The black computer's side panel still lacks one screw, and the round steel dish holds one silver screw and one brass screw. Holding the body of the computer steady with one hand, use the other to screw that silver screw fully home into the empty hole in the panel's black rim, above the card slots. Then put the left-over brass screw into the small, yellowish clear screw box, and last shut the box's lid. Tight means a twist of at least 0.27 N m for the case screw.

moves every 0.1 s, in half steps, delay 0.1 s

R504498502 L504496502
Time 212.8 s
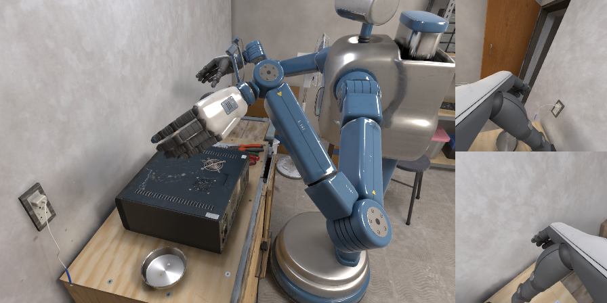C535 R472626590432559457450505586136t521485675i530648677m506649678r482650673l460647646e574645677 L464592413419555520530510595136t521515675i530352677m506351678r482350673l460353646e578635364

Li499500500m500502500
Li497500500m500527498r500515502l500503502
Li494500500m501563479r501559491l502531509
Li493500499m502576446r502583458l509576494
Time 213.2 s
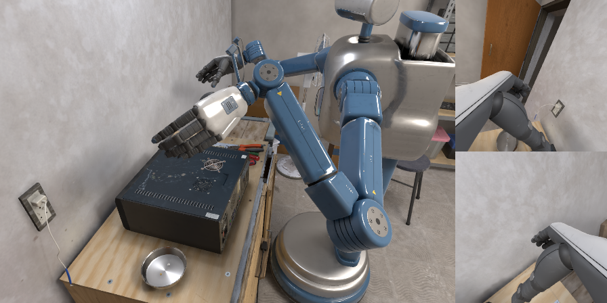C535 R472626590432559457450505586136t521485675i530648677m506649678r482650673l460647646e574645677 L464592413419555520530510595126t521516675i527352677m506385673r482375674l461363651e578635364

Lm503553440r503569425l510585454
Lm502521458r502530436l506553436
Lm501504484l501514452
Lm500502491r501500492l500499482
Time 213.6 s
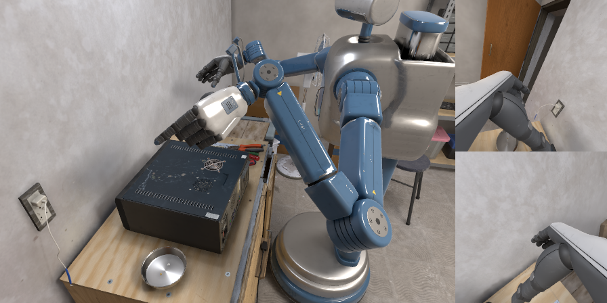C535 R472626590432559457450506586136t521485675i530648677m506649678r482650673l460647646e574645678 L464592413419555520530510595097t521516675i522357678m509438612r485443597l469447593e578635364

Lm500501494r501500497l501500495
R502494500 L504494500l501500497
R502486502e498490498 L504486502l501500497e500486500
R504474502e500478498 L504474502l501499498e500474500
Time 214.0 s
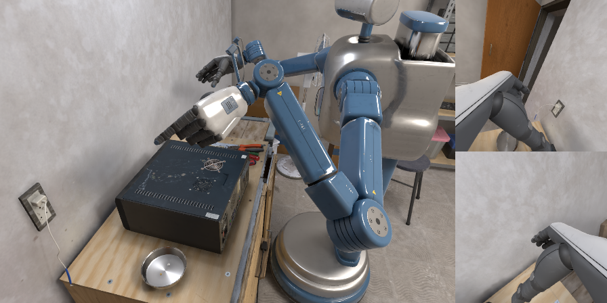C535 R472625590432559457450506586136t521485675i530648677m506649678r482650673l460647646e574644677 L464591413419555520530510595097t521516675i522357678m509439606r486443594l470446587e578634364

R504464502e500466500 L504462502l501499498e500460500
R504456502e498458498 L504454502l500499499e498452498
R504444502e494452498 L504444502l500499499e496442496
R504440502e492450496 L504440502e496438496
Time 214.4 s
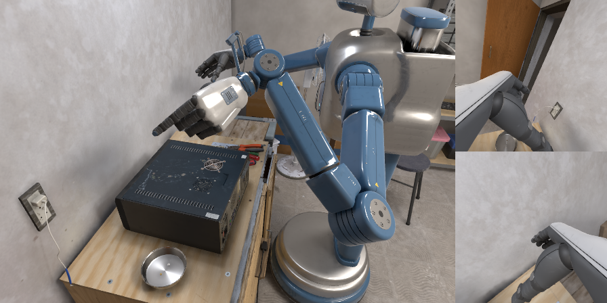C535 R472616590432559457450505586136t521485675i530648677m506649678r482650673l460647646e574636677 L463583413419555520530510595097t521516675i522357678m509439606r486443594l470445585e578626364

R504448500e494454498 L504446500e498446498
R502454500e498456498 L504452500e498450498
R502458500e500458498 L504456502e500456500
R504452502e500456498 L504452502e500450500
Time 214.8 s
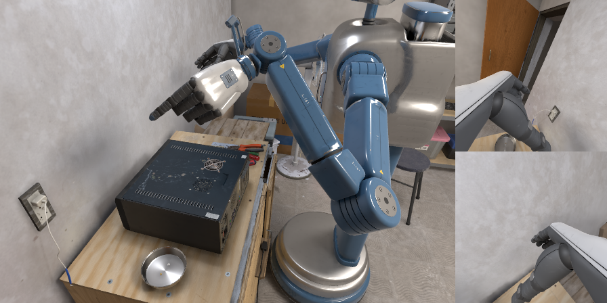C535 R472607590432559457450505586136t521485675i530648677m506649678r482650673l460647646e573627677 L464573413419555520530510595097t521516675i522357678m509439606r486443594l470445585e578616363

R504450502e500454498 L504450502e500448498
R504448502e498454498 L504448502e500446498
R504452502e498454498 L504450502e498448498
R504452502e498456498 L504450502e498450498
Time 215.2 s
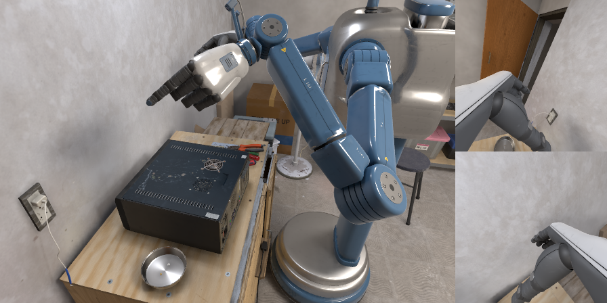C535 R472597590432559457450505586136t521485675i530648677m506649678r482650673l460647646e573617677 L464563413419555520530510595097t521516675i522357678m509439606r486443594l470445585e578606363

R504454502e498456498 L504452502e498452498
R502454502e498456498 L504454502e500452498
R504456502e500458498 L504456502e500452498
R504454502e500458498 L504454502e500452500
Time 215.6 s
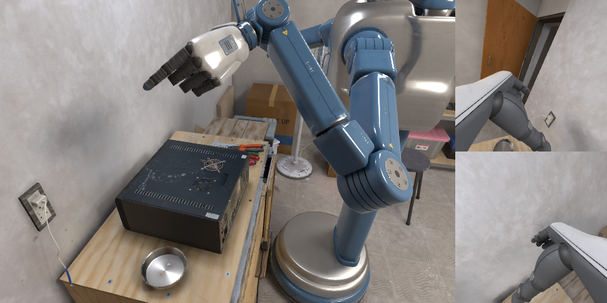C535 R472588590432559457450506586136t521485675i530648677m506649678r482650673l460647646e573608677 L463554413419555520530510595097t521516675i522357678m509439606r486443594l470445585e578598363

R504452502e498454498 L504450502e498450500
R504452502e498454498 L504450502e500450498
R504456502e500456498 L504454502e500452498
R504462500e502460500 L504462502e504460500
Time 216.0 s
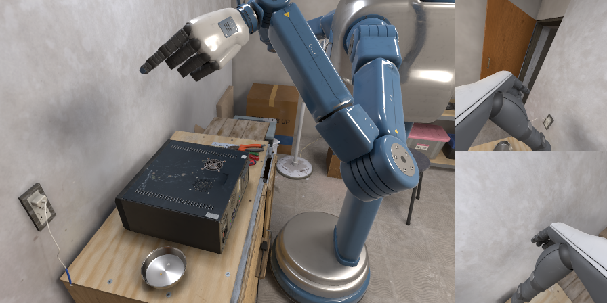C535 R472579590432559457450505586136t521485675i530648677m506649678r482650673l460647646e573599677 L463545413419555520530510595097t521516675i522357678m509439606r486443594l470445585e578589364

R504474500e502470500 L504474502e504470500
R504488502 L504486502
hold
hold
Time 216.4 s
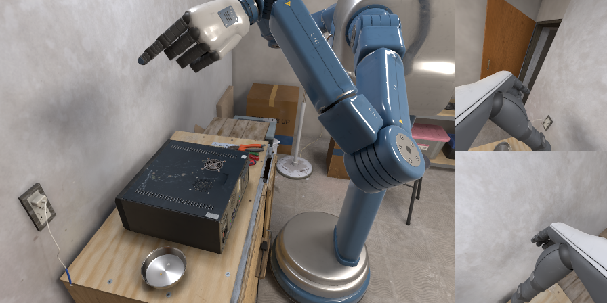C535 R473576590432559457450506586136t521485675i530648677m506649678r482650673l460647646e574595678 L463542413419555520530510595097t521516675i522357678m509439606r486443594l470445585e578585364

hold
hold
hold
R512508491504494504500t500502501i500498501m500497500r500497500l500498501 L506512498496506498500t500497501i500501500
R523522479510488506500t500506501i500494501m500494500r500494500l500496502 L506532494490514496500t500494501i500504500
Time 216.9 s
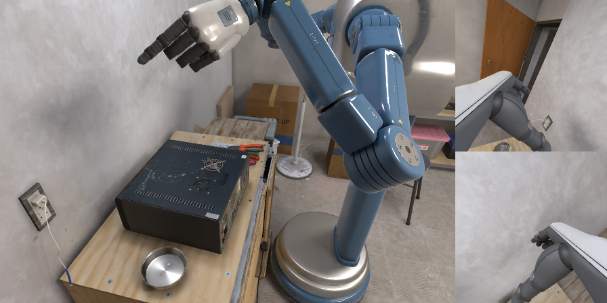C535 R472576590432559457450505586136t521485675i530648677m506649678r482650673l460647646e574595678 L463542413419555520530510595097t521516675i522357678m509439606r486443594l470445585e579586364

R534542462518482509500t500509501i500491501m500491500r500491500l500494503 L504560490486522493500t500491501i500506500
R542552452523478513500t500510501i500492500m500490500r500490500l500494503e530522509 L505576486482528491500t500490500i500505498e553588525
R547562444525474515500t500510500i500494498m500489500r500490500e535524512 L507584484481530489500t500490500i500505498e563582525
R549562444523474515500t500510500i500494499m500489500r500490500l500497502e537524512 L507584484480532491500t500490500i500506499e565570523
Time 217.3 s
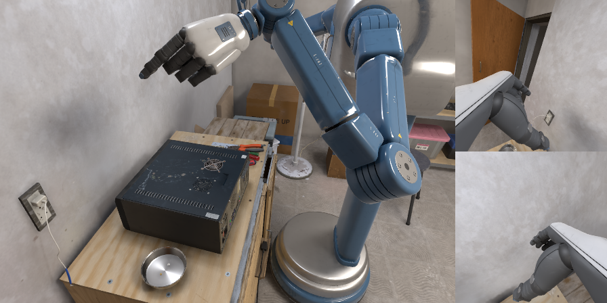C535 R479585582433560456439490579120t522496677i530636679m506638678r482638673l460640650e580599680 L464555411426562526546518587080t522504676i522368678m509439606r486443594l470445585e588603369

R549562446523474513500t500510500i500493500m500489500r500490500l500496502 L507584488480532491500t499490500i499507500e563558521
R547562446523472513500t500510500i500491500m500490500r500489500l501495502 L505584488480532491500t499490500i499509500e561544517
R547562446523472513500t500511500i500490500m500490500r500489500l501494503 L505584488481530489500t500489500i500510500
R547562448523472513500t500510500i500489500m500490500r500489500l500494503 L505586488481530489500t500489500i500511500
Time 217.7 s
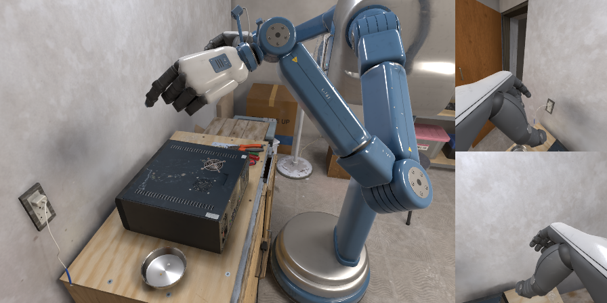C535 R488598570435561454428471563095t522509677i530626678m506624678r482624673l461634652e587604681 L465573408438572532566524571062t521491676i521377678m509439606r486443594l470445585e601613372

R547562446523474513500t500510500i500489500m500490500r500495500l500493503 L505584488479530489500t501490499i500511495
R547560446523474513500t500502500i500495500m500495500r500495500l500492502e522520501 L503584488479532489500t500490494i500511488
R547562444523472513500t500502500i500496500m500497500r500496500l500491501e520516501 L503584488481532489500t500490487i501510484
R547560446523472513500t500498500i500499500m500499500l500491500e518514501 L503584488481532489500t501492484i502508484
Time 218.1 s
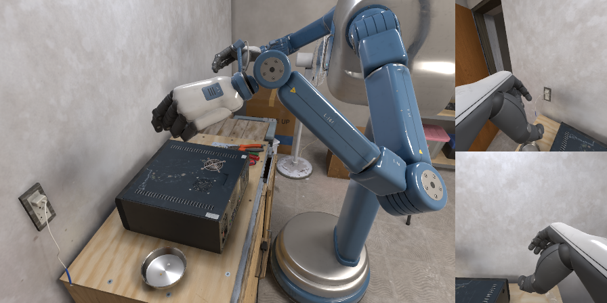C535 R497611559437563454422454543075t522518677i530615678m506614678r482615673l461623656e591609681 L465591406452581533581527551040t522477673i522393669m509439606r486443594l470445585e610614373

R547562446523472513500t500508500i500495500m500497500l500494498e514516497 L504584490480532491500t500497492i502508491
R547562446523472513500t499500500i500499500m500499500l500505499e512516495 L504584490481532489500t501497492i502509496
R545562446523472513500t499500500i500499500l500503500e508516492 L504586490481530489500t501494494i501510500
R545560446523474513500t500499500l500498500e504514490 L502584490479530489500t502491494i501506499
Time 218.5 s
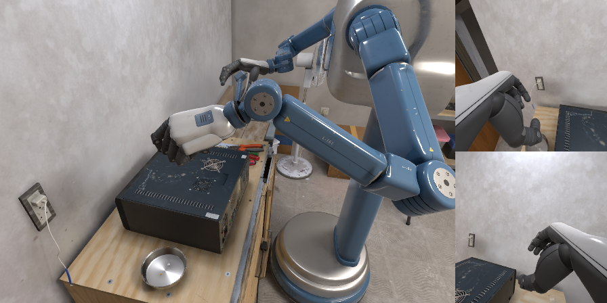C535 R506623547440565454422440518070t521521677i530612678m506612678r482613673l461621655e594613680 L466610403466589530593526528027t523470658i524405657m509439606r486443594l470445585e615611370

R545562446523474511500l500496500e498514490 L502586492479530489500t502490498i501505500
R547560446523472511500l500497500e495510488 L504584492481532489500t501492499i500504499m500499500
R545562446523472511500e491512488 L504586492481532489500t500496500i500503500
R545560446523472513500e487510483 L504584490481532489500i500502500
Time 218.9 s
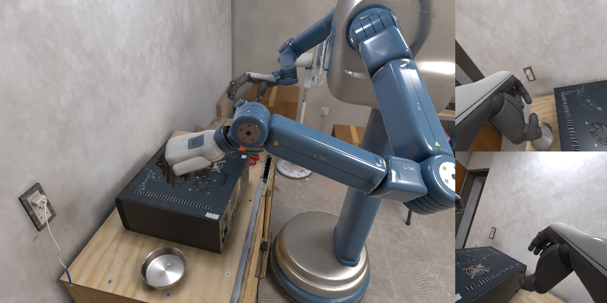C535 R516636536442568455427432493071t521520677i530612678m506612678r482613673l461616655e594616677 L467628400480595523598520503013t524459655i525411656m509438605r486443594l470445585e614605367

R543564444523474513500e481512479 L504584492479530489500t500498500
R537568442523474513500e475512473 L504586492479530489500t500497500
R523576439523476511500e468518462 L502592492481530489500t500499499i500502499
R507582438520478509500e464522456 L498598492482530491500t501495498i501507497m500500497r500500497l500500497
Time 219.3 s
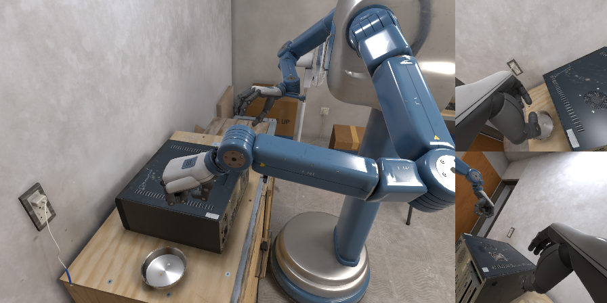C535 R524650524443569456437428469071t521520677i530612678m506612678r482613673l461616655e590620672 L468646398492599512597510479010t524456655i525412657m509438605r486443594l470445585e609598364

R487580443514484505500e464526452 L494604494484524491500t500498500i500501500m500500501r499500500l500500499
R472570453506490502500e468524452 L488608493486520493500t500497499i500502499m500500499r500500499l500500499e450482496
R472550469502496500500 L484608495490514498500t499501501i499497501m500500502r500500502l500500502e450496504
R479530483 L480608495494508500500t500501501
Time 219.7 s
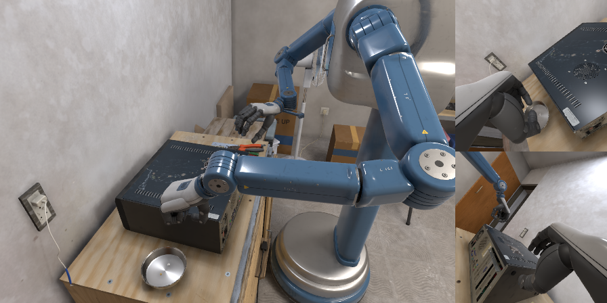C535 R521666513444571457444429457071t521520677i530612678m506612678r482613673l461616655e585625663 L466668395500600502593501462005t524453654i525415655m509438604r486443593l470445584e599594363

R490512496 L478608497
L476604499
L476598501
L478586501500500504500
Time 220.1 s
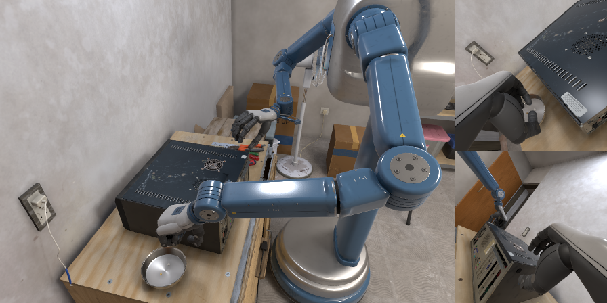C535 R519669511444571457444429457071t521520677i530612678m506612678r482613673l461616655e585626661 L461691393501600501592499460007t524454655i525413656m509438606r486443594l469445585e592604368

R500498502 L484564501
L490540502
L494516502
L500504504
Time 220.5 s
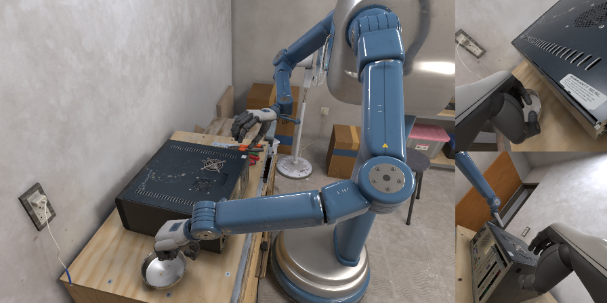C535 R518669511444571457444430457071t521520677i530612678m506612678r482613673l461616655e584626661 L457703393501600501592500460007t524454655i525413656m509438606r486443594l469445585e589611373

hold
hold
hold
hold
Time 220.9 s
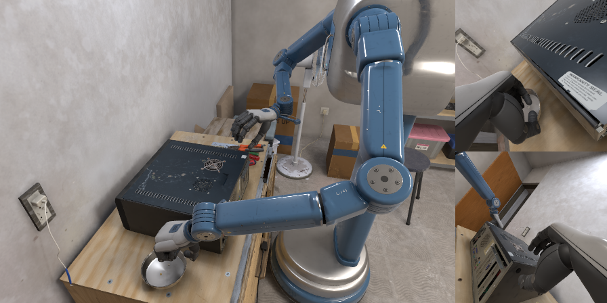C535 R518669511444571457444430457071t521520677i530612678m506612678r482613673l461616655e584626661 L457703393500600501592500460007t524454655i525413656m509438606r486443594l469445585e589611373

hold
R504496502 L504494502
L506492502
L506492500
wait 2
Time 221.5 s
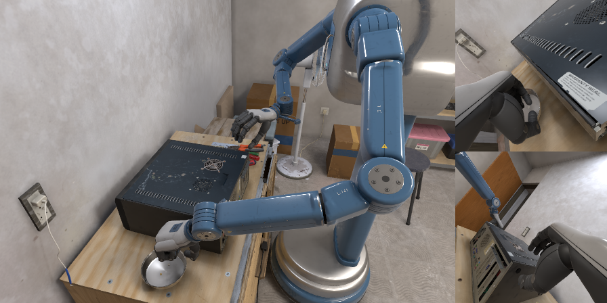C535 R519668511444571457444430457071t521520677i530612678m506612678r482613673l461616655e584626661 L458703393500600501592501460007t524454655i525413656m509438606r486443594l469445585e589611373

hold
R494506496t500503500i500497500m500497500r500497500l500499500 L492506500500506500500
R485516489t500506500i500494500m500494500r500494500l500495500 L480516495498514500500
R473526483500500502500t500509500i500491500m500491500r500491500l500492500 L462532490498522500500
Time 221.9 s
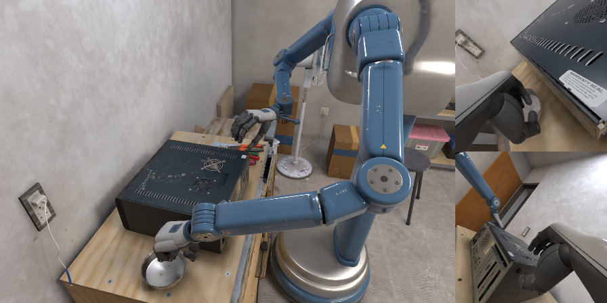C535 R517670510444571457444430457065t521523677i530609678m506609678r482610673l461614655e584627660 L456705392500600500590500456007t524454655i525413656m509438606r486443594l469445585e586613375

R469528480t500511500i500490500m500490500r500490500l500490500 L454540490498524500500
R475522483t500510500i500495500m500495500r500495500l500490500e481508473 L460536494500516500500
R484514491t500503500i500495500m500495500r500495500l500496500 L476522497500508500500
R496504498t500499500i500499500m500499500r500496500l500497500 L492508500
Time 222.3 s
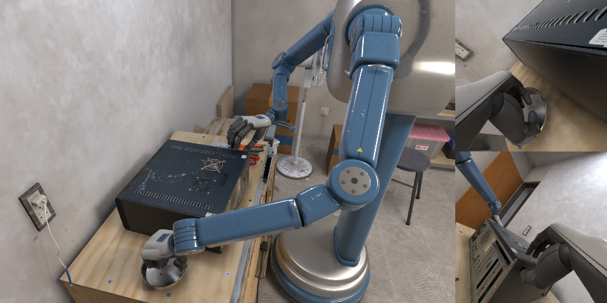C535 R511675507444571457444429457045t522534677i530600678m506600678r482601673l461602655e581629655 L448712390501600501584499446007t524454655i525413656m509438606r486443594l469445585e575619383

Rt500503499i500497500m500498500r500497500
R504496502t500502500m500499500l500499500
Rt500502500l500499500
Rt500505499i500497499m500498499
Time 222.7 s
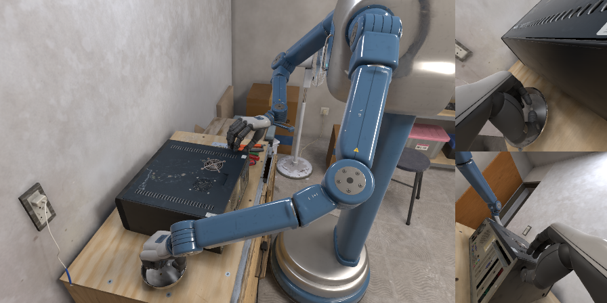C535 R511675507444570457444429457041t522535677i529597678m506598678r483598673l461601655e582629655 L448712390501600500584500445007t524454655i525413656m509438606r486443594l469445585e574619384

Rt500501500i500499500m500499500
L502498500
Ri500501500 L502498500
Rt500499500
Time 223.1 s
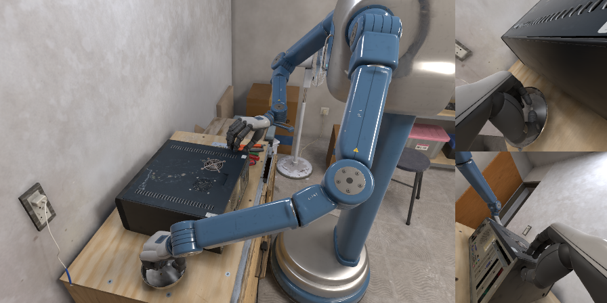C535 R511675507444571457444429457039t521536677i529596678m506597678r483598673l461601655e581629655 L447713390501600500584499446007t524454655i525413656m509438606r486443594l469445585e574620384

R502498502
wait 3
L502498500
hold
L500500502
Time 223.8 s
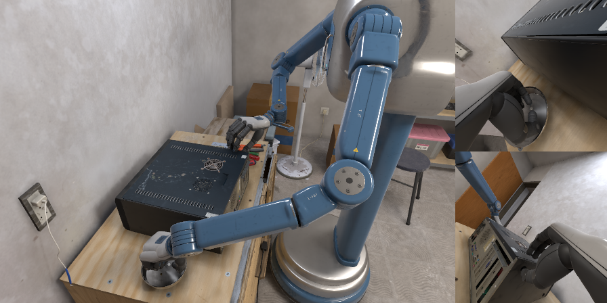C535 R511675507444570457444429457040t521536677i529597678m506597678r483598673l461601655e581629655 L447713390501600500584500446007t524454655i525413656m509438606r486443594l469445585e574620384

L500500502
L500500502
L500498500
L500500500
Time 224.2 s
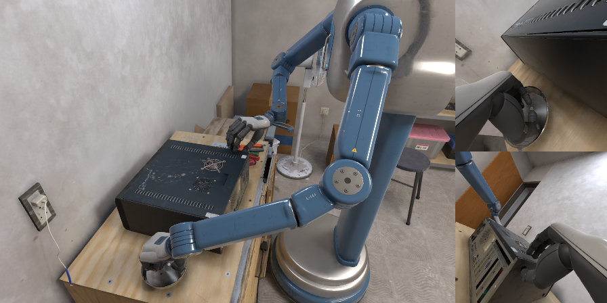C535 R511675507444570457444429457040t521536677i529597678m506597678r483598673l461601655e581629655 L447714390501600500584500446007t524454655i525413656m509438606r486443594l469445585e573620385

L500500500
L500502502
L500500502
L500500502
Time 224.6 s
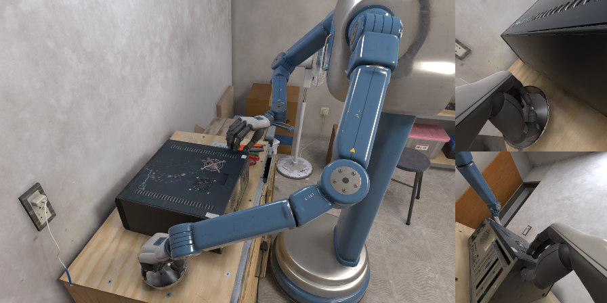C535 R511675507444571457444429457040t521536677i529597678m506597678r483598673l461601655e581629655 L446715389501600500584499446007t524454655i525413656m509438606r486443594l469445585e572621386

L500498500
L500500500
L500500500
L500500502
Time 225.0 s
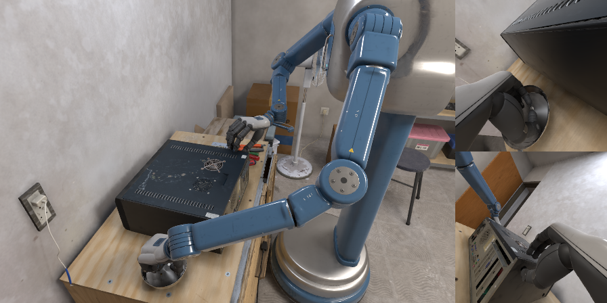C535 R511675507444570457444429457040t521536677i529597678m506597678r483598673l461601655e581629655 L445716389501600500584500446007t524454655i525413656m509438606r486443594l469445585e571621386

L500498502
L500500500
L500500500i500499501
L504496502
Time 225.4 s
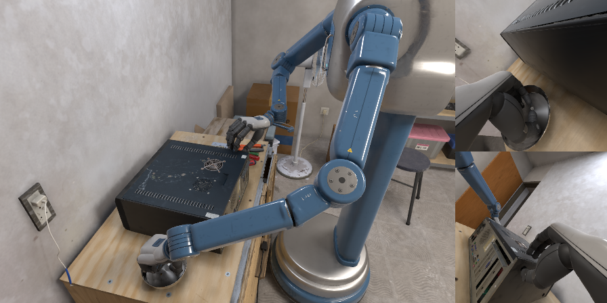C535 R511675507444570457444429457040t521536677i529597678m506597678r483598673l461601655e581629655 L445716389501600500584500446007t524454655i525414656m509438606r486443594l469445585e570621387

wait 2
Li499499501
hold
Li499498501
L502498500
hold
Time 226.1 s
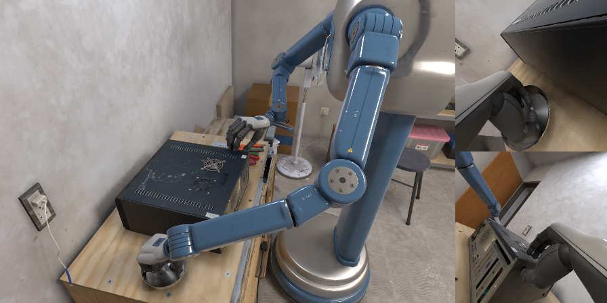C535 R511675507444570457444429457040t521536677i529597678m506597678r483598673l461601655e581629655 L445716389500600500584500446008t524455655i525413656m509438606r486443594l469445585e571621387

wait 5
R502500502
R502502502
R502504502
hold
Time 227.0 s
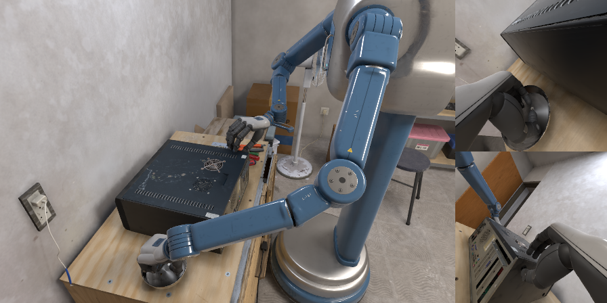C535 R511676507444570457444429457040t521536677i529597678m506597678r483598673l461601655e582629655 L445716389500600500584500446008t524455655i525413656m509438606r486443594l469445585e571621387

R504502500
R504502500
R504504500
R502504502
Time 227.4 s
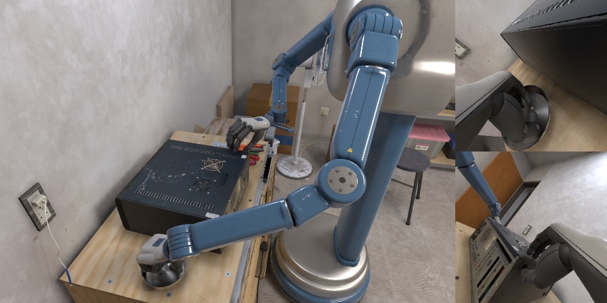C535 R511677507444570457444429457040t521536677i529597678m506597678r483598673l461601655e582630654 L445716389500600500584500446008t524455655i525413656m509438606r486443594l469445585e571621387

R502504502 Li499498501
R502498502 L502496502
hold
hold
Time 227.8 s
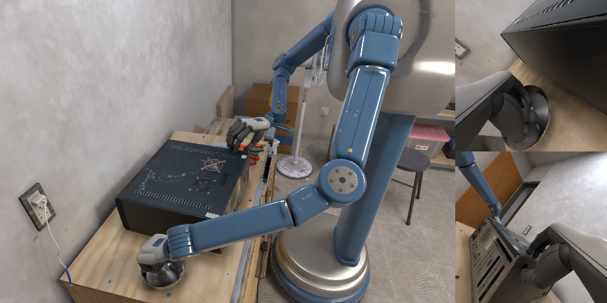C535 R511677507444570457444429457040t521536677i529597678m506597678r483598673l461601655e582630654 L445715389500600500584500446008t524455655i525412657m509438606r486443594l469445585e571621387

hold
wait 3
R504502502m499500500
R504508502
R504512502
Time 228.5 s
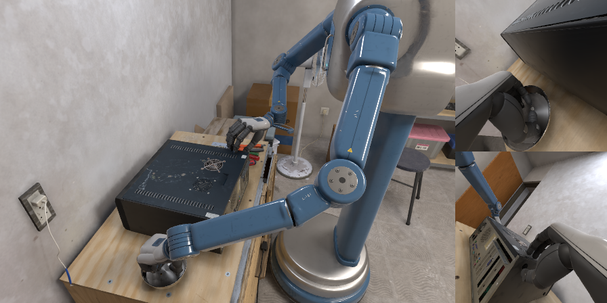C535 R511677507443570457444429457041t521536677i529597678m505599678r483598673l461601655e583630654 L445715389501600500584500446008t524455655i525412657m509438606r486443594l469445585e571621387

R502514502 Li500500501
R500516502m500497499
R500516500m501496499 Li500501500
R500516500i501498500m501494500
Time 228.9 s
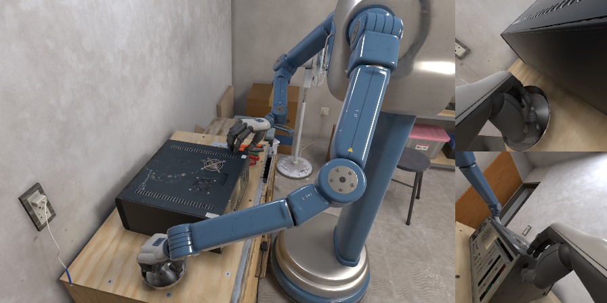C535 R511678507442569456445428458043t521536676i529599678m505601678r483598673l461601655e584632654 L445715389500600500584500446008t524455655i525412657m509438606r486443594l469445585e570621387

R500518500
Rm501493500
R500518500i500497500m500492500 Li500500499
Rm500491499
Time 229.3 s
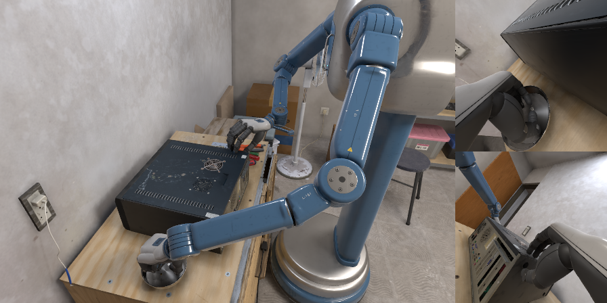C535 R511678507442568456446427458043t521536676i530599678m505601678r483598673l461601655e585632654 L445715389501600500584500446008t524455655i525412657m509438606r486443594l469445585e570621387

Ri500496500m500490499
hold
Rm501490499
R500520500i500497500m501490499 L504496500
R500522500m501489498 L506496500
L506498500
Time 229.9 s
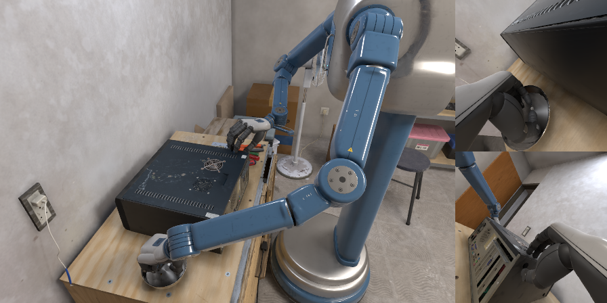C535 R511678507441568456446427458042t521536676i530597679m506600678r483598673l461601655e585632654 L445715389500600500584500446008t524455655i525412656m509438606r486443594l469445585e571621387

R500520500i499497499m501488498
hold
Rm501487498 L502500502
Ri500497499
hold
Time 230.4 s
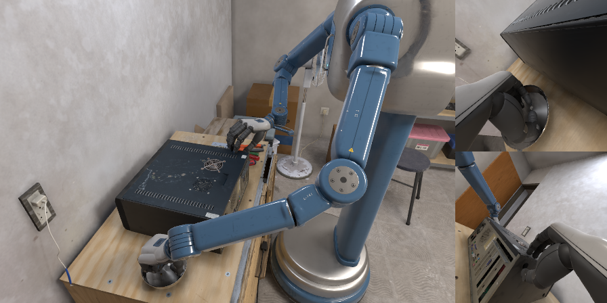C535 R511678507441568456446427458041t521536676i530597678m506599679r483598673l461601655e585632654 L446716389500600500584500446008t524455655i525412656m509438606r486443594l469445585e571621387

Rm500487497 Li500500501
hold
L502498500
Rm501486497 L502498500
Ri500498500
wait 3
Rm500485497
Rm500485496
Ri500499500
hold
Rm501485496
R502522502m501484496 Li499501501
hold
Lt500499500i499501500
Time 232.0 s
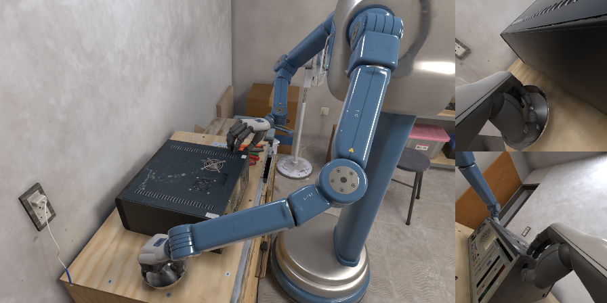C535 R511678507441568456446427458041t521536676i530597678m506598678r483598673l461601655e585632654 L446715389500600500584500446008t524455655i525413657m509438606r486443594l469445585e571621387

L502494500t500496500i500503500
L500488502t500498499i500503499m500500499r500500499l501500499
L500486502t500496498i501505498m500500495r500500496l501499496
Rm501483495 Lt500497498i501504498
Lt500500501i500500501m500500502r500500501l500500501
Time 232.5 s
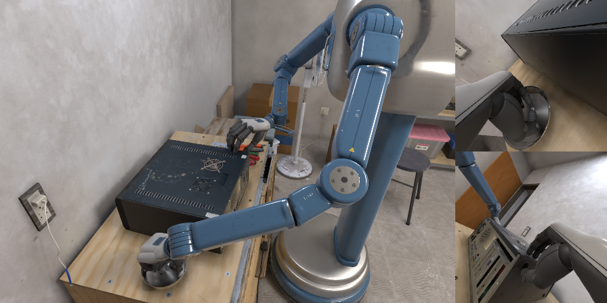C535 R511678507441568456446427458041t521536676i530597678m506598678r483598673l461601655e585632654 L446714389500600500584500446002t524451654i526417656m509439602r486443592l470444582e571621386

Lt500501501i500500501
Lt500501501i500498501
Li500499500
Ri500500499
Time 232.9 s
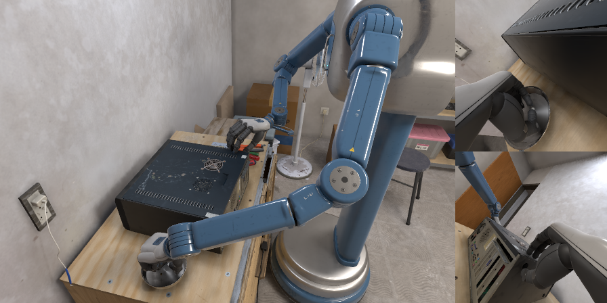C535 R511678507441568456446427458041t521536676i530597678m506598678r483598673l461601655e585632654 L446714389501600500584500446003t524451654i526416657m509439605r486443594l470444584e571621386

Rm500482495
hold
hold
Ri500500501m501482495
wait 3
Lt500497500i500503500
Rm501481494 Lt500495500i500505500
Ri501499500 Li500505500
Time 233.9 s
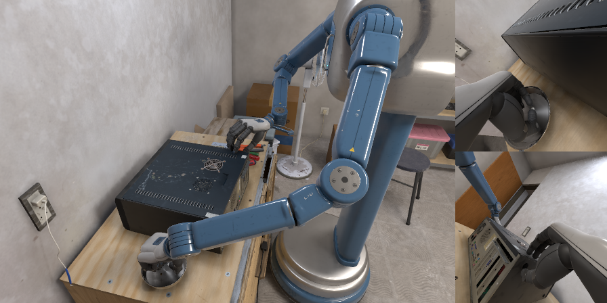C535 R511678506441568456447427458041t521536676i530597678m505598678r483598673l461601655e584632654 L446714389501600500584500446000t524449654i526417657m509439605r486443594l470444584e571621386

Lt500496500i501505500
Ri500499500 Lt500497500i501505500
Lt500497500i501505500
Lt500497500i500504500
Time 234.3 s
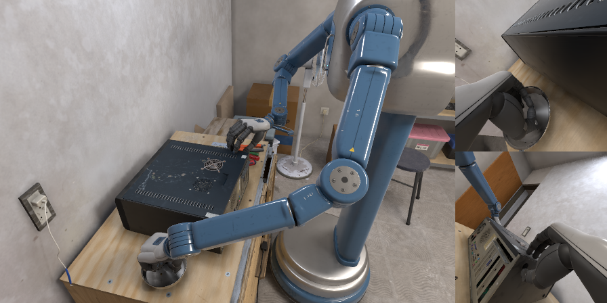C535 R511678506441568456447427458041t521536676i530597678m505598678r483598673l461601655e584632654 L445714389501600500584500446000t524445655i527423657m509439605r486443594l470444584e571621386

Rm501481494 L502498502t500500499i500502498
L502498502t500497498i500504497m500500497r500499497l501500497
Lm500501495r500500496
Rm501480494 Lt501495498i501504498r500500496l501499496
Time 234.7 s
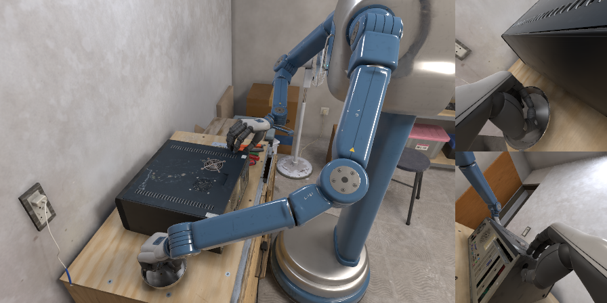C535 R511678506441568456447427458041t521536676i530597678m506598678r483598673l461601655e584632654 L446714389501600500584500446000t524445655i526424657m509439604r486443592l470444583e571621386

Rt500501500 Lm500500495r500500496l501499496
Lm500500495r500500496
Lm500500495r500499496l500499497
Ri499499499 Lm500500496r499499496l500499497
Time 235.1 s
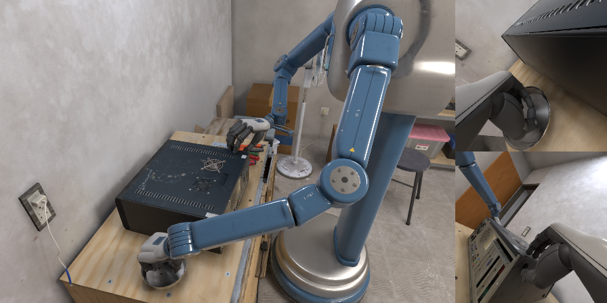C535 R511678506441568456447427458041t521536677i530597678m506598678r483598673l461601655e584632654 L445714389500600500584500446000t524445655i527424657m509439597r486443587l470443578e571621386

Lm500500496r499499496l500499497
Lm500499497r499499496l500499497
Ri500499500
Lm500498498r500498498l500499498
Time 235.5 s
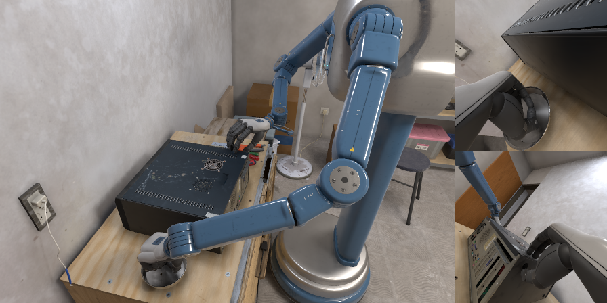C535 R511678506441568456447427458040t521536677i529597677m506598678r483598673l461601655e584632654 L445714389500600500584500446000t524445655i527424657m509438592r486442582l469441574e571621386

hold
hold
Rm501479494 L502476502
Ri501499500 L502450502
L506416498500500502500
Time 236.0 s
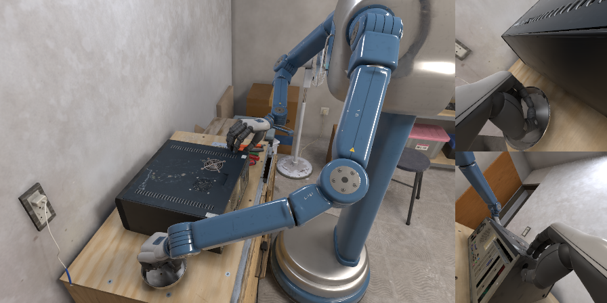C535 R510678506441568456447427458040t521536677i529597678m506598678r483598673l461601655e584632654 L445711390500600500584500446000t524445655i527424657m509437591r486440581l469441573e573619384

L514404497502500506500
R504522502 L528420495503502512500
L540450494505502516500e565496475
Ri500500501 L548472492507502520500e576524494
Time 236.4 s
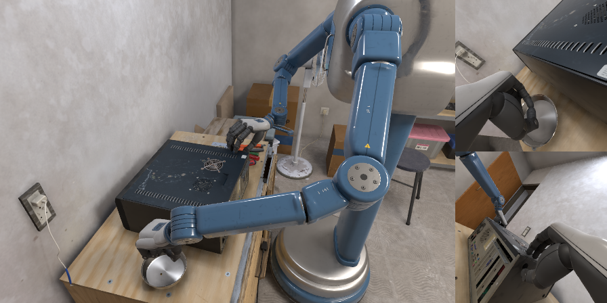C535 R510677506441568456447427458040t521536677i530597678m506598678r483598673l461601655e584632654 L448695389494600500583505445000t524445655i527424657m509437591r486440581l469441573e584612375

L556476493509502524500e595552513
L571478491509504530500e613562524
Ri499500500 L581480488508504534500
Ri499500499 L583478486508504536500
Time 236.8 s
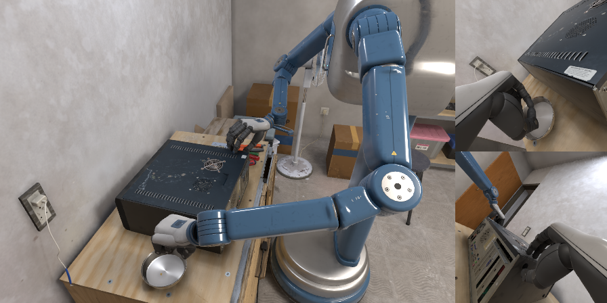C535 R510677507441568456446427458040t521536677i530597679m506597678r483598673l461601655e584632654 L459690388475597505579523444000t524445655i527424657m509437591r486440581l469441573e606622379

R504522502 L581480486508504536500
L579482488508504538500
L579484488508504538500
L579482488508504536500
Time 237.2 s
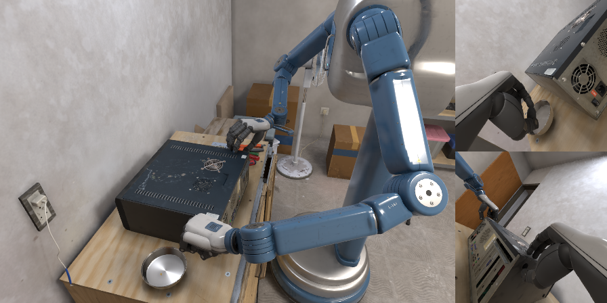C535 R510677506441568456446427458040t521536677i529597678m506598678r483598673l461601655e584632654 L473685386450586511568546443000t525445655i527424657m509437591r486440581l469441573e628636392

L577482490510506537500
Rm501479493 L574484496510506539500
L574488506510506539500
L571488518508504536500e532540582
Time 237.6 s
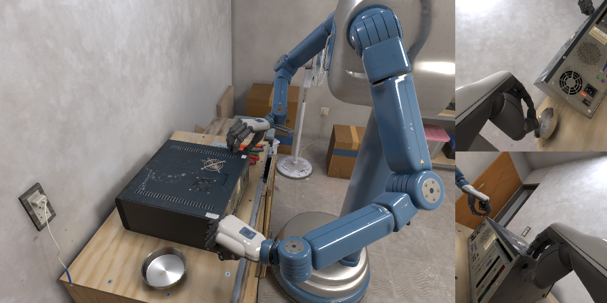C535 R510677507441568456446427458040t521536677i529597678m506598678r483598673l461601655e584632654 L488680384430569517551565444000t525445655i527424657m509437591r486440581l469441573e638647410

Rt501501500 L568490535508504536500e528538583
L565494553510506539500e524538589
Rm500479493 L562498573510506539500e517538597
L556500589508506536500e515534601
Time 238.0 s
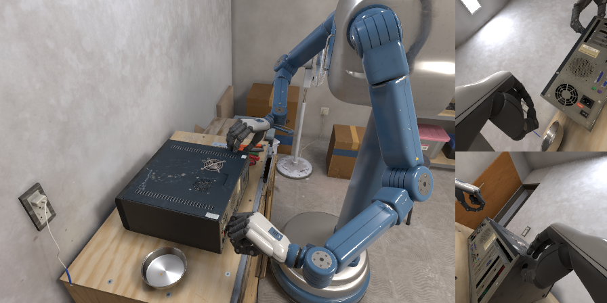C535 R510677507441568456446427458040t521536677i529597678m506598678r483598673l461601655e584632654 L500677392415548522531579446000t525445655i527424657m509437591r486440581l469441573e644654429

L547502602508506534500e513530603
L541506608509506530500e509526601
L537506612509504530500e507522596
L537506612507504528500e512514587
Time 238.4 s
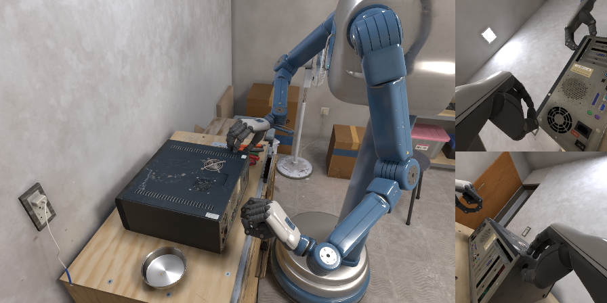C535 R511677506441568456447427458040t521536677i529597678m505597678r483598673l461601655e584632654 L509676412407527526511586449000t525445655i527424657m509437591r486440581l469441573e648659449

L537506612507506526500e529500556
L537502612505506524500e547486520
R504520502 L537504610505504522500e558476497
L537504610505504518500e557474487
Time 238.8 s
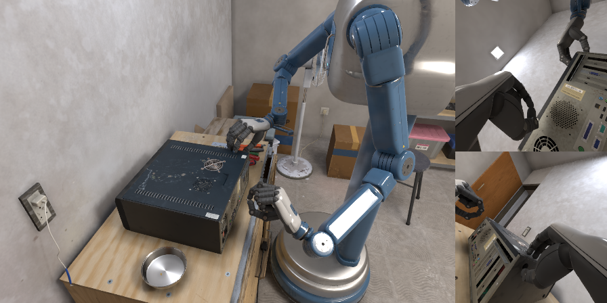C535 R511677506442568456447427458040t521536677i529597678m505597678r483598673l461601655e584632654 L516676434405510528494588452000t525445655i527424657m509437591r486440581l469441573e656657457

L537502612503504514500e555472481
L537500612504504510500e551474488
L535498612e549472486
L534498614e547472490
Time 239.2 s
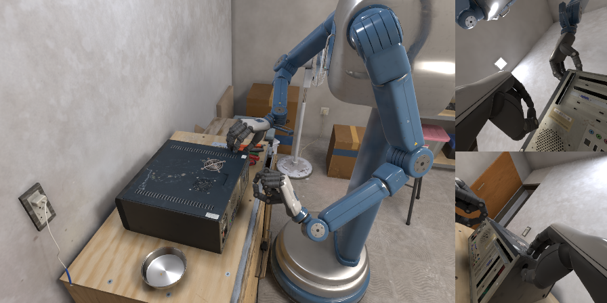C535 R511677506442568456446427458040t521536677i529597678m505597678r483598673l461601655e584632654 L522676456404501529486588454000t525445655i527424657m509437591r486440581l469441573e667652456

L521498607500502502500e530482495
L499498594e508496502
Rm502479492 L481498569e490508504
L472498543e480512501
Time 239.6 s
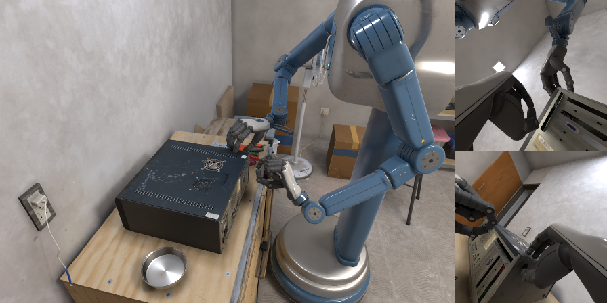C535 R511677506442568456446427458040t521536677i529597678m505598678r483598673l461601655e584632653 L524676476404500529486588454000t525445655i527424657m509437591r486440581l469441573e671650456

L477500519
hold
hold
hold
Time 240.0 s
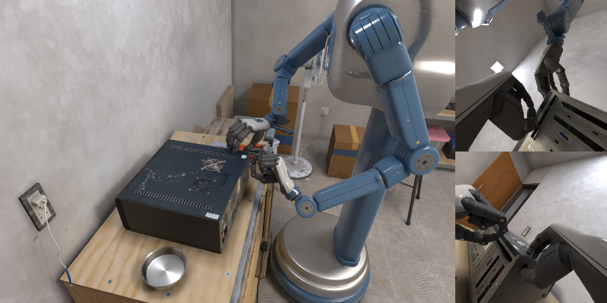C535 R510677507442568456446427458040t522536677i529597678m507597678r483598673l461601655e584632654 L521676480405500530485588454000t525445655i527424657m509437591r486440581l469441573e669651456

Rm500479493
hold
Rt500501500
Rm500479493
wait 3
L502500500
hold
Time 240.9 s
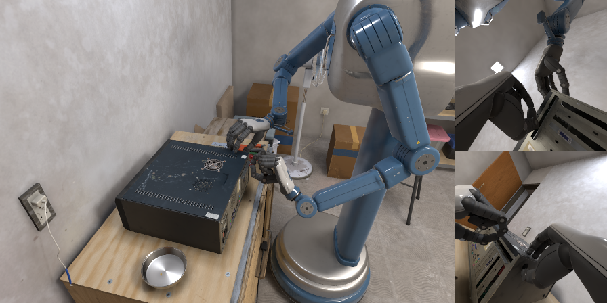C535 R510677506442568456446427458040t521536677i529597678m506597678r483598673l461601655e584632653 L521676480405500530485588454000t525445655i527424657m509437591r486440581l469441573e669651456

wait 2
Rt501500500 L504498498496498494500
L508496498493494486500
L512494497489490477500e551464482
L518492497487488471500e561454475
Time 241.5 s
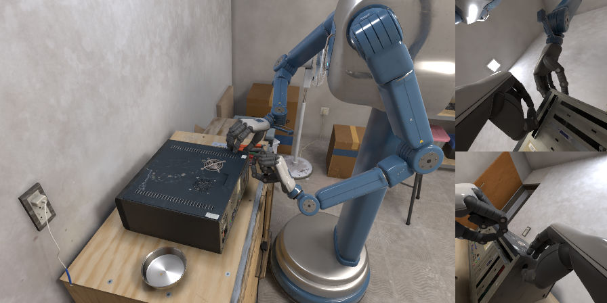C535 R510677506442568456446427458040t521536677i529597678m506597678r483598673l461601655e584632654 L521676480404509527494587451000t525445655i527424657m509437591r486440581l469441573e674648455

L520490497486488469500e565450477
L520490499486486467500e563452487
Rt501501500 L518490499484486469500e557452487
L518492497484486469500e551454490
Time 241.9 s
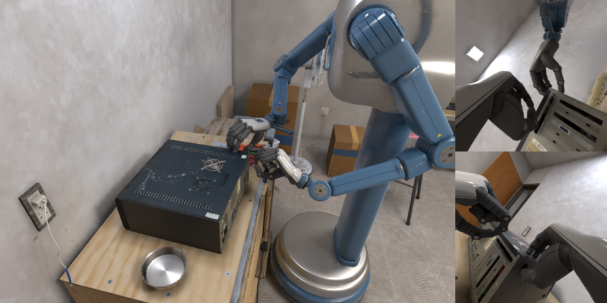C535 R511677506442568456446427458041t521536677i529597678m505597678r483598673l461601655e584632654 L525676479407533516518580443000t525445655i527424657m509437591r486440581l469441573e686638451

L516492497486486469500e544456492
L516492497486486467500e537460480
L514490497486488469500
L514490499487488475500
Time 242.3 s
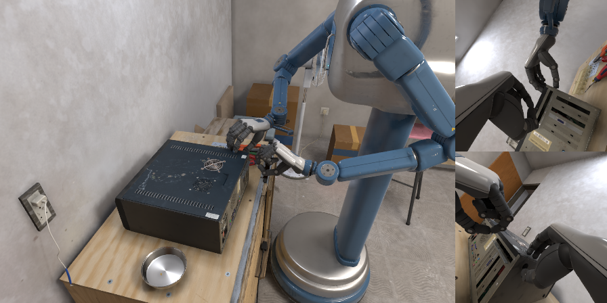C535 R511677506442568456446427458040t521536677i529597678m506598678r483598673l461601655e584632653 L528676478416554503540567438000t525445655i527424657m509437591r486440581l469441573e694630445

L510492498491492482500
L508496498495494488500
hold
hold
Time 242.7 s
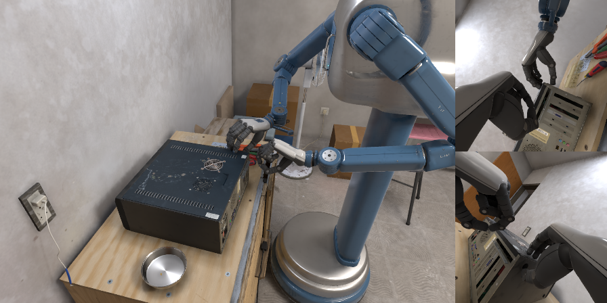C535 R510677506442568456446427458040t521536677i529597678m505597678r483598673l461601655e584632654 L529676477421562497549560437000t525445655i527424657m509437591r486440581l469441573e693625433

hold
hold
Le502500508
Le505502518
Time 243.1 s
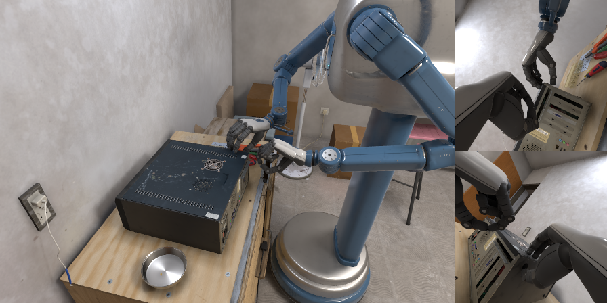C535 R511677506442568456446427458040t521536677i529597678m505597678r483598673l461601655e584632654 L529676477421561497549560437000t525445655i527424657m509437591r486440581l469441573e694625434

Le507506526
Le507508530
L502498502498498498500e507504526
L500498502498492496500e502498502
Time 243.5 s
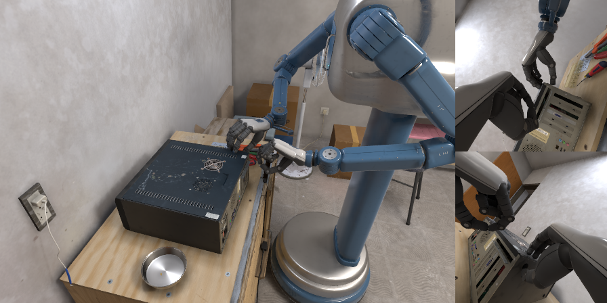C535 R511677506442568456446427458040t521536677i529597678m505597678r483598673l461601655e584632654 L529676477421562497549560437000t525445655i527424657m509437591r486440581l469441573e695626440

Rt501501499 L500498504498484494500
L500498504498478492500e472488415
L502494504498472490500e453492390
L502492506498470490500
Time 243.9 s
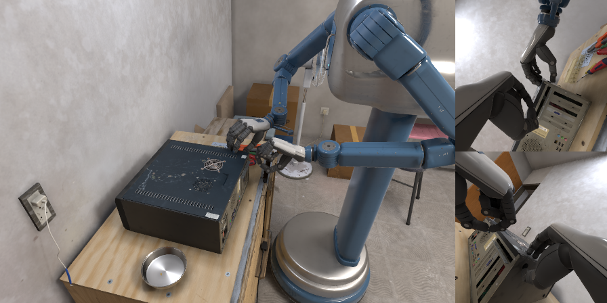C535 R511677506442568456446427458040t522536676i529597678m506598678r483598673l461601655e584632653 L529675477426565485561557444000t525445655i527424657m509437591r486440581l469441573e690625427

Rt501500500 L502498506498468492500e478520493
L502498506502476502500e508518544
L504500504505488512500e527506559
Rt501501501 L508504500505498516500e522496537
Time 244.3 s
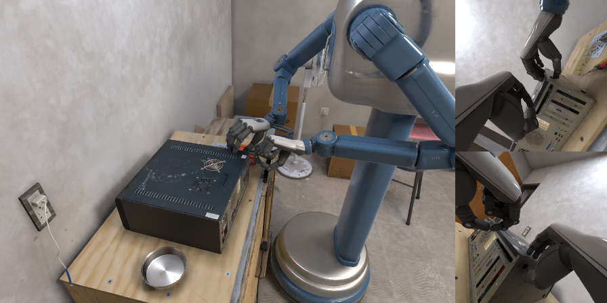C535 R510677506442568456446427458041t522536676i529597678m506597678r483598673l461601655e584632653 L529675477429566475569557456000t525445655i527424657m509437591r486440581l469441573e690627430

Rm501479493 L506506498507500518500e504496498
L504506498509502524500
L502504498511504531500
Ri501500500 L502504496510508533500
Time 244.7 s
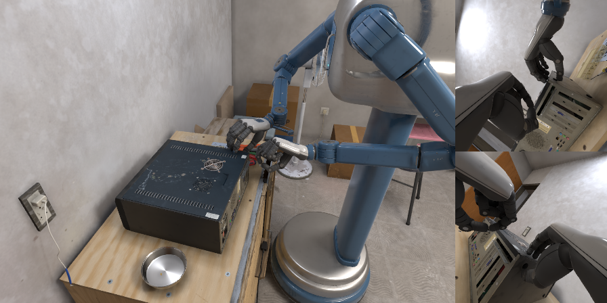C535 R511677507442568456446427458040t522536677i529597678m506598678r483598673l461601655e584632653 L530676478419555479558570459000t525445655i527424657m509437591r486440581l469441573e685626420

L502506496510510533500
Rt500501499 L502506498506516532500
L500506498503522530500
L498506496501526526500
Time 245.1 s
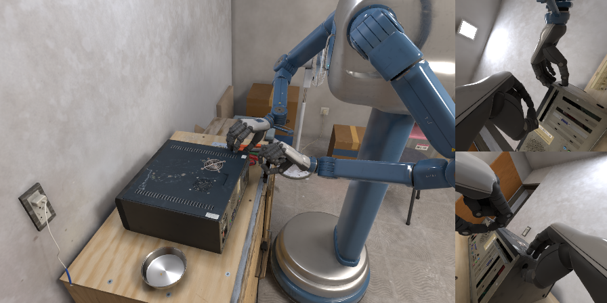C535 R510677506442568456446427458041t522536676i530597678m506597678r483598673l461601655e584632654 L530676478407536491536583458000t525445655i527424657m509437591r486440581l469441573e668626401

Rt500501500 L496506494501528526500
L494506494499528526500
L494506494499528526500
Rt500501500 L494506496499528526500
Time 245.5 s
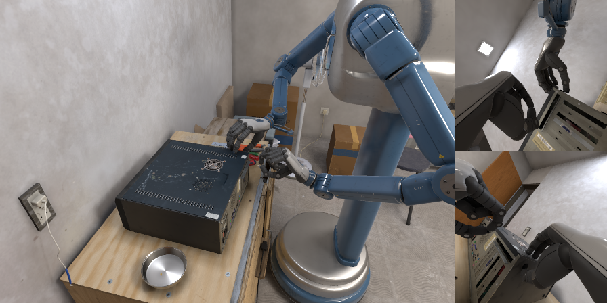C535 R510677506442568456446427458041t521535677i530597678m506597678r483598673l461601655e584632654 L529676478402519510512588454000t525445655i527424657m509437591r486440581l469441573e651625390

L494506496501528526500
L482506499501526522500
L468504504499522520500
L462500508499514514500
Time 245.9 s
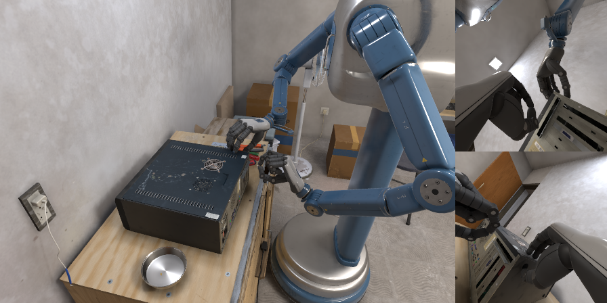C535 R510677506442568456446427458041t521535677i530597678m506597678r483598673l461601655e584632654 L526676478404503528489588454000t525445655i527424657m509437591r486440581l469441573e636627386

L463500510
L478498509
hold
hold
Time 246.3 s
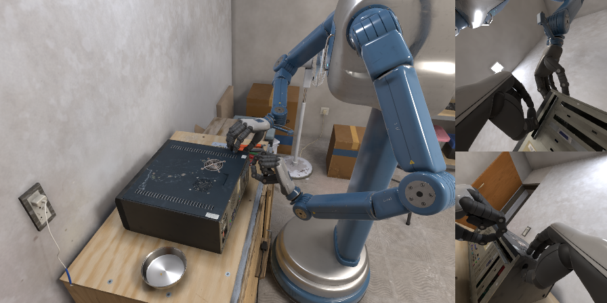C535 R510677506442568456446427458041t521535677i530597678m506597678r483598673l461601655e584632654 L521676480405500530485588454000t525445655i527424657m509437591r486440581l469441573e632629387

hold
Rt500502500
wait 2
L490502498502504506500
L480506497503508512500
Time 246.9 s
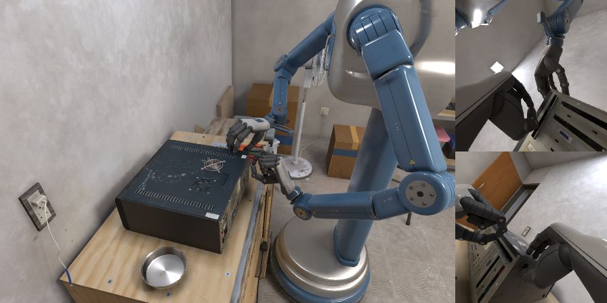C535 R510677506442568456446427458040t521536677i530597678m506597678r483598673l461601655e584632654 L521676480405500530485588454000t525445655i527424657m509437591r486440581l469441573e631630387

L472506499503508512500
Rt500501500 L476502503502504508500
L486498503
L496500502500500502500
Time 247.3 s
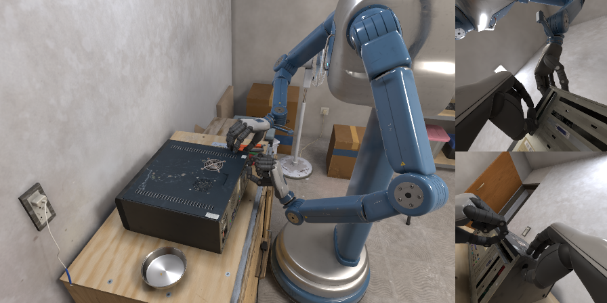C535 R510677506442568456446427458040t521536677i530597678m506597678r483598673l461601655e584632654 L516677480406492534477587457000t525445655i527424657m509437591r486440581l469441573e626633389

hold
hold
hold
Rm501480493
Lt500496498i501505497r499499500
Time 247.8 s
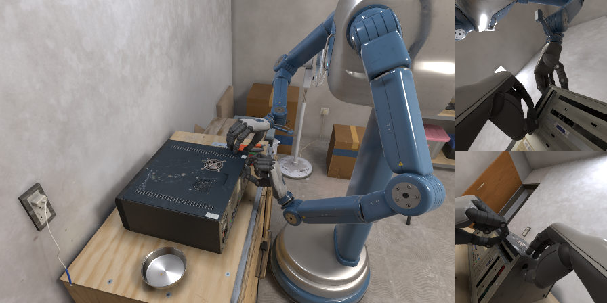C535 R510677506442568456446427458040t521536677i530597678m506597678r483598673l461601655e584632654 L515677479406492534476587457000t525445655i527424657m509437591r486440581l469441573e625634390

hold
Rt501501500 L500498502
hold
L500498502
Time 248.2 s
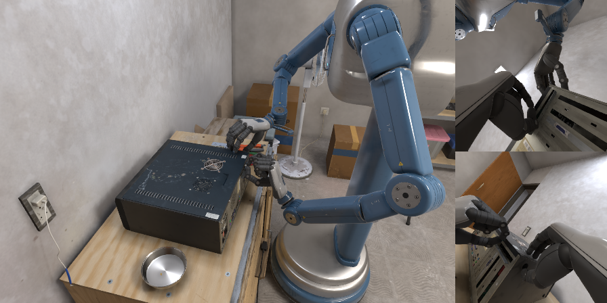C535 R510677506442568456446427458040t521536677i530597678m506597678r483598673l461601655e584632654 L515677480406492534477587457000t524445655i527424657m509437591r485440581l469441573e625634390

L502498502
hold
hold
hold
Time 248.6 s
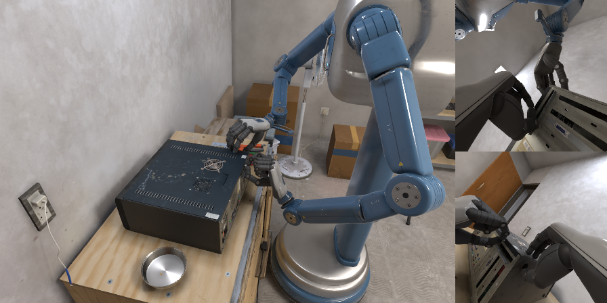C535 R510677506442568456446427458040t521536677i530597678m506597678r483598673l461601655e584632654 L515677480406492534477587457000t524445655i527424657m509437591r485440581l469441573e625634390

hold
Rt501501499
hold
hold
Rt501501500m501480494
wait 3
L500498500
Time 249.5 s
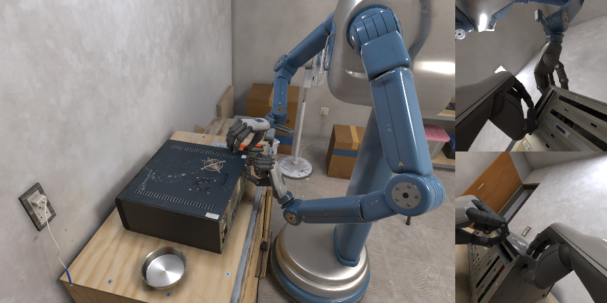C535 R510677507442568456446427458040t521536676i530597678m506597678r483598673l461601655e584632654 L515677480406492534477587457000t524445655i527424657m509437591r485440581l469441573e625634390

hold
L498498502
hold
hold
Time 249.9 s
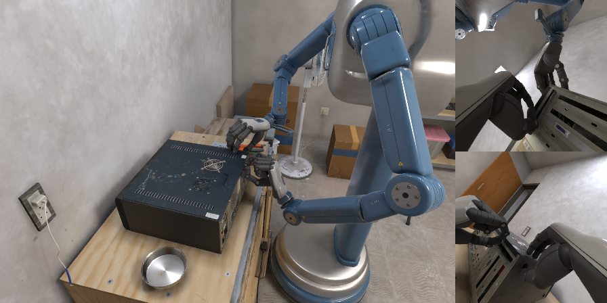C535 R510677506441568456446427458040t521536676i530597678m506597678r483598673l461601655e584632654 L515677480406492534477587457000t524444654i527424657m509437591r485440581l469441573e625634390

hold
Rm500480493
Rt500501500
Rt500501501
hold
Rm501480494
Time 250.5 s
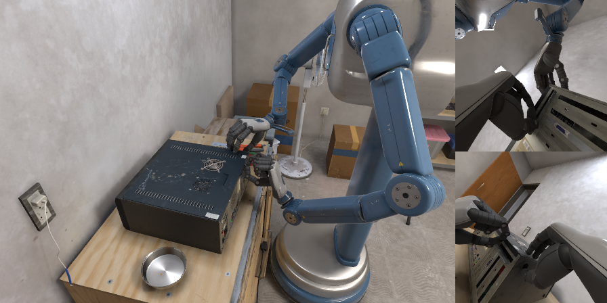C535 R511677506442568456446427458040t521536677i530597678m505597678r483598673l461601655e584632654 L515677480406492534477587457000t524444654i527424657m509437591r485440581l469441573e625634390

Rt501501500
hold
L500498502494500502500
L500498502482500507500
L500498502471500511500
Rt502500499 L498498502467502510500
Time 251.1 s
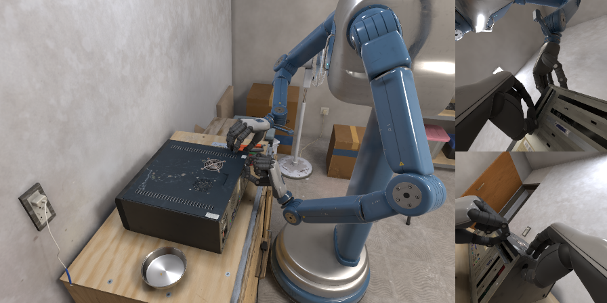C535 R511677506442568456446427458040t521536677i530597678m505597678r483598673l461601655e584632654 L515677480406492534475583450000t524444654i527424657m509437591r485440581l469441573e625631387

L498496502467502510500
L498496502465502510500
L500496502465502512500
Rt501501500 L500498502467502512500
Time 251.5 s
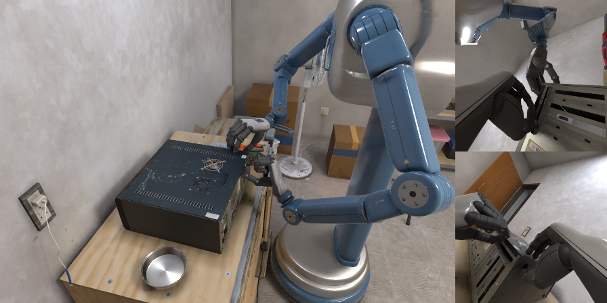C535 R511677506442568456446427458041t522535676i530597678m505597678r483598673l461601655e584632654 L515677480407494536470567432000t524444654i527424657m509437591r485440581l469441573e624625381

Rm501480493 L500498502467502510500
Rt500501500 L500498502467500510500
L500498502467500510500
Rt500502500 L500498500467502510500
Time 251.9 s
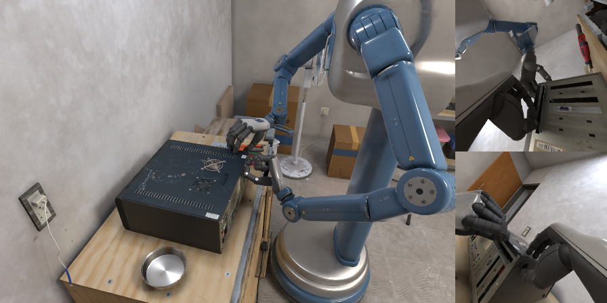C535 R511677506442568456446427458041t522535676i530597678m505597678r483598673l461601655e584632654 L515676481407495537465548419000t524444654i527424657m509437591r485440581l469441573e623619377

L500498500465502510500
L498500502465500510500
L498500502467500510500
L500500500467500510500
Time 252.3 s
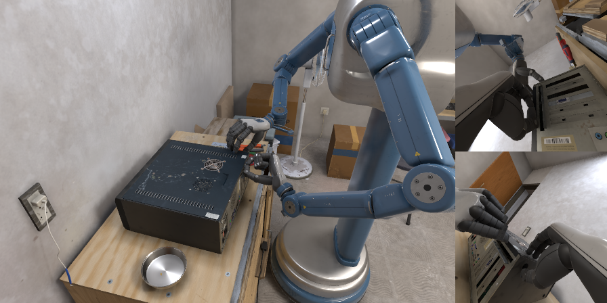C535 R511677506442568456446427458041t522536677i530597678m505597678r483598673l461601655e584632654 L515676481408497538462526411000t524444654i527423657m509437591r485440581l469441573e623613372

L500500500474502509500
L498500500
Rm502480493 L498500500496500500500
L498500500498500500500
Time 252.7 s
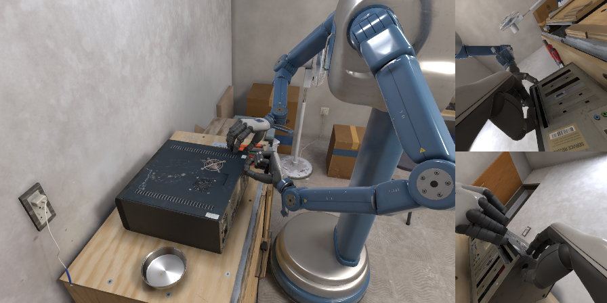C535 R511677506442568456446427458041t522536677i530597678m505597678r483598673l461601655e584632654 L515676481408498539461511409000t524444654i527423657m509437591r485440581l469441573e623610370

hold
Rt500501500
hold
Rt499501500m500480494 L498500500500498500500t502495498i501507497m500500501l501501501
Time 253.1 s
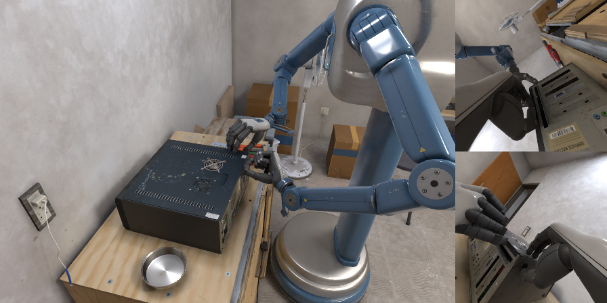C535 R510677507442568456446427458040t522536677i530597678m507597678r483598673l461601655e584632654 L515676481408499539461511409000t524444654i527423657m509437591r485440581l469441573e623609370

L500500502500490500500t502489495i502513493m500500502r500501502l501501502
L500500504498482498500t504482490i504520488m500500501r500500501
L500500504498484498500t504480489i504521487m500500499r500499499l501500500
L500500502492492502500m500499498l500499498
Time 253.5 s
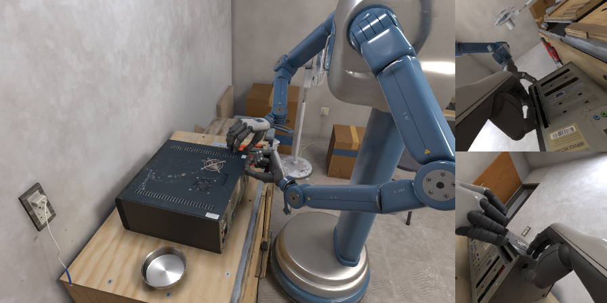C535 R511677507442568456446427458040t521536677i530597678m506598678r483598673l461601655e584632654 L515676481405500531469510405000t523444654i526424657m509437591r485440582l469442574e630612373

Rm500479493 L498500502459498514500r500499498
Rt501500500 L498502504425500524500
L498502504407500525500m500500499
L498502504407502521500
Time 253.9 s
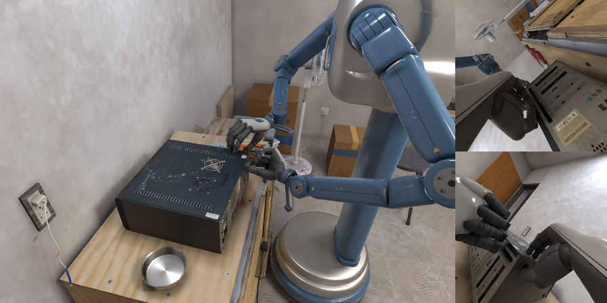C535 R511677506442568456446427458040t521536677i530597678m505597678r483598673l461601655e584632654 L515677482405500530471467410000t523444655i527424657m509436590r486439580l469441573e634609372

L498502502415504516500
L498500502423506508500e439478477
L496500502428506500500
L498500500440506499500e415488484
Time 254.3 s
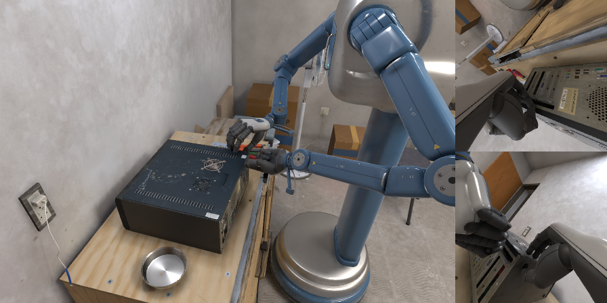C535 R511677506442568456446427458040t521536677i530597678m505597678r483598673l461601655e584632654 L515677483405510531473423442000t524444654i527424657m509436589r486439580l469441573e625605368

L498500500466504498500
hold
Rt502500500
hold
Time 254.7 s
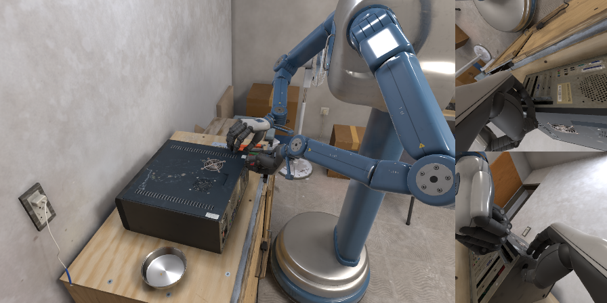C535 R511677506442568456446427458040t521536677i530597678m505597678r483598673l461601655e584632654 L515677483406515530472415455000t523444654i527424658m509436589r486439580l469441573e619605367

L502498500
hold
hold
hold
hold
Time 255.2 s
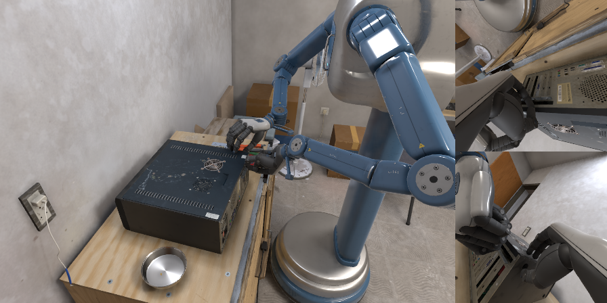C535 R510677506442568456446427458041t522535676i530597678m506597678r483598673l461601655e584632654 L515677483406515530472415455000t524443655i527424658m509436589r486439580l469441573e619604367

Rt501501499
hold
Rm502480493
Rt500502500
Lt503490495i502511494
Lt500499500i500501500
Lt500501500i500499500
hold
L502498502t500502500i500498500
Rm500480493 Lt500502500r501500500l499500500
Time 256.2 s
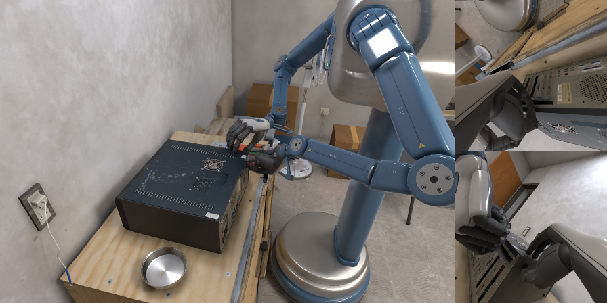C535 R510677507442568456446427458040t522536676i530597678m507597678r483598673l461601655e584632654 L515677482406515530472415455000t524445655i527423658m509436589r486439580l469441573e619604367

Rm500480494 Lt500505500i499495500m500500501r501500501l499500501
Rt500501501 Lt500503500i499495499m500501507r501502506l500500504
Rm500480494 Li499497499m500503510r499501506l502503507
Lt501500500m499502511r500505506l503505506
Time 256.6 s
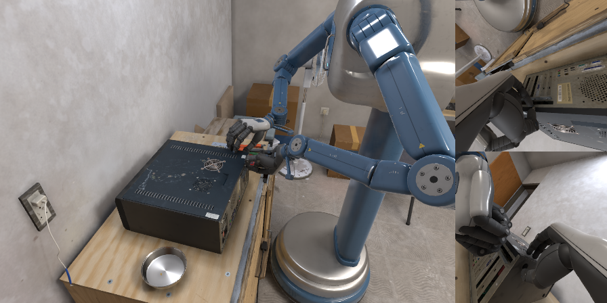C535 R511677506442568456446427458040t521536677i530597678m506597678r483598673l461601655e584632654 L516677483406515530472415455000t523448655i526417657m509438596r487441585l468442577e619604367

Lm499500508r499503505l501502506
Lr500501506l501501505
Rt501500499 L500500500514498501500m500500503
L498502500542496500500m500500502r500500503
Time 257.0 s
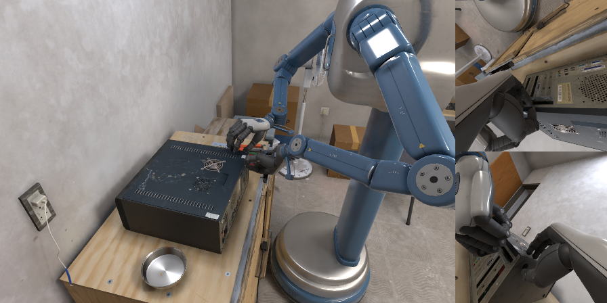C535 R511677506442568456446427458040t521536677i530597678m505597678r483598673l461601655e584632654 L515677483406514530472417452000t524448655i526417657m509439603r486443592l470445584e620604367

L500504498564494499500r500500502l500500501
L500502494574494498500m500499501
L502500496580496492500
Rt501501500 L500498496587498484500
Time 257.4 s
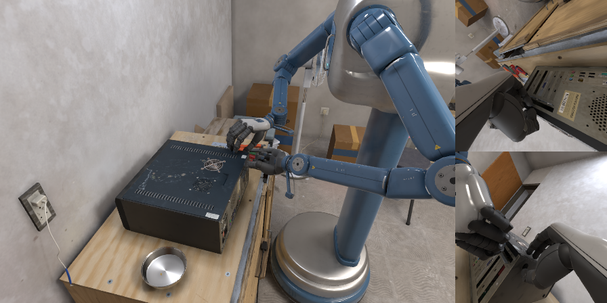C535 R511677506442568456446427458041t521536676i530597678m505598678r483598673l461601655e584632654 L515677482405503530472450418000t524448655i526417657m509438605r486443594l470445585e633607371

Rm501480493 L500496498593498477500e487524511
L498496496599498473500
L498498496604498469500
L500500498608500467500
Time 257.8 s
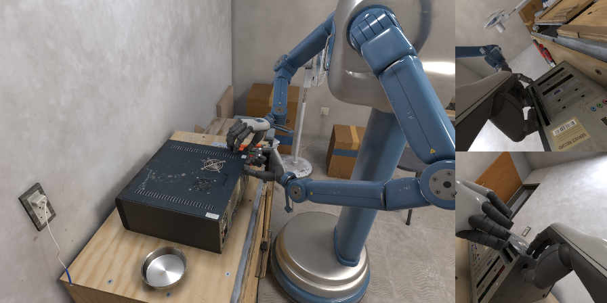C535 R511677506442568456446427458040t521536676i530597678m505597678r483598673l461601655e584632654 L515677481405502530471518406000t524448655i526417657m509438605r486443594l470445585e630614374

L500498500606496459500
L498496500603492447500
L498496500576492454500e518536533
L502498500537494476500
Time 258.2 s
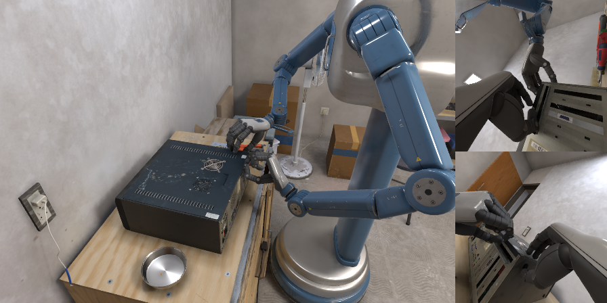C535 R511677506442568456446427458041t521536676i530597678m505597678r483598673l461601655e584632654 L514677480406513531491579440000t524448655i526417657m509438605r486443594l470445585e631624382

L502498502
hold
hold
Rm502480494
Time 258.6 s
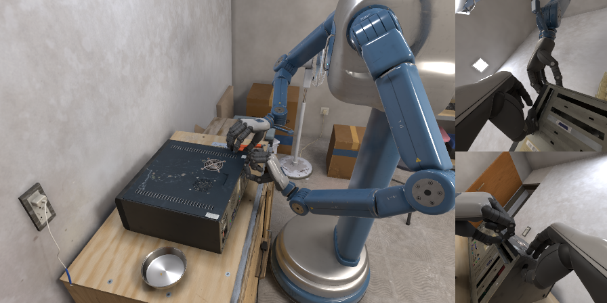C535 R510677506442568456446427458040t522536676i530597678m506597678r483598673l461601655e584632654 L514677480406514530494582443000t524448655i526417657m509438605r486443594l470445585e632625383

Rt501501501
Lt500496500i500504500
Lt500495500i501506500
hold
Rt500501499m500480493 Lt500501500i501506500
Lt500498498i500503498r500500499
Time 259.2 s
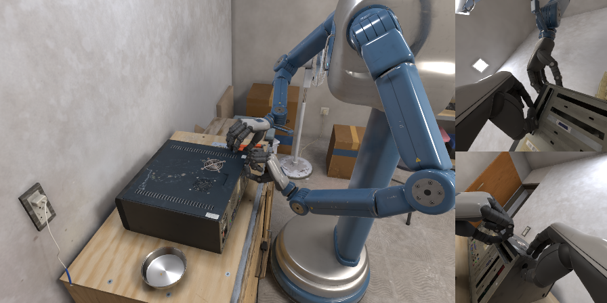C535 R510677507442568456446427458040t522536677i530597678m507598678r483598673l461601655e584632654 L514677480406514530493582443000t524445655i527423658m509438605r486443594l470445585e632625383

Lt501492495i501507495m500500496r500500496l501499497
Ll501499496
Lt501491496i501508496m500500495r500500496
Rm500480494 L504500502477502517500t501490496m500500495r500500496l501499496
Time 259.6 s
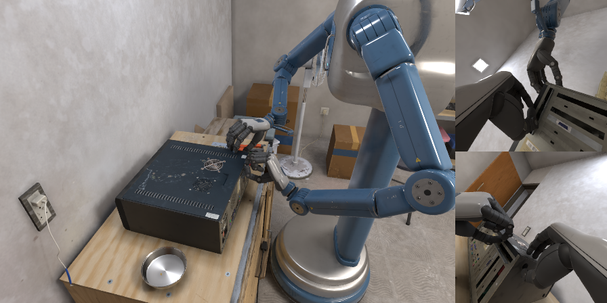C535 R510677506442568456446427458040t521536677i530597678m506597678r483598673l461601655e584632654 L514677480406514530494582443000t524445654i526424656m509438601r486443590l470444581e632625383

L504500504440506543500i502509495r500500496
L504500504409508554500t502489495m500500496r500499496l500499497
L504500506398506547500m500500496r499499497l500499497
L504500506394502539500i502510494m500499497
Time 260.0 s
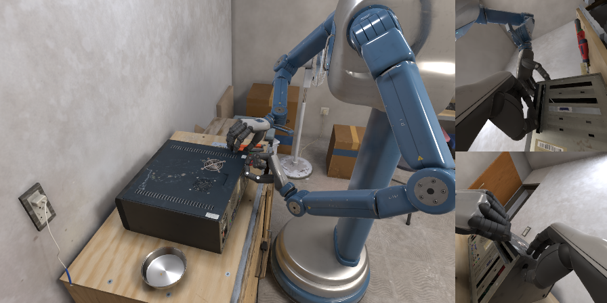C535 R511677506442568456446427458040t521536677i530597678m505597678r483598673l461601655e584632654 L514677481404500530473536411000t524444655i527423657m509438595r486442585l470442577e630618377

Rt501501500 L504500506394502535500t501491496i501509495r499498499l500500499
L502502504398502529500m500500501
L502502504405502523500i502509495r500499501l501500501
L502502504411502520500m500500502
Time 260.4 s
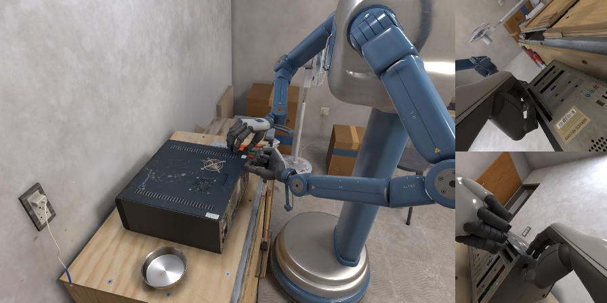C535 R511677506442568456446427458040t521536677i530597678m505598678r483598673l461601655e584632654 L515677482405500530472462412000t524444655i526423657m509438594r486441584l469442576e634609372

L502500502419506512500
Rm501480493 L500500502426506502500t502490495e429474472
L500500502430506499500i501510494
Rt501500500 L500500500448504497500
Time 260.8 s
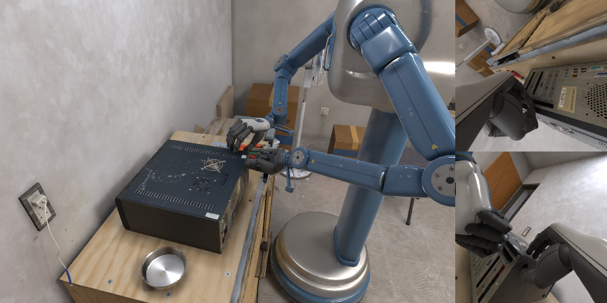C535 R511677506442568456446427458040t521536677i530597678m505597678r483598673l461601655e584632654 L515677483405511530473421445000t524444655i526423657m509437596r486441585l470442577e625606368

R504520504
L500500500494500498500t502492496i502508495
Lt502495498i501505497l500501501
R504520502 Lt502497499i501504498m500501502r500501502l500501502
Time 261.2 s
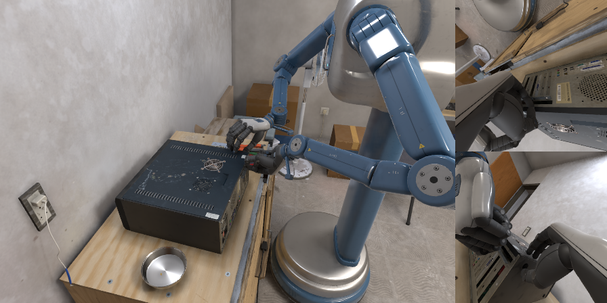C535 R511677506442568456446427458041t521536677i530597678m506597678r483598673l461601655e584632654 L515677482406515530472415455000t524444654i526423657m509437596r486441585l470442577e619605368

L502498500500500500500m500501503r500501503l501501502
hold
Li501505497m500500503r500500502l501500502
hold
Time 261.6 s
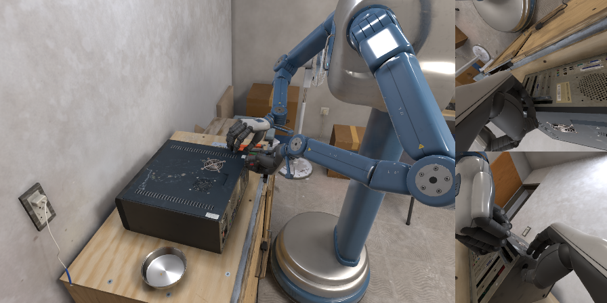C535 R510677506442568456446427458041t521536677i530597678m506597678r483598673l461601655e584632654 L515677482406515530472415456000t524444654i526422658m509438599r486442589l470444580e619605367

Li501504498l500500501
Lt500499499i500502499m500500499r500500499l500500499
Lt500501500i500499500
hold
Rt501501500 Lt500502500i500499500
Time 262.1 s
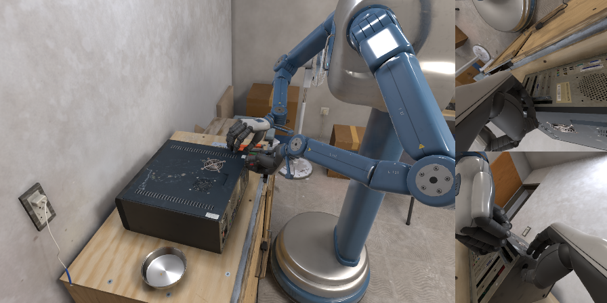C535 R510677506442568456446427458041t521536677i530597678m506597678r483598673l461601655e584632654 L515677482406515530472415456000t524444654i526421658m509438599r486442588l469444579e619605367

Lt500502500i500499500
Lt500503500i499497500
Rm501481494 Lt500503500i499495500
Lm500500501r500500502l501500501
Li500499499m500500503r500500503l500500502
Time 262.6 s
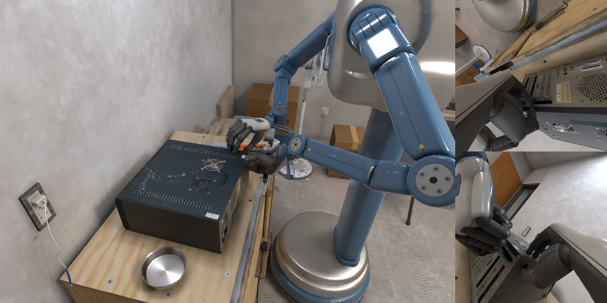C535 R510677506442568456446427458040t521536677i530597678m506597678r483598673l461601655e584632654 L515677482406515530472415455000t524448654i525417658m509438599r486442588l470444580e619605367

Ll501501503
Lm499500503r500500503l500500502
L502500502502500500500m499500503l500500502
L502500502524498499500i500501500m499500503r500501502l500500502
L500500500548496498500r500501502
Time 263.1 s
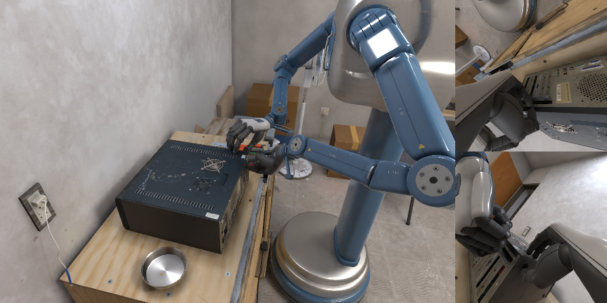C535 R510677506442568456446427458040t521536677i530597678m506597678r483598673l461601655e584632654 L515677483406515530472416454000t524449654i526417657m509439603r486442592l469444583e621605368

L502502496560496499500m500499502
L502502496564496499500
L502500498575496492500
L502498498585496484500
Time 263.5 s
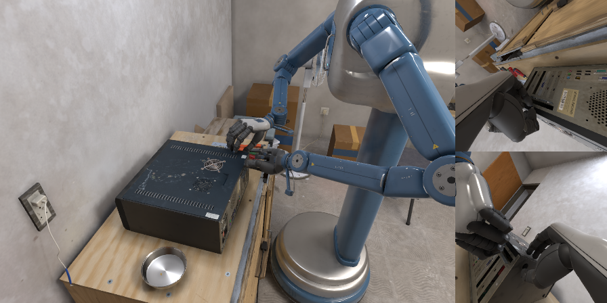C535 R511677506442568456446427458040t521536677i530597678m506597678r483598673l461601655e584632654 L515677482405504531473443423000t524449654i526417657m509438605r486443594l469444584e632607371

L500498496591498478500e491524512
L500498496597498473500
L498498496604500469500
L498498498608500467500
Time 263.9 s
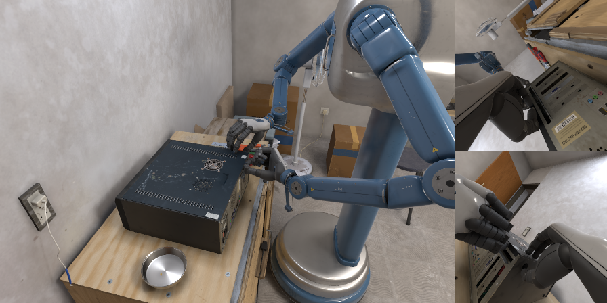C535 R510677506442568456446427458040t521536677i530597678m506597678r483598673l461601655e584632654 L515677481405502530470506405000t524449654i526417657m509438605r486443594l469444584e630613374

Rt501501499 L500500498606496461500
L500498500603490447500e514560551
L500496500578490452500
L500496502541494474500
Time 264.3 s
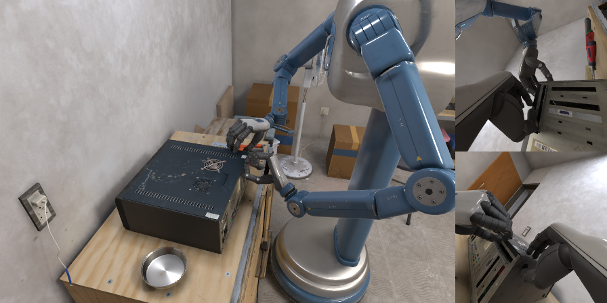C535 R510677506442568456446427458040t522536676i530597678m506597678r483598673l461601655e584632654 L514677480405511530488575435000t524449654i526417657m509438605r486443594l469444584e631624382

Rt500501500
L500500502502498500500
Rt500501501
Lt500499500i500502499
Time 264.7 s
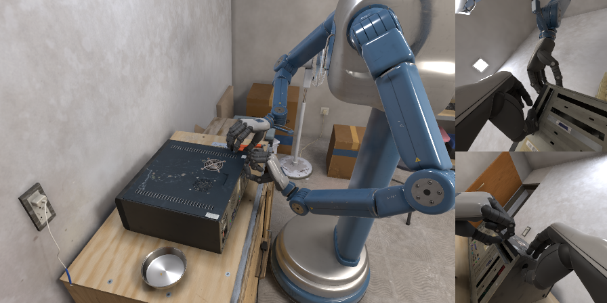C535 R510677506442568456446427458040t521536676i530597678m506597678r483598673l461601655e584632654 L514677480406514530494582443000t524449654i526417657m509438605r486443594l469444584e632625383

Lt500495500i500506499
hold
Lt500496500i501505500
Lt500501500i501505500
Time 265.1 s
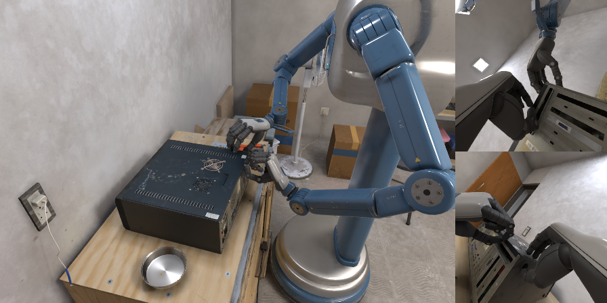C535 R511677506442568456446427458040t521536677i530597678m506597678r483598673l461601655e584632654 L514677480406514530494582443000t524445654i526422657m509438605r486443594l469444584e632625383

Lt501497498i502504498m499500499r500500499l501500499
Lt501494496i501506496m500500496r500500496l501500497
Lt501495497i500503497m500500495l501500496
Lt501493497i500506497m501500495r500500496
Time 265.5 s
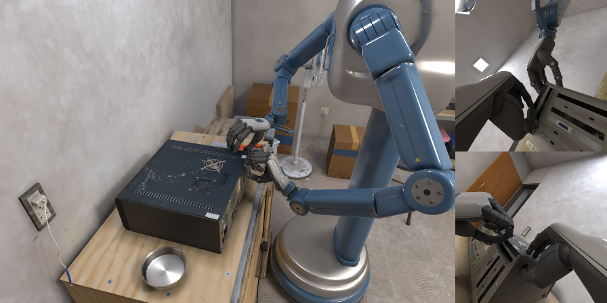C535 R511677506442568456446427458040t521536677i530597678m506597678r483598673l461601655e584632654 L514677480406514530494582443000t524445654i527424656m509438602r486443591l470444581e632625383

Lr499499497l500499498
Lt501492497i501507497m500500497r499499497l500499498
hold
L502498502494500506500t502491496i502508496r500499498
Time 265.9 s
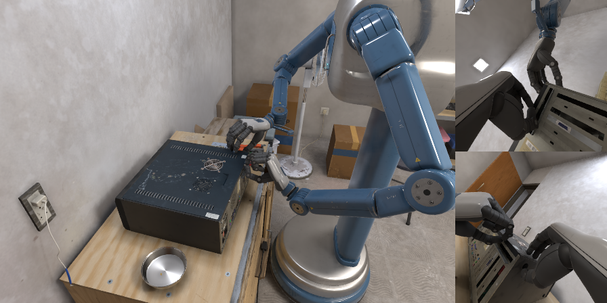C535 R511677506442568456446427458040t521536677i530597678m506597678r483598673l461601655e584632654 L514677480406514530494582443000t524444655i526424657m509438598r486443587l470443579e632625383

Rt500500499 L502498502461504528500t502490495i502509495m500500499l500500499
L502500504426506548500
L504500506401506553500t502489494i502510494m500500498r500499499
L502500506394504545500t501490496i501509495r500499499l501500499
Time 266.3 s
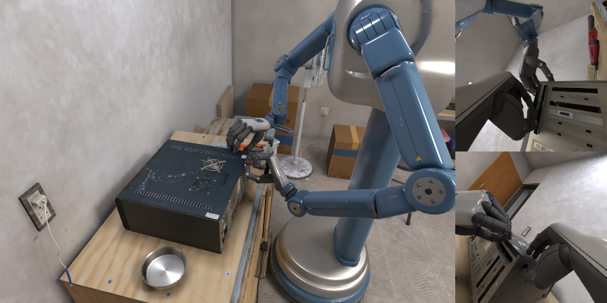C535 R510677506442568456446427458041t521535676i530597678m506597678r483598673l461601655e584632654 L514677481404501529475547415000t524444654i527423657m509438597r486442586l469443578e630620379

Rt501501500 L502500504392504537500t501493497i501507496
L502500504394502531500
L502500504401502527500t502494498i501506497m500500502r500500501l501500501
L502502504407502523500t501496499i500504498m500500503r500501502
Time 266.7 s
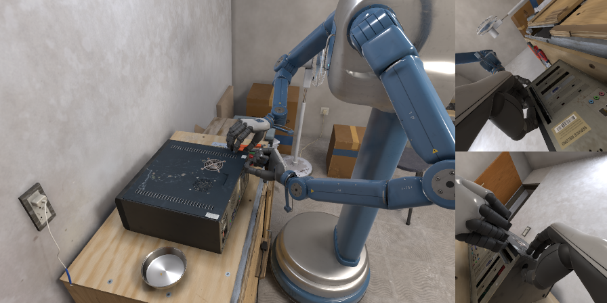C535 R511677506442568456446427458041t521536676i530597678m506597678r483598673l461601655e584632654 L515677482404500529472472408000t524444654i526423657m509438596r486441586l470443577e634610373

L502502502415504518500m500500503l500501502
L500500502422506508500e449476475
Rt500501501 L500498502428508500500m500500502r500500502l500500502
L500498502434506499500
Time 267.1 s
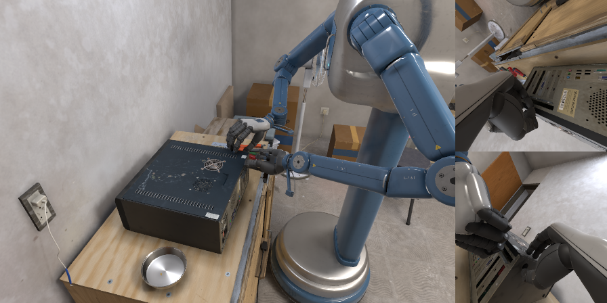C535 R511677506442568456446427458040t521536676i530597678m506597678r483598673l461601655e584632654 L515677482405509531473425439000t524444654i526423658m509438599r486442588l469444580e627606369

L500500502458504498500
L500500502
Rt501501500
hold
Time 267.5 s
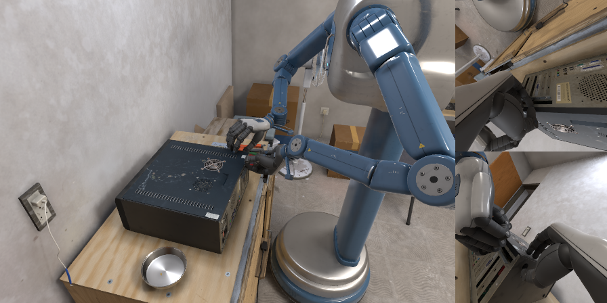C535 R510677506442568456446427458040t521536677i530597678m506597678r483598673l461601655e584632654 L515677482406515530472415455000t524444654i526422658m509438600r486442589l469443580e619605367

L500500500
Rt501501499 L502498500500500500500
hold
Lt501498499i501506496
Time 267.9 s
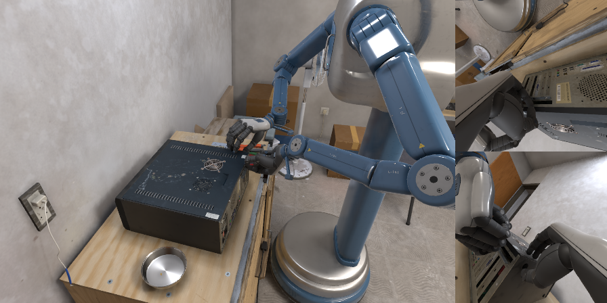C535 R510677506442568456446427458040t521536676i530597678m506597678r483598673l461601655e584632654 L515677482406515530472415456000t524443654i526422658m509438600r486442589l469443580e619605367

Rm500481494
Li501504498
Lt500499500i500501500
Lt500501500i500499500
hold
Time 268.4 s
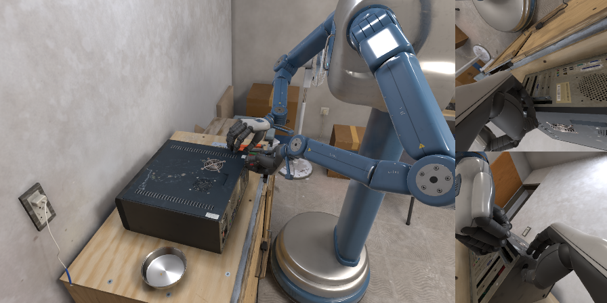C535 R511677506442568456446427457040t521536676i530597678m505597678r483598673l461601655e584632654 L515677482406515530472415456000t524443654i526421658m509438600r486442589l469443580e619605367

Rt501501500 Lt500502500i500499500
Lt500502500i500498500
Lt500504500i499495500
Rm502481494 Li499496499m500500501r500500501l500500501
Li499499499m500500503r500500503l500500502
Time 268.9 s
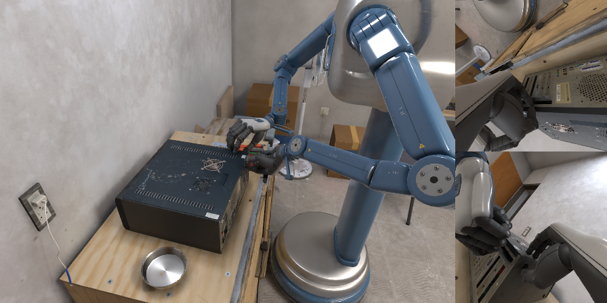C535 R511677506442568456447427457040t521536676i530597678m505597678r483598673l461601655e584632654 L515677482406515530472415455000t524447654i525417658m509438600r486442589l469443581e619605367

Li500501499l500500502
Lm499500503r500500503l501500502
Lt500501500m499500503r500501502
L502500502510498500500l501501501
L500500502534496500500l500501501
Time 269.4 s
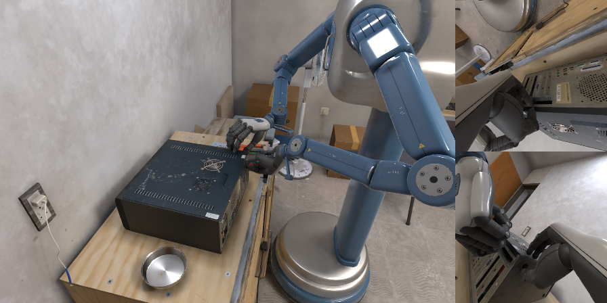C535 R510677506442568456446427458040t522536676i530597678m506597678r483598673l461601655e584632654 L515677482406515530472415455000t524448654i525417657m509439604r486443593l470444583e620605367

L502502500558496499500l500501501
L502502496568496499500
Rm500481494 L502500496574496494500i500501500
L502498498583496486500i501501500
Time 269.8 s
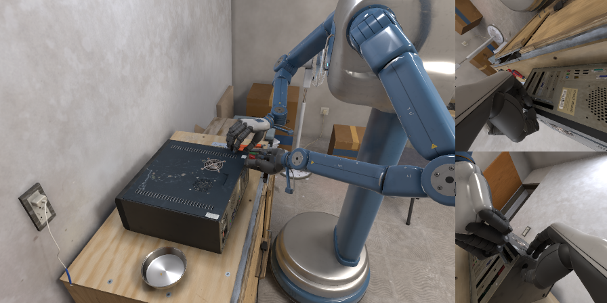C535 R510677506442568456446427458040t522536676i530597678m506597678r483598673l461601655e584632654 L515677482405505531473439425000t524449654i525417657m509439605r486443593l470445584e632607370

L498496498591498480500e497524514
Rt500501500 L498498496597498475500
Rt500501501 L498498496602498471500
L500498498606500467500i499500499
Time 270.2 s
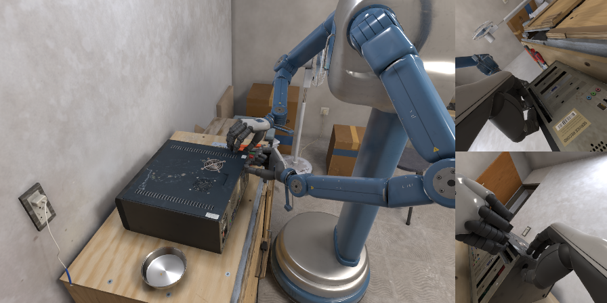C535 R511677506442568456446427458040t521536676i530597678m505597678r483598673l461601655e584632654 L515677481405501530470501405000t524449654i526417657m508438605r486443593l470445584e631613374

L500498498608498463500i499500500e488572547
L498498498605492451500
L498498500589490448500
Rt500501499 L500496502552494467500i500501500
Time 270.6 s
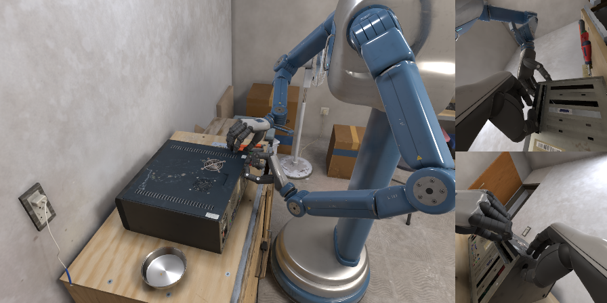C535 R511677506442568456446427458041t521536677i530597678m505597678r483598673l461601655e584632654 L514677480405509530485571431000t524449654i526417657m509438605r486443593l470445584e631624382

L502498502519496489500
hold
hold
L500498500i501501499
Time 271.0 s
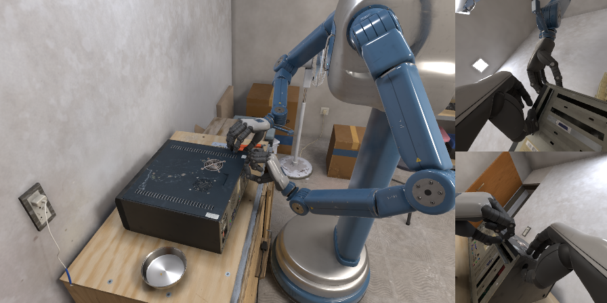C535 R511677506442568456446427458040t521536677i530597678m505597678r483598673l461601655e584632654 L514677480406514530494582443000t524449654i526417657m508438605r486443593l470445584e632625383

Rt501501499 L500498502500500500500t500496500i501505499
Lt500495500i501505500
Rt501501500 L502498502i500505500
Lt500496500i500505500
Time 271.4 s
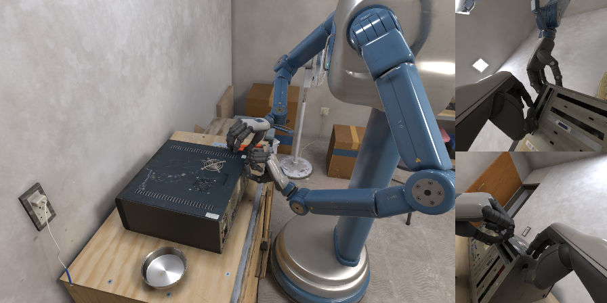C535 R511677506442568456446427458040t521536676i530597678m505597678r483598673l461601655e584632654 L514677480406514530494582443000t524445655i527422657m508438605r486443593l470445584e632625383

Lt501497498i501504498l501500499
Lt502489493i502511493m500500496r500500496l501499497
Lt503481488i503517488l501499496
Lt503480488i503518488m501500495r500500496l501499496
Lt503479488i503519488m501500495r500500496l501499496
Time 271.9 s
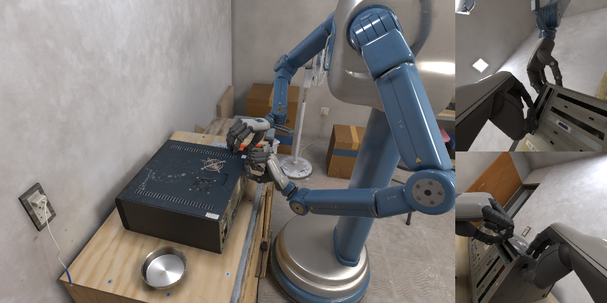C535 R511677506442568456446427458040t521536676i530597678m505597678r483598673l461601655e584632654 L514677480406514530494582443000t524444654i527424656m509438601r486443590l470444581e632625383

Rm501481494 Lr499500496
Lm500500496r499499496l500499497
Lm500500496r500499496l500500497
L502500502473502521500m500500496r500499496l500499497
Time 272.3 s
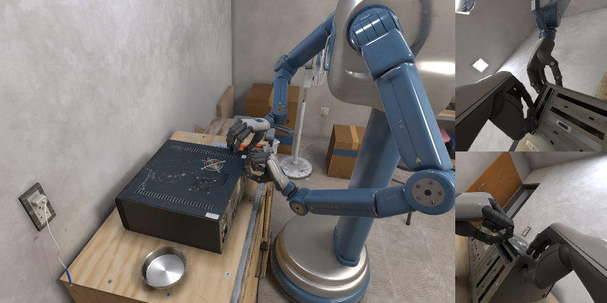C535 R511677506442568456446427458040t521536676i530597678m506597678r483598673l461601655e584632654 L514677480406514530494582443000t524444654i527424656m509438596r486443585l470442577e632625383

L504500504436506545500m500500496r500499496l500499497e475478477
Rm501481494 L504500504407506555500
L504500506396506547500m500499497r499498498l500499498
L504500506392504539500
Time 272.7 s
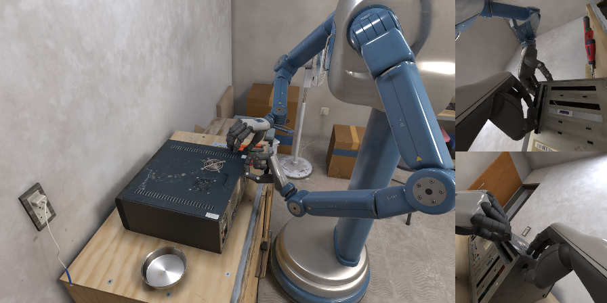C535 R511677506442568456446427458040t521536676i530597678m506597678r483598673l461601655e584632654 L514677481404500529474543414000t525444654i527423657m509438591r486442581l469441573e630618377

L502500504394502533500t503482490i503517490m500498499r499498499
L502500504398502529500t502483491i502515491
L502500504405502523500t502486492i502513492m500500501r500499500l501500501
L502500504411504520500t502489494i502510495m500500502r500500502l501501502
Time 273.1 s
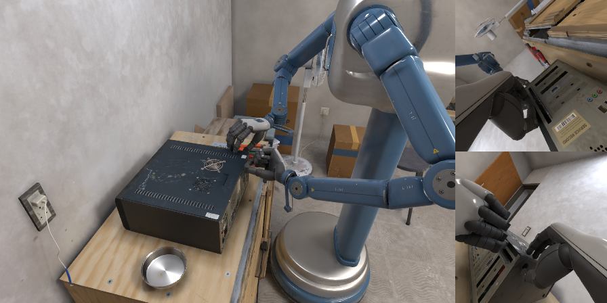C535 R511677506442568456446427458040t521536676i530597678m506598678r483598673l461601655e584632654 L515677482405500530472468409000t525444655i528424656m509436590r485440580l469441572e634609372

Rt501500501m501481494 L500500502421506510500t501491495i501507496m500501503r500501503l501501503
L500498502428506502500t501494497i501504498m500501504r500501503l501501503e429476474
L500498502432506499500t501497498i500502499m500501505r500501504l501501503
L500498502450504498500m499501505r500501504l501502504
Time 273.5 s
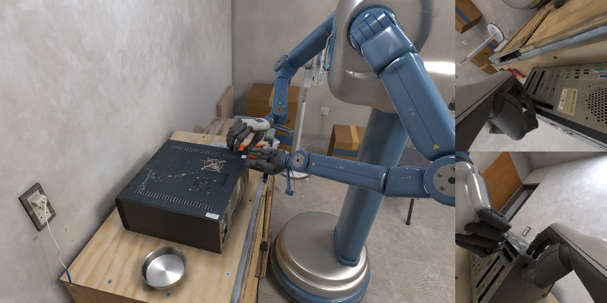C535 R510677506442568456446427458041t521535677i530597678m506597678r483598673l461601655e584632654 L515677482405509531473424441000t524444654i526424656m510438593r486441584l469442576e624605368

L500498502476502499500m499500505r500501504
Rt501501499 L500500502l501501502
Lt500498499l500500501
L500500500
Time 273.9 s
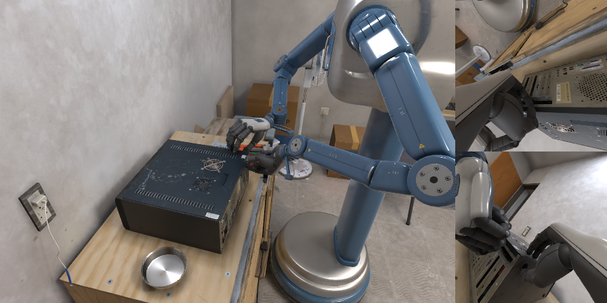C535 R510677506442568456446427458041t522535677i530597678m506597678r483598673l461601655e584632654 L515677482406515530472415456000t525444654i526423656m509438599r486442588l470444579e619605367

Li500502499m500500501
Lt500499500i500501500m500500501
Lt500501500i500499500m500500499
Lm500500499
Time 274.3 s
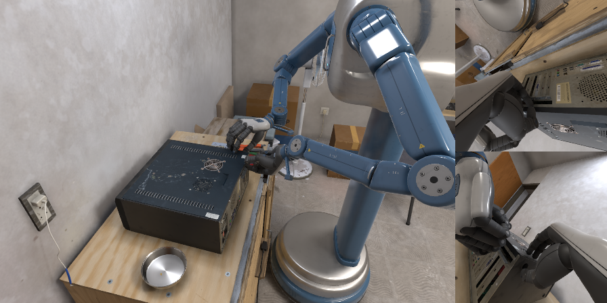C535 R510677506442568456446427458041t522535677i530597678m506597678r483598673l461601655e584632654 L515677482406515530472415455000t524444654i526423656m509438599r486442588l469444580e619605367

Lt500502500i500499500
Rt500501500 Lt500502500i499498500
Lt500504500i499496500
Lt500505500i499496500
Rm500481494 Lt500502500i499497500m500500501r500500501
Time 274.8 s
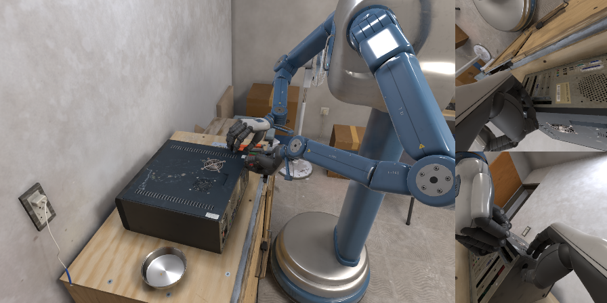C535 R510677506442568456446427458041t521535677i530597678m506597678r483598673l461601655e584632654 L515678482406515530472415455000t524448654i526419656m509438598r486442588l469444580e619605367

Li500499500m500500503r500500503l501500502
Lt500500501m500500503
Lm500500503r500500503l500500502
L502500502508498500500m500500503r500501502l500500502
L502500502532496500500m500500503r500501502l500500502
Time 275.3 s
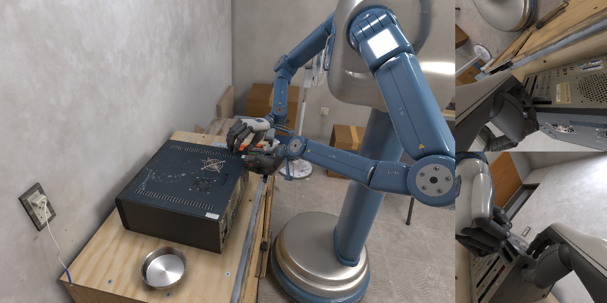C535 R511677506442568456446427458041t521535677i530597678m505597678r483598673l461601655e584632654 L514678482406514530472416453000t524449655i526418656m509439602r486442592l469444583e620605367

L502500500556496499500m500499503r500501502
Rt501502499 L502500496568494499500l501501501
L502498496576494494500
L502498498585496486500
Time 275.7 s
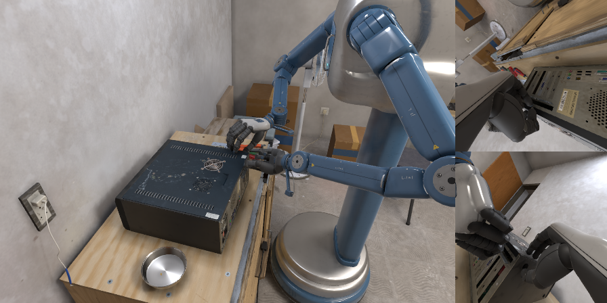C535 R511677506442568456446427458040t521536676i530597678m505597678r483598673l461601655e584632654 L515677482405504530473445421000t524449655i526418656m509438605r486443594l470445584e632607370

L500496498591498480500e494518510
L498498498597500475500
R502522504t501501500 L498498496602500471500
L498498496606500469500
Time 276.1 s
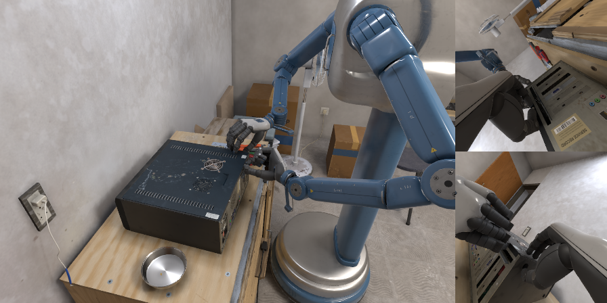C535 R511677506442568456446427458040t521536676i530597678m505597678r483598673l461601655e584632654 L515677481405502530470511405000t524449655i526418656m509438605r486443594l470445584e629612373

Rt501501501m502481494 L500498498606496463500
L498498500605492451500
R504520502 L498496500589492448500
L500498500554494467500
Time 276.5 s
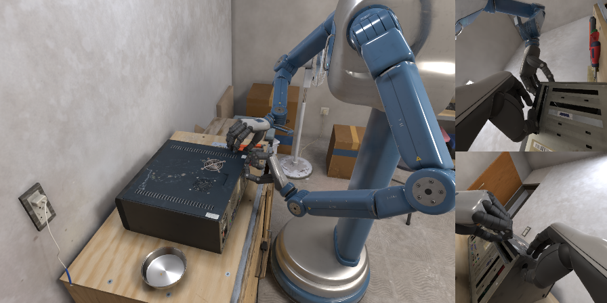C535 R510677507442568456446427458040t522536677i530597678m507598678r483598673l461601655e584632654 L514677480406511531488576436000t524449655i526418656m509438605r486443594l470445584e631624382

Rm500481494 L500498500
Rt500500499
hold
Rm500481494 L502498502500498500500t500499500
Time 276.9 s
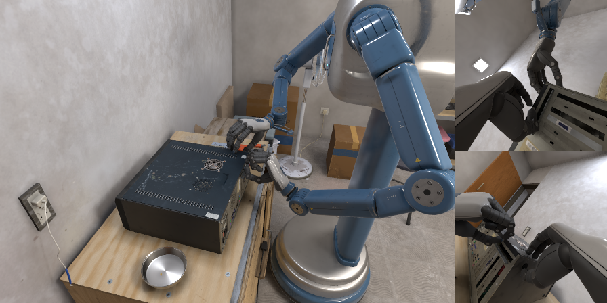C535 R510677506442568456446427458040t521536676i530597678m506597678r483598673l461601655e584632654 L514677480406513531493582443000t524449655i526418656m509438605r486443594l470445584e632625383

Rt500501500 Lt500496500i500504501
Lt500495500
Lt500495500i500505500
Lt500501500i501506500
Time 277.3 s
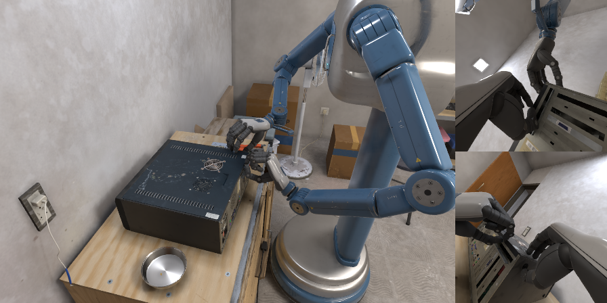C535 R511677506442568456446427458040t521536676i530597678m505597678r483598673l461601655e584632654 L514677480406514530494582443000t524445655i526422657m509438605r486443594l470445584e633625383

Lt501498498i501504498r500499499
Lt502491494i502508494m500500496r500499496l500499497
Lt501492496i501505496r500500496l501500496
L502500502498500500500t501491496i501506496m500500495r500500496l501499496
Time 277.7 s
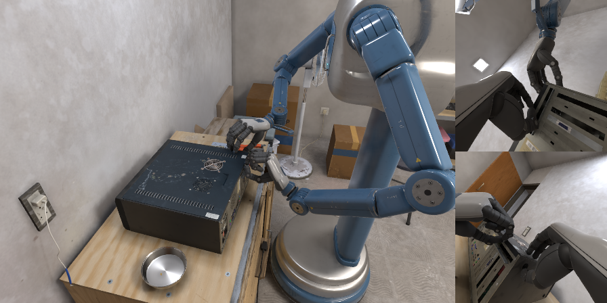C535 R511677506442568456446427458040t521536676i530597678m505597678r483598673l461601655e584632654 L514677480406514530494582443000t524445654i527424656m509438602r486443591l470444582e632625383

L504500502473502519500t501491496i501507496m500500496r500499496l500499497e483490487
Rt501501501 L504500504436506545500t501490496i501508496m500500496
L504500504407508555500r499499497l500499498
L504500504396506547500
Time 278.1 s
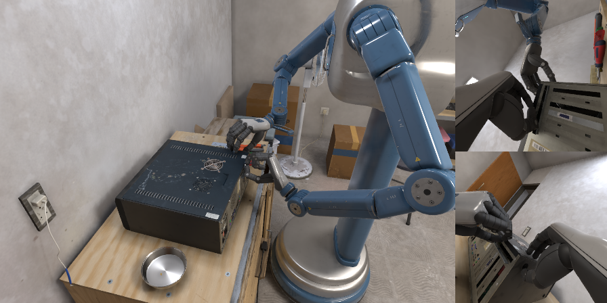C535 R511677506442568456446427458040t521536677i530597678m505597678r483598673l461601655e584632654 L514677481404502529476552418000t524444654i526423657m509438597r486442587l469443578e629621379

L504500506392504537500
L504500506394502533500
Rt501501499 L502500504398502529500
L502502504405502525500
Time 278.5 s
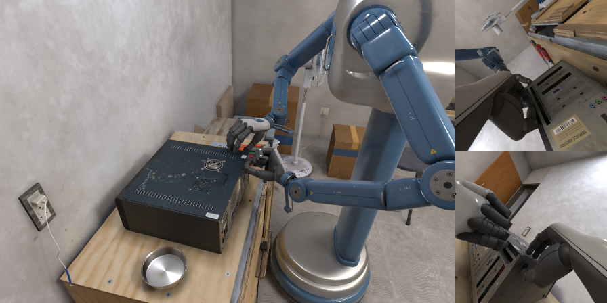C535 R511677506442568456446427458040t521536677i530597678m505598678r483598673l461601655e584632654 L515677482404500530471477407000t523444655i526423657m509438597r486442586l469443578e633610372

L502502502411504520500
L502500502421506510500t503490495i502510495m500500499
Rt501500500m501481494 L500500502428506502500e431476475
L500500502432506499500
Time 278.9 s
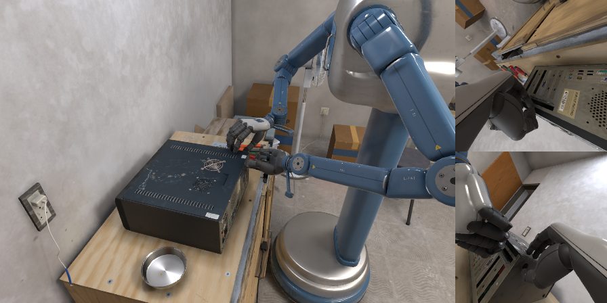C535 R511677506442568456446427458040t521536677i530597678m506597678r483598673l461601655e584632654 L515677483405508531474427436000t524444655i526423657m509438596r486442586l469443578e628606369

L500500500450504498500
L500500500476502499500t502489494i502510493m500500499r500499499l501500499
Lt502492496i502508495
R504520502 Lt502495497i501506496m499500500l501500500
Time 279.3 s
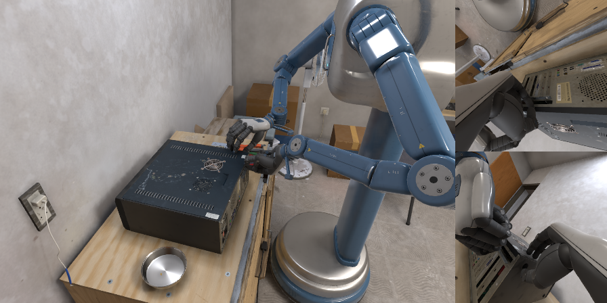C535 R511677506442568456446427458041t521535677i530597678m506597678r483598673l461601655e584632654 L515677483406515530473415456000t524444654i526423657m510438595r486441585l470443577e620605368

Lt502497499i501504498m499500502r500500502l501501502
L502498500500500500500i501504497m500500503r500501503
hold
Rt500501500 Lt501497499m500500503r500500502l500500502
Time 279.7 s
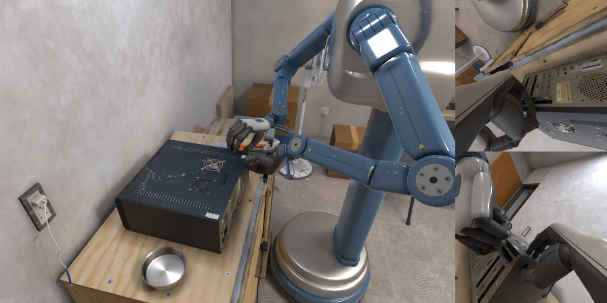C535 R510677506442568456446427458041t521535677i530597678m506597678r483598673l461601655e584632654 L515677483406515530473414456000t525444654i526422657m509438598r486442588l470444579e619605368

hold
L502498500500500500500
Lm500500501
hold
Li501506497
Lt500499499i500505497
Lt500499500i500502499
Lt500501500i500499500
hold
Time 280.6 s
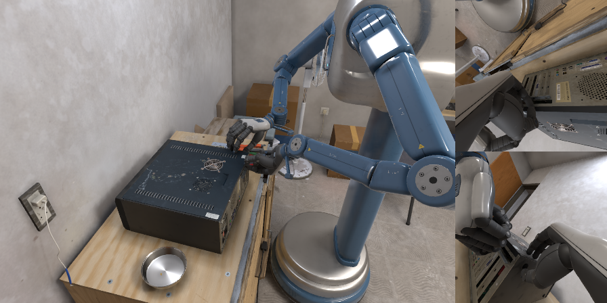C535 R511677506442568456446427458041t521536677i530597678m506597678r483598673l461601655e584632654 L515677482406515530473414456000t524443654i526421658m509438600r486442589l469443581e619605368

Lt500502500i500499500
Li500499500
Lt500503500i500497500
Rt501502499 Lt500503500i500496500
Li499498499m500500502r500501502l500501502
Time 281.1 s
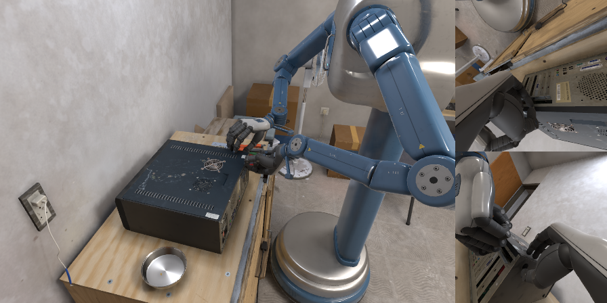C535 R511677506442568456446427458041t521536677i530597678m506597678r483598673l461601655e584632654 L515677482406515530473414456000t524446654i526419658m509438600r486442589l469443581e619605367

Lm500500503r500500503l500500502
Lt500501500m500500503r500500503l500500502
Lm500500503r500500503l501500502
Rt500501500 L502498502502500500500r500501502
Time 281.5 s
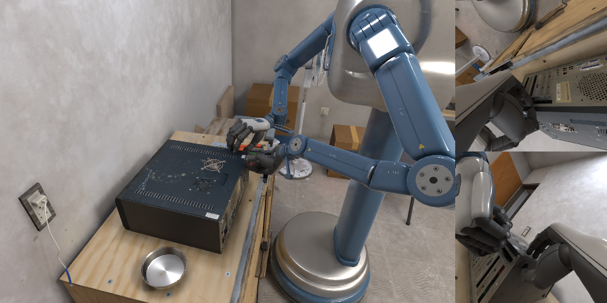C535 R511677506442568456446427458040t521536676i530597678m506597678r483598673l461601655e584632654 L515677482406515530473414456000t524448654i525417657m509438604r486442592l469444583e619605367

L502500502522498499500l501501501
L500502500546496498500
Rt501501501 L502504496560494499500
L502502496564496499500
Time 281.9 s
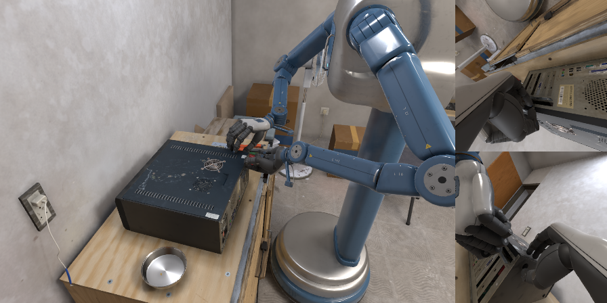C535 R511677506442568456446427458040t521536676i530597678m506597678r483598673l461601655e584632654 L514677482405508530473429435000t524448654i525417657m509438605r486443594l470445584e628606369

L502502498575496492500
L502498498583498484500
L500498496591498478500e491522512
L498498496597498473500
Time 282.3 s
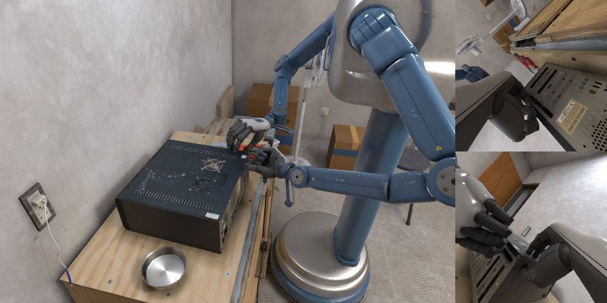C535 R511677506442568456446427458040t521536677i530597678m506598678r483598673l461601655e584632654 L515677482405502530470477407000t524448654i525417657m509438605r486443594l470445584e632609371

Rt500500499 L498498496604498469500
L498498498608500467500
L500498498606496461500
L500498500603492449500e512562549
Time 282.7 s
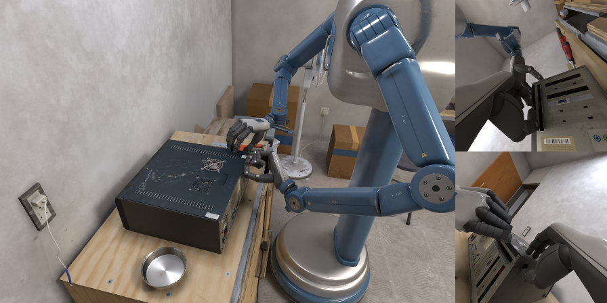C535 R510677506442568456446427458041t521536676i530597678m506597678r483598673l461601655e584632654 L514677480405503531475551418000t524448654i525417657m509438605r486443594l470445584e629620378

L500496500583492450500
Rt501501500m501482494 L500498500545494472500
L500498502514496493500
hold
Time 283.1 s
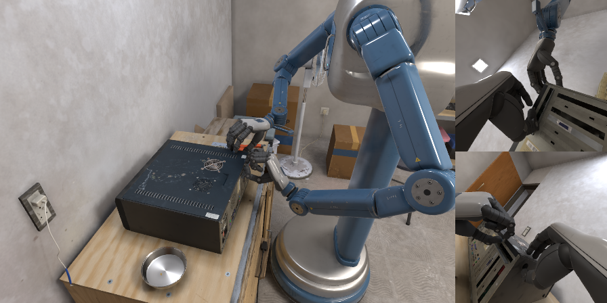C535 R510677506442568456446427458040t521536676i530597678m506597678r483598673l461601655e584632654 L514677480406514531493582443000t524448654i525417657m509438605r486443594l470445584e631625383

hold
Rt500501501 Lt500499500i500502500
Lt500495500i501505500
hold
Lt500496500i501505500
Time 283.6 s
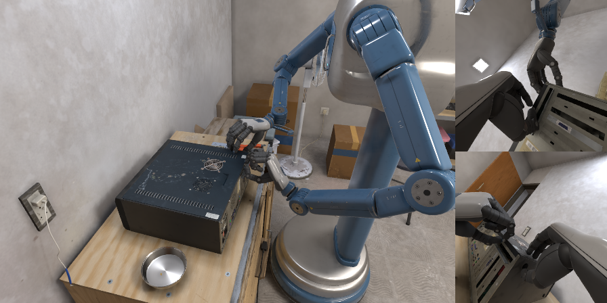C535 R510677506442568456446427458040t521536677i530597678m506597678r483598673l461601655e584632654 L514677480406513530493582443000t524446655i526421657m509438605r486443594l470445584e632625383

Lt500501500i500502500
Rt501501499m500482494 Lt501496497i501504497m500500499r500500499l500500499
Lt502488493i502511493m500500496r500500496l500499497
Lt503480489i503517489m500500495l501499496
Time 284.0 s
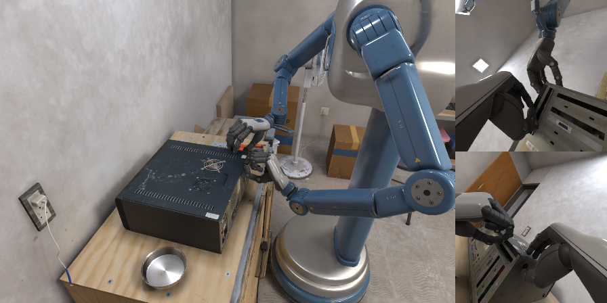C535 R511677506442568456446427458041t521536677i530597678m505597678r483598673l461601655e584632654 L514677480406513530493582443000t524445654i527423656m509438603r486443592l470444583e632625383

L504498502496500502500t503480489i503518489m500500495r500500496l501499496
L504500502467502524500t503479489m500500495r500500496l501499496
L506500504430506549500t503479488i503519488m500500496r500500496
L506500506403508553500m500500496r500499496l500499497e478450457
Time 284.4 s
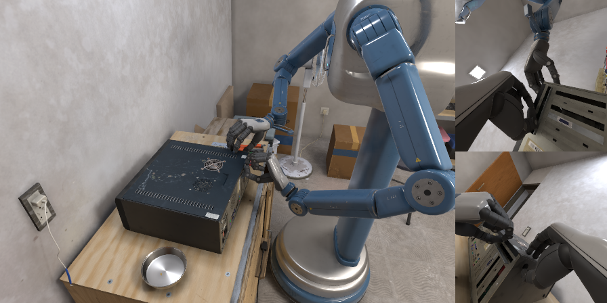C535 R511677506442568456446427458041t521536676i530597678m505597678r483598673l461601655e584632654 L514677480404505529481565426000t524444655i527424657m509438596r486443587l470443578e630623381

L504500506394506545500m500500496r500499496l500499497
L504500504392502537500
Rm501482495 L504500504394502533500m500499496r499499496l500499497
L504500504401502527500
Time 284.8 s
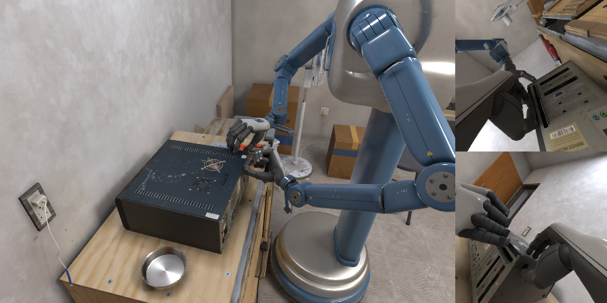C535 R511677506442568456446427458041t521536676i530598678m505598678r483598673l461601655e584632654 L514677482404499529471491405000t523444655i526424656m509438592r486442582l469442574e633612373

L504502504407504523500
L502502502413504518500t505479488m500499498r500498499l500499499
L502500502421506510500
L502500502428506502500t505481489i504517490r500498499e427476474
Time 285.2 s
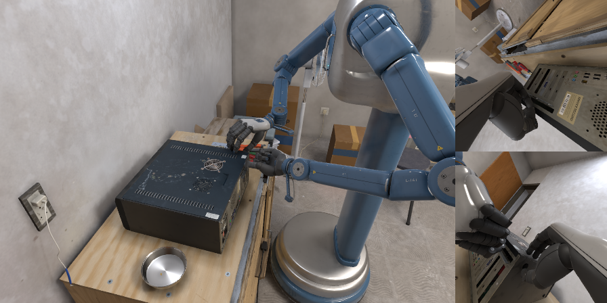C535 R511677506442568456446427458041t521536676i530598678m505598678r483598673l461601655e584632654 L515677482405504531474434429000t523444655i526424656m509436589r486440580l469440573e631607370

Rm501481494 L500500502434506499500t504483490i503515491m500500501
R502522504 L500500500456504498500t504485492i503512493m500500502r500499500l501501501
L500500500480502497500i502511493m500500503r500500501
L500502498t503486492i501512492r500500502l501501502
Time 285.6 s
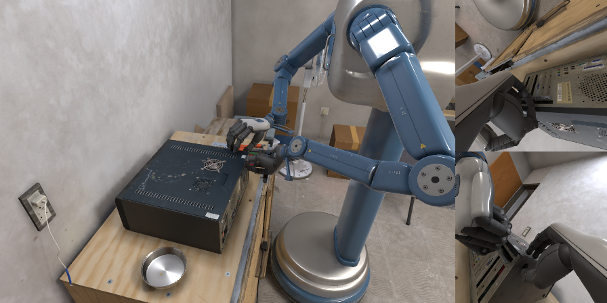C535 R511678507442568456446427458041t522536676i530598678m506598678r483598673l461601655e584632654 L515677483406514530473415455000t523443654i528426656m509436591r486440580l469441573e619605367

Lt503485492i501514492
R504522502
L502498500500500500500t503483491i502515491
hold
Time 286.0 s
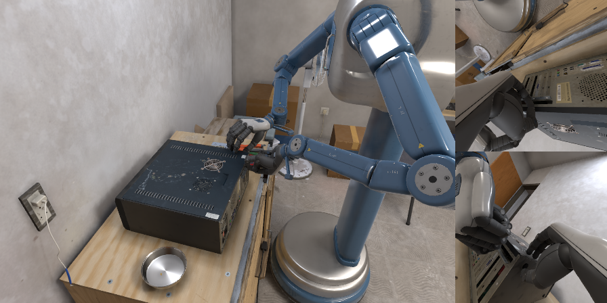C535 R511678506441568456446427458041t522536676i530598678m506598678r483598673l461601655e585632654 L515677482406515530472415456000t523443655i528426656m509436592r486440582l469441574e618604367

Ri499499500 Lt504482490i503516490r499500499l500500499
L500500500
Lt504481489i503518489m500500499
Rt500501501
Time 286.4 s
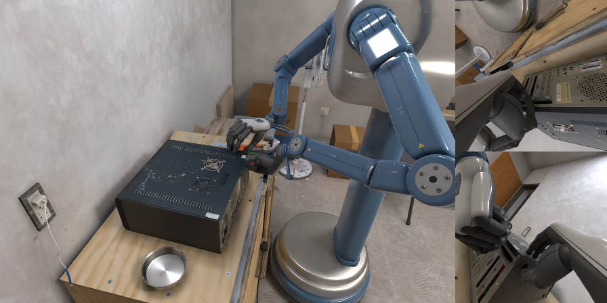C535 R511677506441568456446427458040t522536676i529597678m506598678r483598673l461601655e585632654 L515677482406515530472415456000t523442655i527426656m510436591r485440581l469441574e619604367

Lt504482490i503516490r500499499
Rm501480494 Lt501492496i501507496
Rt500501500 Lt500501500i500499500m500500501r501500500
Lt500502500r500501500l499500500
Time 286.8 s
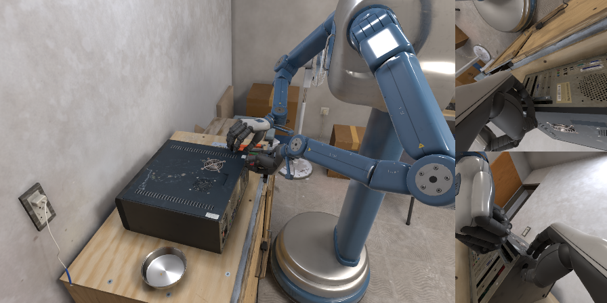C535 R511677506441568456446427458040t521536677i529597678m506598678r483598673l461601655e585632654 L515677482406515530472415456000t523443655i527426656m510436591r486439581l469441573e619604367

Rt500501499 Lt500503500i500497500m500500502r500501502l500501501
Ri501499500 Lt500504500i499495501m500500503r500501503l500501502
Lt501505500i499493501r500501505
Li498492501m499499505r500501506l501500502
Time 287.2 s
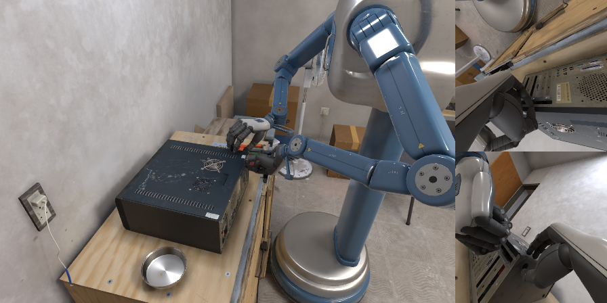C535 R511677506441568456446427458040t521536677i530597678m506598678r483598673l461601655e585633654 L515677482406515530472415456000t523447655i526421656m510436594r486441584l468442575e619604367

Lm499502509r500501506l502503505
Li500499500r500501506l502503505
Lt501500500i500501500m500502505r500501504l501502504
Ri499500500 Lm500500503r500500503l501500503
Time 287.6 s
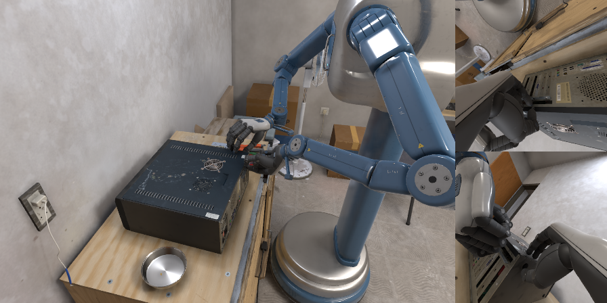C535 R511677506441568456446427458040t521536677i530597678m506598678r483598673l461601655e585633654 L515677482406515530472415455001t524450655i525416657m509439603r486443592l470445581e618604367

L502498502502500500500m500499503r500500502
L502500500522498499500m500499502l500500502
L500502500546494498500l500500502
L502504498562494499500l500499502
R504520502 L504502496570494499500
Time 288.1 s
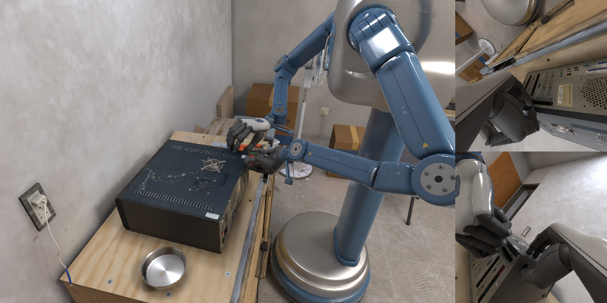C535 R511677506441568456446427458040t521536677i529597678m506598678r483598673l461601655e585633654 L515677483405510530472426438001t524449655i525417657m509438605r486443594l470445584e627605369

L502500496578496492500
L502498498585498484500t500499500
Ri501499500 L498496498593500477500e485524511
Rm500480493 L498498498599500473500
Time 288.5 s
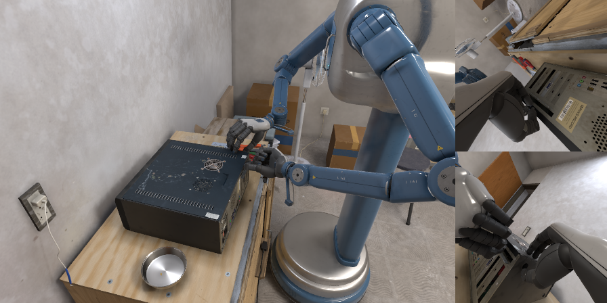C535 R511677506442568456446427458040t521536677i529597678m506598678r483598673l461601655e585632654 L515677482405501530471472409000t525449655i525417657m509438605r486443594l470444585e633610372

L498498496604498469500e475552529
L500500498606498467500
L500500498606496459500
L500498500603492447500
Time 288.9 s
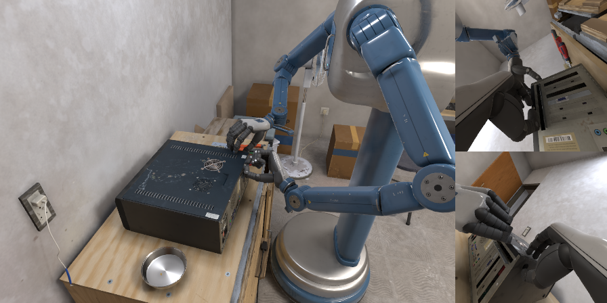C535 R511677506442568456446427458040t521536677i530597678m505597678r483598673l461601655e585632654 L514677481405502531474546415000t525449655i525417657m509438605r486443594l470444585e629620379

Ri499500500 L500496500576492454500
Rm502480494 L500498502537494476500
Rt501501500
L502500502500498500500
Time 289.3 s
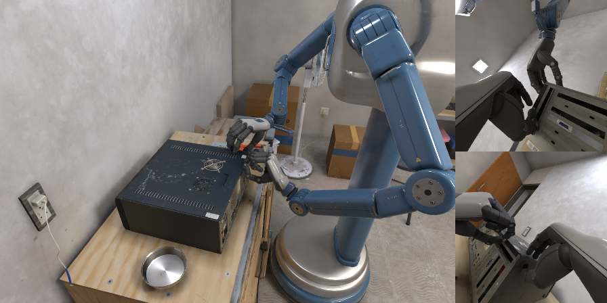C535 R511677506442568456446427458040t521536677i530597678m506597678r483598673l461601655e584632654 L514677480406514531493582443000t525449655i525417657m509438605r486443594l470444585e632625383

hold
L502498502t500498500i501502500
Rt501500500 Lt500495500i501504500
Li501505500
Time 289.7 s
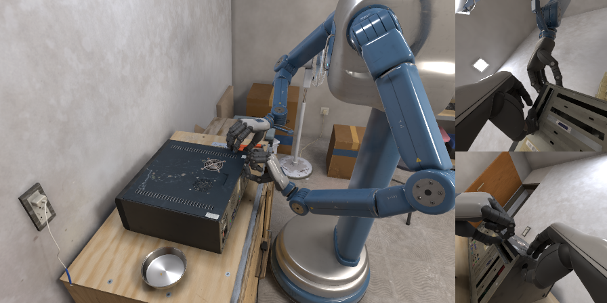C535 R510677507442568456446427458040t521536677i529597678m506597678r483598673l461601655e585632654 L514677480406514530494582443000t525446655i526418657m509438605r486443594l470444585e633625383

Rm500480493 Lt500496500i500505500
Lt500501500i500505500
Ri501500499 Lt500500499i500500499
Lt501494496i501504496m500500498r500500498l500500498
Lt501493497i501505497m500500496r500500496l501500496
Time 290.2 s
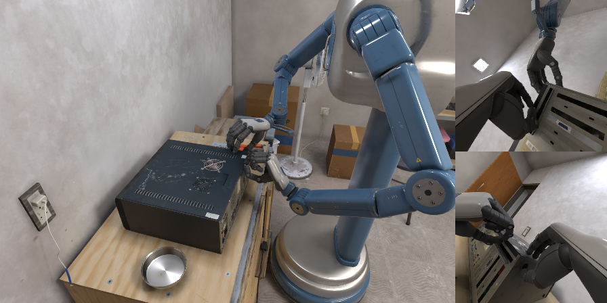C535 R511677506442568456446427458040t521536677i530597677m505597678r483598673l461601655e585632654 L514677480406514530494582443000t525445654i527423656m509438605r486443593l470444584e633625383

Ri500500501 Lm500500495r500500496
Lt501493497i501506498m500500495r500500496l501499497
L502498502492500506500m500500496r500499497l500499497
L502500504458504530500t501492496i501507497r499499497
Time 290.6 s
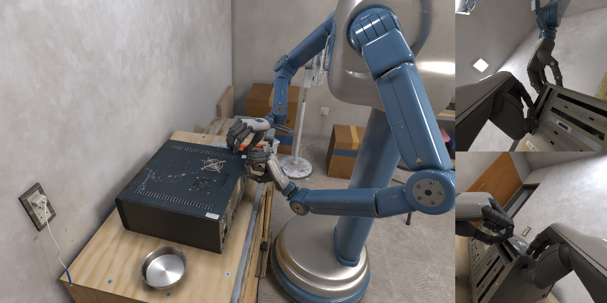C535 R511677506442568456446427458041t521536677i530597678m505597678r483598673l461601655e585632654 L514677480405513530493581442000t525444655i527424656m509438598r486442588l470444579e633625383

L502502504423506550500t501491495i501507496m500500498e472468467
Rm501480494 L502500504401508553500t501490495i501508496r500499498l500500499
L502500504394504543500i502509495r500499499
L502500504392502535500t501490495
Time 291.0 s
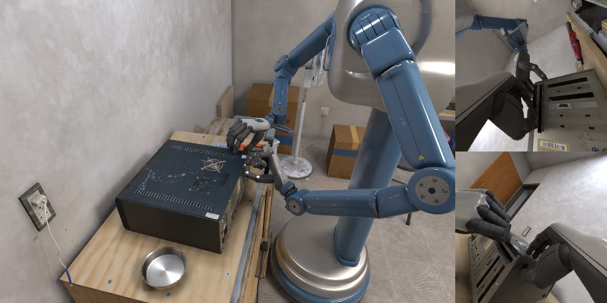C535 R511677506442568456446427458041t521535677i530597678m506597678r483598673l461601655e585632654 L515677481404499530471527408000t525444655i526423657m509438596r486441586l469443578e630617376

Ri499499499 L502500504394502531500t501489495i502510495m500500499r500500499
Rt500501499 L502500504401502527500t501489494i501511494l501499499
L502502504407502523500
L500500502413504516500t502487493i502512493m500500499r500499499
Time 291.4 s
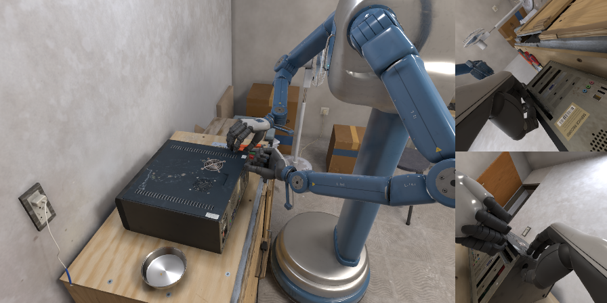C535 R511677506442568456446427458040t521536676i529597678m506598678r483598673l461601655e585632654 L515677482405500530473455415000t524444655i526423657m509438596r486441585l470442577e634609372

L500498502422506508500
Rt500501500 L500498502428506500500t502486493i503513492m500499499r499499499l500500499e417474472
Rm501480493 L500498502438506499500
Rt500500501i500500501 L500498502460504498500t501485492i503514491m500500499r500500498l500500499
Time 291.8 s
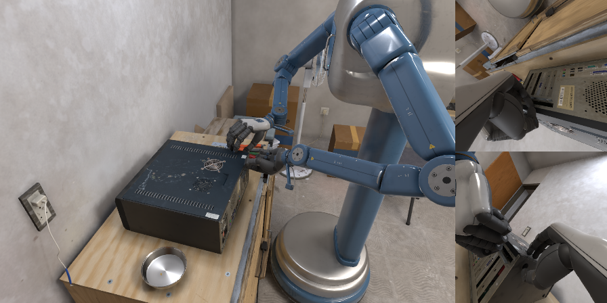C535 R511677506442568456446427458040t521536676i529597677m506598678r483598673l461601655e585632654 L515677483406512530473418449000t525444655i527423657m509437594r486441584l469442576e622605368

L500500500
Li502516490m500500498l501500499
Ri501500500
Rt501501500 Lt503485492r499499499l500499499
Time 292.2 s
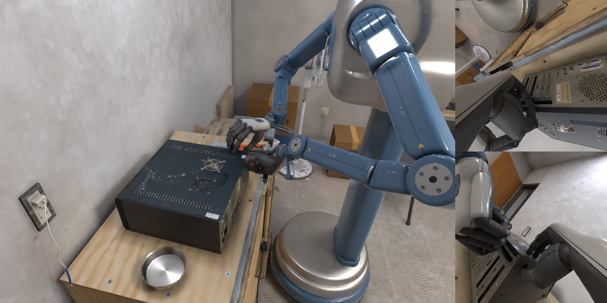C535 R510677506442568456446427458040t521536677i530597678m506597678r483598673l461601655e585632654 L515677482406515530472415455000t524443655i526423657m509437593r486441583l470442575e619605367

Lt502493496i502508495r500499500
Lt501500500i501500500m500500501r500500501l500500501
Lt500501500r500501501
Lt500501500i500499500
Lt500502500i500498500
Ri500500499 Lt500502500i499497500
Lt500505500i499495500
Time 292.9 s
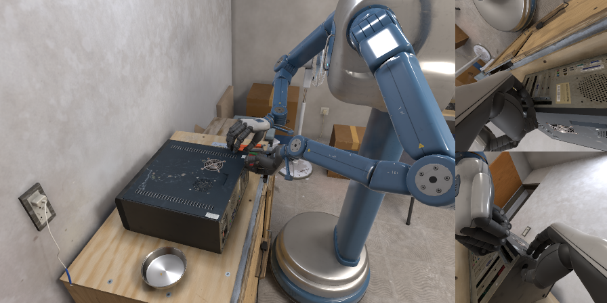C535 R510677506442568456446427458040t521536677i530597678m506597678r483598673l461601655e585632654 L515678482406515530472415455000t524445654i527421657m509437593r486441583l469442576e619605367

Lt500505500
Lt501503500i500498500m500501505r500501503l501502503
Ri500500501 Lt501500500m500501508l501502504
Lm500500508l501502504
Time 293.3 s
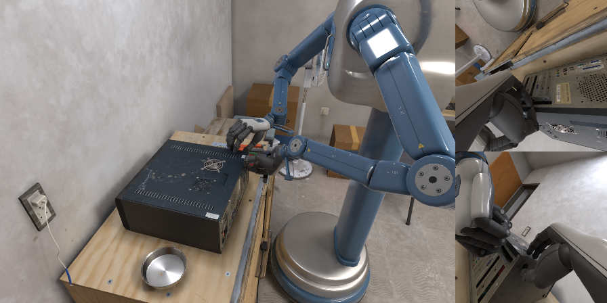C535 R510677506442568456446427458040t521536677i530597677m506597678r483598673l461601655e585632654 L515678482406515530472415455001t524449654i526417657m509438596r486442585l469443577e619605367

Rm500480494 Lm499500506r500500503l501502504
L502500502518498499500
L502500500544496500500m500500503r500500503l501500503
L502500498562494499500r500500503
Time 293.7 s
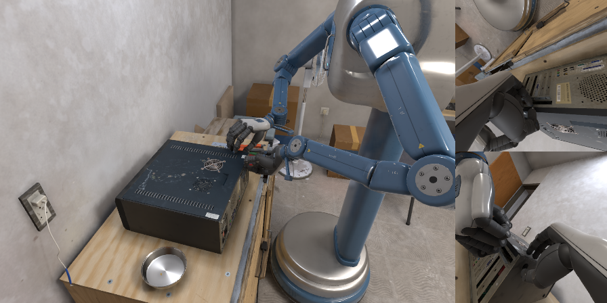C535 R511677506442568456446427458041t521536677i530598678m505597678r483598673l461601655e585632654 L515678482406513530472419448000t525449654i526417657m509438604r486442589l470446582e623605368

L502498498572494498500i499501499r500500503l500499502
L502498498580496492500r500500503
Ri499499499 L502500498587498484500i500501500r500501502
Rt501501499 L500498496593498479500e487524513
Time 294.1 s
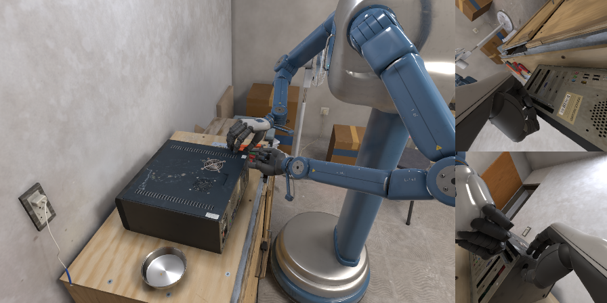C535 R511677506442568456446427457041t521536677i530598678m505598678r483598673l461601655e585632654 L515677482405502530472457414000t525449654i526418656m509438605r486442593l470445584e633608371

Rm502480493 L498498498597498473500
L498498496604500469500
L498500498608500467500
L500500498606496459500
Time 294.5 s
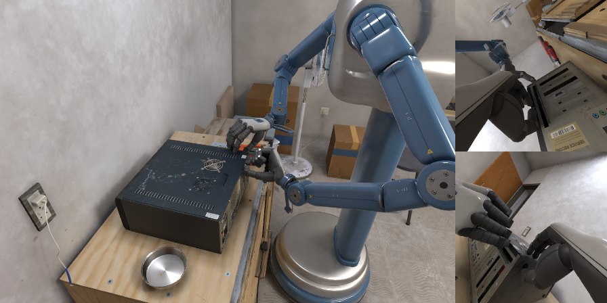C535 R510677506442568456446427458040t522536676i529597678m506597678r483598673l461601655e585632654 L514677481405501531471528408000t525449654i526418657m509438605r486443593l470445584e629617376

L500498500601492445500
Rt500501501 L500496502574492454500
L500498502537494476500
Rm500480494 L502498502510496495500
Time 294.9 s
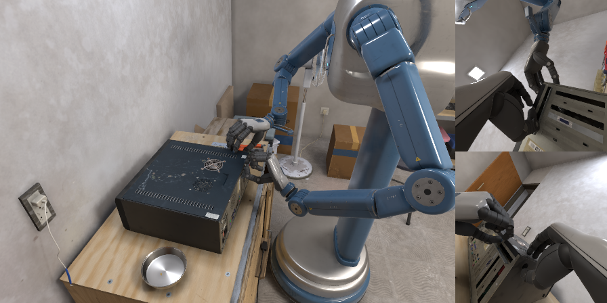C535 R510677506442568456446427458040t522536677i529597678m506597678r483598673l461601655e585632654 L514677480406513531492581442000t525449654i526418657m509438605r486443593l470445584e632625383

hold
hold
Lt500498500i500503500
Lt499495500i500505500
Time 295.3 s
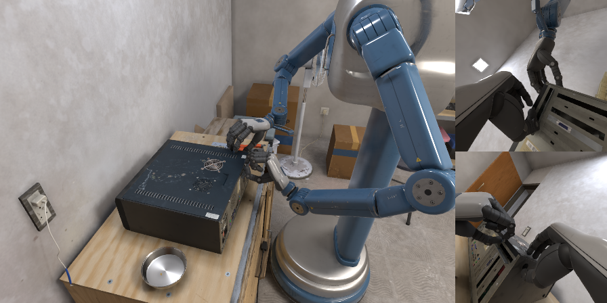C535 R511677506442568456446427458040t521536677i529597678m505597678r483598673l461601655e585632654 L514677480406514530494582443000t525448654i526419657m509438605r486443593l470445584e632625383

Li500505500
Lt500496500i501506499
Rt501501499 Lt500501500i500501499
Lt501495497i501506496m500500498r500499498l500500499
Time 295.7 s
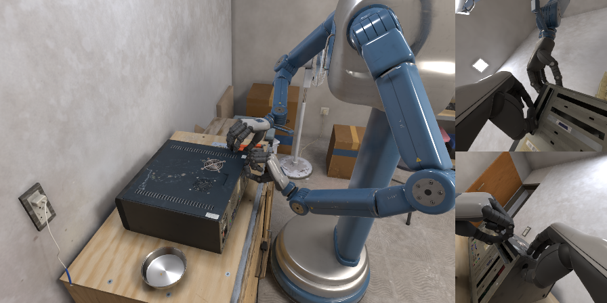C535 R511677506442568456446427458040t521536677i529597678m505597678r483598673l461601655e585632654 L514677480406514530494582443000t524445655i526423657m509438605r486443593l470445584e632625383

Lt502488493i502512492m500501495r500500496l501500496
Lt502489494i502511493r500500496l501499496
L504500502492500506500t502488494i502512493m500500495r500500496l501499496
L504500504458504530500t502487494m500500495r500500496l501499496
Rt501500500 L506502504423506550500i503513493r500499496l500499497e474470469
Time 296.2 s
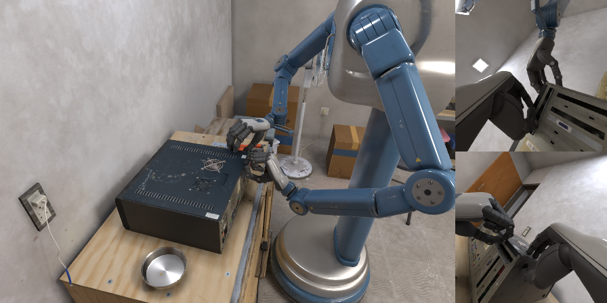C535 R511677506442568456446427458040t521536676i529597678m505597678r483598673l461601655e585632654 L514677480405512529491579439000t524444654i526424657m509438599r486443588l470444579e632624383

L504502504401508553500t502486493i503514492m500500496r500499497l500499497
L504500506394504543500m500499497r499499498l500499498
L504500506392502535500t501487493r499498498
L502500504396502531500
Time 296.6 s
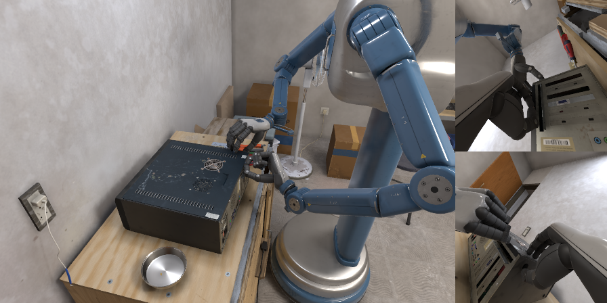C535 R511677506442568456446427458040t521536676i529597678m505597678r483598673l461601655e585632654 L514676481404499529471516406000t525444655i527424657m509438594r486442584l470442576e632614374

L502500502403502527500
Rm502480493 L502502502409502524500
L502502502415504516500t502488493i502513492
Rt500501500m501480493 L500500502422506506500t502489494i501511493
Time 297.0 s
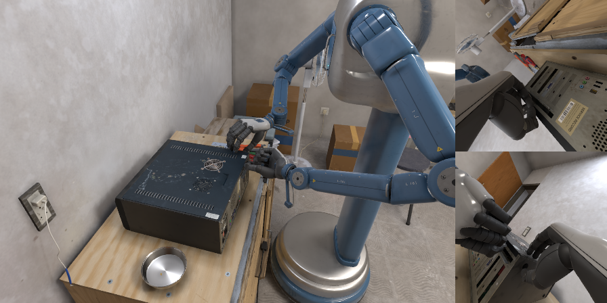C535 R511677507442568456446427458040t522536676i529597678m506598678r483598673l461601655e585632654 L515677482405501530474448418000t524444655i528424657m509438594r486441583l469442576e634608371

Rt500500501 L500500502428506500500t501491495i500510494e415474472
L500500500438506499500t501494497i499506496m500500501r500500501l501500501
L502498502462504498500t502496498i501504498m500500503r500501502l501501502
Rt500501500 Lt502497498i501503498m499500504r500501503l501501503
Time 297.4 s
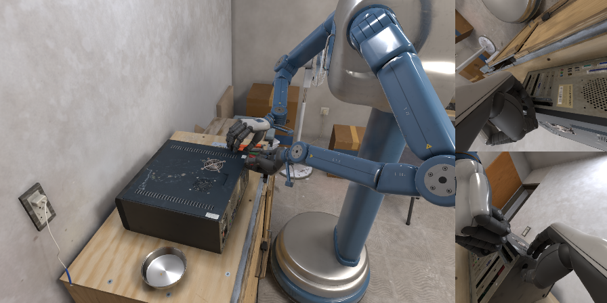C535 R510677506442568456446427458041t522535677i529597678m506597678r483598673l461601655e585632654 L515677482406513530473416453000t524444654i526424657m510438594r486441584l470442576e619605367

L502498500498500498500t501497499m499500504r500501503l500501503
Rt500501499 Lm500500503r500500503
Ll501500502
Rt500501499 L502498500500500500500t501498499m500500502r500500501l501500501
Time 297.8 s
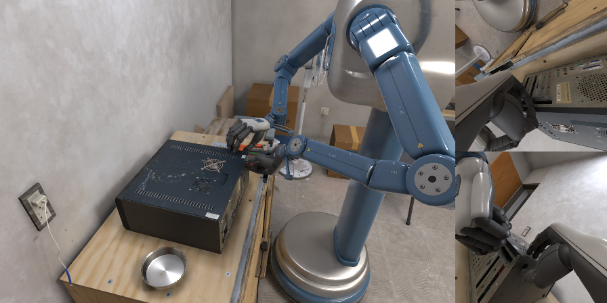C535 R510677506442568456446427458041t521535677i529597678m506597678r483598673l461601655e585632654 L515677482406515530472415455000t524444654i527423657m509438599r486442588l469443580e618604367

Rm500481494
hold
Rt500501500
hold
Lt500499500i500503499
Rt500501500 Lt500499500i500501500
Lt500501500i500499500
hold
Lt500502500i500498500
Lt500502500i500498500
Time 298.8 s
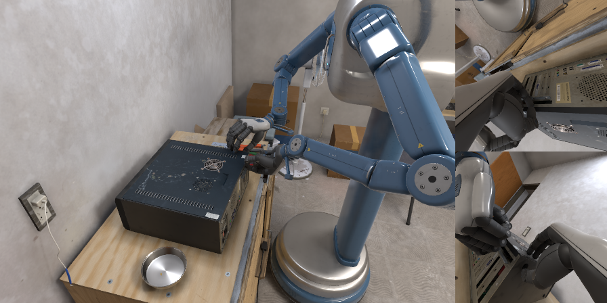C535 R511677506442568456446427458040t521536676i529597678m505597678r483598673l461601655e585632654 L515677482406515530472415455000t524445654i527422657m509438600r486442589l470444580e618604367

Rt501501500 Lt500504500i499495500
Lt500502500i499495500
Rt501501501 Li499495500
Lt500501500i500499500m500500502r500501502l500501502
Lm500500503r500500503l500500502
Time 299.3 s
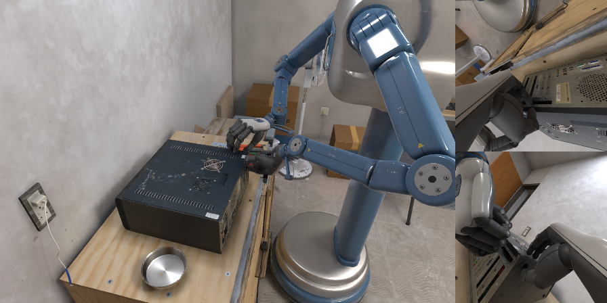C535 R511677506442568456446427458040t521536677i529597678m505597678r483598673l461601655e585632654 L515677482406515530472415455000t524448654i526417657m509438601r486442589l470444581e618604367

Rt501501500 Li500501500m500500503r500500503l500500503
L502500502512498501500m500500503r500500503
Rm501481494 L500500502538496500500
Rt501501499 L502502500560494499500l501501501
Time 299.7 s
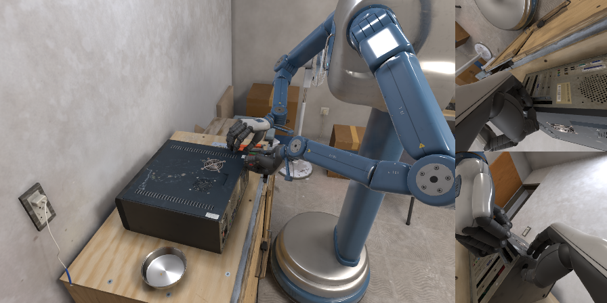C535 R511677506442568456446427458040t521536677i529597678m506597678r483598673l461601655e585632654 L515677483405512530472420446000t524448654i526418657m509438605r486442593l469444584e622605367

L502500496570494499500
L502500496576496494500
L502498498583498486500
Rt501501500 L500498498591498478500m500500501e495524514
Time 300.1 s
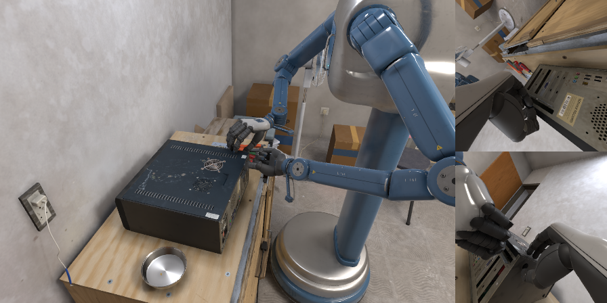C535 R511677506442568456446427458040t521536676i529597678m506598678r483598673l461601655e585632654 L515677482405502530471460413000t524448654i526418657m509438605r486443593l470445584e633608371

Ri501500501m501481494 L498498498597498473500
L498498496602498471500
L498500496606500469500
L500500498608496463500
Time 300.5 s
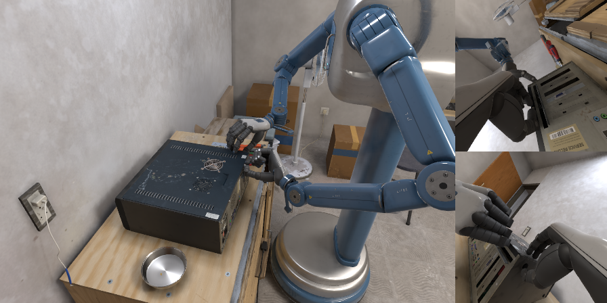C535 R511677506442568456446427458040t522536677i530597679m506597678r483598673l461601655e585632654 L514677481405502530472531409000t524448654i526418657m509438605r486443593l470445584e630616376

Ri500500499 L500498498605492449500e510562549
Rt501500500 L500496500587492448500
Ri499500499 L500498500550494468500
hold
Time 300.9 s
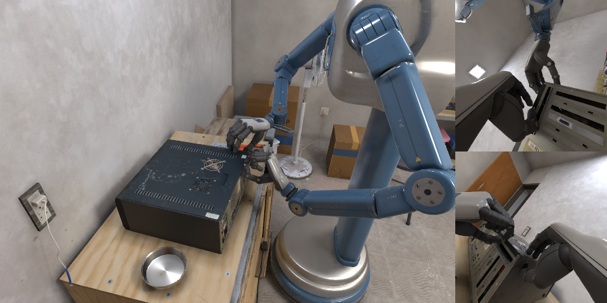C535 R511677507442568456446427458040t522536677i530597678m506598678r483598673l461601655e585632654 L514677480406514531493581442000t524448654i526418657m509438605r486443593l470445584e632625383

hold
Ri500500501
Lt500499500i500501499
Rm500481494 Lt500496500i500505500
Rt500501500 L502498502
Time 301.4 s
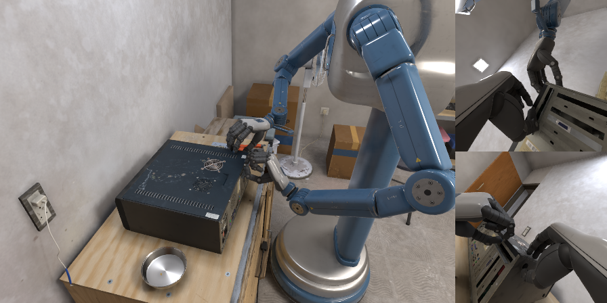C535 R511677506442568456446427458040t522536677i529598678m506597678r483598673l461601655e585632654 L514677480406513530493582443000t524448654i526418657m509438605r486443593l470445584e633625383

Lt500496500i500505500
Lt500497500i501505500
Ri501499499 Lt500501500
Lt501497498i501504497m500500499r500500499l500500499
Lt502489493i502511492m500500496r500500496l500499497
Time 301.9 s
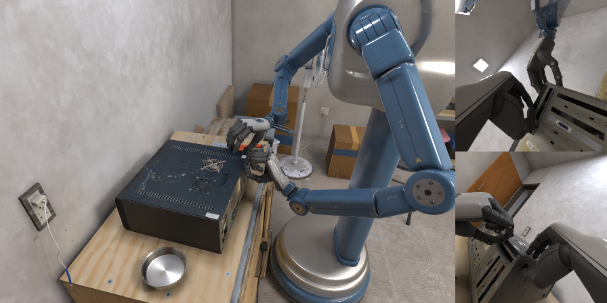C535 R511677506442568456446427458040t521536677i530597678m505597678r483598673l461601655e585632654 L514677480405513530493582443000t524445655i527424658m509438605r486443593l470445584e633625383

L500500502498500502500t503481489i504517487m500501495l501499496
L502500502469504520500t503480489i504519487m500500495r500500496l501499496
L504500504432506547500t503479489i504520487m500500495r500500496l501499496
Rt501500500i499500501 L504502504405506553500t504479489m500500495r500500496
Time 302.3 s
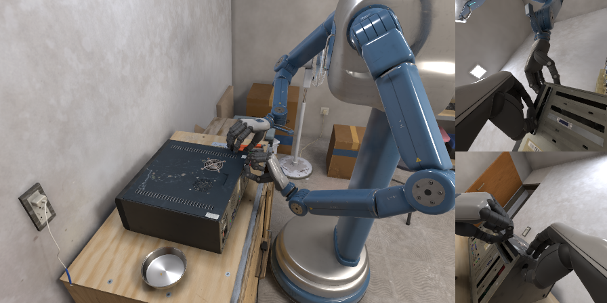C535 R511677506442568456446427458040t521536677i530597677m505597678r483598673l461601655e585632654 L514677480405506529482566427000t524444654i526423657m509438599r486443588l470443579e631623381

L504500504396504547500m500500496r500499496l500499497
L504500506392504537500t504480489i504521486m500500496r499499496l500499497e499428448
L502500506392502533500m500500496r499499496l500499497
L502502504399502527500m500500496r499499496l500499497
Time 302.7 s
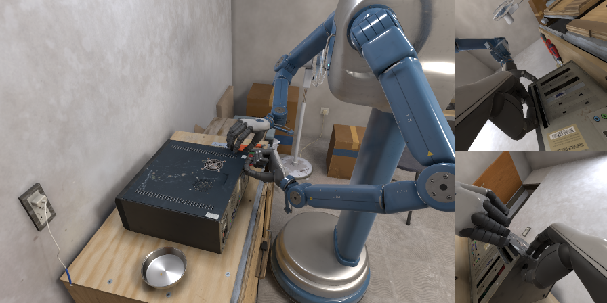C535 R511677506442568456446427458041t521536677i529597679m505597678r483598673l461601655e585632654 L515677482405499530470493405000t524443654i526423658m509438593r486442583l469442575e632612373

L502502504407502523500
Ri501500499 L502502502413504518500m500498498r500498498l500499498
L500500502421504510500
Rt500501500i500499499m502480494 L500500502428506502500e425474474
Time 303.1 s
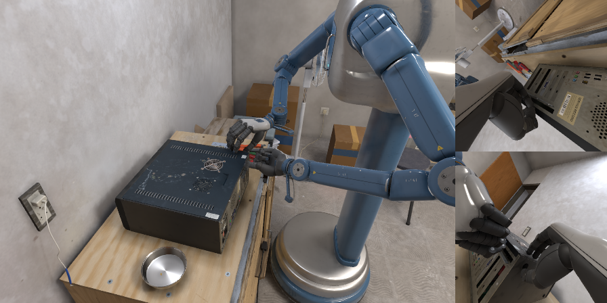C535 R511677506442568456446427458041t521536677i530597678m505598678r483598673l461601655e585632654 L515677482405504531474435429000t524443654i526423658m509437590r486440580l469441572e631607370

L500500502432506499500
L500500500452504498500
Ri500500501
hold
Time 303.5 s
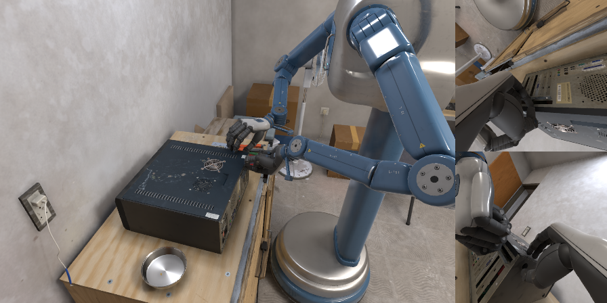C535 R510677507442568456446427458040t521536677i530597678m507597678r483598673l461601655e585632654 L515677483406515530472415455000t524443654i526423658m509437590r486440580l469441572e619605367

Rm500480494
hold
L502498500500500500500
Rm500480493
Ri500500499
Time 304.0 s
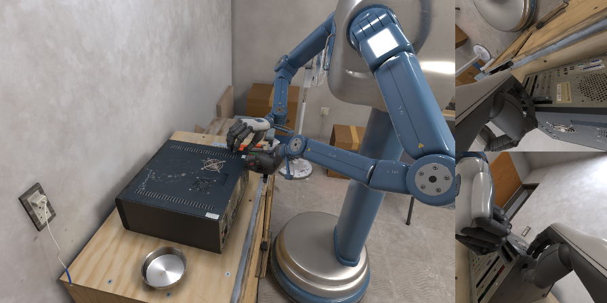C535 R511677507442568456446427458040t521536677i530597678m506597678r483598673l461601655e585633654 L515677483406515530472415456000t524443654i526422658m509437590r486440580l469441572e619605367

hold
Lt503487493i504516490m500500499r500499499
Lt501496498i501505497m500500499r500499500
Rt501500500 Lt500501500i500499500m500500501r500501500
Ri500500501 Lm500500501r500501500
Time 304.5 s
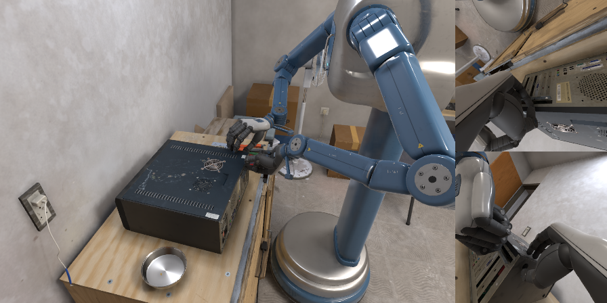C535 R511677506442568456446427458040t521536677i530597677m506597678r483598673l461601655e585632654 L515677482406515530472415456000t524443654i526422658m510437589r486439580l469441572e619605367

Lt500502500i500499500
Lt500502500i500499500
Rm500481494 Lt500504500i499496500m500500501r500500502l500501501
Lt500504500i499496499m500501507r500501506l501502505
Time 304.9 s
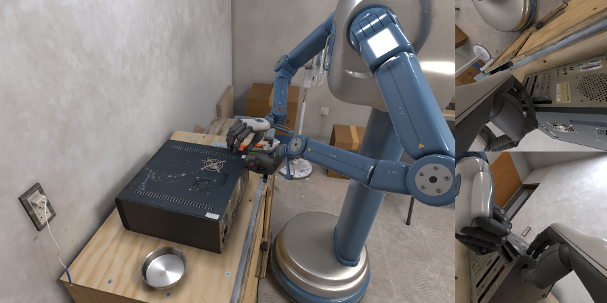C535 R511677506442568456446427458040t521536677i530598678m505597678r483598673l461601655e585632654 L515677482406515530472415455000t524445654i526420658m509437590r486440580l469441572e619604367

Li500497499m499501508r500501504
Ri500499499m501481494 Li500500499m500501505r500502509l501502508
Lt501501500m500502506l500501505
Lm500502506r500501506l500500504
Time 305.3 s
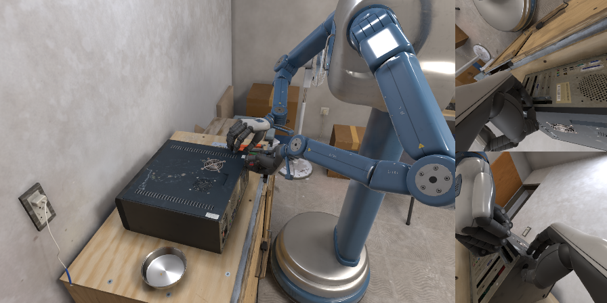C535 R511677506442568456447427457040t521535677i530597678m505597678r483598673l461601655e585632654 L515677482406515530472415455000t524448654i525417657m509439598r486443590l469444581e619605367

L502500502506500500500r500500503l500500502
L500500500528498499500m500499503r500500503l501500502
L500502498552496499500
L502502498566494499500m500499502l501501502
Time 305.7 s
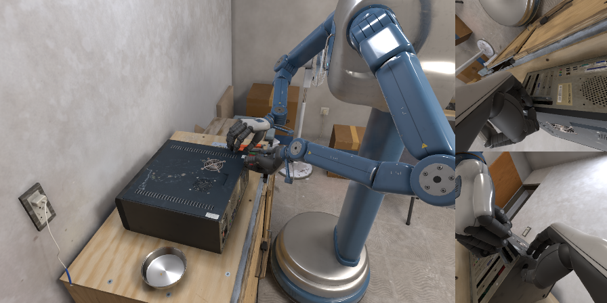C535 R511677506442568456447427457040t521535677i530597678m505597678r483598673l461601655e585632654 L514677482405511531472425440000t524449654i525418657m509439604r486443594l470444583e624604368

Rm502481494 L502502498572494498500m499499502
L502500498579496490500
Rt501501500i500500501 L502498496587498482500
L500496496595500475500e481526511
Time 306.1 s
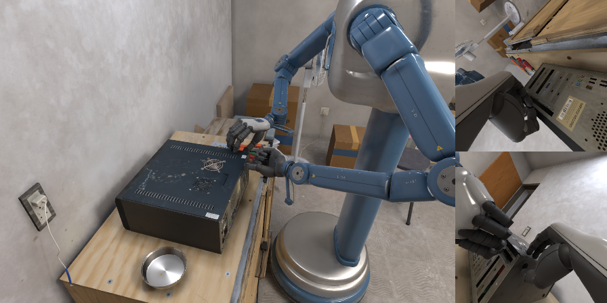C535 R510677507442568456446427458041t522535677i530597678m506597678r483598673l461601655e585632654 L515677482405501530471469410000t524449654i525418657m509439605r486443594l470445585e633609372

Rm500481494 L500498496602500471500
L498498496606500469500
L500500498608498465500e488572549
Rt500501500 L500498500604494455500i501500499
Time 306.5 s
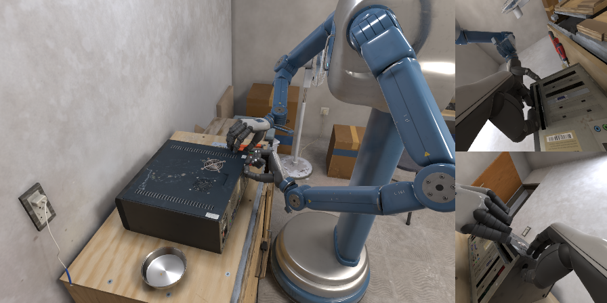C535 R511677506442568456446427458040t522536677i530597679m506597678r483598673l461601655e585633654 L514677481405502531473543414000t524449654i525417657m509439605r486443594l470445585e629618377

L498498500597490445500
Ri500500499 L500498502564492459500
L502498502529496481500
Li499501500
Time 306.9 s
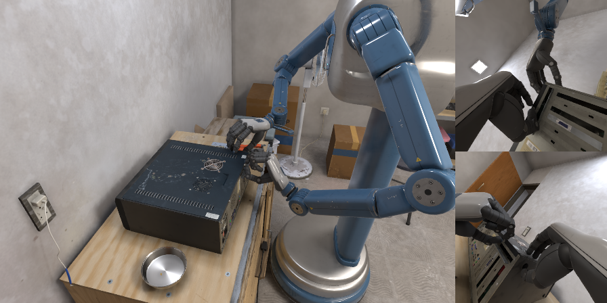C535 R511677506442568456446427458040t521536677i530597678m506598678r483598673l461601655e585632654 L514677480406514531494582443000t524449654i527417656m508439605r486443594l470445585e632625383

hold
hold
Lt500497500i500502500
Rt500500499 Lt500496500i500505500
Lt500496500i501505500
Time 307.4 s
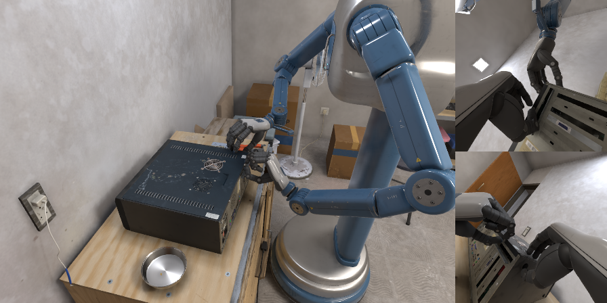C535 R511677506442568456446427458040t521536677i530597678m506597678r483598673l461601655e585632654 L514677480406514530494582443000t524447654i526418657m509439605r486443594l470445585e633625383

Lt500496501i501505500
Li502505500
Rt500500501 Lt500498498i501503498m499499499r499500499l500500499
Lt502491493i502510493m500500496r499500496l500499497
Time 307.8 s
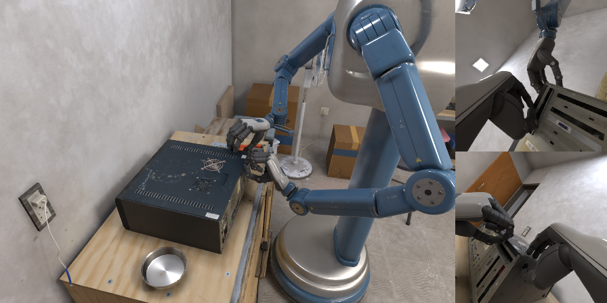C535 R511677506442568456446427458041t521535676i530597678m506597678r483598673l461601655e585632654 L514677480406514530494582443000t524444656i527423658m508439605r486443594l470445585e633625383

Lt503483489i503517488m500500495l501500496
Lt503480489i503518488m501500495r500500496l501499496
Lt504479489i504520488m501500495r500500496l501499496
L502500502481500513500t504479488m500500496r500499496
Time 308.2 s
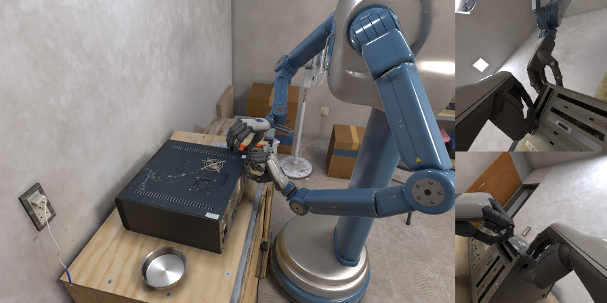C535 R511677506442568456446427458041t521535677i530597678m506597678r483598673l461601655e585632654 L514677480406514530494582443000t524445655i526423656m509438600r486443589l470444580e633625383

L504500502446504537500m500500496r500499496l500499497e479482481
L504502504415506554500m500500496r500499496l500499497
Rt500501499 L502500504397506551500m500500496r500499496l500499497
L502500504392504541500m500500496r500499496l500499497
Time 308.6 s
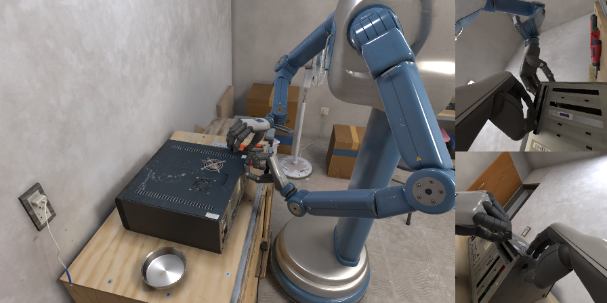C535 R511677506442568456446427458041t521535677i530597678m506597678r483598673l461601655e585632654 L514677481404501529475549416000t523444655i526423657m509438594r486442584l469442576e631619378

L502500504392502533500
L502500502396502529500m500499497r500498498l500499498
L502500502403502525500
L502502502409502522500
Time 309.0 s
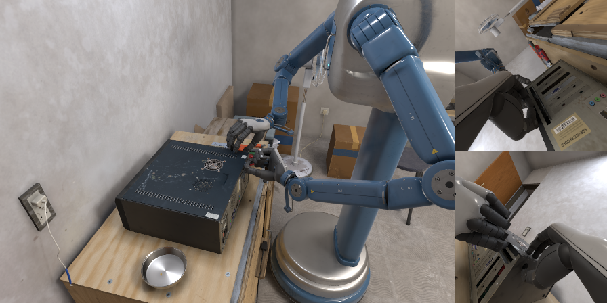C535 R511677506442568456446427458040t521536676i530597678m506598678r483598673l461601655e585632654 L515677482405500530471474408000t523444655i526423657m509437590r486441581l469441573e634609372

L502500502417504514500i504520486m500499499r499498499
Rt500500501 L500500502424506506500e433474473
L500498502428508500500
L500500500442506497500e417486482
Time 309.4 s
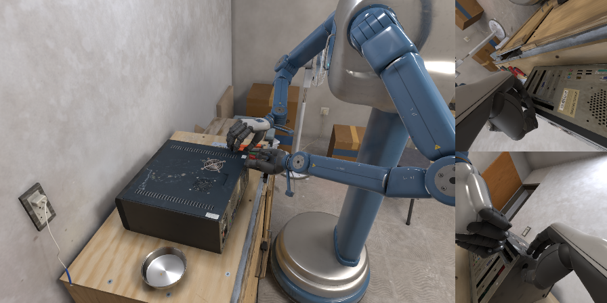C535 R511677506442568456446427458041t521536677i530597678m506598678r483598673l461601655e585633654 L515677483405508531474426438000t524444654i527424657m509436589r486439580l469441572e624605368

hold
L500500498492500498500
hold
Rt501501499
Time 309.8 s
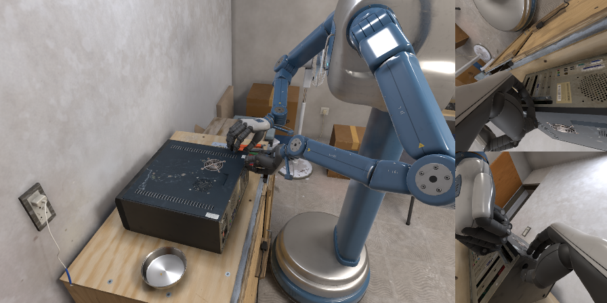C535 R511677506442568456446427458041t521535677i530597678m506598678r483598673l461601655e585632653 L515677483406515530472415455000t524443654i527424657m509436589r485439580l469441572e619605367

L502498500500500500500
hold
hold
hold
Lt504482490i502518488
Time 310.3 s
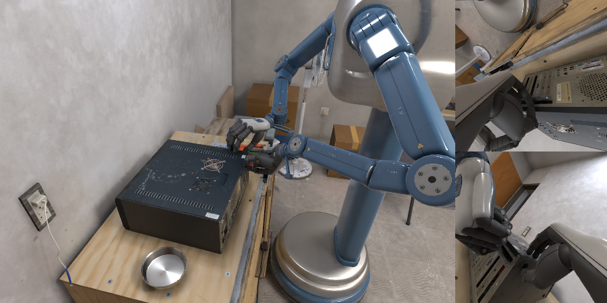C535 R511677506442568456446427458040t521536676i530597678m506597678r483598673l461601655e585632654 L515677483406515530472415456000t524443654i527424657m509436589r485439580l469441572e619605367

Lt502492496i501509495
Lt500501500i499500500
hold
Rt500500501 Li500499500
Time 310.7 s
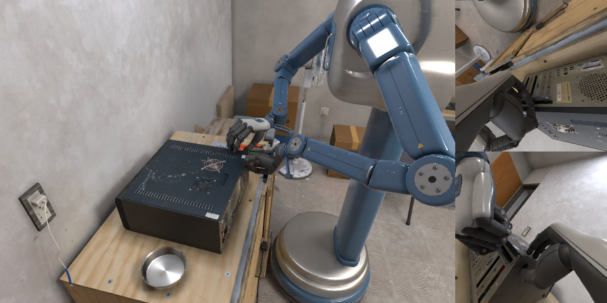C535 R511677506442568456446427458040t521536676i530597678m506597678r483598673l461601655e585632654 L515677483406515530472415456000t524443654i527423658m509436589r485439580l469441572e619605367

Lt500502500i501498500
Lt500503500i501497500
Lt500504500i500495500r501500500l499500500
Li499495499m500501503r501501502l500501502
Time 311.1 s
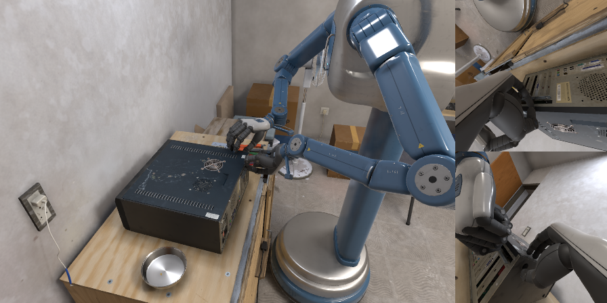C535 R511677506442568456446427458041t521535677i530597678m506597678r483598673l461601655e585632654 L515677482406516530472415455000t524446654i528421658m509436589r485439580l469441572e619605367

Li498498499m500501508r501504505l501503504
Rt501501499 Lm500500510r500504506l502503508
Lm500500509r499502508l501501505
Lm500501507l501500503
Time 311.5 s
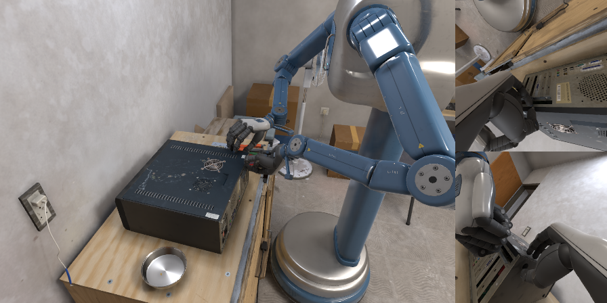C535 R511677506442568456446427458041t521535677i530597678m506597678r483598673l461601655e585632654 L515677482406515530472415455000t524448654i526417657m509437598r487443586l469444579e619605367

L500500500520498501500m500502505r499499505l500500502
L500502500544496500500t501500500m499500503r500500503l500500502
Rt500501500 L504504496562494499500m499500503r500500503l500500502
L502500498568494499500r500500502l501500502
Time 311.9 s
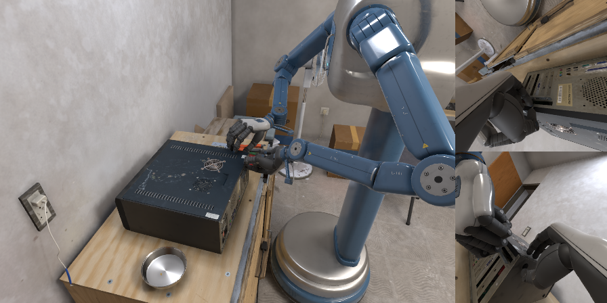C535 R511677506442568456446427458041t521536676i530597678m506597678r483598673l461601655e585632654 L515677482405510530472425439000t524449654i526418656m509439604r486443592l469444582e627605369

L502500498577496492500m500500501
L502498498585498484500r500500501l501501502
Rm500481493 L500498496593498479500e488522509
L500500496597498473500
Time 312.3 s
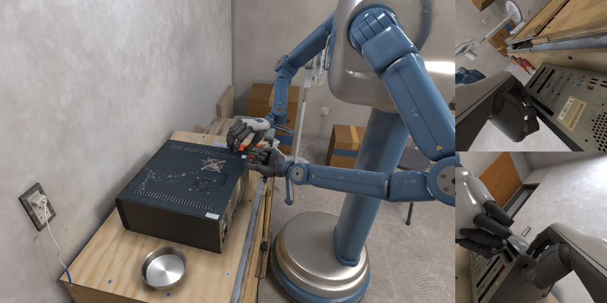C535 R511677506442568456446427458040t521536676i530597678m506597678r483598673l461601655e585632654 L515677482405502530471471409000t525449654i526417657m509439605r486443594l470444584e632609372

L498500496604500469500
Rm501481494 L500500498608500467500
L500498498606496461500
L500496500603492447500
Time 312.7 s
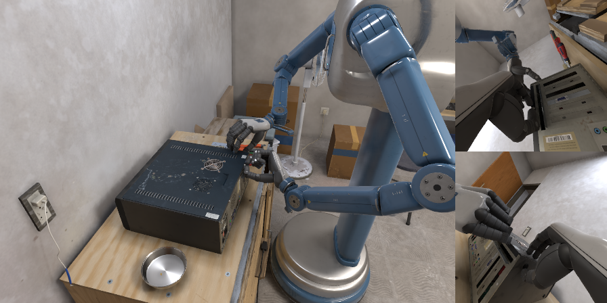C535 R511677506442568456446427457040t521536676i530597678m505597677r483598673l461601655e585632654 L514677481405502531473545415000t525449654i526417657m509439605r486443594l470445584e629620378

L498496500578492452500
L500498502541494474500
L502500502512496493500
Rt501501501
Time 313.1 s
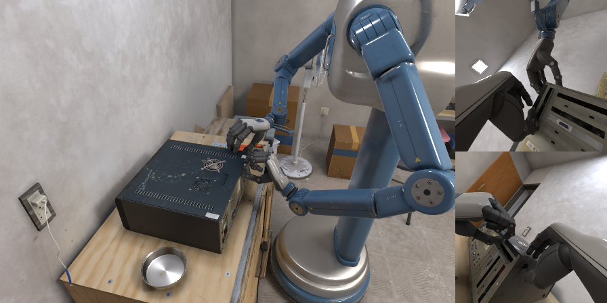C535 R511677506442568456446427457040t521536676i530597678m505598678r483598673l461601655e585632654 L514677480406514531493582443000t525449654i526417657m509439605r486443594l470445584e632625383

Rm502481494
Lt500499500i500502500
Rt501501500 Lt500495500i500505500
hold
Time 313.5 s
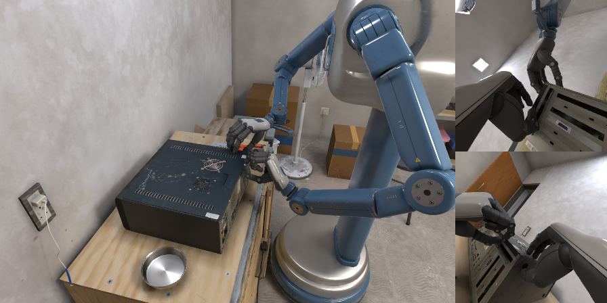C535 R510677507442568456446427458040t522536677i530597678m507598678r483598673l461601655e585633654 L514677480406514530494582443000t525447654i526419657m509439605r486443594l470445584e632625383

Rt501501499 Li501505500
Rm500480494 Lt500502500i501505500
Lt500499499i500502499
Lt501492496i501507495m500499497r500500497l500499498
Rt500501500 Lt502484492i503514490m500500495r500500496l501500496
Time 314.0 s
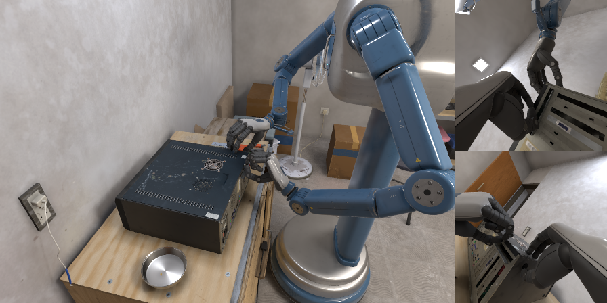C535 R511677506442568456446427458040t522536677i530597678m506598678r483598673l461601655e585633654 L514677480406514530494582443000t525445654i526423657m509439605r486443594l470445584e632625383

Lt502483491i503516490r500500496l501499496
Lt502482490i502516489m500500495r500500496l501499496
L502500502494500506500t503481489i500518488m500500496r500500496l501499496
L502500502461502528500i501518489m500500496r500499496
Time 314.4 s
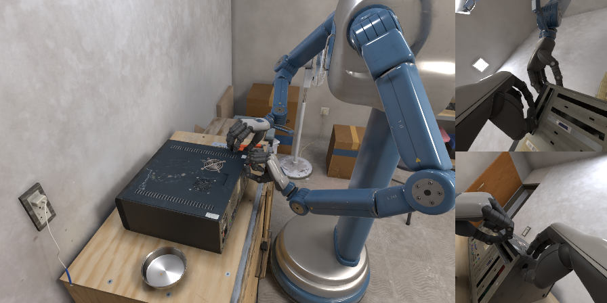C535 R511677506442568456446427458040t521536677i530597678m506598678r483598673l461601655e585633654 L514677480406514530494582443000t523444654i528423656m509438598r486443588l470443579e632625383

L502500502425506550500t505480489m500500496r500499496l500499497e473468471
Rm500480494 L502500504401508553500i504519488m500500496r500499496l500499497
L502498504394506543500t504479488m500500496r500499496l500499497
L502498504392502535500m500499496r500499496l500499497
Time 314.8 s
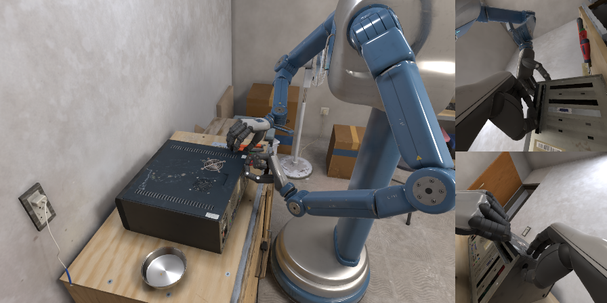C535 R511677506442568456446427458040t521536677i530597678m505597678r483598673l461601655e585632654 L514677481404500530473538412000t524444654i526423657m509438593r486442583l470442575e630617376

L502498504394502533500
L502498504400502529500m500498498r499498498l500499499
L502500504407504525500
L500500504413504518500
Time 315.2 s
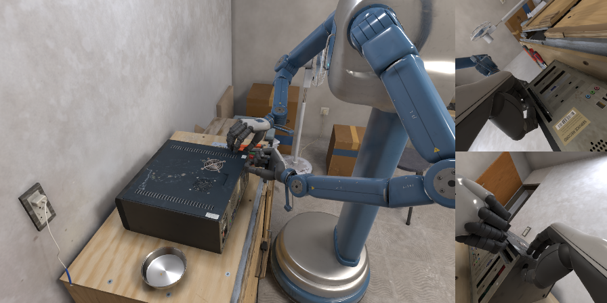C535 R511677506442568456447427458040t521536677i530597678m505598678r483598673l461601655e585632654 L515677482405500530472464411000t524444654i526423657m509437589r486441580l469441572e634609372

L500498502422506508500
L500498502428506500500e423478474
Rm502480493 L500498502434506499500
Rt501500499 L500498502458504498500
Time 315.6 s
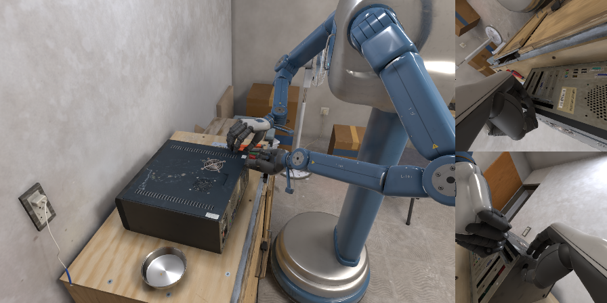C535 R511677506442568456447427458040t521536677i530597678m505597678r483598673l461601655e585633654 L515677482405511531473422444000t524443654i526423657m509436589r486440580l469441572e623605368

hold
L500500502498500498500
hold
hold
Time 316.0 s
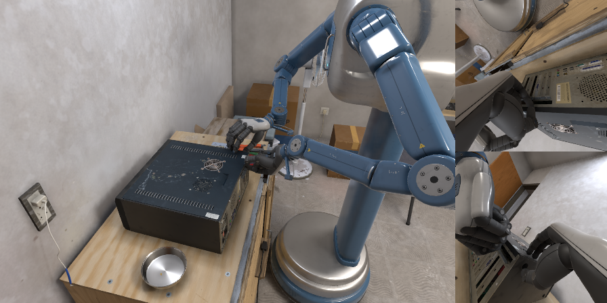C535 R510677507442568456446427458040t521536676i530597678m506597678r483598673l461601655e585633654 L515677482406515530472415456000t524443654i526423657m509436589r486440580l469441572e619605367

Rt501501501 L500500500502500500500
hold
Rm500480494
L502498502500500500500
hold
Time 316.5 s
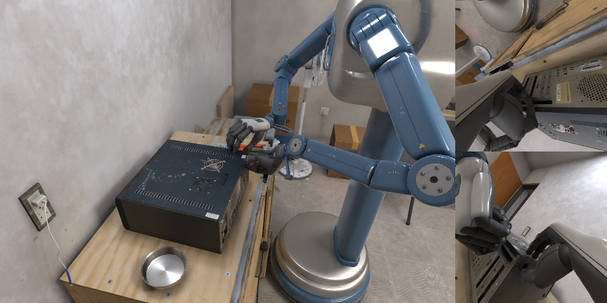C535 R511677506442568456446427458040t522536677i530597678m506597678r483598673l461601655e585633654 L515677482406515530472415455000t524443654i526423658m509436589r486440580l469441572e619605367

Rm500480494
hold
Rt500501500 L502498502500500500500
Li505521486r500499499
hold
Rt501500500
Lt503486493i503515491
Lt501496498i501505498
Lt500501500i500499500
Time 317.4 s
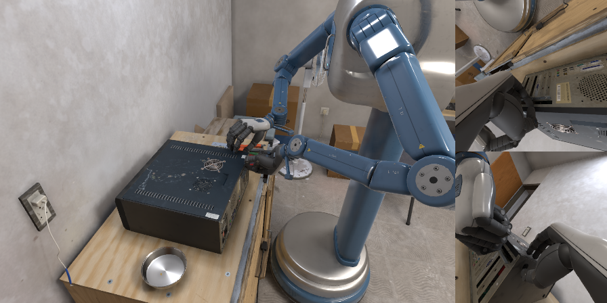C535 R511677506442568456447427457041t521536677i530597678m505597678r483598673l461601655e585633654 L515677482406515530472415455000t524443654i526423658m509436589r486439579l469440572e619605367

Rm502481494 Ll499500500
Lt500502500i500498500r501500500
Lt500503500i499497500m500501502r501501502l500501502
Rt500501499 Lt500505500i499496499m500500503r500501502l501503506
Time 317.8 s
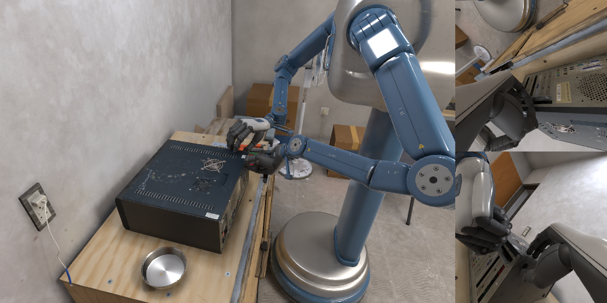C535 R511677507442568456446427458041t522535677i530597678m506598678r483598673l461601655e585633654 L515677482406515530472415455000t524445654i526421658m509436590r487440580l468441573e619605367

Lm500503507r499503509l501502504
Lm500500508r499502506l502502507
Lm500501505l501501506
Lm500500503r500500503l501501506
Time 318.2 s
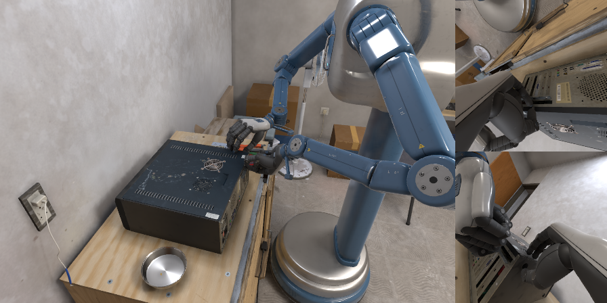C535 R511677507441568456446427458040t522536676i530597678m506597678r483598673l461601655e585633654 L515677482406515530472415455000t524449654i525417657m509438598r486442587l469444581e619605367

Lm500500503l500500503
Rm500480493 L502498500506500500500m500500503r500500503l501500502
L502500500528498499500m500500503r500500503
Rt500500501 L502502498552494501500i500501500m500500503r500500503
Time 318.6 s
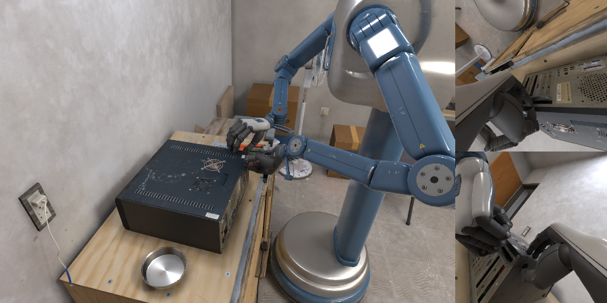C535 R511677506442568456446427458040t521536676i530597678m506597678r483598673l461601655e585633654 L515677483406514531472419449000t524449654i525417657m509439601r486443591l470444584e621604367

L502502498564494501500m500500503r500500503
Rm500481494 L502502498570494497500m500500503
L500500498577496490500m500499503
L500498496585498482500
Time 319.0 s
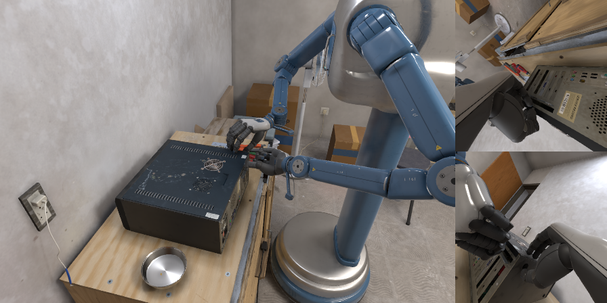C535 R511677506442568456446427458041t521535677i530597678m505597678r483598673l461601655e585633654 L515677482405503530473453416000t524449654i525418657m509439604r486443594l470444585e633608371

Rt501501500 L498496498593500477500e476520507
L498498498602500471500
Rm502481494 L498498496606500469500
L500500498608498465500
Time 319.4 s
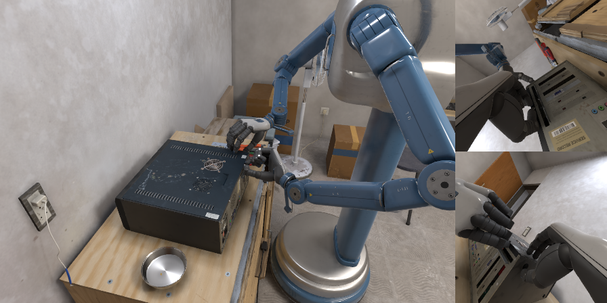C535 R511677506442568456447427457041t521535677i530597678m505597678r483598673l461601655e585632654 L514677481405501530471522407000t524449654i525418657m509438605r486443594l470444585e629614374

Rt501502499 L500498500604494457500
L498498500599492445500e516554545
L500496500568492457500
Rt500501500 L500498502531496480500
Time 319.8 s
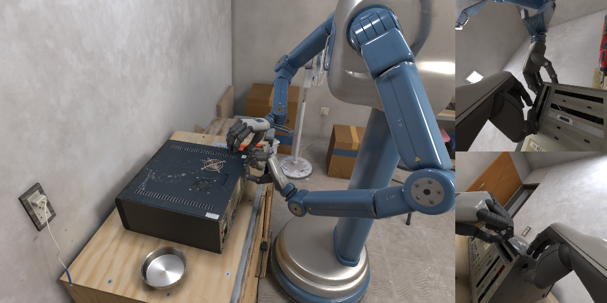C535 R511677507442568456446427458040t522536676i530597678m506597678r483598673l461601655e585633654 L514677480406513531492580441000t524449654i526418657m509438605r486443594l470444585e630624382

hold
hold
hold
Lt500498500i500503500
Lt501495500i501505500
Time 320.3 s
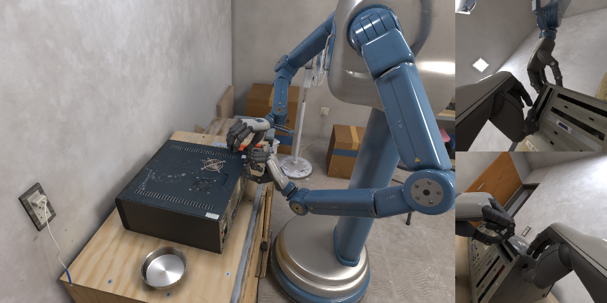C535 R511677506442568456446427458040t521536677i530597678m506597678r483598673l461601655e585633654 L514677480406514531493582443000t524449654i526418657m509438605r486443594l470444585e631625382

Li501505500
Lt500496500i500505500
Lt500497500i500504500
Lt501496498i501505497m499500499r500500499l500500499
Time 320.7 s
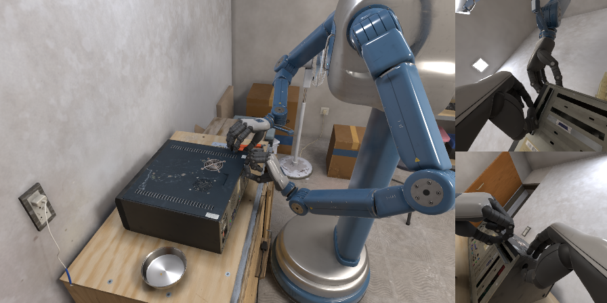C535 R511677506442568456446427458040t521536677i530597678m506597678r483598673l461601655e585633654 L514677480406514530493582443000t524445655i526423657m509438605r486443594l470444585e631625383

Lt502488493i503512492m500500496r500500496l500500496
Lt503481488i504519487m500501495l501500496
Lt502482489i503518488m500500495r500500496l501499496
Lt503482490m500500495r500500496l501499496
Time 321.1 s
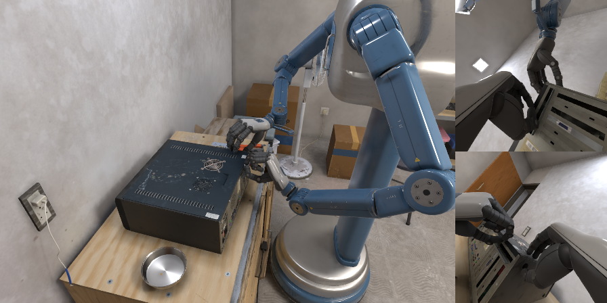C535 R511677506442568456446427458040t521536677i530597678m506597678r483598673l461601655e585633654 L514677480406514531493582443000t524444654i527423657m509438601r486443590l470444581e631625382

Rm500480494 Lt503484491i503516490m500500496r500500496
Lt502489494i501512493m500500496r500499496l500499497
L502500502485500511500t502491495i502510494m500500496r500499496l500499497
L502500502450502536500m500500496r500499496l500499497
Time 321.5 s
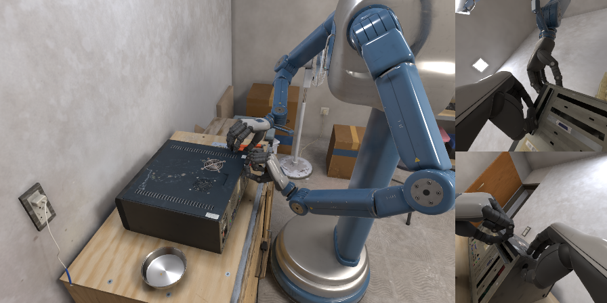C535 R511677506442568456446427458040t521536677i530597678m505597678r483598673l461601655e585633654 L514677480406513530493582443000t524445655i526423657m509438595r486442585l470443577e631625382

L504502504417506552500m500500496r499499496l500499497
Rt501500500 L504500504399506549500t502489494i502512493m500499496e481440449
L502500504394504541500t503487492i503514491r499498498l500499498
L502500504392504535500t503485492i504516490m500498498
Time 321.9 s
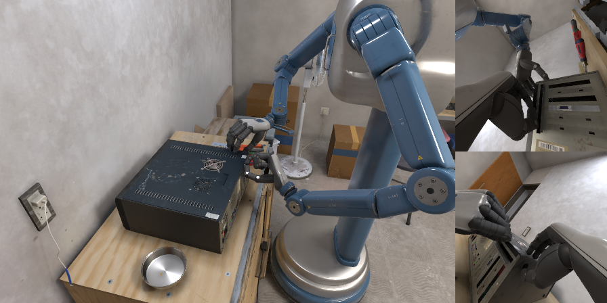C535 R511677506442568456447427458040t521536677i530597678m505597678r483598673l461601655e585633654 L514677481404500529473532409000t524444654i526423657m509437590r486441581l469441573e630616375

L502500502394502531500t503482490i504518488r500498499
L502500502403502525500t504481489i505520487
L502502502409502522500r500499499
L502502500415504514500t502481489
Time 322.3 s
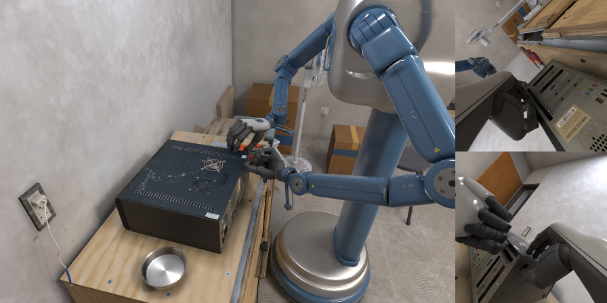C535 R511677506442568456447427458041t521536677i530597678m505598678r483598673l461601655e585633654 L515676482405500530472460412000t526444654i526423657m509436589r486439580l469441572e634609372

L500502500422506506500
L500500500426506500500e419478476
L500500500438506499500
Rm502480493 L500500498464502498500
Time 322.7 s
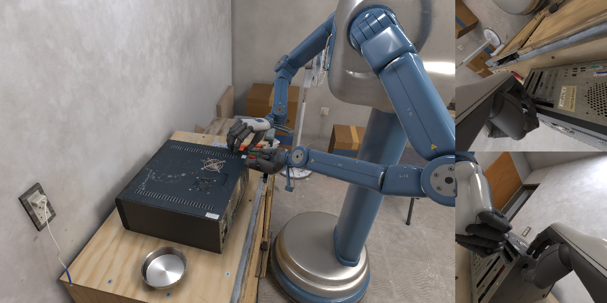C535 R511677506442568456447427458040t521536677i530597678m505597678r483598673l461601655e585633654 L515677483405511531473420447000t526444654i526423657m509436589r486439579l469441572e622606368

L500502498488500497500
Rt500501500
hold
L502498500500500500500
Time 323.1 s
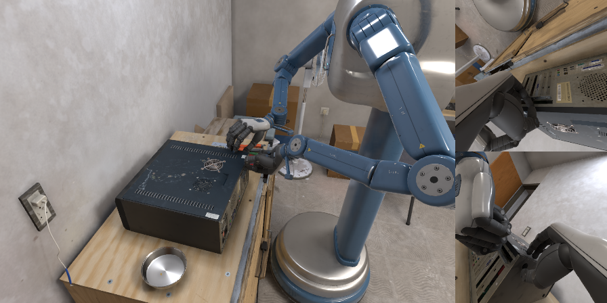C535 R510677507442568456446427458040t522536677i530597678m507597678r483598673l461601655e585633654 L515677483406515530472415455000t526444654i526423657m509436589r486439579l469441572e620605368

hold
Rm500481493
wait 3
Lt500482490i505521486
Rm500481494
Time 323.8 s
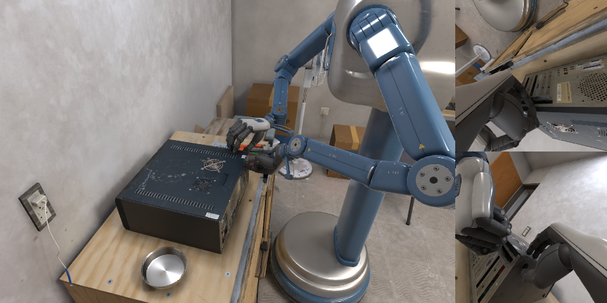C535 R511677506442568456446427458040t521536677i530597678m505597678r483598673l461601655e585633654 L515677483406515530472415455000t526443654i526423658m509436589r486439579l469441572e620605368

hold
Lt500490495i503512493
Lt500499499i500501499
Lt501501500i500499500r501500500l499500500
hold
Lt501502500i500499500
Rm501481494 Lt500502500i500498500r499500500l501500500
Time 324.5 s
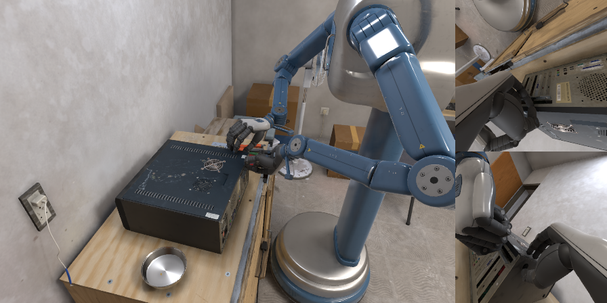C535 R511677506442568456446427457040t521536677i530597678m505597678r483598673l461601655e585632654 L515677482406515530472415455000t527445654i526422658m509436589r487439580l468441572e620605368

Lt500504500i499496500
Lt499503500i499496499m500502507r499500504l501500504
Lt498502500m500503510r500502505l501501505
Lm500503511r500503510l501503509
Lm500503506l501502505
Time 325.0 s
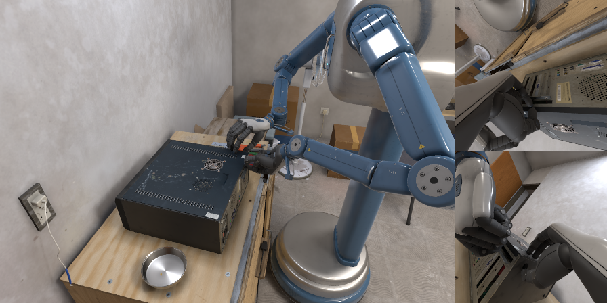C535 R511677506442568456446427457040t521536677i530597678m505597678r483598673l461601655e585633654 L515677483406515530472415455000t525448654i525417657m509439597r486441584l469442576e620605368

Li500501500m500501504r500500505
Rm501481495 L502498502512498499500m500500503r500500503l501500502
Rt501500500 L502500500536496500500r500500503
L502504498556496499500m499499502l500500502
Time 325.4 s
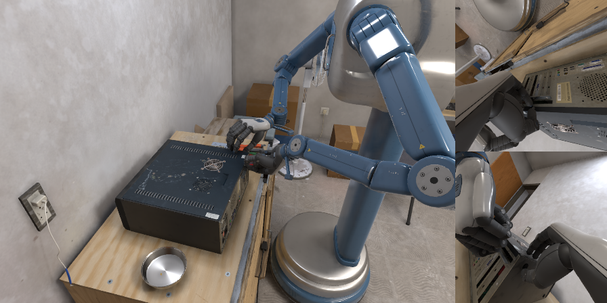C535 R511677506442568456446427458040t521536677i530597678m505597678r483598673l461601655e585632654 L515677483406514530472418450000t525448654i525418657m509440603r486442592l470444582e623605368

Rm501481494 L502504494566496499500m499499502r500501502l500501502
L500502496574496494500m500498502
L500500496583496486500
L498496496589498480500m500499501l501500501e495522512
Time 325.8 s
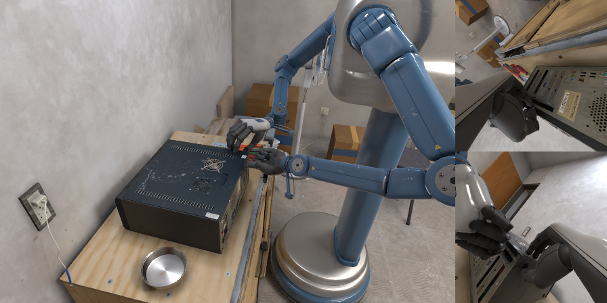C535 R511677507442568456446427458041t521536677i530597678m506598678r483598673l461601655e585633654 L515677482405503530472451417000t524448654i526418657m509439605r486443594l469445584e633608371

L500496496597498475500
L500498496602498471500e473544523
L500500498606500467500
Rm501481494 L498500498606498463500
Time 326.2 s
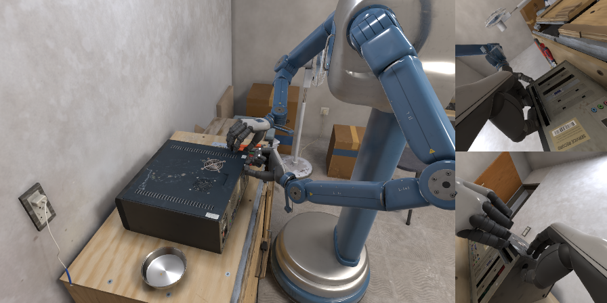C535 R511677506442568456446427458041t521535677i530597678m506597678r483598673l461601655e585633654 L515677481405502530471520406000t524448654i526418657m509439605r486443594l470444585e628615375

L498498500605492451500
L498496500589490448500
L500496502554494467500
hold
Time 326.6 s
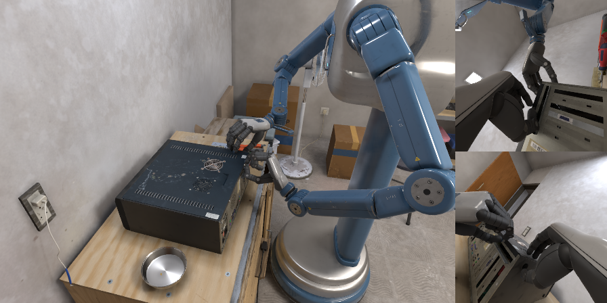C535 R511677507442568456446427458041t521535677i530597678m506597678r483598673l461601655e585633654 L514677480406513531492580440000t524448654i526418657m509439605r486443594l470444585e631624382

Rt500501500
hold
Li500501500
Lt500497501i501504500
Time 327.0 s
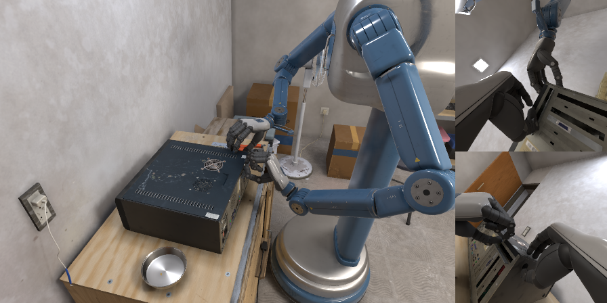C535 R511677506442568456446427458041t521536677i530597678m506597678r483598673l461601655e585633654 L514677480406513530493582443000t524448654i526418657m509439605r486443594l470444585e631625383

Lt500496500i501505500
Lt500496500i501505500
Lt500496500i500505500
Lt500500499i500501499
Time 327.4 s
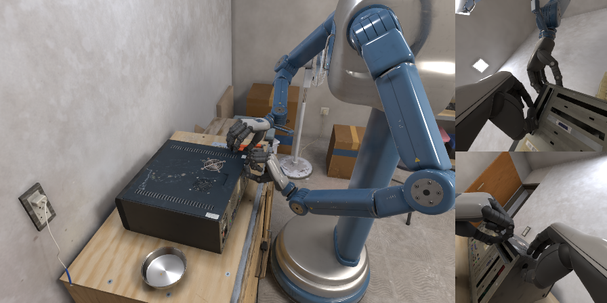C535 R511677507442568456446427458041t521536677i530597678m506597678r483598673l461601655e585633654 L514677480406513530493582443000t524445655i526423657m509439605r486443594l470444585e631625383

Lt501494496i501507496m500500498r500499497l500500498
Rm500481494 Lt502486492i503514491m500500495r500500496l500500496
Lt502483491i503515490r500500496l501500496
L504500502473502519500t502484492i502515491m500500495r500500496l501499496
L504502504436504545500t502482490i501517489m500500496r500500496l501499496e477478477
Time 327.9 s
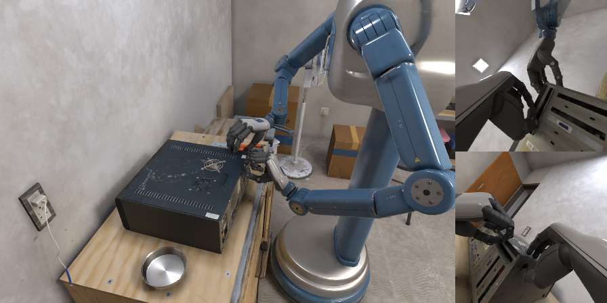C535 R511677506442568456446427458041t521536677i530597678m505597678r483598673l461601655e585633654 L514677480406513530493581442000t525445655i528423656m509439600r486443590l470444581e631625382

L504502504407506555500t503481489i503517489m500500496r500500496
L504500504394506547500t502480488i503519488m500500496r500499496l500499497
L504502504390502537500m500500496r500499496l500499497
Rt500501499 L504502504392502533500m500500496r499499496l500499497
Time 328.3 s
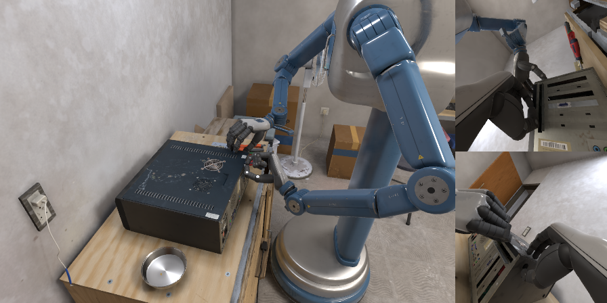C535 R511677506442568456446427458041t521536677i530597678m505597678r483598673l461601655e585633654 L514676481404499529471525407000t526444654i526423657m509438595r486443585l470443576e630614375

Rm501481494 L502502504398502529500t501479488i504520487m500499496r499499497l500499497
L502502502405504523500
L502502502417502520500m500498498r500498498l500499498
L500502500447502511500
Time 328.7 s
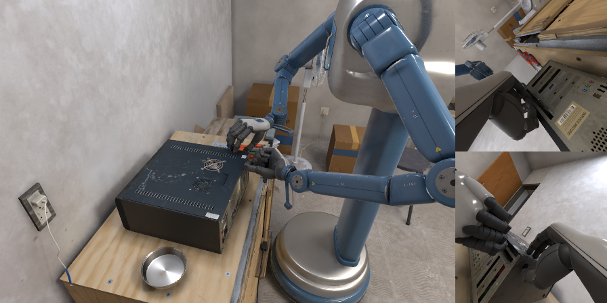C535 R511677506442568456446427458040t521536676i530597678m505598678r483598673l461601655e585633654 L515677482405501530473454415000t526444655i526423657m509437590r486442581l469441573e634608371

Rt500500501 L500500500480500503500
Lt501480488r499498499
hold
L502498500500500500500
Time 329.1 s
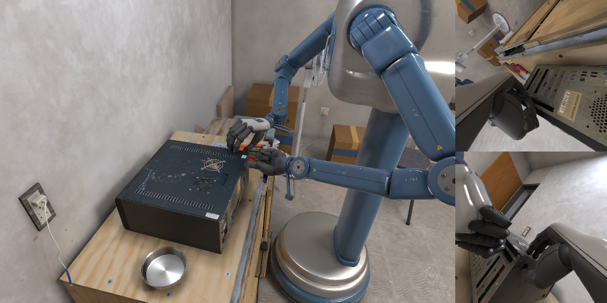C535 R511677506442568456446427458040t521536677i530597678m506597678r483598673l461601655e585633654 L515677482405502530474441424000t526444655i526423657m509436589r486440580l469441572e633608371

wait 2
Rt501500500
hold
L502498500500500500500
hold
Rt501501499
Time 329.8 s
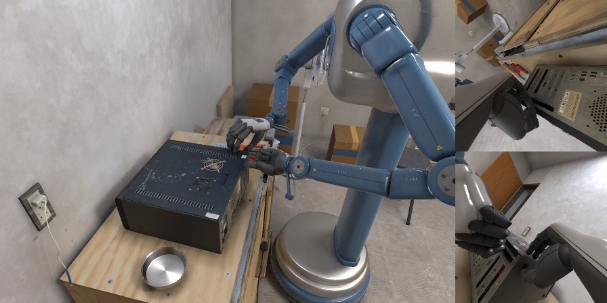C535 R511677506442568456446427458040t521536676i530597678m506597678r483598673l461601655e585633654 L515677482405502530474440424000t526443655i527423657m509436589r485439579l469441572e634608371

hold
Lt500487493i502515492r501500500l499500500
Lt500497498i501504498
Lt500501500i500499500
hold
Lt500503501i500499500
Li500499500r499500500l501500500
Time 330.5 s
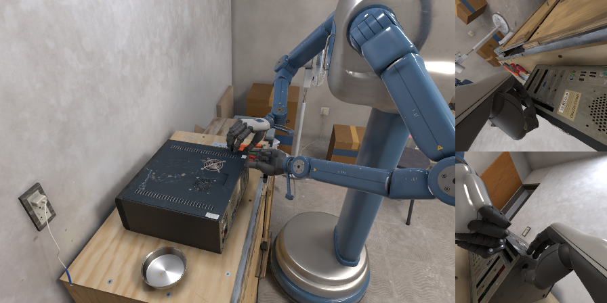C535 R511677506442568456446427458040t521536676i530597678m505597678r483598673l461601655e585633654 L515677482405502530475440424000t525444654i526422658m509436589r486439579l468441572e634608371

Rt500500501 Lt500504500i500496500
Rm501481494 Lt500506500i499493500m500502504r499500504l501500503
Rt500501501 Li499495499m500501508r500502505l502503507
Lt499503500m500500508r500503510l502504506
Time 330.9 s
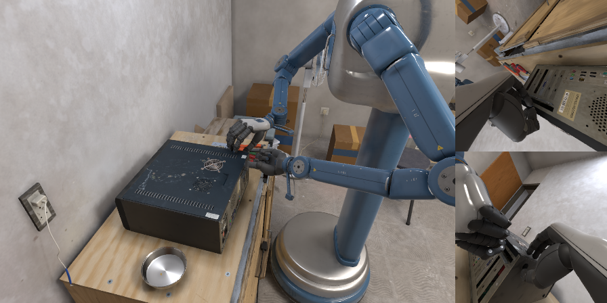C535 R511677506442568456446427458041t521535677i530597678m506597678r483598673l461601655e585633654 L515677482405502530474440424002t525450655i525416657m509438594r486440583l469442575e634608371

Lm500500509l501501505
Lm500501507r500499505l500500504
Rt500501499 Lr500500503l501500505
Lm499500503r500500503l501501504
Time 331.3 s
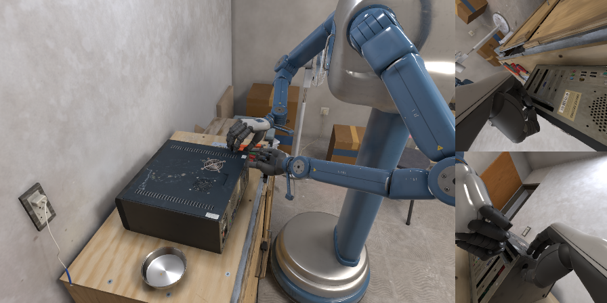C535 R511677506442568456446427458041t521536677i530597678m506597678r483598673l461601655e585633654 L515677482405502530474440424003t524451655i525415657m509439603r486441591l469444582e634608371

Lr500501502
L506500498502500500500m500500502r500501502
Rt501501500 L512502495504500498500r500501501
L522502493512500497500
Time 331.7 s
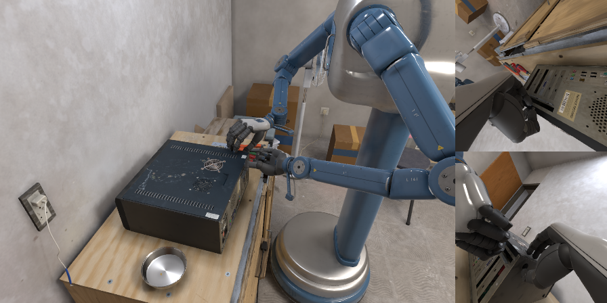C535 R511677506442568456446427458040t521536677i530597678m506597678r483598673l461601655e585633654 L516677482405502530474442423003t524451655i525415657m509439605r486443594l470445584e635607371

L528500491522500495500
L535500490528500493500
L537498490530500491500
L537498490532498492500
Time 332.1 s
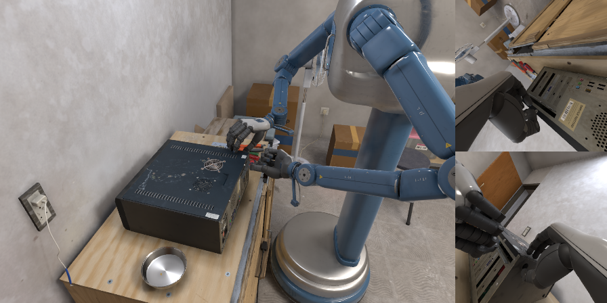C535 R511677506442568456446427458040t521536677i530597678m506597678r483598673l461601655e585633654 L522677480405502531471457414003t524451655i525415657m509439605r486443594l470445584e639604370

L537500490534498492500
L537500490534498494500
L537500490530500493500
L528498493524500495500
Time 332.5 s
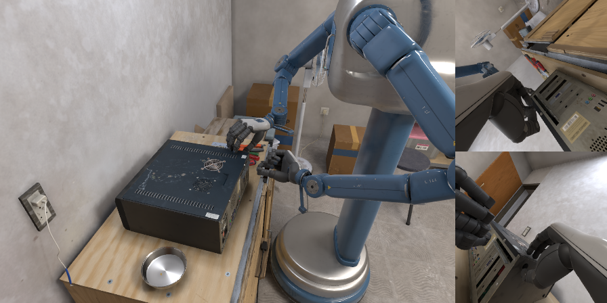C535 R511677506442568456446427458040t521536677i530597678m506597678r483598673l461601655e585633654 L529677477405501530470480407003t524451655i525415657m509439605r486443594l470445584e644603371

L518498497516500499500
hold
L504500500
hold
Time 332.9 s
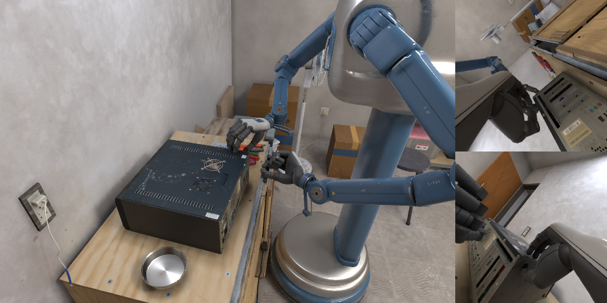C535 R511677506442568456446427458040t521536677i530597678m506597678r483598673l461601655e585633654 L531677477405500531470487406003t524451655i525415657m509439605r486443594l470445584e645603371

hold
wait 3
L502498504
hold
hold
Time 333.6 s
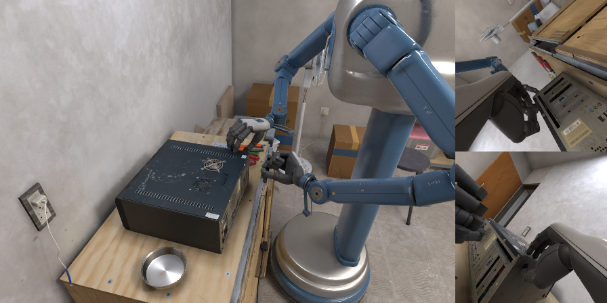C535 R511677506442568456446427458040t521536677i530597678m506597678r483598673l461601655e585633654 L531677477405499530470487406003t524451655i525415657m509439605r486443594l470445584e645603372

hold
Li500500501
Lt500506507i499491510m499499508
Rm501482494 Lt499526520i498471520m498494534
Lt499546522i505450519m497460563
Lt501551512i508451508m498429559
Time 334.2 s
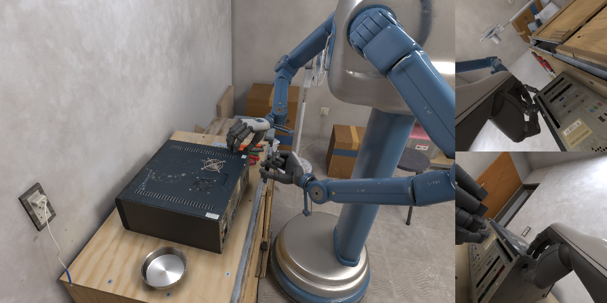C535 R511677506442568456446427458040t521536677i530597678m506597678r483598673l461601655e585633654 L531677477405500530470487406032t524468670i523393675m508437630r486443594l470445584e645603372

Lt498537500i507474500m500422533
Rt500501500 Li505489498m503458508
Lt498507498i503496499m503479500
hold
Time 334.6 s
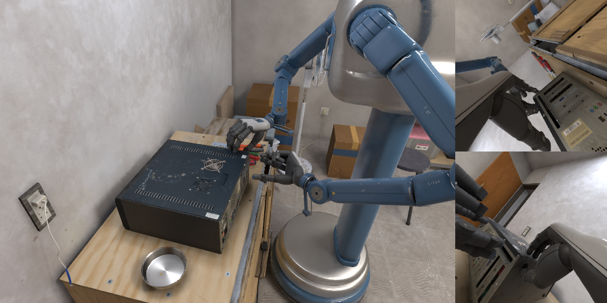C535 R511677506442568456446427458040t521536677i530597678m506597678r483598673l461601655e585633654 L531677477405500530470487406136t522514676i533354678m508357678r486443594l470445584e645603372

hold
hold
R513506511502500492500t500498499i500503500m500484494r500503500l500503500 Lt500493502i500502501m500502500
R525488523t500495500i500505501m500487495r500505500l500505500 Lt500489501i500505501m500506500
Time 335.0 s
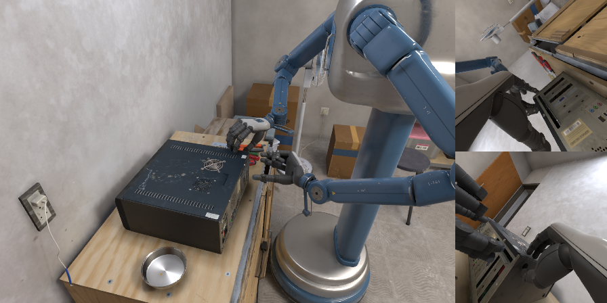C535 R511677507442568456446427458040t521536677i530597678m506598678r483598673l461601655e585632654 L531677477405500530470487406136t522515675i534352677m509351678r486443594l470445584e645603372

R536464544502500490500i500504500m500489495e504464550 Lt500487501i500508501m500509500
R541444562502500492500i500502500m500495497e509448567 L504498504500500498500t499489500i500509500m500510500
R536436580m500509503e518438579 L509496512500496492500t499490500i500510500m500511500
R532444588502498496500m500514505 L515496521501494484500t499490500i500510500m500511500
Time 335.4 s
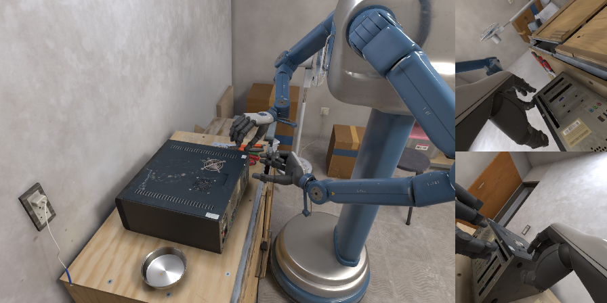C535 R517670516445572457443430457042t521531677i530602678m506587673r482603673l461606655e588624666 L531677477405501530470488406116t522499677i534363678m509362678r486443594l470445584e645603372

R521454595m500513504 L524496531499492474500t500489500i500510500m500511500
R513458599500500498500e550438581 L528494539500490468500t500489500i500510500m500510500
R507464602e556436579 L530496546502488464500t500490500i500510500m500510500
R507466602m500501500e562434575 L532496548502488462500t500491500i500510500m500510500
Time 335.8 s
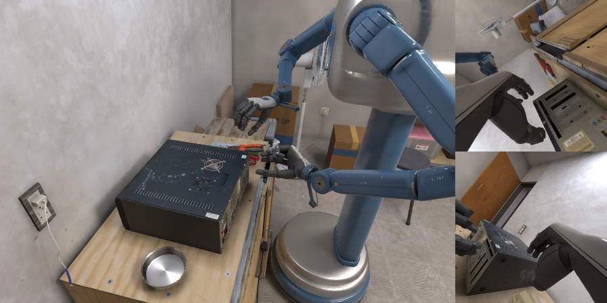C535 R521661535446573458442431456049t521531677i530602678m506601678r482603673l461606655e598612683 L535678483405518524475493404089t521486677i534376678m509376678r486443594l470445584e651603374

R507468604e571434570 L530496548502488462500t500491500i500511500m500511500
R507468604e575434564 L530494546502490462500t500491500i500511500m500511500
R507468602e579436558 L528496545502490464500t500492500i500511500m500511500
R507470602e584436552 L524496545502490464500t500491500i500510500m500511500
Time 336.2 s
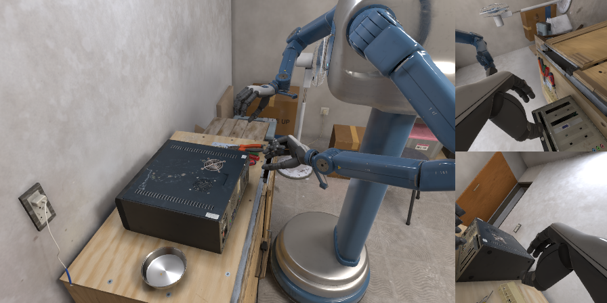C535 R522655555446573458442431456050t521531677i530602678m506602678r482603673l461606655e613599696 L541679492411542516482499402063t521475677i534390678m509390678r486443594l470445584e656607379

R507468600e586438546 L516502547502488462500t500493500m500505500
R507468600e586440538 L506506548504488462500t500497500i500506500m500505500e503568552
R505472592e581448530 L496514550504490462500t500501500i500502500m500501500e489582562
R504474582e571454522 L486518549502490462500t501493499i500505499m500505499r500500498l500500499e475590567
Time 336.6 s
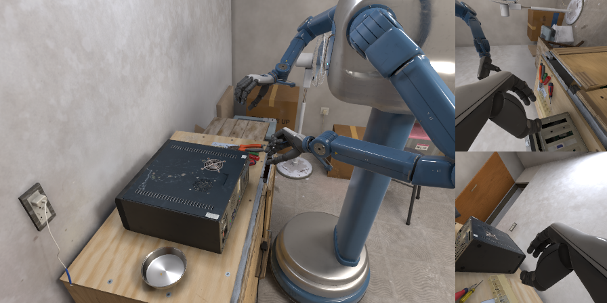C535 R523649576446573458442431456050t521531677i530602678m506602678r482603673l461606655e630586704 L544681501423564509492504400047t521468677i534400678m509399678r486443594l470445584e659620390

R503482558e551468515 L475512551502490462500t500499500i500501500m500502500r499500500l500500501
R502488538e532480508 L473504553502488462500t500495499i500503499m500503499r500500499l501500500
R501494516e514490505 L473494553502488462500t500502500i500499500m500499500r500500501l501500501
R502496504 L475490551504488462500
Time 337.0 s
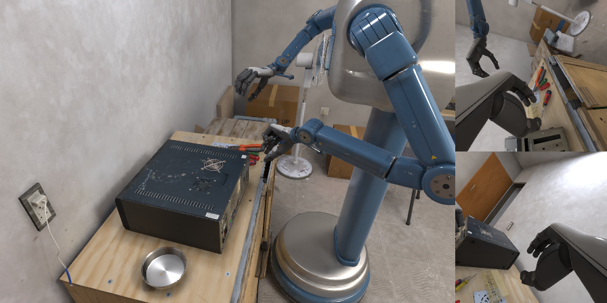C535 R523646587446573458442432456050t521531677i530602678m506602678r482603673l461606655e638581707 L540684511442581503501505400040t521464676i534403678m509402677r486443593l470445584e651640407

L476490549504490462500
L472498549502490462500i500499500
L467504550502488462500
L467508550502488462500
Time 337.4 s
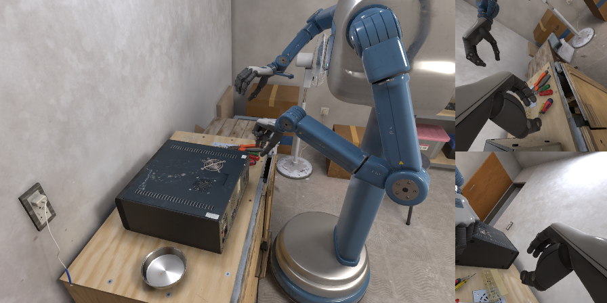C535 R523645588446573458442432456050t521531677i530602678m506602678r482603673l461606655e638581707 L536684522464593501511505401044t522466676i534401678m509401677r486443594l470445585e634655423

R502498498 L465514550502488462500e415548592
L466520548502490464500e422540588
L470540545502490466500
L476556537501490472500
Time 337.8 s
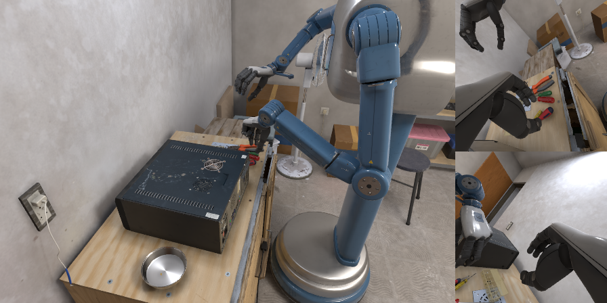C535 R523645588446573458442432456050t521531677i530602678m506602678r482603673l461606655e638581707 L530689532490599500520502402044t522466676i534401678m509400677r486443594l470445585e618663440

L487556521501494482500
L496540508
L500520498
hold
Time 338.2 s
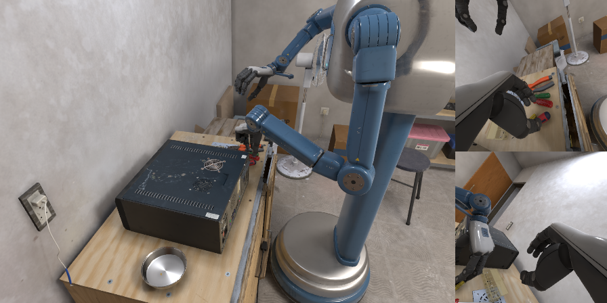C535 R523645588446573458442431456050t521531677i530602678m506602678r482603673l461606655e638581707 L528699536502600499523499403044t522466676i534401678m509400678r486443594l470445585e615664444

hold
hold
hold
hold
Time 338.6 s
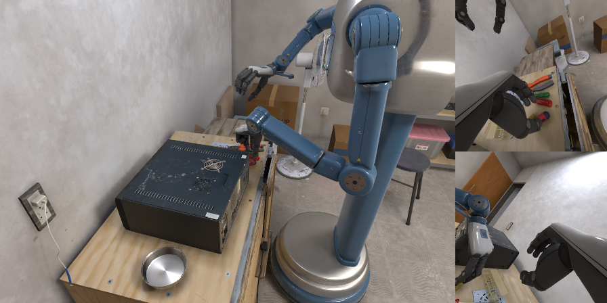C535 R523645588446573458442431456050t521531677i530602678m506602678r482603673l461606655e638581707 L528699536501600500523500403044t522466676i534401678m509400677r486443594l470445585e616664444

L502498496
R502496492 L502498492
hold
hold
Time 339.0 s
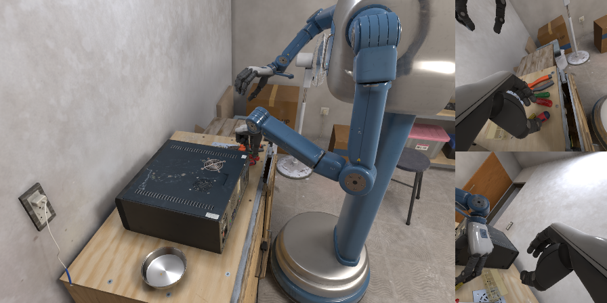C535 R523645587446573458442431456050t521531677i530602678m506602678r482603673l461606655e638581707 L528699536501600500523500403044t522466676i534401678m509400678r486443594l470445585e616664443

hold
L500514496
L498530492e508500502
L497550488
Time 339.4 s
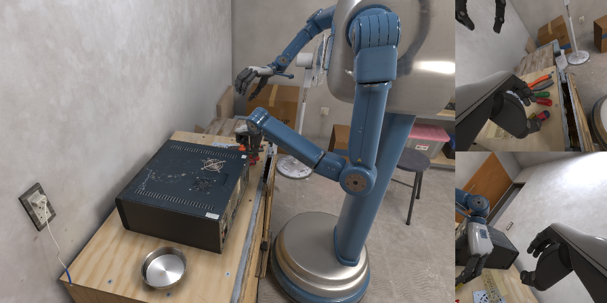C535 R523645587446573458442431456050t521531677i530602678m506602678r482603673l461606655e638581707 L528701535501600500523500403044t522466676i534401678m509400678r486443594l470445585e617664443

R502498496 L497554488
L499548488
L498530492
L500514494
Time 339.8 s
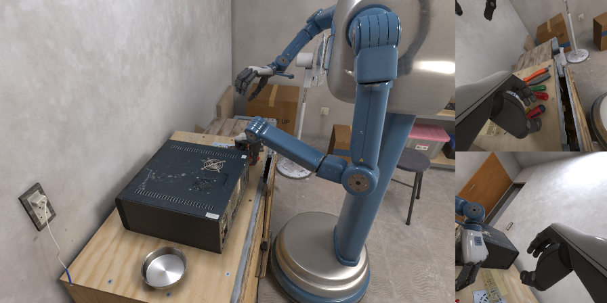C535 R523645587446573458442431456050t521531677i530602678m506602678r482603673l461606655e638581707 L527711533501600500523499403044t522466676i534401678m509400677r486443594l470445585e618664442

hold
hold
hold
hold
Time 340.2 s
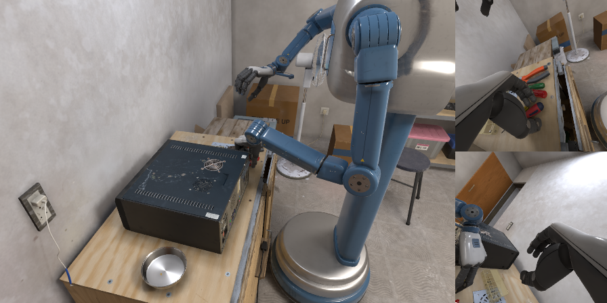C535 R523645587446573458442431456050t521531677i530602678m506602678r482603673l461606655e638581707 L527712533501600500523500403044t522466676i534401678m509400678r486443594l470445585e618663442

L500502498
hold
L502504498
L502502498
L502504498
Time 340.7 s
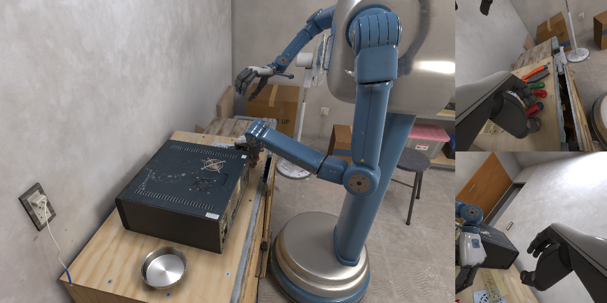C535 R523645587446573458442431456050t521531677i530602678m506602678r482603673l461606655e638581707 L527713533501600500523500403044t522466676i534401678m509400677r486443594l470445585e618663442

L502504498
L502504498
L502504498
L500502498
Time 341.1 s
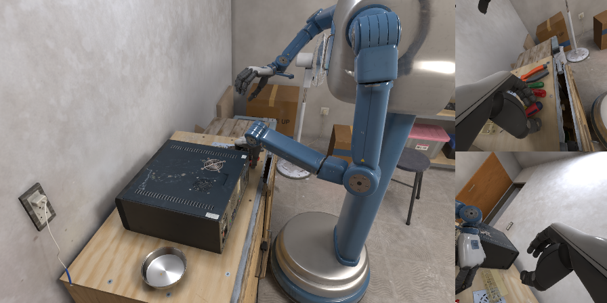C535 R523645587446573458442431456050t521531677i530602678m506602678r482603673l461606655e638581707 L527714533501600500523500403044t522466676i534401678m509400677r486443594l470445585e619663442

L500502498
L500502498
L502504498
L502504498
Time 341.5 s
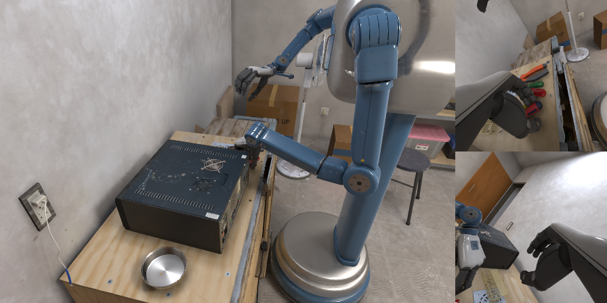C535 R523645587446573458442431456050t521531677i530602678m506602678r482603673l461606655e638581707 L527715533501600500523500403044t522466676i534401678m509400677r486443594l470445585e618663442

L502504496
L502498498
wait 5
Lt500498500i500502500m500502500
L500498496t500496500i500504500m500504500
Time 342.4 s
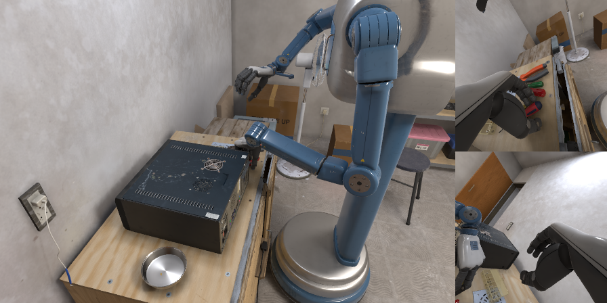C535 R523645587446573458442431456050t521531677i530602678m506602678r482603673l461606655e638581707 L527715533501600500523500403043t522466676i534401678m509401678r486443594l470445585e619663442

Lt500496500i500504500m500504500
Lt500496500i500504500m500504500
L502498498t500497500i500504500m500504500
Lt500497500i500504500m500504500
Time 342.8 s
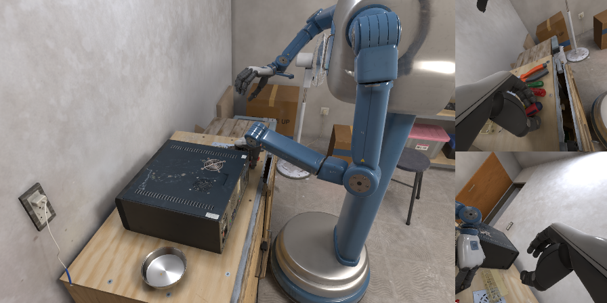C535 R523645587446573458442431456050t521531677i530602678m506602678r482603673l461606655e638581707 L527715533501600500523500403033t522461676i534407678m509406678r486443594l470445585e618663442

Lt499497500i500504500m500504500
Lt499496500i500504500m500504500
Lt500496500i500504500m500504500
Lt500496500i500504500m500504500
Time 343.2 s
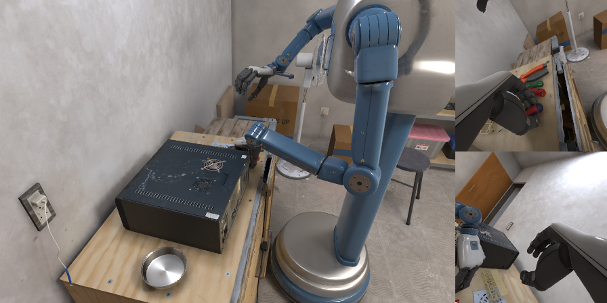C535 R523645587446573458442431456050t521531677i530602678m506602678r482603673l461606655e638581707 L527715533501600500523500403025t521457677i534412678m509411678r486443594l470445585e619663442

Lt500499500i500501500m500501500
Lt501485496i499506498m500506497r500500497l500499498
Lt503472490i498512495m499512494r500500496l501500496
Lt504465487i497516494m499516493r500500496l501499496
Lr500500496l501499496
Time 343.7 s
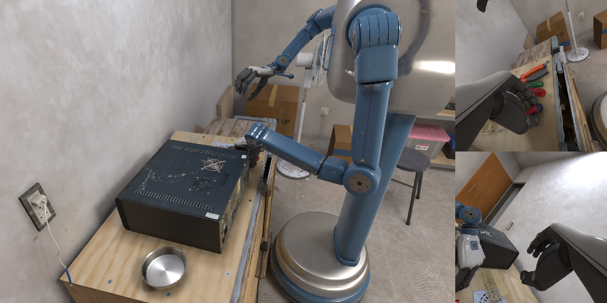C535 R523645587446573458442431456050t521531677i530602678m506602678r482603673l461606655e638581707 L527715533501600500523500403021t521455676i534413677m509412677r486443591l470444582e619663442

Li497517494m499516493r500500496l501499496
Lr500499496
Lr500499496l500499497
Lr500499496l500499497
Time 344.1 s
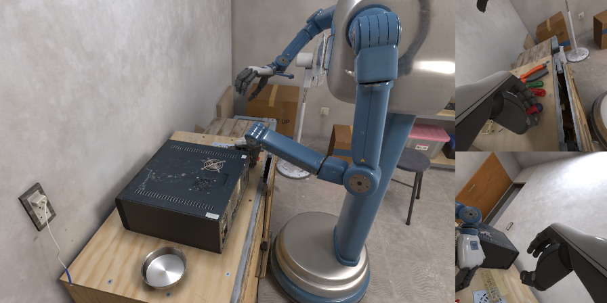C535 R523645587446573458442431456050t521531677i530602678m506602678r482603673l461606655e638581707 L527715533501600500523500403020t521454676i533413677m508413677r486443586l470443577e619663442

hold
Lt503467487r499499497l500499497
hold
Lr499498498l500499498
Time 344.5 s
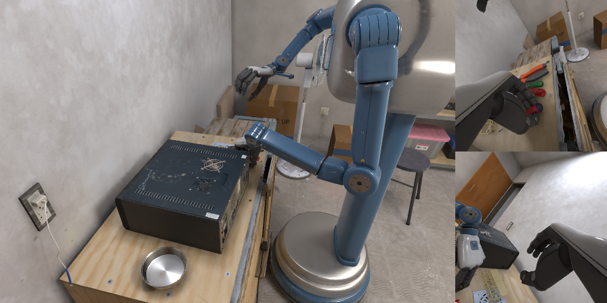C535 R523645587446573458442431456050t521531677i530602678m506602678r482603673l461606655e638581707 L527715533501600500523500403020t521454676i533413677m508413677r486442582l469442574e619663442

hold
hold
Lr500498498
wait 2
Rt500503500i500498500m500498500r500497500l500498500 L502476498
Rt500505500i500496500m500496500r500495500l500496500 L502450498
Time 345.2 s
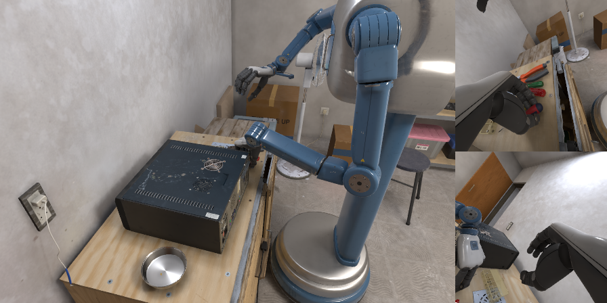C535 R523645587446573458442431456049t521531677i530602678m506601678r483602673l461605655e638581707 L527714533501600500523500403020t521454676i533413677m508413677r486439579l469441572e618663441

Ri500496500m500496500l500496500 L502416496
Rt500508499i500497500m500499500l500497500 L507400488500502500500e478500495
Rt500501500i500499500m500499500l500499500 L522400469500510500500e481494475
Rt500504499i500498500m500499500l500499500 L539414446502520500500e488486449
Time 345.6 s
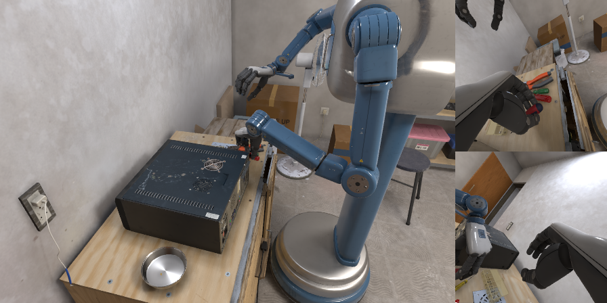C535 R523645587446573458442431456038t522539676i530597678m506598678r483598673l461601655e638581707 L528696531499600500521500402020t521454676i533413677m508413677r486439579l469441572e616663439

Rt500497500i500499500 L554438425502526498500t502467488
L564454413500530498500
Ri500501500 L569466407500534498500
R502498494 L569466407500534498500e515452405
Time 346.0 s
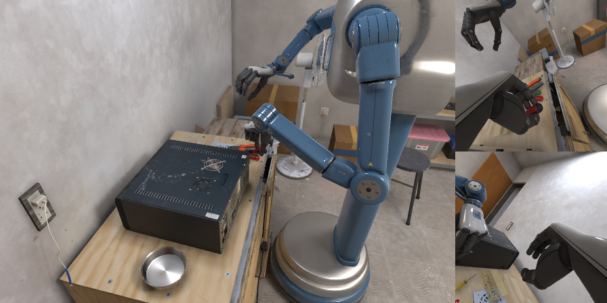C535 R523645587446573458442431456039t521536676i530597678m506597678r483598673l461601655e638581707 L540685516498600502501502400020t521454676i533413677m508413677r486439579l469441572e618656420

R503502476 L569468409500534496500e518448411
R504504452 L567468409500534496500e518444411
R508508420 L559470403500532496500e517436409
R509508398500500502500 L545472396502526496500e518432413
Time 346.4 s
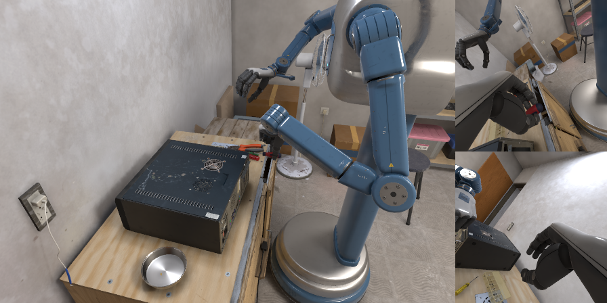C535 R524646579446573458442431456040t521536676i530597678m506597678r482598673l461601655e632585705 L553678499499600503478503402020t521454676i533413677m508413677r486439579l469441572e625644402

R512510384 L516478389502518496500e518436425
R512510384 L487486389504510494500e509444440
R512510384500500502500 L465494400e492460458
R512510386 L452500420502502496500e475476471
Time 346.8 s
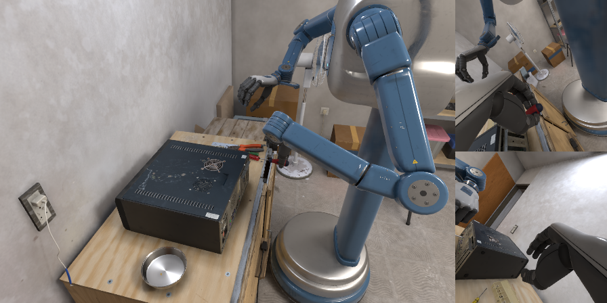C535 R526648556445572457443431457040t521536676i530597678m506597678r482598673l461601655e614597697 L552674478501600507470507405020t521454676i533413677m508413677r486439579l469441572e629632389

R514512389 L454502454e465494486
R513510391500500502500 L463500482
R511512390e424570420 L480500497
R507518392e428568414 L494498500498500500500
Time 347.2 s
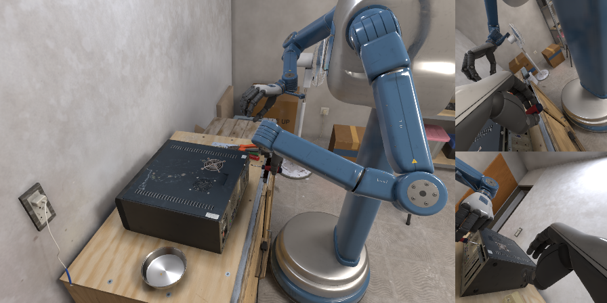C535 R528651533444571458443430457040t521536676i530597678m506597678r483598673l461601655e598612682 L544675472502600508470508405020t521454676i533413677m508413677r486439579l469441572e623632387

R489532401500498502500e436560415
R472550415e450556419
R451566436e462546428 Lt501467487m500515494
R442572451e471540436
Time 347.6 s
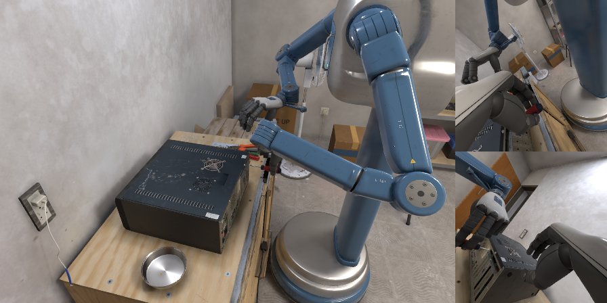C535 R523661515444571457444430456040t521536676i530597678m506597678r483598673l461601655e587624666 L544675472502600507470508405020t521454676i533413677m508413677r486439579l469441572e623632387

R442572463e479534445
R452566468e484530451
R467550478e492522462
R481532487e497516476
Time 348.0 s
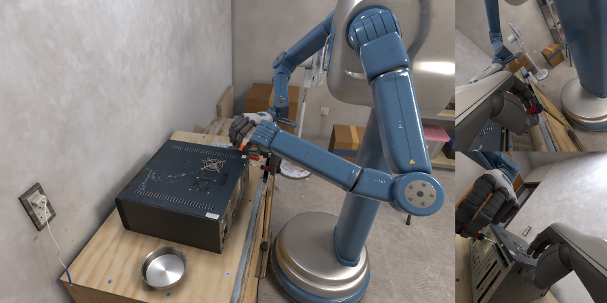C535 R512674507444571457444430456040t521536676i530597678m506597678r483598673l461601655e583630655 L544675472502600507470508405020t520454676i533413677m509412677r486439579l469441572e623632387

R492516498e501508488
Re500504496
hold
hold
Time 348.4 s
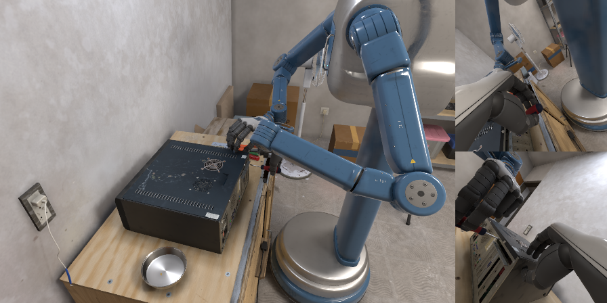C535 R511676506444571457444430457040t521536676i530597678m506597678r483598673l461601655e583631654 L544675472502600507470508405020t520454676i533413677m509412677r486439579l469441572e623632387

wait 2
L504498502
R504498506 L506498504
R504498508 Lt503467487i498516495m499516493
L504496504
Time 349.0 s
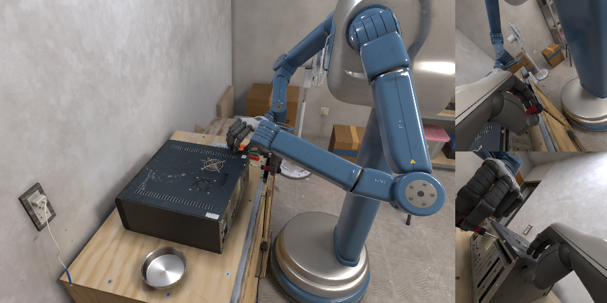C535 R511676507444571457444430457040t521536676i530597678m506597678r483598673l461601655e584631655 L545675472502600507470508405020t520454676i533413677m509412677r486439579l469441572e623632387

hold
hold
hold
R504500500
R504506500
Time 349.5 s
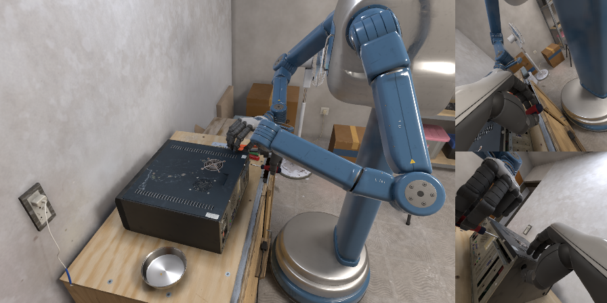C535 R511676507444571457444430457040t521536676i530597678m506597678r483598673l461601655e584631655 L545675472502600507470508405020t520454676i533414678m508412677r486439579l469441572e623632387

R504510502
R502512502
R502516502
R502516502
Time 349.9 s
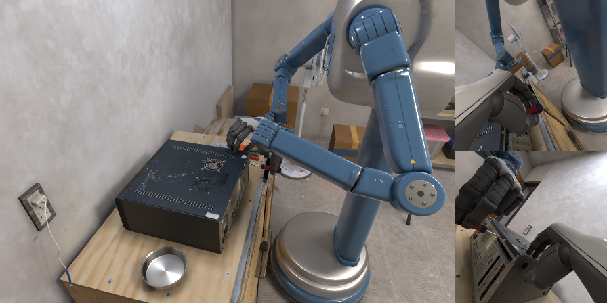C535 R511678507444570457444429457042t521536676i530598678m506599678r483598673l461601655e585632654 L545675472502600507470508405020t520454676i533414678m508412677r486439579l469441572e623632387

R502516502i500499500
R500518500i500498500m500496500 Lt504467487
Rm500495501
Ri500497500m500494501
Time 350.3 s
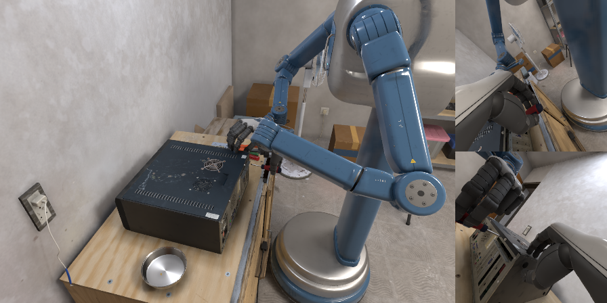C535 R511678507443569456445428457043t521536676i530599678m506601678r483598673l461601655e586633654 L545675472502600507470508405020t520454676i533414678m508412677r486439579l469441572e623632388

Rm500493501
Ri500496500m500492500
Rm500491499
R500518502i500496499 L500498502
R500520502m500490498 L494498506502494496500
L488496507502490494500
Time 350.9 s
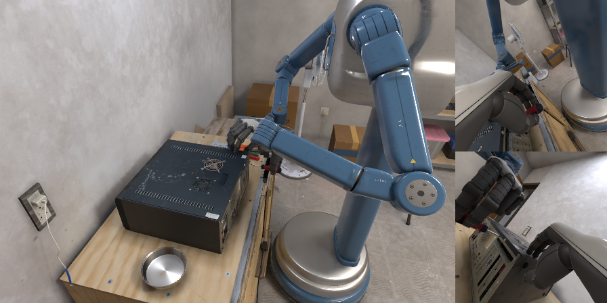C535 R511678507442569456446428457042t521536676i530598678m506601679r483598673l461601655e587633654 L545675472502600507470508405020t520454676i533413678m508412677r486439579l469441572e623632388

Ri500496499m500489498 L484498503502492496500
Rm500489498 L486500499
Rm500488498 L488502499
L492500502
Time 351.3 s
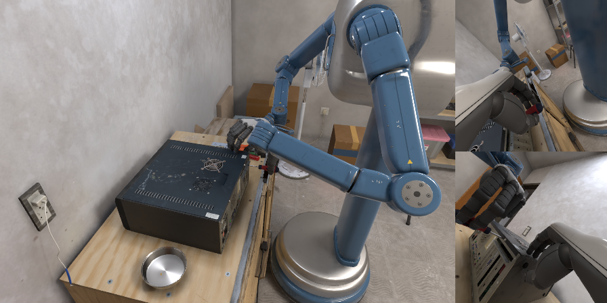C535 R511678507442569456446427457042t521536676i530597678m505600679r483598673l461601655e587633654 L542675473505599509475510404020t520454676i533413678m508412677r486439579l469441572e621633389

Rm500487497 L496498502
hold
Rm500486497
hold
Rm501486497
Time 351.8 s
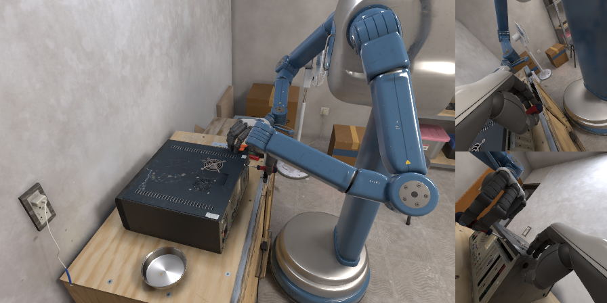C535 R511678507442569456446427457042t521536676i530597678m506600679r483598673l461601655e587633654 L541675473504600509475510404020t520454676i533413678m508412677r486439579l469441572e620633389

Rm501485497
Rm501485496
R502522502m501484496
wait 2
Rm500483496 L500498502
hold
Ri500497500m500483495 L498498504
Lt505467487
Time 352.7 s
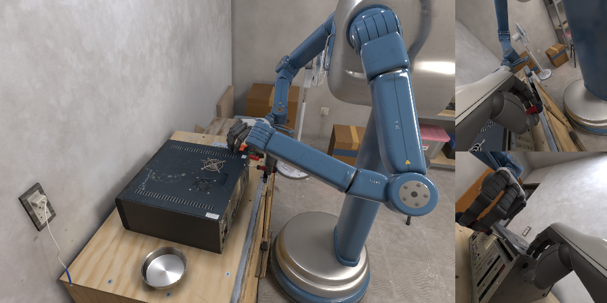C535 R511678507442569456446427457041t521536676i530597678m505599678r483598673l461601655e587634654 L540675473505600509475510404020t520454676i533413678m508412677r486439579l469441572e620633389

R502522504m501482495
L500498502
Rm501482495
L500498502
R502520504m501481495
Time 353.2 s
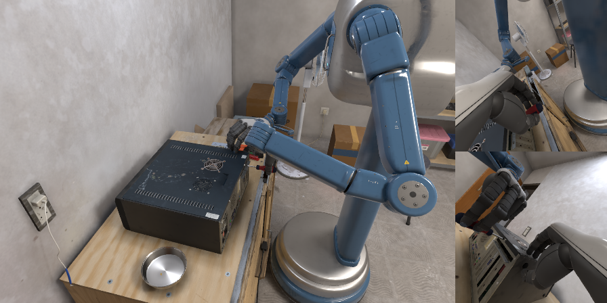C535 R511678507442569456446427457041t521536676i530596678m505599678r483598673l461601655e587633654 L540675473505599509474510404020t521454676i533413678m509412677r486439579l469441572e619634389

hold
Ri500498500m501481494
Rm501481494
hold
Ri499499500
R504522502
Rm500480493
Ri500499499 L502498500
hold
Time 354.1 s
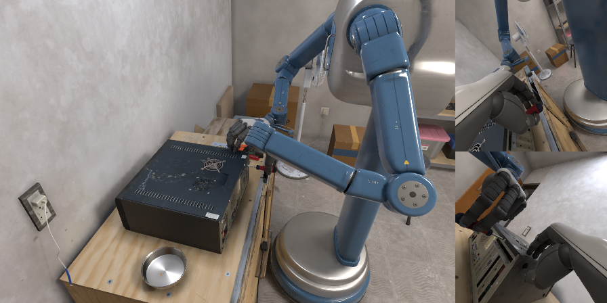C535 R511677507442569456446427457040t521536676i529596678m505598678r483598673l461601655e586633654 L540675473505600509474510404020t521454676i533413678m509412677r486439579l469441572e619634389

Ri500500499m501480493 L504498502
L504498504
Ri501500500
hold
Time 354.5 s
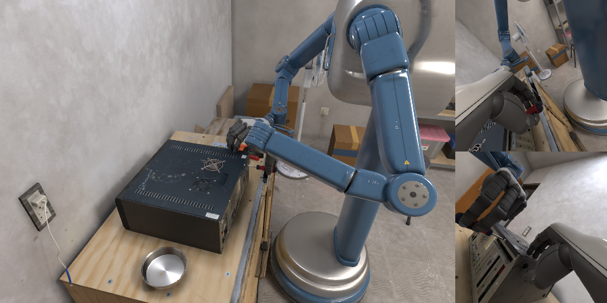C535 R511677507442569456446427457041t521536676i530597677m505598678r483598673l461601655e586633654 L540675473504600509475510404020t521454676i533413678m509412677r486439579l469441572e619634389

L500498502
hold
Ri500500501 L500498502
hold
Rm501480493
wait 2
Rm501479493
L502498502
Ri499499499
L504498502
hold
L502498502
L500498502t503467488
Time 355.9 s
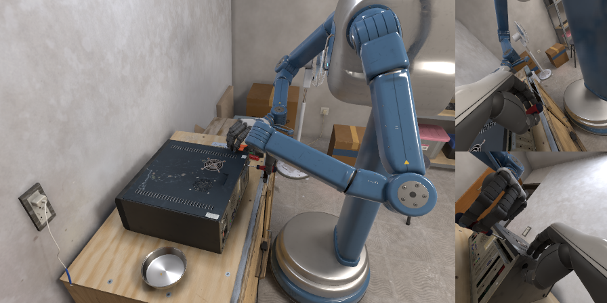C535 R511677507442569456446427457041t521536676i529597678m506598678r483598673l461601655e586633654 L540675474504600509475510404020t521454676i533413678m509412677r486439579l469441572e619634389

L498498502
hold
hold
Ri501500500
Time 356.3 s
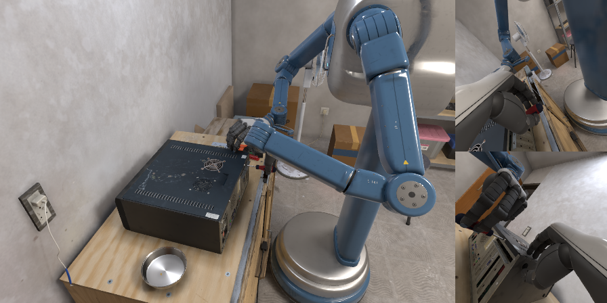C535 R511677507442569456446427457041t521536676i530597678m506598678r483598673l461601655e586633654 L540675474505599509475510404020t521454676i533413678m509412677r486439579l469441572e619634389

hold
Ri501500500
Ri500500501
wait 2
Rm501478493
hold
L500498502
Ri499499499 L498498504
L496498504
L496498506494500502500
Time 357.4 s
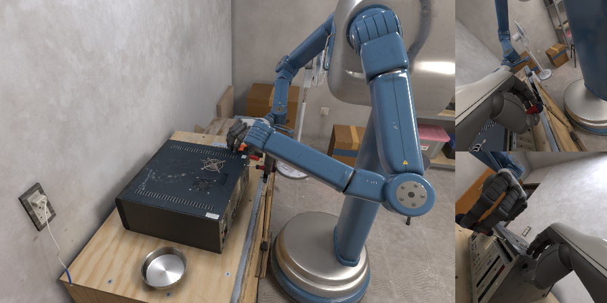C535 R511677507442569456446427457041t521536676i529597678m506598678r483598673l461601655e586633654 L539675474505599509474510404020t521454676i533413678m509413677r486439579l469441572e618634389

Ri500499500 L498498508482500507500
L500498510471500511500
L499498512467500512500
L499498512467500512500
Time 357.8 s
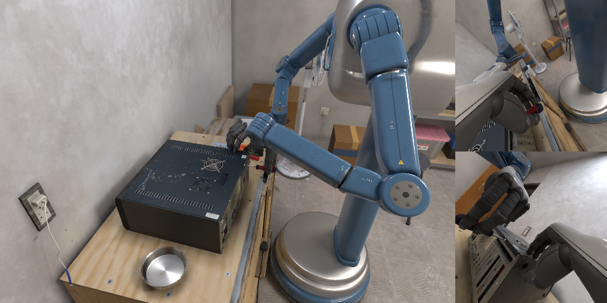C535 R511677507442569456446427457041t521536676i529597678m506598678r483598673l461601655e586633654 L539676474500600492474492404020t522454676i533413678m509413677r486439579l469441572e612633387

Ri501499500 L499498512467500512500
L499498512467500512500
L499500512467498512500
L499500512467498512500
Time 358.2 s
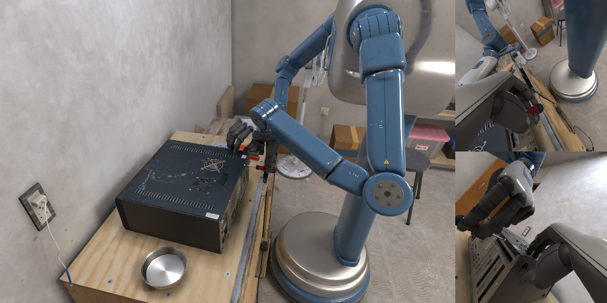C535 R511677507442569456446427457041t521536676i530597678m506598678r483598673l461601655e586633654 L540676475493595469476468408018t522453676i533414678m509413677r486439579l469441572e602633388

L499500512469500512500
L498498510476500509500
L498498506486500505500
Rm500477492
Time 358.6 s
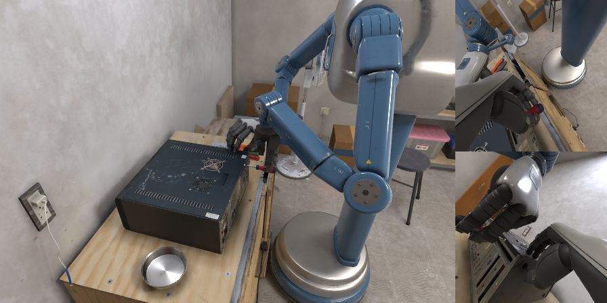C535 R511677507442569456446427457041t521536676i530597678m506598678r483598673l461601655e586633654 L540676476488588454478452415018t521453676i533414677m509414676r486439579l469441572e595636393

hold
Ri499500499
hold
L494498502
Lt501468488m499513495
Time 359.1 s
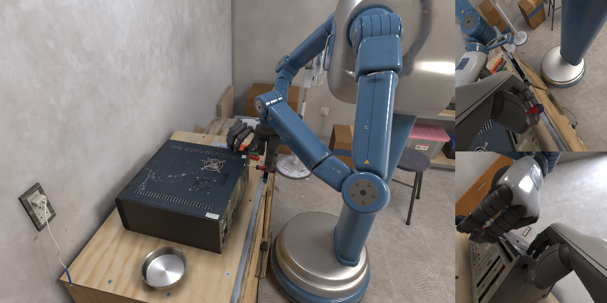C535 R511677506442569456446427457041t521536676i529597677m505598678r483598673l461601655e586633654 L540676476488588454478452415018t522453676i533414677m509414676r486439579l469441572e594636393

R504522506i500500501m502477492
hold
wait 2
Ri501500500 L496498504490500505500
L498500508478500509500
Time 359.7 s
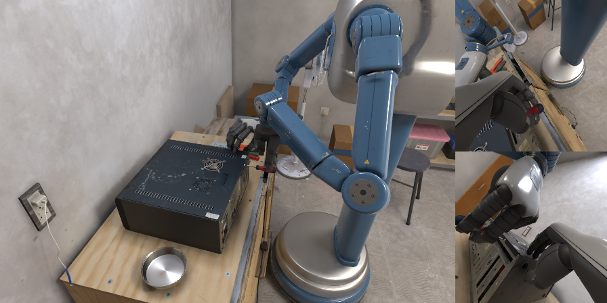C535 R511677507442569456446427457041t521536676i530597678m506598678r483598673l461601655e586633654 L540676475487587452478451416018t521453676i533414677m508414676r486439579l469441572e594636393

L498502510471500511500
Ri500499500 L498502510471500511500
L498502510471500511500
L498502510471500511500
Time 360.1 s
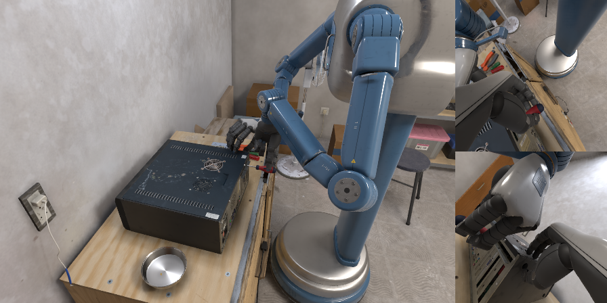C535 R511677507442569456446427457041t521536676i530597678m506598678r483598673l461601655e586633654 L540676476482576437481435427017t521454676i533415677m508415676r486439579l469441572e586641400

Ri500499499 L500504510471500511500
L502506508473500511500t501467487m500511496
L496502502482500507500
L494498502
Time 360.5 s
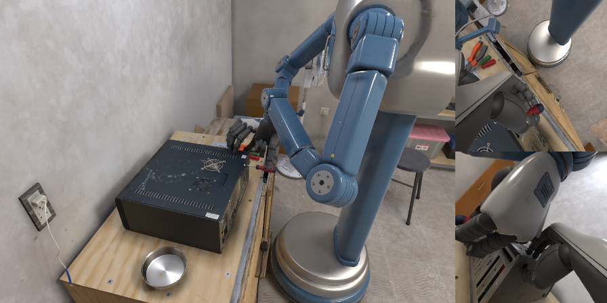C535 R511677507442569456446427457040t521536676i530597677m506597678r483598673l461601655e586633654 L540677476478563425486422439017t522455677i533416677m509416675r486439579l469441572e570635402

Ri499500500
hold
L496498500498500502500t500466486m499509497
hold
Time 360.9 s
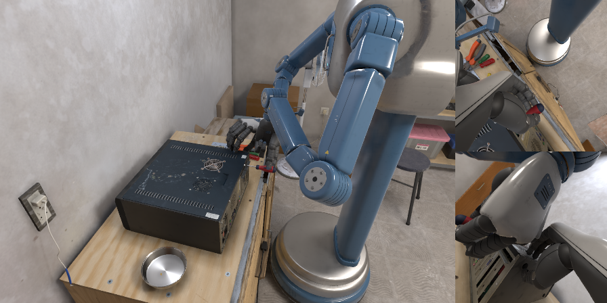C535 R511677507442569456446427457040t521536676i529597677m506598678r483598673l461601655e586633654 L540677476478563426486422438017t522455677i533416677m509416676r486439579l469441572e568634401

Ri500500501
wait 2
Ri501500500
hold
L496494500504500498500
L496492498516500495500
L496490496526500491500
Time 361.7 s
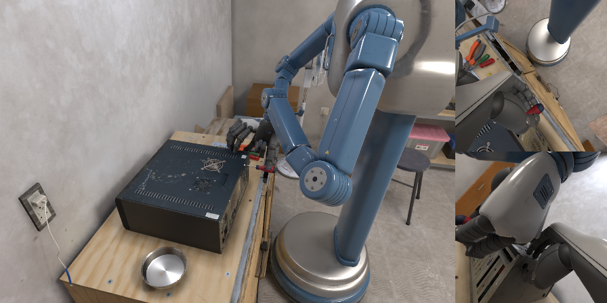C535 R511677507442569456446427457041t521536676i530598678m506598678r483598673l461601655e586633654 L540677476479565427484424436017t522454676i533416677m508416676r486439579l469441572e569632398

L496492494530498491500
L496494494532498492500
Ri500499499 L496492492533500490500t499468487m500511496
L496492494526500491500
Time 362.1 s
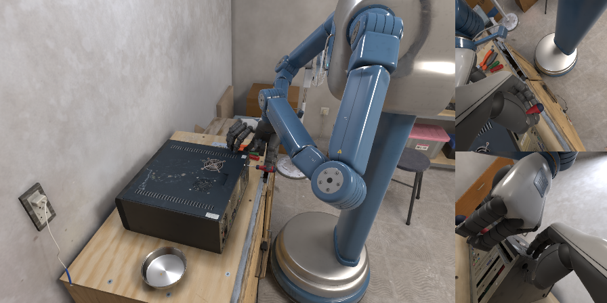C535 R511677507442569456446427457041t521536676i530597678m506597678r483598673l461601655e586633654 L540676476484581443481441422017t522452676i533414678m508414677r486439579l469441572e575622386

hold
Rm500477492
Ri499500500
hold
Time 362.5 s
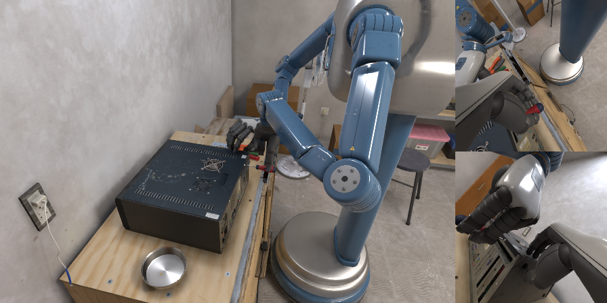C535 R511677506442569456446427457040t521536676i530597678m505598678r483598673l461601655e586633654 L540676476486586450479449417017t522452676i533414678m509414677r486439579l469441572e577619382

hold
L500500502498500502500
L500502506486500505500
L500504510472500509500
Ri501500501 L499506512461502512500
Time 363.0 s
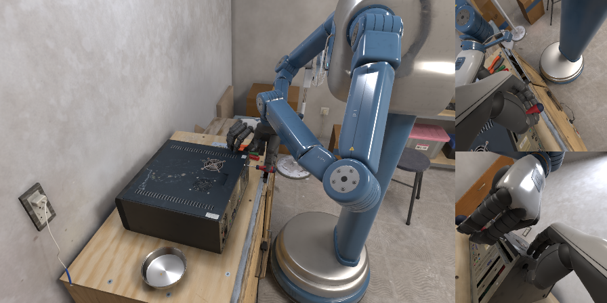C535 R511677506442569456446427457040t521536676i529597678m505597678r483598673l461601655e586633654 L540676476484583446480444420017t521452675i533414678m509414677r486439579l469441572e574624387

Rm502476492 L499506514459500512500
L501508514459500512500
L526524505462496506500
L556542499462492496500
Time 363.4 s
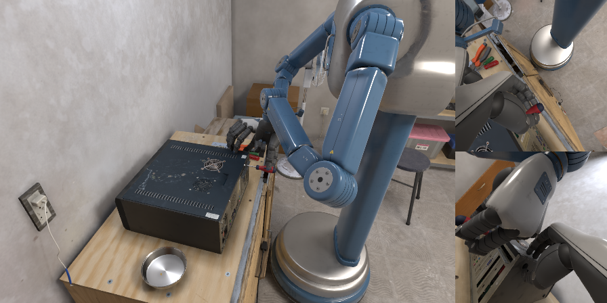C535 R511677507442569456446427457041t521536676i530597679m506597678r483598673l461601655e586633654 L540677476479564426486423437017t521454676i533415677m509415676r486439579l469441572e566633401

L582556502462492490500
L595556513463496488500
R506522506m501477492 L580546504460506492500t511470489i498515494m499514494
L505512486464514504500
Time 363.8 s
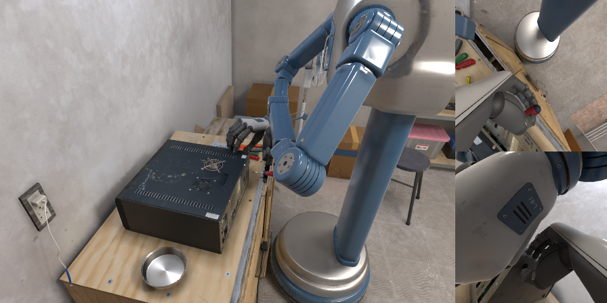C535 R511677507442569456446427457040t521536676i530597679m506597678r483598673l461601655e586634654 L554686477484545412484411457017t512451674i533415678m509412678r486439579l469441572e541625414

Ri499500499m501477491 L386452500483512525500t512470490i498516494
L345426516498504532500
R506520502 L393442521t513470489i497516494
L459480512t505469488i496513495m498518492
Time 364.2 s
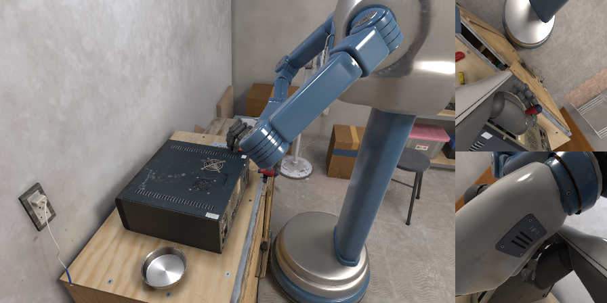C535 R510677507442569456446427457040t521536676i529597678m506597678r483598673l461601655e586633654 L538678477473531409494405469018t521452675i535416677m510410679r486439579l469441572e522608422

R508522502
Rm501478492 L490498507502498504500
hold
hold
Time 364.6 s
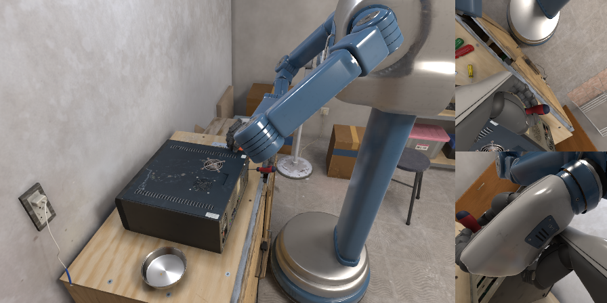C535 R510677507442569456446428457040t521536676i529597678m506597677r483598673l461601655e586633654 L537678477473532409494405468018t519452675i533416677m510409679r486439579l469441572e522608422

Le486482505
hold
R506522500m500480493
Rm500481494 L502500500500500500500
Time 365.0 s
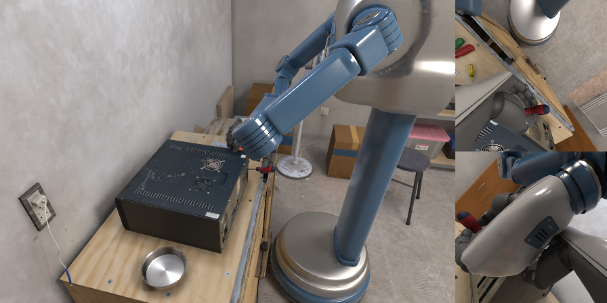C535 R510677507442569456446428457039t521536676i529597678m506595676r483598673l461601655e586633654 L536678478472532409494405468018t519452675i533416677m510409679r486439579l469441572e520606423

L502498500500498502500
Rm501482495 L506496500
Rm501482496 L516496497502496502500t502469488i498516494m499515493e498496500
Rm501483496 L526496491506498498500e496484490
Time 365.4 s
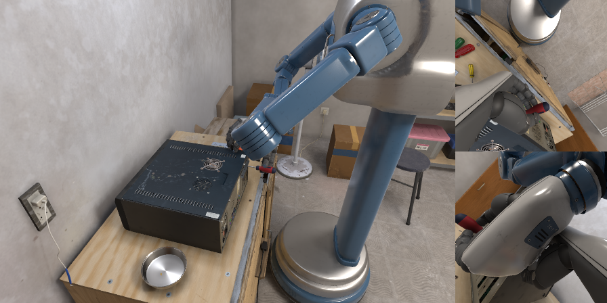C535 R511677507442569456446428457039t521535676i529597678m505595676r483598673l461601655e586633654 L537678478472532409495405468017t523452675i533415677m509413678r486439579l469441572e520606423

R504520500m501484496 L531496489518498497500e496464468
Rm501484496 L527494489528498493500e503450444
L521492489535498490500e518448423
Rm501485496 L511490489535498488500t500469488m499514494e530448411
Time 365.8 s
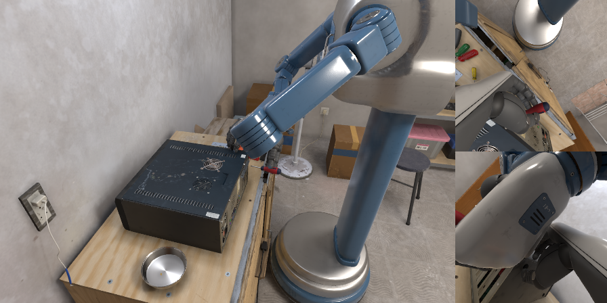C535 R511677507442569456446428457039t521535676i529597678m505595677r483598673l461601655e586633654 L542678476474545414493411456017t523452675i533415677m509413678r486439579l469441572e521598413

L504490490533498488500
R504520500m501486497 L500492494526498491500
Rm501487497
L500498502t499469488
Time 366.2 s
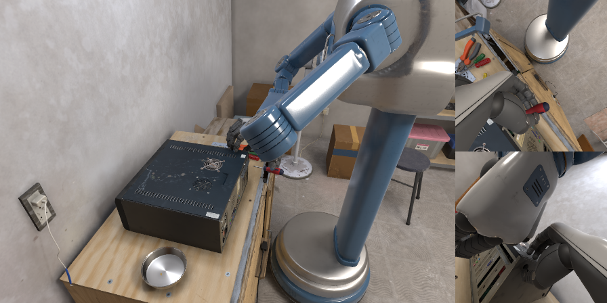C535 R511677507442569457446428457039t521535676i529597678m506595677r483598673l461601655e587633654 L543677475478563425487422438017t522452675i533415677m509412678r486439579l469441572e527591400

Rm501487497
Rm501488497 L500498502500500500500
Rm501488498
L502498498
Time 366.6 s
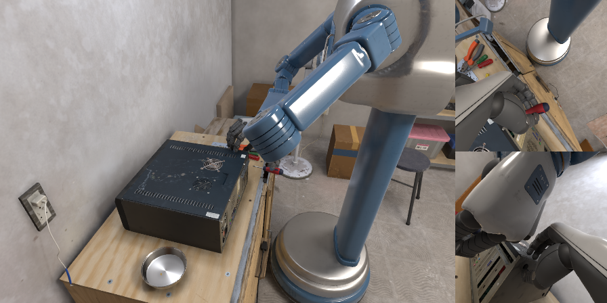C535 R511677507442569457446428457039t521535676i529597678m506595677r483598673l461601655e587633654 L543677475478563425487423438017t521452675i533415677m509412678r486439579l469441572e527591400

Rm501489498
Rm501489498 Lt498469488m499514494
Rm501489498
Rm500490498
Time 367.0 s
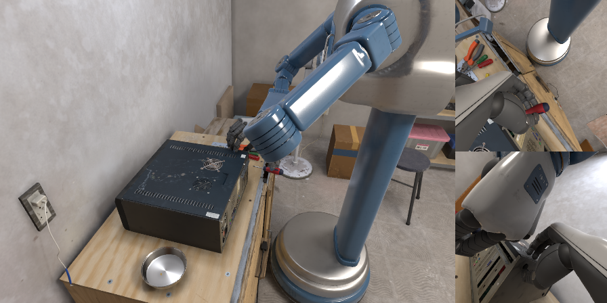C535 R511677508442569457446428458040t521535676i529597678m506596678r483598673l461601655e587633654 L543677475478563426487423438017t520452675i533415677m509412678r486439579l469441572e527591400

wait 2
R502520498m500491498
L500500500
Rm501491498
hold
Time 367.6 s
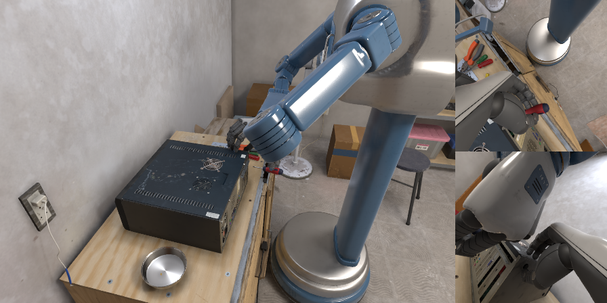C535 R511677507442569457446428457040t521535676i529597678m506596677r483598673l461601655e587633654 L543677475478563425487423438017t519452675i533415677m509411678r486439579l469441572e527591400

Rm501491499
R502520498
R504518498t500498500i501502500m500495499r500502500l500503500
R512506505t500494500i501506500m500499499r500506500l500506500
R523488513502500492500t500493501i500507501m500502500r500507500l500507500
R534460532t500495500m501501499e500466542
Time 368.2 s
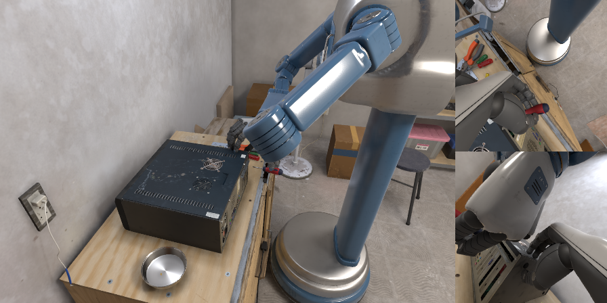C535 R513677508443570457444429457048t521530676i530603678m506598677r482603673l461606655e587633656 L543677475478563426487423438017t519452675i533415677m509411678r486439579l469441572e527591400

R541436552500500494500t500498500i500502500m500504500
R538434574m500505501 L512496509506500498500
R530444588500498496500m499504501e530440584 L519496519514500495500t499470488
R517456597e536434586 L523500527524502491500
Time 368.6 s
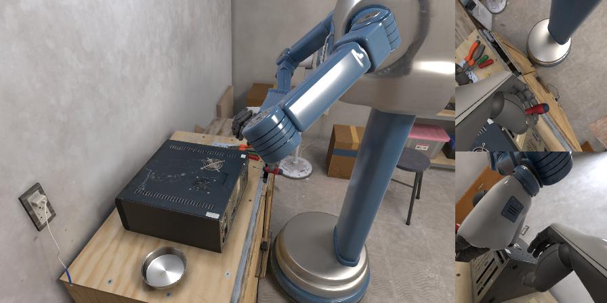C535 R520665521445572457442431457054t521529676i530604678m506603678r482605673l461608655e592623670 L544677477479567428486426435017t519452675i533415677m509411678r486439579l469441572e528590398

R511464601m500502500e546434582 L522506535531502489500
R507468602m500501500e556434579 L520510541537500488500
R507468602e562434575 L520510541539500486500
R507468602e567434569 L522510539539500486500
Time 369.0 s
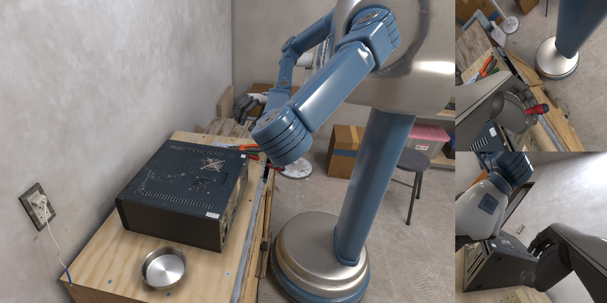C535 R521659541446572457442431456055t521528676i530605678m506605678r482605673l461608655e602610686 L548680485485582446480443420017t518451675i533416677m509411678r486439579l469441572e534588391

R507468602e573436564 L524510537539500488500
R507468602e577436558 L526504537539496488500
R507470602e580436552 L526502539539492490500
R507468602e584438546 L516494545534484492500
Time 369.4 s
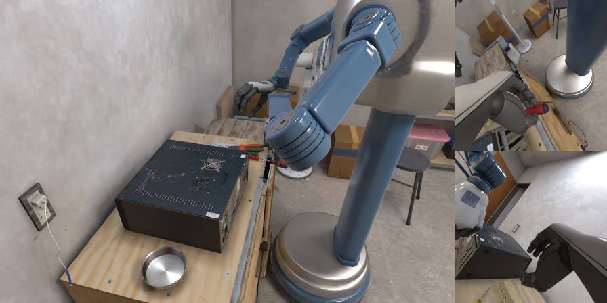C535 R522652562446572457442431456055t521528676i530605678m506605678r482605673l461608655e618597698 L553682495492594468478467408017t518451675i533416677m509411678r486439579l469441572e542585383

R507468600e582440538 L502492548528476493500
R505472594e575446530 L481496553522468495500
R506476584 L465508554516464497500
R505482564 L451516558514462497500
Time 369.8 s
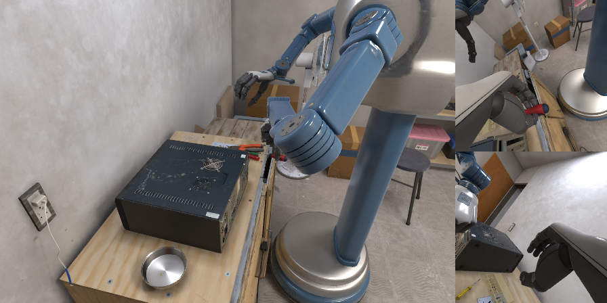C535 R523647581446572457442431456055t521528676i530605678m506605678r482605673l461608655e634586705 L551682506500598482496482402017t518451675i533416677m509411678r486439579l469441572e544587382

R504486542 L445522557514462499500
R501492518 L443522555514464499500
L445522553514464499500
R502498498 L443524555514462501500
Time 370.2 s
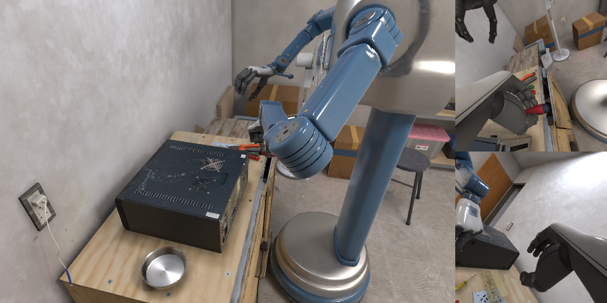C535 R523645587446573457442431456055t521528676i530605678m506605678r482605673l461608655e639583706 L540686517506599491521490403017t518451675i533416677m509411678r486439579l469441572e542594387

L445530555514462501500
L450552548512466501500e504556532
L458576536512472501500e510558533
L471592521508480502500e517556527
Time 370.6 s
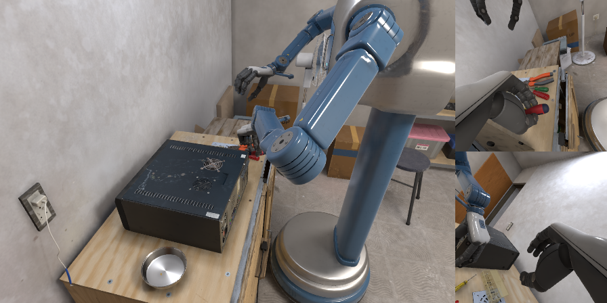C535 R523645587446573457442431456055t521528676i530605678m506605678r482605673l461608655e639582706 L529696528509600500543496410017t518451675i533416677m509411678r486439579l469441572e542605394

L486590505
L496570496
L502548494
L500524494
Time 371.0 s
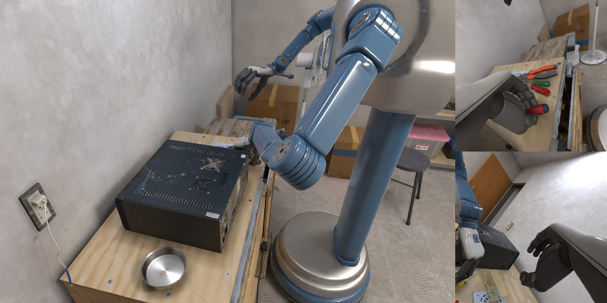C535 R523645587446572457442431456055t521528676i530605678m506605678r482605673l461608655e639582706 L527711528508600502546498411017t518451675i533416677m509411678r486439579l469441572e545612396

hold
L500500498
hold
hold
hold
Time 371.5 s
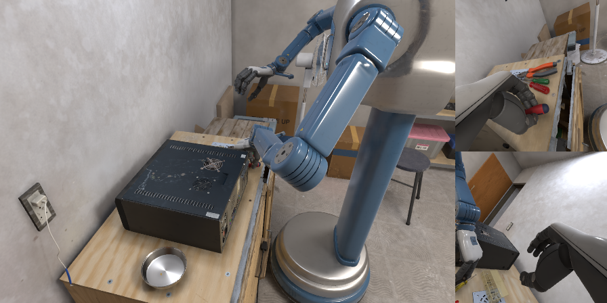C535 R523645587446572457442431456055t521528676i530605678m506605678r482605673l461608655e639583706 L527712528507600502547499411017t518451675i533416677m509411678r486439579l469441572e546613396

hold
R502498496
R502498494
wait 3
Li498516494m500515494
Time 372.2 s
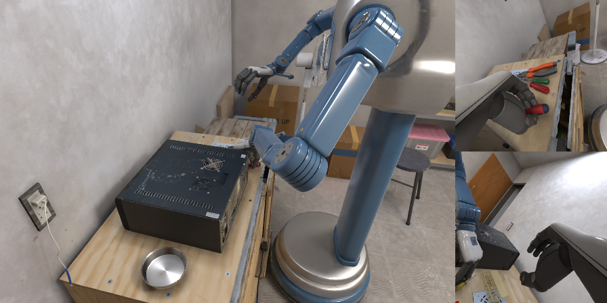C535 R523645586446572457442431456055t521528676i530605678m506605678r482605673l461608655e639583706 L527712528507600502547499411017t518451675i533416677m509411678r486439579l469441572e546613396

L502500498
L502502498
L502504498
L502504500
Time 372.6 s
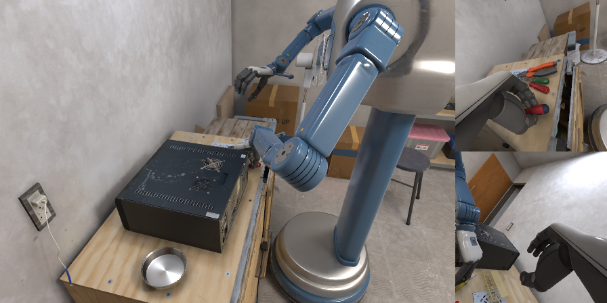C535 R523645586446572457442431456055t521528676i530605678m506605678r482605673l461608655e639583706 L527713528507600502547499411017t517451675i533416677m510410679r486439579l469441572e546613397

L502504500
L502502500
L502502498
L502498498
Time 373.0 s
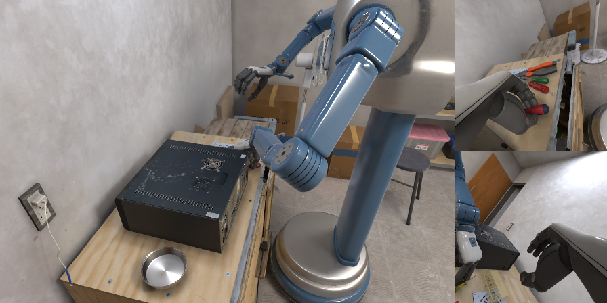C535 R523645586446572457442431456055t521528676i530605678m506605678r482605673l461608655e639583706 L527714528507600502547499411017t517451675i533416677m510410679r486439579l469441572e546614397

Lt503470488m499515494
hold
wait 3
Lt502478493i498511496m499510496
Lt501494498i499503499m500503499
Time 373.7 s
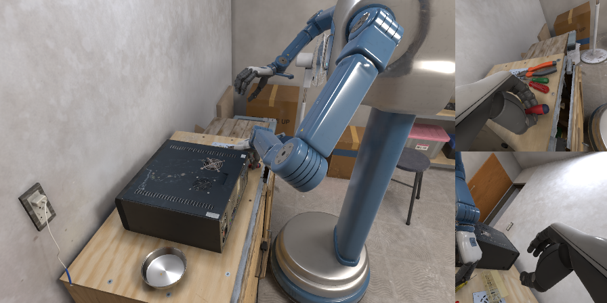C535 R523645586446572457442431456055t521528676i530605678m506605678r482605673l461608655e639583706 L527713528507600502547499411017t517451675i533416677m510410679r486439579l469441572e546614397

Lt500501500i500499500m500499500
L502500500
Li500499500
Lt500500499m500499500
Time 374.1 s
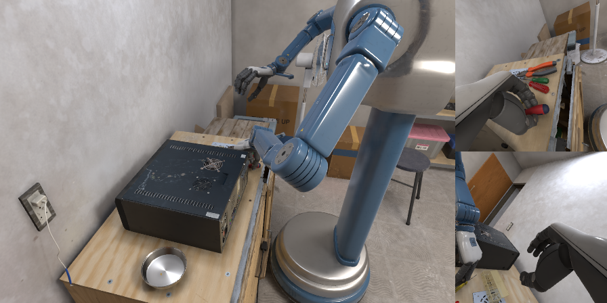C535 R523645586446572457442431456055t521528676i530605678m506605678r482605673l461608655e639583706 L527714528507600502547499411021t517454675i533414677m510409679r486439579l469441572e546614397

Lt500503500i500497500m500497500
Lt502508500i500491500m499493499r500501502l500501502
Lt503511501i500489500m499493499r500503509l501503508
L502498498t503508501i500492500m499496499r500501507l500501506
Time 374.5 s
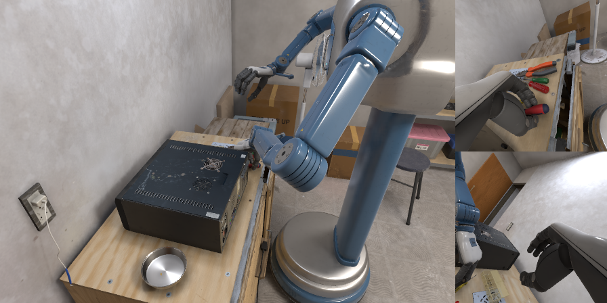C535 R523645586446572457442431456055t521528676i530605678m506605678r482605673l461608655e639583706 L527714528507600502547499411032t518459675i533408677m510404678r486440581l469442573e546614397

Lt502504501i500496501r500501504l500501503
Lr500503505l501502504
Lr500503505
Lr500501506l501501505
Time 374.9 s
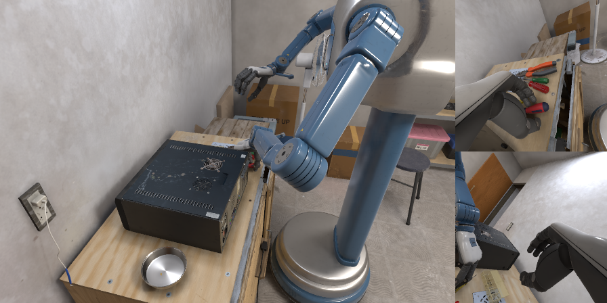C535 R523645586446572457442431456055t521528676i530605678m506605678r482605673l461608655e639583706 L527714528507600502547499411042t521465676i533402678m509401678r486443589l469445581e546614397

Lr500500503l501500502
Lr500499502l500499502
hold
hold
L502494498
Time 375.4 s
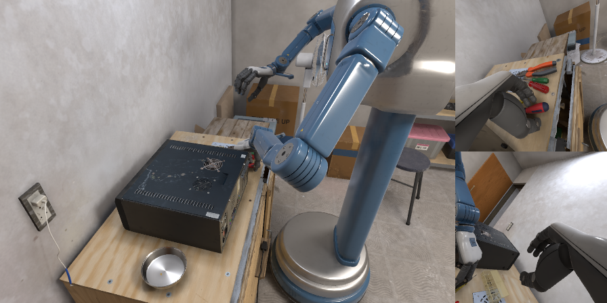C535 R523645586446572457442431456055t521528676i530605678m506605678r482605673l461608655e639583706 L527714528507600502547499411042t521465676i533402678m509401678r486443594l469445585e546614397

L502476498l501500500
L500452498
L498424500502500504500
L494404500504500508500
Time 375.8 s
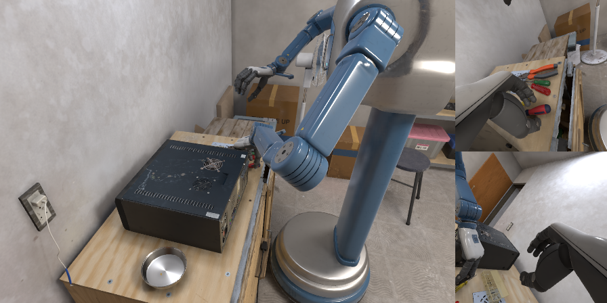C535 R523645586446572457442431456055t521528676i530605678m506605678r482605673l461608655e639583706 L527705528506600503547500412042t521465676i533402678m509401678r486443594l470445585e546610395

L490396502503500514500
L486396503505500520500e495468482
L484398505507500522500
L482400503507500522500
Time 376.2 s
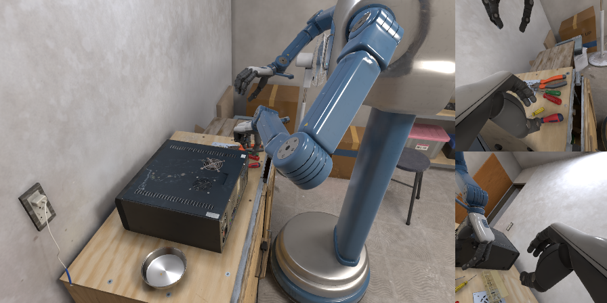C535 R523645586446572457442431456055t521528676i530605678m506605678r482605673l461608655e639583706 L523684529494600507546509412042t521465676i533402678m509401678r486443594l470445585e546604390

L484408503505500522500
L486418503503500520500
L490440504503500514500
L492462502504500508500
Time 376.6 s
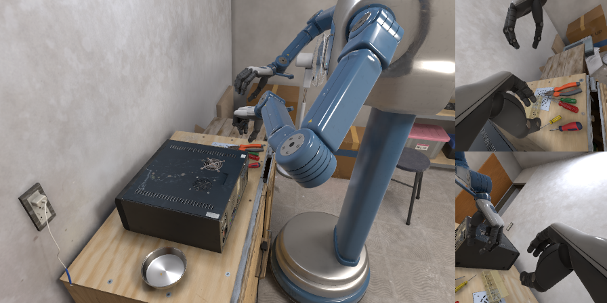C535 R523645586446572457442431456055t521528676i530605678m506605678r482605673l461608655e639583706 L519668530480598510544518412042t521465676i533402678m509401678r486443594l470445585e547601387

L498482500502500504500
hold
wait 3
Lt500507502i499491502m499507496
Lt500522503i496475503m498524479
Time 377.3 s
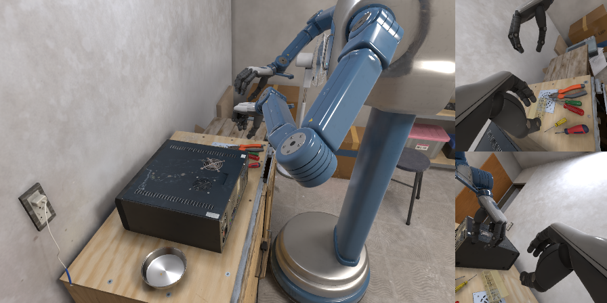C535 R523645586446572457442431456055t521528676i530605678m506605678r482605673l461608655e639583706 L519666530479597510544519412043t521465676i533401678m509402677r486443594l470445585e547600387

Lt501534502i493461501m499533455
Lt502536499i492467498m500526443
Lt501529496i492477495m502511454
Li495489496m501503480
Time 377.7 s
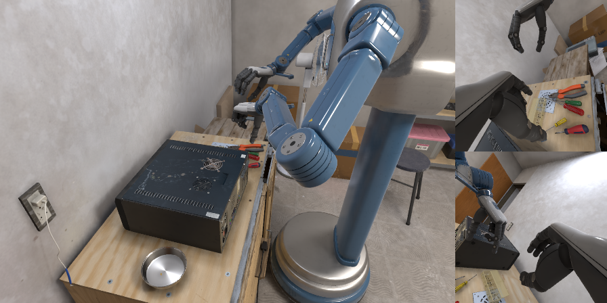C535 R523645586446572457442431456055t521528676i530605678m506605678r482605673l461608655e639583706 L519666530479597510544519412084t522504678i525359679m508438621r486443594l470445585e547600387

Lm501501492
Lm500500496
L498498494t500498501i500502501
L489494479500496502500t500495501i500505500
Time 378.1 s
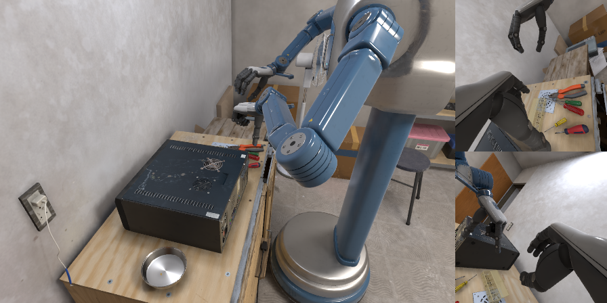C535 R523645586446572457442431456055t521528676i530605678m506605678r482605673l461608655e639583706 L519666530479597510544519412097t522515675i522356678m509439606r486443594l470445585e547600387

L476488457502492502500t500491501i500508500
L461482432504486502500t500489501i500509500
L450480411504484502500t500489500i500509500e537426440
L445478403504482502500i500510500
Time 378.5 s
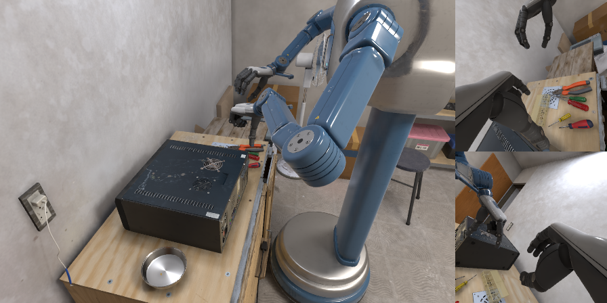C535 R523645586446572457442431456055t521528676i530605678m506605678r482605673l461608655e639583706 L513663521477597510550521416082t522505677i522366678m509439605r486443594l470445585e553591378

L445480401504482502500i499511500
L447482401504482500500t499499498i499510500
L447484401504482502500t500495500i500510500
L449488399504482502500t499492500i500510497
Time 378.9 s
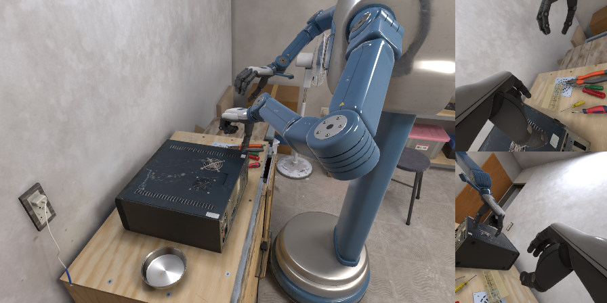C535 R523645586446572457442431456055t521528676i530605678m506605678r482605673l461608655e639583706 L501660501475596510559524423068t521498676i521380678m509439605r486443594l470445585e563575367

L453492398504480502500t500490500i500511491
L457494396504480500500t500489500i501510485
L459496396504482500500t500489500i502509482
L459498396504482500500t500490497i502509488
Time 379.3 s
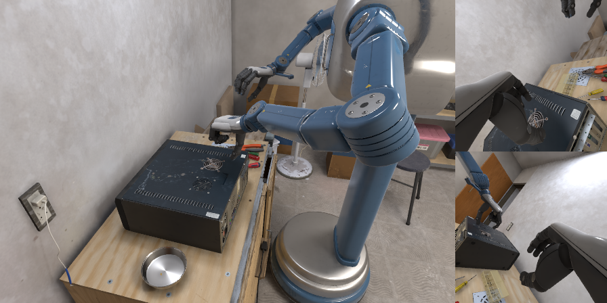C535 R523645586446572457442431456055t521528676i530605678m506605678r482605673l461608655e639583706 L492658480473596510569527432048t521486676i522395665m509439605r486443594l470445585e572560361

L459498396504482500500t500490490i501509495
L459498394504482500500t501489481i501510499
L459498394504482500500t501490482i501510500
L459500396504480500500t502491489i501505500
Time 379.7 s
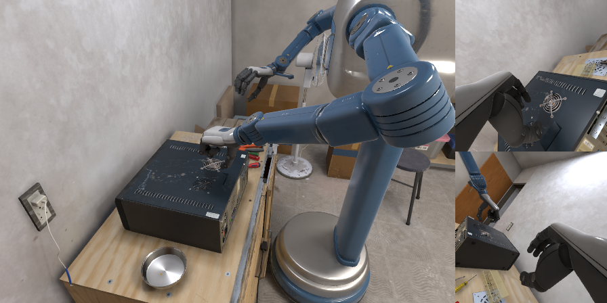C535 R523645586446572457442431456055t521528676i530605678m506605678r482605673l461608655e639583706 L483658459472595510576529442026t523471662i524407657m509439605r486443594l470445585e579549358

L459498396504480500500t501491496i500504500
L461498396502482500500t501492499i500502500e520480495
L461498396502482500500t501494500e520486495
L461498396502482498500t501496500e516490497
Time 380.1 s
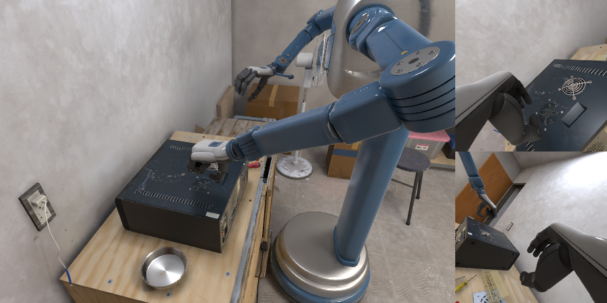C535 R523645586446573457442431456055t521528676i530605678m506605678r482605673l461608655e639583706 L474658437471595510583530453014t524460655i525411657m509439605r486443594l470445585e583543357

L465500396500480494500t500497500
L471502406498482490500t500496500
L476502417497484488500t500499499i501503499e490480504
L479502429497486488500i500501500e484484505
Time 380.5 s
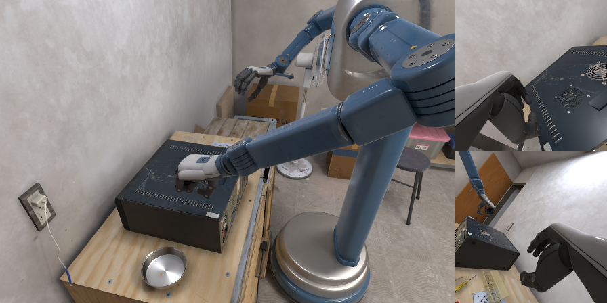C535 R523645586446573457442431456055t521528676i530605678m506605678r482605673l461608655e639583706 L467658417475597508590526464009t524456655i525412657m509439605r486443594l470445585e584540357

L487502443497490488500t500499499i500502499e480484507
L492502458496492490500t500498500i499500500e480486507
L494502464496492490500e476486509
L494500464496492490500e476486509
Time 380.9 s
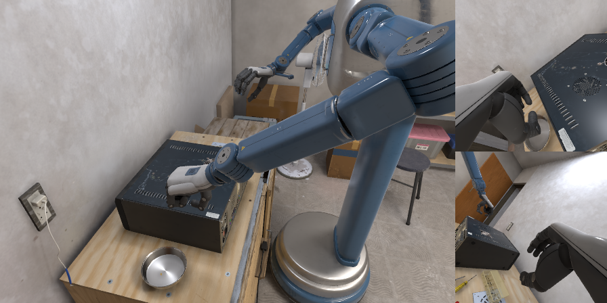C535 R523645586446573457442431456055t521528676i530605678m506605678r482605673l461608655e639583706 L464659405483598505594517470008t524455654i525413657m509439605r486443594l470445585e581536358

L494504464496492490500
L492510464496494490500
L490520463496494490500e467500510
L488528463496494490500e470514509
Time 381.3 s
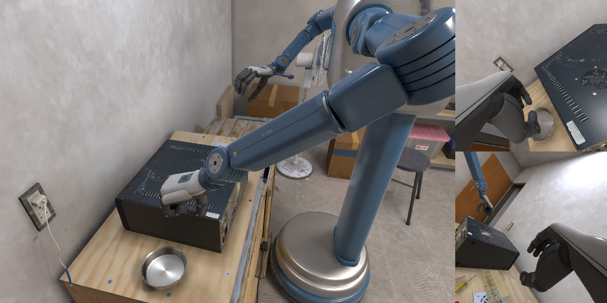C535 R523645586446573457442431456055t521528676i530605678m506605678r482605673l461608655e639583706 L463661398491600502596510474007t524454654i525413657m509439605r486443594l470445585e575532360

L488530461496492490500e476528505
L488536465496494492500e494556496
L482552469498496494500e511608487
L479572473498496496500
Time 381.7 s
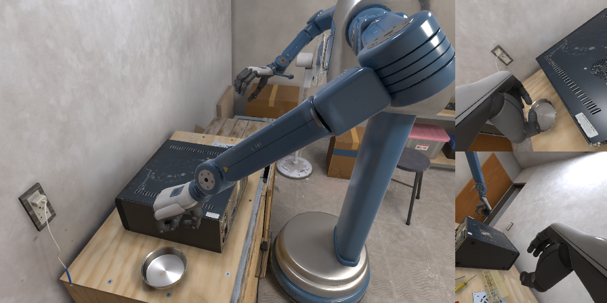C535 R523645586446573457442431456055t521528676i530605678m506605678r482605673l461608655e639583706 L459669391498600500597502478007t524454654i525413657m509439605r486443594l470445585e573542360

L479582477
L479586485498498500500
L478588493
L478586497
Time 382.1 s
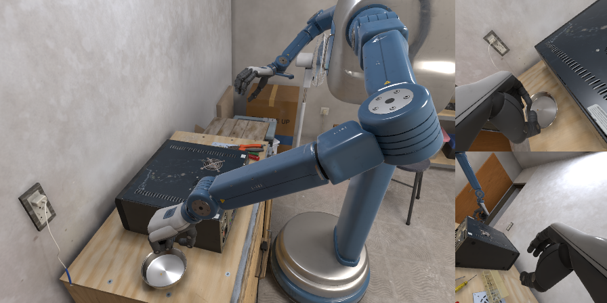C535 R523645586446573457442431456055t521528676i530605678m506605678r482605673l461608655e639583706 L455686386501600500598499479007t524454654i525413657m509439605r486443594l470445585e578574361

L482576499
L486554499
L490530500
L496512500
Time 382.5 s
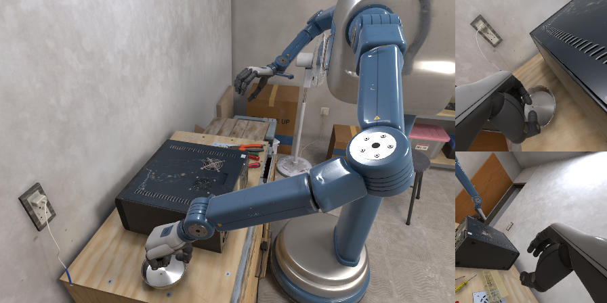C535 R523645586446573457442431456055t521528676i530605678m506605678r482605673l461608655e639583706 L452700385501600500598499479007t524454654i525413657m509439605r486443594l470445585e577590366

hold
hold
hold
hold
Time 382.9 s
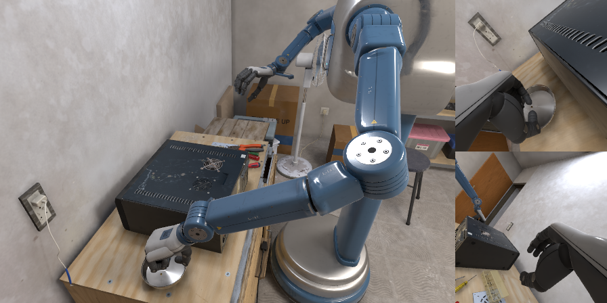C535 R523645586446573457442431456055t521528676i530605678m506605678r482605673l461608655e639583706 L451701385500600499598500479007t524454654i525413657m509439605r486443594l470445585e577590366

L502496502
hold
L504492502
L504492502
hold
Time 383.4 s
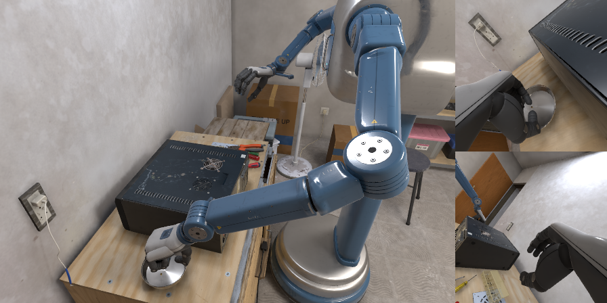C535 R523645586446573457442431456055t521528676i530605678m506605678r482605673l461608655e639583706 L451700385500600499598500480007t524454654i525413657m509439605r486443594l470445585e577590366

hold
hold
L498504500500506500500
L492512498500514500500
L482526495502520500500
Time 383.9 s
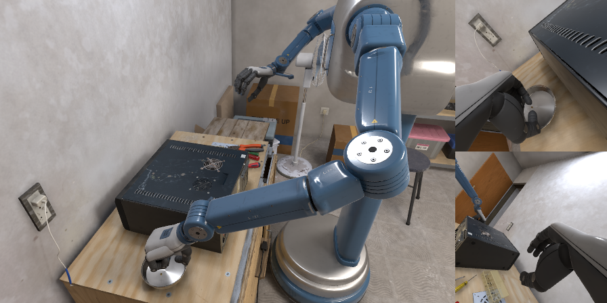C535 R523645586446573457442431456055t521528676i530605678m506605678r482605673l461608655e639583706 L451701385500600499597500477007t524454654i525413657m509439605r486443594l470445585e577592367

L474536493502524500500
L468544492500524502500
L466546492500522502500
L474536493
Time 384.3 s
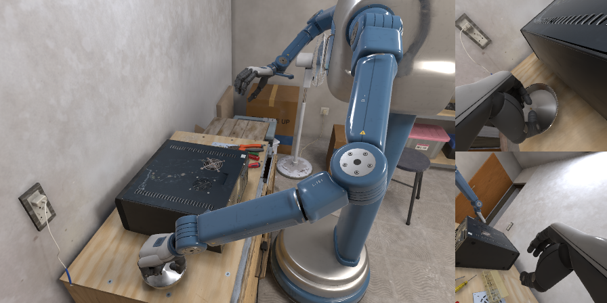C535 R523645586446573457442431456055t521528676i530605678m506605678r482605673l461608655e639583706 L445709383500600501592500462007t524454654i525413657m509439605r486443594l470445585e570607377

L482522495498506502500
L494508496
hold
hold
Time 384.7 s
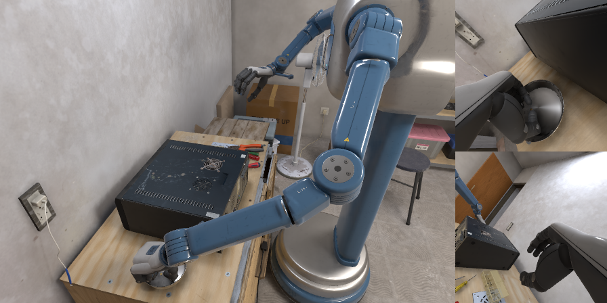C535 R523645586446573457442431456055t521528676i530605678m506605678r482605673l461608655e639583706 L441714381500600501590500457007t524454654i525413657m509439605r486443594l470445585e567611381

hold
hold
L502496502
L502496502
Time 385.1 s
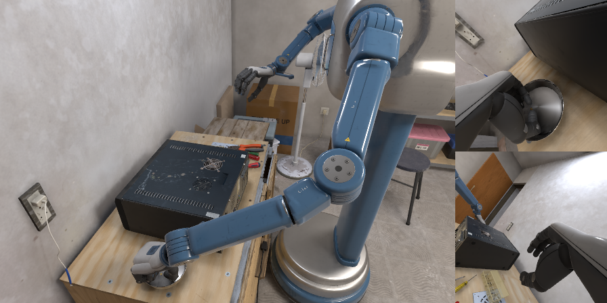C535 R523645586446573457442431456055t521528676i530605678m506605678r482605673l461608655e639583706 L441714381500600500591500458007t524454654i525413657m509439605r486443594l470445585e567611381

L502498502
L502500500
L500500500
L500500500
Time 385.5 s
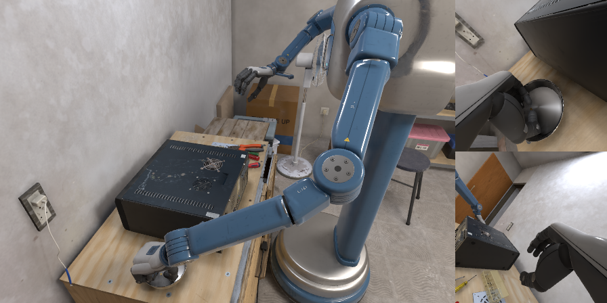C535 R523645586446573457442431456055t521528676i530605678m506605678r482605673l461608655e639583706 L441715381500600500591500458007t524454654i525413657m509439605r486443594l470445585e566611382

L498500502
hold
L500498500
L500500500
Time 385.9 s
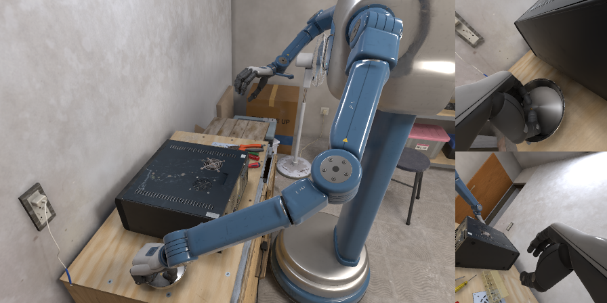C535 R523645586446573457442431456055t521528676i530605678m506605678r482605673l461608655e639583706 L441715381500600500591500458007t524454654i525413657m509439605r486443594l470445585e566612382

L500502500
L504496502
Li500499500m500499501
hold
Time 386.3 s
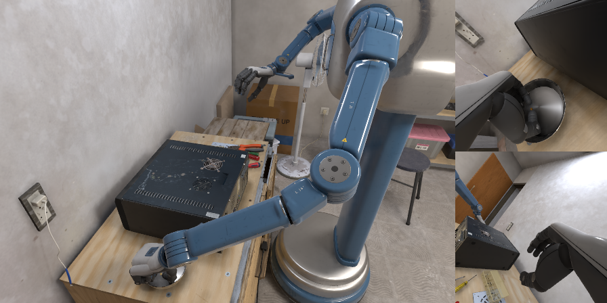C535 R523645586446573457442431456055t521528676i530605678m506605678r482605673l461608655e639583706 L441715381499600500591501458007t524454654i525413657m509439605r486443594l470445585e566612382

hold
L502496500
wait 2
L502498502
L502500500
L500502500
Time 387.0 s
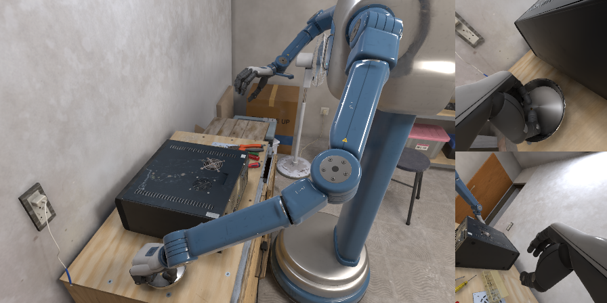C535 R523645586446573457442431456055t521528676i530605678m506605678r482605673l461608655e639583706 L440716381499600500591501458007t524454654i525412656m509438606r486443594l470445585e565612383

L504496502
hold
hold
hold
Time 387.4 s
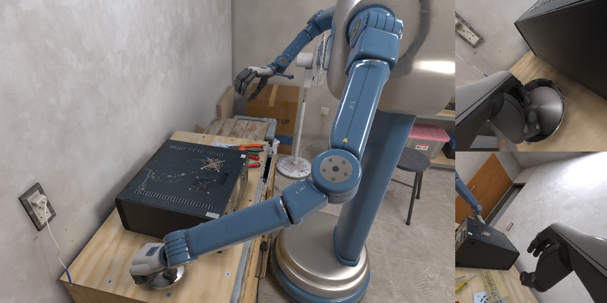C535 R523645586446573457442431456055t521528676i530605678m506605678r482605673l461608655e639583706 L441716381499600500591501458007t524454654i525412656m509438606r486443594l470445585e566612383

hold
hold
L502498500
hold
L500500500
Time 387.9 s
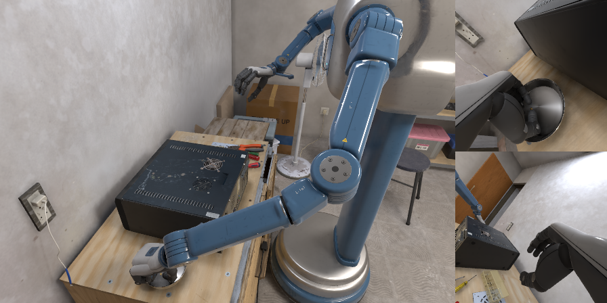C535 R523645586446573457442431456055t521528676i530605678m506605678r482605673l461608655e639583706 L440716381500600500591500458007t524454654i525412656m509438606r486443594l470445585e565612383

L504496502
L504496502
hold
hold
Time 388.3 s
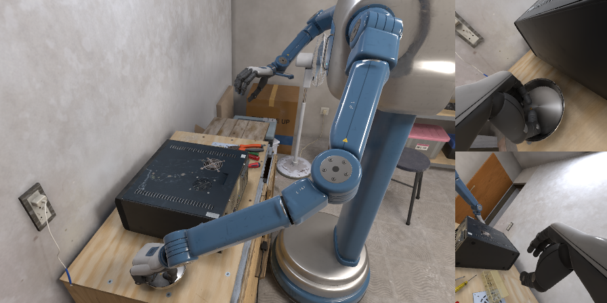C535 R523645586446573457442431456055t521528676i530605678m506605678r482605673l461608655e639583706 L440716381500600500591500458007t524454654i525412656m509438606r486443594l470445585e566612383

hold
Li500500501
L502498500
hold
L500502500
L504496502i499500500
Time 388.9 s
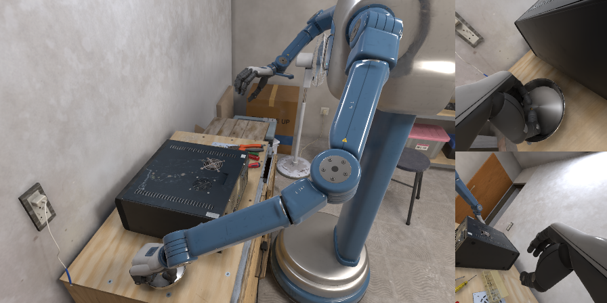C535 R523645586446573457442431456055t521528676i530605678m506605678r482605673l461608655e639583706 L440716381499600500591501458007t524454654i525413656m509438606r486443594l470445585e565612383

L504496502
hold
hold
hold
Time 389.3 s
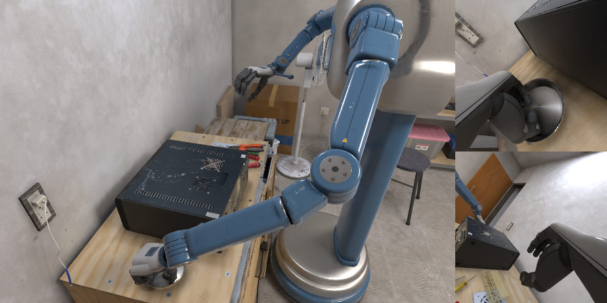C535 R523645586446573457442431456055t521528676i530605678m506605678r482605673l461608655e639583706 L440716381500600500591500458007t524454654i525413656m509438606r486443594l470445585e565612383

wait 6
L504492498t500497500i500503500
L502488496t500498500i500502500m500500499r500500499l500500499
L502488498t500497499i500504499m500500495r500500496l500500496
Lt500497499i500503499r500500496l501500496
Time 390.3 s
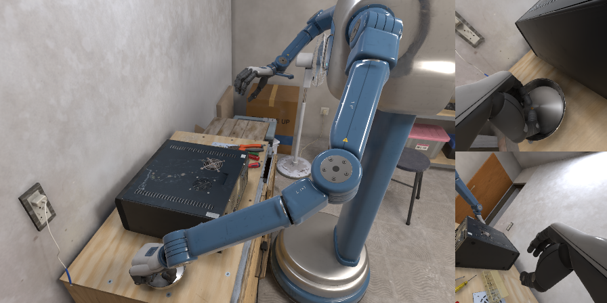C535 R523645586446573457442431456055t521528676i530605678m506605678r482605673l461608655e639583706 L440714380500600500591500458004t525452654i525415656m509438604r486443592l470444583e566611382

Lt500499500i500501500m500500502r500500501l500500502
Li500501500m500500503r500500502l500500502
Lt500501501i500500501m500500503r500500503l500500503
hold
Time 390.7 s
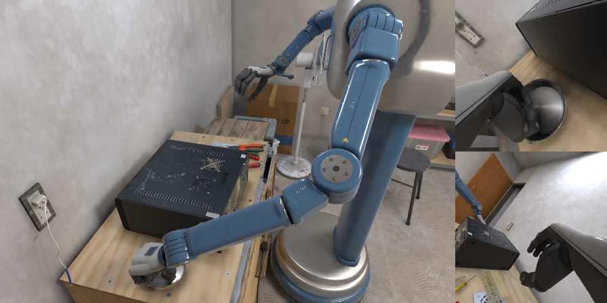C535 R523645586446573457442431456055t521528676i530605678m506605678r482605673l461608655e639583706 L440714381500600500591500458002t524451655i525416657m509439605r486443594l470445585e566611382

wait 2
Lt500497500i500504500
Lt500495500i501505500
Li501506500
Lt500496500i501506500
Lt500497500i500506500
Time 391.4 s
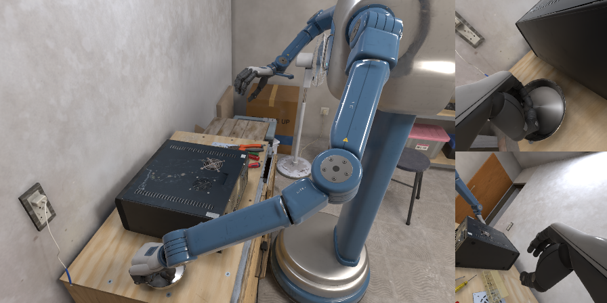C535 R523645586446573457442431456055t521528676i530605678m506605678r482605673l461608655e639583706 L440714381500600500591500458000t525446655i526421657m509439605r486443594l470445585e566611382

Lt500497500
Lt500501500i500501499
Lt500498498i500503498r500500499l500500499
Lt501497497i501504497m500500496r500500496l501500496
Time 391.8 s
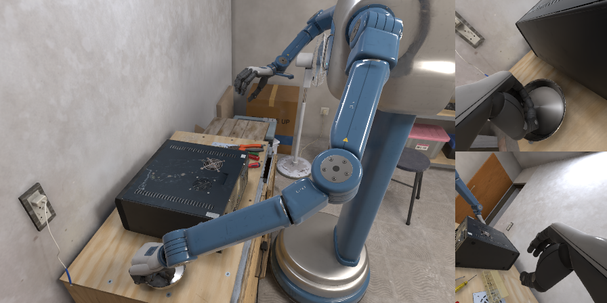C535 R523645586446573457442431456055t521528676i530605678m506605678r482605673l461608655e639583706 L440714381500600500591500458000t524445655i526425657m509439605r486443594l470445585e566611382

Li501504498
Lm500500495r500500496l501499496
Lt500496499m500500495r500500496l501499496
Lr500500496
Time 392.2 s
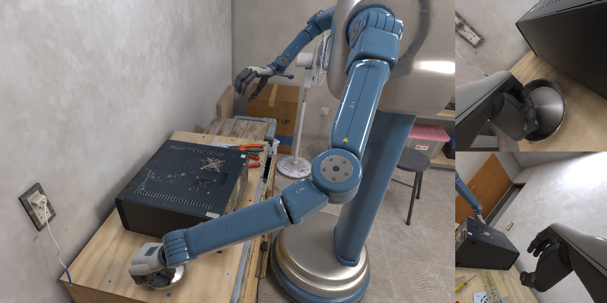C535 R523645586446573457442431456055t521528676i530605678m506605678r482605673l461608655e639583706 L440714381500600500591500458000t525445654i527426656m509438600r486443589l470444580e566611382

Lm500500496r500499496l500499497
Lm500500496r499499496l500499497
hold
Lm500499497r499498498l500499498
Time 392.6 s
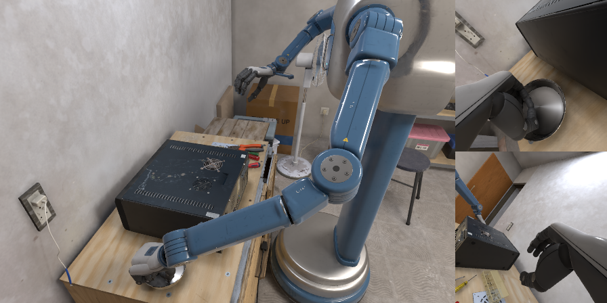C535 R523645586446573457442431456055t521528676i530605678m506605678r482605673l461608655e639583706 L440714381500600500591500458000t525445655i527426657m509438594r486443584l470443576e566611382

hold
hold
L502490500m500499499r500498499
L502484500
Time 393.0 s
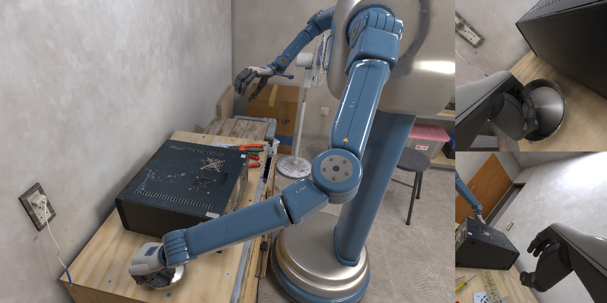C535 R523645586446573457442431456055t521528676i530605678m506605678r482605673l461608655e639583706 L440714381500600500591500458000t525445655i527426657m509437592r486441582l469442574e566611382

L502476500
L504474502
L504468500
L504468500
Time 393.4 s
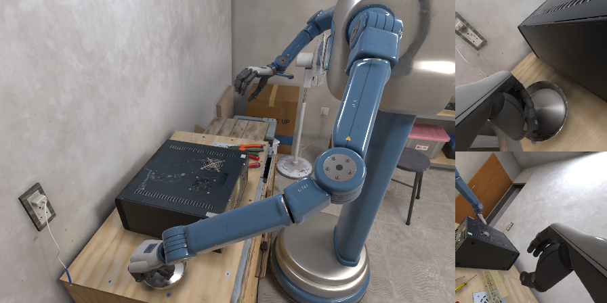C535 R523645586446573457442431456055t521528676i530605678m506605678r482605673l461608655e639583706 L440710380500600500591500458000t525445655i527426657m509436591r486440582l469442574e567608379

L502474502
L502484502
L502490500
hold
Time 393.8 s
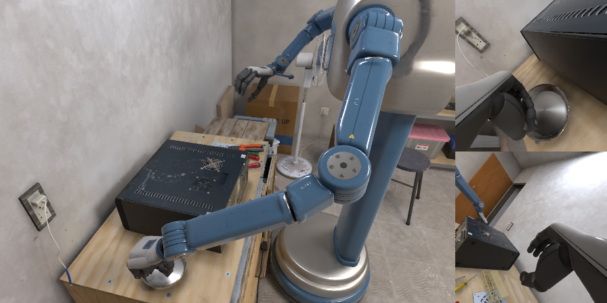C535 R523645586446573457442431456055t521528676i530605678m506605678r482605673l461608655e639583706 L440706380500600500591500458000t525445655i527426657m509436591r486440582l469442574e568607378

hold
hold
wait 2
L504474502
L504448502
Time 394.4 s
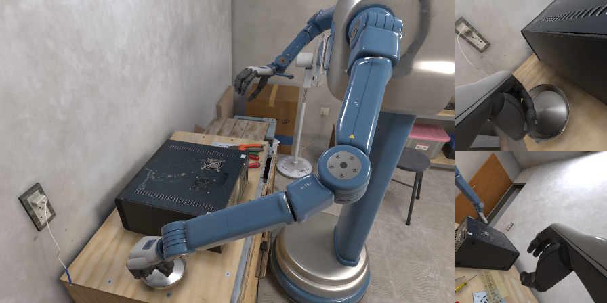C535 R523645586446573457442431456055t521528676i530605678m506605678r482605673l461608655e639583706 L440705381500600500591500458000t525445655i527426657m509436591r486440582l469442574e568606377

L504412502500498504500
L508394506502498510500
L512388509503496516500e537418448
L515398513503496518500
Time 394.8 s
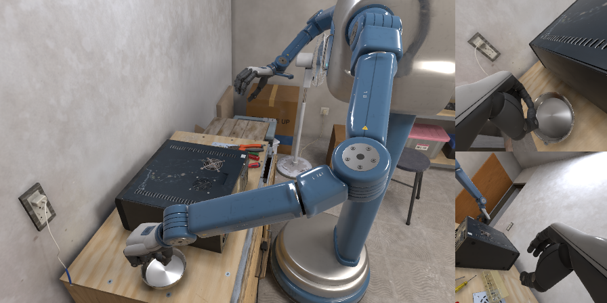C535 R523645586446573457442431456055t521528676i530605678m506605678r482605673l461608655e639583706 L441687382493600500591506459000t525445655i527426657m509436591r486440582l469442574e575592368

L515410517503496518500
L513422521503498516500
L511432523501498514500e501404476
L511442525501498512500e483386483
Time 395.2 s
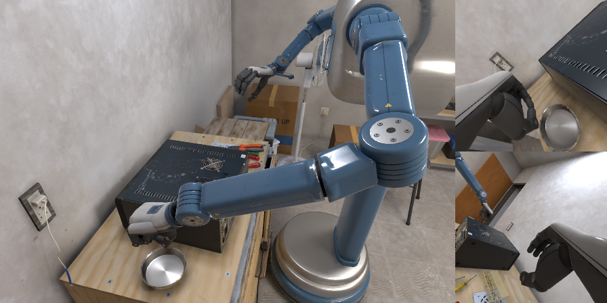C535 R523645586446573457442431456055t521528676i530605678m506605678r482605673l461608655e639583706 L442671386481598500590517461000t525445655i527426657m509436591r486440582l469442574e579572360

L511458523e478408493
L513476523502498502500e486450499
L511482521500498502500e494474500
L511484521500498504500e494476500
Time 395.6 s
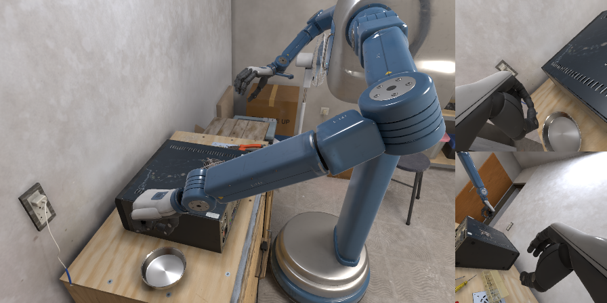C535 R523645586446573457442431456055t521528676i530605678m506605678r482605673l461608655e639583706 L443665391478597500590521462000t525445655i527426657m509436591r486440582l469442574e575555359

L511484521
L511482523500498502500
L511482525
L511484527500500502500
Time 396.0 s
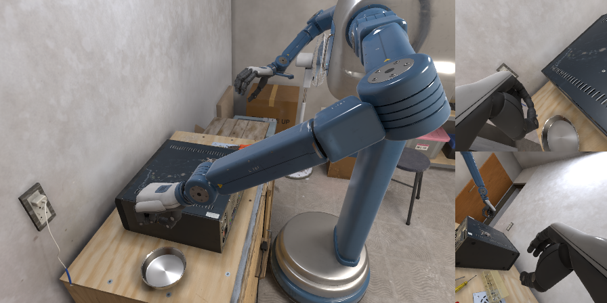C535 R523645586446573457442431456055t521528676i530605678m506605678r482605673l461608655e639583706 L444663394476597500590522463000t525445655i527426657m509436591r486440582l469442574e573548360

L512486531500500504500
L514488537
L516490543498498502500
L518492543498496502500
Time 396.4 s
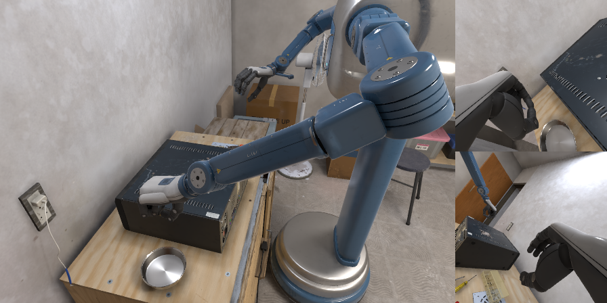C535 R523645586446573457442431456055t521528676i530605678m506605678r482605673l461608655e639583706 L445661400475597499590523463000t525445655i527426657m509436591r486440582l469442574e575549359

L518494541
L516496541498498502500
L520496549496498500500
L526496575496496500500
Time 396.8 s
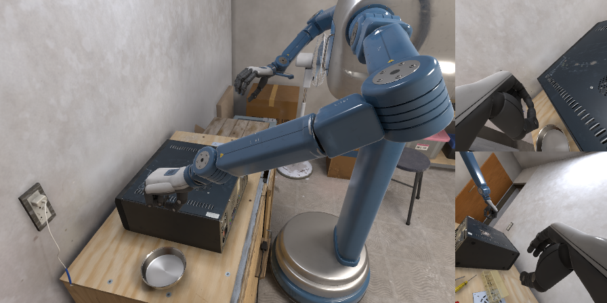C535 R523645586446573457442431456055t521528676i530605678m506605678r482605673l461608655e639583706 L447660409474596497591523465000t525445655i527426657m509436591r486440582l469442574e575551359

L533496600496494502500
L534496616496494502500
L534496618494494502500
L534496616494496502500
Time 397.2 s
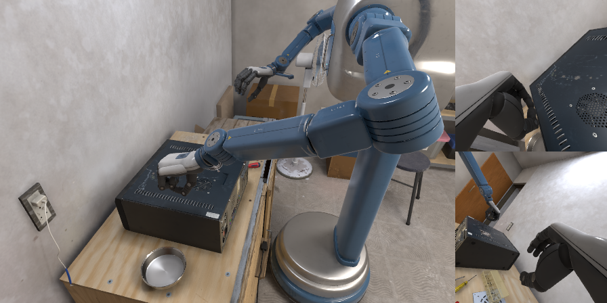C535 R523645586446573457442431456055t521528676i530605678m506605678r482605673l461608655e639583706 L453660430473596493592523468000t525445655i527426657m509436591r486440582l469442574e574560360

L534498614494494502500
L532496614496494502500
L532498616496494500500
L532498616494496500500
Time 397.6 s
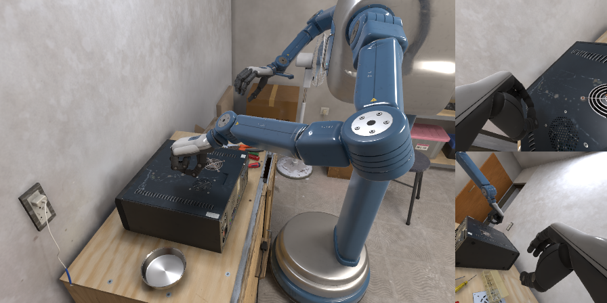C535 R523645586446573457442431456055t521528676i530605678m506605678r482605673l461608655e639583706 L459660452473595488593523472000t525445655i527426657m509436591r486440582l469442574e571581365

L532498618494496500500
L532496618494496502500
L532496616494494502500e456616584
L532498616494494502500e453608594
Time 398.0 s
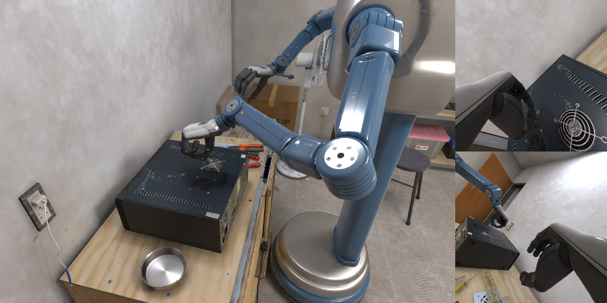C535 R523645586446573457442431456055t521528676i530605678m506605678r482605673l461608655e639583706 L465660475473595483594523475000t525445655i527426657m509436591r486440582l469442574e564605378

L532498616494494500500
L532500616494494500500
L532498614494494502500
L532498614494494502500e456578620
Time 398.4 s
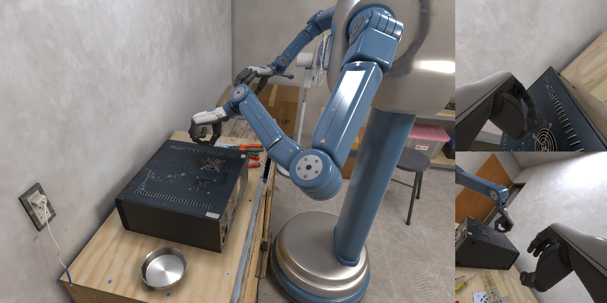C535 R523645586446573457442431456055t521528676i530605678m506605678r482605673l461608655e639583706 L471660497473594479595522478000t525445655i527426657m509436591r486440582l469442574e556624399

L532498614494496500500e456568624
L530500614494496500500e460560626
L531510610494494500500e468554627
L527532599494494498500e478544617
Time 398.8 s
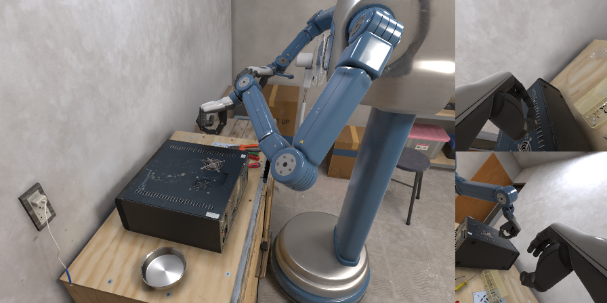C535 R523645587446573457442431456055t521528676i530605678m506605678r482605673l461608655e639583706 L477661520474593474596522481000t525445655i527426657m509436591r486439582l469442574e548637424

L524560583494496494500e491538598
L515586555495498490500e505530564
L507602530497500486500
L503612512499500486500
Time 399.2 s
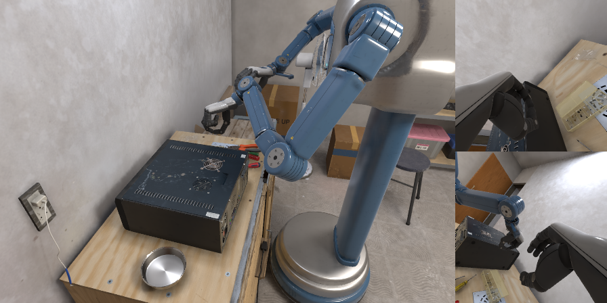C535 R523645587446572457442431456055t521528676i530605678m506605678r482605673l461608655e639583706 L480677533481593469597514483000t525445655i527426657m509436591r486439582l469442574e549644439

L502610506499500486500
L502602504499500488500e513514515
L502588504498502490500
L500564502500502492500
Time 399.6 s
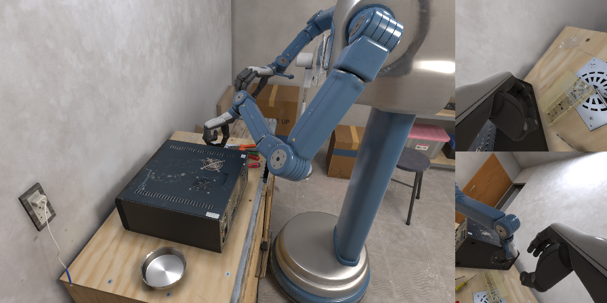C535 R523645587446572457442431456055t521528676i530605678m506605678r482605673l461608655e639583706 L480698535490594466598505483000t525445655i527426657m509436591r486439582l469442574e552647443

L500540500
L500516496502500498500
hold
hold
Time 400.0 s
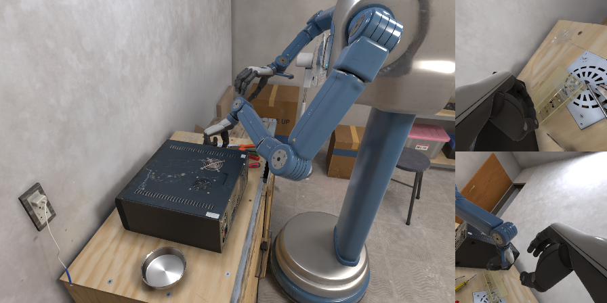C535 R523645587446572457442431456055t521528676i530605678m506605678r482605673l461608655e639583706 L480703535492594466598502482000t525445655i527426657m509436591r486439582l469442574e553648444

hold
hold
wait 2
L500500496
L500500494
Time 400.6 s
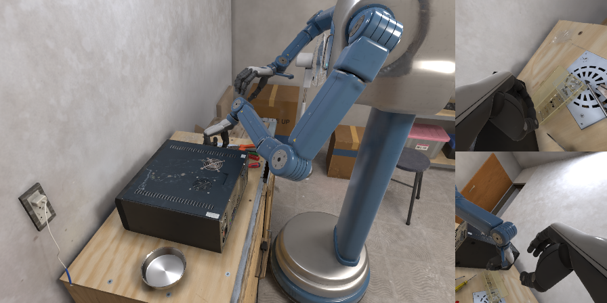C535 R523645587446572457442431456055t521528676i530605678m506605678r482605673l461608655e639583706 L480703535492594467598502482000t525445655i527426657m509436591r486439582l469442574e553648444

hold
hold
hold
L502512498
L502524500
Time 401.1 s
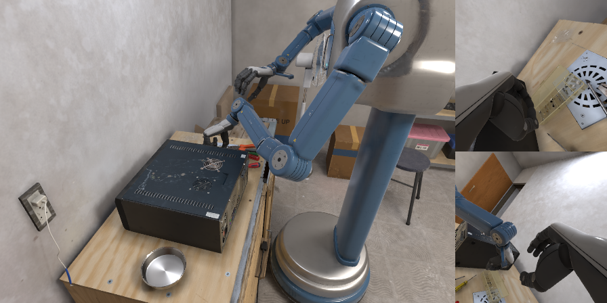C535 R523645587446572457442431456055t521528676i530605678m506605678r482605673l461608655e639583706 L480703535492594467598502482000t525445655i527426657m509436591r486439582l469442574e553648443

L502538500
L500540500
L502536500
L502522500e500500502
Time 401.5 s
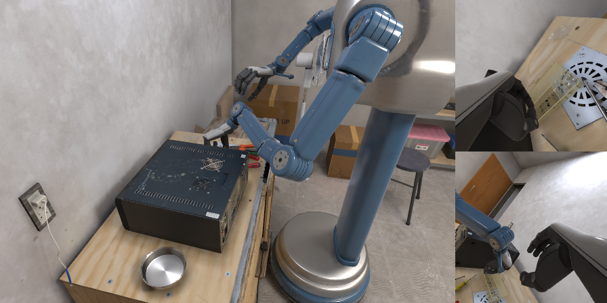C535 R523645587446572457442431456055t521528676i530605678m506605678r482605673l461608655e639583706 L480711535492594466598502482000t525445655i527426657m509436591r486439582l469442574e555650445

L502508498
L500500496
Li500503499
hold
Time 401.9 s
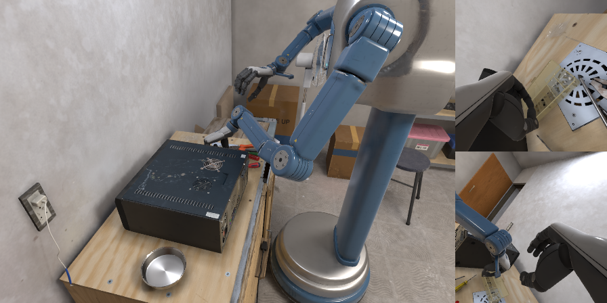C535 R523645587446572457442431456055t521528676i530605678m506605678r482605673l461608655e639583706 L480713535492594467598502482000t525445655i527426657m509436591r486439582l469442574e555649445

hold
Lt500498499i500502499
Lt501500500i500500499
Lt500501500i500499500
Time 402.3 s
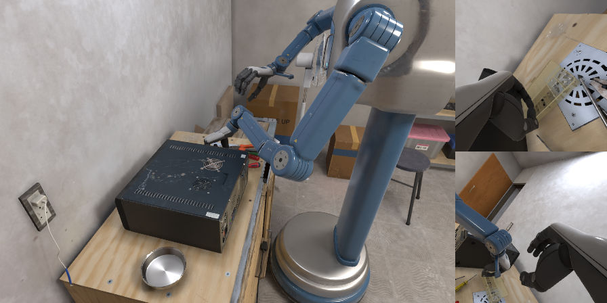C535 R523645587446572457442431456055t521528676i530605678m506605678r482605673l461608655e639583706 L480713535492594467598502482000t524445655i527426657m509436591r486439582l469442574e555649445

Lt500502500i500498500m500500502r500501501l500500501
Lt500505500i499493500m500499505r500502506l501503504
Lt500507500i499491500m500502509r500501505l501504505
Lt500505500m499501506r500500505l501503505
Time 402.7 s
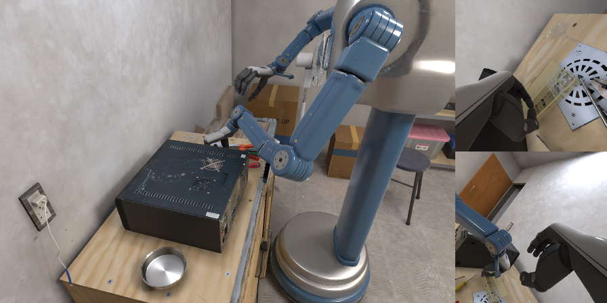C535 R523645587446572457442431456055t521528676i530605678m506605678r482605673l461608655e639583706 L480713535492594467598502482000t524448655i526421657m510436595r486441585l469444577e555649445

Lt500502500m499500503r500499504l500500502
Lm500500503r500500503l501500503
Lt500499500m500500503r500500503
Lm500500503l501500503
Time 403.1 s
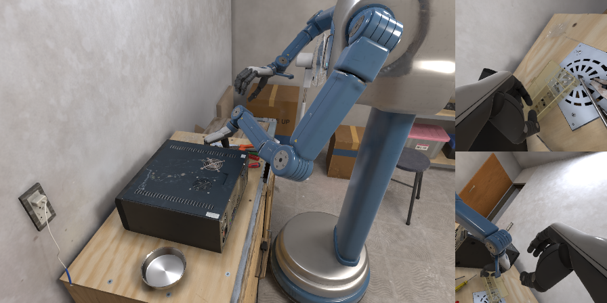C535 R523645587446572457442431456055t521528676i530605678m506605678r482605673l461608655e639583706 L480713535492594467598502482004t524452655i526416657m509438601r486441590l470445581e555649445

Lm500500503r500501502
Ll500499502
Lm500500502r500501501
Lr500501501
Lr500501501
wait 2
Rt506503501i500506501m500501500
Rt541523497i501528500m500519504r499507501l500501500
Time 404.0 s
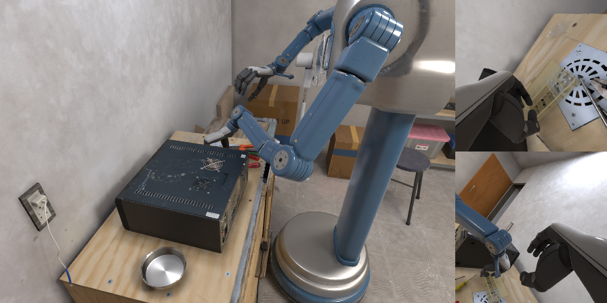C535 R523645587446572457442431456055t521528676i530605678m506605678r482605673l461608655e639583706 L480713535492594467598502482003t524451655i526416657m509438605r486443594l470445585e555649445

Rt569552479i504559489m500557501r497535501l496512498
Rt565578455i507580467m500585485r496564492l491531493
Rt525587439i506560467m501577472r494579472l485555475
Rt491567449i503531478m501551469r496554473l487551468
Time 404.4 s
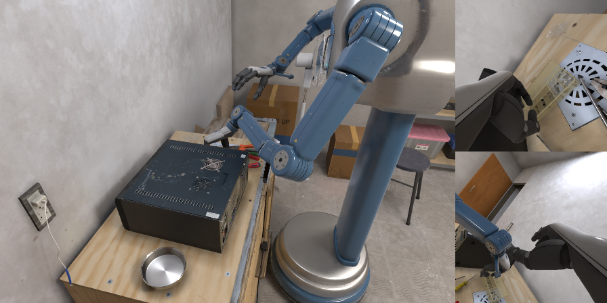C535 R523645587446572457442431456065t600594645i535680658m505680673r479658670l454632651e639583706 L480713535492594467598502482003t524451655i526416657m509438605r486443594l470445585e555649445

Rt480537472i501513488m501524481l493529477
Rt488512492i500502497m500509492r500506495
Rt498501500i499478513m500488509r501496503l500500499
Rt504495503i497443518m500452522r502472514l502488509
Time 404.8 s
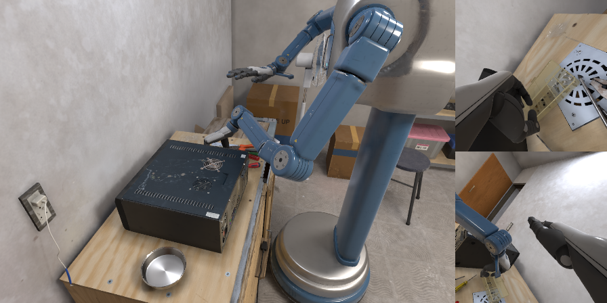C535 R523645587446572457442431456040t583645606i537698643m506715649r476697647l444672624e639583706 L480713535492594467598502482003t524451655i526416657m509438605r486443594l470445585e555649445

Rt504494505i496432507m500423514r504439514l506460517
Rt507493505i497448494m500433499r504431499l509443509
Rt506496502i499474492m500460492r503448488l507450497
Ri500490496l504467489
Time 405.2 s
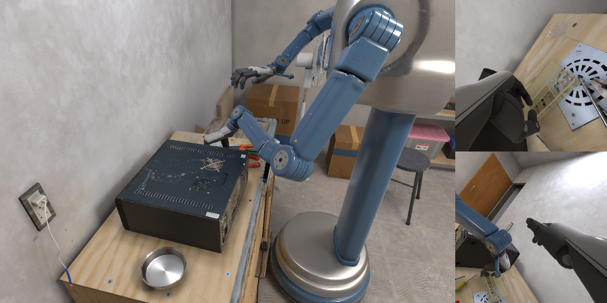C535 R523645587446573457442431456000t589638612i533622653m506632664r480626657l452620638e639583706 L480713535492594467598502482003t524451655i526416657m509438605r486443594l470445585e555649445

Rt501498501i500494497m500491495
Ri500497498
Rm500494504r501494503l502496503
Rm500505503r502494503l503496503
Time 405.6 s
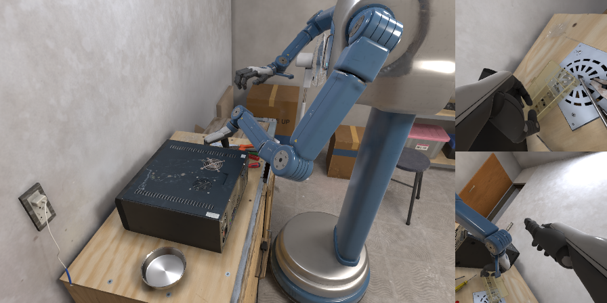C535 R523645587446572457442431456000t591636613i533614649m506619658r481611650l455598629e639583706 L480713535492594467598502482003t524451655i526416657m509438605r486443594l470445585e555649445

Rm500513502r501506503l503496503
Rm500513502r499512502l499510502
Rm500513501r498512502l497509502
Rm500513500r498512501l497510502
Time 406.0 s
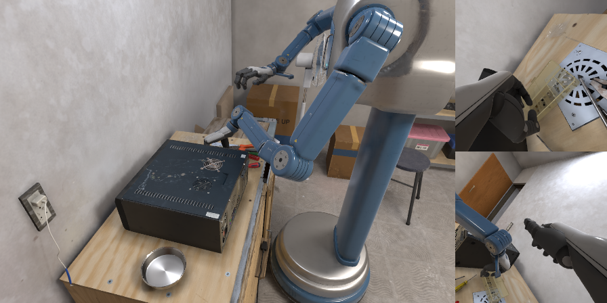C535 R523645587446572457442431456000t591636613i533614649m506632663r482617655l457600634e639583706 L480713535492594467598502482003t524451655i526416657m509438605r486443594l470445585e555649445

Rm500514500r499513501l498510501
Rm500514499r499513500l498510501
Rm500514498r499513500l498510500
Rm500514498r499513499l498510500
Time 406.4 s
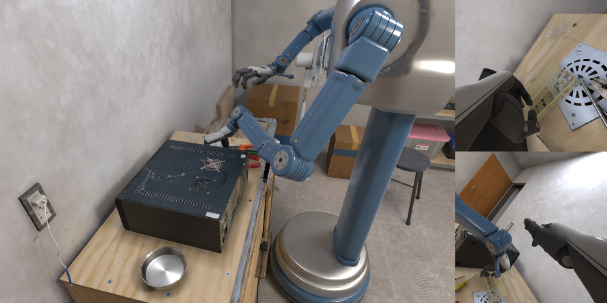C535 R523645587446572457442431456000t591636613i533614649m506650663r480633656l454613636e639583706 L480713535492594467598502482003t524451655i526416657m509438605r486443594l470445585e555649445

Rm500510499r499513498l498511499
Rm500507500r500511499l498511499
Rm500505501r500508500l499510499
Rm500505501r500506500l499507499 L500496498
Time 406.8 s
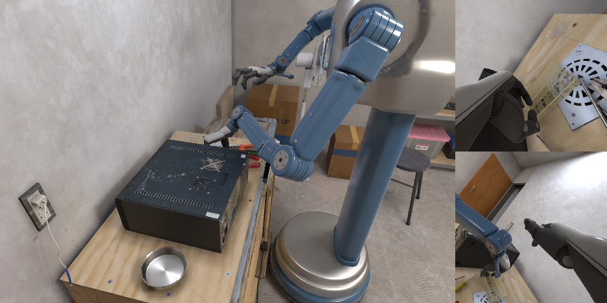C535 R523645587446572457442431456000t591636613i533614649m506663662r479649654l451627635e639583706 L480713535492594467598502482003t524451655i526416657m509438605r486443594l470445585e555649445

Rm500505501r500505500l499506500 L500476498
Rm500505500r500505501l499505500 L502450496
Rm500505500r500504501 L502418494
Rm500505500r499504501l499504500 L502398490e474482491
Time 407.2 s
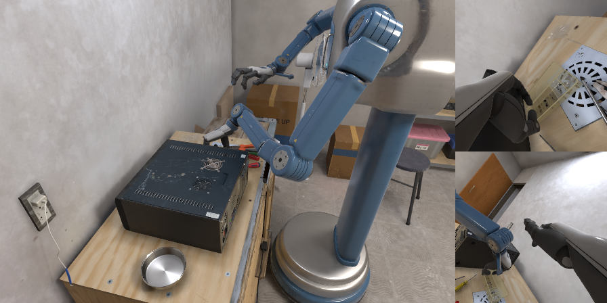C535 R523645587446572457442431456000t592635613i533614649m506670663r479656655l450635635e639583706 L480707535492594467598502482003t524451655i526416657m509438605r486443594l470445585e554648443

Rm500505500r499505500 L501386488500500500500e468476490
Rm500505500r499505500l500503500 L503384482e466476490
Rm500505500r500505500l500503500 L503386478e468476492
R498500496m500505500r500505500l500503500 L505386472e468476492
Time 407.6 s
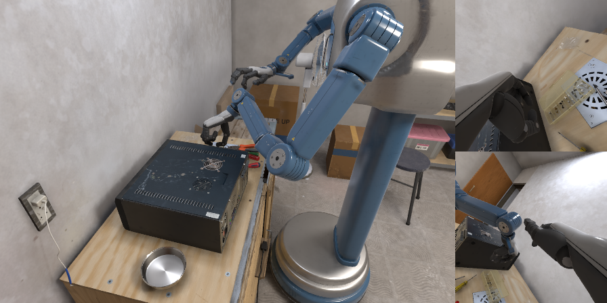C535 R523645587446572457442431456000t592635613i533614649m506677663r478662656l450639635e639583706 L481685533491594468598503482003t524451655i526416657m509438605r486443594l470445585e548644440

R486506491500506496500m500505500r500505500l499503500 L506388466e469474488
R471518485502514492500m500505499r500505500l499503500 L506392458500500500500e471474481
R455528478505520486500m500505499r500505500l499503500 L507406448e480474469
R445536475507524484500m500505499r500505499l500503500 L503420438502500500500e488474457
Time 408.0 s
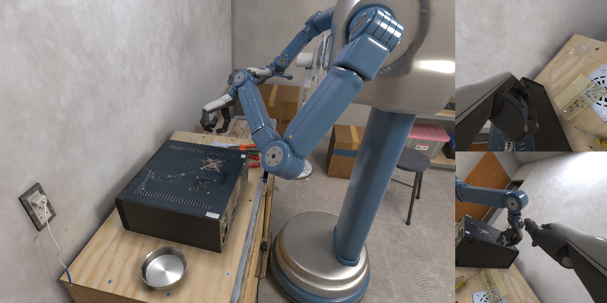C535 R519648585446575460437433460000t592635613i533614649m506684662r478669656l449643635e630585705 L482663527490594469598504482003t524451655i526416657m509438605r486443594l470445585e544639435

R437540473507528480500m500505499r499505499l500503500 L504434424504500502500e503474438
R431546471507530478500m500505499r499505499l500503500 L505444406508500504500e518470411
R427548468509532478500m500505499r500504499l499503500 L507454392510500506500e536462386
R426550466509532478500m500505499r500504499l499504499 L506466382512500507500
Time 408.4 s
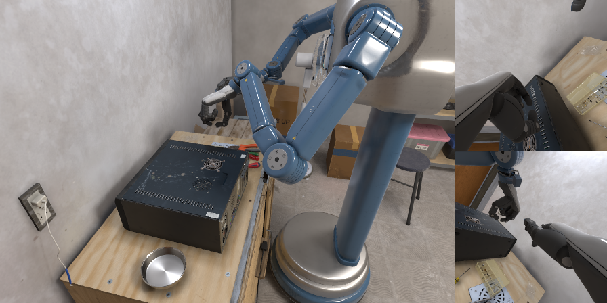C535 R506658581452583473422445471000t592635613i533614649m506691661r477676654l448647635e608590698 L482651512487595473598508481003t524451655i526416657m509438605r486443594l470445585e548633417

R425550468509534478500m500505498r500504499l499504499 L504476378512500507500
R423550470509534478500m500505498r500504499l499504499e380532426 L504482378514500509500
R425546472509532480500m500505498r500504499l500503499e388528422 L506482384514500509500
R429542474509528482500m500505498r500504499l500503499e400526423 L505482394512500509500
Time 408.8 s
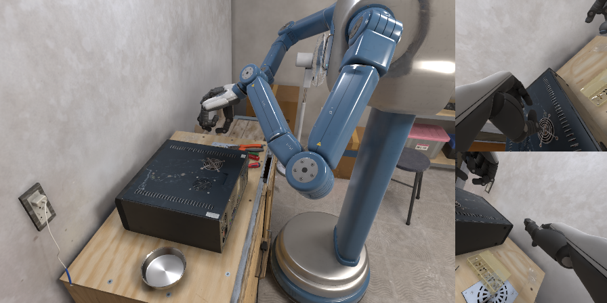C535 R491669576461591487409460488000t592635613i533614649m506698658r477681653l447653633e585596685 L483646489481596481597515481003t524451655i526416657m509438605r486443594l470445585e564618389

R439540477507526484500m500505498r499504499l500503499e416526426 L505484406510500506500
R449536479507522488500m500505497r499504498l499503499 L506486422508500506500
R457532482504520490500m500505497r499505498l499503499 L505488434508500506500
R465534484504516492500m500505497r500505498l499503499 L507490442506500504500e531386439
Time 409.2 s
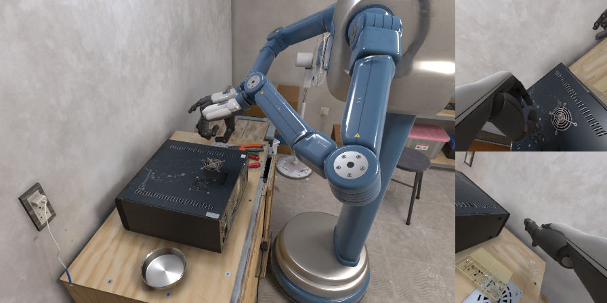C535 R479678571471596497404471502003t592635613i533614649m506704655r476687651l447656632e572601672 L483643471477597488596521482003t524451655i526416657m509438605r486443594l470445585e576596369

R467534484504514494500m500504497r500504498l499503499 L505488444506500504500
R475530487502510496500m500504497r500505497l500503499 L502488452504500504500
R485524489502508498500m500504497r500505497l500503499 L504492466504500502500
R490518492500506498500m500504497r500504497l500503498e483510473 L505494472504498502500e485398483
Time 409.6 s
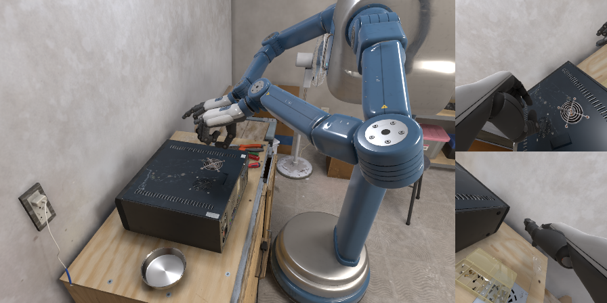C535 R473685568476597501403477510006t592635613i533614649m506710651r476694648l446661631e566605663 L483641461474596492595524482003t524451655i526416657m509438605r486443594l470445585e579571360

R492518492m500504497r499504497l499504498e483508475 L505492474e472372495
R492518492500504500500m500504497r499504497 L503492476502500502500e462362502
R492520494502504498500m500504497l499503498 L501490476502500502500e467376510
R493518490502504498500r500503498l499503498 L507496476502502500500
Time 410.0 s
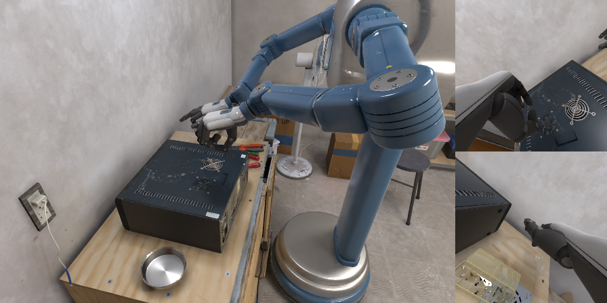C535 R471689566478598502403478514009t592635613i533614649m506716646r475700644l445665628e564607659 L483641457472596494595526483003t524451655i526416657m509438605r486443594l470445585e572544360

R490516492r500503497l499503498 L505490472502502502500
R495522488500504498500m500500499r500504497l499503498 L505492470504500502500
R493538482m500501499r500503497l500503497 L506488454506500504500
R493558472500504500500m500500499r500502498l500503497e486532449 L505486432508500506500
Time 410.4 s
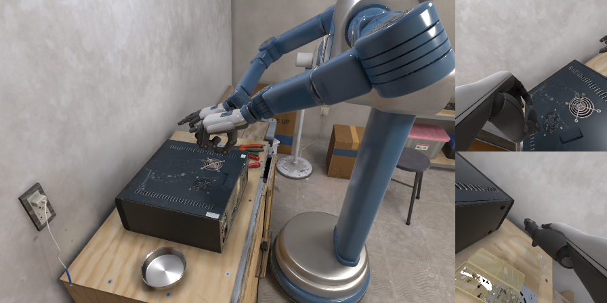C535 R469694564480598503403480516009t592635613i533614649m506718645r475704640l444669625e562610654 L483640451471596497595528484003t524451655i526416657m509438605r486443594l470445585e571525363

R496576466r500501499l500503498e487540439 L504484414508502506500
R496574464500502500500e491540439 L505484404510502506500
R498572466l499502498e497540442 L507482398512500507500
R499556472500500502500e498532452 L507484400512500507500
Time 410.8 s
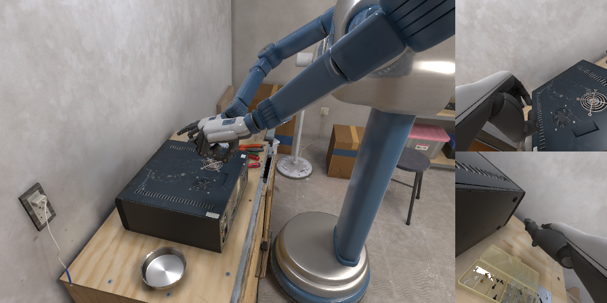C535 R467708557482598503403482517009t592635613i533614649m506718644r475706638l444673623e560617643 L483637434466594503593534484003t524451655i526416657m509438605r486443594l470445585e582509364

R503538482 L507484408510500506500
R504518492 L507490432506500504500
L506492456504500502500
L505496482
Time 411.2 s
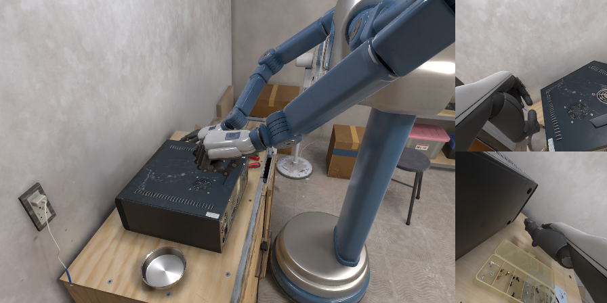C535 R467715553481598504403481517009t592635613i533614649m506718644r475706638l443674621e561620639 L484634417462592510591539487003t524451655i526416657m509438605r486443594l470445585e594507363

hold
L502496502
hold
hold
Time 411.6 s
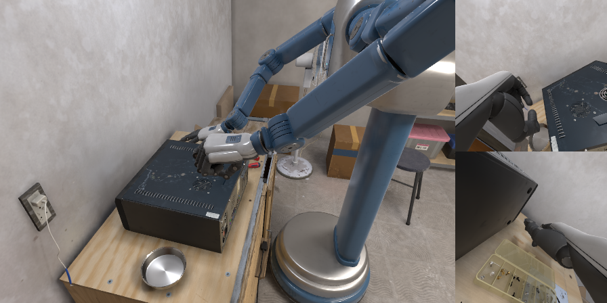C535 R467716553481598503403480517009t592635613i533614649m506718644r475706638l443674621e561620639 L484634415462592510591539487003t524451655i526416657m509438605r486443594l470445585e595507363

hold
hold
hold
R502498504 L504496506
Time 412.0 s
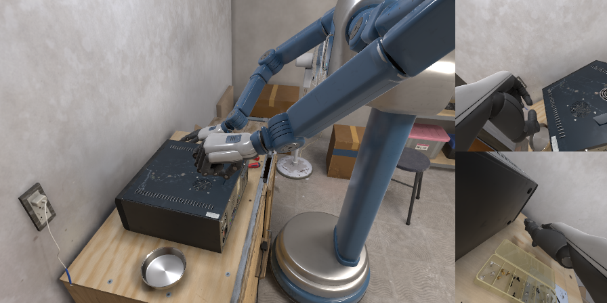C535 R467715553481598503403480517009t592635613i533614649m506718644r475706638l443674621e561620639 L484634415462592510591539487003t524451655i526416657m509438605r486443594l470445585e595507363

hold
L504496504
hold
hold
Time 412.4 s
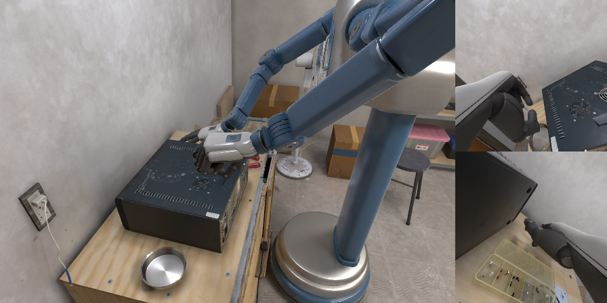C535 R467716553481598503403480517009t592635613i533614649m506718644r475706638l443674621e561620639 L484634416462592510591539487003t524451655i526416657m509438605r486443594l470445585e595507363

R512512505
R522528509500498500500
R524534507
R516524503
R508512500500500502500
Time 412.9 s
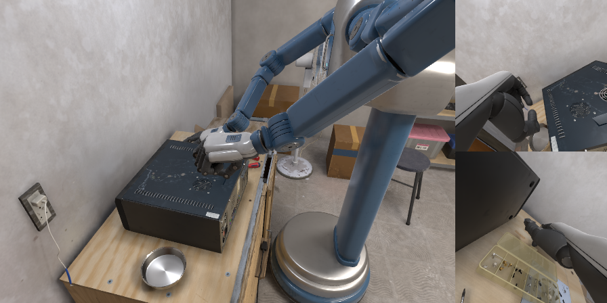C535 R470721554481598503403480516009t592635613i533614649m506718644r475706638l443674621e564623639 L485634416462592510591539487003t524451655i526416657m509438605r486443594l470445585e595507363

Re494500492
R502500500
hold
hold
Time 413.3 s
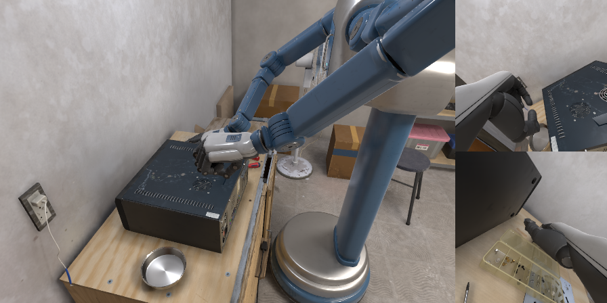C535 R471722554480598504403480516009t592635613i533614649m506718644r475706638l443674621e563623639 L484634416462592510591539487003t524451655i526416657m509438605r486443594l470445585e595507363

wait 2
R502498502
hold
R502500502
hold
R502500500
R502500500
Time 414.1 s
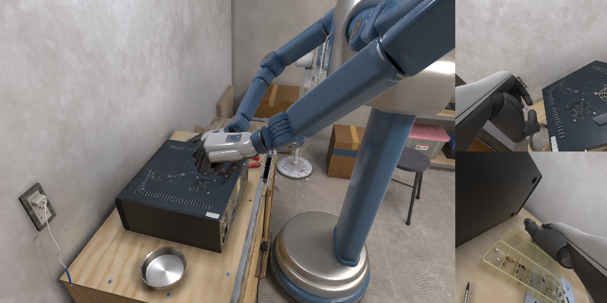C535 R470723554480598504403480516009t592635613i533614649m506718644r475706638l443674621e563623639 L484634416462592510591539487003t524451655i526416657m509438605r486443594l470445585e595507363

hold
R504500502
R504500502
R504502502
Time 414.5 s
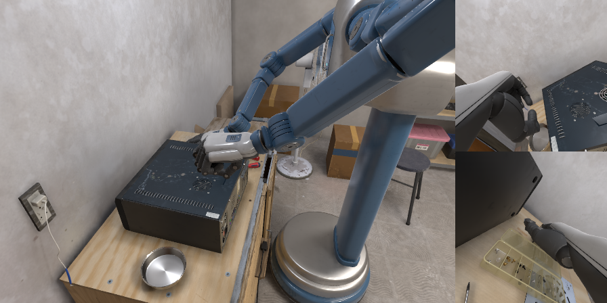C535 R471723554480598504403480516009t592635613i533614649m506718644r475706638l443674621e564624639 L484634416462592510591539487003t524451655i526416657m509438605r486443594l470445585e595507363

hold
R502500500
R502500500
hold
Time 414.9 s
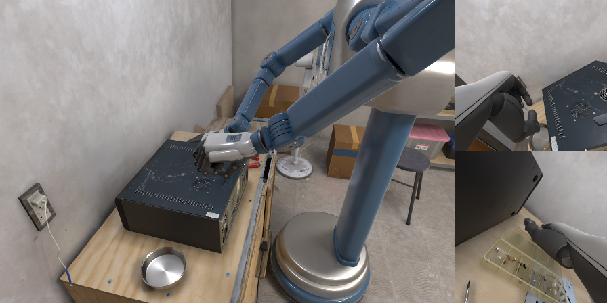C535 R471724554480598504403480516009t592635613i533614649m506718644r475706638l443674621e564624638 L485634416462592510591539487003t524451655i526416657m509438605r486443594l470445585e595507363

R502500502
R502500502
hold
hold
R502498502
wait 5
R510496498
R516496499
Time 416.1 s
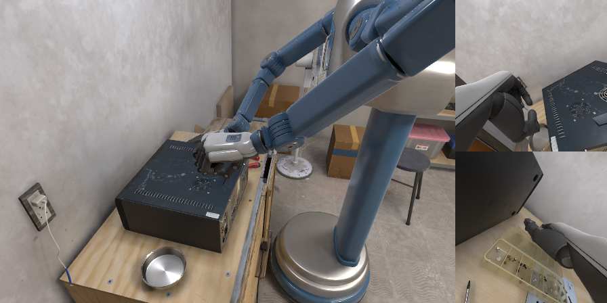C535 R470724554480598504403480516009t592635613i533614649m506718644r475706638l443674621e564624639 L485634416462592510591539487003t524451655i526416657m509438605r486443594l470445585e595507363

R518496497
R514496499
R512496499
R510496500
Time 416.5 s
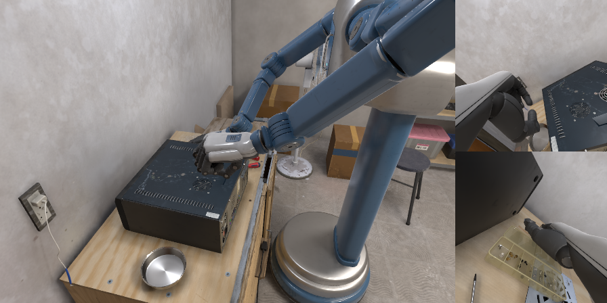C535 R473724554480598504403480517009t592635613i533614649m506718644r475706638l443674621e565625639 L485634416462592510591539487003t524451655i526416657m509438605r486443594l470445585e595507363

R508496500
R506492500
R504488502
R504484502
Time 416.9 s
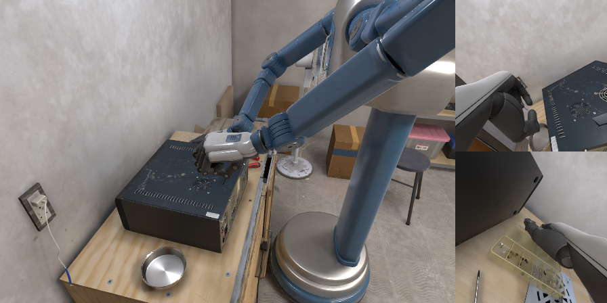C535 R475723553480598503403480516009t592635613i533614649m506718644r475706638l443674621e565625640 L484634416462592510591539487003t524451655i526416657m509438605r486443594l470445585e595507363

R506482502
R510478500
R512476499
R512476499e492488504
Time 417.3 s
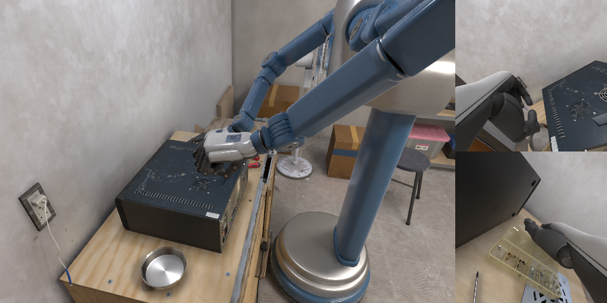C535 R475719554480598504403480516009t592635613i533614649m506718644r475706638l443674621e566624642 L484634416462592510591539487003t524451655i526416657m509438605r486443594l470445585e595507363

R514476497
R518474499500500498500
R524474497
R528472497
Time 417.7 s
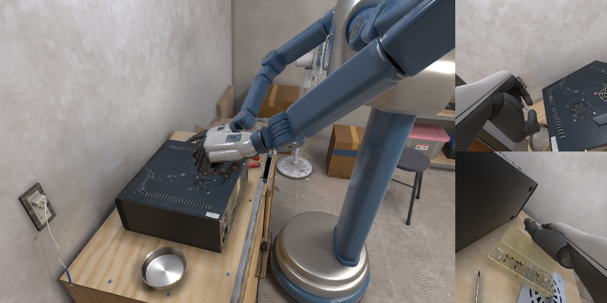C535 R478715553480598503403480517009t592635613i533614649m506718644r475706638l443674621e565622644 L484634416462592510591539487003t524451655i526416657m509438605r486443594l470445585e595507363

R536472494
R542472494e504498510
R544480492e504498508
R546488494e506502504
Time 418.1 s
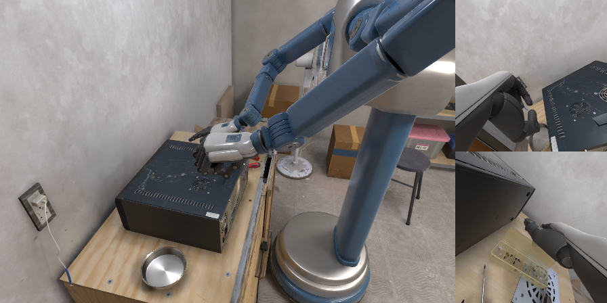C535 R485709552480598503403480517009t592635613i533614649m506718644r475706638l443674621e567622647 L485634416462592510591539487003t524451655i526416657m509438605r486443594l470445585e595507363

R546500494e510508502
R544506492e510512500
R542514494e510514496
R536516494e510514495
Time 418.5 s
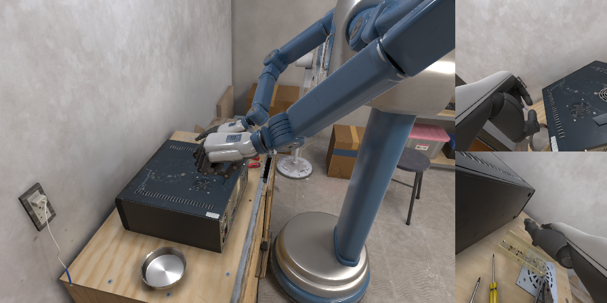C535 R494709550480598503403480517009t592635613i533614649m506718644r475706638l443674621e570624648 L485634416462592510591539487003t524451655i526416657m509438605r486443594l470445585e595507363

R530520497e510514493
R522518497e506512492
R514514499e502508494
R508508500e500504494
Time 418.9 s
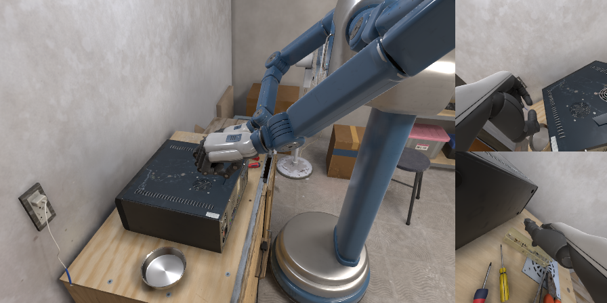C535 R499714549481598504403480517009t592635613i533614649m506718644r475706638l443674621e572626647 L485634416462592510591539487003t524451655i526416657m509438605r486443594l470445585e595507363

hold
hold
hold
hold
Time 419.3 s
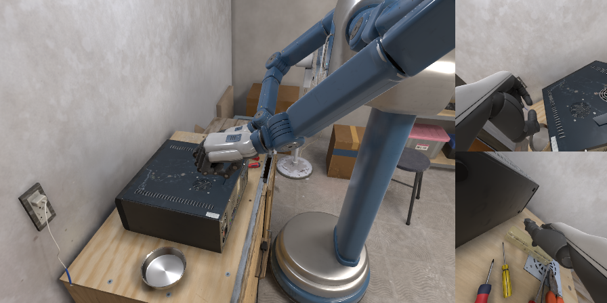C535 R500714549481598504403480516009t592635613i533614649m506718644r475706638l443674621e572626647 L484634416462592510591539487003t524451655i526416657m509438605r486443594l470445585e594507363

hold
R502500500
R502502500
R502504500
R502504502
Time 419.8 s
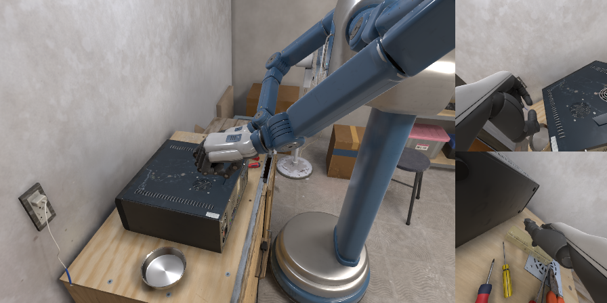C535 R500715549481598504403481516009t592635613i533614649m506718644r475706638l443674621e572627647 L485634416462592510591539487003t524451655i526416657m509438605r486443594l470445585e594507363

hold
R504504502
R502498502
hold
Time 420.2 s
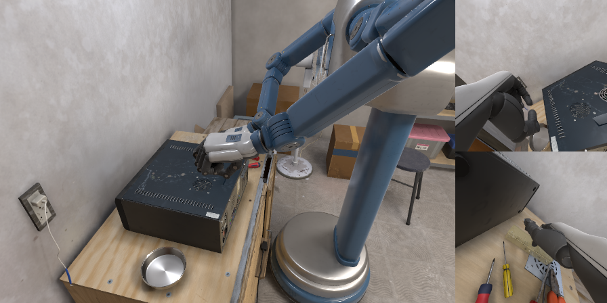C535 R500715549481598503403480516009t592635613i533614649m506718644r475706638l443674621e572627647 L485634416462592510591539487003t524451655i526416657m509438605r486443594l470445585e594507363

hold
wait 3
R504500500
R504506500
R504510502
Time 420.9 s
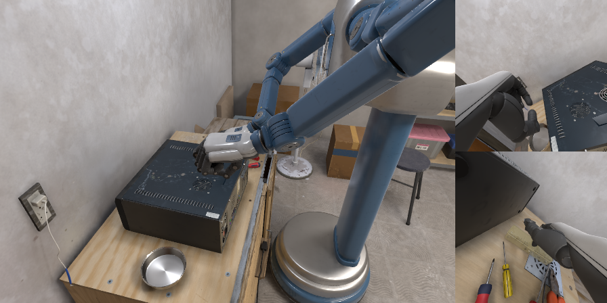C535 R500716549481598504403480517009t592635613i533614649m506718644r475706638l443674621e573627647 L485634416462592510591539487003t524451655i526416657m509438605r486443594l470445585e594507363

R504510502
R504510502
R504510502
R504510502
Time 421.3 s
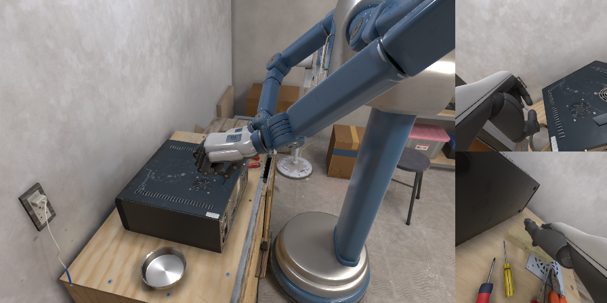C535 R499717549480598503404480517009t592635613i533614648m506718644r475706638l443674621e573628646 L485634416462592510591539487003t524451655i526416657m509438605r486443594l470445585e594507363

R504512502
R504512502
hold
hold
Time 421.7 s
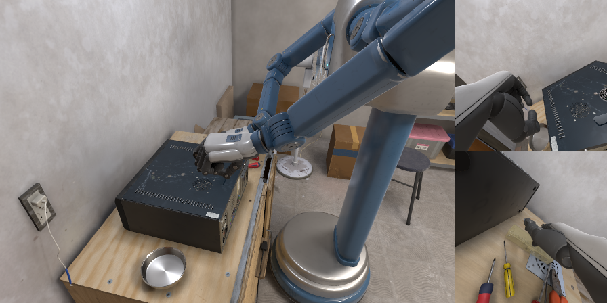C535 R499717549479598503404479517009t592635613i533614647m506718644r475706638l443674621e573628646 L485634416462592510591539487003t524451655i526416657m509438605r486443594l470445585e594507363

R502482502
R504460502
R502426508e483470521
R505402516e480458531
R503384528500500498500e482448541
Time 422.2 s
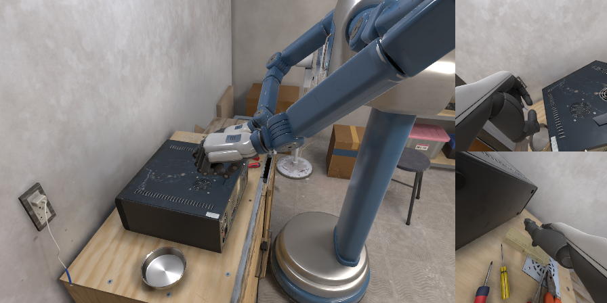C535 R500707550480598503403480517009t592635613i533614649m506718644r475706639l443674621e572624651 L484634416462592510591539487003t524451655i526416657m509438605r486443594l470445585e595507363

R504386536e488446545
R502394538e488448543
R504408534e490454536
R503430526502500496500
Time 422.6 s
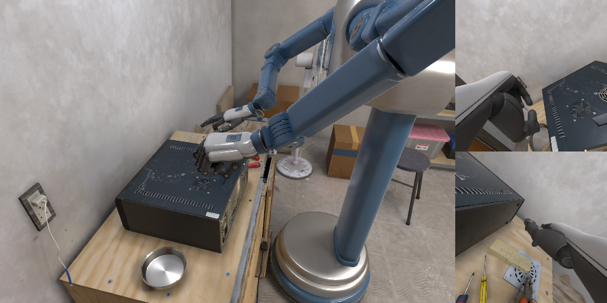C535 R500686556480598503403480517009t592635613i533614649m506718644r475706639l443674621e570614660 L485634416462592510591539487003t524451655i526416657m509438605r486443594l470445585e595507363

R501452518
R502478510
R502490504500500500500
hold
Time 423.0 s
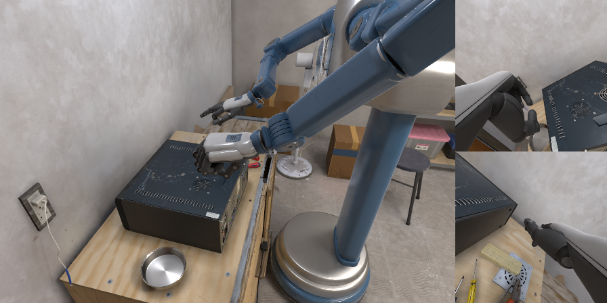C535 R500678559482598504403482516009t592635613i533614649m506718644r475706639l443674621e570611662 L484634416462592510591539487003t524451655i526416657m509438605r486443594l470445585e595507363

hold
hold
hold
hold
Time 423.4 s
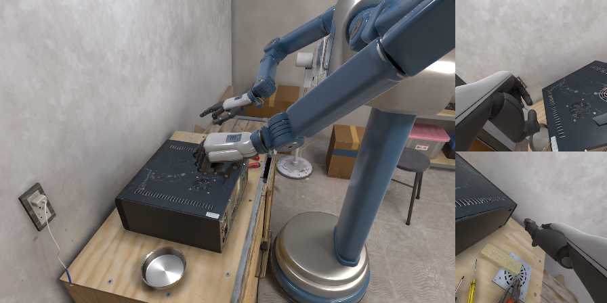C535 R500678559482598504403482517009t592635613i533614649m506718644r475706639l443674621e570611662 L485634416462592510591539487003t524451655i526416657m509438605r486443594l470445585e594507363

hold
hold
hold
hold
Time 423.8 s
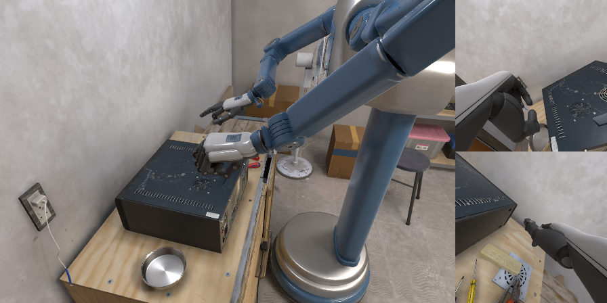C535 R500678559482598504403482517009t592635613i533614649m506718644r475706639l443674621e570611662 L484634416462592510591539487003t524451655i526416657m509438605r486443594l470445585e594507363

done
